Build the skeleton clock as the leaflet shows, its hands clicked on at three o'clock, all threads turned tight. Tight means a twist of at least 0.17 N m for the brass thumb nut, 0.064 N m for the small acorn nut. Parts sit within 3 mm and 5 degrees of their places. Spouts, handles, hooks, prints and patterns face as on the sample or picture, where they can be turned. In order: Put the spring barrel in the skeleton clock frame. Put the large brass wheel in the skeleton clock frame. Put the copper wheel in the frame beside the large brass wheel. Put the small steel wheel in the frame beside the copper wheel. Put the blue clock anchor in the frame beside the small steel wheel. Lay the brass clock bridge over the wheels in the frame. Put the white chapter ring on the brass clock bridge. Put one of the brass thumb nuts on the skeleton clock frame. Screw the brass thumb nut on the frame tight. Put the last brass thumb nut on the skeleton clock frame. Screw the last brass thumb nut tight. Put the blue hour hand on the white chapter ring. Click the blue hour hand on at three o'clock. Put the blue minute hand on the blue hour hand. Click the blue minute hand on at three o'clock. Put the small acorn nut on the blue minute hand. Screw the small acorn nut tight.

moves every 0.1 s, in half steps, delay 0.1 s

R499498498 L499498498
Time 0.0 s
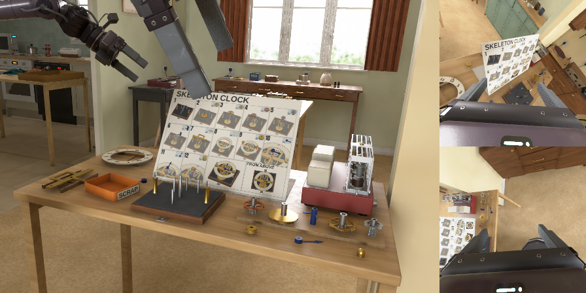C516 R500507352544587524481535408110e420469283 L446525521579560508540459418110e317492505

B501498504
B504493513
B509487526
R503502497 B514480539
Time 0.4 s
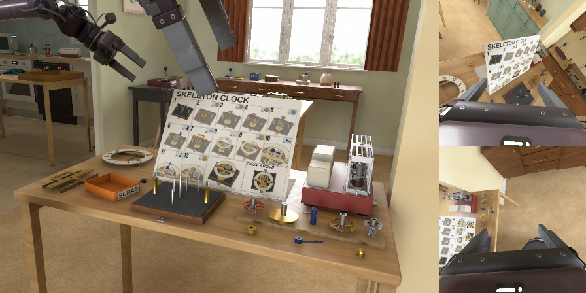C516 R502507354543587525484535408110e423469283 L444525522579560510542458419110e317493504

B518474550
L505500497 B521470559
B523467566
B525464571
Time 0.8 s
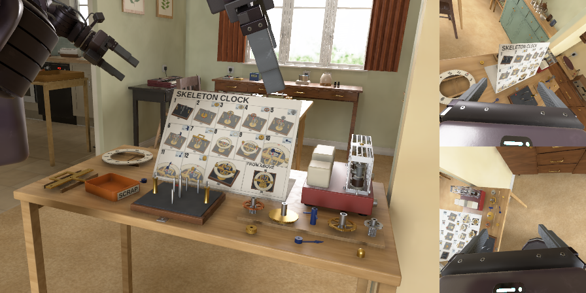C516 R521507370538587532499535406110e450469287 L435525526576560523554459427110e313493490

B527463574
B527463574
B526465572
B524467567
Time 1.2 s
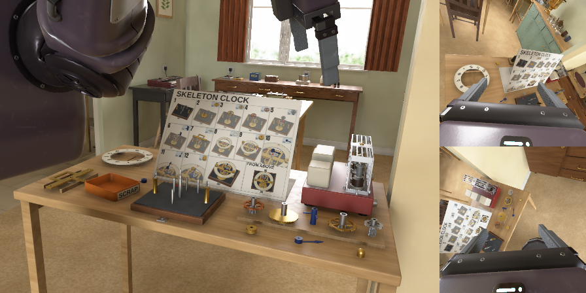C516 R540507397530587540520535408110e489469299 L422525530569560539570459441110e310493466

B521470560
B518474552
B514480541
B509486529
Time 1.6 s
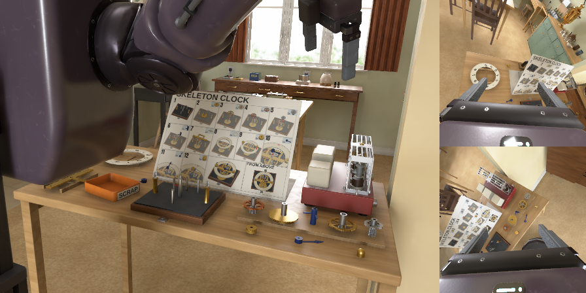C516 R551507420523587544536535413110e519469316 L411525531561561551579459454110e312492447

B505492515
hold
hold
hold
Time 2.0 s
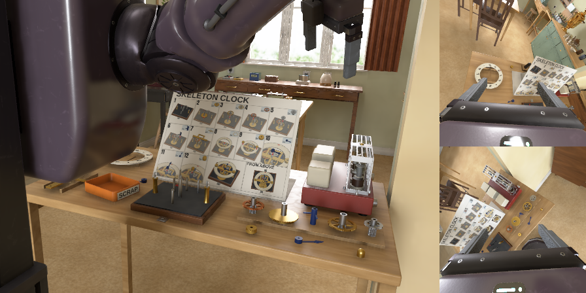C516 R552507426521587545539535415110e528469323 L408525530559560553581459457110e313492441

hold
hold
hold
hold
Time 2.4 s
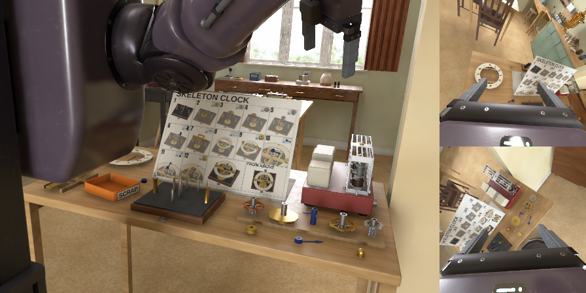C516 R552507426521587545539535415110e528469323 L408525531559560553580459457110e313492442

hold
R498506501500498498483
R496520507499494498465
R494544517497488495500
R494570525494482490460
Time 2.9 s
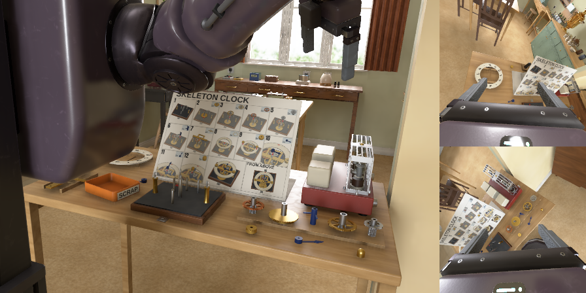C516 R552509427521587545541534416110e529470323 L408525530559560553580459457110e313492442

R493588529495476486460
R490594532495474486460
R489578526497480489468e539516524
R494558517498486491500e559558527
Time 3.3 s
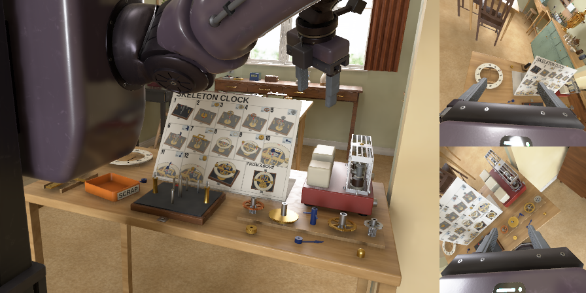C516 R550527433521587545557527423059e536472327 L408525531559560553581459457110e313492442

R495546513500488492500e578608536
R496544516500488494491e571614545
R496544516498486493500e551594542
R494544515498488491500e532566535
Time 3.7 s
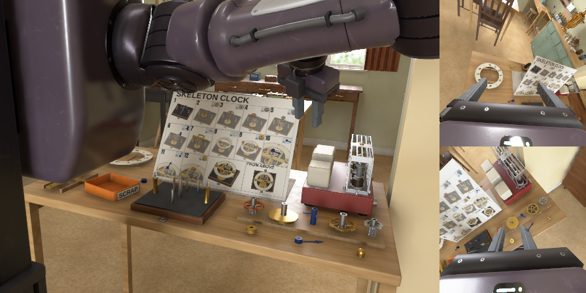C516 R549539438521586547567522429032e549491335 L408525530559560553580459457110e313492442

R492542515498488491500e520542526
R493542513498488493500e513522516
R493544513500488494500
R493562521500484490500
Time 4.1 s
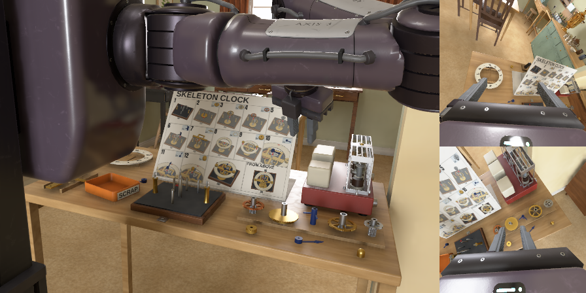C516 R548549442522585547574517435032e554501340 L408525531559560553581459457110e313492441

R490588531500476485500
R488600538502472484500
R488600538502474484500
R489594534503476486500
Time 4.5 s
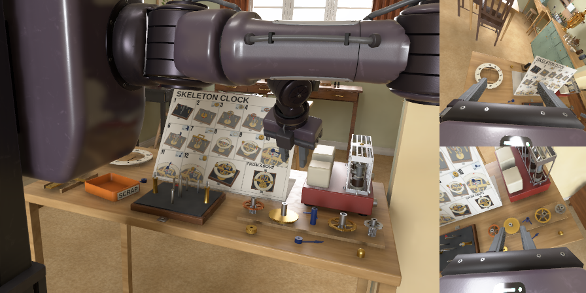C516 R546566448522583551585509449032e556500343 L408525531559560553581459457110e313492441

R491582529503478488500
R493558519502484490500
R495536513503488495500
R499516506503494497500
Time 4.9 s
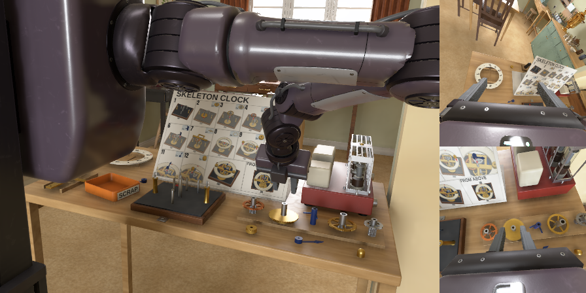C516 R544584455521581555593501463032e559502350 L408525531559561553581459457110e313492441

R500504500
hold
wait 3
R499498496
hold
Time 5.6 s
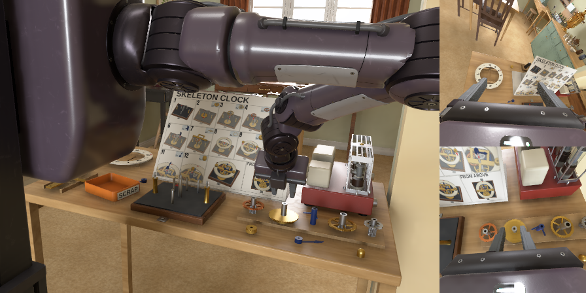C516 R544586456521580557594500465032e559503351 L408525531559560553581459457110e313492441

hold
hold
R501508502
R504518507
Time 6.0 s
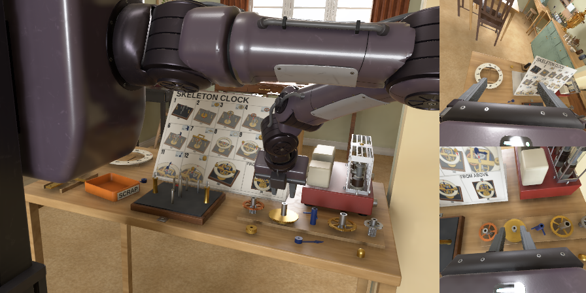C516 R543586456521580557594500465032e559502351 L408525531559560553581459457110e313492441

R509534515
R510544517
R508538510
R503526503
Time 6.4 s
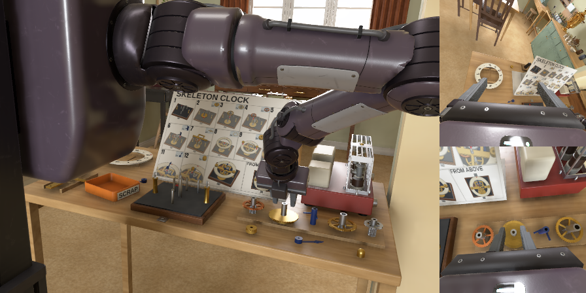C516 R545595459521580556594500465032e561505356 L408525531559561553581459457110e313492441

R500514498
R499506498
R498502500
hold
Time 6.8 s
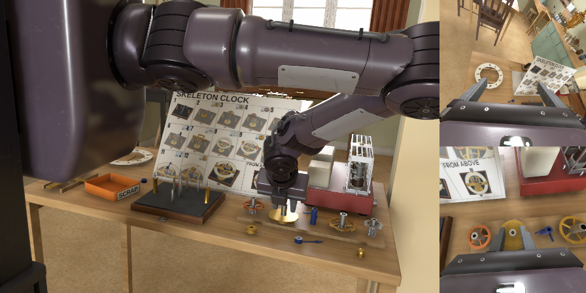C516 R545598459521580556594500465032e562506358 L408525530559560553581459457110e313492441

hold
R500498498500500500468
hold
hold
hold
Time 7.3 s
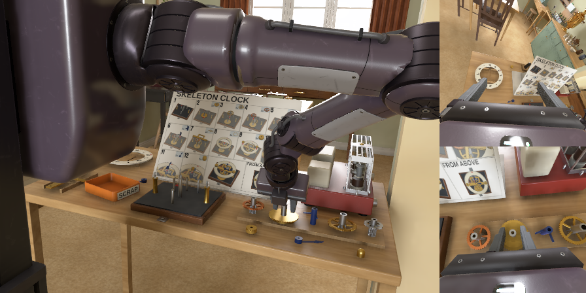C516 R546598459521580556594500465029e562506358 L408525531559560553581459457110e313492441

hold
hold
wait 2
R499484498
R498468500
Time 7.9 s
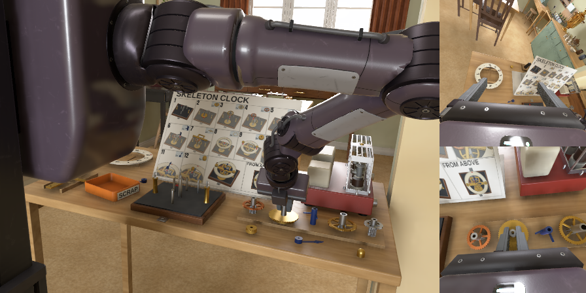C516 R546598459521580556594500465013e562506358 L408525531559560553581459457110e313492441

R496460509
R488460522
R476464548
R468470570
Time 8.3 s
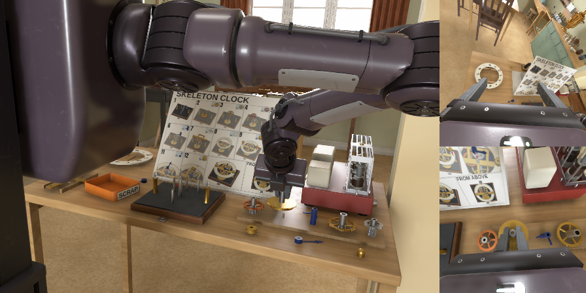C516 R543588465521580556594500465013e563507361 L408524530559560553581459457110e313492441

R459472582e515516607
R449468580
R433462562
R417464535
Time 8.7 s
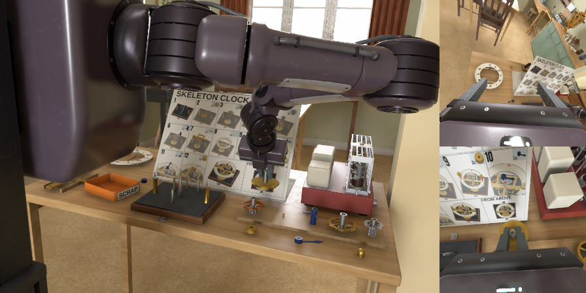C516 R532582482521580556594500465013e564510385 L408525531559561553581459458110e313492441

R406462512
R399460493
R396464478e469482606
R398466470e459450613
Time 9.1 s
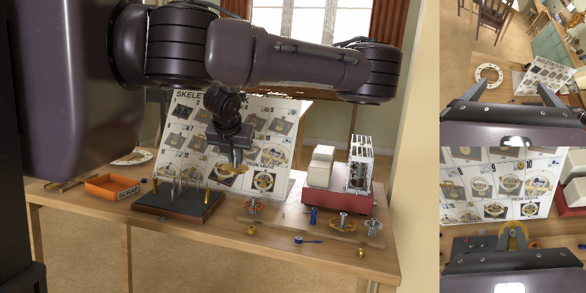C516 R513575483521580557594500466013e561510400 L408525531559560553581459457110e313492441

R402466465500500502500e441410613 Le500506506
R406470462e419378608
R413474460e398374594
R417474461498502500500e386388579
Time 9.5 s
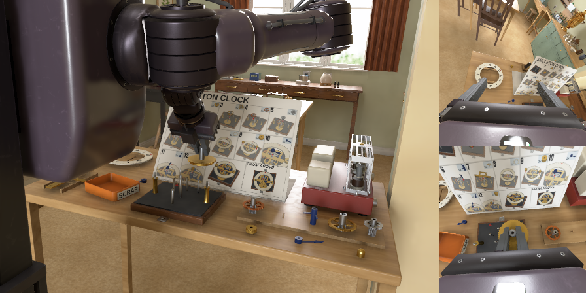C516 R491568476520580557594501466013e548492424 L408525531559560553581459457110e313492441

R430496466e394426560
R449520475500500500500e410462546
R469548482e425486537
R482568489e430498534
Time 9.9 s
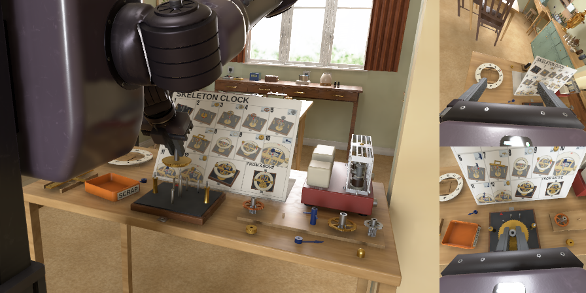C516 R477569470521580557594500466013e525475438 L408525531559560553580459457110e313492441

R491562494e444500525
R497544495e457496514
R501522496e476494506
hold
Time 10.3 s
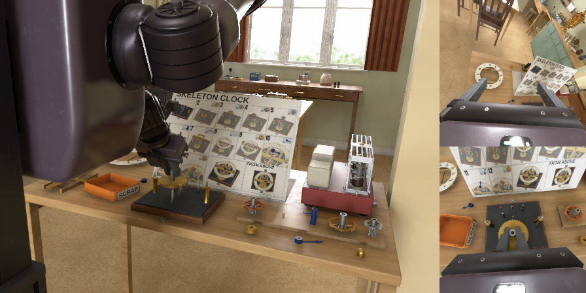C516 R476582469521580557594500466013e512474444 L408525531559560553580459457110e313493441

hold
hold
R502502492
R501502486
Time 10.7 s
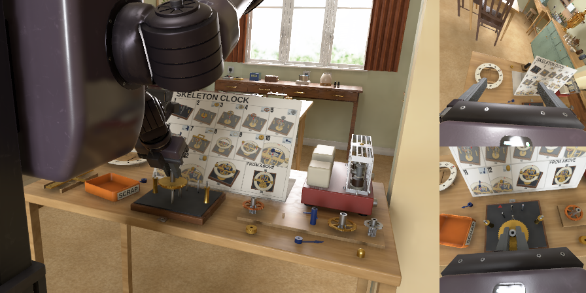C516 R476582469520580557594500466013e511473444 L408525531559560553581459457110e313492441

hold
hold
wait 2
R500500498
R501502496
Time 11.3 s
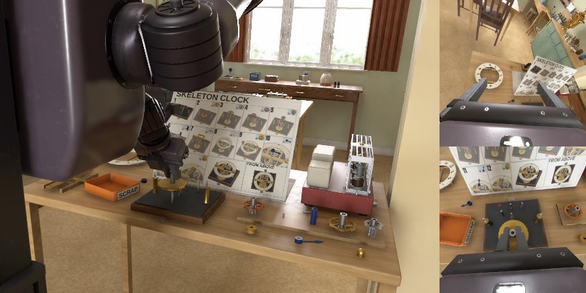C516 R476582468520580557594500466013e510474445 L408525531559560553580459457110e313492441

R501504496
R500506498
R500510498
R501514496
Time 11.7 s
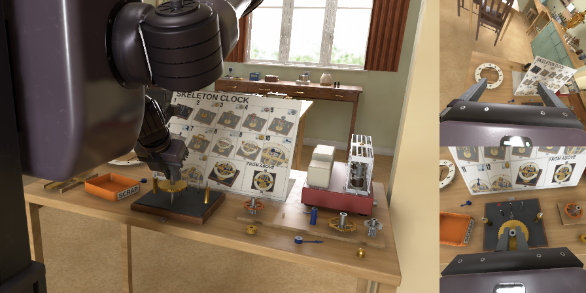C516 R476583468521580557594500466013e510475445 L408525531559560553580459457110e313492441

hold
R500502498
hold
R501498496
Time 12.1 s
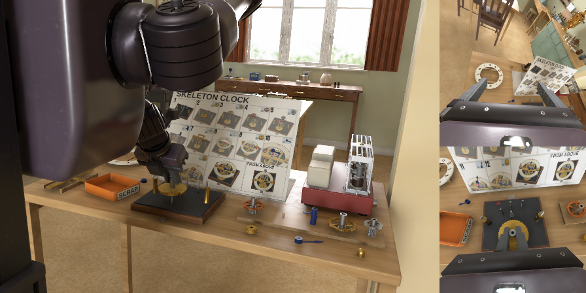C516 R476586468520580557594500466013e509476446 L408525531559560553580459457110e313492441

R501498496
R500506498
R500516498
R500528498
R500536498
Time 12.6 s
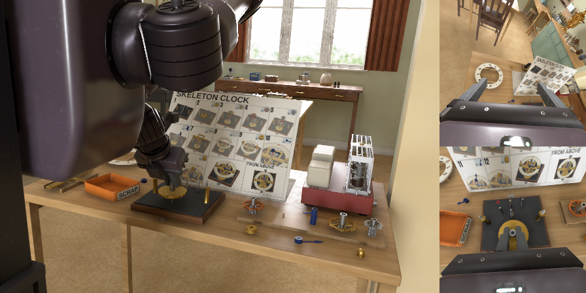C516 R476588468520580557594500466013e509478447 L408525531559560553580459457110e313492441

R501530496
R500518498500500500510
R500508498
hold
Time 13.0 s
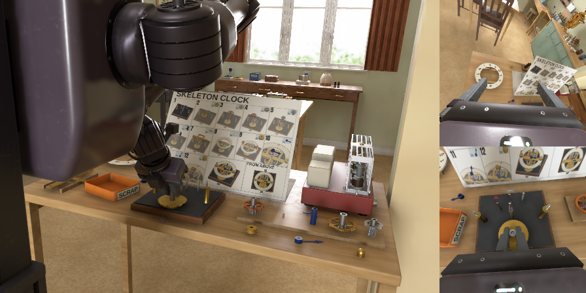C516 R476594468521580556594500466013e507483449 L408525531559560553580459457110e313492441

hold
hold
hold
hold
hold
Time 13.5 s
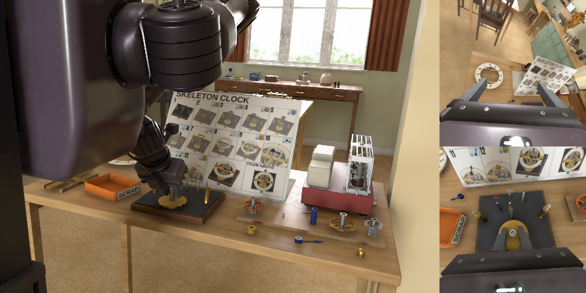C516 R476594468521580557594500466023e507483449 L408525531559560553580459457110e313492441

hold
R501486496
R503470497
R509456496e517460482
R518448492
R536456486
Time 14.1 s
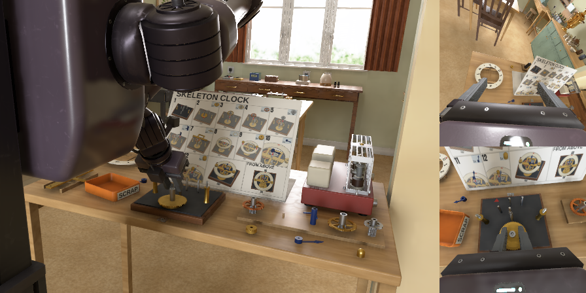C516 R477589468521580557594500466023e509478447 L408525531559560553580459457110e313492441

R558470484
R579486481e598490446
R595498476500500500504e629510423
R602504472
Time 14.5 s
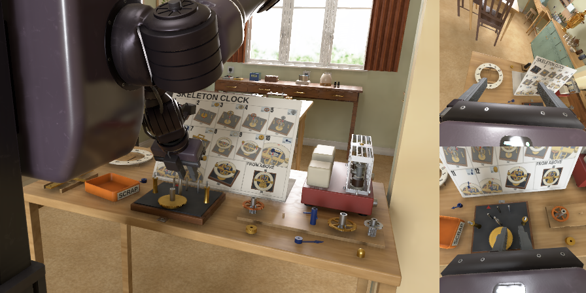C516 R488582465521580557594500466023e524472437 L408525531559560553580459457110e313492441

R600504471502500500507
R580502477e605520361
R560500482e591554360
R551502486e577580350
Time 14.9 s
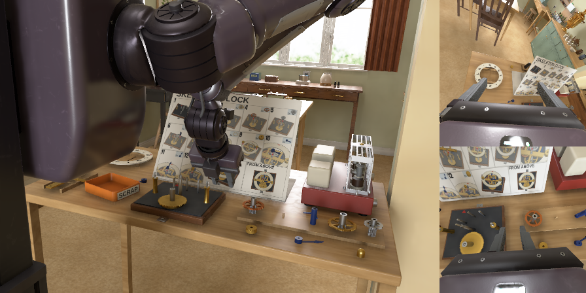C516 R509583459520580557594501465030e552475410 L408525531559560553580459457110e313492441

R553502486500500500503e555588345
R558502484e529588336
R562502483e503590338
R563502481e480590351
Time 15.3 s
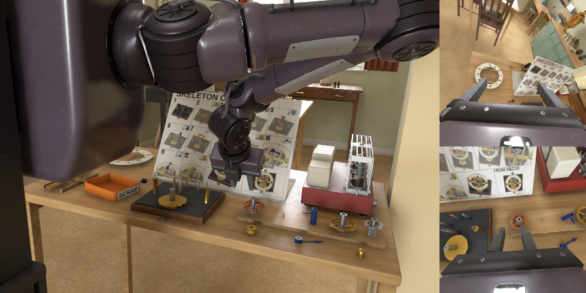C516 R521583457520580557594501465033e564493376 L408525531559560553580459457110e313492441

R573502479e462580363
R591504475e450556380
R602504472500500498500e453522406
R604504470e465496434
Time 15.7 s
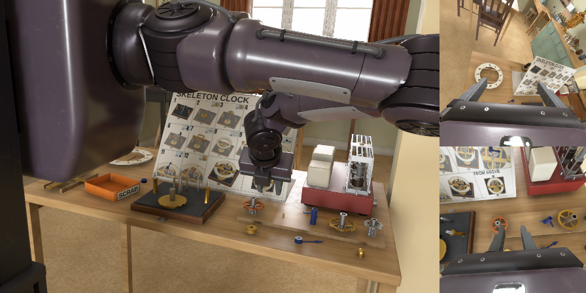C516 R537584453520580557594501466033e556510345 L408525530559560553580459457110e313492441

R603502474e474492456
R601504474
R597504475502500499500
R588502477
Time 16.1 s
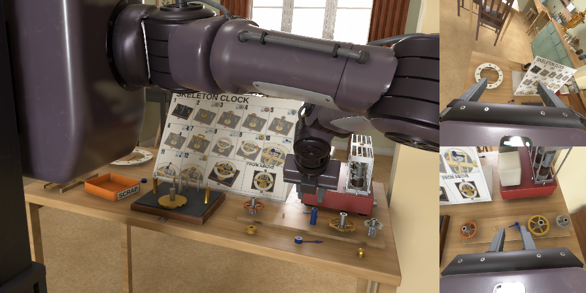C516 R560585447521579557594500466033e549510333 L408525531559560553580459457110e313493442

R569502480
R544500488500500500500
R522500493e500506500
hold
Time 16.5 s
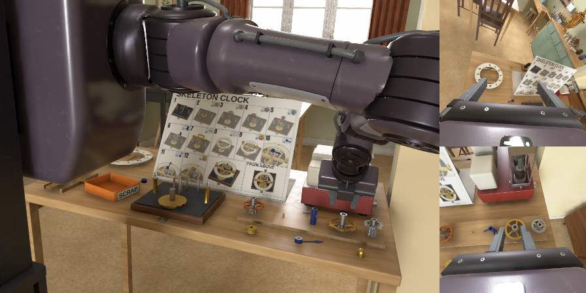C516 R576586443520579558594501466033e548510331 L408525530559560553581459457110e313493442

hold
hold
hold
hold
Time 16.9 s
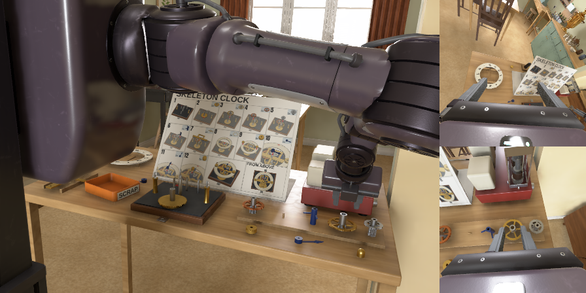C516 R577586443521579558594500466033e547510331 L408525530559560553581459457110e313493442

R501506504
R501518511
R504534517
R507542520
R504538516
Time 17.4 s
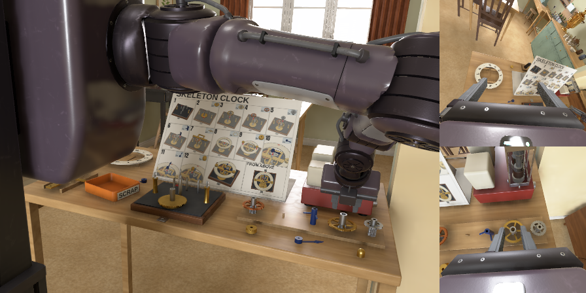C516 R577590445521579558594500466033e550509335 L408525530559560553581459457110e313493442

R500526506e516488525
R499514498e511484515
R499506498
hold
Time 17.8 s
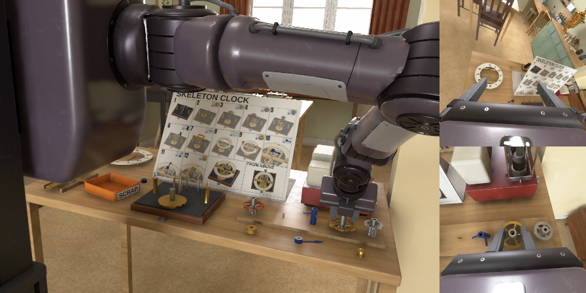C516 R578597447521579558594500466033e554507340 L408525531559561553581459457110e313492441

hold
R498498500500500500467
hold
hold
hold
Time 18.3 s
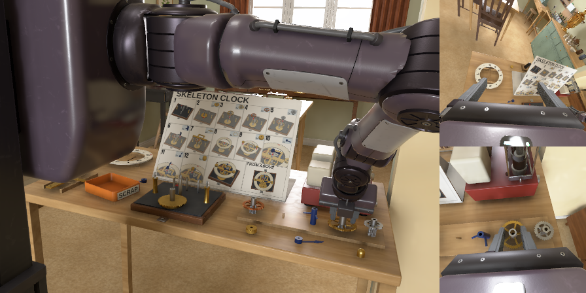C516 R578597447521579558594500466033e554506341 L408525531559560553581459457110e313492441

hold
hold
hold
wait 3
R500486498
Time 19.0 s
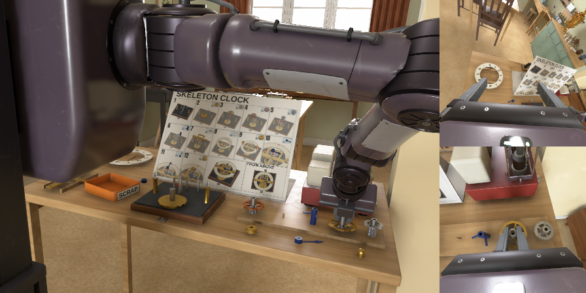C516 R578597447521579558594500466015e554506341 L408525531559560553581459457110e313492441

R499468498
R492448500
R481436503
R460438511
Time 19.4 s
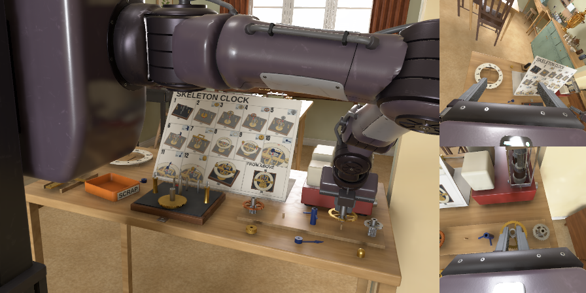C516 R577589447521579558594500466015e553506338 L408525531559560553581459457110e313492441

R438450517
R419466525e511502513
R406478530e519502532
R399484532e528496546
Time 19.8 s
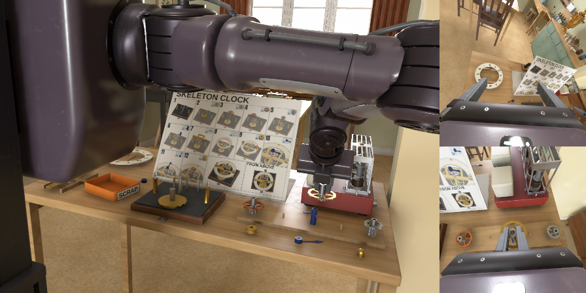C516 R562580452521579558594500466015e552506338 L408525530559560553581459457110e313492442

R398488530e532492560
R398488530
R396488528
R396488530
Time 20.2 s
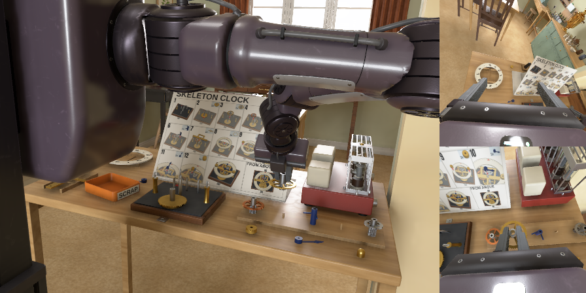C516 R540577459521579558594500466015e559505350 L408525531559560553581459457110e313492442

R398488530
R400488531
R400486531e487464682
R398486530
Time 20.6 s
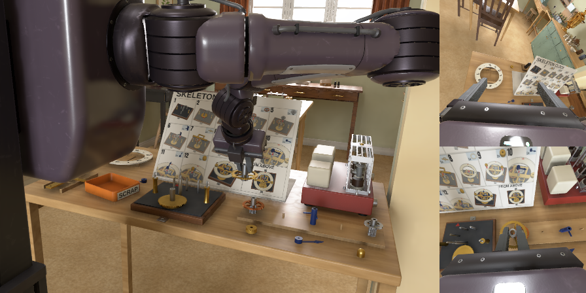C516 R518575466520579558594500466015e564500380 L408525531559561553581459457110e313492441

R398486530
R396488530e409450667
R396488528e385424645
R407488524e385426607
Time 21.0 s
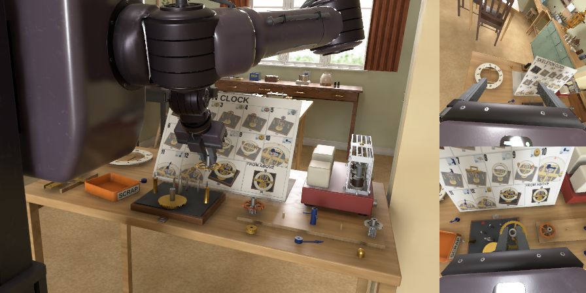C516 R493572474521579558594500466015e544486427 L408525531559561553581459458110e313492441

R420490521e395440573
R447500514e428462542
R472510505e460484521
R490508500e485496509
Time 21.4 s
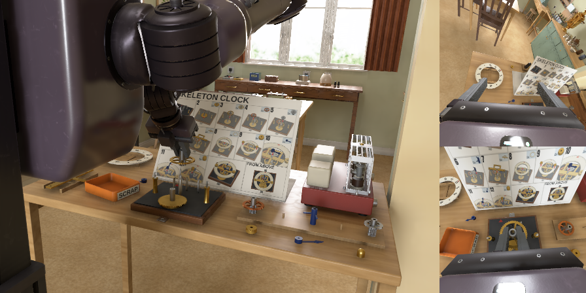C516 R480572478521579558594500466015e527477438 L408525531559560553580459457110e313492441

hold
hold
hold
R500500498e496494501
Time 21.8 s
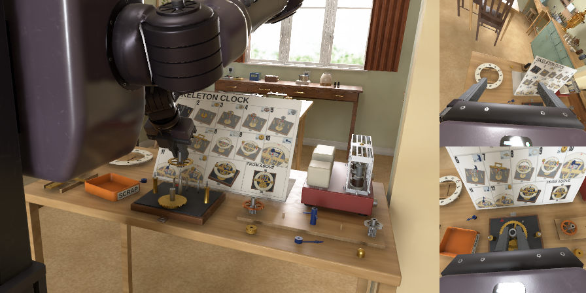C516 R480572478521579558594500466015e527477439 L408525531559560553580459457110e313492441

R500504498e492488500
R500506498e489488501
R501508496e489492503
R503520497e490504508
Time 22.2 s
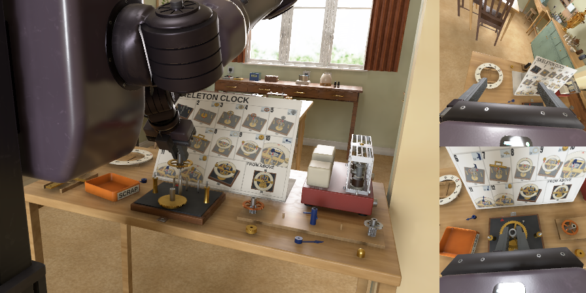C516 R480573478521579558594500466015e525475439 L408525531559560553580459457110e313492441

R501532496
R500536498
R500534498
R501520496
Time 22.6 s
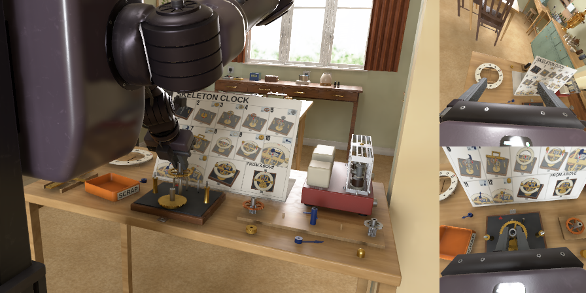C516 R480582478521579558594500466015e522479442 L408525531559560553580459457110e313492441

hold
hold
hold
hold
R500510498
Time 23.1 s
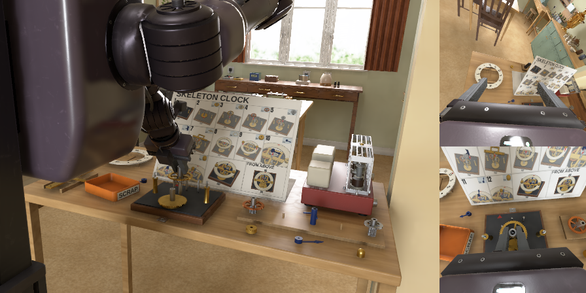C516 R480582478521579558594500466015e522480442 L408525531559560553580459457110e313492441

R500524498
R500538498
R499546498
R501540496
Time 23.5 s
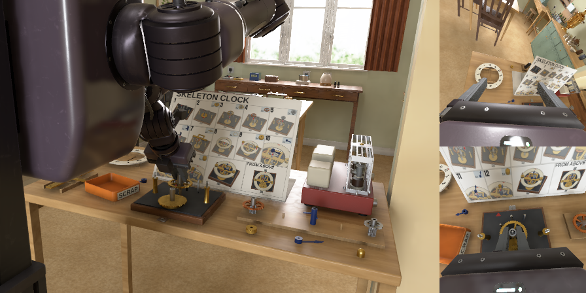C516 R480589478521579558594500466015e521484444 L408525531559560553580459457110e313492441

R501526496500500500510
R501510496500500500500
hold
R500500498
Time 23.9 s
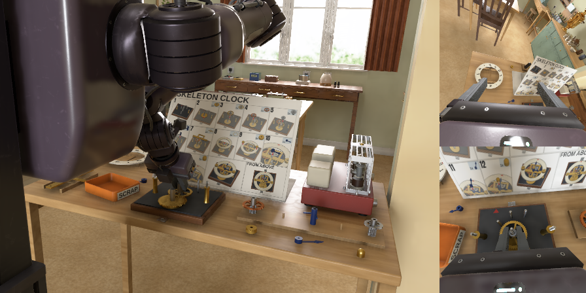C516 R480594478521579558594500466015e520488445 L408525531559560553580459457110e313492441

hold
hold
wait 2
R501484496
R500468498
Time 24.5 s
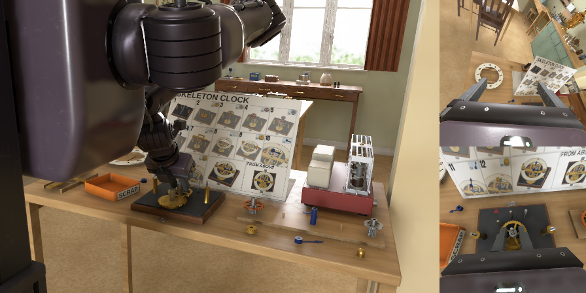C516 R480594478521579558594500466025e520488445 L408525531559560553580459457110e313492441

R499446498500492500500e517456480
R500430498500484500500e532442465
R507428496500480500500
R518436492500478500503
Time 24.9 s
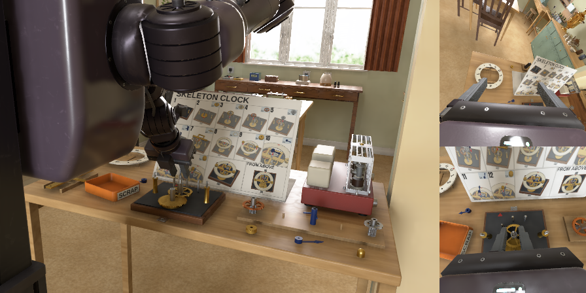C516 R480581478516579559596500474025e527477438 L408525531559560553580459457110e313492441

R536454486500476500500
R554476481500476502506
R570498474500474502500
R579512472500470500506e605536343
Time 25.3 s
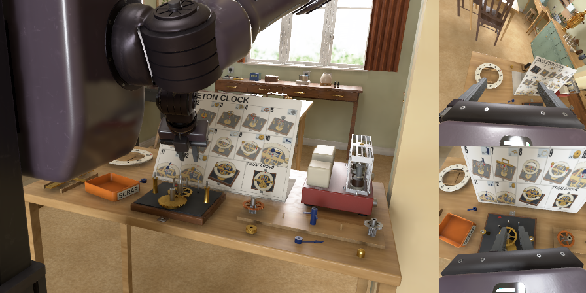C516 R487573476507579560599500489026e543473422 L408525531559560553580459457110e313492441

R580520470500468500500e583554333
R577522472500468500500e561570332
R577524472500468500500e534586338
R580526470500466498500e512602344
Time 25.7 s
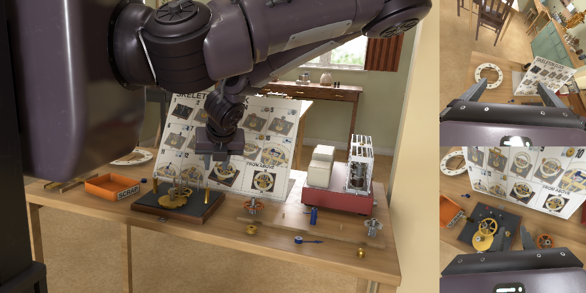C516 R504577470493580560599501511032e562485386 L408525531559560553580459457110e313492441

R581528471500468498500e493590370
R578526470500472500500
R562520476500476500500
R541512484500482498500
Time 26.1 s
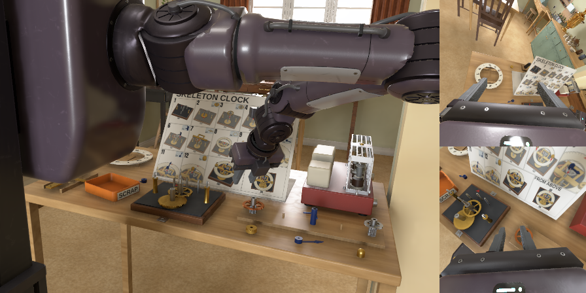C516 R523584463477579556593501536032e561505355 L408525530559560553580459457110e313492441

R523506489499490498500
R510502494
hold
hold
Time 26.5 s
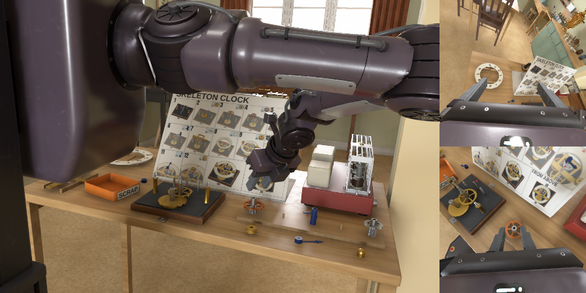C516 R527585462474580554591500542032e560506354 L408525531559560553581459457110e313492441

R499508504
R498518510
R494532515
R493544519e515482555 Le501502504
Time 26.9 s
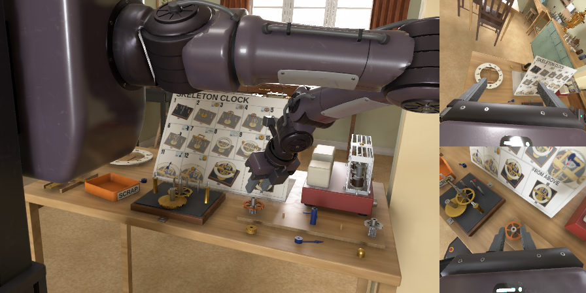C516 R527588463474580554591500542032e561504357 L408525530559560553581459457110e313492441

R495538513
R495526503
R500512500
R499508498
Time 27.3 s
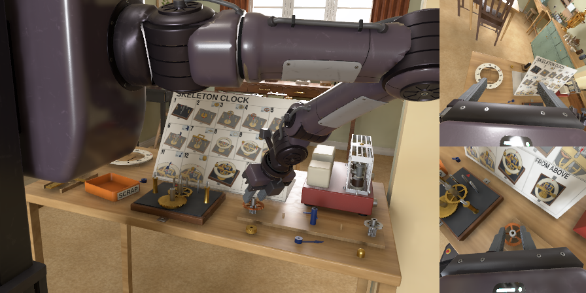C516 R526596466474580554591500542032e563502366 L408525531559561553581459457110e313492441

hold
hold
R500500498500500500468
hold
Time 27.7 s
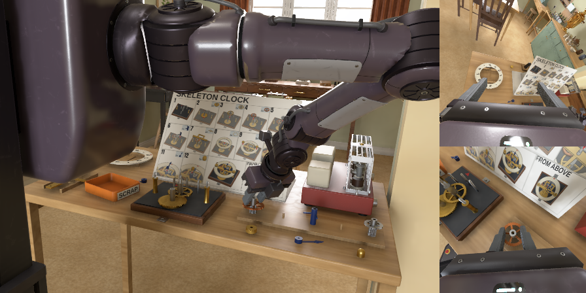C516 R526597466475580554591500542032e564502366 L408525531559560553581459457110e313492441

hold
hold
hold
hold
hold
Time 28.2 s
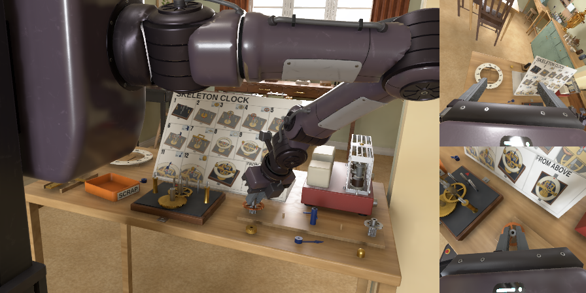C516 R526597466474580554591500542013e564502366 L408525531559560553581459457110e313492441

hold
R500486498e500506490
R498472500e498508483
R493462504e499506489 Le500510508
R486460513e501500504
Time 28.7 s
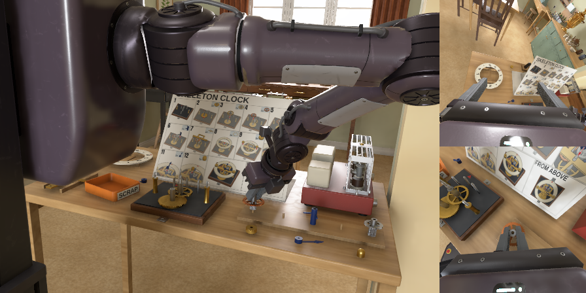C516 R526593466474580554591500542013e563503364 L408525531559560553580459457110e313493441

R473472526e506496533 Le500498502
R458480545e510494560
R442484560
R433482570
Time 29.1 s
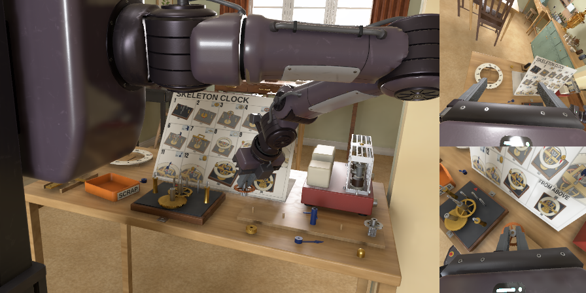C516 R519587474474580554591500542013e564503370 L408525530559560553581459457110e313493442

R428482566
R423482561
R418480549
R413480534
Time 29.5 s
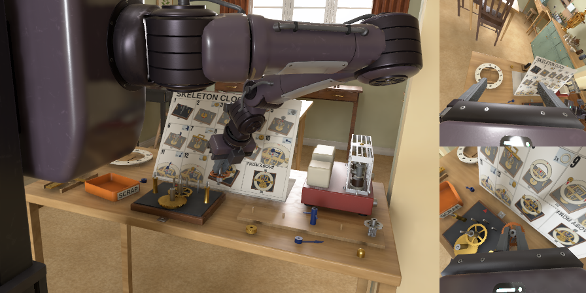C516 R502584489474580554591500542013e563501392 L408525531559560553581459457110e313493441

R409482508e475488574
R410484488
R419484476
R431488472
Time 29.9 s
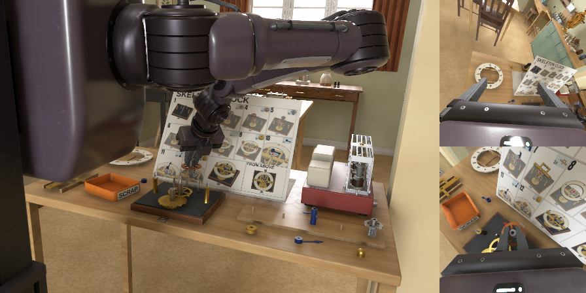C516 R482580490475580554591500542013e558499408 L408525531559560553581459457110e313492441

R453500480
R476510488
hold
R499502496
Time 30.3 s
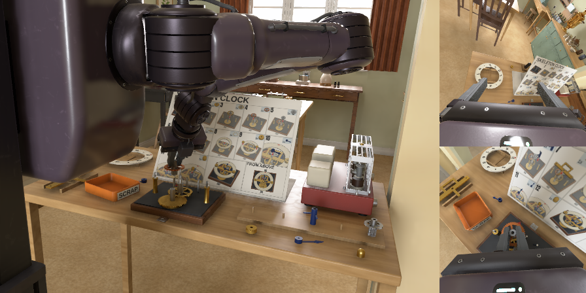C516 R473581487475580554591500542013e555499415 L408525531559560553580459457110e313492441

hold
hold
R502500499
R502502499
R502506499
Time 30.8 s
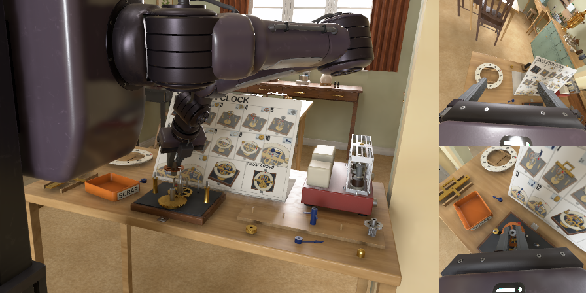C516 R473581487475580554591500542013e555500415 L408525531559560553580459457110e313492441

R503508497
R501512496
R500514498
R500508498
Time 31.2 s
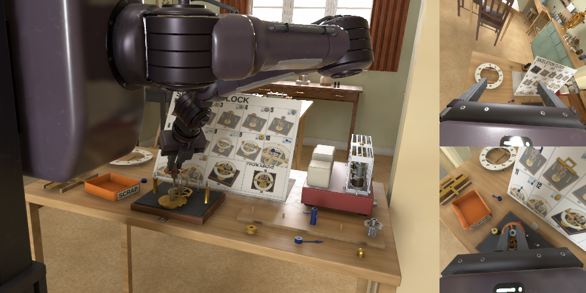C516 R474583486475580554591500542013e555501416 L408525531559560553580459457110e313492441

hold
hold
hold
R500508498
R500518498
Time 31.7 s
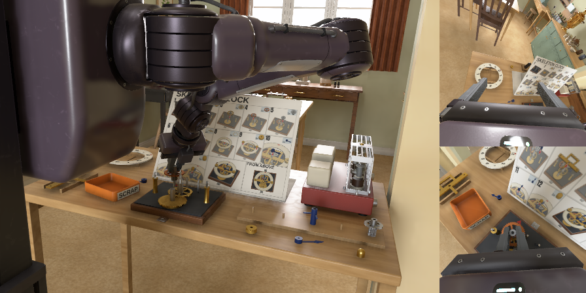C516 R474585487475580554591500542013e555501416 L408525531559560553580459457110e313492441

R500528498
R503534497
R503530497
R500520498500500500510
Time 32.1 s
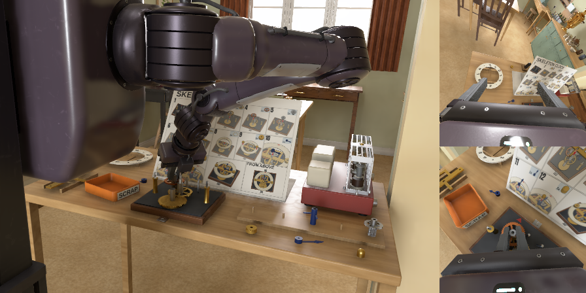C516 R474592487474580554591500542013e554506416 L408525531559560553580459457110e313492441

R500508498500500500509
hold
hold
hold
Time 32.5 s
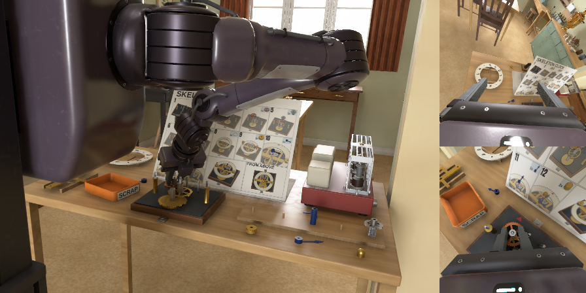C516 R474593487475580554591500542022e554506417 L408525531559560553580459457110e313492441

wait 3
R501486496e499484504
R503470497e502476500
R511456499500504500500e506478491
R525450498500508500500e511476480
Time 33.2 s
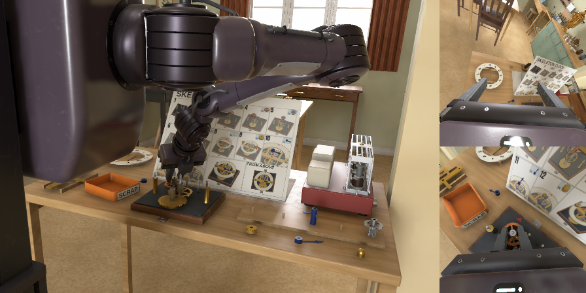C516 R474590486474580554591500542022e554504417 L408525531559560553580459457110e313493441

R546458497502510500500
R571474497502512500500
R592488496500514500500
R604498495500516500503
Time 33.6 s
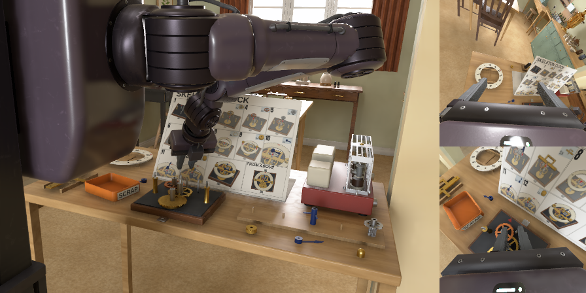C516 R486581486479580557594500534022e560500404 L408525531559560553580459457110e313493441

R609502494502518500500
R608502488502520500504
R606500479500518500500e511500422
R604500470500518500503e506500419
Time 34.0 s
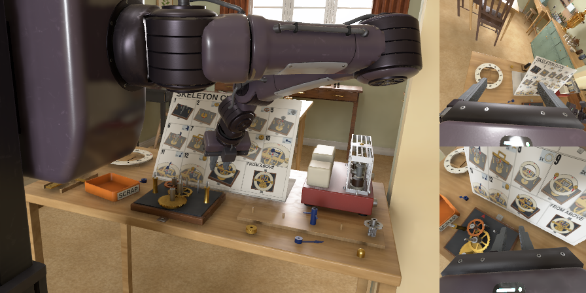C516 R507582485486579559597500522026e564501390 L408525531559560553580459457110e313493441

R602500464502518500500e502504416
R599502457500518500500
R598502452500518498500
R596502448502520499503
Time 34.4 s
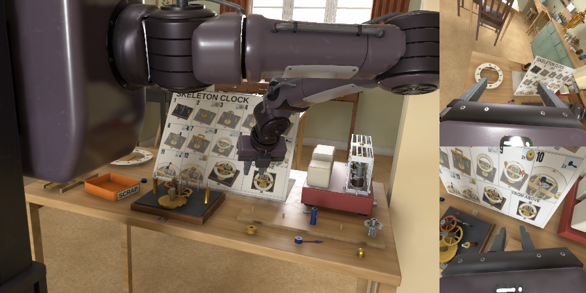C516 R529582478494579561600501509029e564502371 L408525531559560553580459457110e313493441

R592502445502520500500
R589500442500518500500
R590500438500518500500
R588502437500518500500
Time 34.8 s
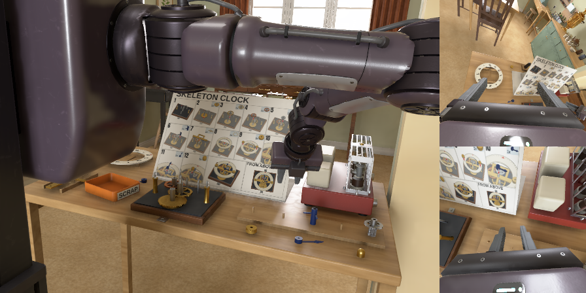C516 R553583464504579562600501493032e558506348 L408525530559560553580459457110e313493441

R588502437500518498500
R588502437500518498500e469514449
R588500437502518500500
R588500437502518500500
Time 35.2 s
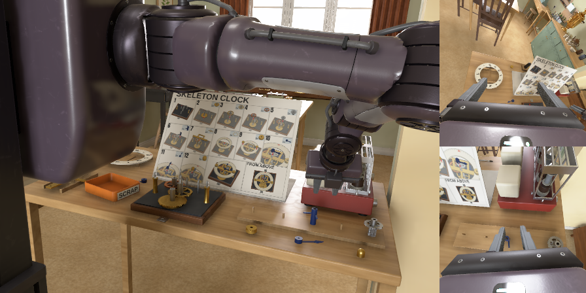C516 R570583452512578561598500481032e553507338 L408525531559560553580459457110e313493442

R581502442500518498500
R570500450500514498500e485506484
R550498463500510500500
R531498477500508500500
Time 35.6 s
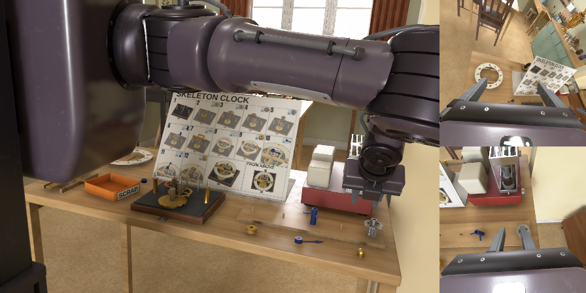C516 R588584440519578560595500469032e548508331 L408525530559560553581459457110e313493442

R511500488
hold
R498498500
hold
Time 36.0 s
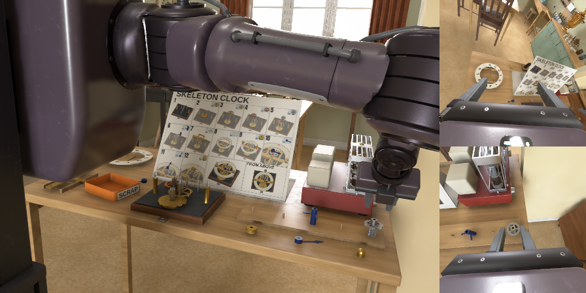C516 R592584437521578559594500466032e547508330 L408525531559560553581459457110e313492442

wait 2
R501508504
R503518511
R506532518
R507542522
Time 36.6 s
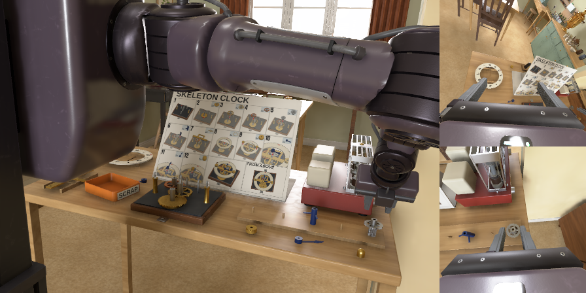C516 R593587439521578559594500466032e548508332 L408525530559560553581459457110e313492442

R504538516
R501526504
R499514498
R499506498
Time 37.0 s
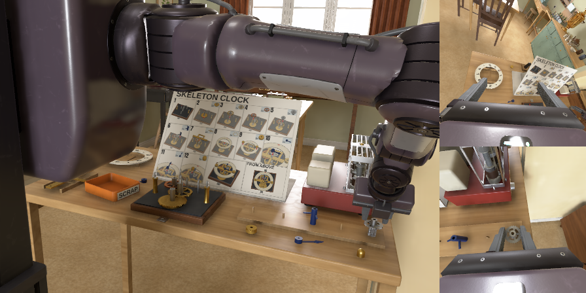C516 R594594442521578559594500466032e552507338 L408525531559561553581459457110e313492441

hold
R498500500
R498498500500500500468
hold
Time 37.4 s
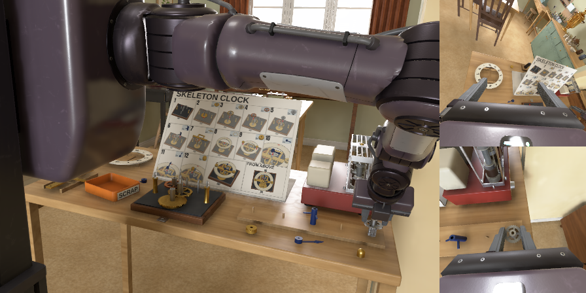C516 R594595442521578559594500466032e553507338 L408525531559560553581459457110e313492442

R499498498
hold
hold
hold
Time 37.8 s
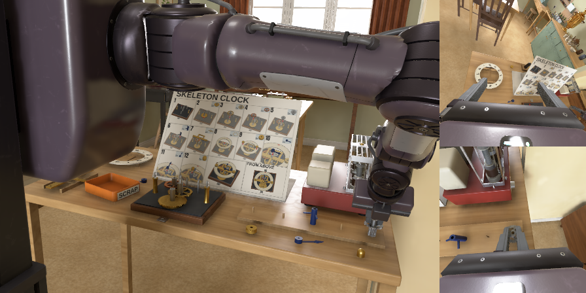C516 R594595442521578559594500466013e553507338 L408525530559560553581459457110e313492441

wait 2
R498484500
R498470500e492510490
R488462505e493506488
R476462515e497502495
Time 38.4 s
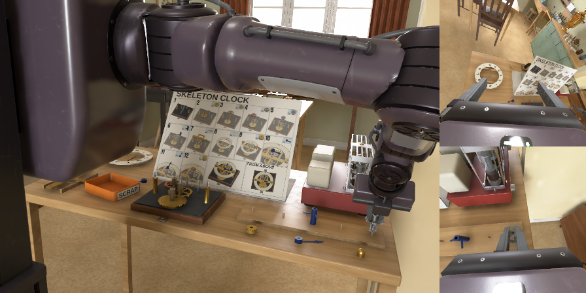C516 R594591442521578559594500466013e552508337 L408525531559561553581459457110e313492441

R454474526e503500505
R436484542e512498519
R419490550e518496527
R410490556e524494537
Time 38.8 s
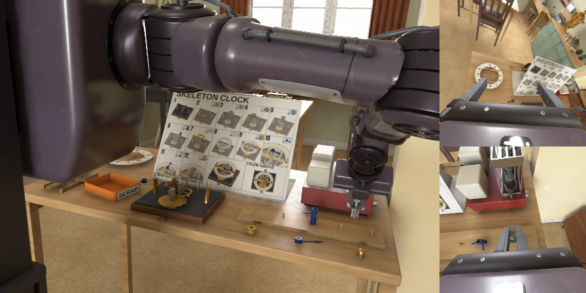C516 R580586451521578559594500466013e553508339 L408525531559560553581459457110e313493442

R405488557e527492550
R405488557
R406490555
R404490552
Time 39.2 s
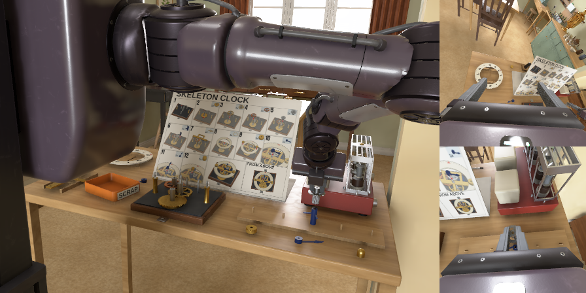C516 R562584462521578559594500466013e558506347 L408525531559560553581459457110e313493442

R403488550
R400490545
R399490541e515478613
R396488538
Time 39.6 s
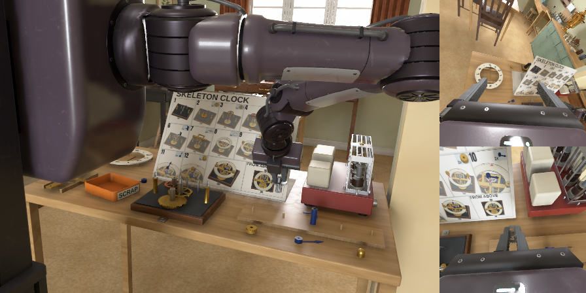C516 R540583473521578559594500466013e564503367 L408525531559561553581459457110e313492441

R397488534
R394490529
R394490527e465486642
R395490525e448486642
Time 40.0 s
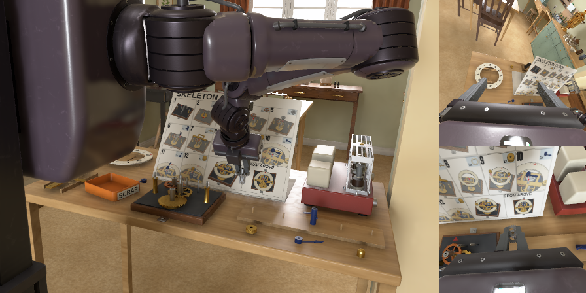C516 R515580481521578559594500466013e560498403 L408525531559561553581459457110e313493441

R395488525e433488638
R393488523e419490626
R400490520e408474611
R413494517e403452591
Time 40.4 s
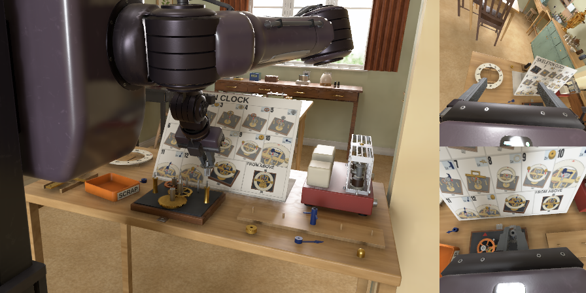C516 R494578486521578559594500466013e549496424 L408525531559561553581459458110e313492441

R442500510e426458558
R470508503e458480529
R490508500
hold
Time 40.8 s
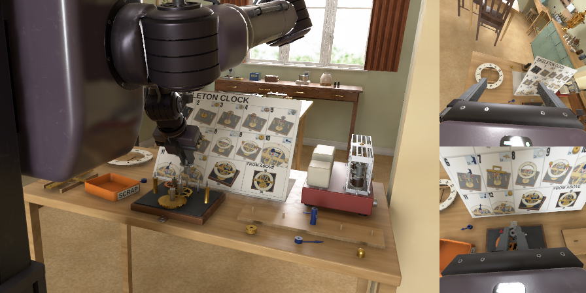C516 R483579489521578559594500466013e532488438 L408525531559560553580459457110e313492441

hold
hold
R500500498
R500502498
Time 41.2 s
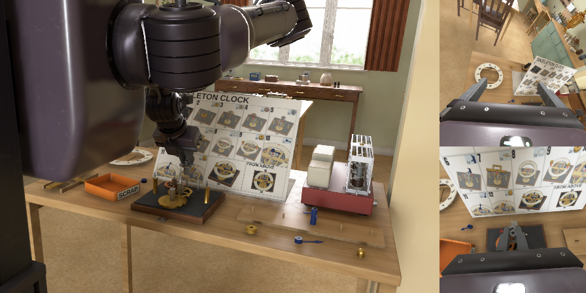C516 R483579489521578559594500466013e532488439 L408525531559560553580459457110e313492441

R503506497
R503510497
R501512496
R500512498
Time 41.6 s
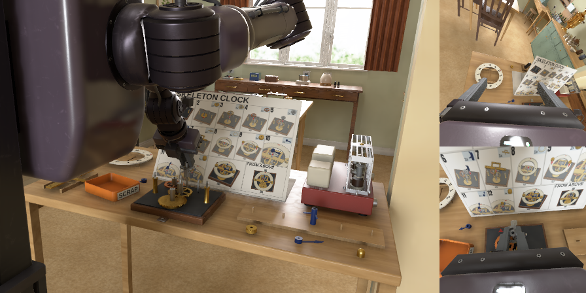C516 R483581489521578559594500466013e532489439 L408525531559560553580459457110e313492441

R500508498
hold
hold
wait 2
R500506498
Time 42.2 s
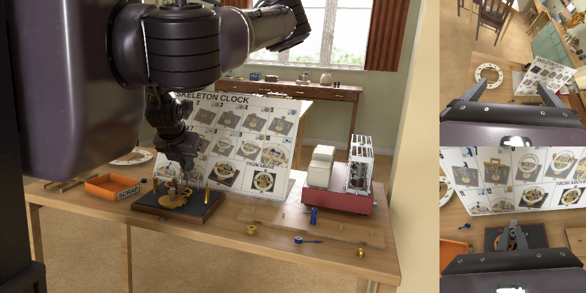C516 R483583489521578559594500466013e532490439 L408525531559560553580459457110e313492441

R500516498
R500530498
R500536498
R500530498
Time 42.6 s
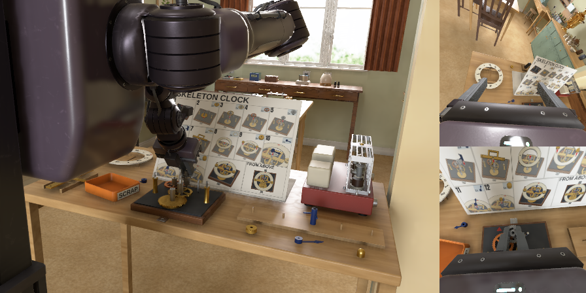C516 R483589489521578559594500466013e531494440 L408525531559560553580459457110e313492441

R501518496500500500510
R501508496500500500509
hold
hold
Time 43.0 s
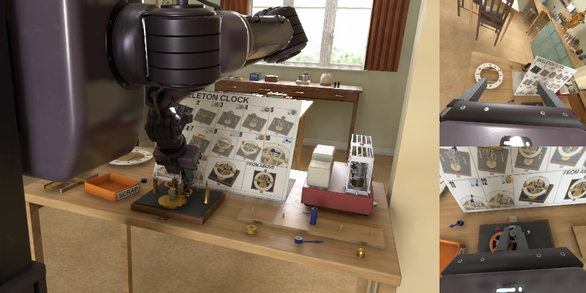C516 R483592489521578559594500466016e531496441 L408525531559560553580459457110e313492441

hold
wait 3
R500486498
R502472499
R510460492500496500500
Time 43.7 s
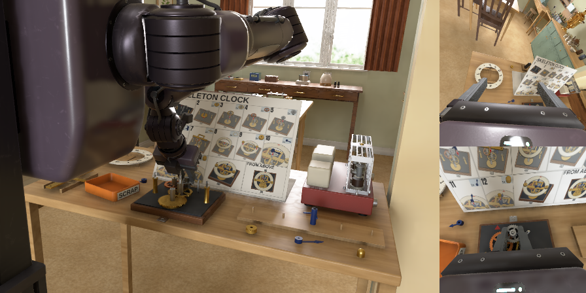C516 R483590489521578559594500466022e532494440 L408525531559560553580459457110e313492441

R522456485500492500500e538460464
R543464478500488500500
R562480468500484500503
R578494460500482502500
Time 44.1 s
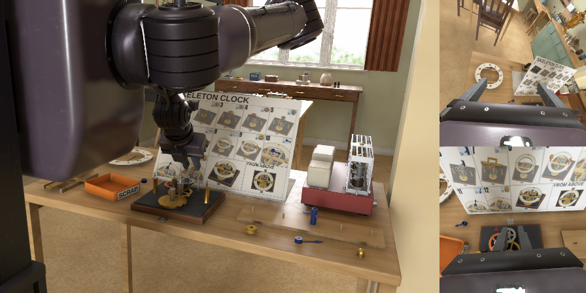C516 R490582486517578560596500473022e544488428 L408525531559560553580459457110e313492441

R588500454500480502505
R591500451500480500500e581508335
R590500452500480498504
R587500456500478500500
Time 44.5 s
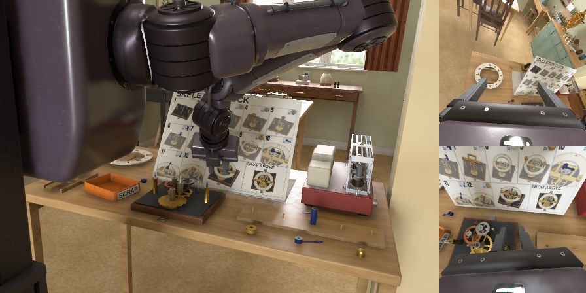C516 R507582477509578561599501485027e559488402 L408525531559560553580459457110e313492441

R585500455500478500500
R586502453500480500500
R588504452500480500500e474572357
R590504452500478500500e466546388
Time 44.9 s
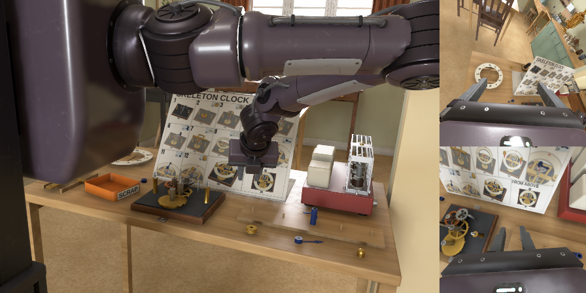C516 R528582466497578562600501503030e561505355 L408525530559560553580459457110e313493441

R593504451499480498503e468516420
R593504451499480498500
R590500454500480500500
R583500457500482500500
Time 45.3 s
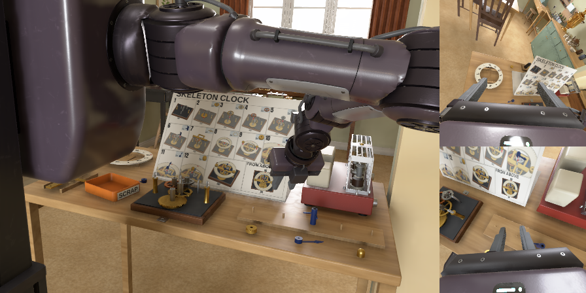C516 R545583457489579561599500517030e555508343 L408525531559560553580459457110e313493442

R572500460500484500500
R550500471500488500500
R529500483498492500500
R512500493
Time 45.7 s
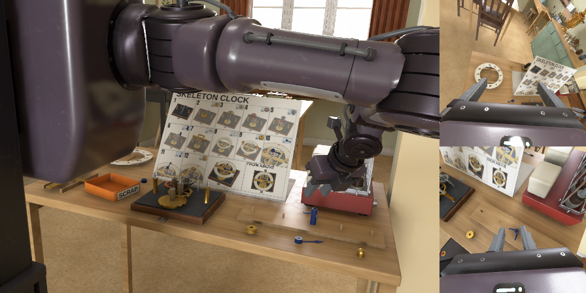C516 R561583449482578559596501528033e553508338 L408525530559560553580459457110e313493442

R503500497
hold
hold
hold
R497506503
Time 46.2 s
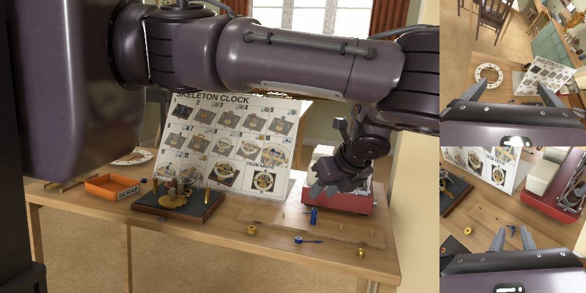C516 R563584448481579558595501530033e553508339 L408525530559560553581459457110e313493442

R495518511
R493534519
R492542523
R494538515
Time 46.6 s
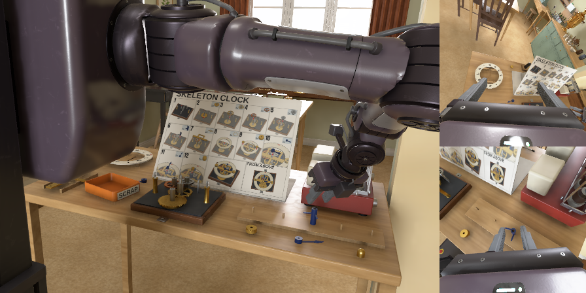C516 R562590452481579558595501530033e556506344 L408525531559560553581459457110e313493442

R497526503
R499514498
R499508498
hold
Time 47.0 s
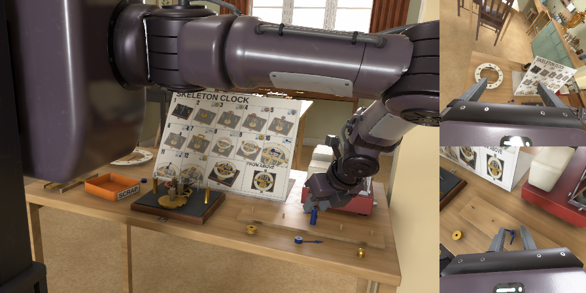C516 R562595453481579558595501530033e557506347 L408525530559560553581459457110e313493441

hold
R498498500500500500467
hold
hold
hold
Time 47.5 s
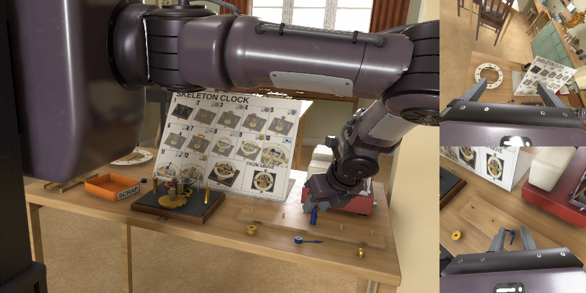C516 R561595453481579558595501530033e557506347 L408525531559560553581459457110e313493442

hold
hold
hold
hold
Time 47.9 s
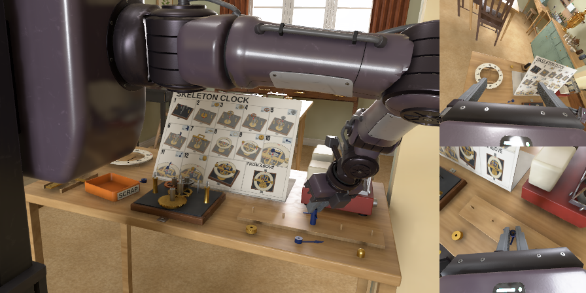C516 R561595453481579558595501530012e557506347 L408525531559560553581459457110e313493442

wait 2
R500486498
R498472500
R491462502500502498500
R482462506500506500500
R466472514500514500500
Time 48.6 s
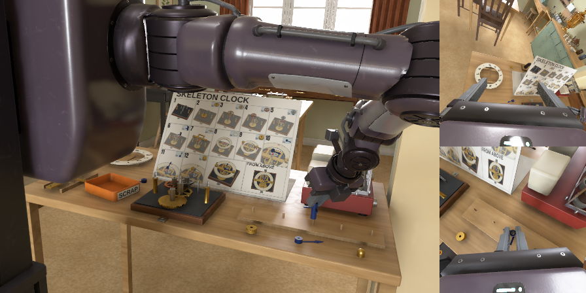C516 R561590453482579559596500529012e556506345 L408525531559560553581459457110e313493442

R449484524500522500500
R432488532500528500500
R423488536500532500500
R418486537502536500500
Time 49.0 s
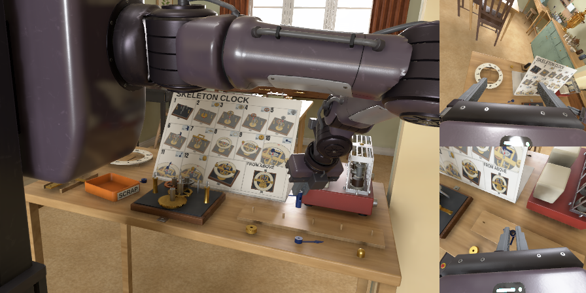C516 R551586459491579560599500514012e557506345 L408525530559560553581459457110e313493442

R417486537502536500500
R417486537500536500500
R418488537500536500500e530478637
R423488534500534500500
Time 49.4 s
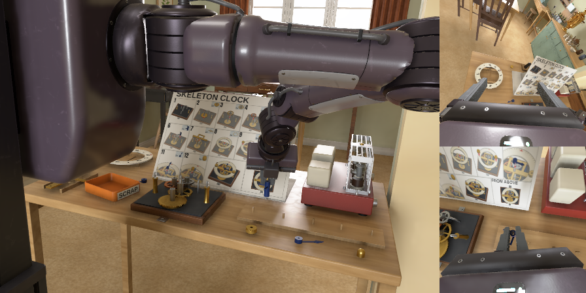C516 R532583467507579561599501487012e562504361 L408525530559560553581459457110e313493442

R430488532500532500500
R428490532500532500500
R428488532500532500500
R428486532500532500500
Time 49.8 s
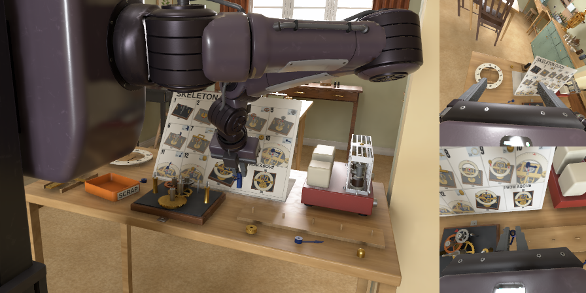C516 R516581475522579557593500464012e562499398 L408525531559561553581459457110e313492441

R429488528500532502500e401478655
R432488526500530502500e385442630
R441488522500528500500e375428603
R448490520500526498500e382440576
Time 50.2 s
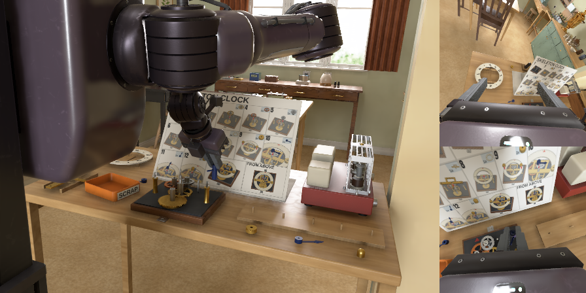C516 R501579482534579551583501444012e541492432 L408525531559561553581459458110e313492441

R462500513500518500500e421470544
R478510505501508502500e458486520
R494510500501504502500
hold
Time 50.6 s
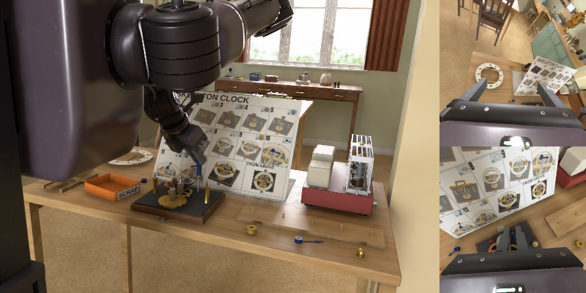C516 R492579485541579546574501433012e523483443 L407525531559560553580459457110e313492441

hold
hold
R499500498
R499504496e491492502
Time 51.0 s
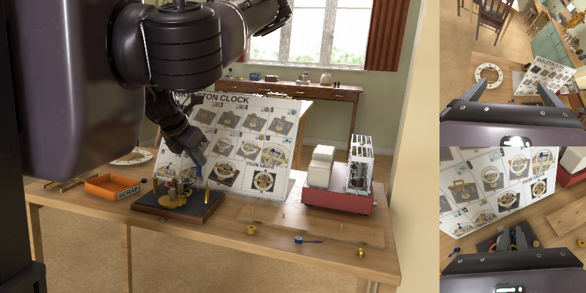C516 R492579486541579546574501432012e522483443 L408525531559560553580459457110e313492441

R501506496e485486502
R500508498e487486503
R500512498e486494505
R503514497e486498505
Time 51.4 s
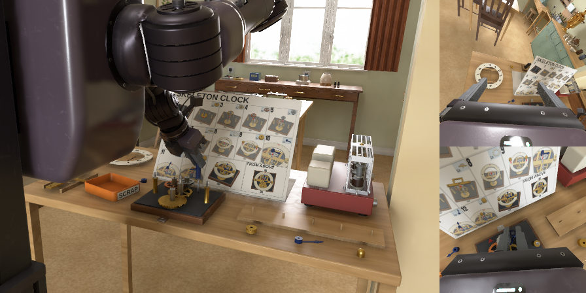C516 R492581486541579546574501433012e520481444 L408525531559560553580459457110e313492441

R501508496e491500504
hold
hold
hold
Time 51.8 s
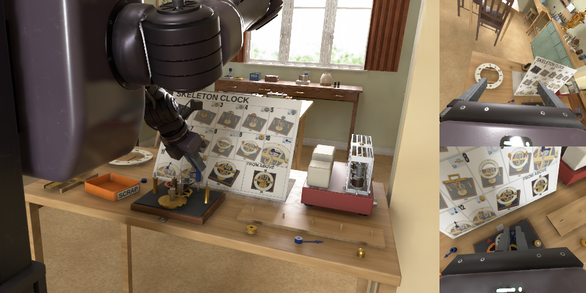C516 R492583486541579546574501432012e518480444 L408525531559560553580459457110e313492441

R500508498e493500502
R500518498e484500506
R499528498e479500509
R499534498e481512512
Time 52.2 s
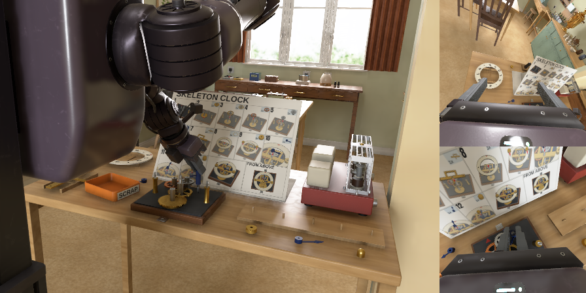C516 R492586486541579546574501432012e516480445 L408525531559560553580459457110e313492441

R499530496e489518510
R499520496500500500510
R499508498
hold
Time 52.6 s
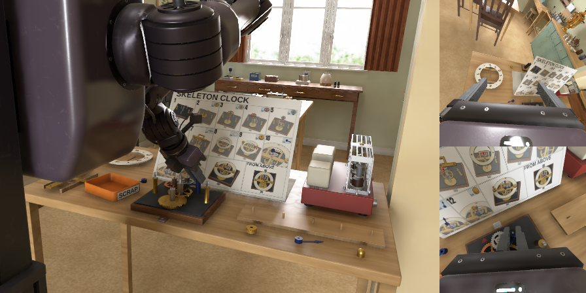C516 R492591486542579546574501432016e513483447 L408525531559560553580459457110e313492441

hold
hold
R503500497
hold
hold
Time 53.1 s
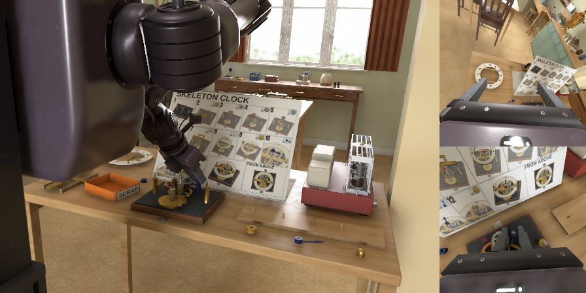C516 R491591486541579546574501432022e513483447 L408525531559560553580459457110e313492441

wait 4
R503498497
hold
hold
hold
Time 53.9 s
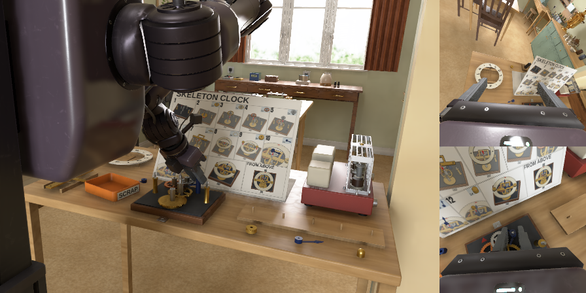C516 R492591485541579546574501432022e513483447 L408525531559560553580459457110e313492441

L501500496
L499508498500498502500
L495522497499496504500
L493536496500496506500e500518506
L489550495500494510500e501524511
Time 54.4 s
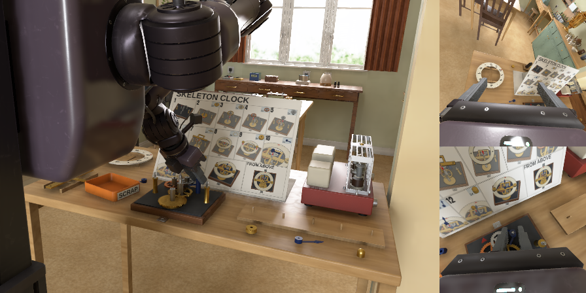C516 R492591485541579546574501432022e513483447 L407527531558562554582459459110e313492441

L489560493499494514500e502524515
L488572489498494516500e502522515
L487578484500494518500e504524517
L488578481499496522500e504524517
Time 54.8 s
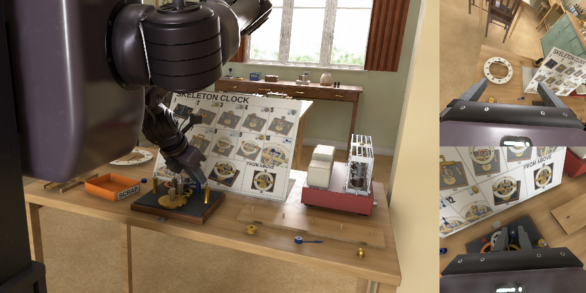C516 R492591485541579546574501432022e513483447 L405541530549567555587467463110e313497443

L490578475498498524500e505524520
L488574472500500525500e506520518
L491566471500500523500
L491556469501502521500
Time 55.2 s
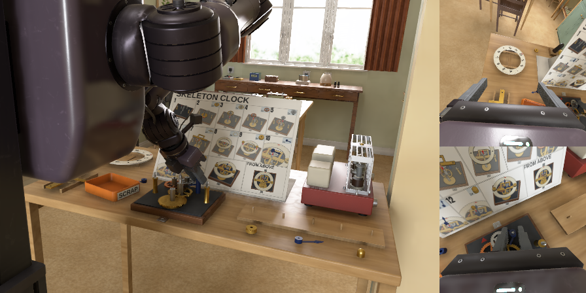C516 R492592485541579546574501432022e513483447 L402560525534576556592485464110e315501447

L492546473501504519500
L493536478500504516500
L496524483501502513500
L497514487500502508500
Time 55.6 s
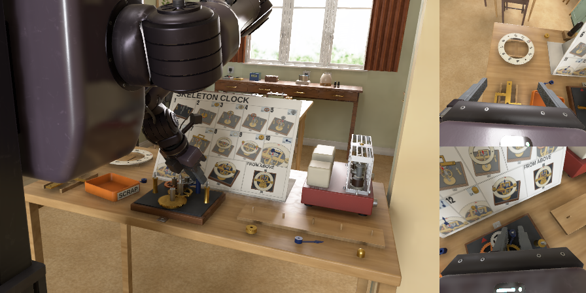C516 R492591485541579546574501432022e513483447 L400569520526579555593496462110e315503449

L498506491
hold
L500498498
hold
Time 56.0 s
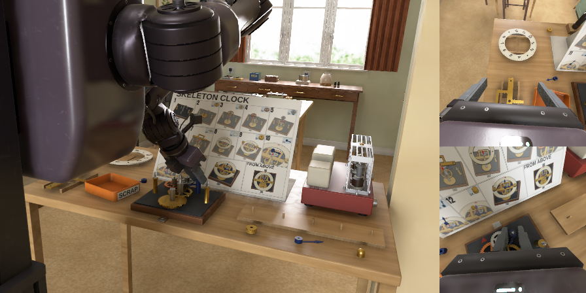C516 R492591485541579546574501432022e513483447 L400571519524580555592500461110e316504449

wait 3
L501496496
hold
L501496496
hold
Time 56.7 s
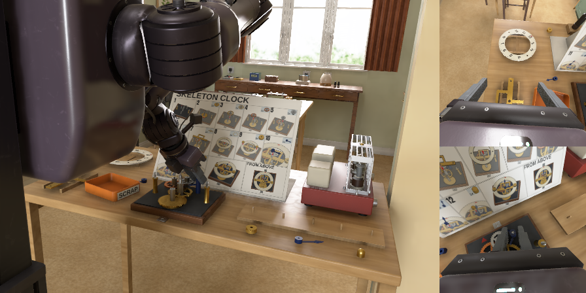C516 R492591485541579546574501432022e513483447 L400571519524580555592499461110e316504449

hold
R502486500500500502500 L500506494502500500462
R506474500 L499516489502500500460
R521476489495496505500 L494536482500500502460
R537484476489490510503 L491554477
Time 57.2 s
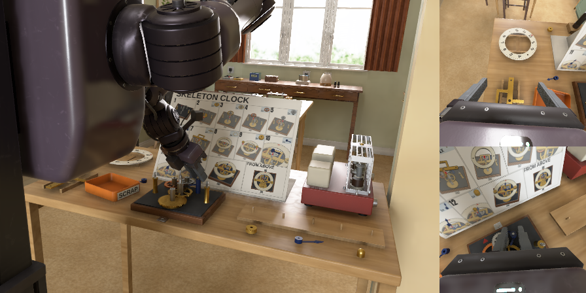C516 R493588485540580545574501433022e518480444 L399574517523580556592500461109e315504448

R559488463482486514500 L492568473500498500460
R572490450477484517507 L492568473502498500460
R572490436474482520500 L493550480502500500460
R564490425474480520506e619522369 L495530486500500500473
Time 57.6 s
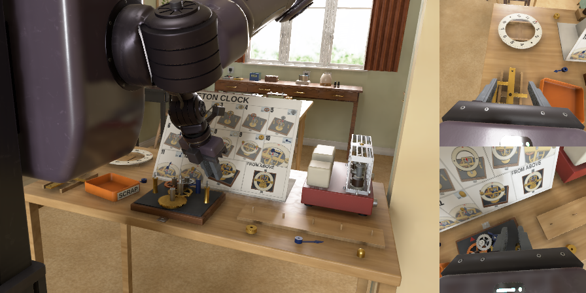C516 R506586477526589536581500441029e542475424 L397588512522580556593501462053e315503447

R556490417473480518500e608554364 L496514493
R552492408471480516500e582566370
R544492406471480516500e557560380
R540492407472482514500e533542401
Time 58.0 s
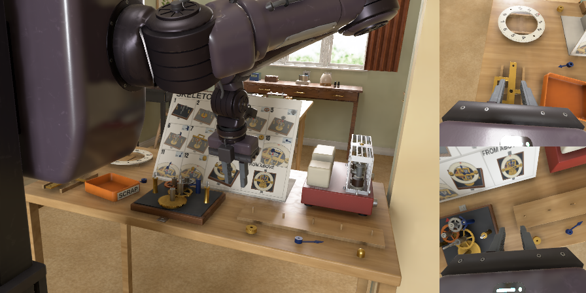C516 R518584458509598520589501454032e561487395 L396591511522580556593500462033e315504447

R532500421475486510500
R523506442480488507500
R513514466484492504500
R506518485491494502500
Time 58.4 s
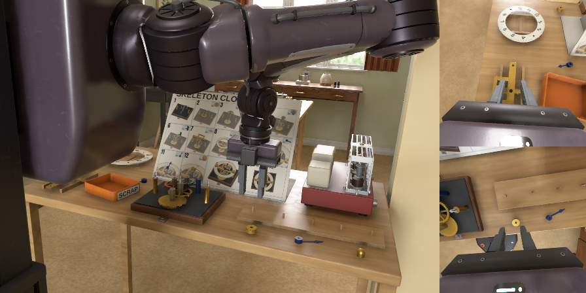C516 R524584443500600503593501464032e563491384 L397591511522580556593500462033e315504447

R501514494
R500504498498500500500
hold
hold
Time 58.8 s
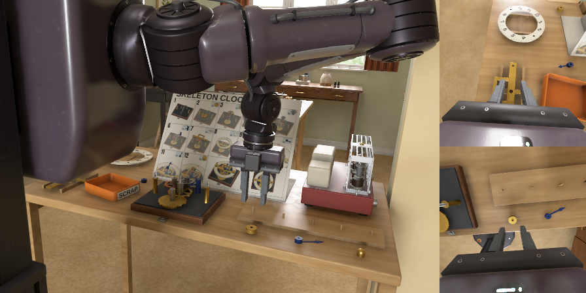C516 R524587442500600500594500466032e563491386 L397591512522580555593500462033e315504447

hold
hold
hold
L499500498
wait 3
L500508502
L501520504
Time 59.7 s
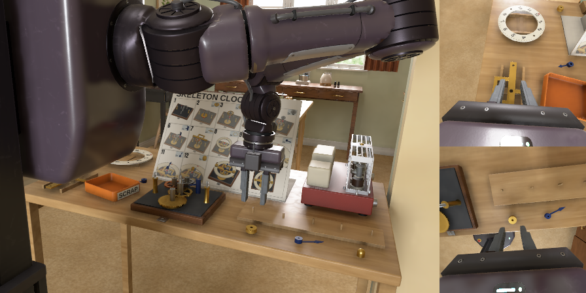C516 R524587442500600500594500465032e563491386 L396591511522580555593500462033e315504447

R498500500 L502534507
L502542509
L500536506
L500526500
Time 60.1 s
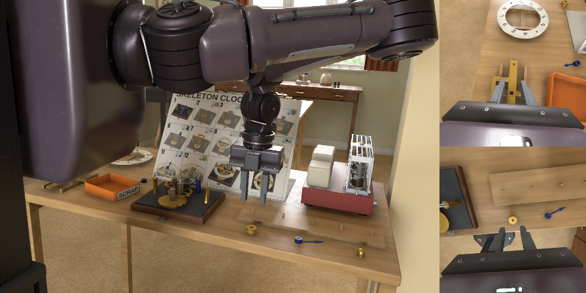C516 R524587443500600500594500465032e563491386 L397600514522580555593500462033e316509449

L500514498
L500506498
hold
hold
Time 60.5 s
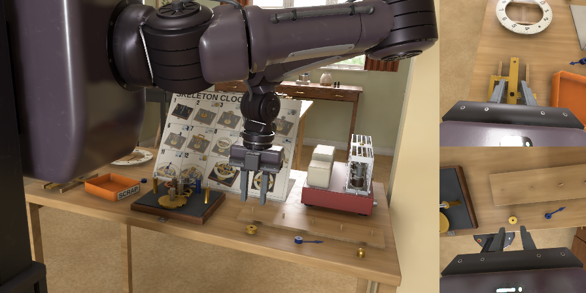C516 R524587442500600500594500465032e563491386 L397602514522580555593500462033e316511450

L500500498500500500467
hold
hold
L499498498
hold
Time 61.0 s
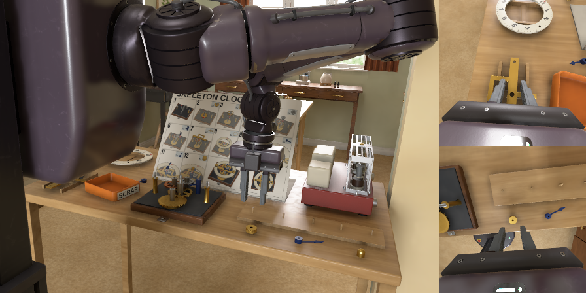C516 R524587442500600500594500465032e563491386 L397603514522580555593500462033e317511450

hold
hold
hold
L500486498502502500500
L500470498502504500500
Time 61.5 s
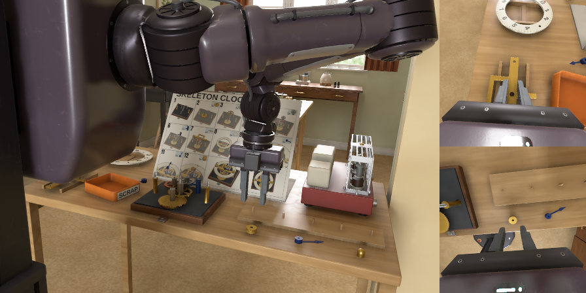C516 R524587442500600500594500465032e563491386 L397603514522580555593500462019e316511450

L502450499500514500500
L507436496500524500500
L519432488500530500500
L538434481500532500500
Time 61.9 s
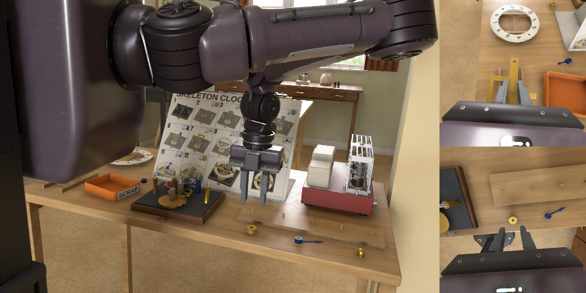C516 R524587442500600500594500465032e563491386 L399590513531580551585501448019e314502446

L558446473500534500500
L574462469500536500500
L583478465500538500500
L586488462500538500500
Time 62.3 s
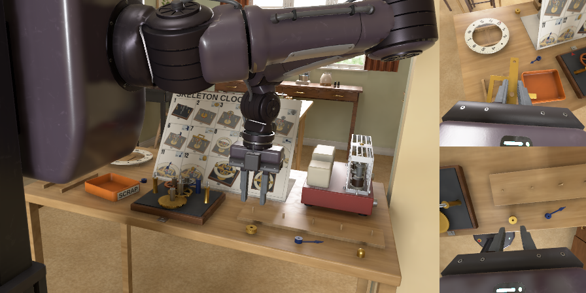C516 R524587442500600500594500465032e563491386 L412581507542580543571501429019e315504448

L586492460500538500500
L584492459500536500500
L584492459500536500500e547552553
L584494459500538500500
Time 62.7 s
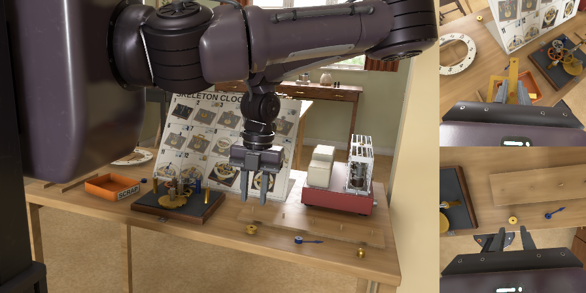C516 R524587442500600500594500465032e563491386 L431580499552580529548501412019e321516457

L584494461500538500500
L582494459500536500500
L582492459500536500500
L582494459500538500500
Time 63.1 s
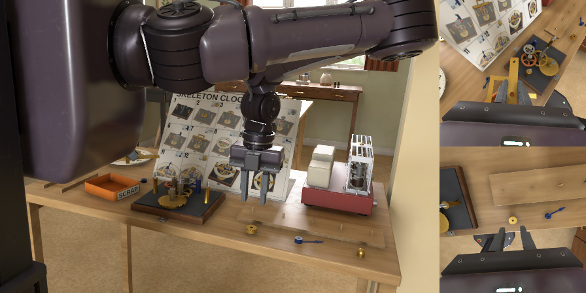C516 R524587443500600500594500465032e563491386 L449579491558580513521501402019e334526468

L582494459500538498500
L580492460500536498500
L580492460500536500500
L578494460500536500500
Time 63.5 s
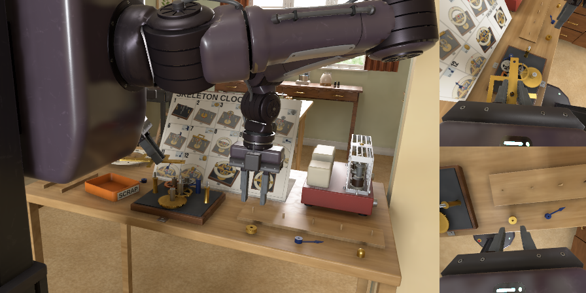C516 R524587442500600500594500465032e563491386 L470578481559580494489501401019e356534480

L571494464500534500500
R499498498 L557496469500528500500
L538502481500518500500
L517508488500510498500
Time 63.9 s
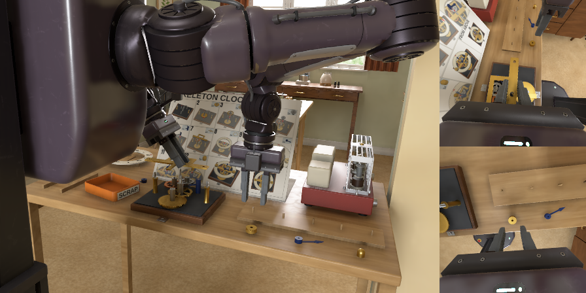C516 R524587442499600500594500465032e563491386 L483578475557580482469500405019e370534484

L503506495
hold
hold
hold
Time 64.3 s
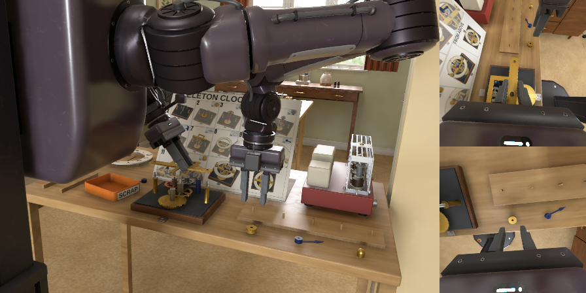C516 R524587442499600500594500465032e563491386 L484579474557580480466501406019e372535484

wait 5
L498498501
L497502503
L498506501
L498510500
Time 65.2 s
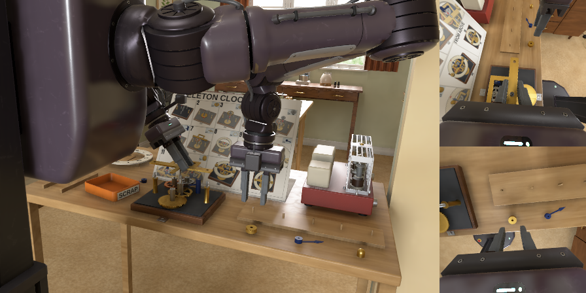C516 R524587442499600500594500465032e563491386 L484580475557580480467501406019e372535484

L498518500
L496526499
L496530499
L496528499
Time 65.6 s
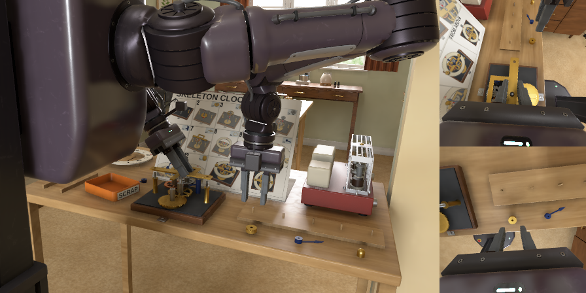C516 R524587442499600500594500465032e563491386 L484585475557580480466501406019e372537484

L497518497
hold
L498498500501500502500
hold
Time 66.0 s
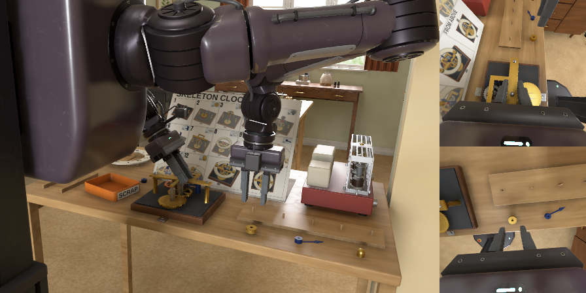C516 R524587442499600500594500465032e563491386 L484588475556580481466501406019e372538483

hold
L496506499
L498514500500500498510
L498512500
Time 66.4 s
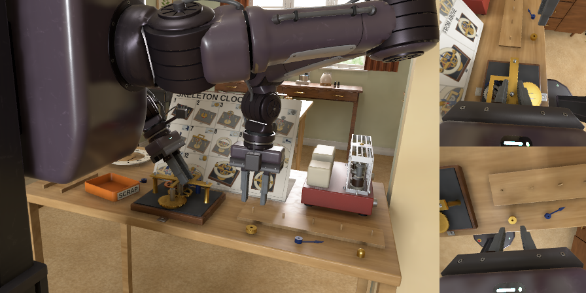C516 R524587442500600500594500465032e563491386 L485590475556580481466501406019e372539482

L496502499500500500500
hold
hold
L498500500
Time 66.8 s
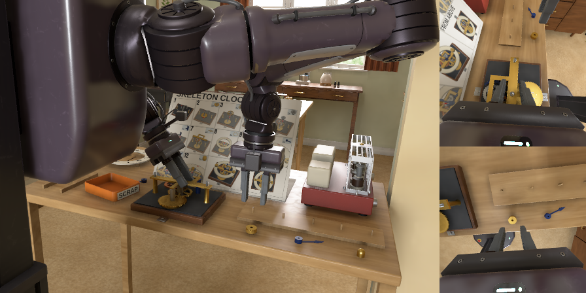C516 R524587442499600500594500465032e563491386 L484590475556580481466501406029e371539482

hold
L499498498
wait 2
L498484500
L494468500500500500503
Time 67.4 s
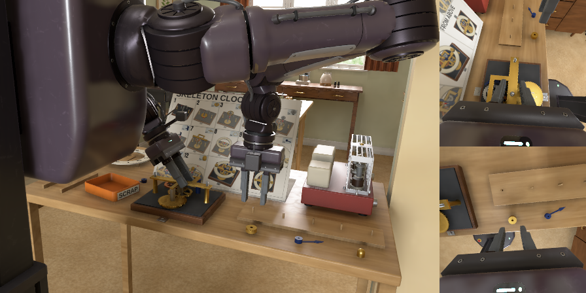C516 R524587442500600500594500465032e563491386 L484590475556580481466501406029e372539482

L481462503
L463466509500498500505
L435482519
L415496528499498498500
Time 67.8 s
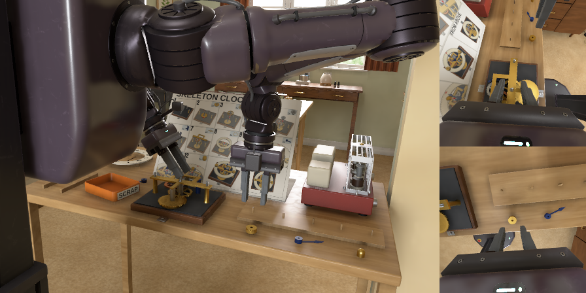C516 R524587442499600500594501465032e563491386 L479583477556580481467501406034e364535483

L404506538499498498500
L403510550500496500504
L412510564500496500500
L419510575
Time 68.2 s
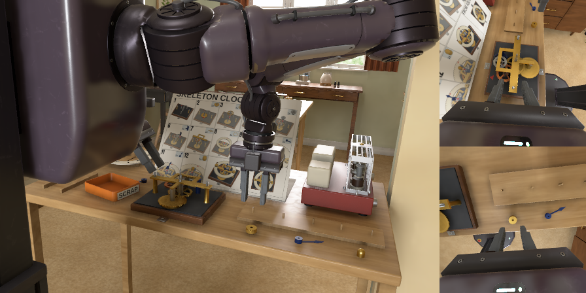C516 R524587442500600500594500465032e563491386 L461584485557580482469501405038e350532478

L426510582500498500500
L433508588500496500500
L436508591
L438508592500498500500
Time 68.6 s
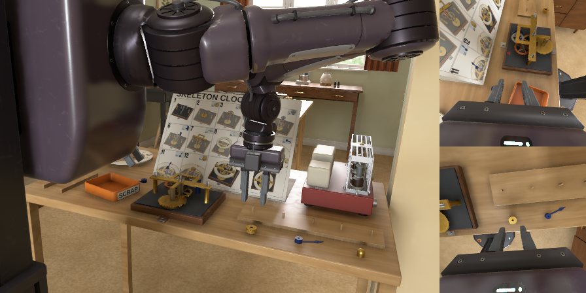C516 R524587442500600500594500465032e563491386 L444586503558580483471501404038e341527475

L442508593500496500500
L444508593500496500500
L444508593500496500500e533472533
L444508593e540458537
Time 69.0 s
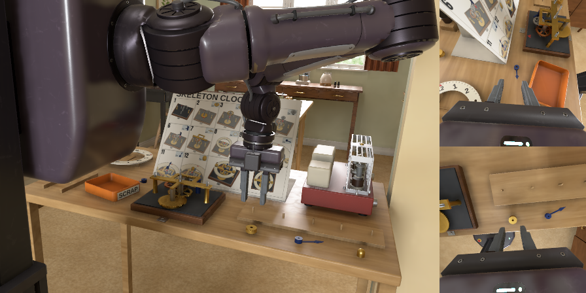C516 R524587442500600500594500465032e563491386 L431588524559579484473500404038e344525477

L446506592500496500500e552456538
L451508582e565458539
L462504563502498500500e559466529
L476500539502498500500e544478521
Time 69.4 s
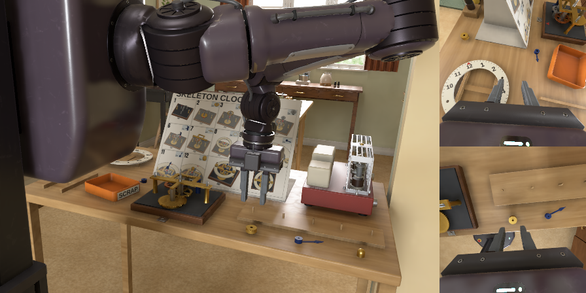C516 R524587442500600500594500465032e563491386 L420591544560579484475499403038e354515485

L488500516
hold
hold
hold
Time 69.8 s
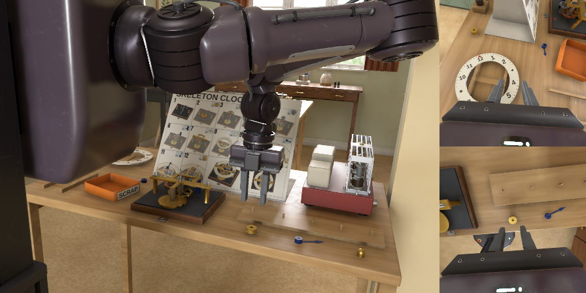C516 R524587442500600500594500465032e563491386 L416591550560579485476500403038e359512488

hold
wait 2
L501498494
hold
hold
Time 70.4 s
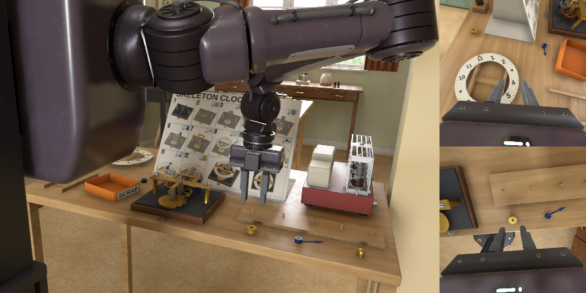C516 R524587442500600500594500465032e563491386 L416591549560579485476500403038e359512488

hold
L504506493
L511516490
L517532488500502500500e516506504
L520542486500504500500e520504503
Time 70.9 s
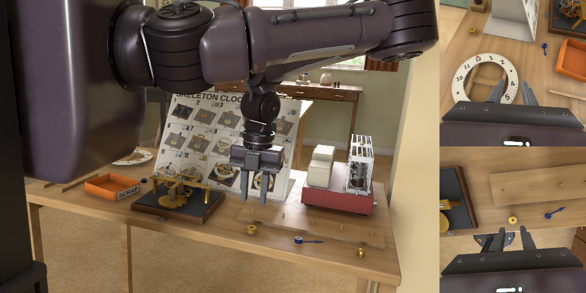C516 R524587442500600500594500465032e563491386 L418594548560579485476500403038e359513488

L513536489e518508502
L506524493e514506503
L501514496
L499508498
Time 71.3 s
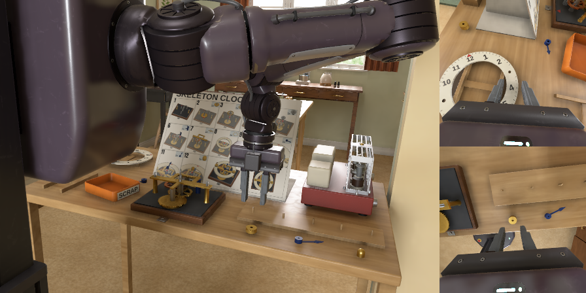C516 R524587442500600500594500465032e563491386 L421601547559579484474500403038e361514488

hold
hold
L499500498502500500462
hold
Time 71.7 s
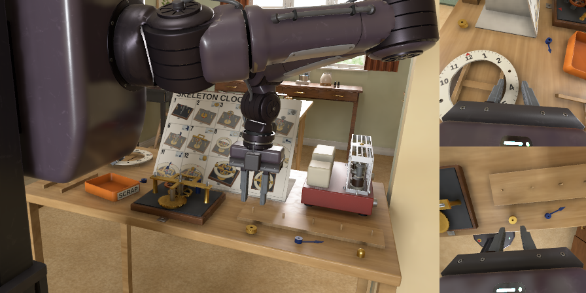C516 R524587442500600500594500465032e563491386 L421602547559579484474500403038e361515488

L499500496500500500500
hold
hold
hold
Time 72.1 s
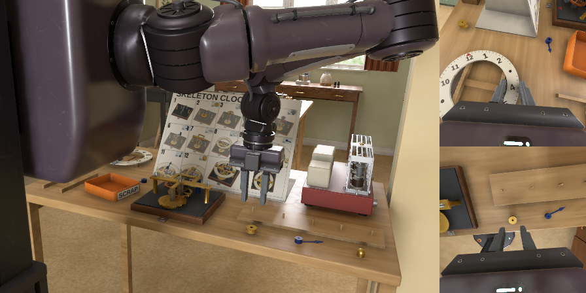C516 R524587442500600500594500465032e563491386 L421602547559579485474501403026e361515488

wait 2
L500486498
L500468498500498500500
L500438500500492498500
L499418498500486498500
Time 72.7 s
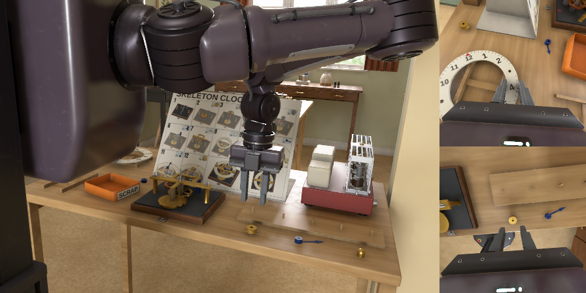C516 R524587443500600500594500465032e563491386 L421599547559579485475500403026e359513488

L501412488502484500500
L506418477502484500500
L513436456500484498500
L518456435500484498500
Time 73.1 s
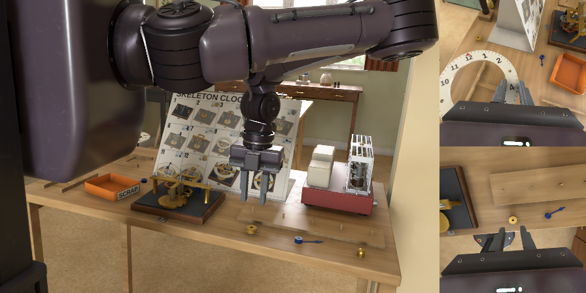C516 R524587442500600500594500465032e563491386 L421580544561579493488501401025e343507481

L524474413500482500500
L527484402500482500500
L529494394500482498500
L529498394500480498500
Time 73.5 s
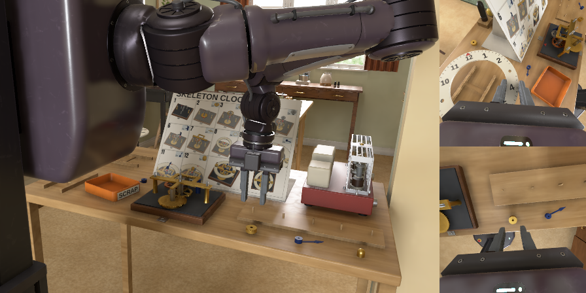C516 R524587442500600500594500465032e563491386 L426575528561579501501501400025e333508472

L530498396500480498500
L535498400500482500500
L547498403500482500500e500498500
L558500409500480500500
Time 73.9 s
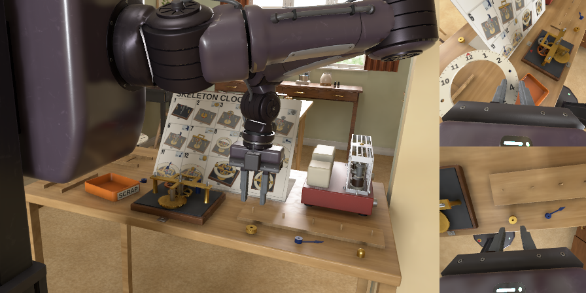C516 R524587442500600500594500465032e563491386 L433575506560579511516501401025e325508464

L568498418500480498500
L574500426500482500500
L581498434500482500500
L587498439500480500500
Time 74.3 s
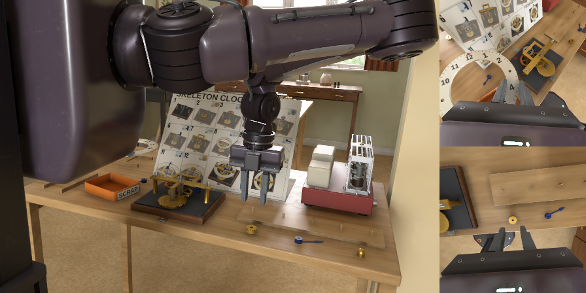C516 R524587442500600500594500465032e563491386 L447575488558579520531501405025e332510472

L590498444500480500500
L593498449502480500500e660514569
L595498452502480500500e677504550
L595498452500480500500e681498527
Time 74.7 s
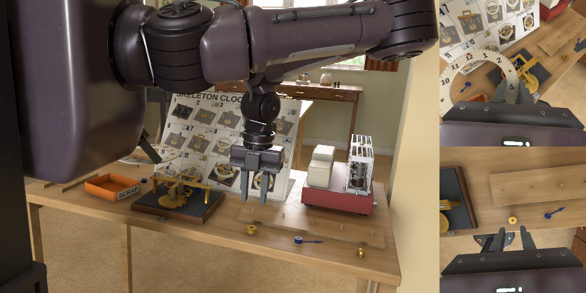C516 R524587442500600500594500465032e563491386 L467575476554579528545501411025e361515488

L591498451500480500500e677470509
L582500452500480498500e664444487
L561514464502484499500e625450480
L537526476502488500500e584470478
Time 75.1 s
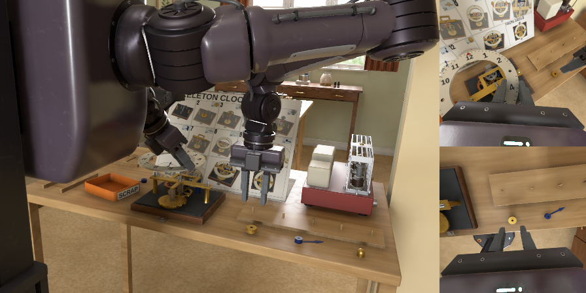C516 R524587442500600500594500465032e563491386 L487576466549579536558501419025e400509491

L515530489500492500500e547476485
L503526497e522480493
L499514498e507490496
L497504497500500500500e504496501
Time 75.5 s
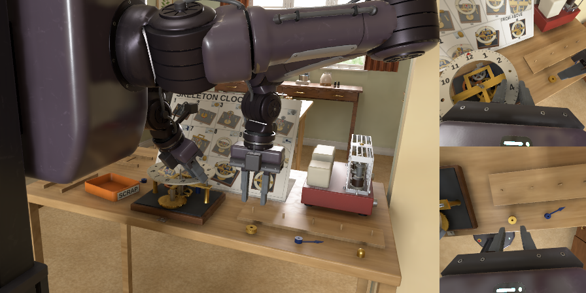C516 R524587442500600500594500465032e563491386 L493582463547579540564501423025e412503487

hold
hold
hold
hold
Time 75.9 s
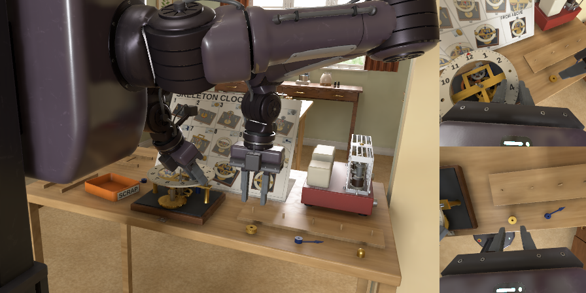C516 R524587442499600500594500465032e563491386 L493583463547579540564501423025e413503487

L496496501500498500500
hold
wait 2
L498500501
L498502501502498500500
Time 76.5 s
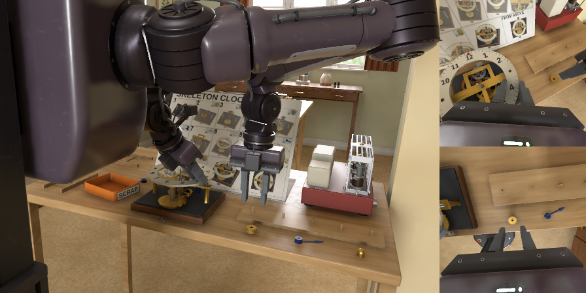C516 R524587442500600500594500465032e563491386 L493583463546579540564501423025e412503487

L496506501
L496508499
L496514499
L496516499
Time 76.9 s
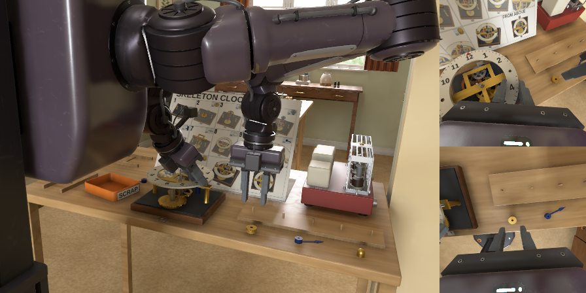C516 R524587442499600500594500465032e563491386 L492584464546579541565502424025e413504487

L496512499
hold
L498498500
hold
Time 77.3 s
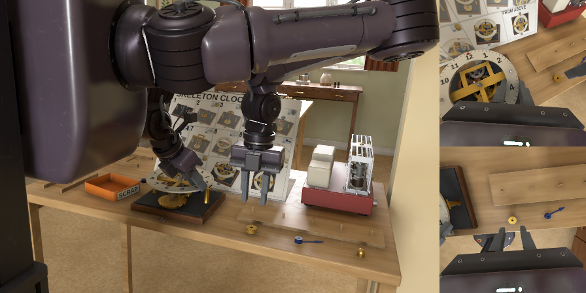C516 R524587442499600500594500465032e563491386 L492587464546579541565501424025e413505487

L498498500500500500500
L496504499
L496508499500500500511
L496506499
hold
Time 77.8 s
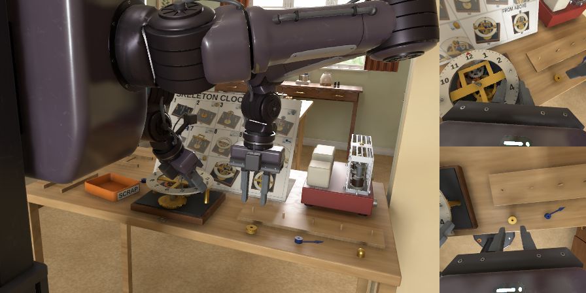C516 R524587442500600500594500465032e563491386 L492588464546579540565501424025e413506487

hold
hold
hold
hold
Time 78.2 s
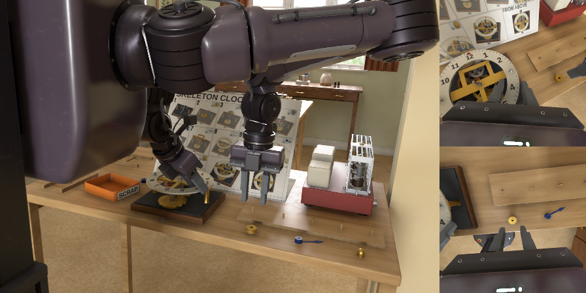C516 R524587442500600500594500465032e563491386 L492588464546579541565501424036e413506487

hold
L498496500
L498486500
L498472501
L494464515
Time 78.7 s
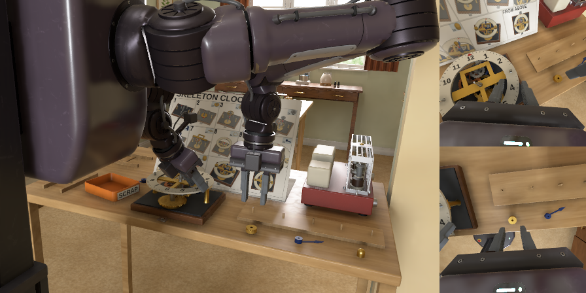C516 R524587442499600500594500465032e563491386 L492586464546579540565501424036e413505487

L489464534
L481472559500500498500
L475480582
L472482596500500498500
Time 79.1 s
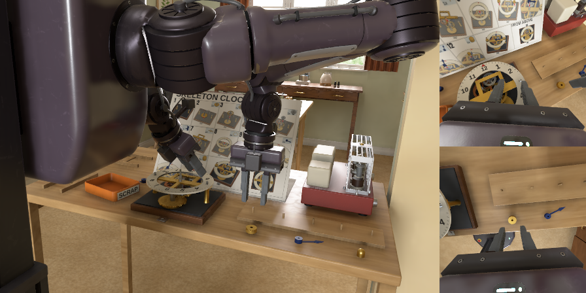C516 R524587442499600500594501465032e563491386 L490580474546579541565501424036e405501490

L469482597
L464480596502500499500e416484506
L460478595e416482498
L452476591501500496500e417486496
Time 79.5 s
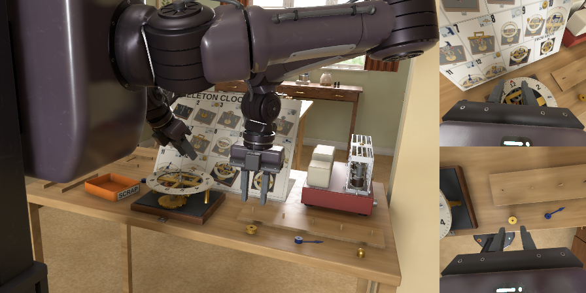C516 R524587442499600500594500465032e563491386 L482575498547578542565501424036e381496492

L445478587
L441476580
L444480568500500498500
L457484547
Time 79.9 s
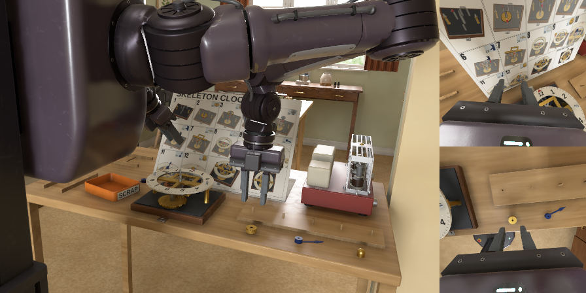C516 R524587442500600500594500465032e563491386 L471571515548577542565500424036e367495490

R499500498500500500507 L472490528
R500512498 L487494511
R500524498
R499532498
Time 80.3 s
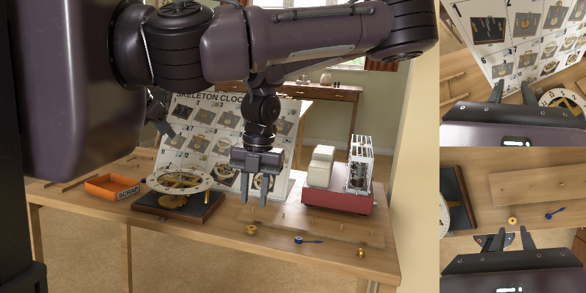C516 R524590442499600500594500465039e563492387 L466569520549577542565500424036e360495488

R498532500
R498520500
hold
hold
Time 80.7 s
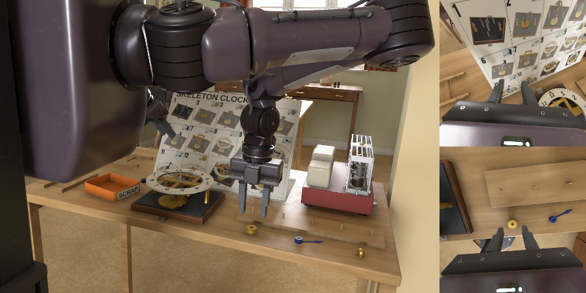C516 R524594442499600500594500465039e563494388 L466570520548577542565500424036e360495488

hold
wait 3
R496498499
hold
L498498500
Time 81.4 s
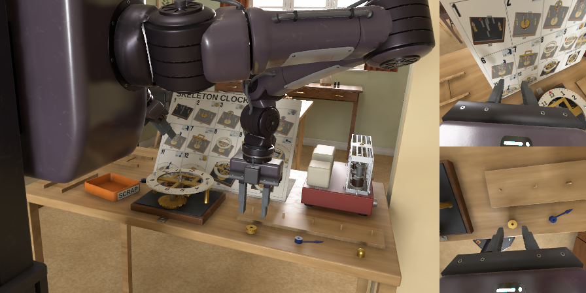C516 R524594442499600500594500465039e563494388 L466570520548577542565500424036e360495488

hold
R499500498
R499508498
R499518498
R499532498e502524507
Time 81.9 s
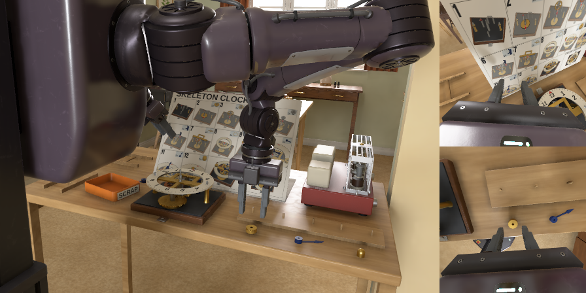C516 R524596442499600500594500465039e563494389 L466569520548577542565500424036e360495488

R499542496e502532507
R499538496e500530510
R498524500e500522508
R498512500
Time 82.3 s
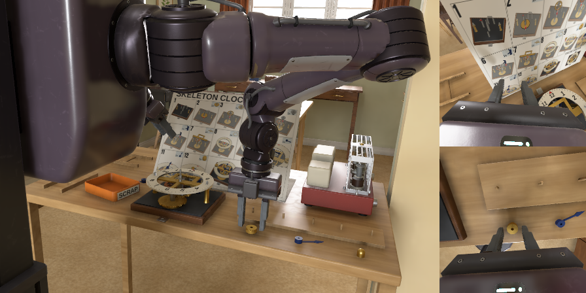C516 R524603442499600500594500465039e564499390 L466570520548577542565500424036e360495488

R499506498
R499504498
hold
hold
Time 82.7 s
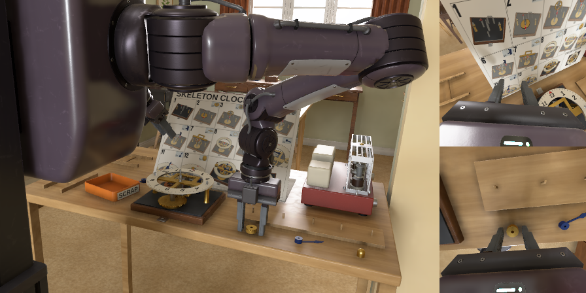C516 R524605442499600500594500465039e564501390 L466570520548577542565500424036e360495488

R498498500500500500461
hold
hold
hold
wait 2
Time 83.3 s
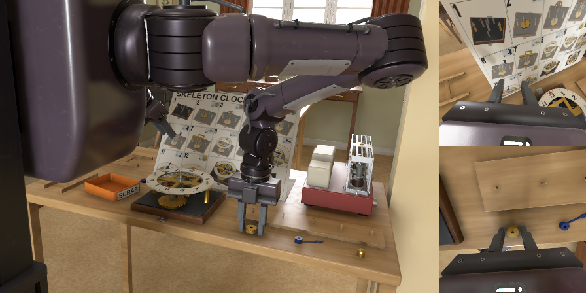C516 R524605442499600500594500465025e564501390 L466570520548577542565500424036e360495488

hold
hold
R496486499500498500500
R493474504500494500500
R484466516500482500500
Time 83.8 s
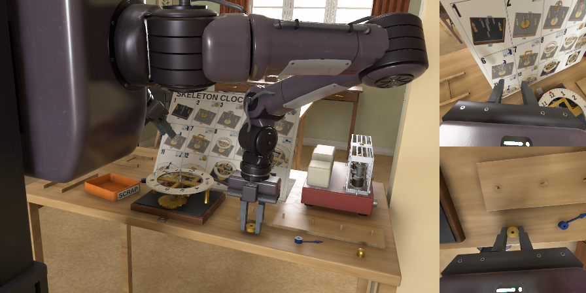C516 R523604442499600500594501466024e564501390 L466570520548577542565500424036e360495488

R470462528500470500500
R459458539500460500500
R453456546500452500500
R451452546500450500500
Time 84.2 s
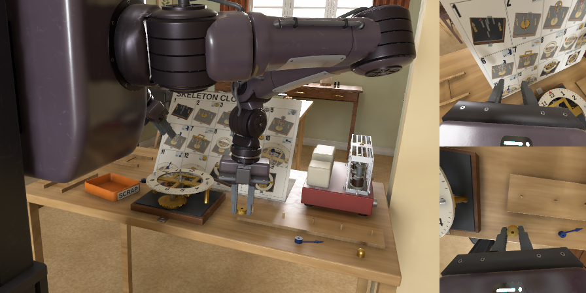C516 R517595449499600500600501491024e562497397 L466570520548577542565500424036e360495488

R451452546500452500500
R453454546500452500500e468466562
R453454546500450500500e462452561
R453454546500452500500e459454556
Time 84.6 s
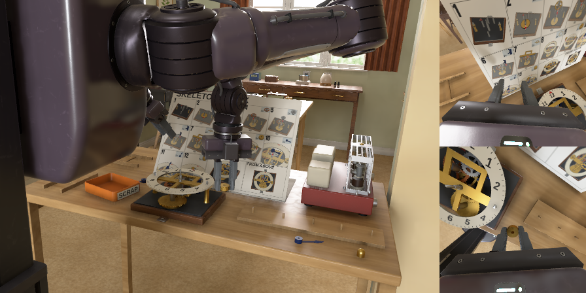C516 R507585460499600499596501529024e556491410 L466570520548577542565500424036e360495488

R456460543500456500500e461468550
R465482534500462500500e467482541
R475504527502468500500
R486518513501478502500
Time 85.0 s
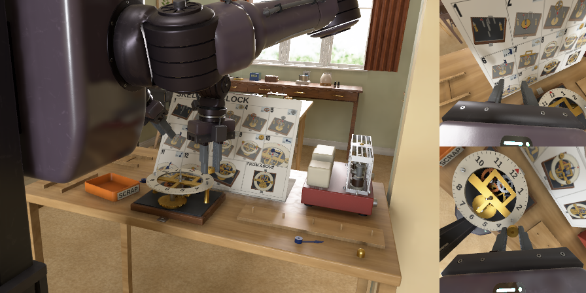C516 R498579469500600499582501557024e548483421 L466570520548577542565500424036e360495488

R496522501500488500500
R500514498500496500500
hold
hold
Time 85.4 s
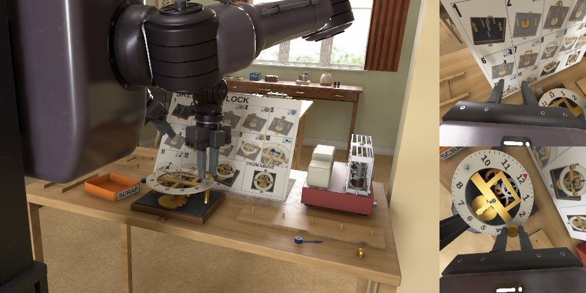C516 R497583470500600499577501564024e546485424 L466570520548577542565500424036e360495488

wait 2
R499500496
R499504496
R500506498
R500508498
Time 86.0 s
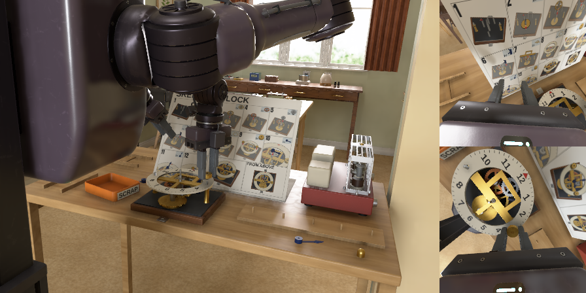C516 R497584470499600499577501564024e546485424 L466570520549577542565500424036e360495488

R499510498
R499512498
hold
hold
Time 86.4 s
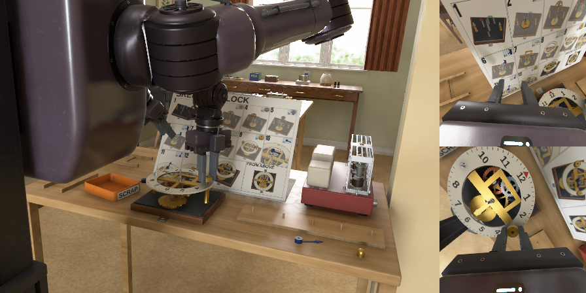C516 R497586470500600499577501564024e546486425 L466570520548577542565500424036e360495488

hold
R499502498
R499504498500506500500
R499502498500544500500
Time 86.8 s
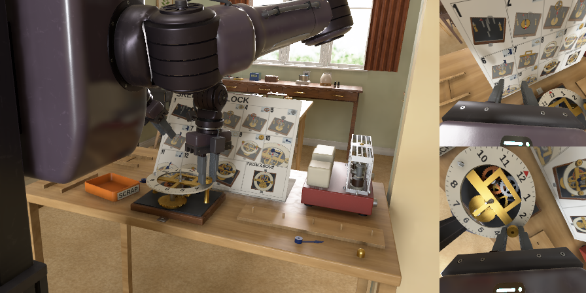C516 R497587470500600499578501562024e546487425 L466569520548577542565500424036e360495488

R499502498500586500500
R499502498500606500500
R499502498500608500500e504518499
R499502498500608500500e495498505
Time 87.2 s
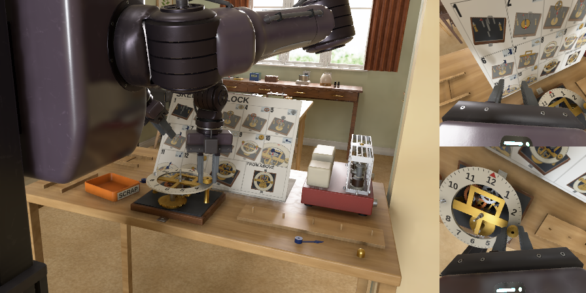C516 R497587470499600499600501506024e548490424 L466570520549577542565500424036e360495488

R500502498500608498500
R500502498500610498500e497510505
R500502498498610500500e497498503
R500502498498608500500e497496503
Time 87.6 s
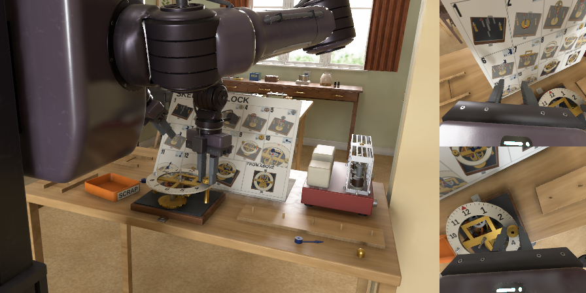C516 R497587470499600500573501431024e548491424 L466570520548577542565500424036e360495488

R500502498499608498500
R500502498499608498500e494502509
R500502498500610500500e495496505
R500502498500608500500
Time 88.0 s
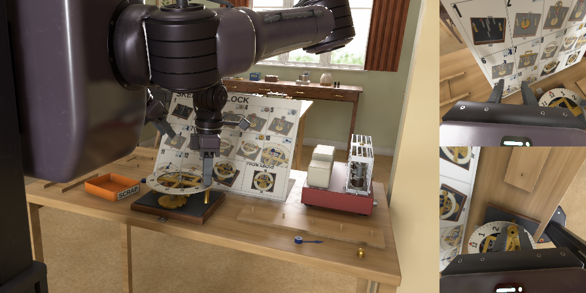C516 R497587470499600500489500401024e548490424 L466569520549577542565500424036e360495488

R500502498498608500500e494500507
R501502496498608500500e492496508 L500498498
R501502496499608498500
R501502496498608500500e497500503
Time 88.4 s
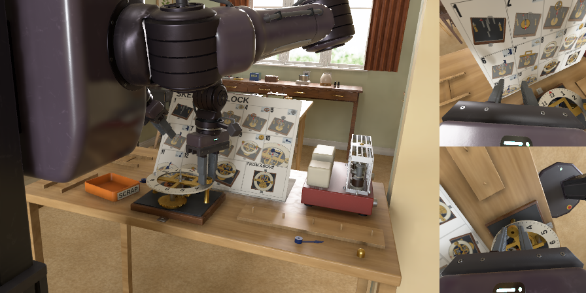C516 R497587470500600500427500432024e548490424 L466570520549577542565500424036e360495488

R501502496500608500500
R501502496500606500500e500506502
R499502496498600500500
R499498496498562500500
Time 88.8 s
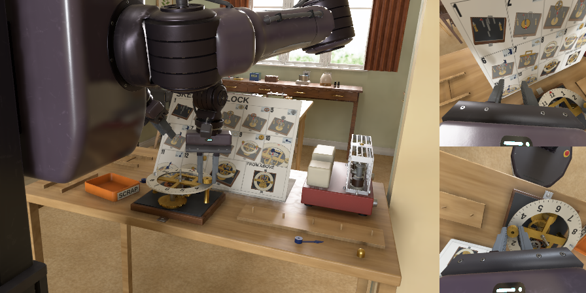C516 R497587470500600500401500515024e548491424 L466569520549577542565500424036e360495488

R499494496500522500500
hold
hold
R499496496500500500510
R499498496
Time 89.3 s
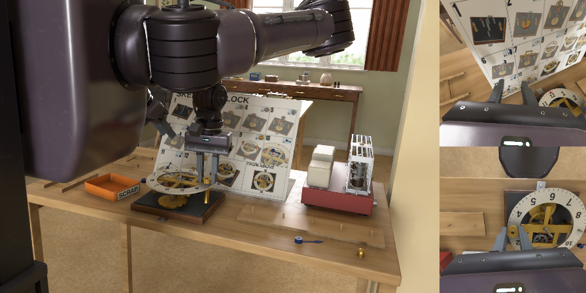C516 R497587470500600500403500524024e548492424 L466570520548577542565500424036e360495488

R499500496
R499500496500492500500
R500498498500454500500
R500498500500416500500
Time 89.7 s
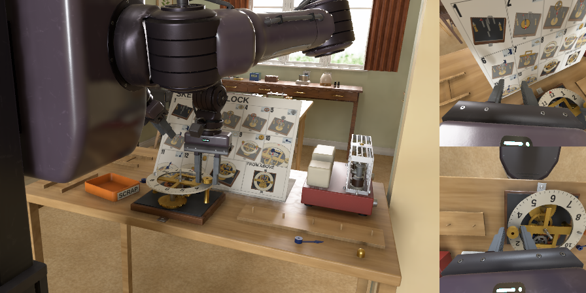C516 R497587470500600500402500518034e548492424 L466569520549577542565500424036e360495488

R500500500500398500500e493480504
R499498498500396500500
R499498498500396500500
R499498498500394500500e493482504
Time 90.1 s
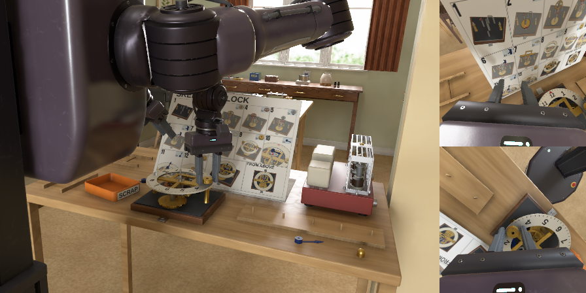C516 R497587470500600500416500445034e547488424 L466570520548577542565500424036e360495488

R500498498500394500500
R500498498500396500500e491480504
R500500498500396502500
R498500500500396502500e491478504
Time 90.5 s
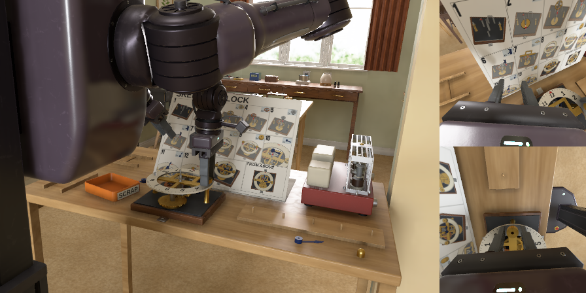C516 R497587470500600500481500402034e545484425 L466570520548577542565500424036e360495488

R500498500502394500500
R500498498502394500500
R499498498500396500500e486478505
R499498498500396500500
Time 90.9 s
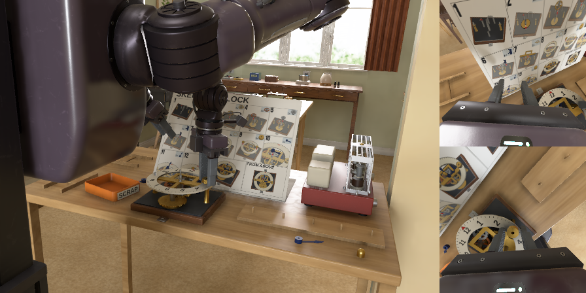C516 R497587470500600499565500424034e542478426 L466570520548577542565500424036e360495488

R500498498500396500500
R499500496500396502500e497500503
R499500498500394502500e503510503
R500498498502396500500e501508502
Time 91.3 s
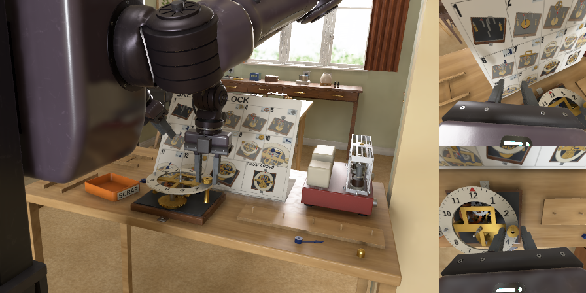C516 R497587470499600499599500483034e541477426 L466569520549577542565500424036e360495488

R500498498502396500500
R500498498500394500500e499506504
R499498498500396500500
R500500498500396502500e499508504
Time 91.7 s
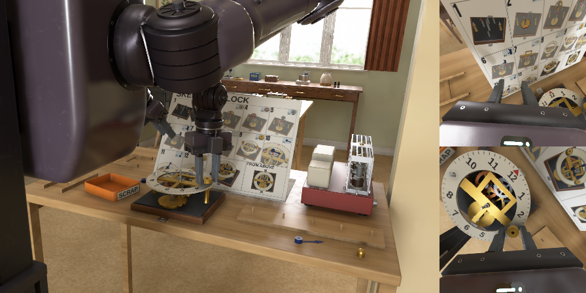C516 R497587470500600499581501559034e542477426 L466570520549577542565500424036e360495488

R500500498500394502500
R501500496500396500500e497502503
R500498498502396500500e497502503
R499498498500396500500
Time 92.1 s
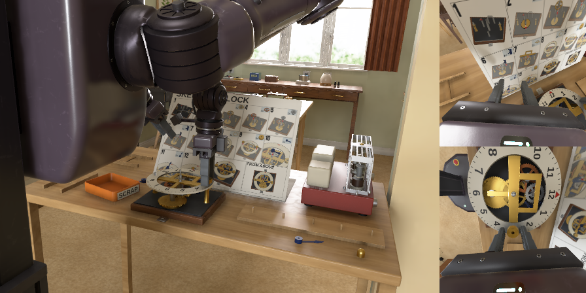C516 R497587470500600499515501599034e541477426 L466570520548577542565500424036e360495488

R500498498500394500500
R499498498500402502500
R500498498500440500500
R499500498500478500500
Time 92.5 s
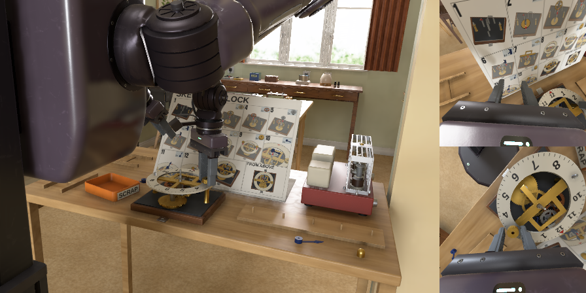C516 R497587470500600499445501583034e539474426 L466570520549577542565500424036e360495488

R500500498
R500498498500500500466
hold
hold
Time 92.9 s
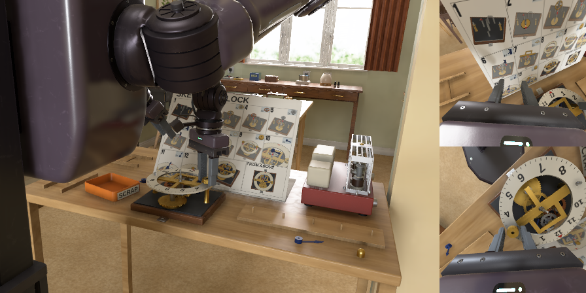C516 R497587470500600499441501581034e539473427 L466570520548577542565500424036e360495488

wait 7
R501500496
hold
hold
R501500496500546500500
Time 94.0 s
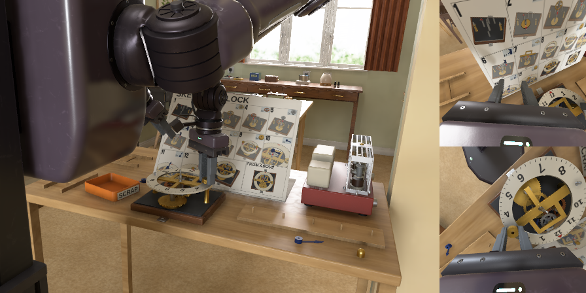C516 R497587470500600499441501581023e539473427 L466570520549577542565500424036e360495488

R501500496500590500500
R501500496500604500500
R501500496500604498500
R501500496500606498500e508522502
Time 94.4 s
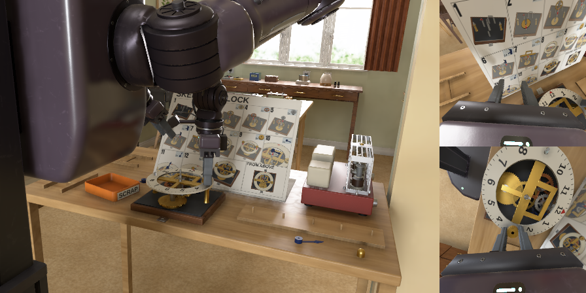C516 R497587470500600499500501600023e542477426 L466570520549577542565500424036e360495488

R501500496500606500500
R501500496500606500500
R501500496500606498500
R501500496498606500500e506520501
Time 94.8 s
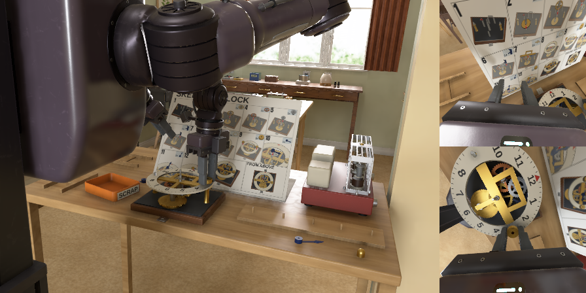C516 R497587470499600499571501570023e545482425 L466570520549577542565500424036e360495488

R501500496498606500500
R501500496500604498500
R501500496500606498500
R501500496498606500500e504518501
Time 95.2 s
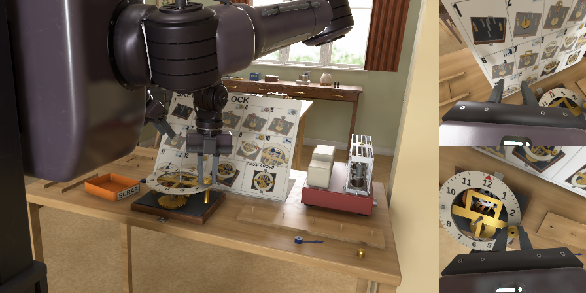C516 R497587470499600500600501498023e547487424 L466570520549577542565500424036e360495488

R501500496498604500500
R501500496499604498500
R501500496498606500500e500504502
R501500496498606500500e495494505
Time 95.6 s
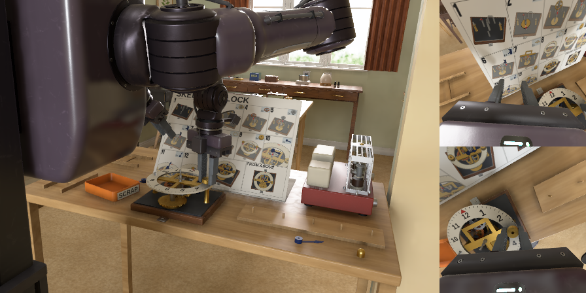C516 R497587470499600500568501427023e548491424 L466570520549577542565500424036e360495488

R501500496499604498500
R501500496499606498500e499502504
R501500496498606500500e495492505
R501500496498604500500
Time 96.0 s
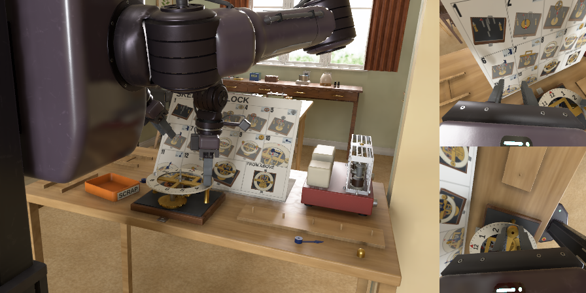C516 R497587470499600500495500400023e548491424 L466570520549577542565500424036e360495488

R501500496498604500500e494500507
R501500496498604500500e494494507
R501500496498606500500
R501500496498606500500e494502507
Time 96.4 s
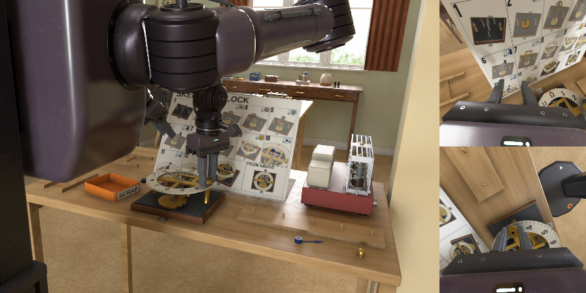C516 R497587470500600500419500441023e548491424 L466570520549577542565500424036e360495488

R501500496498604500500e492492506
R501500496498604500500
R501500496498598500510
R501500496500562500500
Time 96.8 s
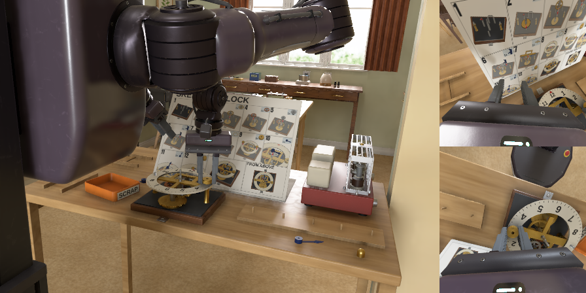C516 R497587470500600500400500506023e548491424 L466570520549577542565500424036e360495488

hold
hold
R499498498500492500500
R498498500500456500500e492486506
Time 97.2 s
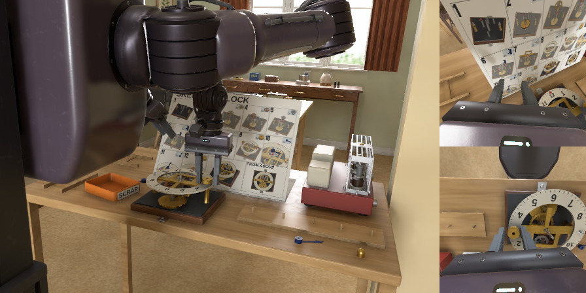C516 R497587470500600500403500524033e548493424 L466570520549577542565500424036e360495488

R498498500500416500500
R498498500500398500500
R500500498500396500500e493482504
R500498498500396500500
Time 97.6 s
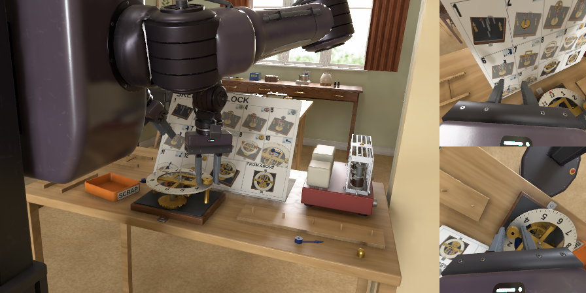C516 R497587470500600500407500463033e547490424 L466570520549577542565500424036e360495488

R499498498500394500500
R499498498500394502500e491480504
R500498498500396502500
R500498498502396500500
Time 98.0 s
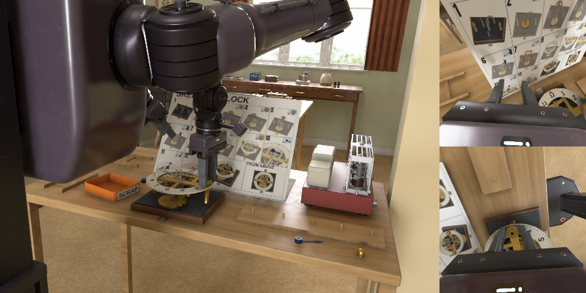C516 R497587470500600499462499407033e546485425 L466570520548577542565500424036e360495488

R499500498502396500500e488480505
R498498500500394500500
R500498498500396500500
R500500498500396500500e486478505
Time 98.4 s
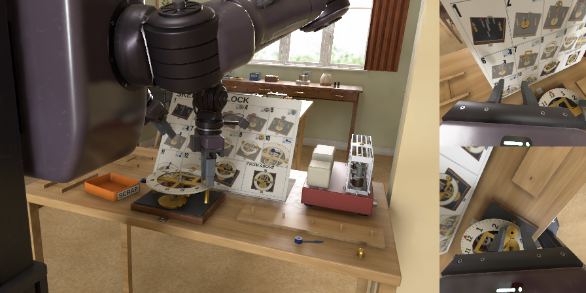C516 R497587470500600499540500408033e544480425 L466570520549577542565500424036e360495488

R499498498502394500500
R499498498501394502500e495498503
R499498498500396502500
R500500498500396500500e501508504
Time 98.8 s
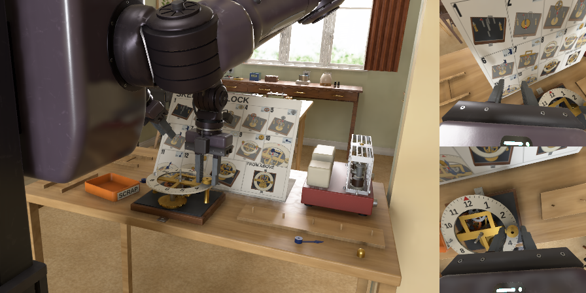C516 R497587470499600499593501464033e542477425 L466570520549577542565500424036e360495488

R500500498500394500500
R500500498500394500500e499504504
R500498498502396500500
R499498498500396502500e497502503
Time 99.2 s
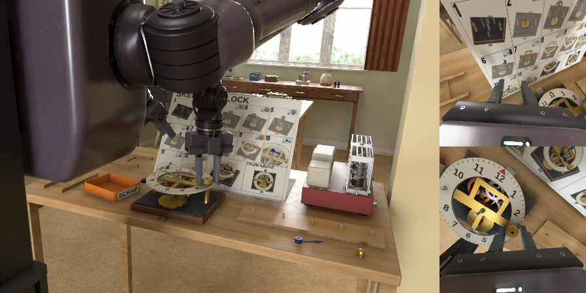C516 R497587470500600499591501542033e542477426 L466570520549577542565500424036e360495488

R499498498500396500500e499506504
R499498498500396500500
R500498498500394500500e499506504
R500498498500394502500
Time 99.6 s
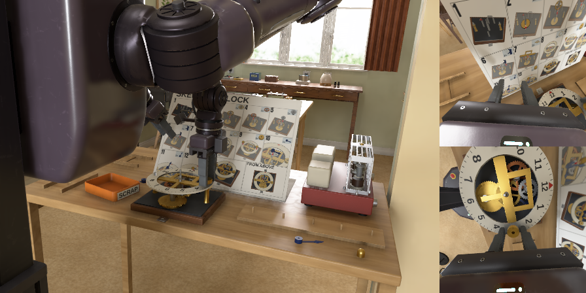C516 R497587470500600499524501597033e541477426 L466570520549577542565500424036e360495488

R501500496500396502500
R500498498502396500500
R499500498500402500500
R499498498500438500500
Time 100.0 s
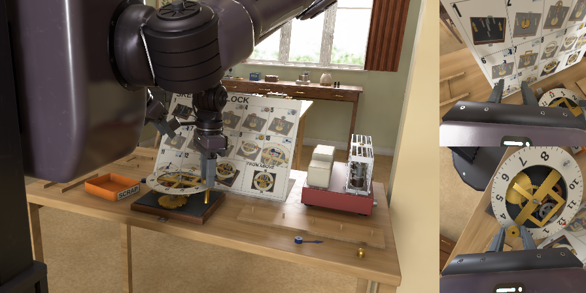C516 R497587470500600499457501590033e540475426 L466570520548577542565500424036e360495488

R500498498
hold
R500500498500500500467
hold
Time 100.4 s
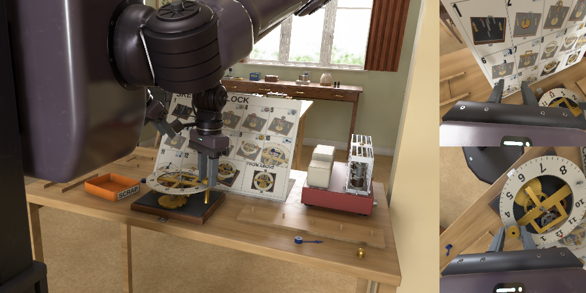C516 R497587470500600499441501581033e539473426 L466570520549577542565500424036e360495488

hold
hold
hold
hold
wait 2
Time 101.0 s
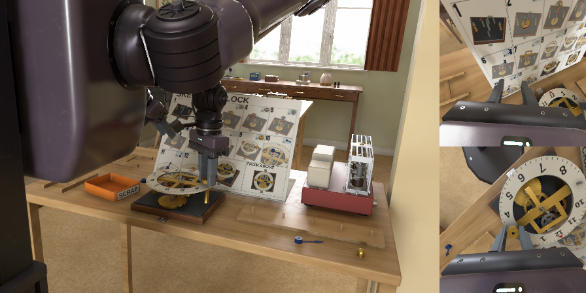C516 R497587470500600499441501581025e539473427 L466570520549577542565500424036e360495488

hold
hold
R501498496500544500500
R501498496500590500500
R501498496498604500500e510522500
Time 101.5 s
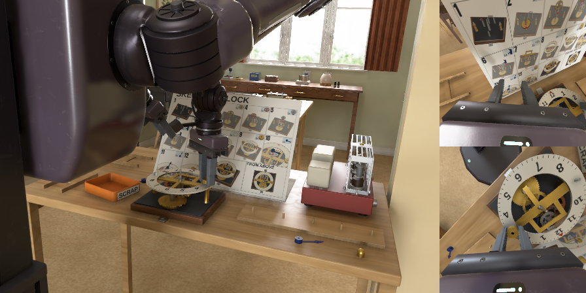C516 R497587470500600499452501588024e540474426 L466570520549577542565500424036e360495488

R501498496498604500500
R501498496500606498500
R501498496499606498500
R501498494498604500500
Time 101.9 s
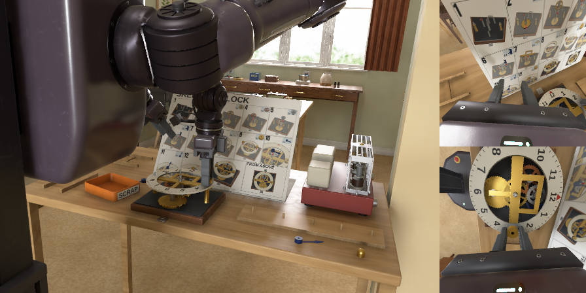C516 R497587470500600500530501595024e543479426 L466570520549577542565500424036e360495488

R501498494500606500500e509518498
R501498494500606500500
R501498494500606500500
R501498494498604500500
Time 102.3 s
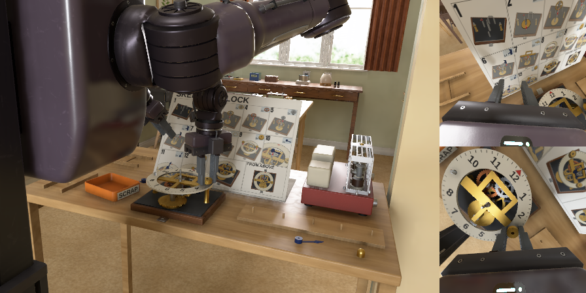C516 R497587470499600499589501545024e545484425 L466570521549577542565500424036e360495488

R501498494498604500500
R501498494498606500500e504518501
R501498494498606500500
R499498496498604500500
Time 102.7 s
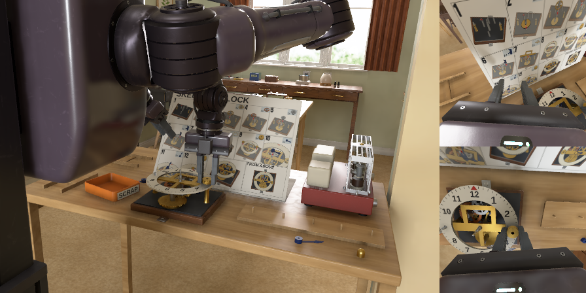C516 R497587470499600500595501468024e547489424 L466570520549577542565500424036e360495488

R499498496498604500500e501514502
R499498496498604500500e497494503
R501498496498604500500
R501498496498606500500e497500503
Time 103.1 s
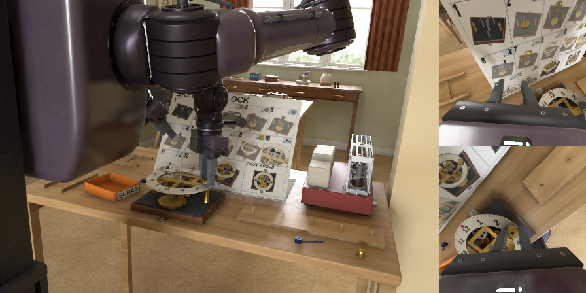C516 R497587470499600500544501410024e548491424 L466570520548577542565500424036e360495488

R501498496498606500500e495492505
R501498496498604500500
R501498496498604500500e497504505
R501498496498606500500e492492508
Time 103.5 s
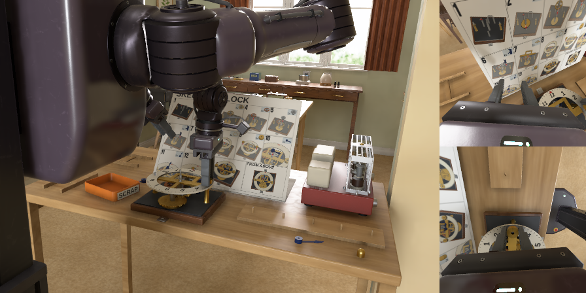C516 R497587470500600501466501406024e548491423 L466570520549577542565500424036e360495488

R501498496498606500500
R501498496498606500500e494504507
R501498496498606500500e495492505
R501498496498604500500
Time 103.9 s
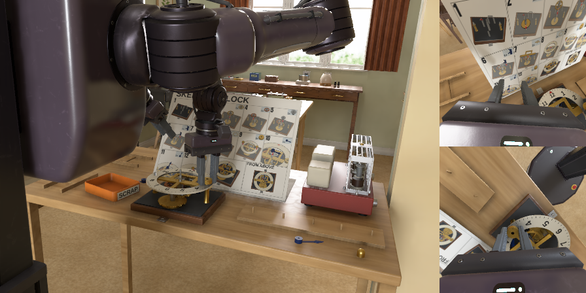C516 R497587470500600500409500459024e548491424 L466570520549577542565500424036e360495488

R501498496498596500510e499510504
R501498496500560500500
R501498496500522500500
hold
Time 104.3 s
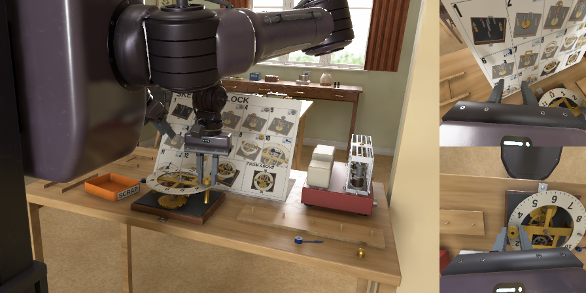C516 R497587470500600500403500524029e548492424 L466570520549577542565500424036e360495488

R500498498500492500500
R500500500500456500500
R498500500500416500500e492484506
R498498500500398500500
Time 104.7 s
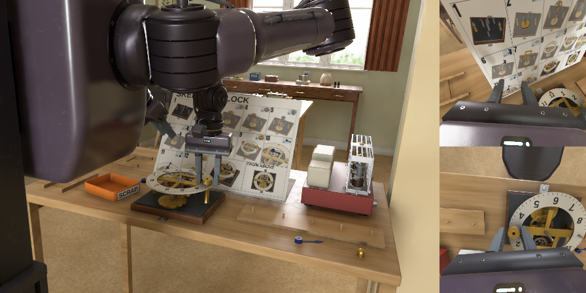C516 R497588470500600499400500502034e547490424 L466570520548577542565500424036e360495488

R499498498500396500500
R499498498500394500500e493484504
R500498498500394500500
R500498498500396502500e491476502
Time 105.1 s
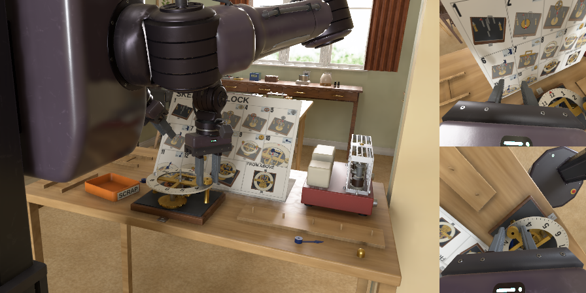C516 R497587470501600500429500429034e546486425 L466570520548577542565500424036e360495488

R499500498500396502500
R499498498502394500500
R499498498502394500500e488480505
R500498498500396500500
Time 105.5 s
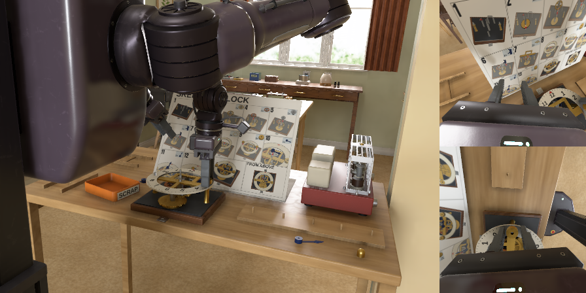C516 R497587470500600500491500400034e545483425 L466570520548577542565500424036e360495488

R500498498500396500500
R499500498500396502500e484480506
R500500498500396502500e493492502
R500498498502394500500
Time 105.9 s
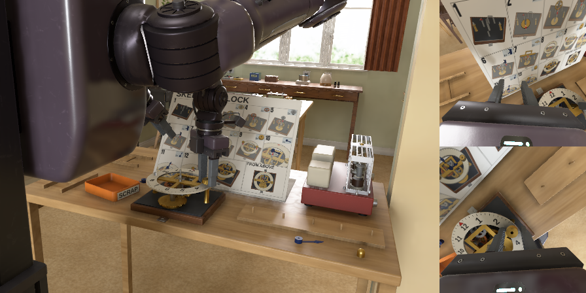C516 R497588470499600499565500424034e542478426 L466570520548577542565500424036e360495488

R499498498502394500500e495496503
R499498498500396500500e499504504
R499498498500396500500
R500500498500394502500e499504504
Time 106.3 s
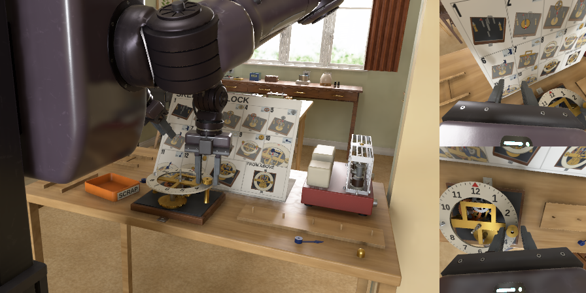C516 R497587470500600499600500503034e541477426 L466570520548577542565500424036e360495488

R500500498500394502500
R500500498502396500500e500502502
R498498500502396500500e499506504
R499498498500396500500
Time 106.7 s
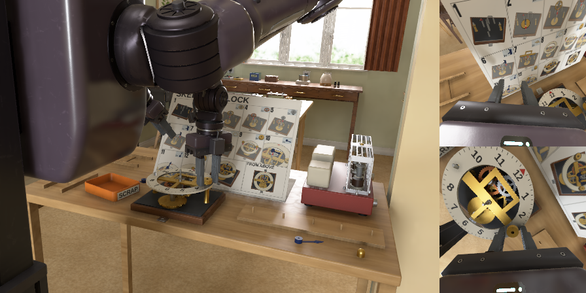C516 R497588470500600499574501567034e541477426 L466570520549577542565500424036e360495488

R500498498500394500500e497500503
R500498498500394500500
R500500498500396502500e501508502
R499498498500396502500
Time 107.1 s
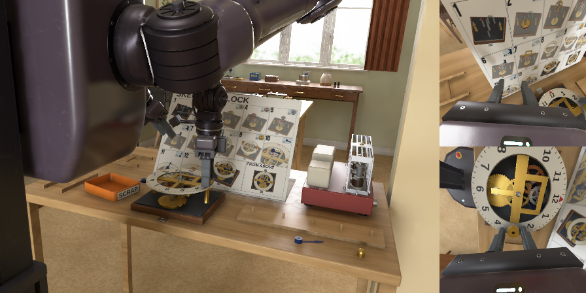C516 R497588470500600499504501600034e541476426 L466570520548577542565500424036e360495488

R501498496500404500500
R500498498500438500500
R499500498500478500500
hold
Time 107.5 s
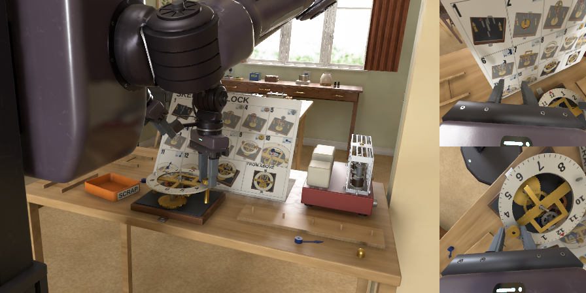C516 R497587470500600499443501582034e540475426 L466570520549577542565500424036e360495488

R500498498500500500466
R500498498
hold
hold
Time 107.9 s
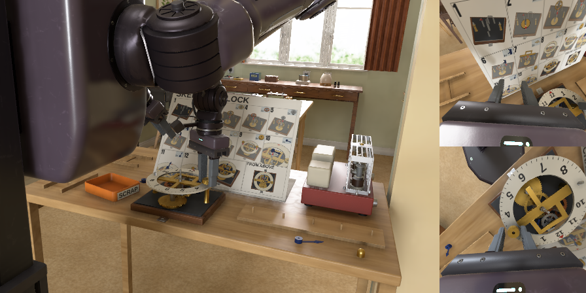C516 R497587470500600499441501581031e540475426 L466570520548577542565500424036e360495488

hold
hold
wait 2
R501500496500546500500
R501500496500590498500
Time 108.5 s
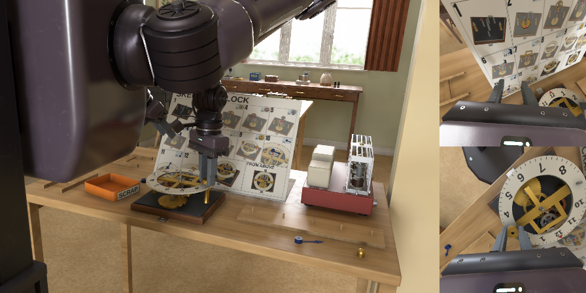C516 R497587470500600499445501583024e540475426 L466570520549577542565500424036e360495488

R501500496500604498500
R501500496500604500500
R501500496500604500500
R501500496498604500500
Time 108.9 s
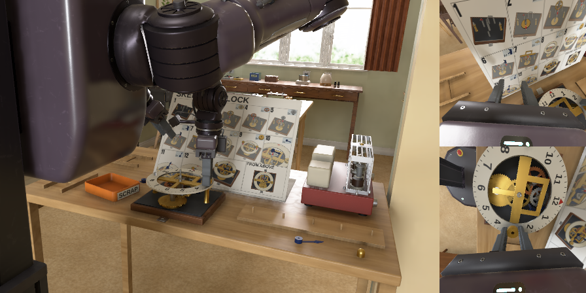C516 R497587470500600499520501598024e543480426 L466570520549577542565500424036e360495488

R501500496498606500500
R501500496498606500500e506516500
R501500496498606500500
R501500496498604500500
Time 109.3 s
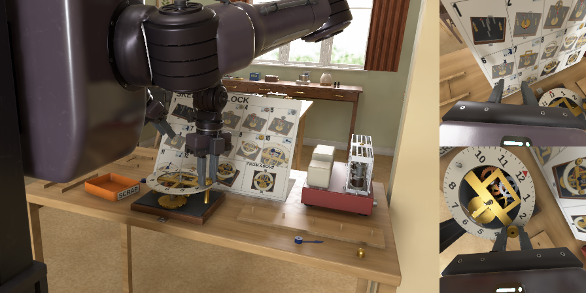C516 R497587470499600500584501554024e546485425 L466570520549577542565500424036e360495488

R501500496498604500500
R501500496500606500500
R501500496500604500500e504516499
R501500496500604500500
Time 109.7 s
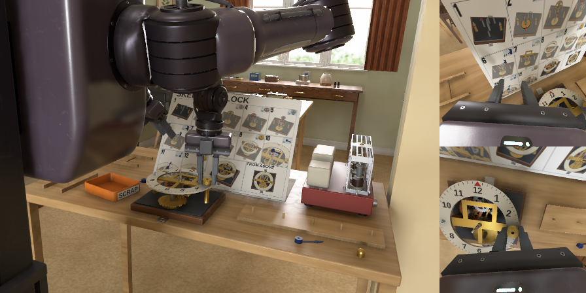C516 R497588470499600500597501478024e548490424 L466570520549577542565500424036e360495488

R501500496498606500500e500500502
R501500496498604500500
R501500496499604498500e499506504
R501500496499606498500e494494507
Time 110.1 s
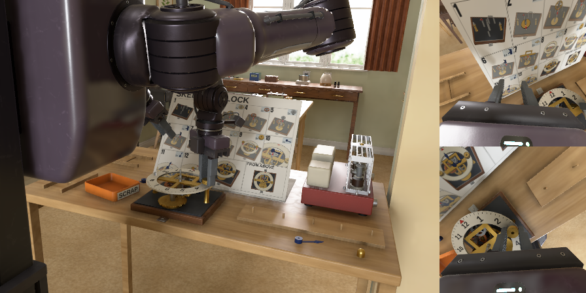C516 R497588470499600500552501415024e548491424 L466570520549577542565500424036e360495488

R501500496499606498500e494492507
R501500496499604498500
R501500496498604500500e497496503
R501500496498606500500
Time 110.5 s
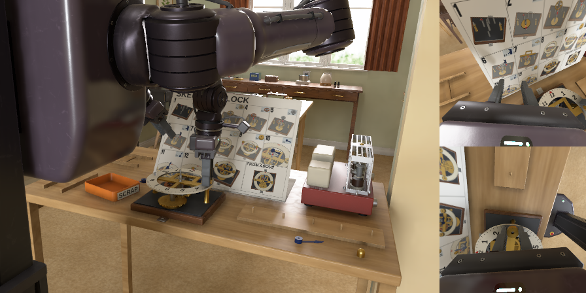C516 R497588470500600500476500403024e548492424 L466570520549577542565500424036e360495488

R501500496498606500500e497506505
R501500496500604500500e495492505
R501500496500604500500
R501500496498604500500e497508505
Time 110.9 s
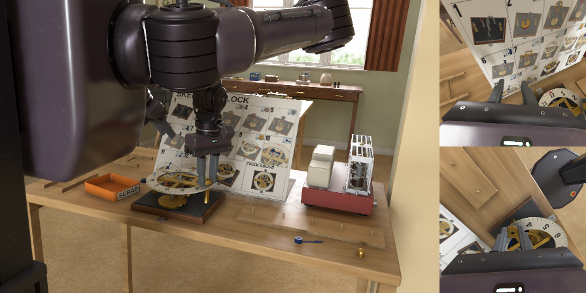C516 R497588470500600500414500449024e548490424 L466570520549577542565500424036e360495488

R501500496498606500500
R501500496500598500510
R501500496500562500500
hold
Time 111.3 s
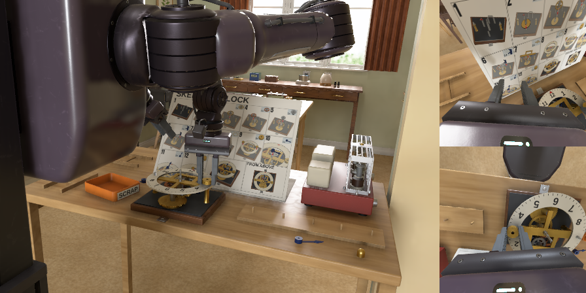C516 R497588470500600500402500520024e548493424 L466570520549577542565500424036e360495488

hold
hold
hold
R498498500500492500500
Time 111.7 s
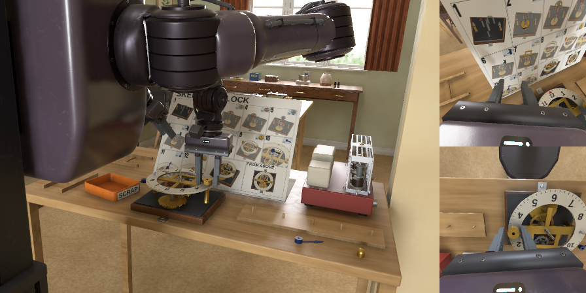C516 R497588470500600500403500524034e549494424 L466570520549577542565500424036e360495488

R498498500500454500500e495488505
R499498498500414500500
R500498498500396500500
R500498498500392500500e493480504
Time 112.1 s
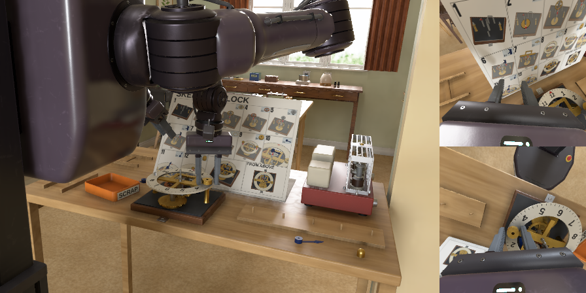C516 R497588470500600499402500481034e548492424 L466570520548577542565500424036e360495488

R498498500502392500500
R499498498502392500500e493480502
R499498498500392500500
R499498498500392500500
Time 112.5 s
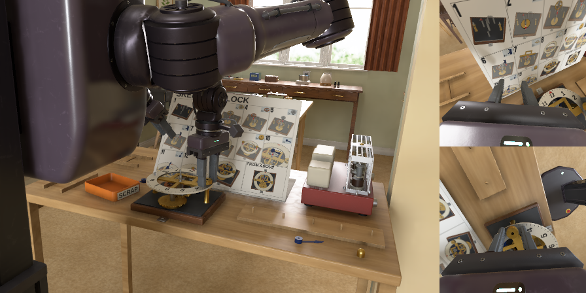C516 R497588470500600500456500410034e546487425 L466570520548577542565500424036e360495488

R500500498500392500500e491478504
R500500498500392502500
R500498498500392500500
R500498498500392500500e486478507
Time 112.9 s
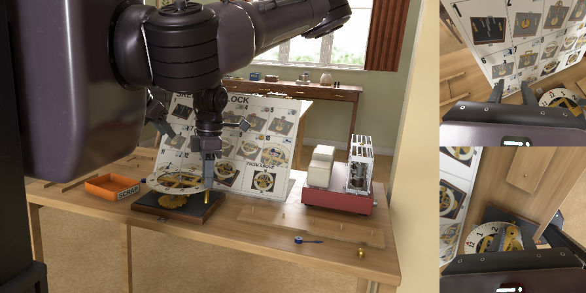C516 R497588470499600499526500403034e545483425 L466570520548577542565500424036e360495488

R499498498500392500500
R499498498501392502500
R499498498501392502500
R500498498500392500500e495496505
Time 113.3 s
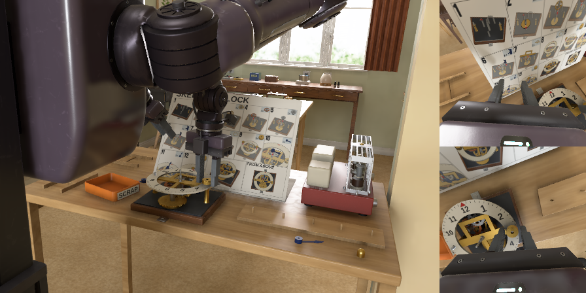C516 R497588470499600499588501453034e543479426 L466570520549577542565500424036e360495488

R500500498500392500500
R500500498500392500500e497500503
R500498498500392500500
R499498498500392502500e501506502
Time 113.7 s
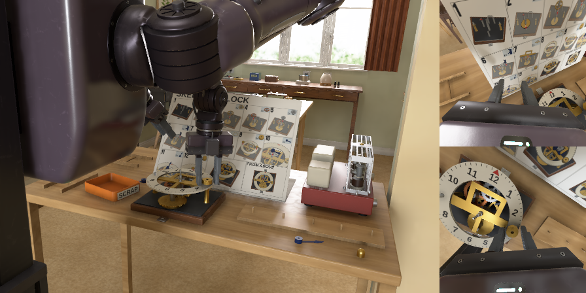C516 R497588470500600499594501533034e542477426 L466570520548577542565500424036e360495488

R499498498501392502500
R500500498502392500500e500504502
R500498498500392500500e497504505
R499498498500392500500
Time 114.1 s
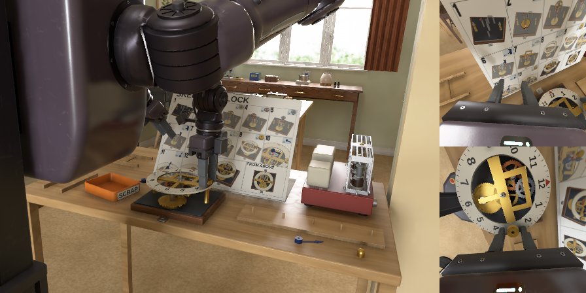C516 R497588470500600499540501592034e542477426 L466570520548577542565500424036e360495488

R500500498500392500500e499504504
R499500498500400500500
R500498498500438502500
R500498498500478500500
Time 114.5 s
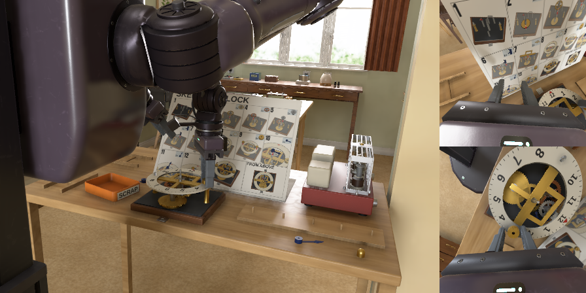C516 R497588470500600499467501594034e541477426 L466570520548577542565500424036e360495488

hold
R499500498500500500467
hold
hold
hold
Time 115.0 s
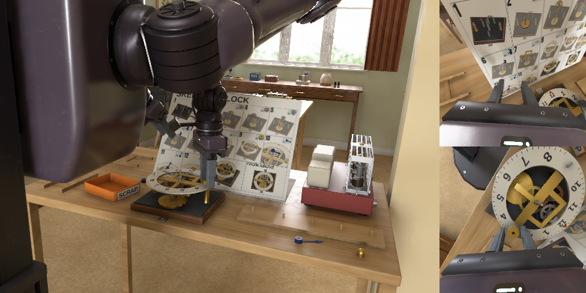C516 R497588470500600499463501593034e541477426 L466570520549577542565500424036e360495488

hold
hold
hold
hold
R501498496500544500500
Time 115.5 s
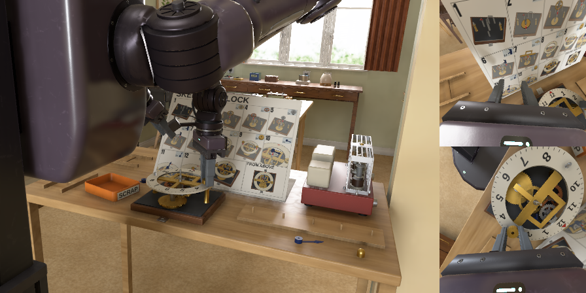C516 R497588470500600499463501593024e541477426 L466570520549577542565500424036e360495488

R501498496500590500500
R501498496500606500500
R501498496500606500500
R501498496498608500500e506520501
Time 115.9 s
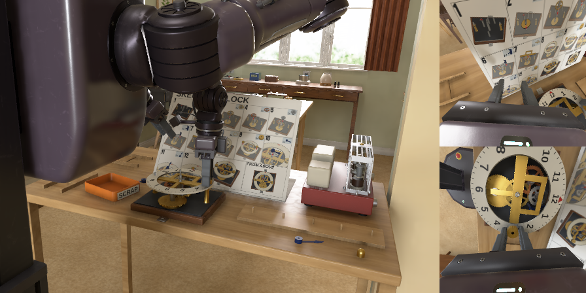C516 R497588470500600499524501597024e543481426 L466570520549577542565500424036e360495488

R501498496498608500500
R501498496498606500500
R501498496498606500500
R501498496498606500500
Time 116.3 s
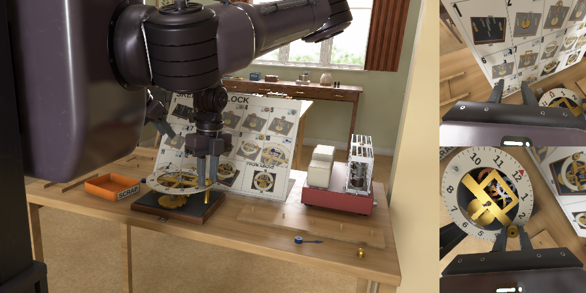C516 R497588470499600500587501549024e546485425 L466570520549577542565500424036e360495488

R501498496498606500500e504516501
R501498496498606500500
R501498496498606500500
R501498496498606500500
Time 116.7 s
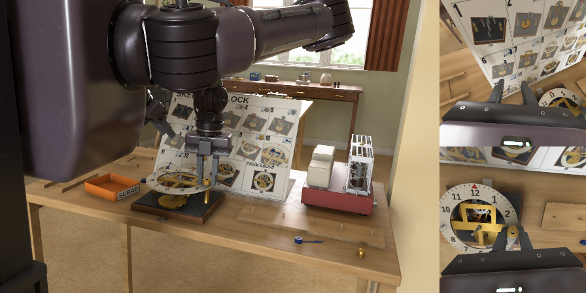C516 R497588470499600500596501471024e548489424 L466570520549577542565500424036e360495488

R501498496498606500500e497498503
R501498496499606498500e497490503
R501498496499604498500
R501498496499604498500e494496507
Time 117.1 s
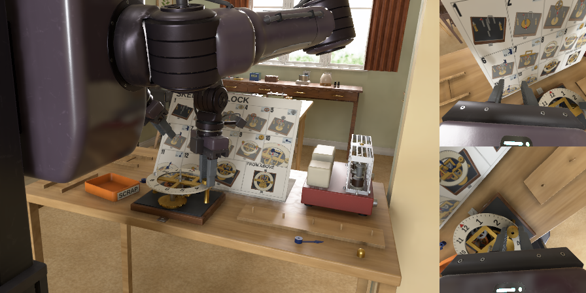C516 R497588470499600500546501411024e548491424 L466570520548577542565500424036e360495488

R501498496498606500500e495488505
R501498496498606500500
R501498496499606498500e497498505
R501498496498606500500e492494508
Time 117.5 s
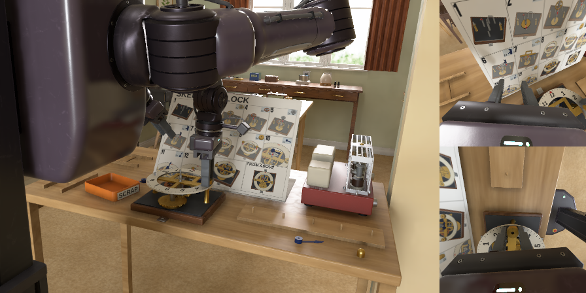C516 R497588470499600501468500405024e548491424 L466570520549577542565500424036e360495488

R501498496498606500500
R501498496498608500500e497498503
R499498498500608500500e495494505
R499498498500608498500
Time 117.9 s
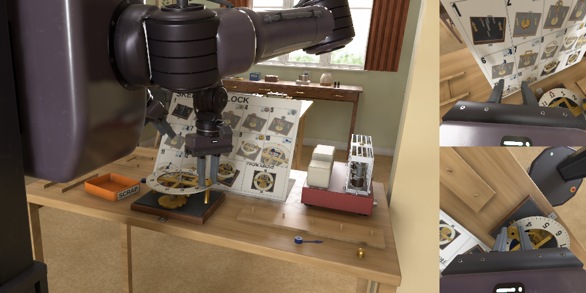C516 R497588470500600500410500456024e548491424 L466570520548577542565500424036e360495488

R500498500500602498500
R500498498500564500500
R502500499500524500500
hold
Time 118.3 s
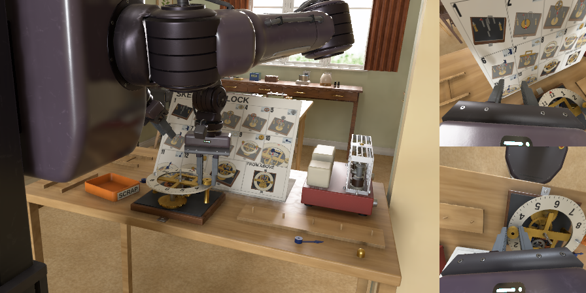C516 R497588470500600499401500512024e548493424 L466570520549577542565500424036e360495488

hold
R502498499500502500510
hold
hold
hold
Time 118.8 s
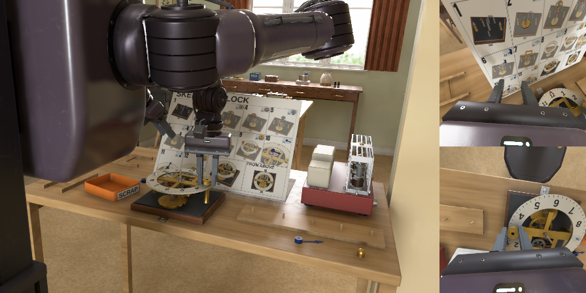C516 R497588470500600499401500513026e548493424 L466570520549577542565500424036e360495488

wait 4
R499500498
hold
R498500500
R498500500
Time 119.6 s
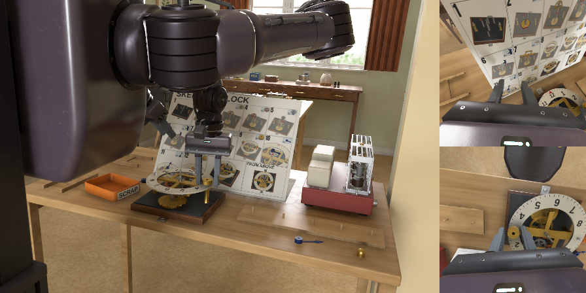C516 R497588470500600499401500513034e548493424 L466570520548577542565500424036e360495488

hold
hold
R499486498e498484500 L495496486
R503474497e497472497 L489494470
R516472496498492500500e498466493 L479494445
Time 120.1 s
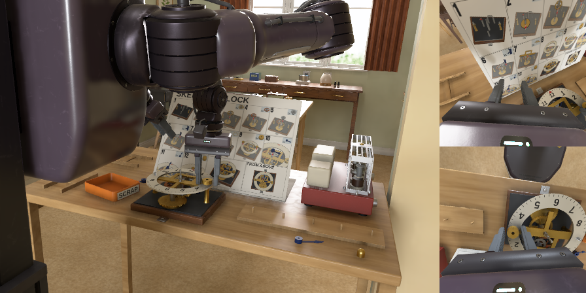C516 R497587470500600499401500513034e548492424 L466570519548577542565500424036e360495488

R531476493494484500500e500472490 L470498429
R547478493490476500500e508480484 L474502438
R562480493488470499500e504474484 L484502457
R570482493488468499500e495460488 L493502478
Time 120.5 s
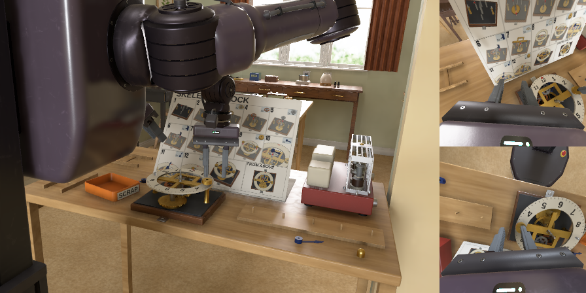C516 R503582469500600495400501502034e549486421 L461569507549577542565500424036e355494486

R571482495488466499500
R572480493486466499500 L499500498
R570480491486466497500
R570480493487466495500
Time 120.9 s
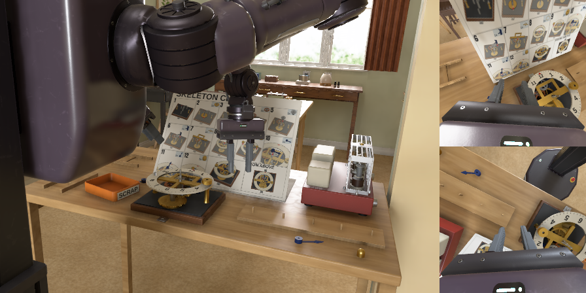C516 R519578468503599486403500477034e549479418 L460570504548577542565500424036e354495486

R570480493487466493500
R572480493487466493500e485480509
R572480493489466493500e479470509
R571478495489466493500e475466510
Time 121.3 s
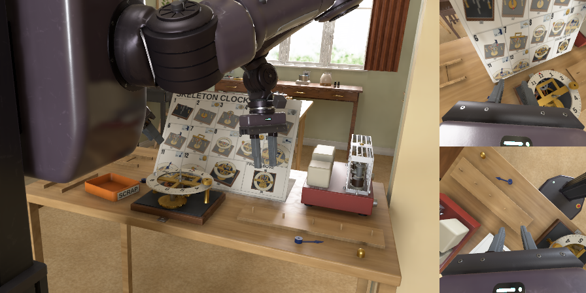C516 R537573467513597477413500450034e546473418 L460570504548577542565500424036e354495486

R571478495490466491500e477474511
R571478495490466489500
R571480495490466489500
R573480496490466489500
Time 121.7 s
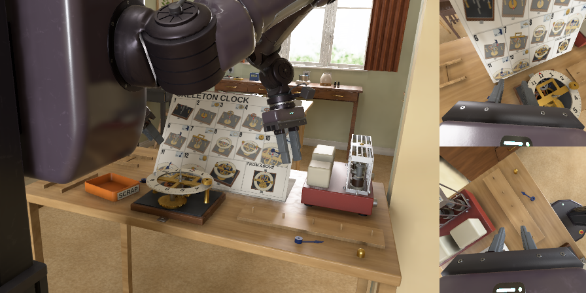C516 R551569466524594475427500432034e543469418 L460570504548577542565500424036e354495486

R573480496492466490500
R573478498493466488500
R571478495493466488500
R571478497495466486500
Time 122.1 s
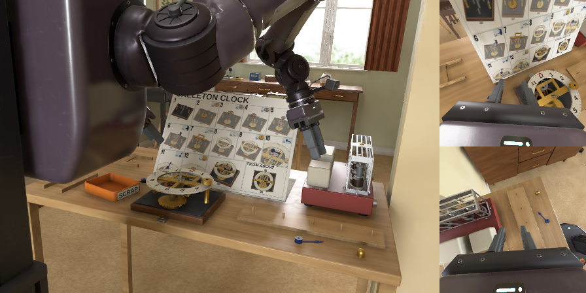C516 R568565466537590477447500415034e543467417 L460570504548577542565500424036e354495486

R573480498495466486500
R573480498495466486500
R572478500497466487500
R570478501497466487500e530520462
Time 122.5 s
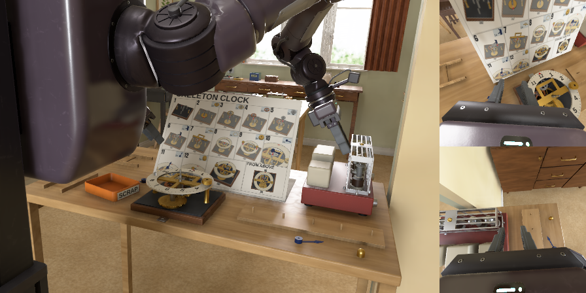C516 R584561466551585485471500404034e548469411 L460570504548577542565500424036e354495486

R568478501499468487500e533526457
R562480499499470487500e530526456
R553482501501474488500e524524461
R537486501500480490500e517522471
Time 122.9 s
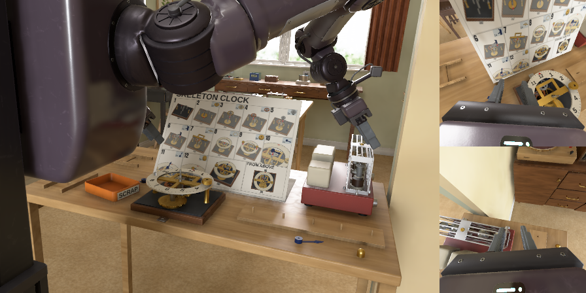C516 R599557466560580497495500400034e555473400 L460570504548577542565500424036e354495486

R523490500501488494500
R509494498500494498500
hold
R496498499
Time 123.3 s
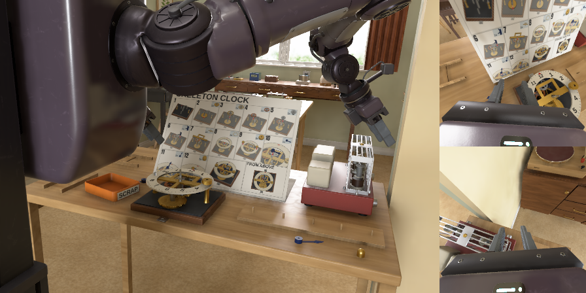C516 R606555466564577504506501400034e558476394 L460570504548577542565500424036e354495486

hold
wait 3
R496496499
hold
hold
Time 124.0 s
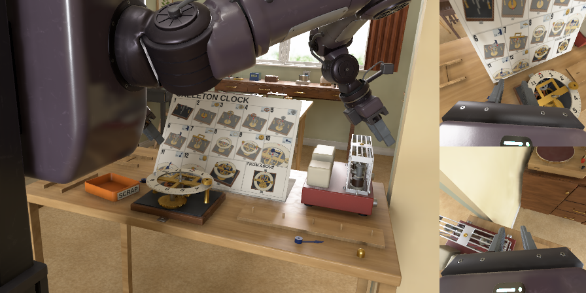C516 R605555467564577504506501400034e558476394 L460570504548577542565500424036e354495486

hold
B503500500
B512500500
B523500500
L500502506500500500500 B530500500
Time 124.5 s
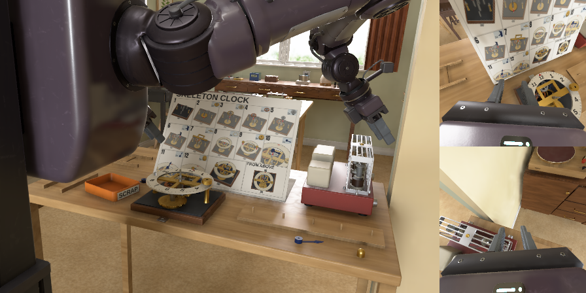C516 R606554469564577504506501400034e558476396 L461569506549577542565500424036e355495488

B530500500
L498500500 B524500500
B512500500
hold
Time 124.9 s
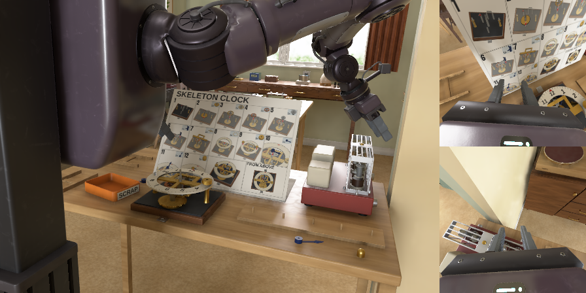C516 R611556482564577504506500400034e563476408 L466570520548577541565500424036e359495500

hold
hold
hold
hold
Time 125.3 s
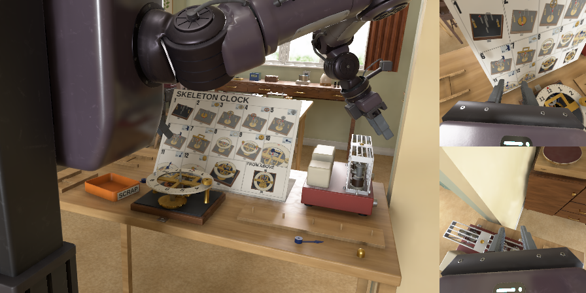C516 R610554479564577504506501400034e563476407 L465569517549576542565501424036e359494500

hold
hold
hold
hold
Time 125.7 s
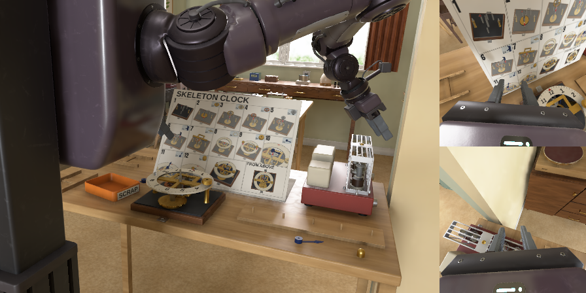C516 R611555481564577504506500400034e563476408 L465570518548577542565500424036e359495500

hold
R498492501e498494510 L498494500e502494500
R498478500e498480508 L498480500e502480500
R497460497e499466506 L498462500e502466500
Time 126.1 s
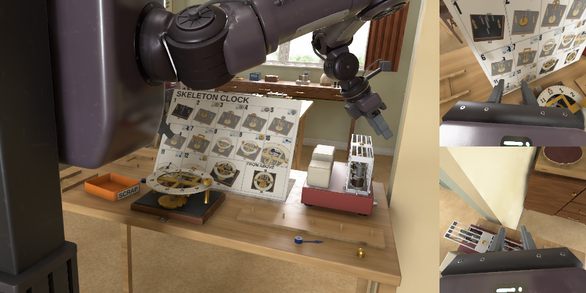C516 R611553481564577504506500400034e563475408 L465569518548577542565500424036e359494500

R497450497e499458506 L497450497e502458500
R497446497e499456506 L497446497e502456500
R497450497e498456508 L499452498e502458500
R498456500e498458508 L498458500e502460500
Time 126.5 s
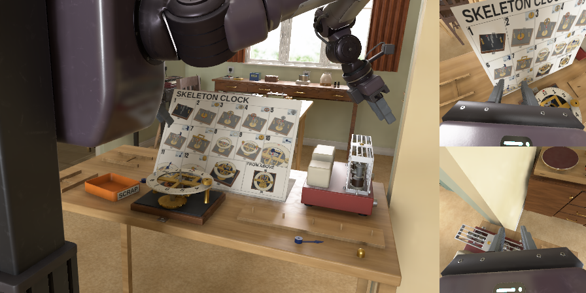C516 R610543480564577504506501400034e563467408 L465558518549577542565500424036e359485500

R498460500e498460510 L498462500e502462500
R496460499e498462508 L498462500e502462500
R497462497e498464508 L497464497e502464500
R497474497e500468510 L497474497e503470503
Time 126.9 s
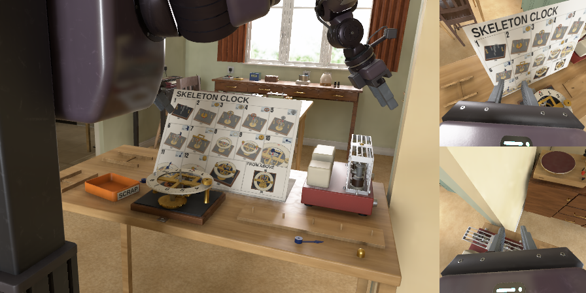C516 R610534481564577504506501400034e563458408 L465549518549577542565500424036e359476500

R499488498
hold
hold
hold
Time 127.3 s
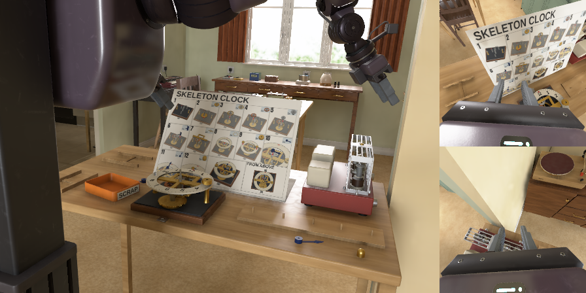C516 R611532480564577504506500400034e563454408 L465548518548577542565500424036e359472500

hold
R497498497 L497498497
R497508497e498512508 L499510498e502512500
R496526499e498528508 L498528500e502530500
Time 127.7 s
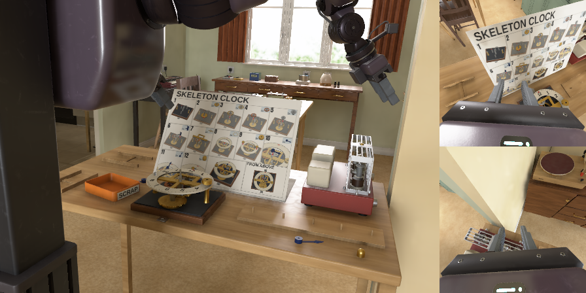C516 R611532480564577504506501400034e563454408 L465547518549577542565500424036e359472500

R496542499e498542510 L498542500e502542500
R498548500e500546510 L498548500e502548500
R499546498e500544508 L498546500e502546500
R499538498e498540508 L499540498e502542500
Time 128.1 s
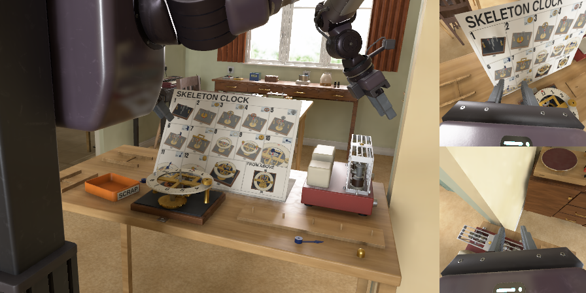C516 R611543481564577504506500400034e563462409 L465558518548577542565500424036e359481500

R497534497e499540506 L497536497e502540500
R496524499e497536505 L497526497e500534500
R496510499e497520505 Le500520500
hold
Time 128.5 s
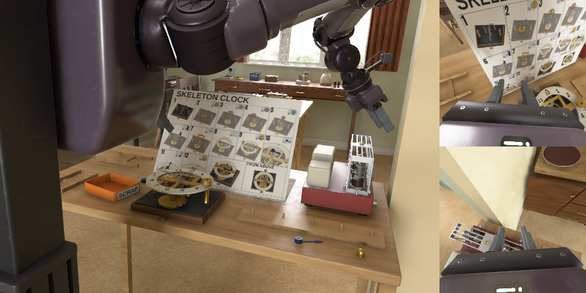C516 R611550481564577504506501400034e563470408 L465565518549577542565500424036e359489500

hold
hold
hold
R499498498
R499488498e498492508 L498492500e502492500
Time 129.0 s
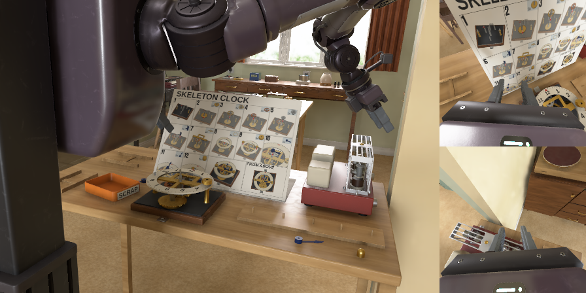C516 R610550481564577504506501400034e563471408 L465564518548577542565500424036e359490500

R499474498e498476508 L498476500e502476500
R497458497e498464508 L497460497e502462500
R497448497e499460506 L497450497e502458500
R497450497e499460506 L497450497e502460500
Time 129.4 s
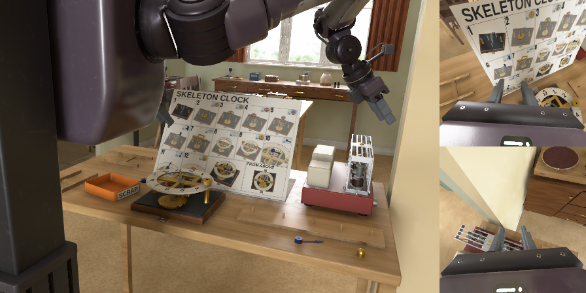C516 R611543481564577504506501400034e563466408 L465558518548577542565500424036e359485500

R496458499e498460508 L499458498e502462500
R498460500e498462510 L498462500e504462501
R498462500e498464508 L498464500e502466500
R497462497e498464508 L498464500e502466500
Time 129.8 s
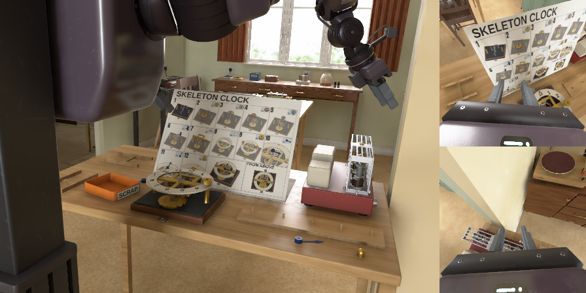C516 R611534481564577504506501400034e563457408 L465549518548577542565500424036e359476500

R497464497e500466508 L497466497e502466500
R497470497e500466510 L497470497e503468503
R499484498e500476510 Le503480503
L498496500
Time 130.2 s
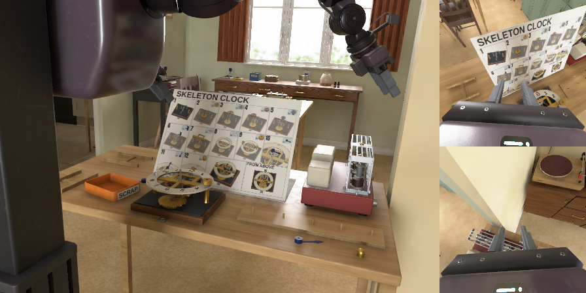C516 R610527480564577504506501400034e563449408 L465542518548577542565500424036e359468500

hold
hold
R496494499
L497498497
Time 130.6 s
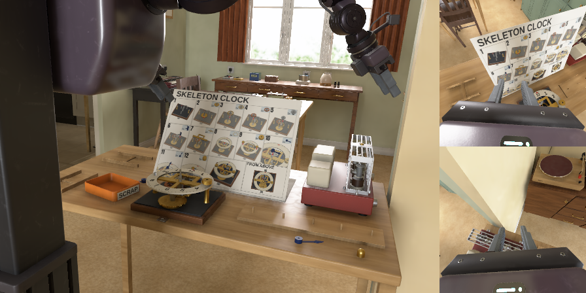C516 R611527481564577504506500400034e563448408 L465542518548577542565500424036e359467500

R497504497e498508508 L497506497e502508500
R497520497e498524508 L497520497e502524500
R496536499e498538508 L498536500e502538500
R498546500e500544508 L498546500e502546500
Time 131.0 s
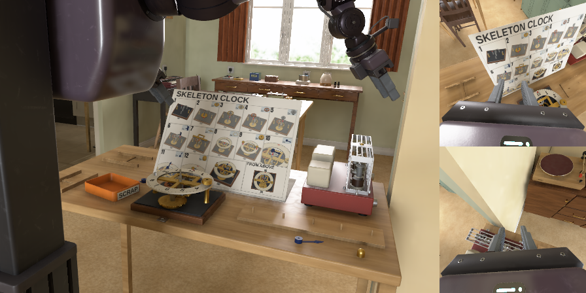C516 R610531480564577504506501400034e563451408 L465546518548577542565500424036e359469500

R498544500e500542508 L498546500e501546502
R499538498e498538508 L498540500e502540500
R497536497e498540508 L499538498e502540500
R497532497e499540506 L499532498e502538500
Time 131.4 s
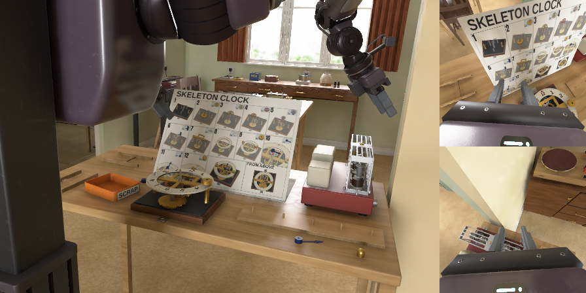C516 R611541481564577504506501400034e563460409 L465556518548577542565500424036e359479500

R497518497e497530505 L497520497e502528500
hold
hold
hold
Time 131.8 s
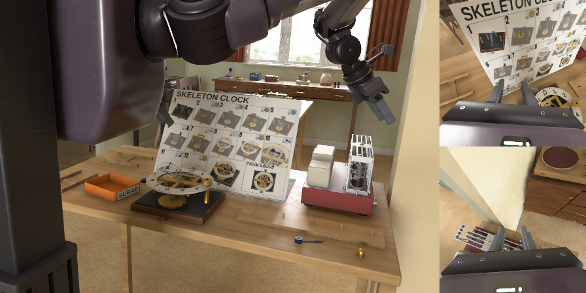C516 R610544481564577504506501400034e563466408 L465559518549577542565500424036e359484500

hold
hold
B500504500
L498498500 B500516500
B500531500
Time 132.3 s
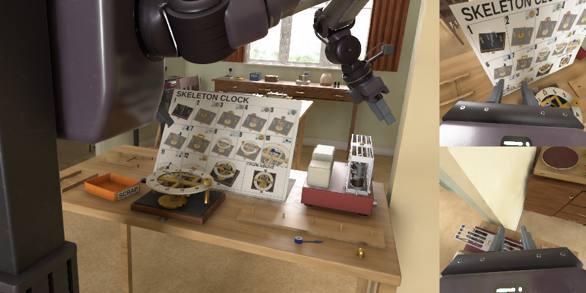C516 R610545481564577504506501400034e562466408 L465560518548577542565500424036e359485500

B500544500
R484490504 B500551501
B500550501
B500541500
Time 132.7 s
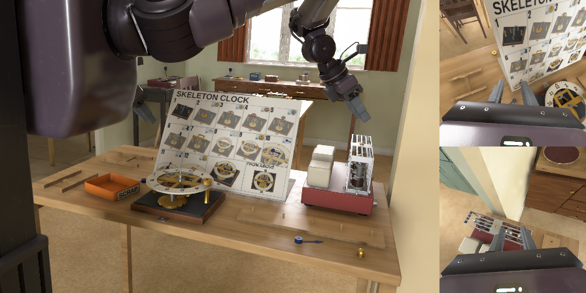C516 R593544487564577504506501400034e546465415 L448560524548577542565500424036e341485505

B500527499
hold
hold
hold
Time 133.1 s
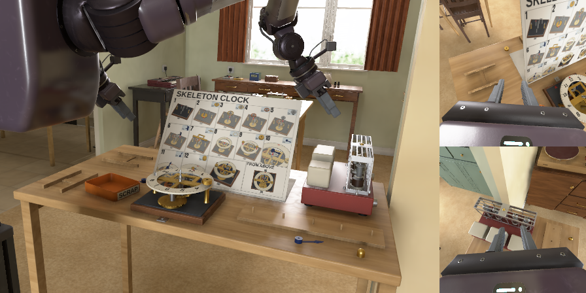C516 R580544492564577504506500400034e534466419 L435560529549577542565500424036e331484511

hold
L489500501
hold
hold
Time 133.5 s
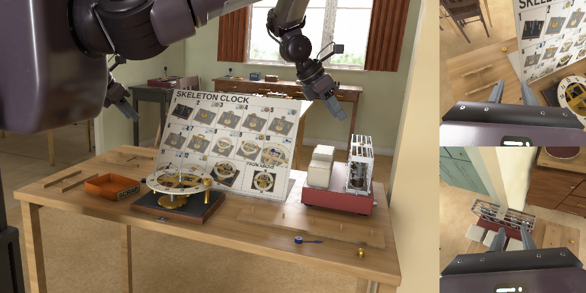C516 R583545491564577504505501400034e535466419 L438560528548577542565501424036e331484510

hold
hold
hold
L502498507
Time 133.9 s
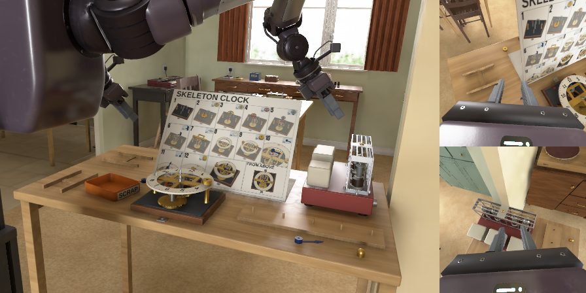C516 R582545491564577504506501400034e535466419 L437560529548577542565500424036e331484510

L507500520500502500500
L520510542500506498500
L532520562500508498500
L539528576500510498500
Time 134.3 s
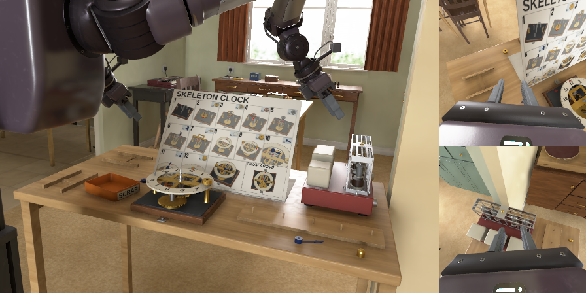C516 R582544491564577504506501400034e535466419 L440560534550576541564500423036e333485511

L544530581500510498503
L545532585502510499500e555516518
L544532587503512497500e560516517
L546532588501512496500
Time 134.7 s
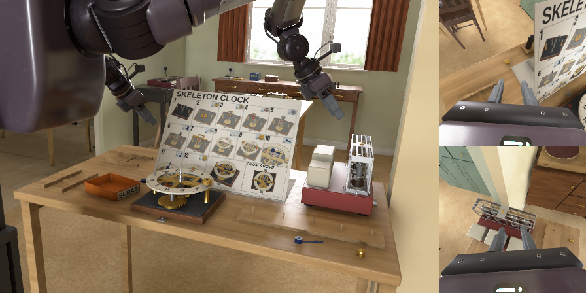C516 R582545491564577504506500400034e535466419 L450568552553576538558500418036e342489514

L545534585501510496500
L547534584503510497500
L545540577502510499500
L539546557500510498500
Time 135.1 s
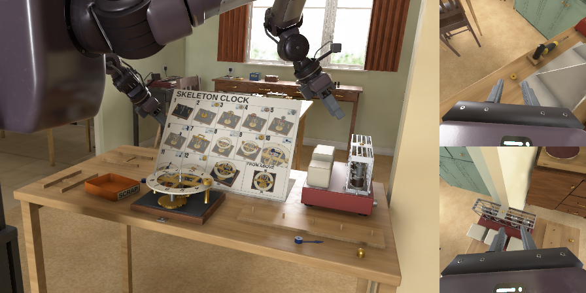C516 R582545491564577504506501400034e535466419 L460575571557575534551500414039e356495517

L533550533500508498500
L520550503502506499500
L512548478503506497500
L503538472500504498500
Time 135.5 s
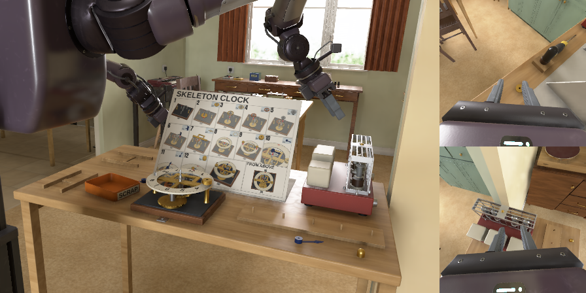C516 R583545491564577504506501400034e535466418 L468587579560574530545500411039e370503516

L498524475500504498500
L498512485
L498504493500500500500
hold
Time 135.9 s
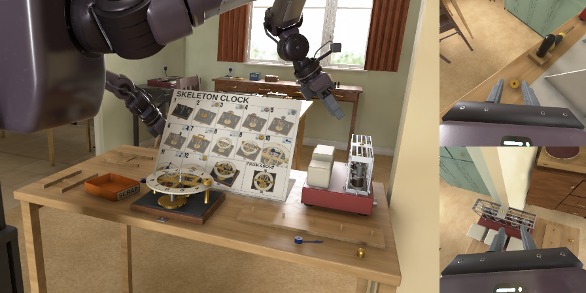C516 R582545491564577504506501400034e535466419 L469593575562573529542500409039e370507515

hold
L502506499
L508516500
L515532500
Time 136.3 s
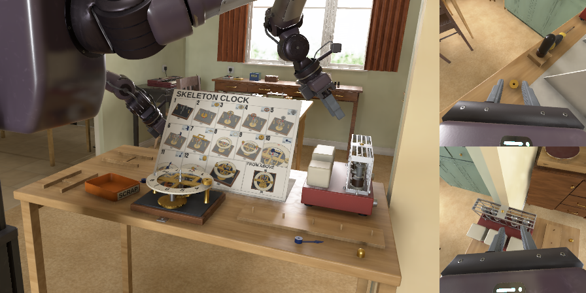C516 R582545491564577504506501400034e535466419 L469594575562573529542500409039e371507515

L518542502
L512536501
L502524499
L497512497
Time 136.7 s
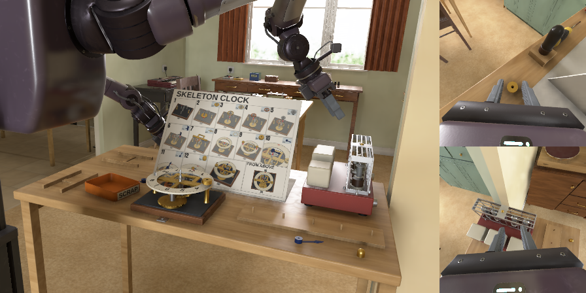C516 R583545491564577504506501400034e535466419 L473602575562573528542500409039e378514512

L497506497
hold
hold
hold
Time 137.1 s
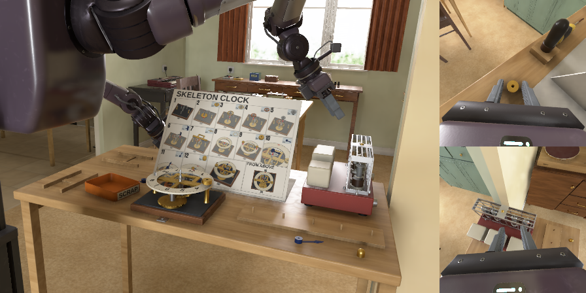C516 R582544491564577504506501400034e535466419 L473604575562573529542500409039e380515511

L497498497500500500461
hold
hold
hold
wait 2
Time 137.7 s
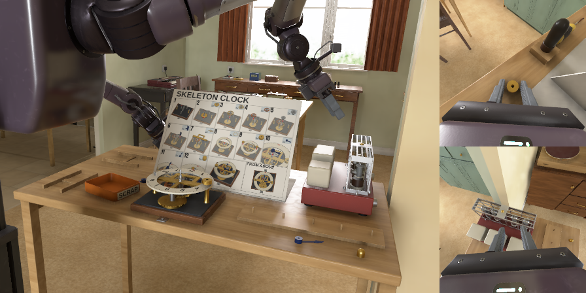C516 R582545491564577504506501400034e535466419 L473604575562573528542500409024e380515511

hold
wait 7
L493484496
L485472494
L465468491
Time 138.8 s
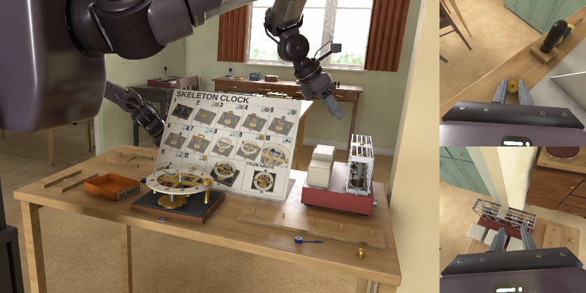C516 R583545491564577504506501400034e535466419 L473602575562573529542500409024e379515512

L443468488
L422464481
L413460468
L422458450e405456501
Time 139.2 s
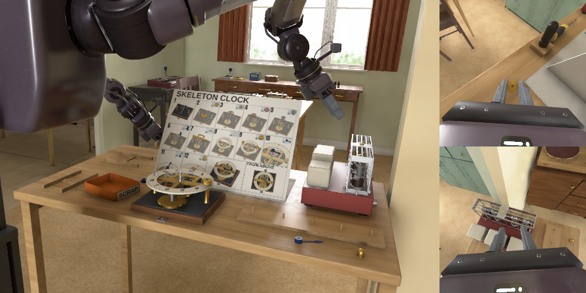C516 R582545491564577504506501400034e535466419 L459595572562573529542500409024e363508515

L437460431
L456464413
L469468402
L481472396
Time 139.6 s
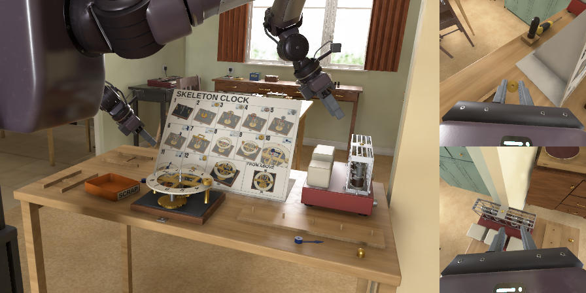C516 R582545491564577504506501400034e535466419 L447587556562573529542500409024e343499514

L489476394
L500480393e489492495
L508482393
L517486393
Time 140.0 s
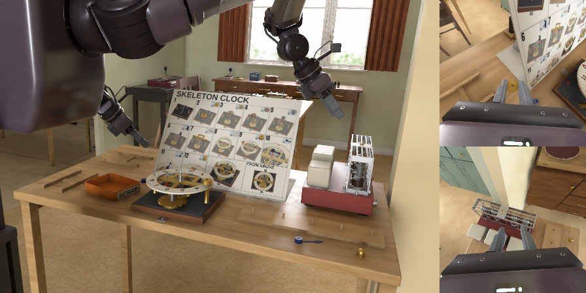C516 R582545491564577504506501400034e535466419 L446582533562573529542500409024e334497512

L523490392
L531492394
L534496397
L538498398e572518516
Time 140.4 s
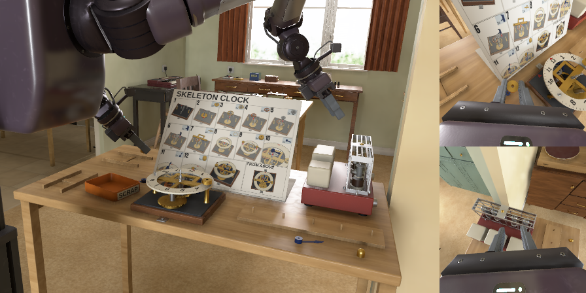C516 R582545491564577504506501400034e535466419 L452580510562573529542500409024e339499514

L539498401e583520513
L537500408
L532500421
L520506445
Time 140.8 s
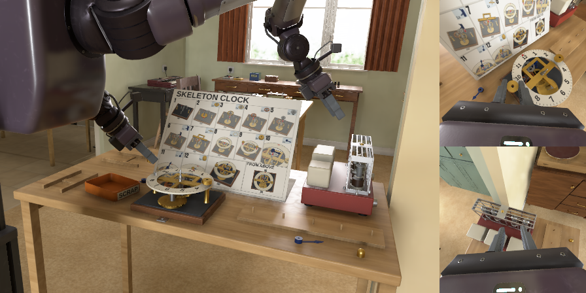C516 R583545491564577504506501400034e535466419 L461580487562573529542500409024e360506516

L507512471
L501508488
hold
hold
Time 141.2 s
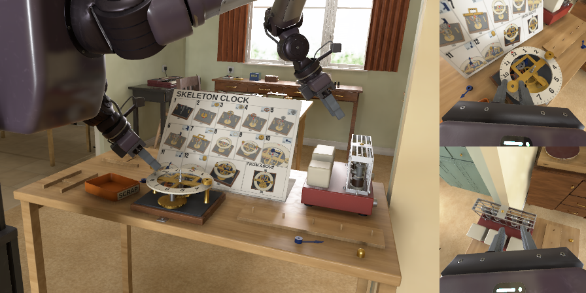C516 R582545491564577504506501400034e535466419 L463582483562573529542500409024e364508515

hold
hold
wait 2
L498500501
hold
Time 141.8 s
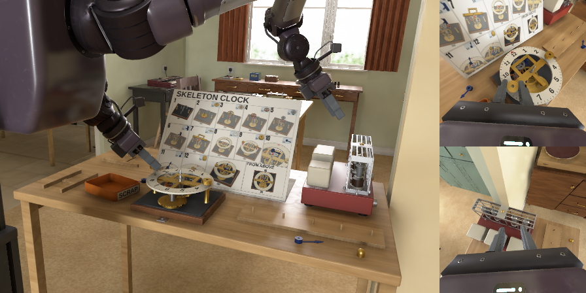C516 R582545491564577504506501400034e535466419 L463582483562573529542500409024e364508515

hold
L499498498
hold
L498500500
hold
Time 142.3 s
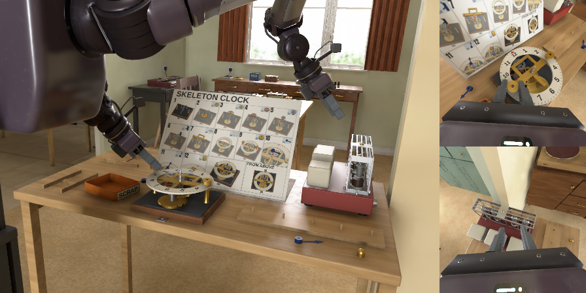C516 R582545491564577504506501400034e535466419 L463582483562573529542500409024e364508515

L496504501
L496508499
L498510500
L499512498
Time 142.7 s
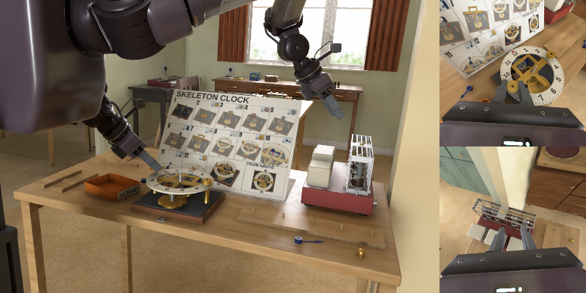C516 R582545491564577504506501400034e535466419 L463583484562573529542500409024e363508515

L499508498
L496504499
hold
hold
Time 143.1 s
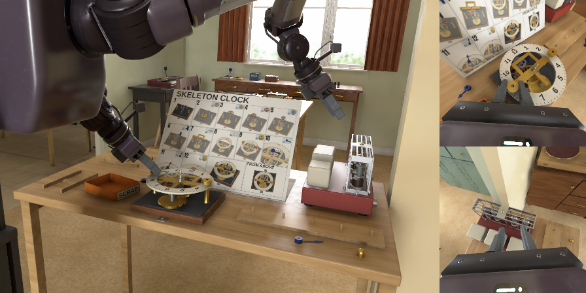C516 R582545491564577504506501400034e535466419 L463585484562573528542500409024e364509515

L498500500
L498504500
hold
hold
L498502500
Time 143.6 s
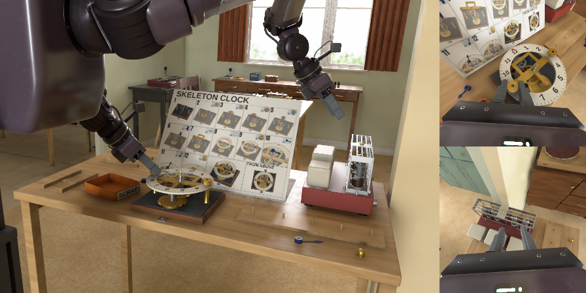C516 R582545491564577504506501400034e535466419 L463585484562573529542500409024e364509515

L498500500500500500511
hold
hold
hold
L499498498
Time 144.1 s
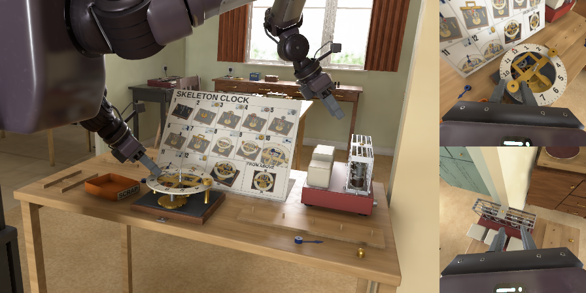C516 R582545491564577504506501400034e535466419 L463586484562573529542500409035e364509515

hold
L499498498500498500500
L496498499499490504500
L496500501497480505500
L495502503494468507500
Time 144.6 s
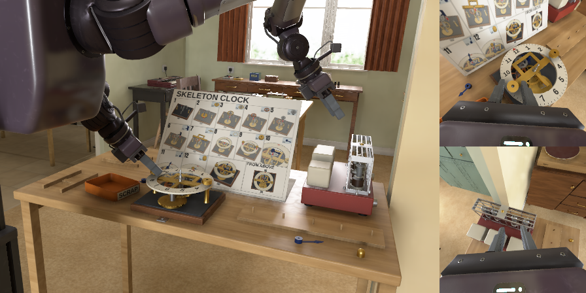C516 R582545491564577504506501400034e535466419 L463585484559575531547500412035e365511515

L495502503493460511500e555584462
L493500504493460511500e572566460
L498498500494466507500e583506480
L498498500495470505500e598422502
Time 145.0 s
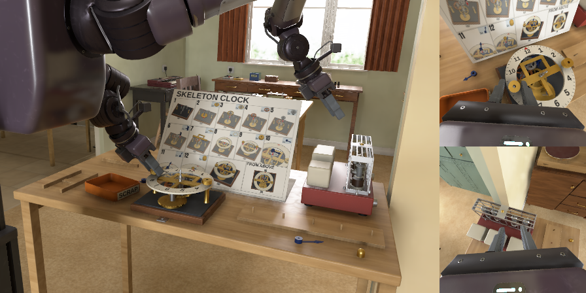C516 R582545491564577504506501400034e535466419 L462586485544580541569499428035e375525508

L493498502495472505500e596388503
L491500504494472507500e578404493
L489500501490460508500e578412478
L489500501487444509500e583414465
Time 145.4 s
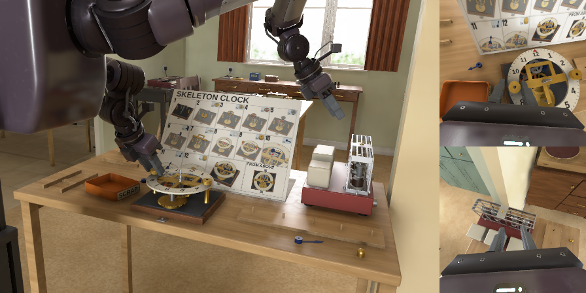C516 R583545491564577504506501400034e535466419 L462586485531583545583499444035e394507508

L489500501484436508500e566434459
Re499500506 L489500501482434506500e545450468
L490500500481436503500e534458471
L490500498481436501500e522462479
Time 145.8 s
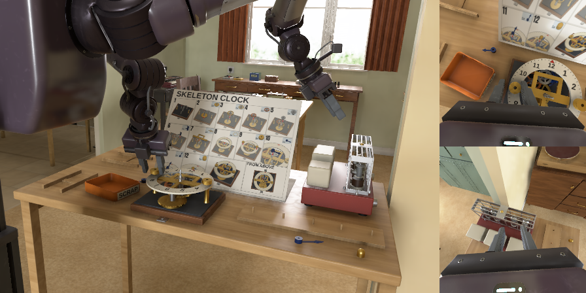C516 R583545491564577504506501400034e535466419 L461586485505590543599500489035e409492500

L491502496480436497500e515464483
L493502496481436495500e510466486
L495500495481436493500e499478498
L498498493482436491500
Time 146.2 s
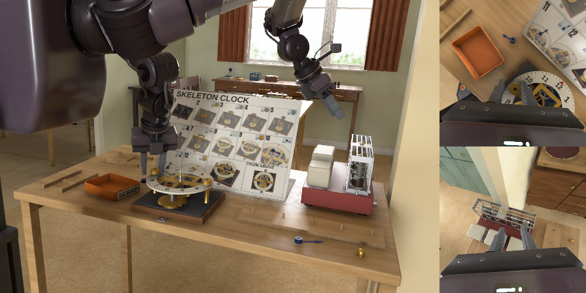C516 R582545491564577504506501400034e534465419 L460587484488596526591500542035e412482496

L500500494484436490500e484500515
L500502494484436488500
L501498494487436486500e473512524
L503498495489436485500
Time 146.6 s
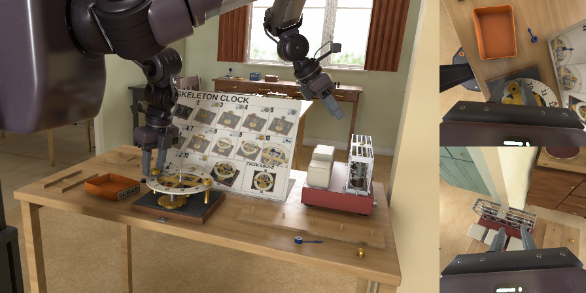C516 R582545491564577504506501400034e534466419 L460587484487599511564500577035e409483499

L503500495492440484500
L503500497494444484500
L502498499495454486500
L502498499499468489465
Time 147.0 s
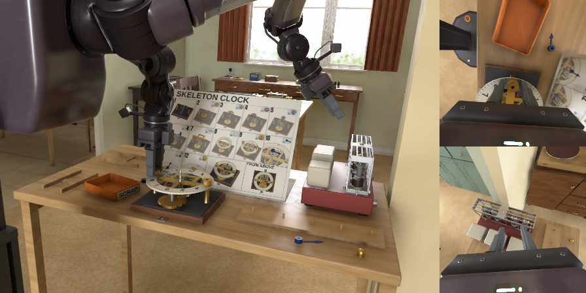C516 R582545491564577504506501400034e534466419 L461587483497600501525500597035e401488505

L500498498500482494500
hold
hold
hold
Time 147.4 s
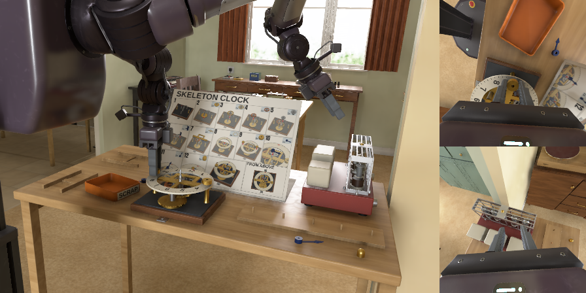C516 R582545491564577504506501400034e535466419 L462587483500600500513500599023e398490507

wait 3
L496502499
L496502499500506500500
L496504499500544500500
L496504499500584500500e510472492
L496504499500600500500
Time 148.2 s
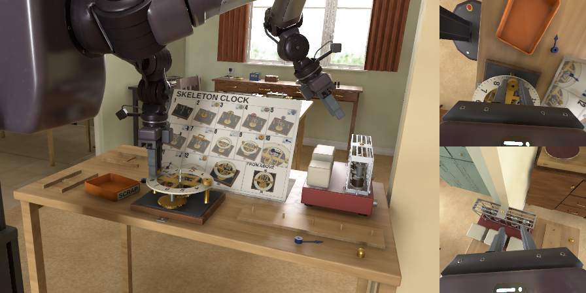C516 R582545491564577504506501400034e535466419 L462587483500600500527500596023e398489507

L496504499500604500500
L496504499500604500500
L498504500500606500500e516466484
L498504500500606500500
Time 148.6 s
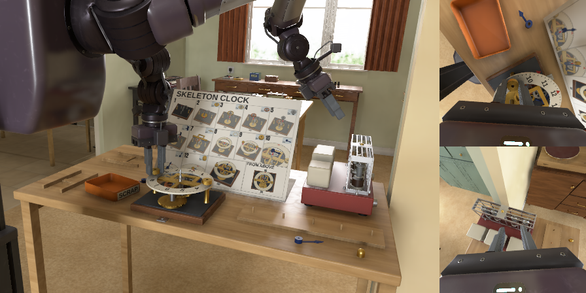C516 R582545491564577504506501400034e534466419 L462587483500600500586500551023e400482505

L498504500502604500500
L498504500502604499500
L498504500500606500500e509488490
L498504500500606500500e502506500
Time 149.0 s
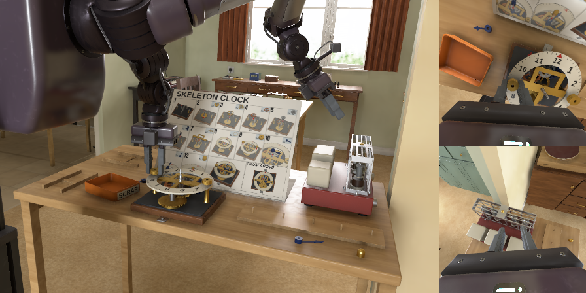C516 R582545491564577504506501400034e534466419 L462587483500600500597500475023e403474501

L498502500500604500500
L498502500500604500500e505500497
L498502500500606500500e499510504
L498502500500604500500e502506500
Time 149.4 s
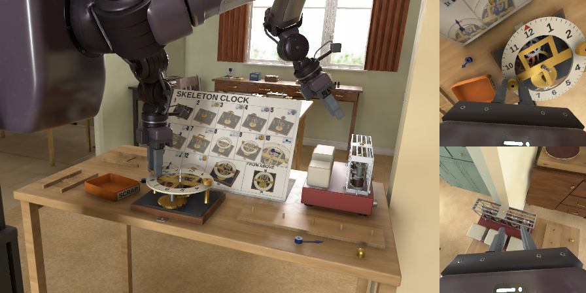C516 R582545491564577504506501400034e534466419 L462587483500600500550500413023e403473501

L498502500498604500500e505502497
L498502500500606500500e502506500
L498502500500604500500e502506500
L498502500498604500500e505502497
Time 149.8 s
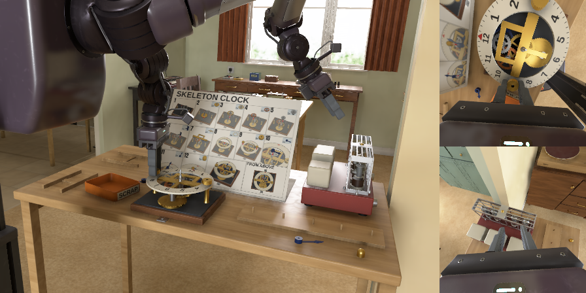C516 R582545491564577504506501400034e534466419 L462587483500600500474500403023e403474501

L498502500500606500500e502504500
L499502498500606500500e505502497
L499502498498604500500e505502497
L499502498498604500500
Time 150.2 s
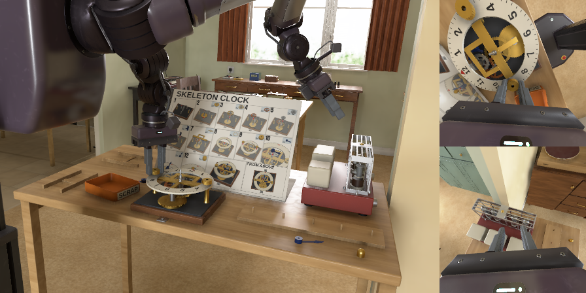C516 R582545491564577504506501400034e534466419 L462587483500600500409500459023e403473501

L499502498500598500500
L499498498500562500500
L499494498500522500500
hold
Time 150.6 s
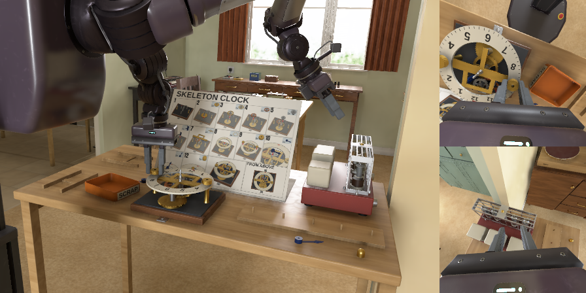C516 R582545491564577504506501400034e534466419 L462587483500600500401500512023e405470498

hold
hold
hold
L497496497500500500510
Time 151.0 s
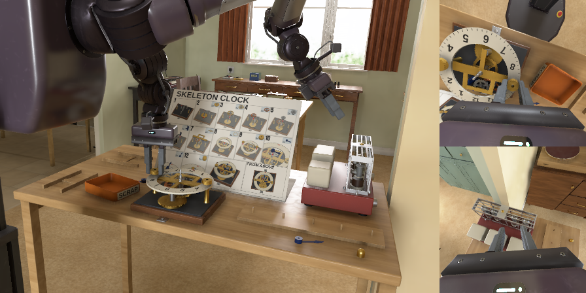C516 R582545491564577504506501400034e535465419 L462587483500600500401500514023e405469498

L497498497
hold
L497498497500494500500
L498498500500454500500
L498500501500412500500
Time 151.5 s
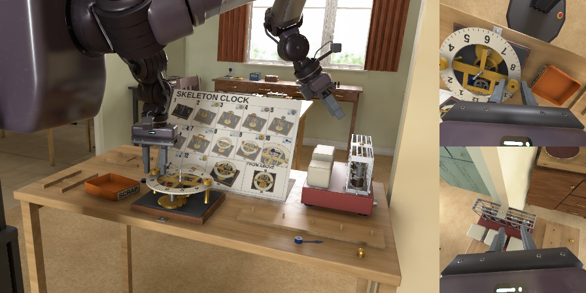C516 R582545491564577504506501400034e535465419 L462587483500600500400500508033e405469498

L496502501500396500500
L496500499500392500500
L498498500500390500500
L499498498500390500500
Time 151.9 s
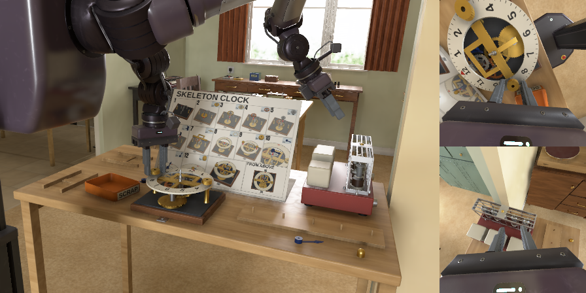C516 R582545491564577504506501400034e534465419 L462587483500600500432499427033e401479504

L497500497500392500500
L496500499502392500500
L498498500502392500500
L499498498500392500500
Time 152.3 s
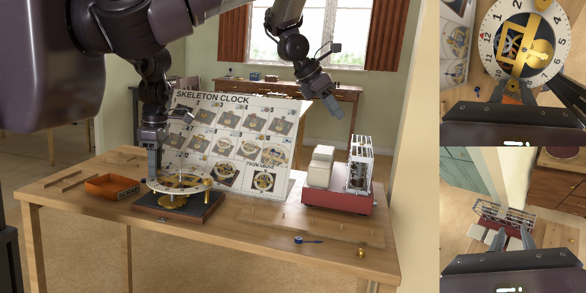C516 R582545491564577504506501400034e535465419 L462587483499600500497500400033e399485506

L496500499500390500500e495514505
L496500499500392500500e500504500
L499498498502392500500e507498496
L499498498502392500500e507494496
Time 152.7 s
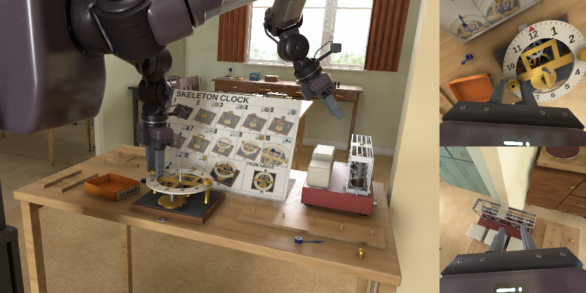C516 R582545491564577504506501400034e534466419 L462587483500600499572500430033e398489507

L499498498500390498500e503502497
L496498499500390498500e498504501
L496498499500392500500e500504502
L498500500500392500500e505498497
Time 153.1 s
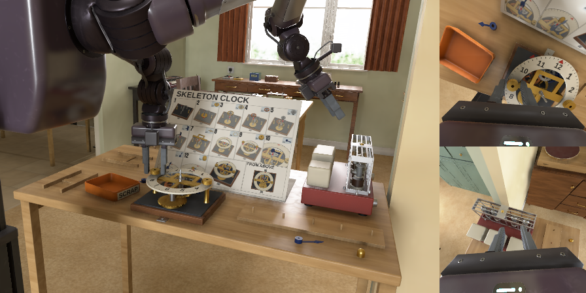C516 R582545491564577504506501400034e534465419 L462587483500600500600500506033e398489507

L499500498500390500500e502504499
L499498498500390500500e502502499
L498498500500392500500e505500497
L496498499500392500500e505496497
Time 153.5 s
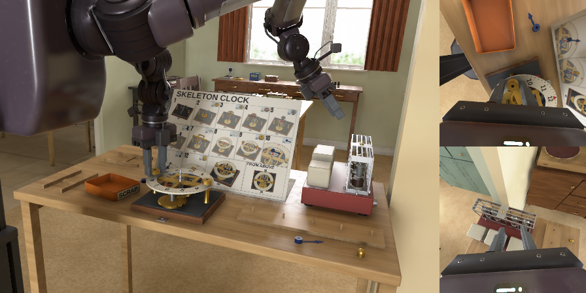C516 R583544491564577504506501400034e534466419 L462587483500600500563500577033e398489507

L496500499500392500500e505498497
L496500499500390500500e502504499
L496498499500390500500e500506500
L498498500500398500500e502504499
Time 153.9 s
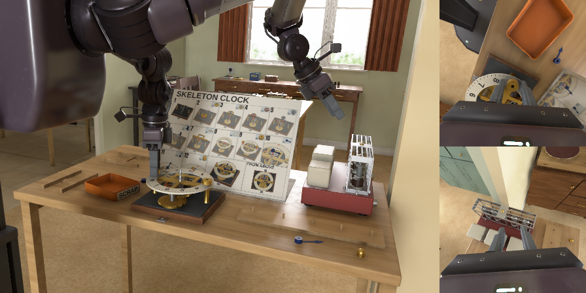C516 R582545491564577504506501400034e534466419 L462587483500600500475500597033e398489507

L499498498500438500500
L499498498500478500500
hold
L496498499500500498467
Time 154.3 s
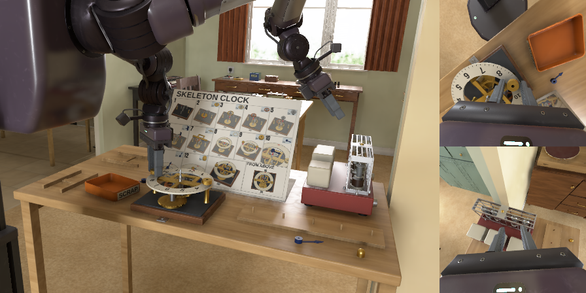C516 R582545491564577504506501400034e535465419 L462587483500600500449500586033e398490507

hold
hold
hold
hold
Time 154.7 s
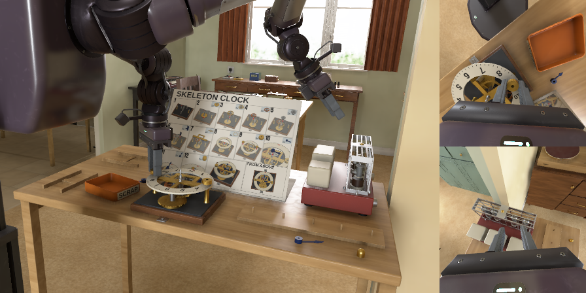C516 R582545491564577504506501400034e535465419 L462587483500600500449500586024e398490507

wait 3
L498500500500546500500
L498500500500594500500e510470492
L498500500500608500500
L498500500500608500500
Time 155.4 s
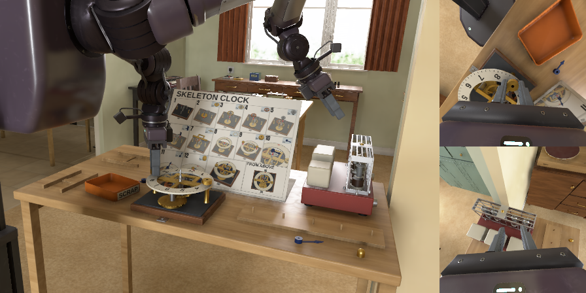C516 R582544491564577504506501400034e534465419 L462587483500600500482500598024e399486507

L498500500500610500500e514464485
L498500500500610500500
L498500500500608500500
L498500500500608500500
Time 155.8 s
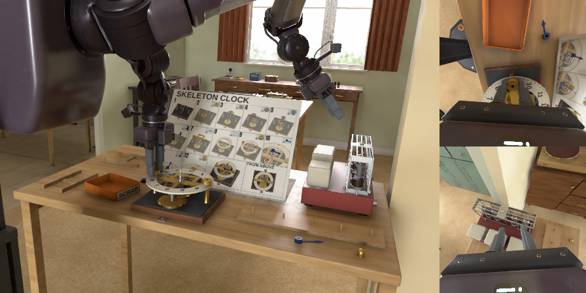C516 R582545491564577504506501400034e534466419 L462587483500600500560500580024e401479504

L498500500500610500500e512480486
L498500500500610500500e509486490
L498500500500608500500e505496495
L498500500500608500500e502506500
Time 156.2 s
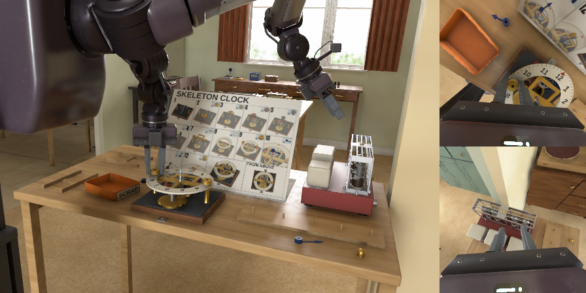C516 R582545491564577504506501400034e534466419 L462587483500600500600500510024e403473501

L498500500500610500500e501510502
L498500500500608500500e502500499
L498500500500608500500e502500499
L498500500500610500500e502504500
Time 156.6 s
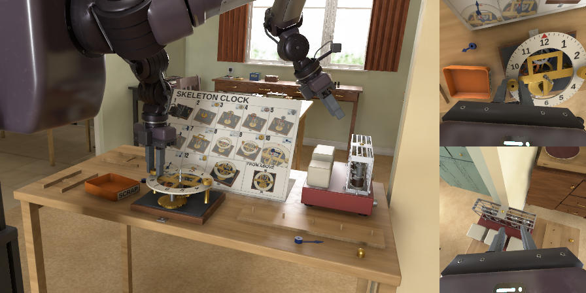C516 R582545491564577504506501400034e534466419 L462587483500600500568500426024e403474501

L496500499500608500500e502504500
L496500499500608500500e502502499
L496500499500610500500e502502499
L498500500500610500500e502500499
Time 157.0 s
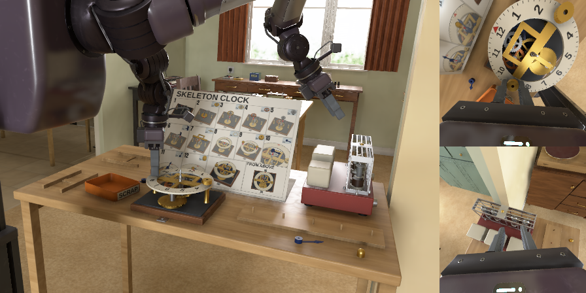C516 R582545491564577504506501400034e534466419 L462587483500600500502500400024e403474501

L498500500500608500500e502502499
L498500500500608500500e502506500
L498500500500610500500e499508504
L498500500500610500500e502500499
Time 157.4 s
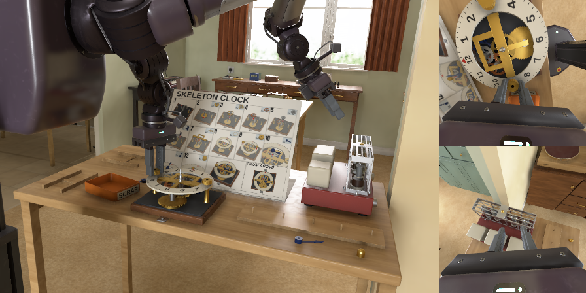C516 R582545491564577504506501400034e534466419 L462587483500600500428500431024e403474501

L498500500500608500500
L498500500500602500510
L498500500500564500509
hold
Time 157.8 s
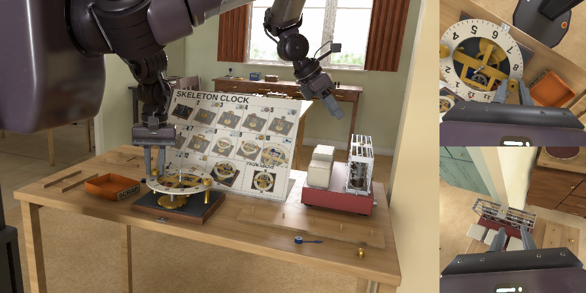C516 R582545491564577504506501400034e534466419 L462587483500600500400500504024e405470499

hold
L498500500500500500500
hold
hold
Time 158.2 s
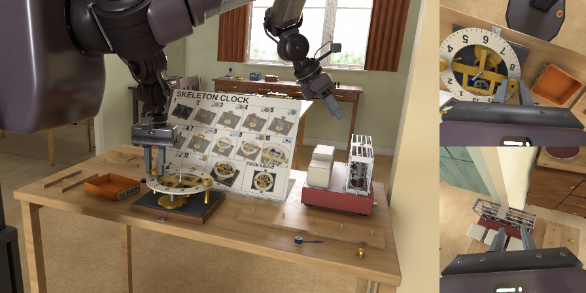C516 R582545491564577504506501400034e534466419 L462587483500600500401500515024e405470498

hold
L497498497500492500500
L497498497500454500500
L496498499500414500500
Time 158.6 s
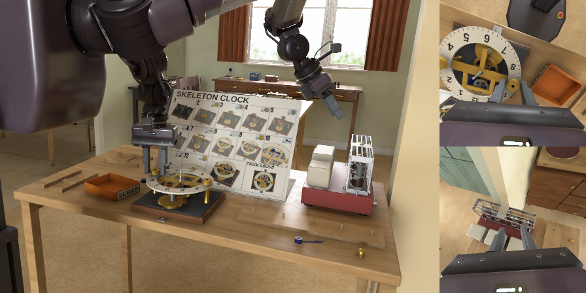C516 R583545491564577504506501400034e534466419 L462587483500600500400500508033e405470498

L496498499500394500500
L498500500500390500500
L498500500500390500500
L497498497500392500500
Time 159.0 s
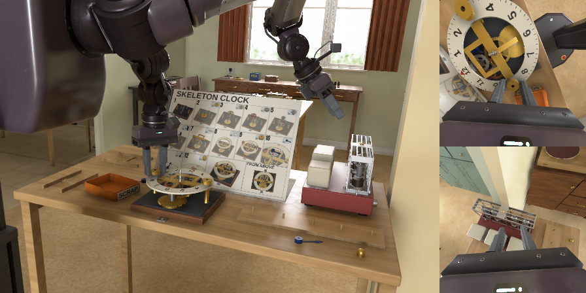C516 R582545491564577504506501400034e534466419 L462587483500600500425500434033e402477503

L497498497500392500500
L498500500500390500500
L498500500502392500500
L499498498502392500500
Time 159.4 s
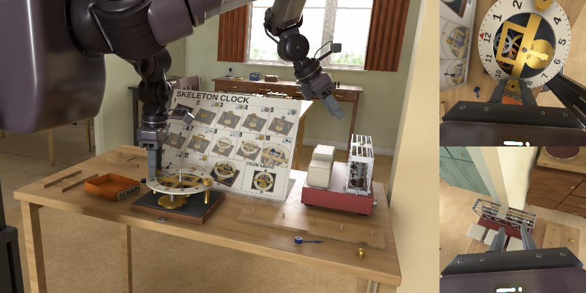C516 R582545491564577504506501400034e534466419 L462587483500600499497499400033e399485506

L497498497500390500500e495516505
L496498499500392500500e500504500
L498498500500392500500e502496499
L499500498500390500500e505498497
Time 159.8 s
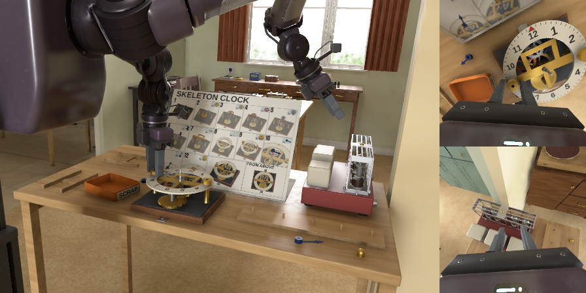C516 R582544491564577504506501400034e534466419 L462587483500600500572500430033e398489507

L497500497500390500500e502500499
L498498500502392500500e505504497
L498498500502392500500e502504500
L499498498500392500500e505498497
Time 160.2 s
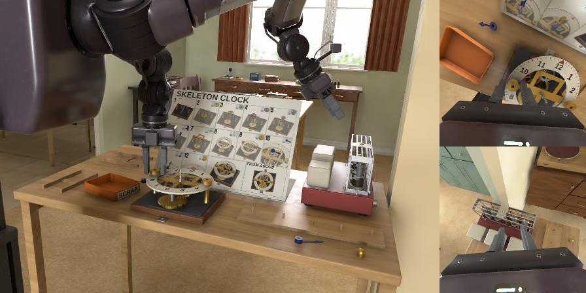C516 R582545491564577504506501400034e534466419 L462587483500600500600500505033e398489507

L496500499500390500500e502500499
L496500499500390500500e502496499
L496498499500392500500
Re499502506 L498498500500392500500e502502499
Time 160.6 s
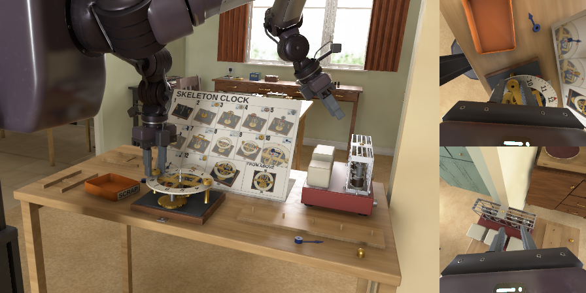C516 R582545491564577504506500400034e535465419 L462587483500600500563500577033e398489507

L498500500500390500500e502498499
L498498500502390500500e505500497
L497498497500390500500e502504499
L499498498500400498500e502498499
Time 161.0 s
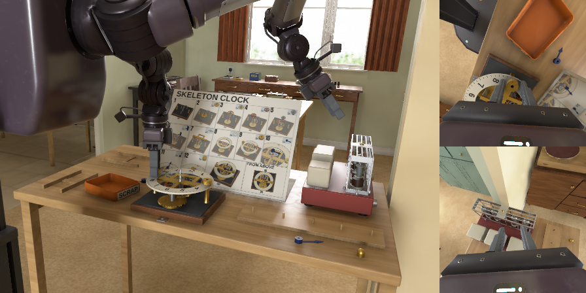C516 R582544491564577504506501400034e534465419 L462587483500600500476500597033e398489507

L496500499500438500500
L496498499500478500500
hold
L499498498500500500467
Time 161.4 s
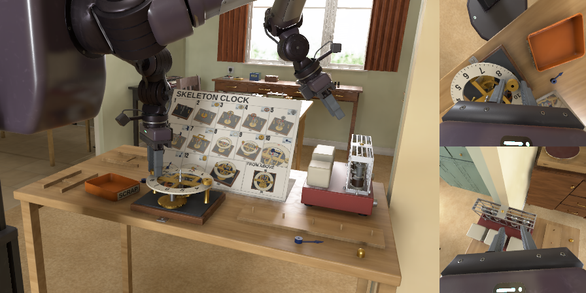C516 R582545491564577504506501400034e534466419 L462587483500600500449500586033e398489507

hold
hold
L496500499
hold
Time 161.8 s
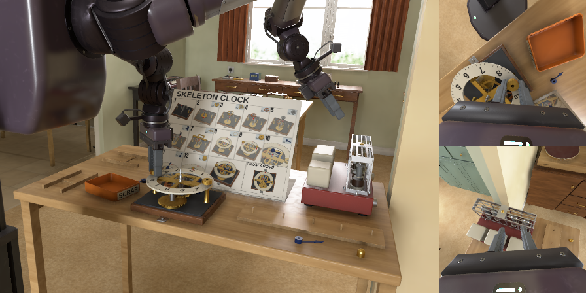C516 R582545491564577504506501400034e534466419 L462587483500600500449500586024e398489507

hold
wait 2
L496500499500546500500
L496500499500592500500e508470494
L496500499500608500500
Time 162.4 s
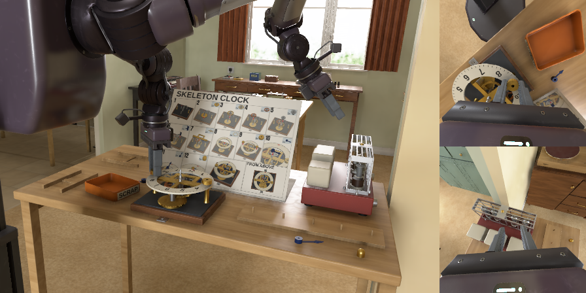C516 R582545491564577504506501400034e534465419 L462587483500600500471500596024e399486506

L496500499500608500500e514464487
L496500499500610500500
L496500499500610500500
L496500499500608500500e515464481
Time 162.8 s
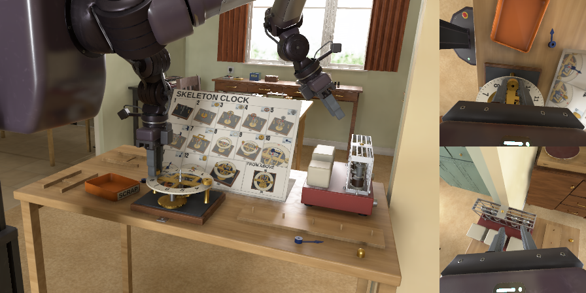C516 R582545491564577504506501400034e534465419 L462587483500600500542500591024e401480504

L496500499500608500500
L498500500500608500500e509486490
L498500500500608500500e505502497
L498500500500608500500e502500499
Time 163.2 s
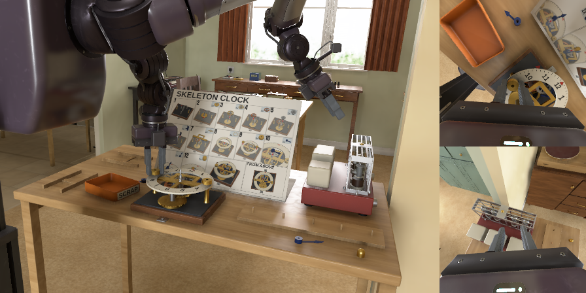C516 R582545491564577504506501400034e534466419 L462587483500600500595500530024e403474501

L498500500500610500500e502500499
L498500500500610500500e501510502
L498500500500608500500e502506500
L498500500500608500500e505502497
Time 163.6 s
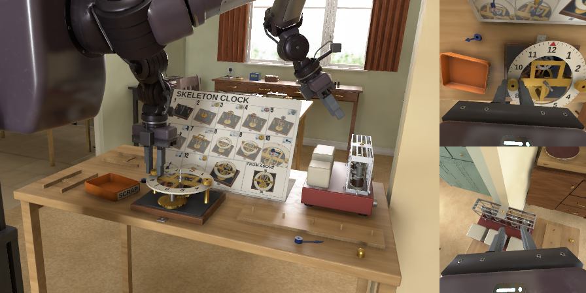C516 R582545491564577504506501400034e534465419 L462587483500600500587500450024e403474501

L498500500500610500500e505502497
L498500500500610500500e502506500
L498500500500610500500e505500497
L498500500500608500500e505502497
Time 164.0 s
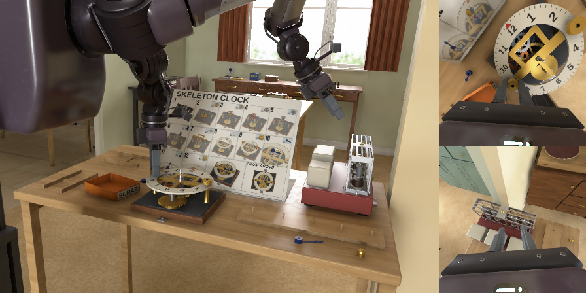C516 R582545491564577504506501400034e534466419 L462587483500600500522500402024e403474501

L498500500500608500500e502506500
L498500500500608500500e502506500
L498500500500610500500e505502497
L498500500500610500500e502506500
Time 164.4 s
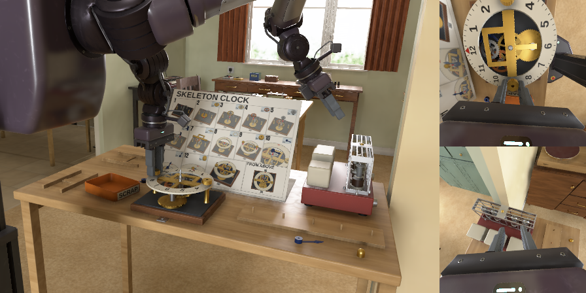C516 R582545491564577504506501400034e534466419 L462587483500600500435500424024e403474501

L499500498500608500500e502500499
L499500498500608500500e505496495
L499500498500602500510
L499500498500564500500
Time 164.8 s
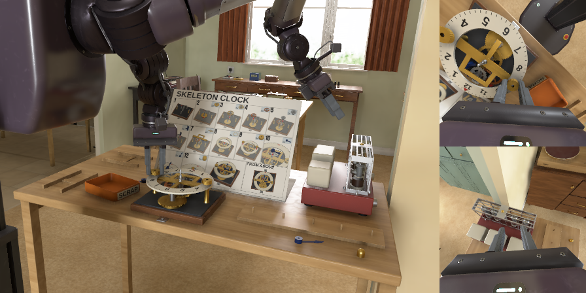C516 R582545491564577504506501400034e534465419 L462587483500600500400500495024e404472500

L497500497500522500500
L496500499500504500500
L498498501500492500500
L498498500500454500500
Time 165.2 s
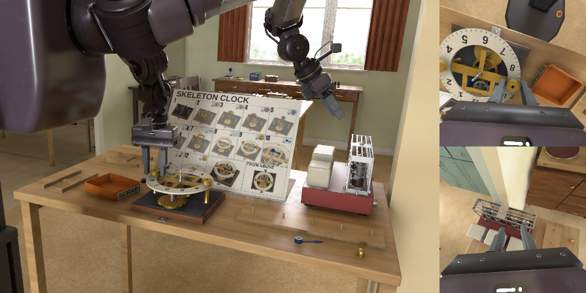C516 R583545491564577504506501400034e534466419 L462587483500600500401500514034e404471499

L499498498500412500500
L496498499500394500500
L498498500500392498500
L498500500500392500500
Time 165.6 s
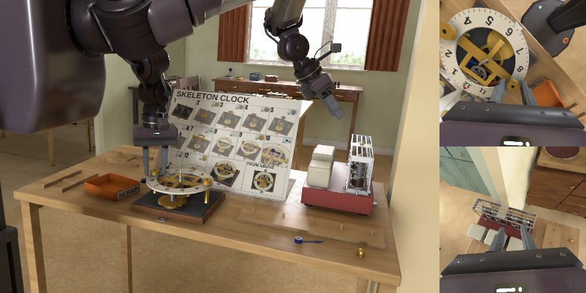C516 R582545491564577504506501400034e534465419 L462587483500600500412499452034e401479504

L496500499500390500500
L497498497502390500500
L498498500502392500500
L498500500500392500500
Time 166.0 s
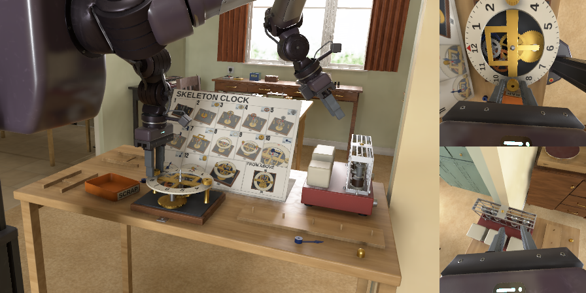C516 R582545491564577504506501400034e534465419 L462587483500600500467500406034e399485506

L496500499500390500500e497516503
L496498499500390500500e500504500
L499498498500392500500e502500499
L499500498500392500500e502506499
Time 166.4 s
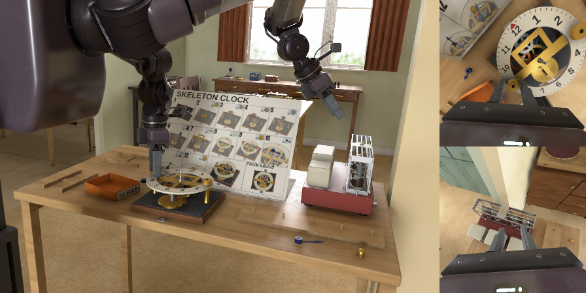C516 R582545491564577504506501400034e534465419 L462587483500600500547500412034e398489507

L499498498502392500500e502502500
L496498499500390500500e503500497
L496498499500390500500e500502500
L498498500500390500500e502502499
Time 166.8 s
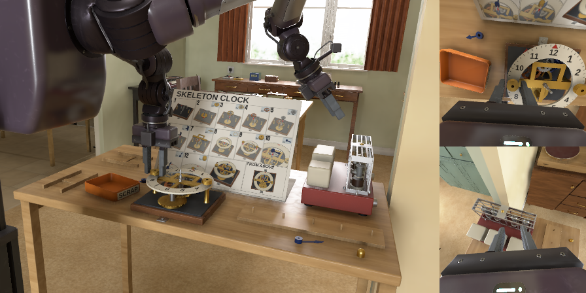C516 R582545491564577504506501400034e534466419 L462587483500600500597500475034e398489507

L499500498500392500500e502504500
Re498496508 L499500498500392500500e505498497
L496500499502390500500e505500497
L496498499502390500500e502500499
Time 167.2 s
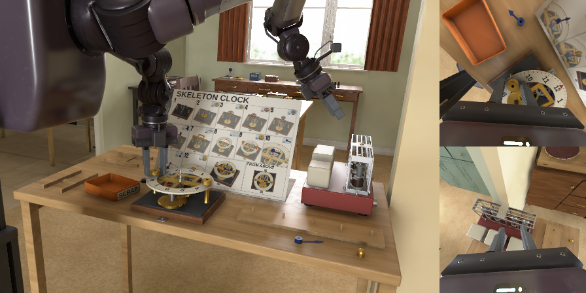C516 R582545491564577504506500400034e534465419 L462588483500600500578500563034e398489507

L499498498500392500500e500504502
L498498500500392500500e502500500
Re500502506 L498498500500392500500e504496499
L497500497500390500500e502506499
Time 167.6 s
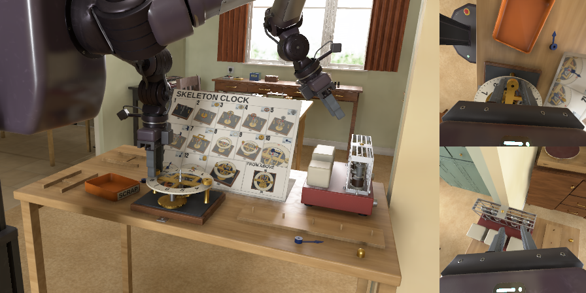C516 R582544491564577504506501400034e534465419 L462587483500600500507500600034e398489507

L497498497500398500500
L498498500500436500500
hold
hold
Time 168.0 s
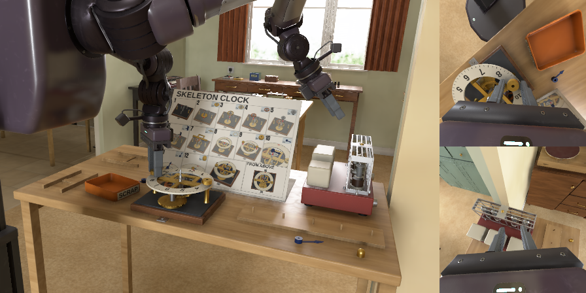C516 R582545491564577504506501400034e534466419 L462587483500600500451500587034e398492507

L496498499500500498466
hold
hold
hold
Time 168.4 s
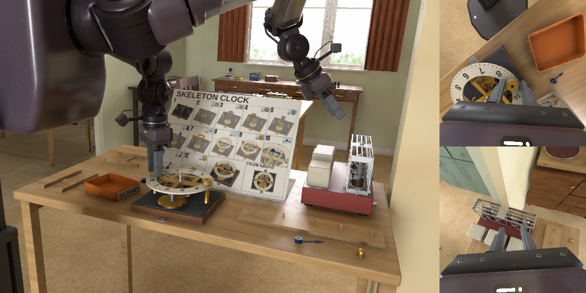C516 R582545491564577504506501400034e534466419 L462587483500600500449500586034e397492508

hold
L498498500
hold
hold
L498498500500546500500e513480491
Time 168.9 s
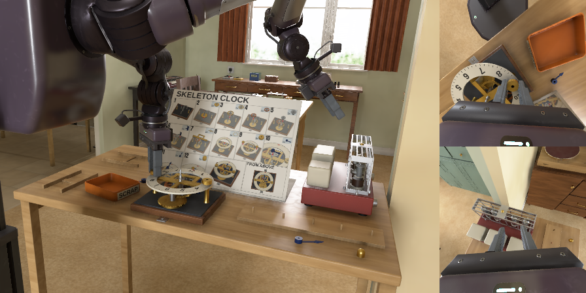C516 R582545491564577504506501400034e534466419 L462587483500600500449500586023e397492508

L498498500500592500500
L498498500500608500500
L498498500500610500500e513468489
L498498500500610500500
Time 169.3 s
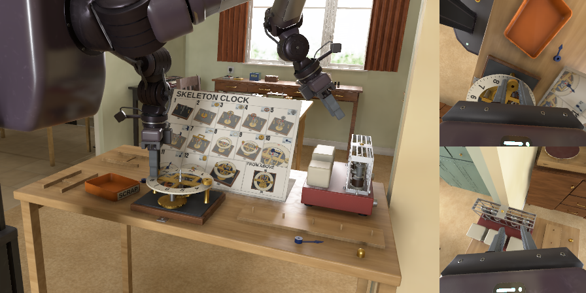C516 R582545491564577504506500400034e535465419 L462587483500600500512500599023e399487507

L498498500500608500500e516464484
L498498500500608500500
L498498500500610500500
L498498500500610500500e518464478
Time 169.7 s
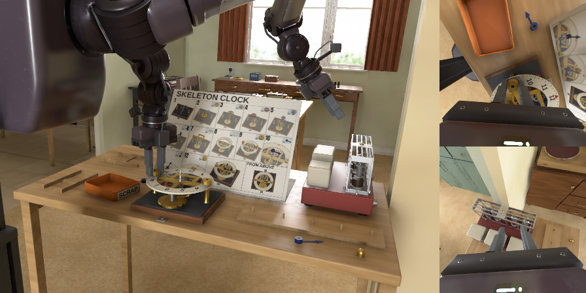C516 R582545491564577504506501400034e534465419 L462587483500600500581500558023e401479504

L498498500500608500500e512480486
L498498500500608498500e503498497
L498498500500608498500e505498495
L498498500500610498500e505500497
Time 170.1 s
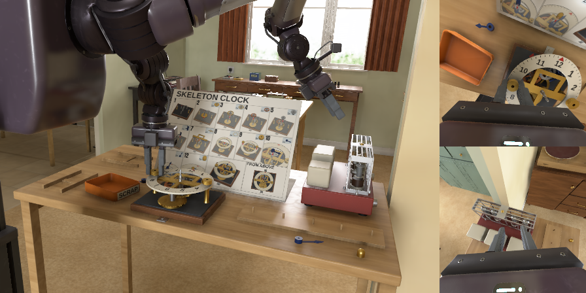C516 R583545491564577504506501400034e534466419 L462587483500600500598500480023e403474501

L498498500500610498500e502506500
L498498500500608498500e500506502
L498498500500608500500e502506500
L498498500500610500500e502500499
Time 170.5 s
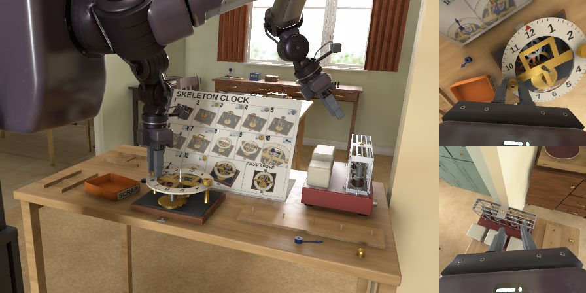C516 R582545491564577504506501400034e534466419 L462587483499600500551500414023e403474501

L498498500498610500500e502500499
L496498499498608500500e502500499
L496498499498608500500e500504502
L496498499500610500500e500506502
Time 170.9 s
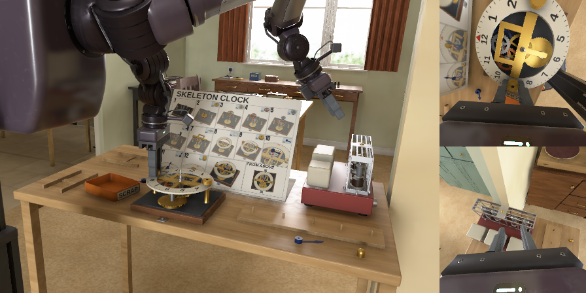C516 R582545491564577504506501400034e534465419 L462588483500600500471500404023e404474501

L498498500500610500500e502500499
L498498500498608500500e502500499
L498498500500610500500e502506500
L498498500500610500500
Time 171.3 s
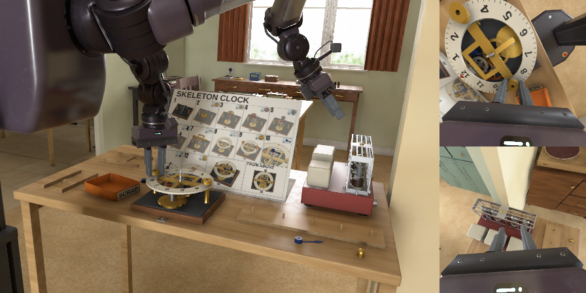C516 R582545491564577504506501400034e534465419 L462588483500600500410500456023e403474501

L498498500500602500510e509484488
L498498500500564500500
hold
hold
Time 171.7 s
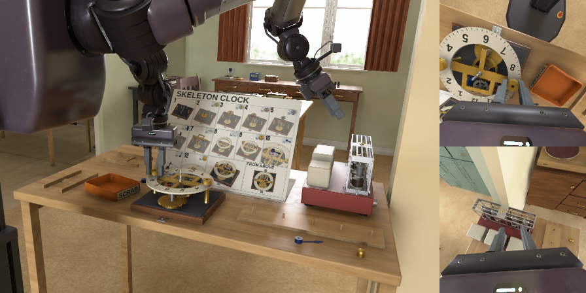C516 R582545491564577504506501400034e534465419 L462588483500600500401500514026e404472500

hold
hold
L497500497500492500500
L497500497500456500500
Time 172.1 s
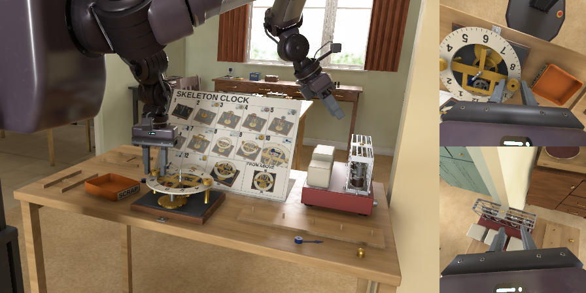C516 R582545491564577504506501400034e534465419 L462587483500600500401500514033e404472500

L496498499500418500500
L496498499500400500500
L498500500500396500500
L499500498500396500500
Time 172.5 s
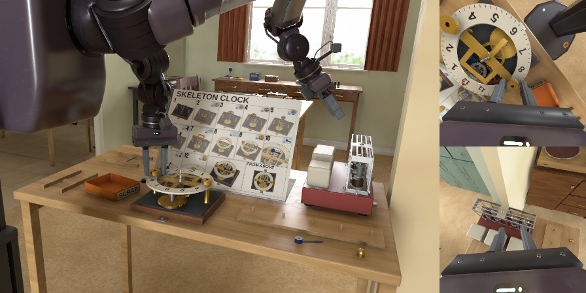C516 R582545491564577504506501400034e534465419 L462588483500600500416500446033e402479504

L497498497500394500500
L496498499502394500500
L498500500502396500500
L498500500500396500500
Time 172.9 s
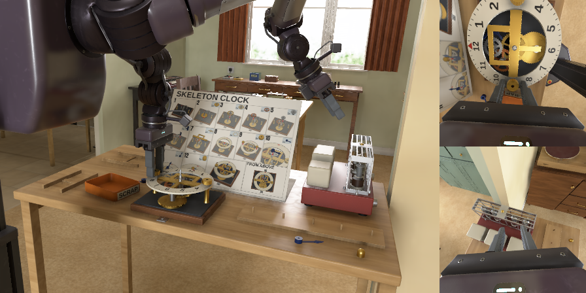C516 R582545491564577504506501400034e534465419 L462588483499600500471500404033e400485506

L496498499500396500500e495522505
L498498500500396500500e500508500
L499498498500396500500e502504499
L499498498500396500500e502500499
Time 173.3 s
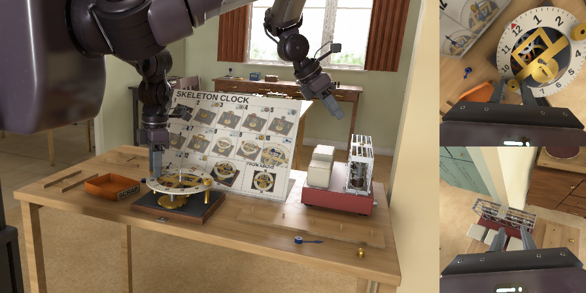C516 R582545491564577504506501400034e534466419 L462588483500600499548500412033e398489507

L497498497502396500500e502496500
L496500499502396500500e502500500
L498500500500394500500e502500499
L498500500500394500500e502502499
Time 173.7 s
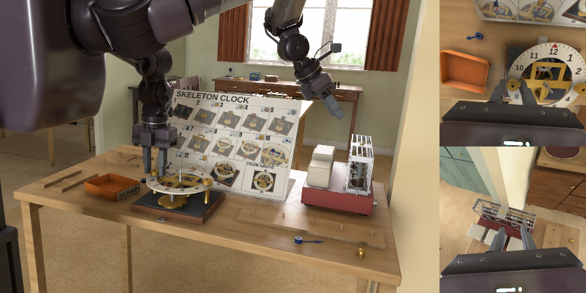C516 R582545491564577504506501400034e535465419 L462588483500600500599500483033e398489507

L498498500500396500500e502498499
L499498498500396500500e500504502
L497498497500396500500e502500499
L496498499502396500500
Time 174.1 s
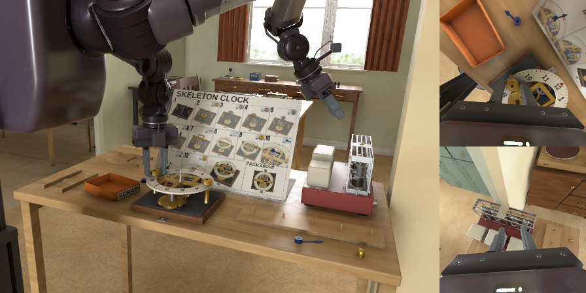C516 R582545491564577504506501400034e534465419 L462588483500600499587500550033e398489507

Re498502508 L498498500502396500500e504502499
L496500499500394500500e502498499
L498498500500396500500e502496499
L499498498500396500500e502502500
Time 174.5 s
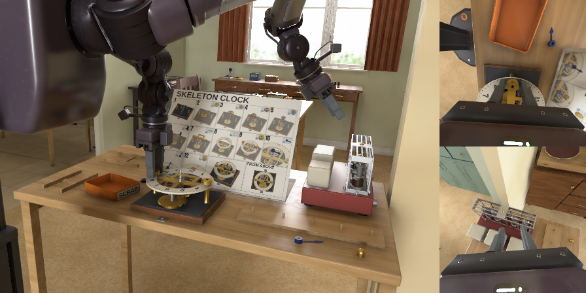C516 R583545491564577504506501400034e534465419 L462588483500600500525500597033e398490507

L497498497500402500500e502498500
L496498499500438500500
L498500500
hold
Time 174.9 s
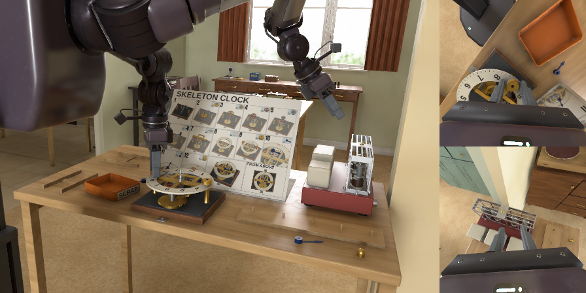C516 R582545491564577504506500400034e534465419 L462588483500600500469500595033e398489507

L498498500500500500467
hold
hold
hold
hold
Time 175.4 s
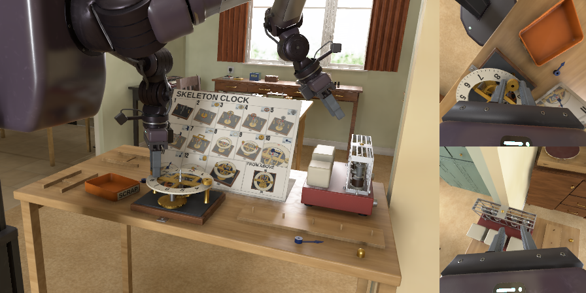C516 R582545491564577504506501400034e534465419 L462588483500600500469500595024e398490507

hold
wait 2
L496498499500544498500
L496500499500590498500e511468490
L496498499500604500500
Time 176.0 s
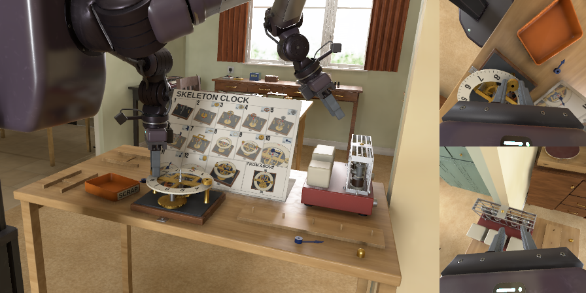C516 R582545491564577504506501400034e534465419 L462588483500600500491500600023e399486506

L496498499500604500500
L496498499500604500500
L496500499500604500500e516466484
L496498499500606500500
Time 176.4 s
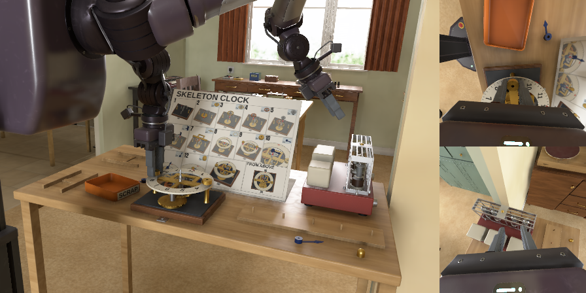C516 R583545491564577504506501400034e534466419 L462588483500600500557500582023e400481505

L498498500502606500500
L498498500500604500500e511486488
L498498500500604500500
L498498500500604498500e505496495
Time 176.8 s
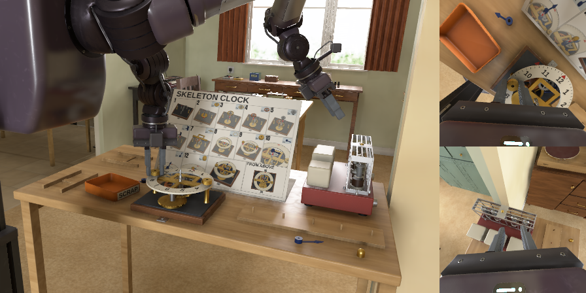C516 R582545491564577504506501400034e534465419 L462588483500600500599500516023e403475502

L498498500500604498500e500506502
L498498500500604498500e500502500
L498498500500606498500e502502499
L498498500500604498500e499510504
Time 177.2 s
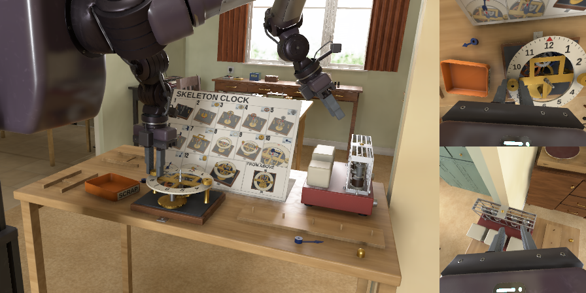C516 R582545491564577504506501400034e534465419 L462588483500600500581500441023e403474501

L498498500500604500500e499510504
L498498500500606500500e502500499
L498498500500604500500e502500499
L498498500500604500500e500504502
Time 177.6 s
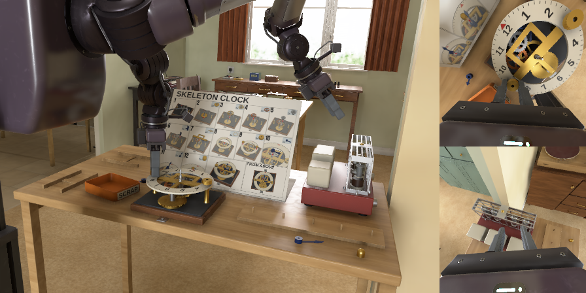C516 R582545491564577504506501400034e534465419 L462588483500600500514500401023e403475501

L498498500498604500500e502502499
L498498500498606500500e502502499
L498498500500606500500e502502499
L499498498500604500500e505498495
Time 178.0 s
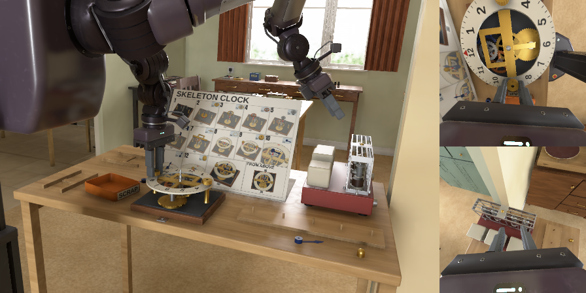C516 R582545491564577504506501400034e534465419 L462588483500600500440500420023e403475501

L499498498500606500500e505500497
L498500500500608500500
L498500500500600500500
L498498500500564500500
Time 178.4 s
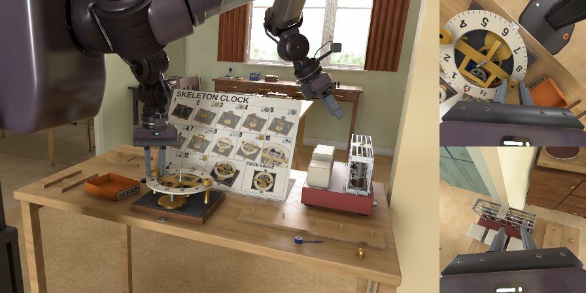C516 R582544491564577504506501400034e534465419 L462588483500600500400500495024e405472499

hold
hold
hold
L498498500500502500510
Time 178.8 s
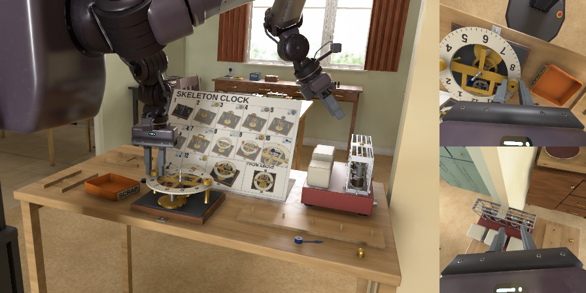C516 R582545491564577504506501400034e534465419 L462588483499600500401499514024e405471499

hold
hold
hold
hold
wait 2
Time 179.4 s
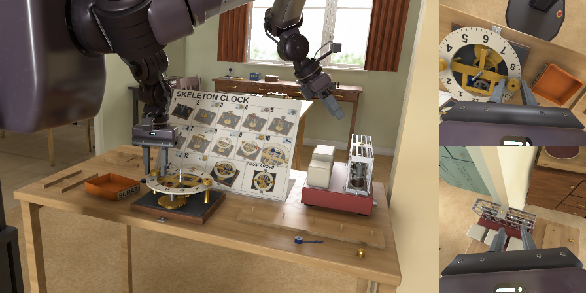C516 R582545491564577504506501400034e534465419 L462588483499600500401499515034e405471498

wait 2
R485498500e500508506 L496486499
R473500501500500502500e502512509 L494474499498496500500
R451510504500502506500e502514517 L484474500494482500500
R431520512500504510500 L473482501488466499500
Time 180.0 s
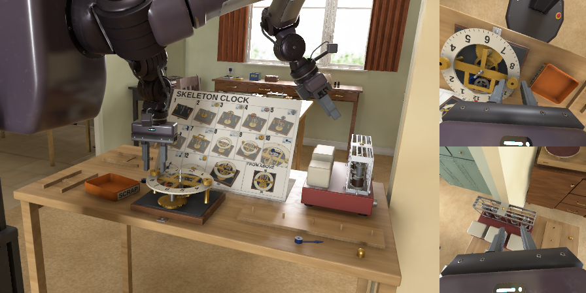C516 R579545492563578504505501400034e535466419 L461584483499600499401500512034e404469499

R412530515499504512500 L465492501482454498500
R399534516499504514500e485496542 L460496504480450497500
R397536515500504516500e483496545 L460498504480448497500
R400536514500504516500e483502545 L462500503481448495500
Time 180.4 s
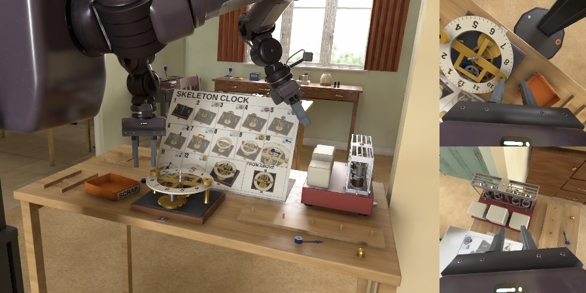C516 R559552495555584502502501400034e533467426 L454583484504599486403500477034e392471507

R398536512500504516500 L462500503481448493500
R398536514500504515500 L464498505482448489500
R397536515500504515500 L464498505483448487500
R397536517500504516500 L463500507484448488500
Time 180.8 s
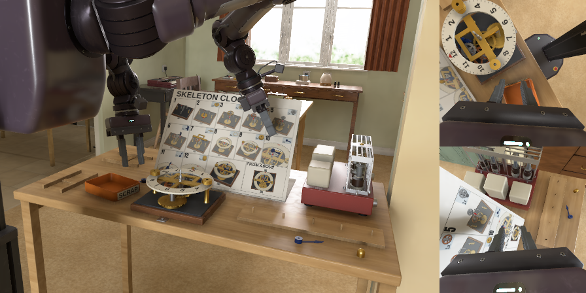C516 R537561498545589500499501400034e530468435 L446583485518596476420500440034e373477514

R397536517500504516500e473514551 L465498510487448486500
R397536515500504515500e467504551 L467498508488450483500
R398534514500504515500e462502552 L465498508488450481500
R400536514500504516500e465510549 L464498512490448481500
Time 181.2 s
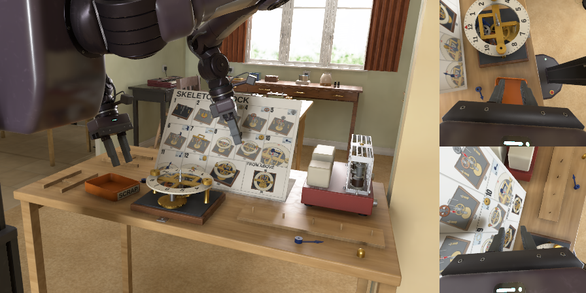C516 R515569503534594499496501400034e524470445 L439583487538590477449500414034e350484516

R399536516500504516500e468520546 L464498512492448482500
R399536516502502515500e466528545 L466498514494448482500
R399536516502504515500e467530541 L467498515498452483500
R401534516502504517500e465532541 L470498511500456484500
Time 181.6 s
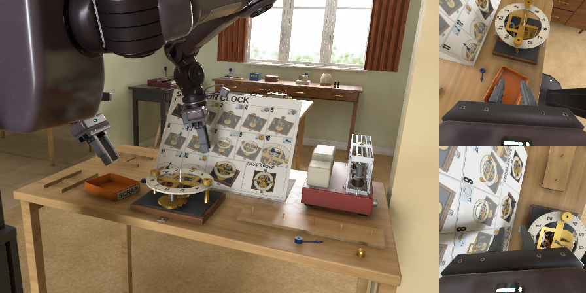C516 R493577506523597499493500400034e517474455 L431582491557582492487499401034e327491509

R401534516502504515500 L479498509500466485500
R401536516502504515500 L486498505500480492500e464524472
R402536515500504516500 L493498502501492496500e484516484
R403536515502504517500
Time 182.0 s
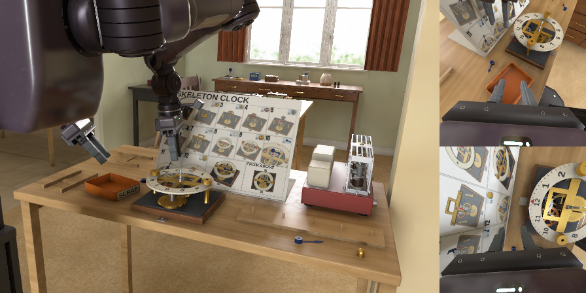C516 R467587511510599499489500401034e506483465 L426582493564577505508500400034e314497500

R410532515503502513500
R419528513503502513500
R440518508502502509500 L501500496
R466512504500502506500
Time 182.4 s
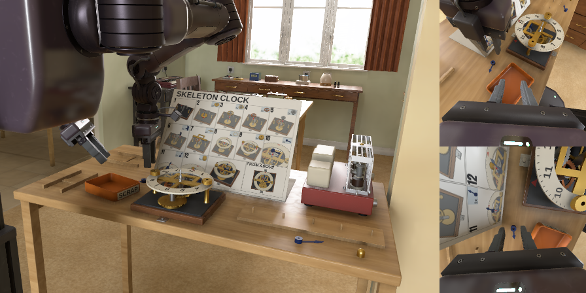C516 R451593514502600500487500401034e500489470 L426582493564577505508500400034e314497500

R485504500
hold
R502498499502500500500
hold
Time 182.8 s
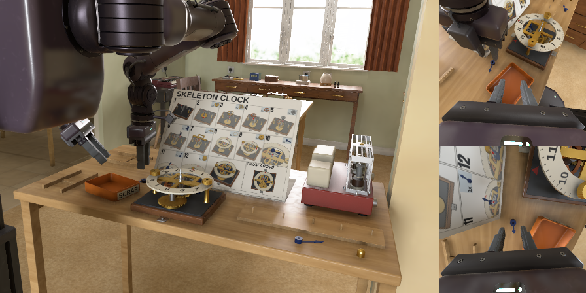C516 R448594514500600500487500401034e498491471 L426582493564577505508500400034e314497500

hold
R501498496
hold
L503498497
L503498495
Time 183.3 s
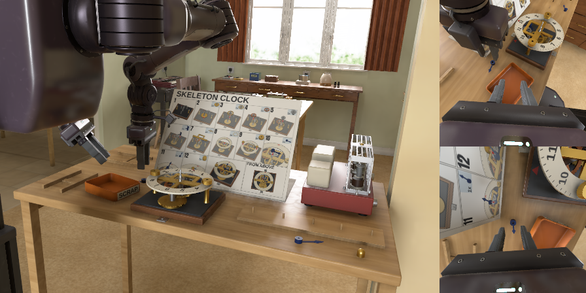C516 R448594514500600500487500401034e498491471 L426582493564577505508500400034e314497500

hold
hold
hold
R500508498
R500520498
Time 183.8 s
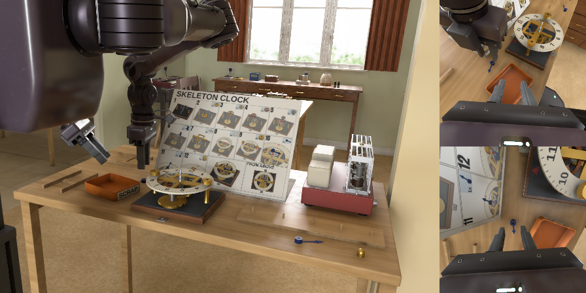C516 R448594514500600500487500401034e498491471 L427582493564577505508500400034e314497500

R501534496500502500500e488516505 L502500499
R499544496
R499538496
R500524498
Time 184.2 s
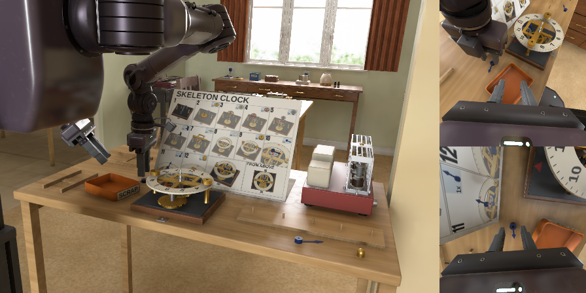C516 R448601514500600500486500401034e496494472 L427582493564577505508500400034e314497501

R502514499
R501508496
hold
hold
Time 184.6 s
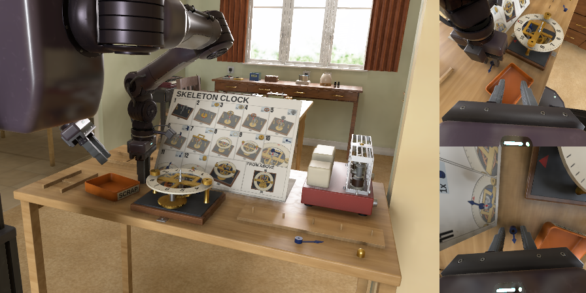C516 R448605514500600500486500401034e495497472 L427582493564577505508500400034e314497501

R500498498500500500467
hold
hold
hold
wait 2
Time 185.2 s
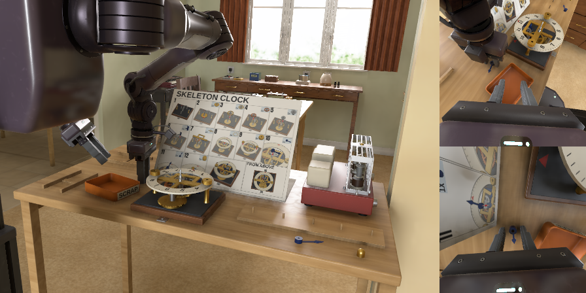C516 R448605514500600500486500401025e495497472 L427582493564577505508500400034e314497501

hold
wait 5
R505498497
hold
hold
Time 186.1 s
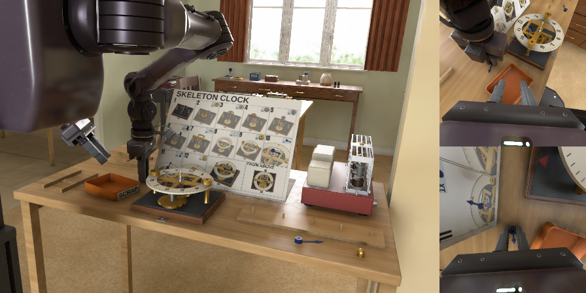C516 R448605514500600500486500401016e496497472 L427582493564577505508500400034e314497501

R500500498
hold
R500496498
R500486498500498500500
R501474496500492500500
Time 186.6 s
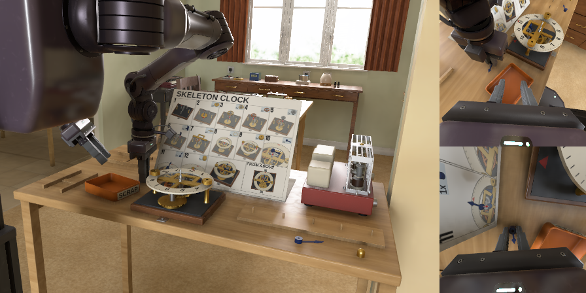C516 R448604514500600500486500401016e496497472 L427582493564577505508500400034e314497501

R503462497500470500500
R505452497500446500500
R510446494500432500500e503446497
R515446489500426500500e511440490
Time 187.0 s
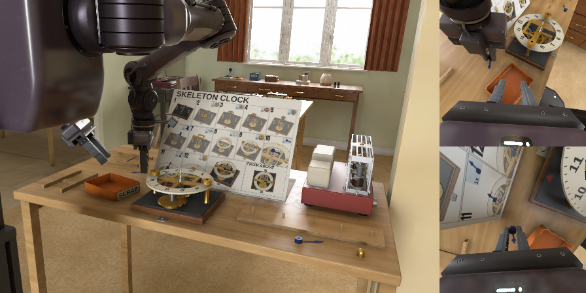C516 R449596514500600500515500401016e497491471 L427582493564577505508500400034e314497501

R527452484500422500500e516446485
R536458480500422500500e519446480
R543468478500424500500
R546476472500424500500
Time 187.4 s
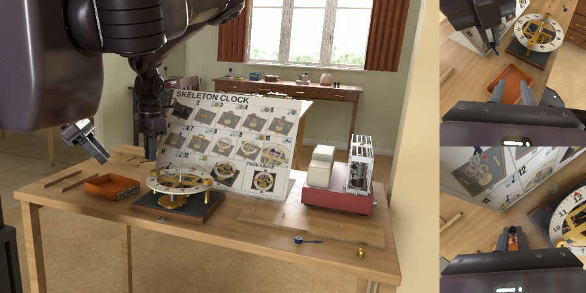C516 R455586511500600500567500426016e500478468 L427582493564577505508500400034e314497501

R547482468500422500500
R546484464500422500500e536482470
R541486459500424500500e539488468
R538486456498424500500e542492465
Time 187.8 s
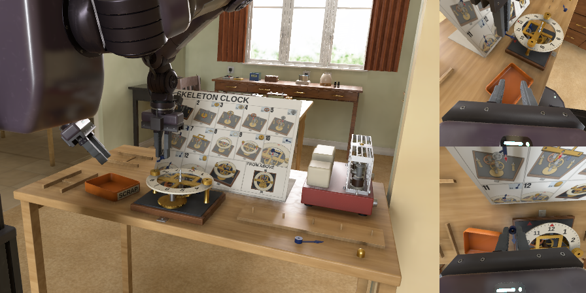C516 R465582504500600500597500476016e508470461 L427582493564577505508500400034e314497500

R534486453500422500500e538492464
R531488450500422500500e538494462
R528488447500424500500e536498462
R524490446498424500500e538508462
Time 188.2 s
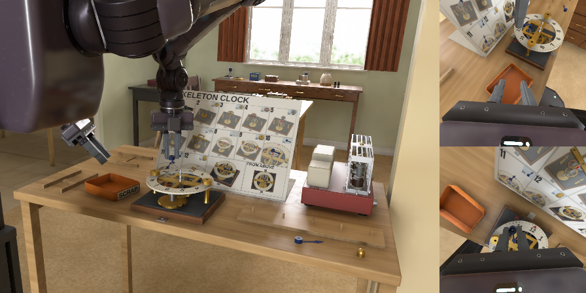C516 R472579494500600500594500534016e517468453 L427582493564577505508500400034e314497500

R524490446498422500500e537506460
R523488448500424500500e538510456
R521490450500428500500e533508457
R518494453500436500500e526508463
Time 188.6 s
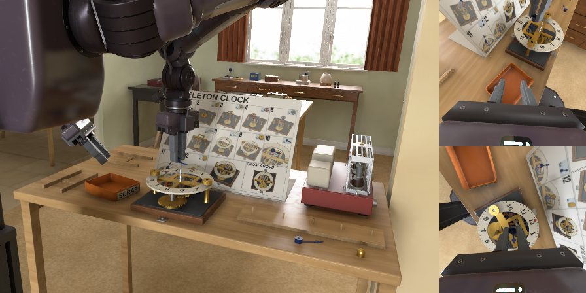C516 R478577481500600500555500583016e527470441 L427582493564577505508500400034e314497501

R512502468500456500500e518514476
R507508481498476500500e513518489
R502506492498490500500
hold
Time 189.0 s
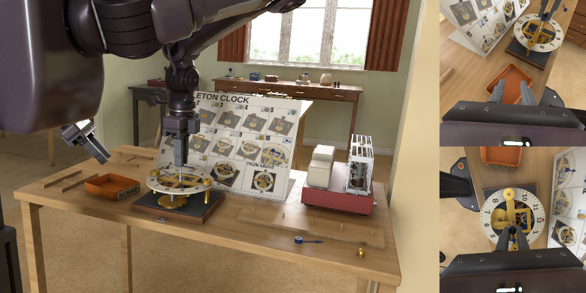C516 R480578477500600499535501594016e530472437 L427582493564577505508500400034e314497501

hold
hold
R501502496
R501504494
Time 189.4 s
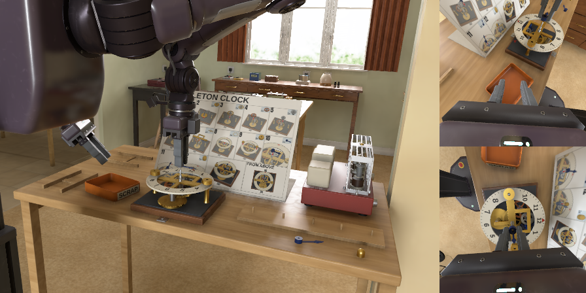C516 R480578477500600499535501594016e530473437 L427582493564577505508500400034e314497501

R501506496
R500510498
R499514498
R499518498e505522505
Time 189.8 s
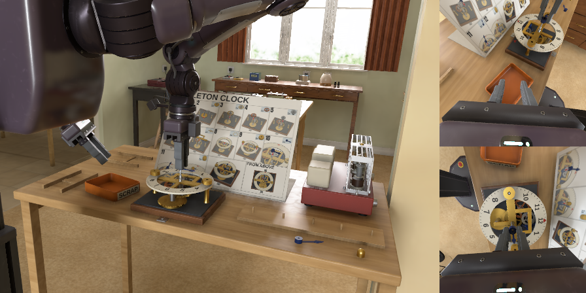C516 R480580476500600499535501594016e530473437 L427582493564577505508500400034e314497501

R500522498502500500500e505530503
R500522498e506526501
R500512498e499516506
Re499506504
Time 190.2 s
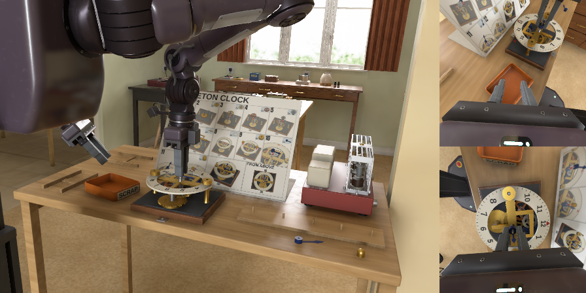C516 R480585476500600500535500594016e531478438 L427582493564577505508500400034e314497501

hold
hold
R500504498
R501508496500500500510
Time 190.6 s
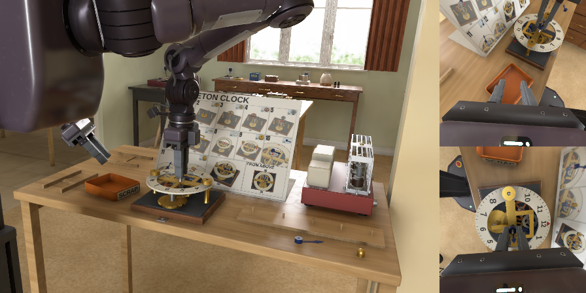C516 R480585476500600500535500594016e531479438 L427582493564577505508500400034e314497501

R501506496500500500509
hold
hold
hold
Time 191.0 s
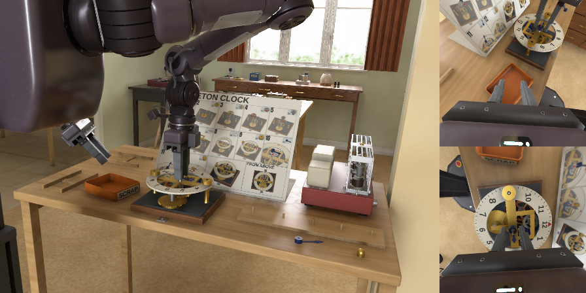C516 R480586476500600500535500594025e531480438 L427582493564577505508500400034e314497501

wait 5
R498500500
hold
hold
hold
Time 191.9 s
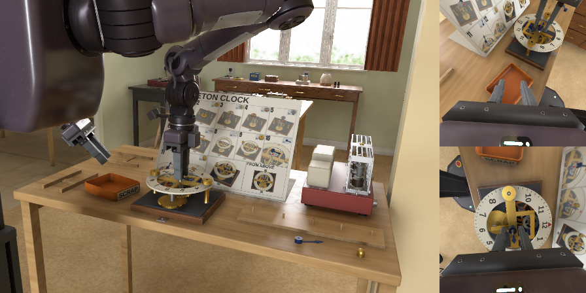C516 R480586476500600500535500594025e531480438 L427582493564577505508500400034e314497501

R499490498
R499484498500500500484
R499488498
R500496498
hold
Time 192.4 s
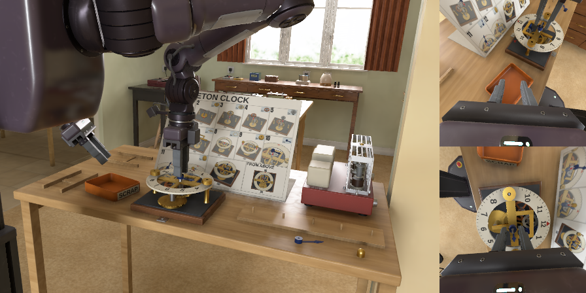C516 R479584476500600500535500594025e531479438 L427582493564577505508500400034e314497501

hold
hold
hold
R499502498
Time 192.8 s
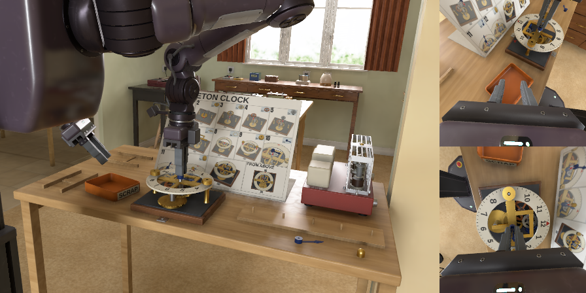C516 R480584476500600500535500594008e531479438 L427582493564577505508500400034e314497501

R499508498
R500514498
R500522498
R500528498
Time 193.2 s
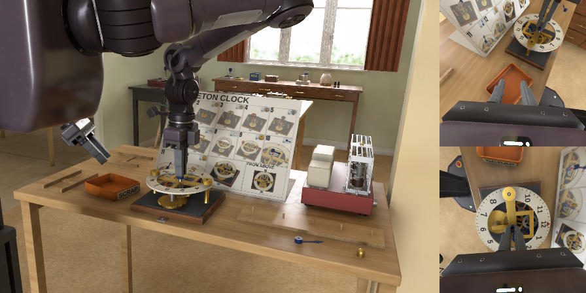C516 R479585476500600500535500594008e531479438 L427582492564577505508500400034e314497501

R500532498
R500534498
R500532498
R500518498
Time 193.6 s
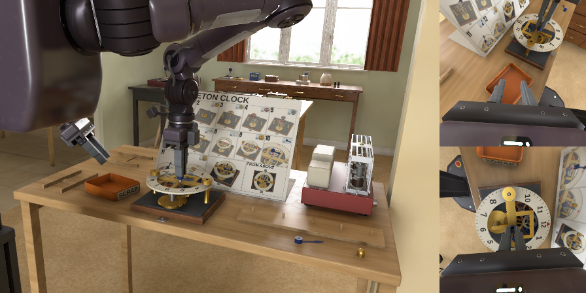C516 R479585476500600500535500594008e531479438 L427582492564577505508500400034e315497501

R500506498
R500504498
R500502498
hold
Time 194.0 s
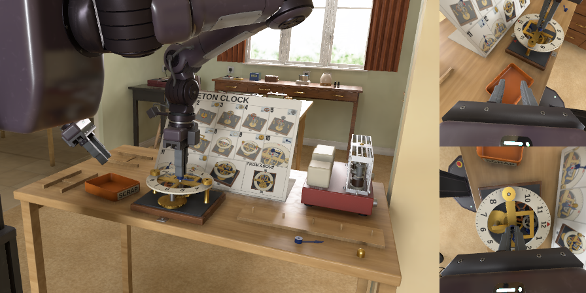C516 R480585476500600499535501594007e531480438 L427582493564577505508500400034e314497501

hold
R500490498
R503476497
R511474490500510500500
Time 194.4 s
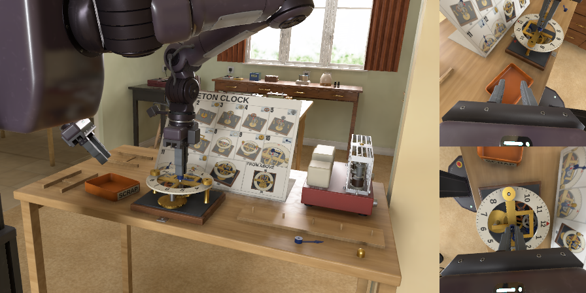C516 R480583476500600500535500594008e532478437 L427582493564577505508500400034e314497501

R525482482500524500500
R545496470500540500500
R559508461500556500506
R569514455500566500500e529518417
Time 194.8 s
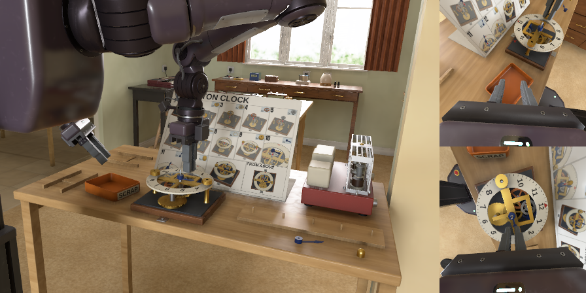C516 R487581472499600500556500583008e535479429 L427582493564577505508500400034e314497501

R574516451500572498513e525526407
R577516449500574498500
R577516449500574500507
R576516451500574500500
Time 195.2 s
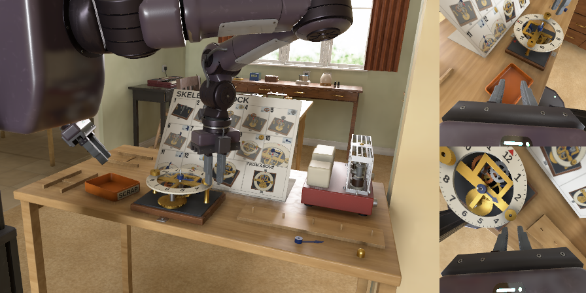C516 R506585460499600500594500535028e541487402 L427582493564577505508500400034e314497500

R576516451500574500505
R576514451498574500500
R576514451499574498500
R576514451500574498500
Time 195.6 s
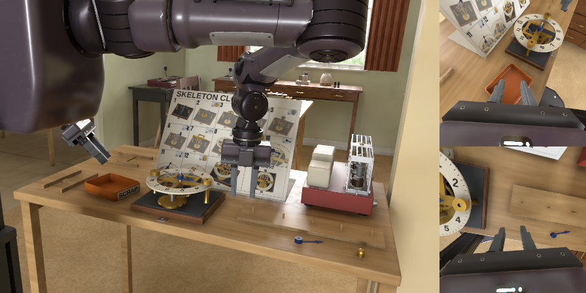C516 R523589450500600500598500478033e539494383 L427582493564577505508500400034e314497501

R576516451500574500500
R576516451500574500500e484506455
R574514452499572498500e486498464
R566512457499566498500
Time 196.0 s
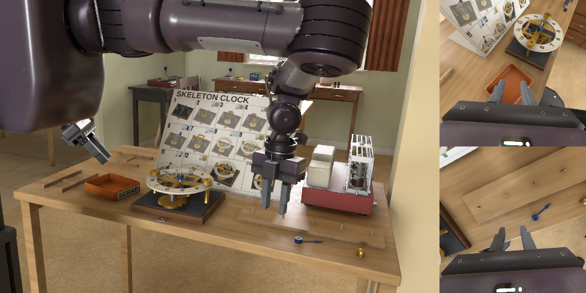C516 R538592440499600500575501434033e535496373 L427582492564577505508500400034e314497501

R556510465500556500500
R537506474500538500500
R520502484500522498500
R508500494500510498500
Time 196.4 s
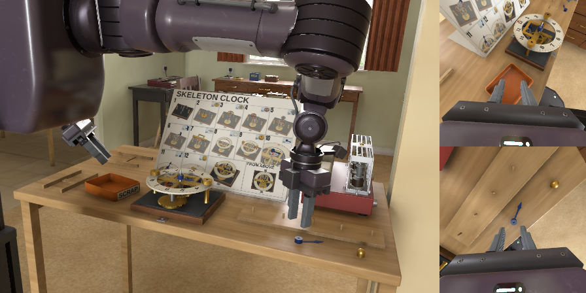C516 R549594433500600500545500411033e533497367 L427582492564577505508500400034e314497501

hold
R498498500
hold
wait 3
R496498501
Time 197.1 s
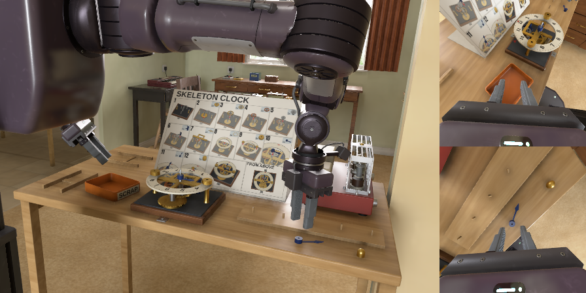C516 R550594433500600500544500410033e532497367 L427582493564577505508500400034e314497501

hold
hold
hold
R499506498
R496518499
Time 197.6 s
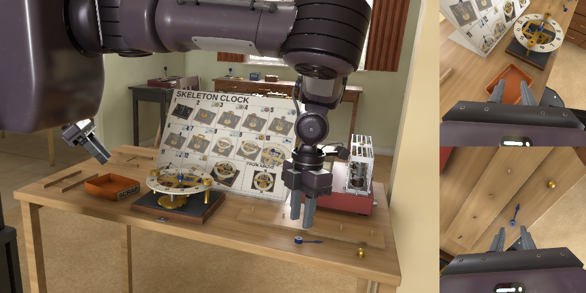C516 R550594433500600500544500410033e533497367 L427582493564577505508500400034e314497501

R496532499
R496542499
R496536499
R496524499
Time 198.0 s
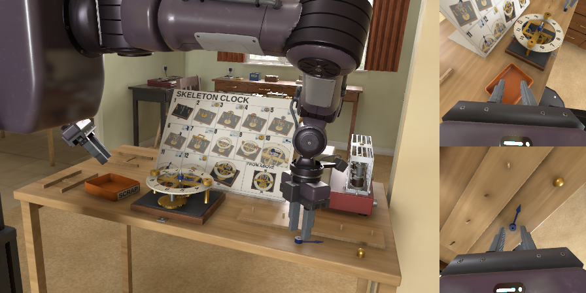C516 R549602433500600500544500410033e534496370 L427582493564577505508500400034e314497501

R497514497
R497506497
R498502500
hold
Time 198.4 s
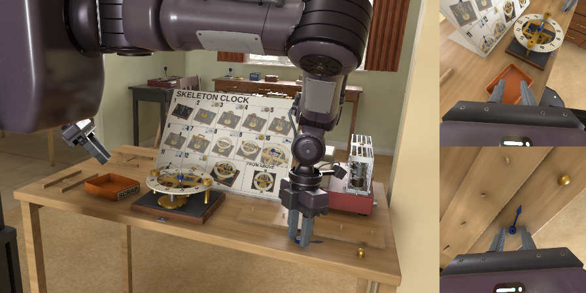C516 R549605433500600500544500410033e535496372 L427582493564577505508500400034e314497501

hold
R498496500500500500468
hold
hold
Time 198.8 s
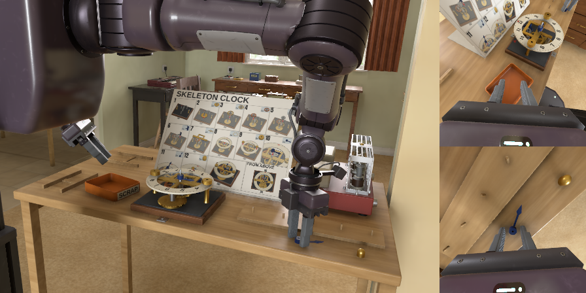C516 R549605433500600500544500410033e535496372 L427582493564577505508500400034e314497501

hold
hold
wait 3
R496488499
R489476501500498500500
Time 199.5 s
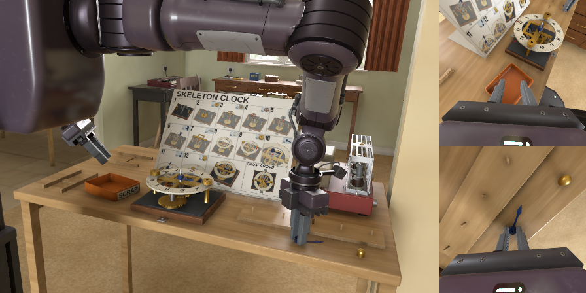C516 R549605433500600500544500410015e535496372 L427582493564577505508500400034e314497501

R473474508500490500500
R453476513500482500500
R435474521500474500500
R421472526500468500500
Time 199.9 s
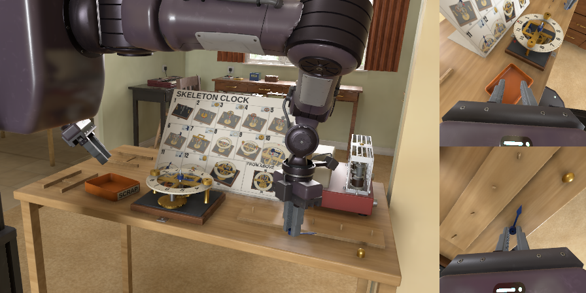C516 R544600435500600500550500414015e534496371 L427582492564577505508500400034e314497501

R416470531500464500500
R414468532500464500500
R415468534500464500500
R417470537500464500500
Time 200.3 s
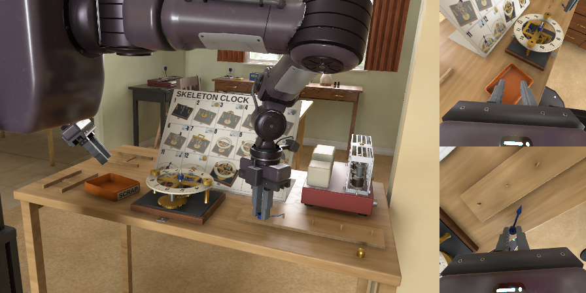C516 R526594442500600500571500430015e536495375 L427582493564577505508500400034e314497501

R419470542500464500500
R422468547500464502500
R425468551500464502500e516482599 Le504500501
R427470554500464500500e510478608
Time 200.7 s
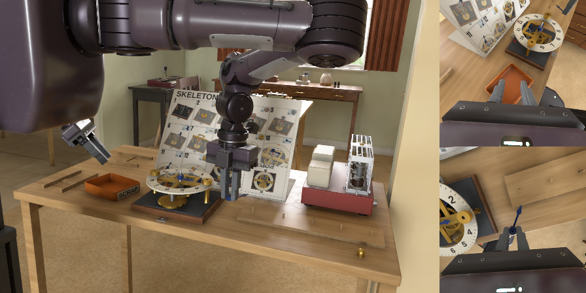C516 R509588451500600500588500452015e540494390 L427582493564577505508500400034e314497501

R428470556500464500500e499478613
R428472558500464502500e491478611
R431470561502464500500e482470607
R436472558502466500500e473462600
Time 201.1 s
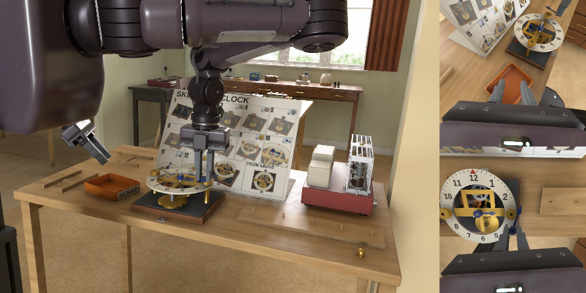C516 R493581464500600499598500478015e541489414 L427582493564577505508500400034e314497501

R445478548500470500500e470470585
R455484538500476500500
R471500524500484502500
R487512509500492502500
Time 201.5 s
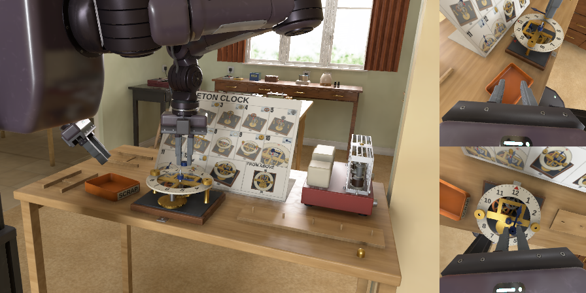C516 R481576475500600500600500501015e535483432 L427582493564577505508500400034e314497501

R498510501
R500504498502500500500
R500500498
hold
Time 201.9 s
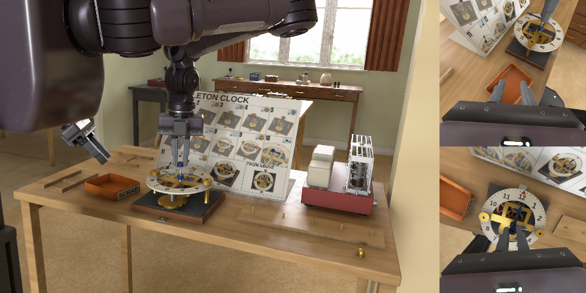C516 R479578477499600500600501505015e534484435 L427582493564577505508500400034e314497501

hold
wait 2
R503500497
hold
hold
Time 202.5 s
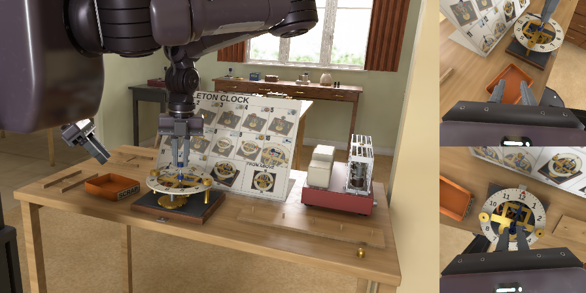C516 R479579477499600500600501504015e534484434 L427582493564577505508500400034e314497501

hold
R499500496
R499502496
R499506496
R499508498
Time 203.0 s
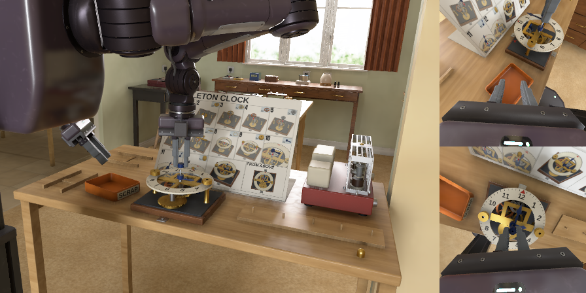C516 R479579476499600500600501505015e534484434 L427582493564577505508500400034e314497501

R499510498
R500508498
R500504498
hold
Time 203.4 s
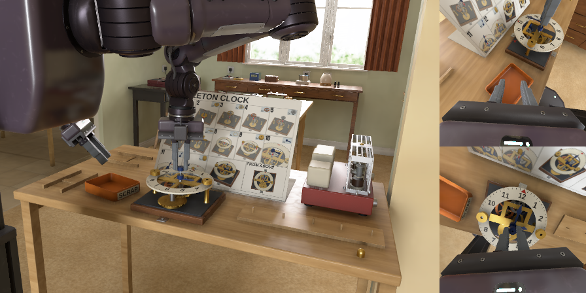C516 R479581476499600500600501505015e534485435 L427582493564577505508500400034e314497501

hold
hold
R499510498
R499520498500500498510
R499514498
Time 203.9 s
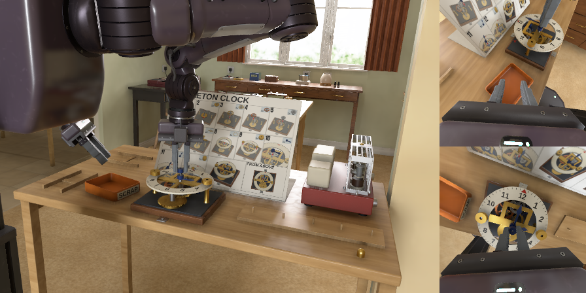C516 R479584476500600500600500504015e534486435 L427582493564577505508500400034e314497501

hold
hold
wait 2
R500490498
R500482498500500500484
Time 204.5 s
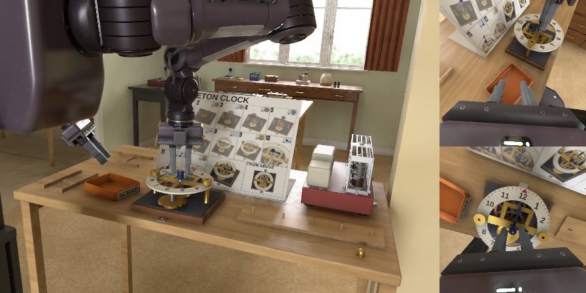C516 R479584476500600500600500505025e534486436 L427582493564577505508500400034e314497501

R500486498
R499494498
hold
hold
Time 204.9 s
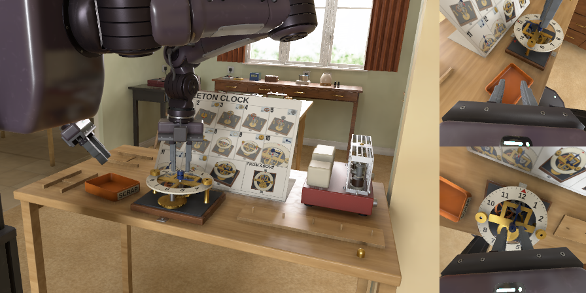C516 R479582476500600500600500504022e534485435 L427582493564577505508500400034e314497501

hold
hold
R500502498
R500508498
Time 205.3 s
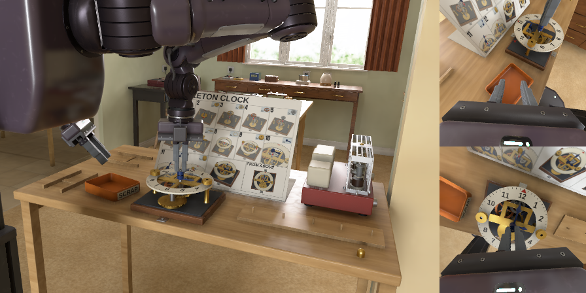C516 R479582476500600500600500505008e534486435 L427582493564577505508500400034e314497501

R500514498
R499522498
R499528498
R500532498
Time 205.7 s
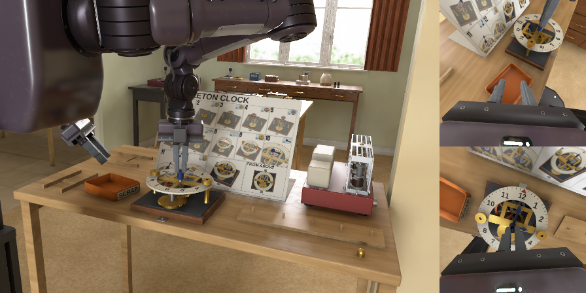C516 R479582476500600500600500504008e534486435 L427582492564577505508500400034e314497501

R500534498
R500532498
R500518498
R500506498
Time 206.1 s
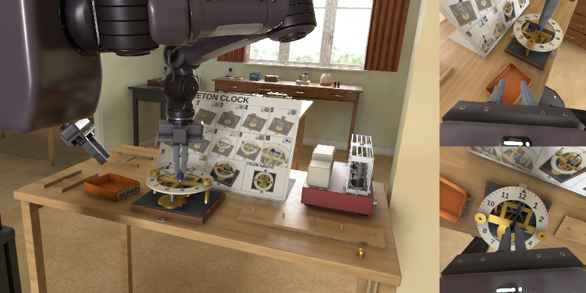C516 R479582476500600500600500504008e534486435 L427582492564577505508500400034e315497501

R499502498
hold
hold
hold
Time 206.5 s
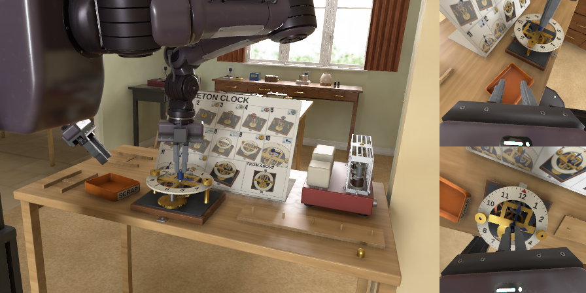C516 R479582476500600499600500504008e534486435 L427582493564577505508500400034e314497501

R500488498500498500505e500488498
R503476497500498500509e504482491
R515472489e513486474
R534480478500500500513e519494455
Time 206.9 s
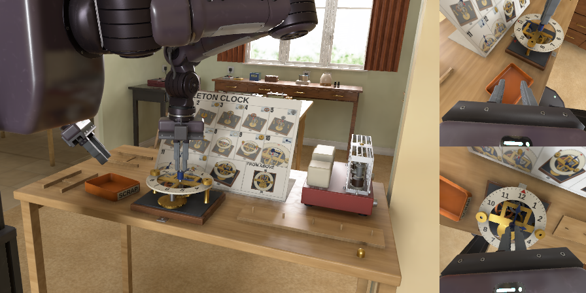C516 R480580476500600500600500505008e534484434 L427582493564577505508500400034e314497501

R558496465500498500500e525502432
R577510455500498500504e529512410
R589514450500496500500e526518395
R595516450500496500504e517520393
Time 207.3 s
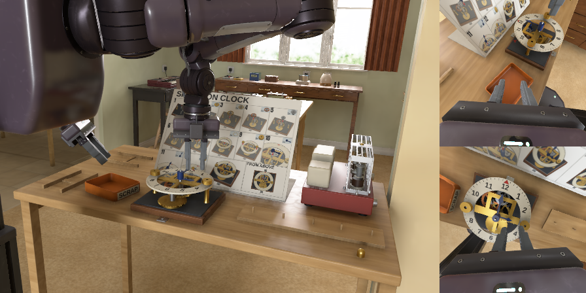C516 R492579470500600500600500506025e539485419 L427582493564577505508500400034e314497500

R596516448 L499500498
R596516448500496500504
R596516448
R594516447500496498500
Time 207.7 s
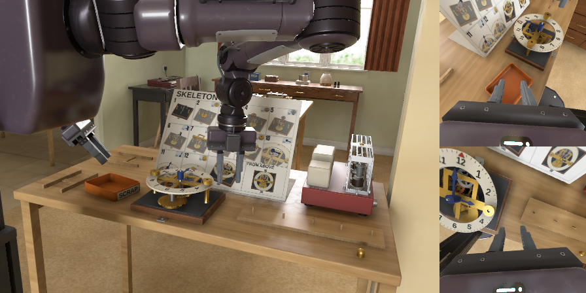C516 R513582458499600500600501509033e541490395 L427582492564577505508500400034e314497500

R594516447
R594516447500496498500
R593516449
R595514450498496500500
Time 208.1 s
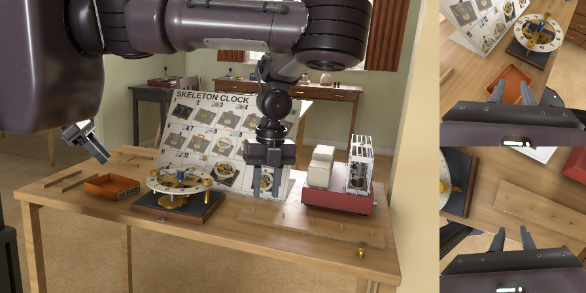C516 R534586447499600500599501511033e537496377 L427582492564577505508500400034e314497500

R595514450498496500500
R593516449500496498500
R594516447
R593514449500496498500
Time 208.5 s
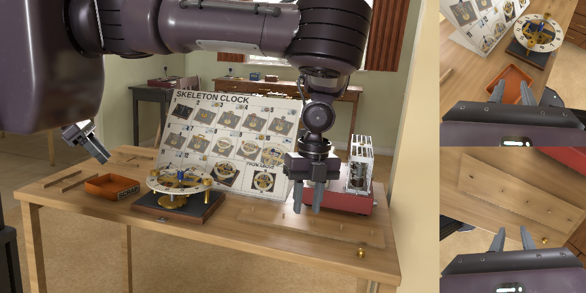C516 R556590436499600500599501514033e534497370 L427582493564577505508500400034e314497501

R588514452
R579512456
R560508468500498498500
R536504480
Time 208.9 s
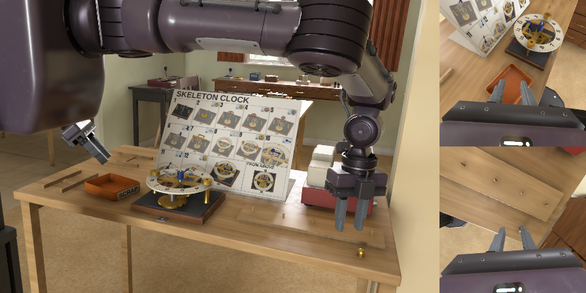C516 R577594424499600500599501516033e535496371 L427582492564577505508500400034e314497500

R515500491
R501498496
hold
hold
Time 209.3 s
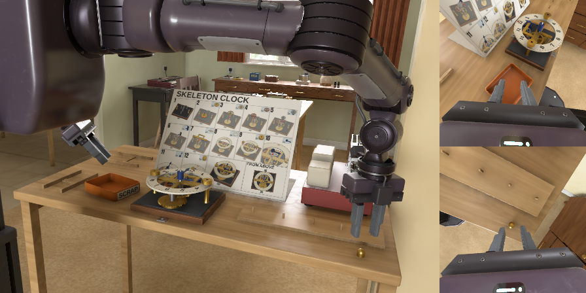C516 R581594423500600500599500517033e535496372 L427582493564577505508500400034e314497500

hold
hold
R496498499
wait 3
R497506497
R495518495
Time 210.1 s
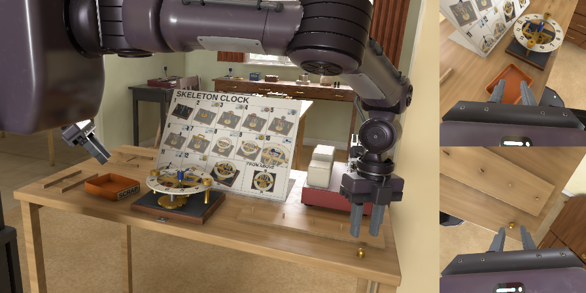C516 R580594423500600500599500517033e535496372 L427582492564577505508500400034e314497500

R496532493
R496540491
R498536493
R499524498
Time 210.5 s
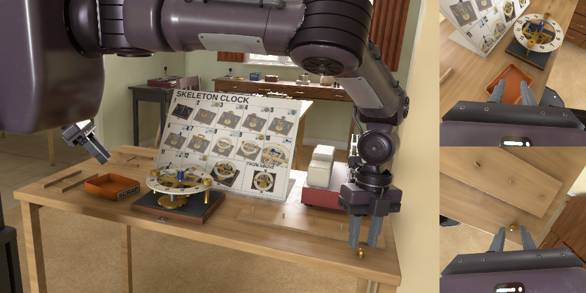C516 R580601421500600500599500517033e536496374 L427582492564577505508500400034e314497500

R496514499
R497506497500500500500
hold
R498498500
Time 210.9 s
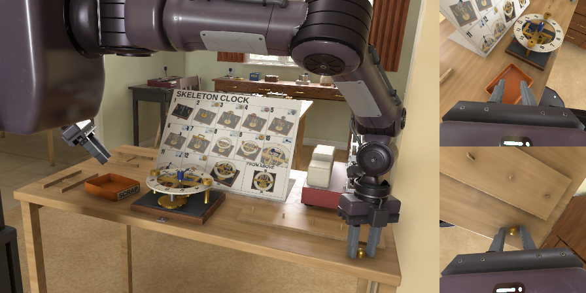C516 R580605421500600500599500517033e536496375 L427582493564577505508500400034e314497500

R498498500500500500468
hold
hold
hold
hold
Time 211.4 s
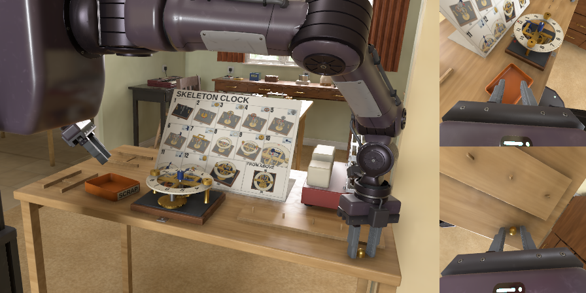C516 R580606421500600500599500517028e537496376 L427582493564577505508500400034e314497500

hold
hold
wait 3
R494486500
R486476505500498500500
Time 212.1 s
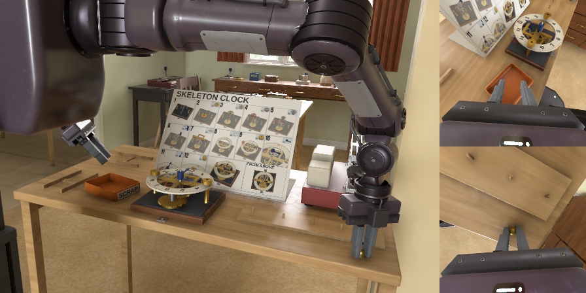C516 R580605421500600500599500517015e537496376 L427582492564577505508500400034e314497500

R467474515500494500500
R448478528500492500500
R426478539500490500500
R412476546500488500500
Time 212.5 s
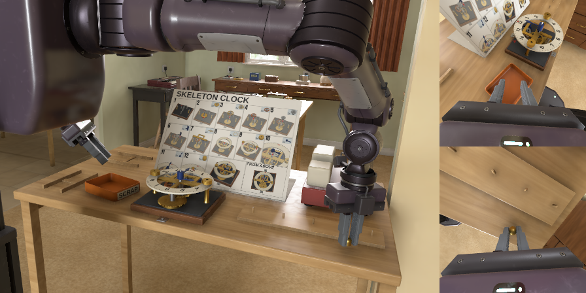C516 R572600426500600500598500521015e535496372 L427582492564577505508500400034e314497500

R405474550500486500500
R403474550500486500500
R403474550500486502500
R405474550500486502500
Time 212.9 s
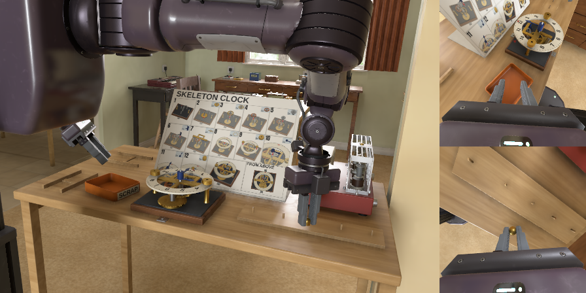C516 R551595437500600500595500531015e535495371 L427582493564577505508500400034e314497500

R405476550500486500500
R402476552500486500500
R403474550500486502500
R404474552500486502500e519490571
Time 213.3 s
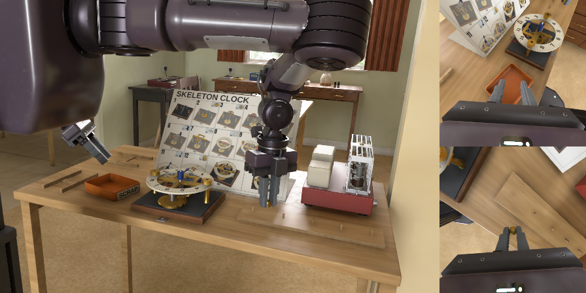C516 R530590448500600500591500541015e538495379 L427582493564577505508500400034e314497501

R405474550500486500500e516484582 Le503494505
R403474550502486500500e514484592
R405474550502486500500e506484598 Le501500502
R403474550500486500500
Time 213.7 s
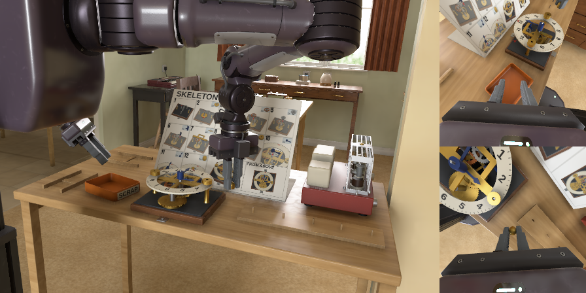C516 R509584460500600500586500551015e541492396 L427582493564577505508500400034e315496501

R405474550500486500500
R405476550500486502500e479468616
R412478546500486502500e471466606 Le500504498
R426480539502488500500e465470590
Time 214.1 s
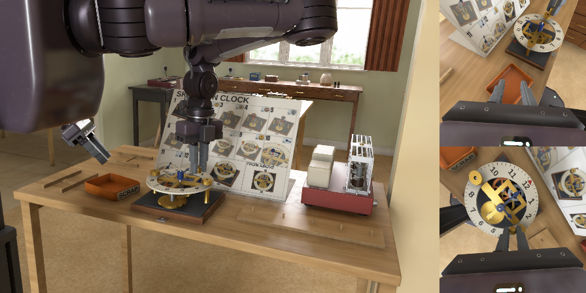C516 R487579472500600499579501561015e537485426 L427582493564577505508500400034e314496501

R448494526502492500500e472478563
R472504514e480486538
R489506503
hold
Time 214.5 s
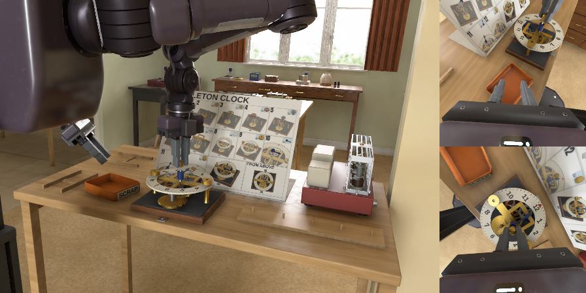C516 R479579477500600500577500564015e533482435 L427582493564577505508500400034e314496501

hold
hold
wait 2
R501500496
R503500497
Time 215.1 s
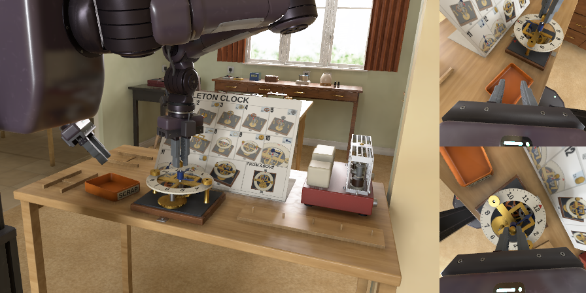C516 R479579477500600500577500564015e533482435 L427582493564577505508500400034e314496501

hold
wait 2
R500500498
R501502496
R499506496
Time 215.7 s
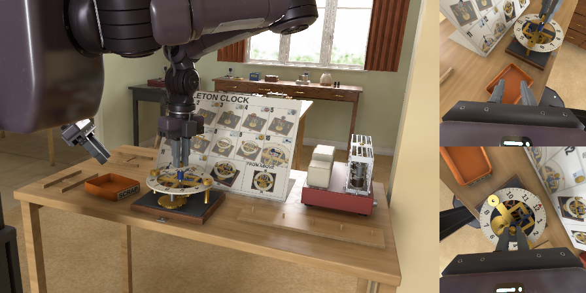C516 R480579476500600500577500564015e534482435 L427582493564577505508500400034e314496501

R499508498
R500510498
R500510498
hold
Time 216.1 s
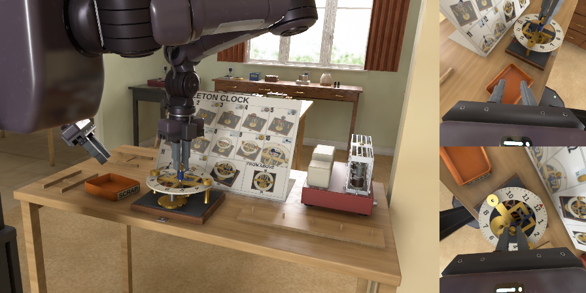C516 R479581476500600500577500564015e533483435 L427582493564577505508500400034e314496501

hold
hold
R500502498500506500500
R500502498500544500500
R499502498500586500500
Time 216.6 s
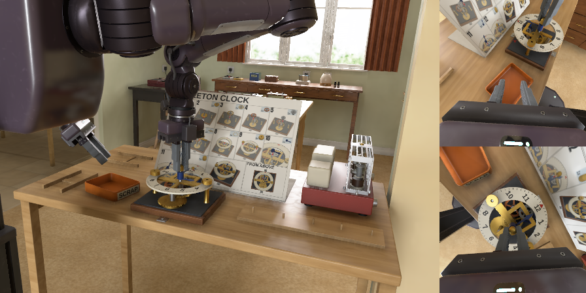C516 R479581476500600500578500562015e533483435 L427582493564577505508500400034e314496501

R499502498500606500500e502510500
R499502498500610500500
R499502498498610500500
R499504498498608500500
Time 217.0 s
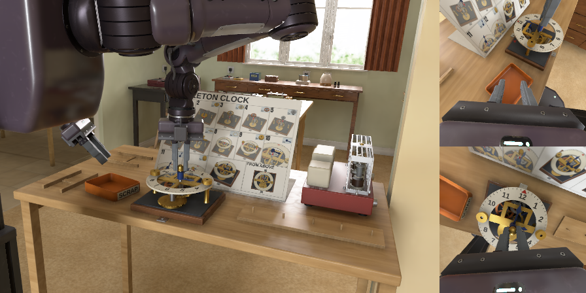C516 R479581476500600500600500495015e534486435 L427582493564577505508500400034e314496501

R500502498500608500500e500506500
R500502498500610500500e497488503
R500502498500610500500
R500502498500610500500e497506503
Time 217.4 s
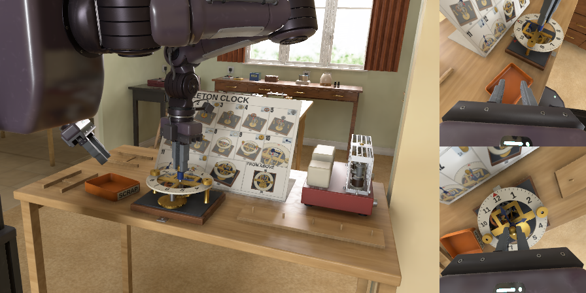C516 R479581476500600500565500424015e534486435 L427582493564577505508500400034e314497501

R500502498500608500500
R500502498500608500500e497494505
R500502498498610500500
R500502498498608500500e499504504
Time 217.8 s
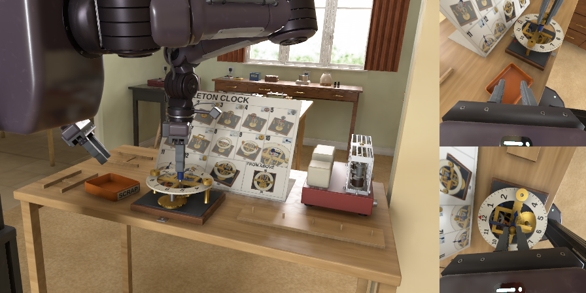C516 R479581477500600500479500402015e534486435 L427582493564577505508500400034e314496501

R500502498500608500500
R500502498500608500500e500504502
R500502498500608500500e499488504
R500502498500610500500
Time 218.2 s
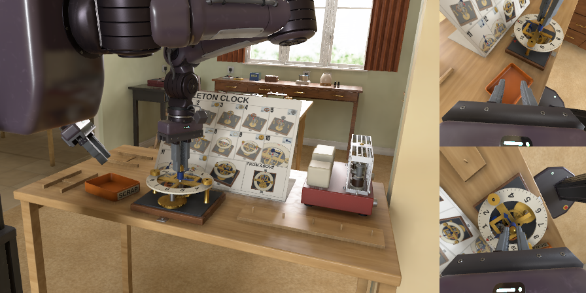C516 R479581477500600500414500448015e534486435 L427582493564577505508500400034e314496501

R500502498500610500500e502506499
R500502498500600502500
R500498498500562500500
R500496498500522500500
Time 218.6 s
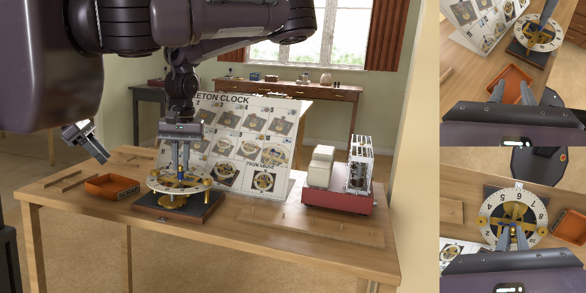C516 R479581477500600500401500516015e534487435 L427582493564577505508500400034e314497501

R500494498
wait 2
R500496498500500500510
R500498498
hold
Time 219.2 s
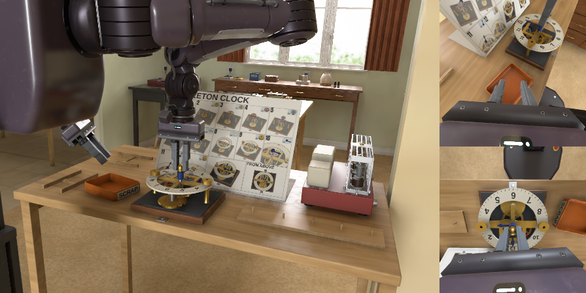C516 R479581477500600500403500525015e534488435 L427582493564577505508500400034e314497501

R499498496500492500500
R499500496500456500500
R499500498500416500500e499488504
R499500498500398500500
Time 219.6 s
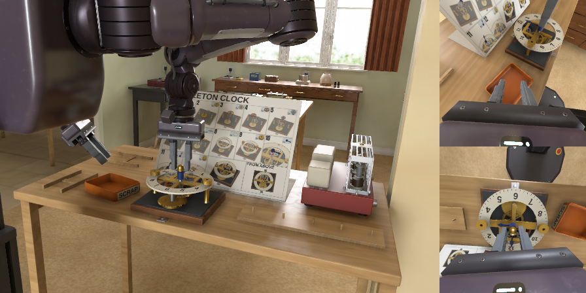C516 R479581476500600500401500512025e534488435 L427582493564577505508500400034e314497501

R499500498500396500500
R500500498500394500500e500486502
R500498498502394500500
R499498498502396500500
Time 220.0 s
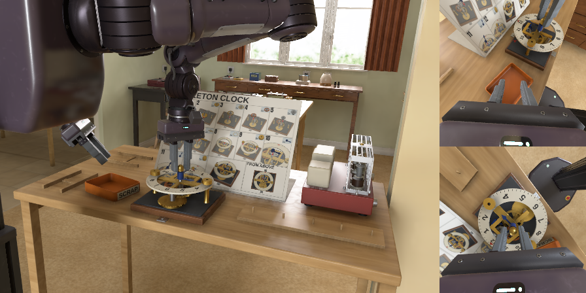C516 R479582476500600500422500438025e534485435 L427582493564577505508500400034e314496501

R499500498500396500500e497486505
R500498498500396500500
R500498500500394500500
R499500498500394500500e497486505
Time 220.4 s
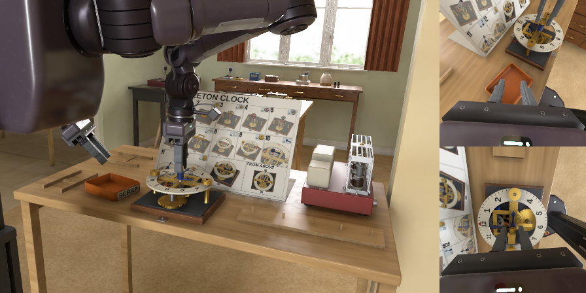C516 R479581476499600500489500401025e533482436 L427582493564577505508500400034e314496501

R500500498502396500500
R499498498502396500500e495484505
R500498498500394500500
R499498498500394500500
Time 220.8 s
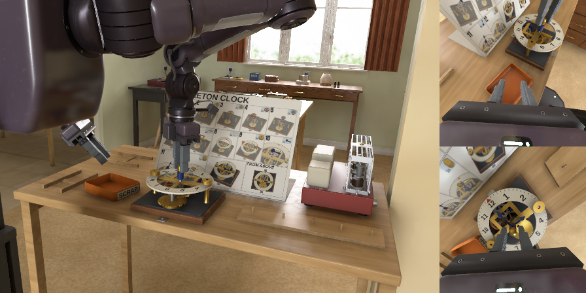C516 R479581476499600500564500423025e532479436 L427582493564577505508500400034e314496501

R500500498502396500500e493484504
R500498498502396500500
R500498498500394500500
R499500498500394500500
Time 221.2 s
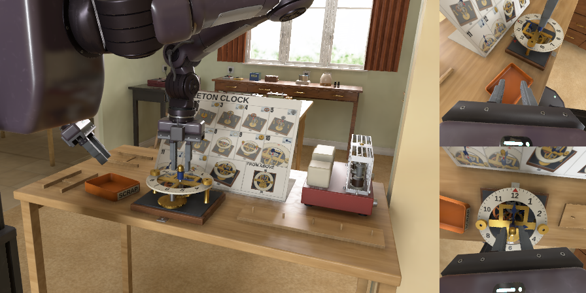C516 R479581477500600500600500492025e531476437 L427582493564577505508500400034e314497501

R498500500502396500500e502506500
R500498498502396500500
R501498496500396500500
R499498498500394500500e499502504
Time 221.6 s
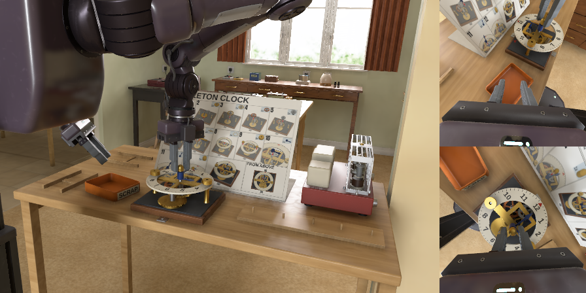C516 R479581477500600500575500566025e531475437 L427582493564577505508500400034e314496501

R498498500500394500500
R500500498500396500500
R500500498500396500500
R500498498500394500500
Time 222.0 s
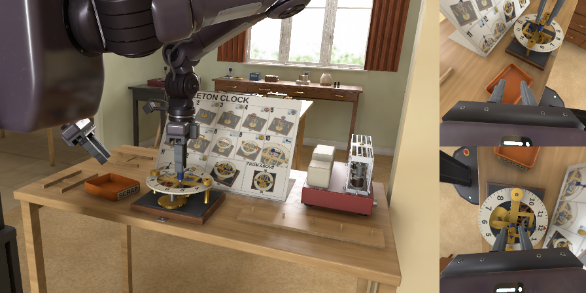C516 R479581476500600500496500600025e530474438 L427582493564577505508500400034e314496501

R500498498500402500500
R499500498500440500500
R499500498500478500500
hold
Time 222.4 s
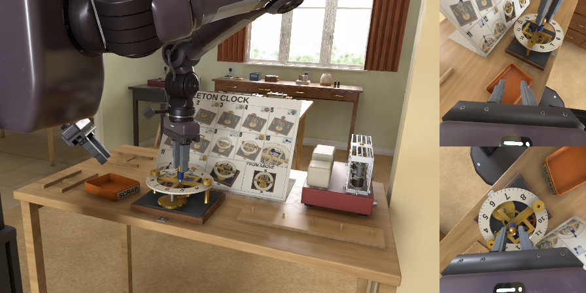C516 R479581476500600499442500582025e529472439 L427582493564577505508500400034e314496501

R500498498500502500475
hold
hold
hold
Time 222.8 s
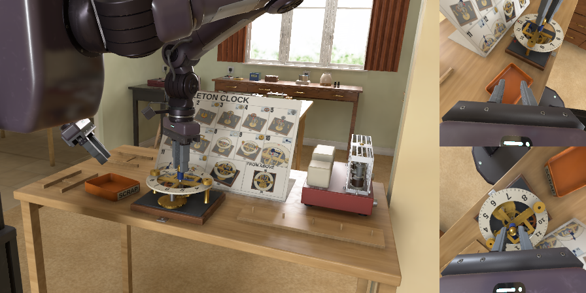C516 R479581476500600499442501582025e529472439 L427582493564577505508500400034e314496501

hold
hold
hold
hold
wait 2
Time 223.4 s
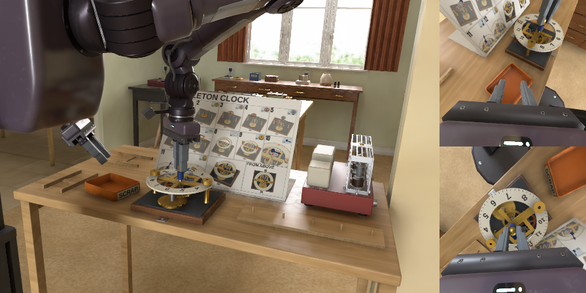C516 R479581476500600499442501582015e529472439 L427582493564577505508500400034e314496501

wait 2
R500500498500544500500
R500500498500588500500e505512497
R500500498500602500500
R500500498500604500500
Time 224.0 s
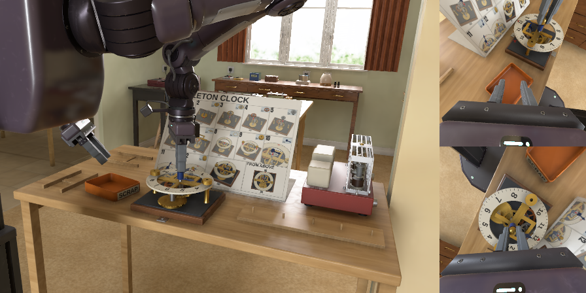C516 R479581476500600499481501598015e530474438 L427582493564577505508500400034e314496501

R500500498500606500500
R500500498500606500500e502512500
R500500498500606500500
R500500498500604500500
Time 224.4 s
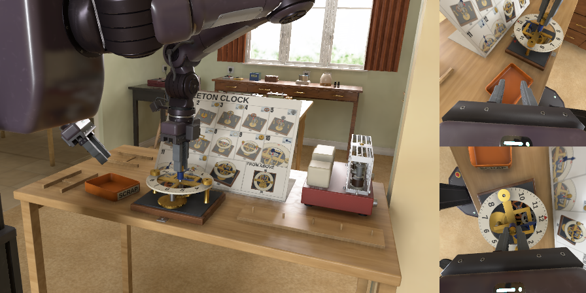C516 R479581476499600500557500582015e531477437 L427582493564577505508500400034e314496501

R500500498500604500500
R500500498498606500500e504512499
R500500498498606500500
R500500498500604500500
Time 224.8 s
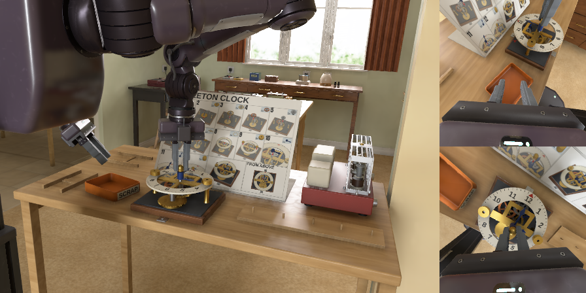C516 R479581476499600500599501516015e532480436 L427582493564577505508500400034e314496501

R500500498500604500500e502512499
R500500498500606500500
R500500498500606500500
R500500498500604500500e500510502
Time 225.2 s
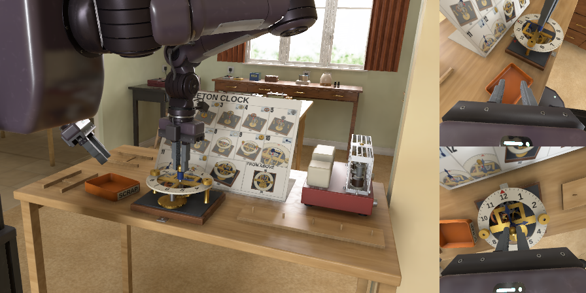C516 R479581476499600500574501433015e534484435 L427582493564577505508500400034e314496501

R500500498498604500500
R500500498498606500500
R500500498500606500500
R500500498500606500500e500508500
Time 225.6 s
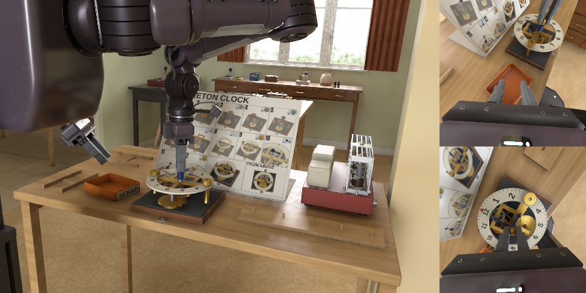C516 R479581476499600500514500401015e534486435 L427582493564577505508500400034e314496501

R500500498498604500500
R500500498498604500500e496488507
R500500498500606500500
R500500498500606500500
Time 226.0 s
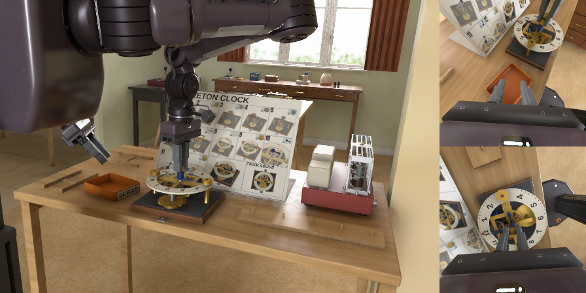C516 R479581477500600500431500427015e534486435 L427582493564577505508500400034e314496501

R500500498500604500500e497508503
R500500498500604500500e494494507
R500500498498606500500e496488507
R500500498498598500510
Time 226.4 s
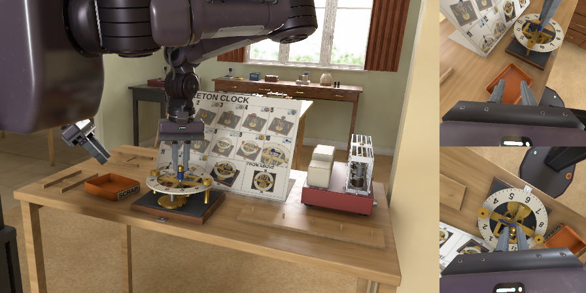C516 R479582477500600500401500488015e534486435 L427582493564577505508500400034e314497501

R500500498500560500500
R500500498500522500500
R500500498500504500500
hold
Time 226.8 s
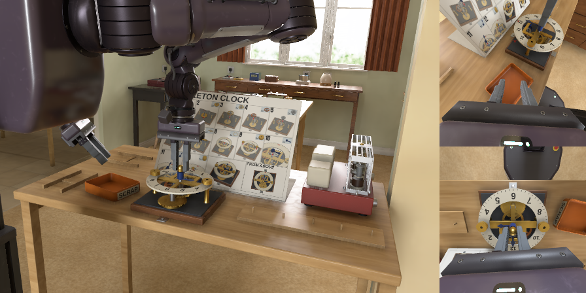C516 R479582477500600500403500526025e534487435 L427582493564577505508500400034e314496501

R499498498
R499498498500492500500
R499498498500454500500
R500498498502416500500e498488501
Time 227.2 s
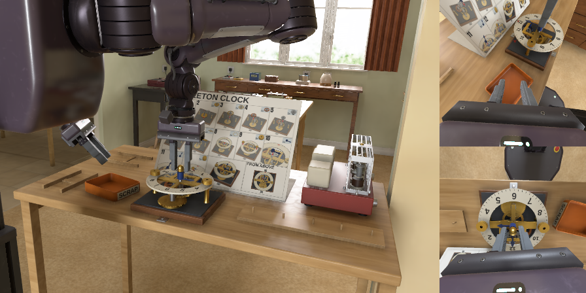C516 R479582476500600500401500511025e534486435 L427582493564577505508500400034e314496501

R500498498502398500500
R499500498500396500500
R499500498500396500500e491486510
R500498498500394500500
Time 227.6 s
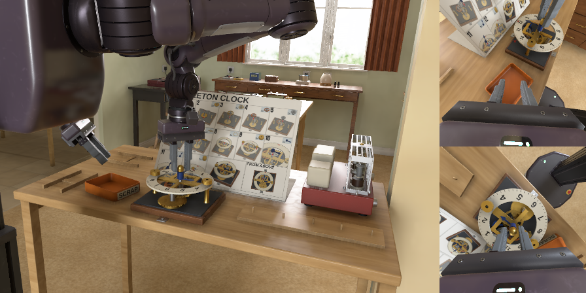C516 R479582476500600500421500438025e533483436 L427582493564577505508500400034e314496501

R499498498500394500500
R499500498500396500500e497488505
R500498498502396500500
R500498498502394500500
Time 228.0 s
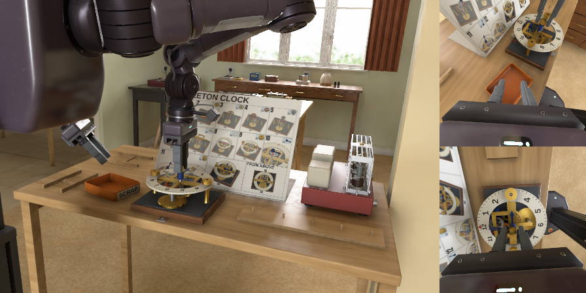C516 R479582476500600500480500402025e533481436 L427582493564577505508500400034e314496501

R500500498500394500500e494484507
R500500498500396500500
R498498500502396500500
R499498498502394500500e493482504
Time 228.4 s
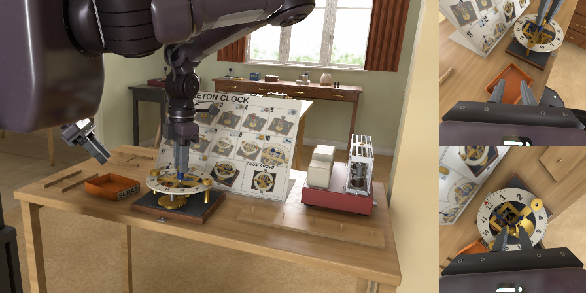C516 R479582476499600500556500417025e532478437 L427582493564577505508500400034e314496501

R500498498500394500500e500498502
R500498498500396500500
R500500498500396500500
R500500498502396500500
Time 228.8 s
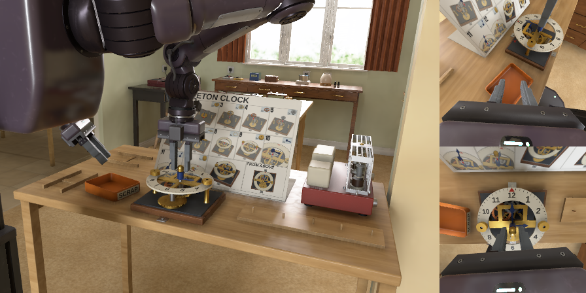C516 R479582476500600499600500492025e531477437 L427582493564577505508500400034e314496501

R499498498502396500500e500504500
R499498498500394500500
R500500498500394500500
R500500500500396500500
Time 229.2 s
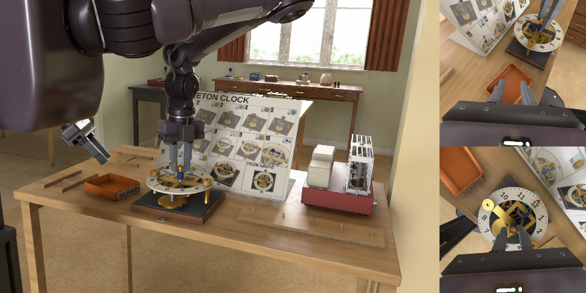C516 R479582476500600499581501558025e531477437 L427582493564577505508500400034e314496501

R499498498500396500500
R499498498500394500500
R500498498502394500500e503502497
R500498498501396502500
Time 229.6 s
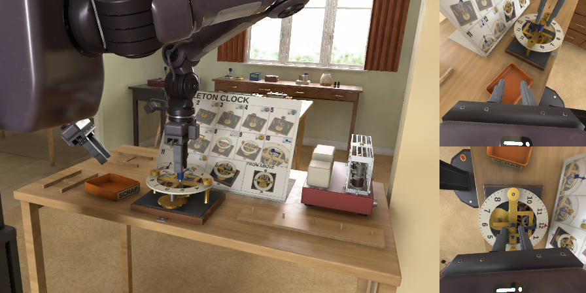C516 R479581477500600500505500600025e530475438 L427582493564577505508500400034e314496501

R500500498500396500500
R500500498500402500500
R499500498500440500500
R499498498500480500500
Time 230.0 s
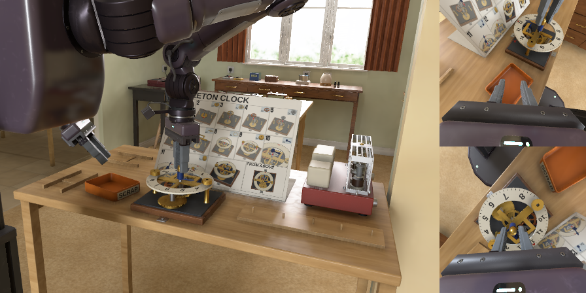C516 R480582476500600500445500584025e530474438 L427582493564577505508500400034e314496501

hold
R500498498500500500475
hold
hold
hold
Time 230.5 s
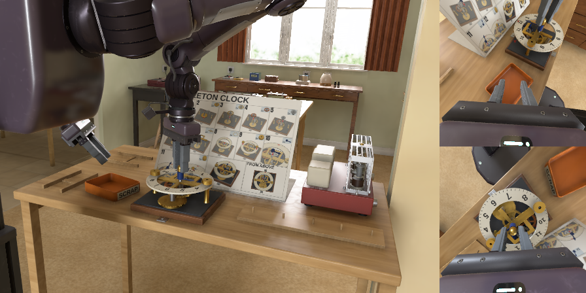C516 R479581476500600499442500581021e530473438 L427582493564577505508500400034e314496501

hold
hold
hold
hold
R500500498500544500500
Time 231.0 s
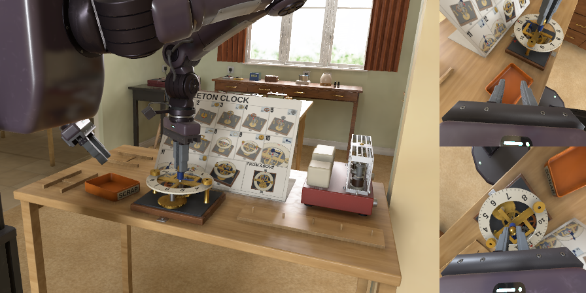C516 R479581477500600500442500582015e530473438 L427582493564577505508500400034e314496501

R500500498500588500500
R500500498500604500500
R500500498500604500500e502514500
R500500498500606500500
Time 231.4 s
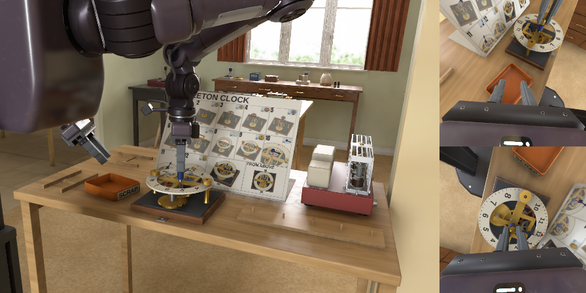C516 R479581476499600500501500600015e531476437 L427582493564577505508500400034e314496501

R500500498498606500500
R500500498498606500500
R500500498500604500500e502510499
R500500498500604500500
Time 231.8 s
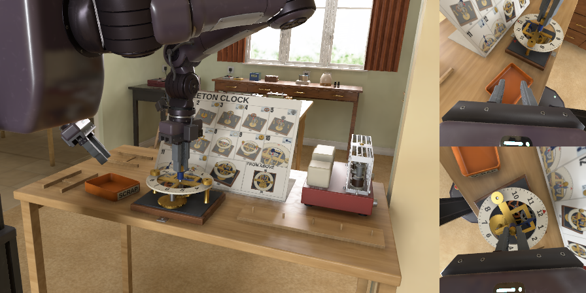C516 R479582476499600500572501569015e532480436 L427582493564577505508500400034e314496501

R500500498498604500500
R500500498500606500500
R500500498500606500500e502512499
R500500498500606500500
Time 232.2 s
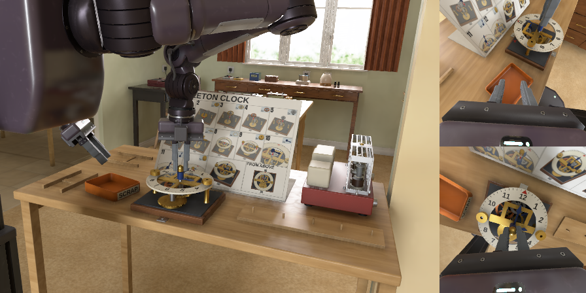C516 R479582476499600500600501497015e533483436 L427582493564577505508500400034e314496501

R500500498500606500500
R500500498500604500500e497510503
R500500498500604500500
R500500498498604500500
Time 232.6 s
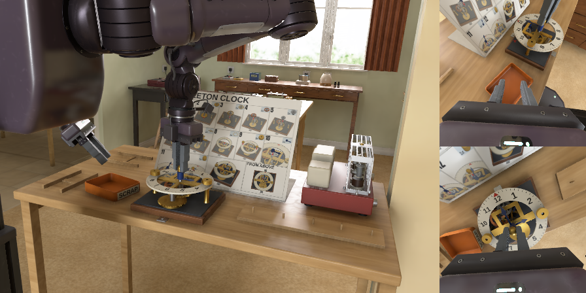C516 R479582476499600500560501420015e534485435 L427582493564577505508500400034e314497501

R500500498498606500500
R500500498500606500500e502508499
R500500498500604500500e494488507
R500500498500604500500
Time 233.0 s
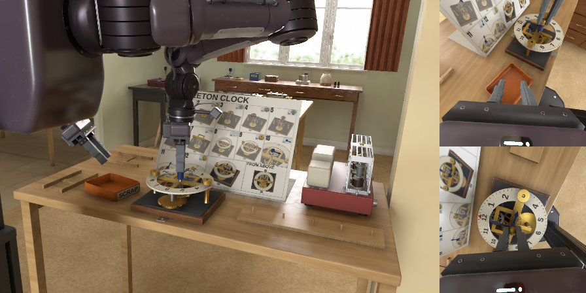C516 R479582476499600500494500400015e534487434 L427582493564577505508500400034e314496501

R500500498500606500500e497502503
R500500498498606500500
R500500498498604500500e499506504
R500500498500604500500e500492502
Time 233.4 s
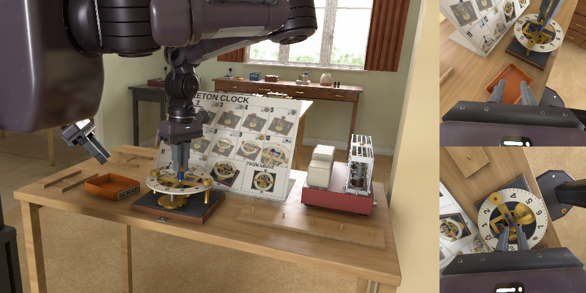C516 R479582477500600500424500435015e534487435 L427582493564577505508500400034e314496501

R500500498500606500500
R500500498500606500500e500504502
R500500498500598500510
R500500498500560500509
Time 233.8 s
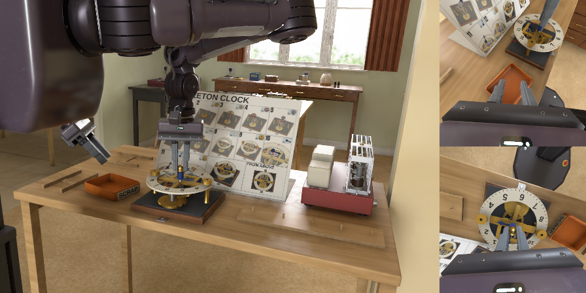C516 R479582477500600500401500517015e534487435 L427582493564577505508500400034e314496501

R500500498500520500500
hold
hold
hold
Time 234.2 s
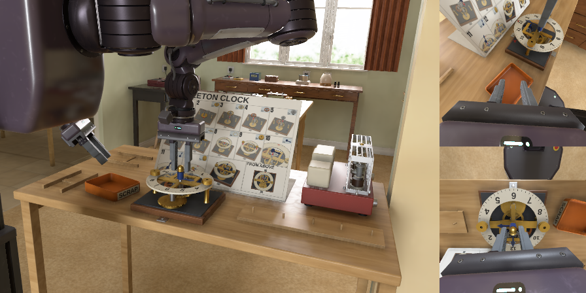C516 R480582477500600500403500525024e534488435 L427582493564577505508500400034e314496501

R499498498500492500500
R499498498500456500500
R499498498500416500500e497490505
R499500498500398500500
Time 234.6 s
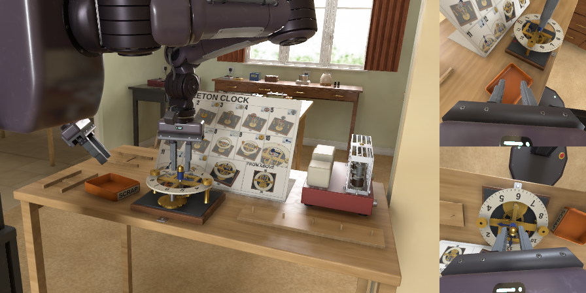C516 R479582476500600500400500493024e534487435 L427582493564577505508500400034e314496501

R500498498500396500500e500486502
R500498498500396500500
R499500498502396500500e495486505
R499500498502394500500
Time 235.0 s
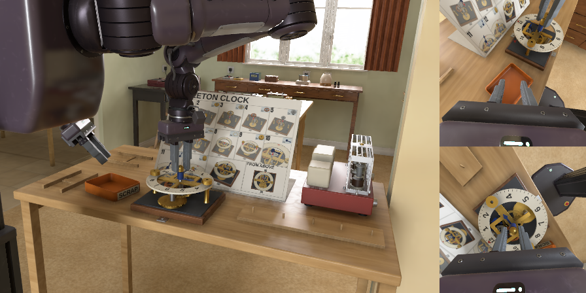C516 R479582476500600500435500424024e533484435 L427582493564577505508500400034e314496501

R500498498500394500500
R500498498500396500500e494486507
R500498498500396500500
R499498498500394500500
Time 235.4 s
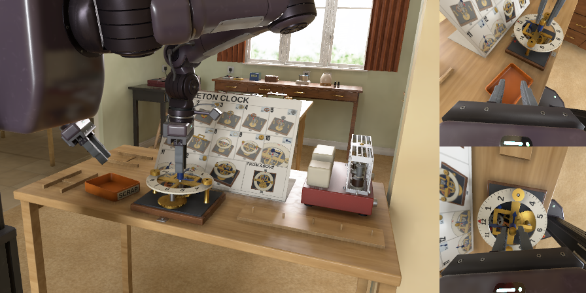C516 R479582476500600500499500400024e533482436 L427582493564577505508500400034e314496501

R499500498502394500500e492486506
R500500498502394500500
R500498498500396500500
R500498498500396500500
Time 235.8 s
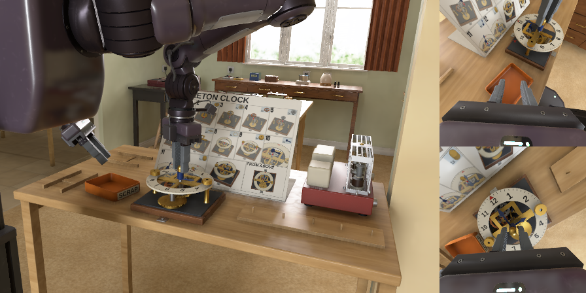C516 R479582476500600500578500437024e532478437 L427582493564577505508500400034e314496501

R500498500502396500500
R499500498502394500500e500500500
R499500498500394500500
R500498498500396500500
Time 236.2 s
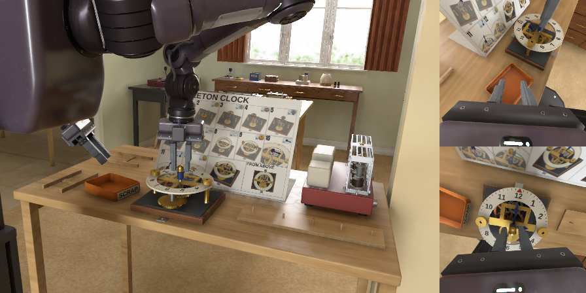C516 R479582476500600500599501512024e531477437 L427582493564577505508500400034e314496501

R500498500500396500500e499502504
R499498498500394500500
R500500498502394500500
R500500498502394500500
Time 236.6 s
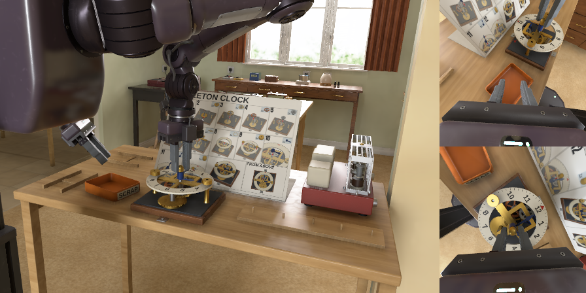C516 R479582476500600500568501573024e531477438 L427582493564577505508500400034e314496501

R500498498500396500500e500504502
R499498498500396500500e502512500
R499500498500396500500
R500500498500394500500
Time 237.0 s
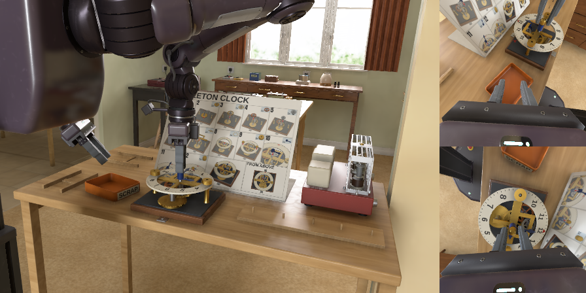C516 R479582477500600500496500600024e531477437 L427582493564577505508500400034e314496501

R500498498500402500500
R500498498500440500500
R499500498500478500500
hold
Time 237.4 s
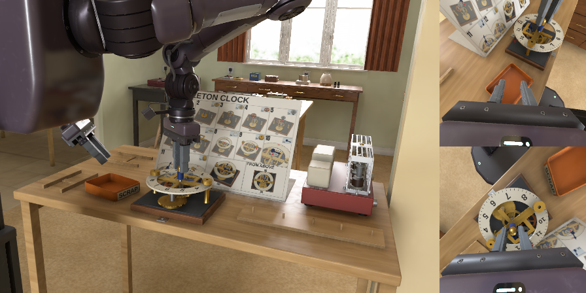C516 R479582477500600500442500581024e530475438 L427582493564577505508500400034e314496501

R500498498500502500476
hold
hold
hold
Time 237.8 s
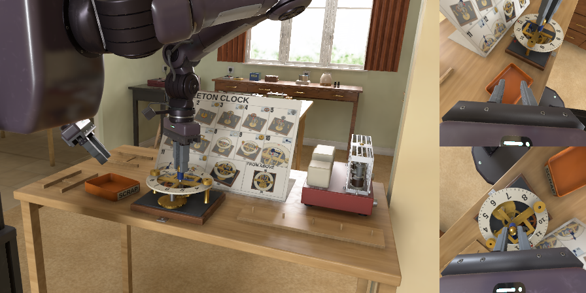C516 R479582477500600500442500582016e530475438 L427582493564577505508500400034e314496501

hold
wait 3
R499500498500544500500
R499500498500588500500e504510499
R499500498500602500500
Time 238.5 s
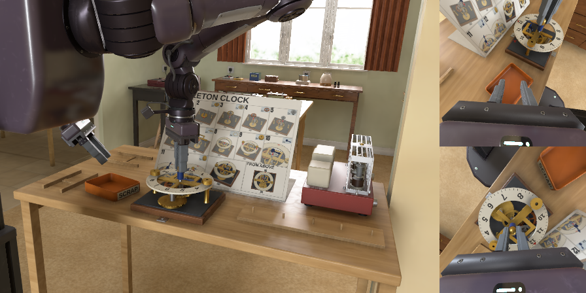C516 R479582477500600500472500596015e531477438 L427582493564577505508500400034e314496501

R499500498500604500500
R499500498500604500500
R499500498500606500500e505512497
R499500498500606500500
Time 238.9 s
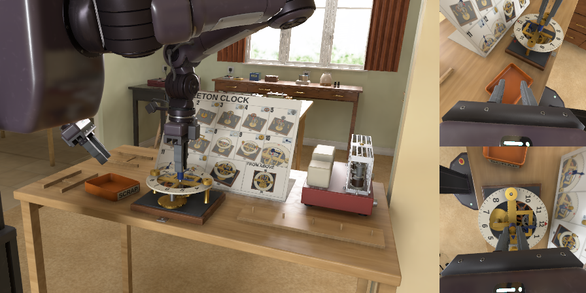C516 R479582476500600500539500592015e532479437 L427582493564577505508500400034e314496501

R499500498500604500500
R499500498500604500500
R500500498500606500500e502510499
R500500500500606500500
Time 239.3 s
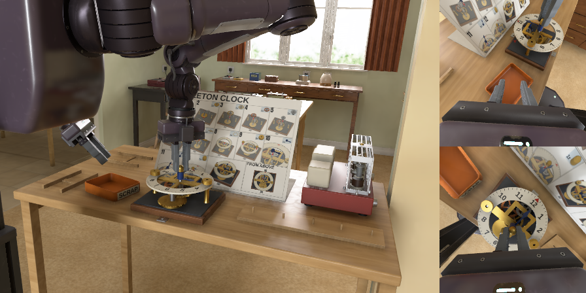C516 R479582476500600500593500536015e533483436 L427582493564577505508500400034e314496501

R500500500500604500500
R500500500500606500500
R500500500500606500500e500506502
R500500498500604500500
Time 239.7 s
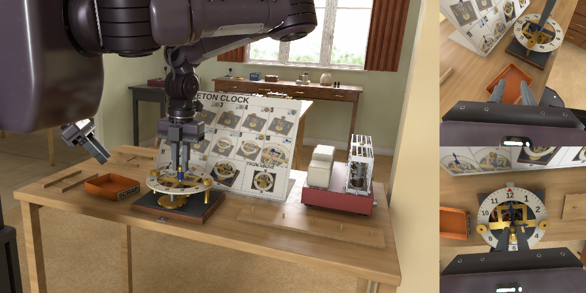C516 R479582476500600500591500458015e534485435 L427582493564577505508500400034e314496501

R500500498500604500500
R500500498500606500500
R500500498500606500500e500500502
R500500498500604500500e497486505
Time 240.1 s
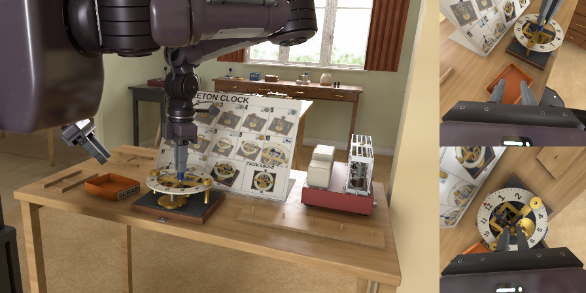C516 R479582476500600500523500403015e534487435 L427582493564577505508500400034e314496501

R500500498500604500500
R500500498500606500500
R500500498500606500500e500506502
R500500498500604500500e497490505
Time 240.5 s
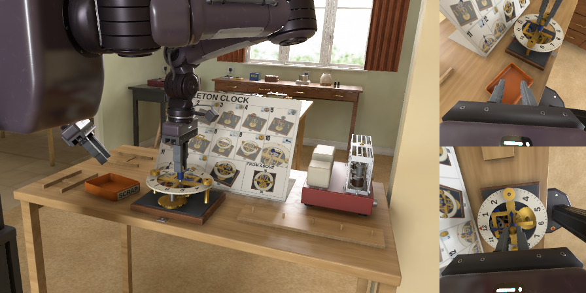C516 R479582477500600500455500410015e534487435 L427582493564577505508500400034e314496501

R500500498500604500500e497492505
R501500496500604502500
R501500496500606502500e500508498
R501500496498606500500
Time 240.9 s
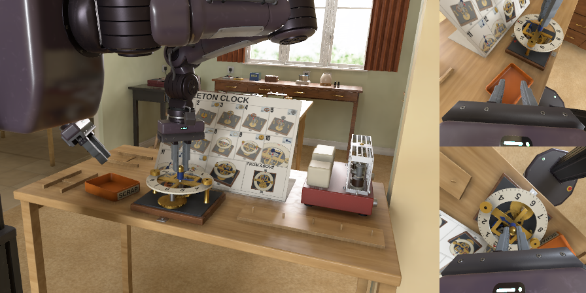C516 R479582477500600500405500469015e534487435 L427582493564577505508500400034e314496501

R501500496498598500510
R501500496500560500509
R501500496500522500500
hold
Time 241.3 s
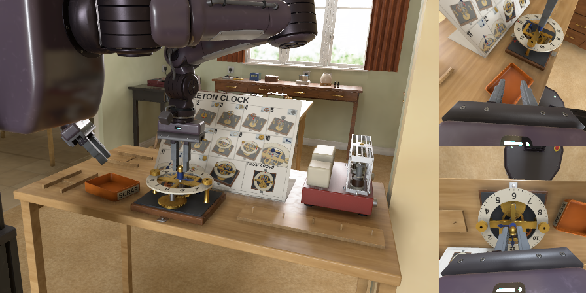C516 R480582476500600500403500525024e534489434 L427582493564577505508500400034e314496501

R498498500500492500500
R498498500500454500500e499490504
R498498500500414500500
R499498498500396500500
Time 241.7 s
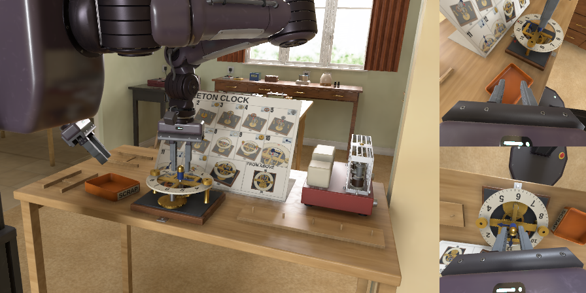C516 R480582476500600500400500502024e534488435 L427582493564577505508500400034e314496501

R499500498500394500500e497490505
R500500498502394500500
R500498498502396500500e498486501
R500498498500394500500
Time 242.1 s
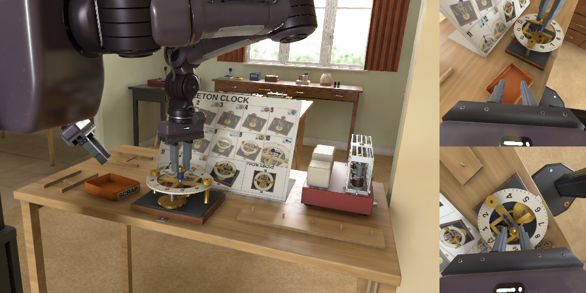C516 R479582476500600500429500430024e534486435 L427582493564577505508500400034e314497501

R498498500500394500500
R499500498500394500500e494486507
R499500498500394500500
R500498498500394500500
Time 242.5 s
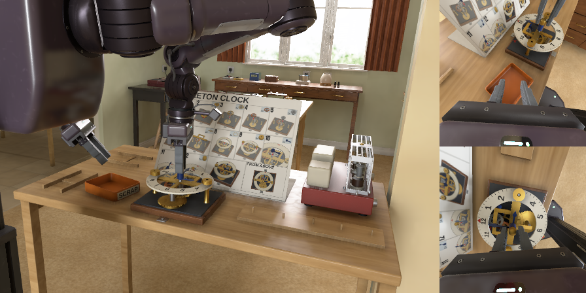C516 R479582476500600500511500401024e533482436 L427582493564577505508500400034e314497501

R500498498502394500500e498486501
R500498498502394500500
R500498498500394500500
R500500498500394500500e492486508
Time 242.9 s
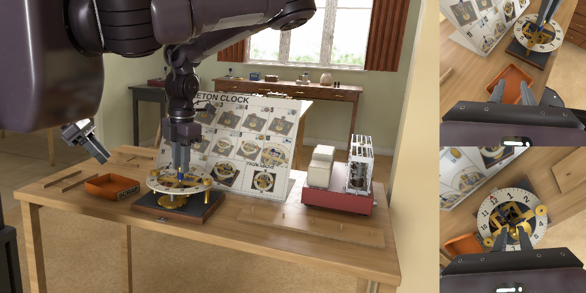C516 R479582476500600500573500432024e532480436 L427582493564577505508500400034e314496501

R498500500502394500500
R499498498500394500500
R500498498500394500500
R500500498500394500500e502504500
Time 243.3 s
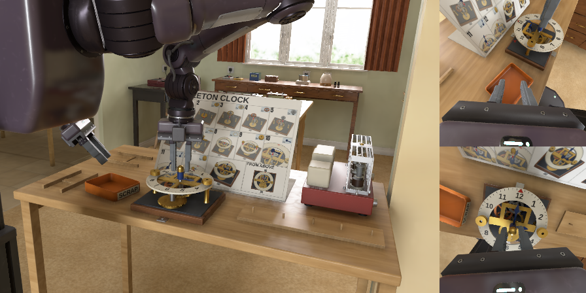C516 R479582476500600499600500505024e531477437 L427582493564577505508500400034e314496501

R500498498502394500500
R500498498502394500500
R499500498500394500500e499504504
R499500498500394500500
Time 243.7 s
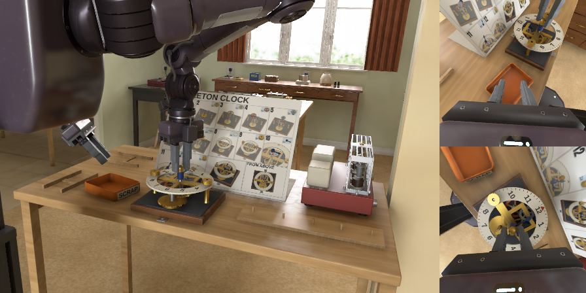C516 R479582476500600500565500576024e531477437 L427582493564577505508500400034e314496501

R500498498500394500500
R500498498500394500500
R499498498500402500500e502508500
R499500498500440500500
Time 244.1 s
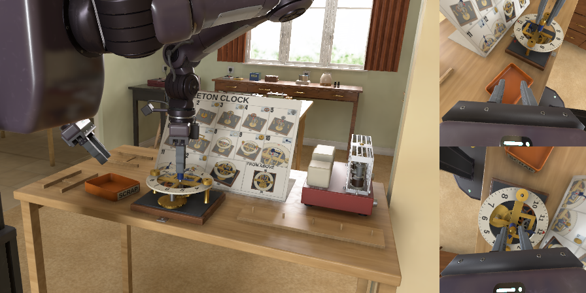C516 R479582476500600500491500600024e531476438 L427582493564577505508500400034e314496501

R500500498500480500500
R500498500500496500500
R500498498500500500476
hold
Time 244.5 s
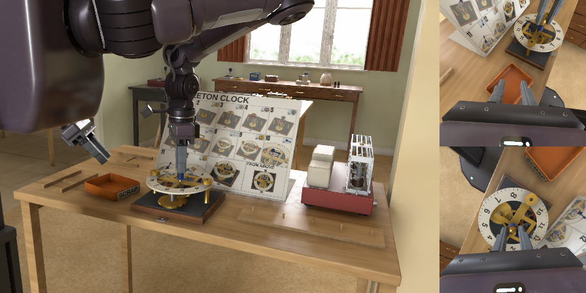C516 R479582477500600500474500596024e531478437 L427582493564577505508500400034e314496501

hold
hold
hold
hold
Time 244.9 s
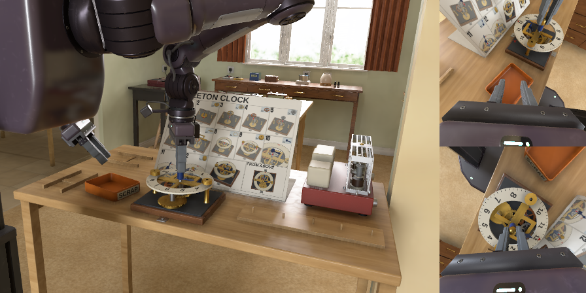C516 R479582477500600500474500597015e531478437 L427582493564577505508500400034e314496501

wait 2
R499500498
R499500498500508500500
R499500498500544500500
R499500498500584500500
R499500498500602500500
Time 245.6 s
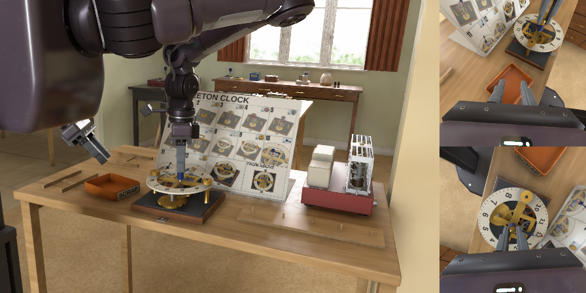C516 R479582476500600500497500600015e532478437 L427582493564577505508500400034e314496501

R499500498500604500500
R499500498500604500500e505510497
R499500498500606500500
R500500498500606500500
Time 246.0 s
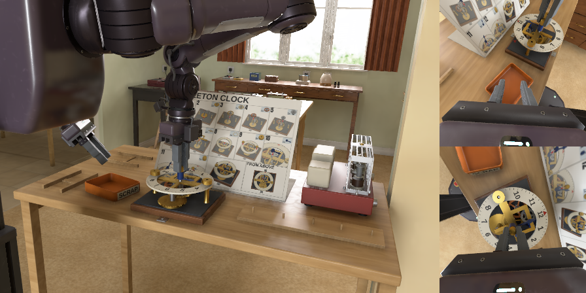C516 R479582476500600500569500572015e533482436 L427582493564577505508500400034e314496501

R500500498500606500500
R500500498500604500500e502510499
R500500498500604500500
R500500498500606500500
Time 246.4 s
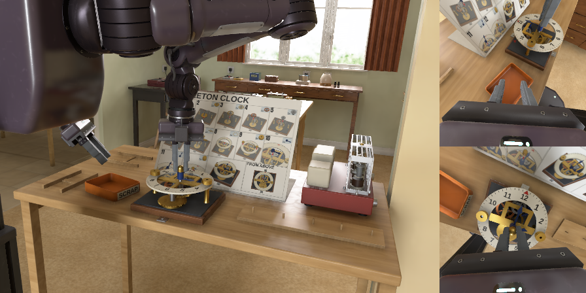C516 R479582476500600500600500501015e534485435 L427582493564577505508500400034e314496501

R500500498500606500500
R500500498500606500500e497508503
R500500498500604500500
R500500498500604500500e494492507
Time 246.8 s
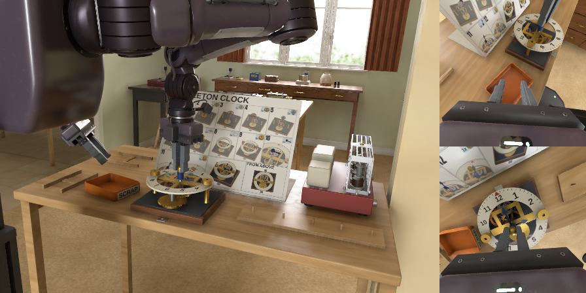C516 R479582476500600500570500429015e534487435 L427582493564577505508500400034e314497501

R500500498500606500500
R500500498500606500500e500502502
R500500498500606500500
R500500498498606500500e499506504
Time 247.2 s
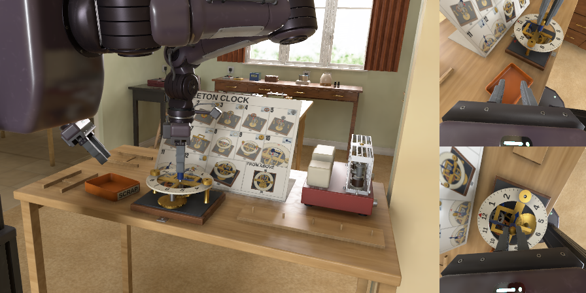C516 R479582477500600500498500400015e534487435 L427582493564577505508500400034e314496501

R500500498500604500500e497490505
R500500498500604500500
R500500498500606500500e500502502
R500500498500606500500
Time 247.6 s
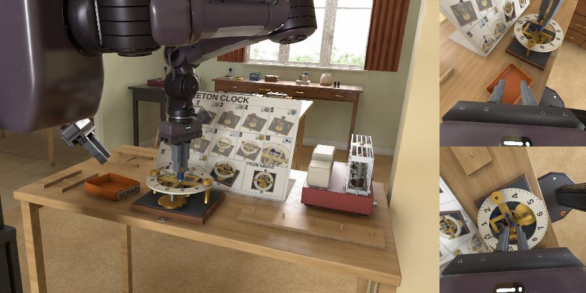C516 R479582477500600500421500439015e534487435 L427582493564577505508500400034e314496501

R500500498500606500500e497494505
R500500498500608500500e497490505
R500500498500600500500
R500500498500562500500
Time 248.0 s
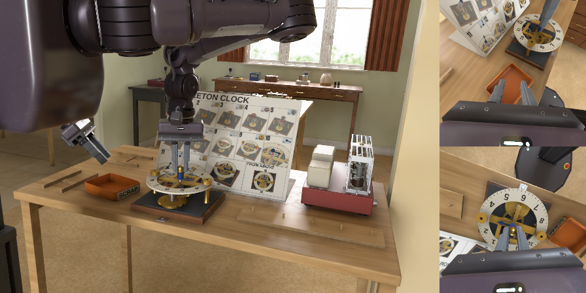C516 R479582476500600500400500504015e534486435 L427582493564577505508500400034e314496501

R500500498500522500500
hold
hold
R500500498500500500510
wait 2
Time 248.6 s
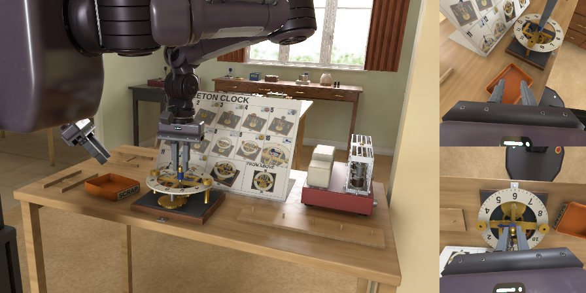C516 R479582477500600500402500521015e534487435 L427582493564577505508500400034e314496501

hold
hold
R499498498
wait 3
R500484498
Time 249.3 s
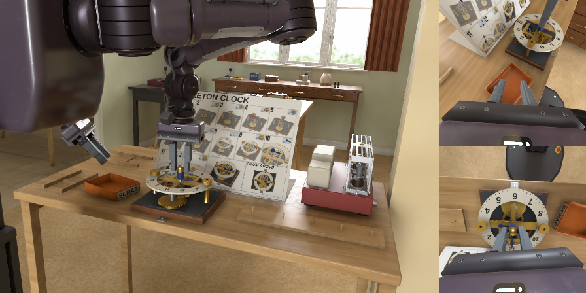C516 R479582476500600500402500521025e534487435 L427582493564577505508500400034e314496501

R500466498500500500523e501478494
R499440498e495448495
R499418498500502500535e490424489
R499408498e488418481
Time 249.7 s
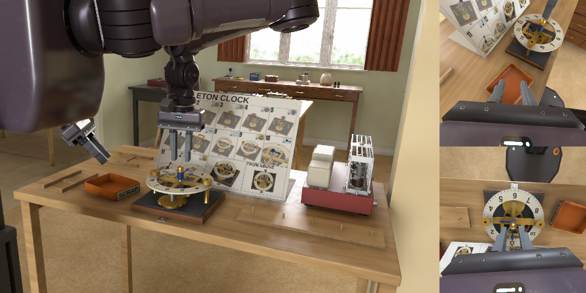C516 R479572477500600500402500521025e534481434 L427582493564577505508500400034e314496501

R499412498e487428478
R500434498e488444481
R500458498e488460489
R500480498e493480496
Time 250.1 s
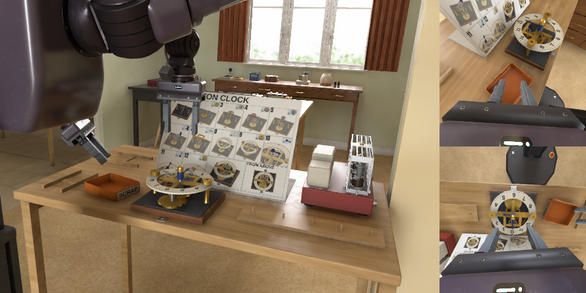C516 R479556476500600500402500522060e531466429 L427582492564577505508500400034e314496501

Re496494501
hold
hold
hold
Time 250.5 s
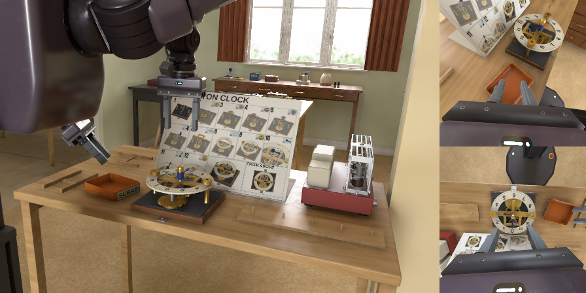C516 R479554476500600500402500522060e531463428 L427582493564577505508500400034e314497501

hold
hold
hold
hold
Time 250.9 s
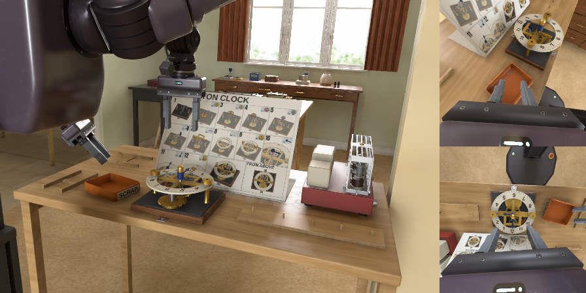C516 R479554476500600500402500522060e531463428 L427582493564577505508500400034e314497501

hold
hold
hold
hold
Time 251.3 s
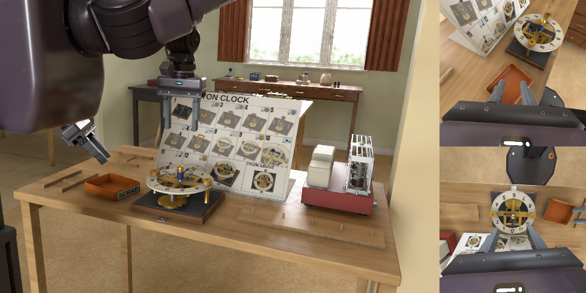C516 R479554476500600500402500522060e531463428 L427582493564577505508500400034e314497501

done
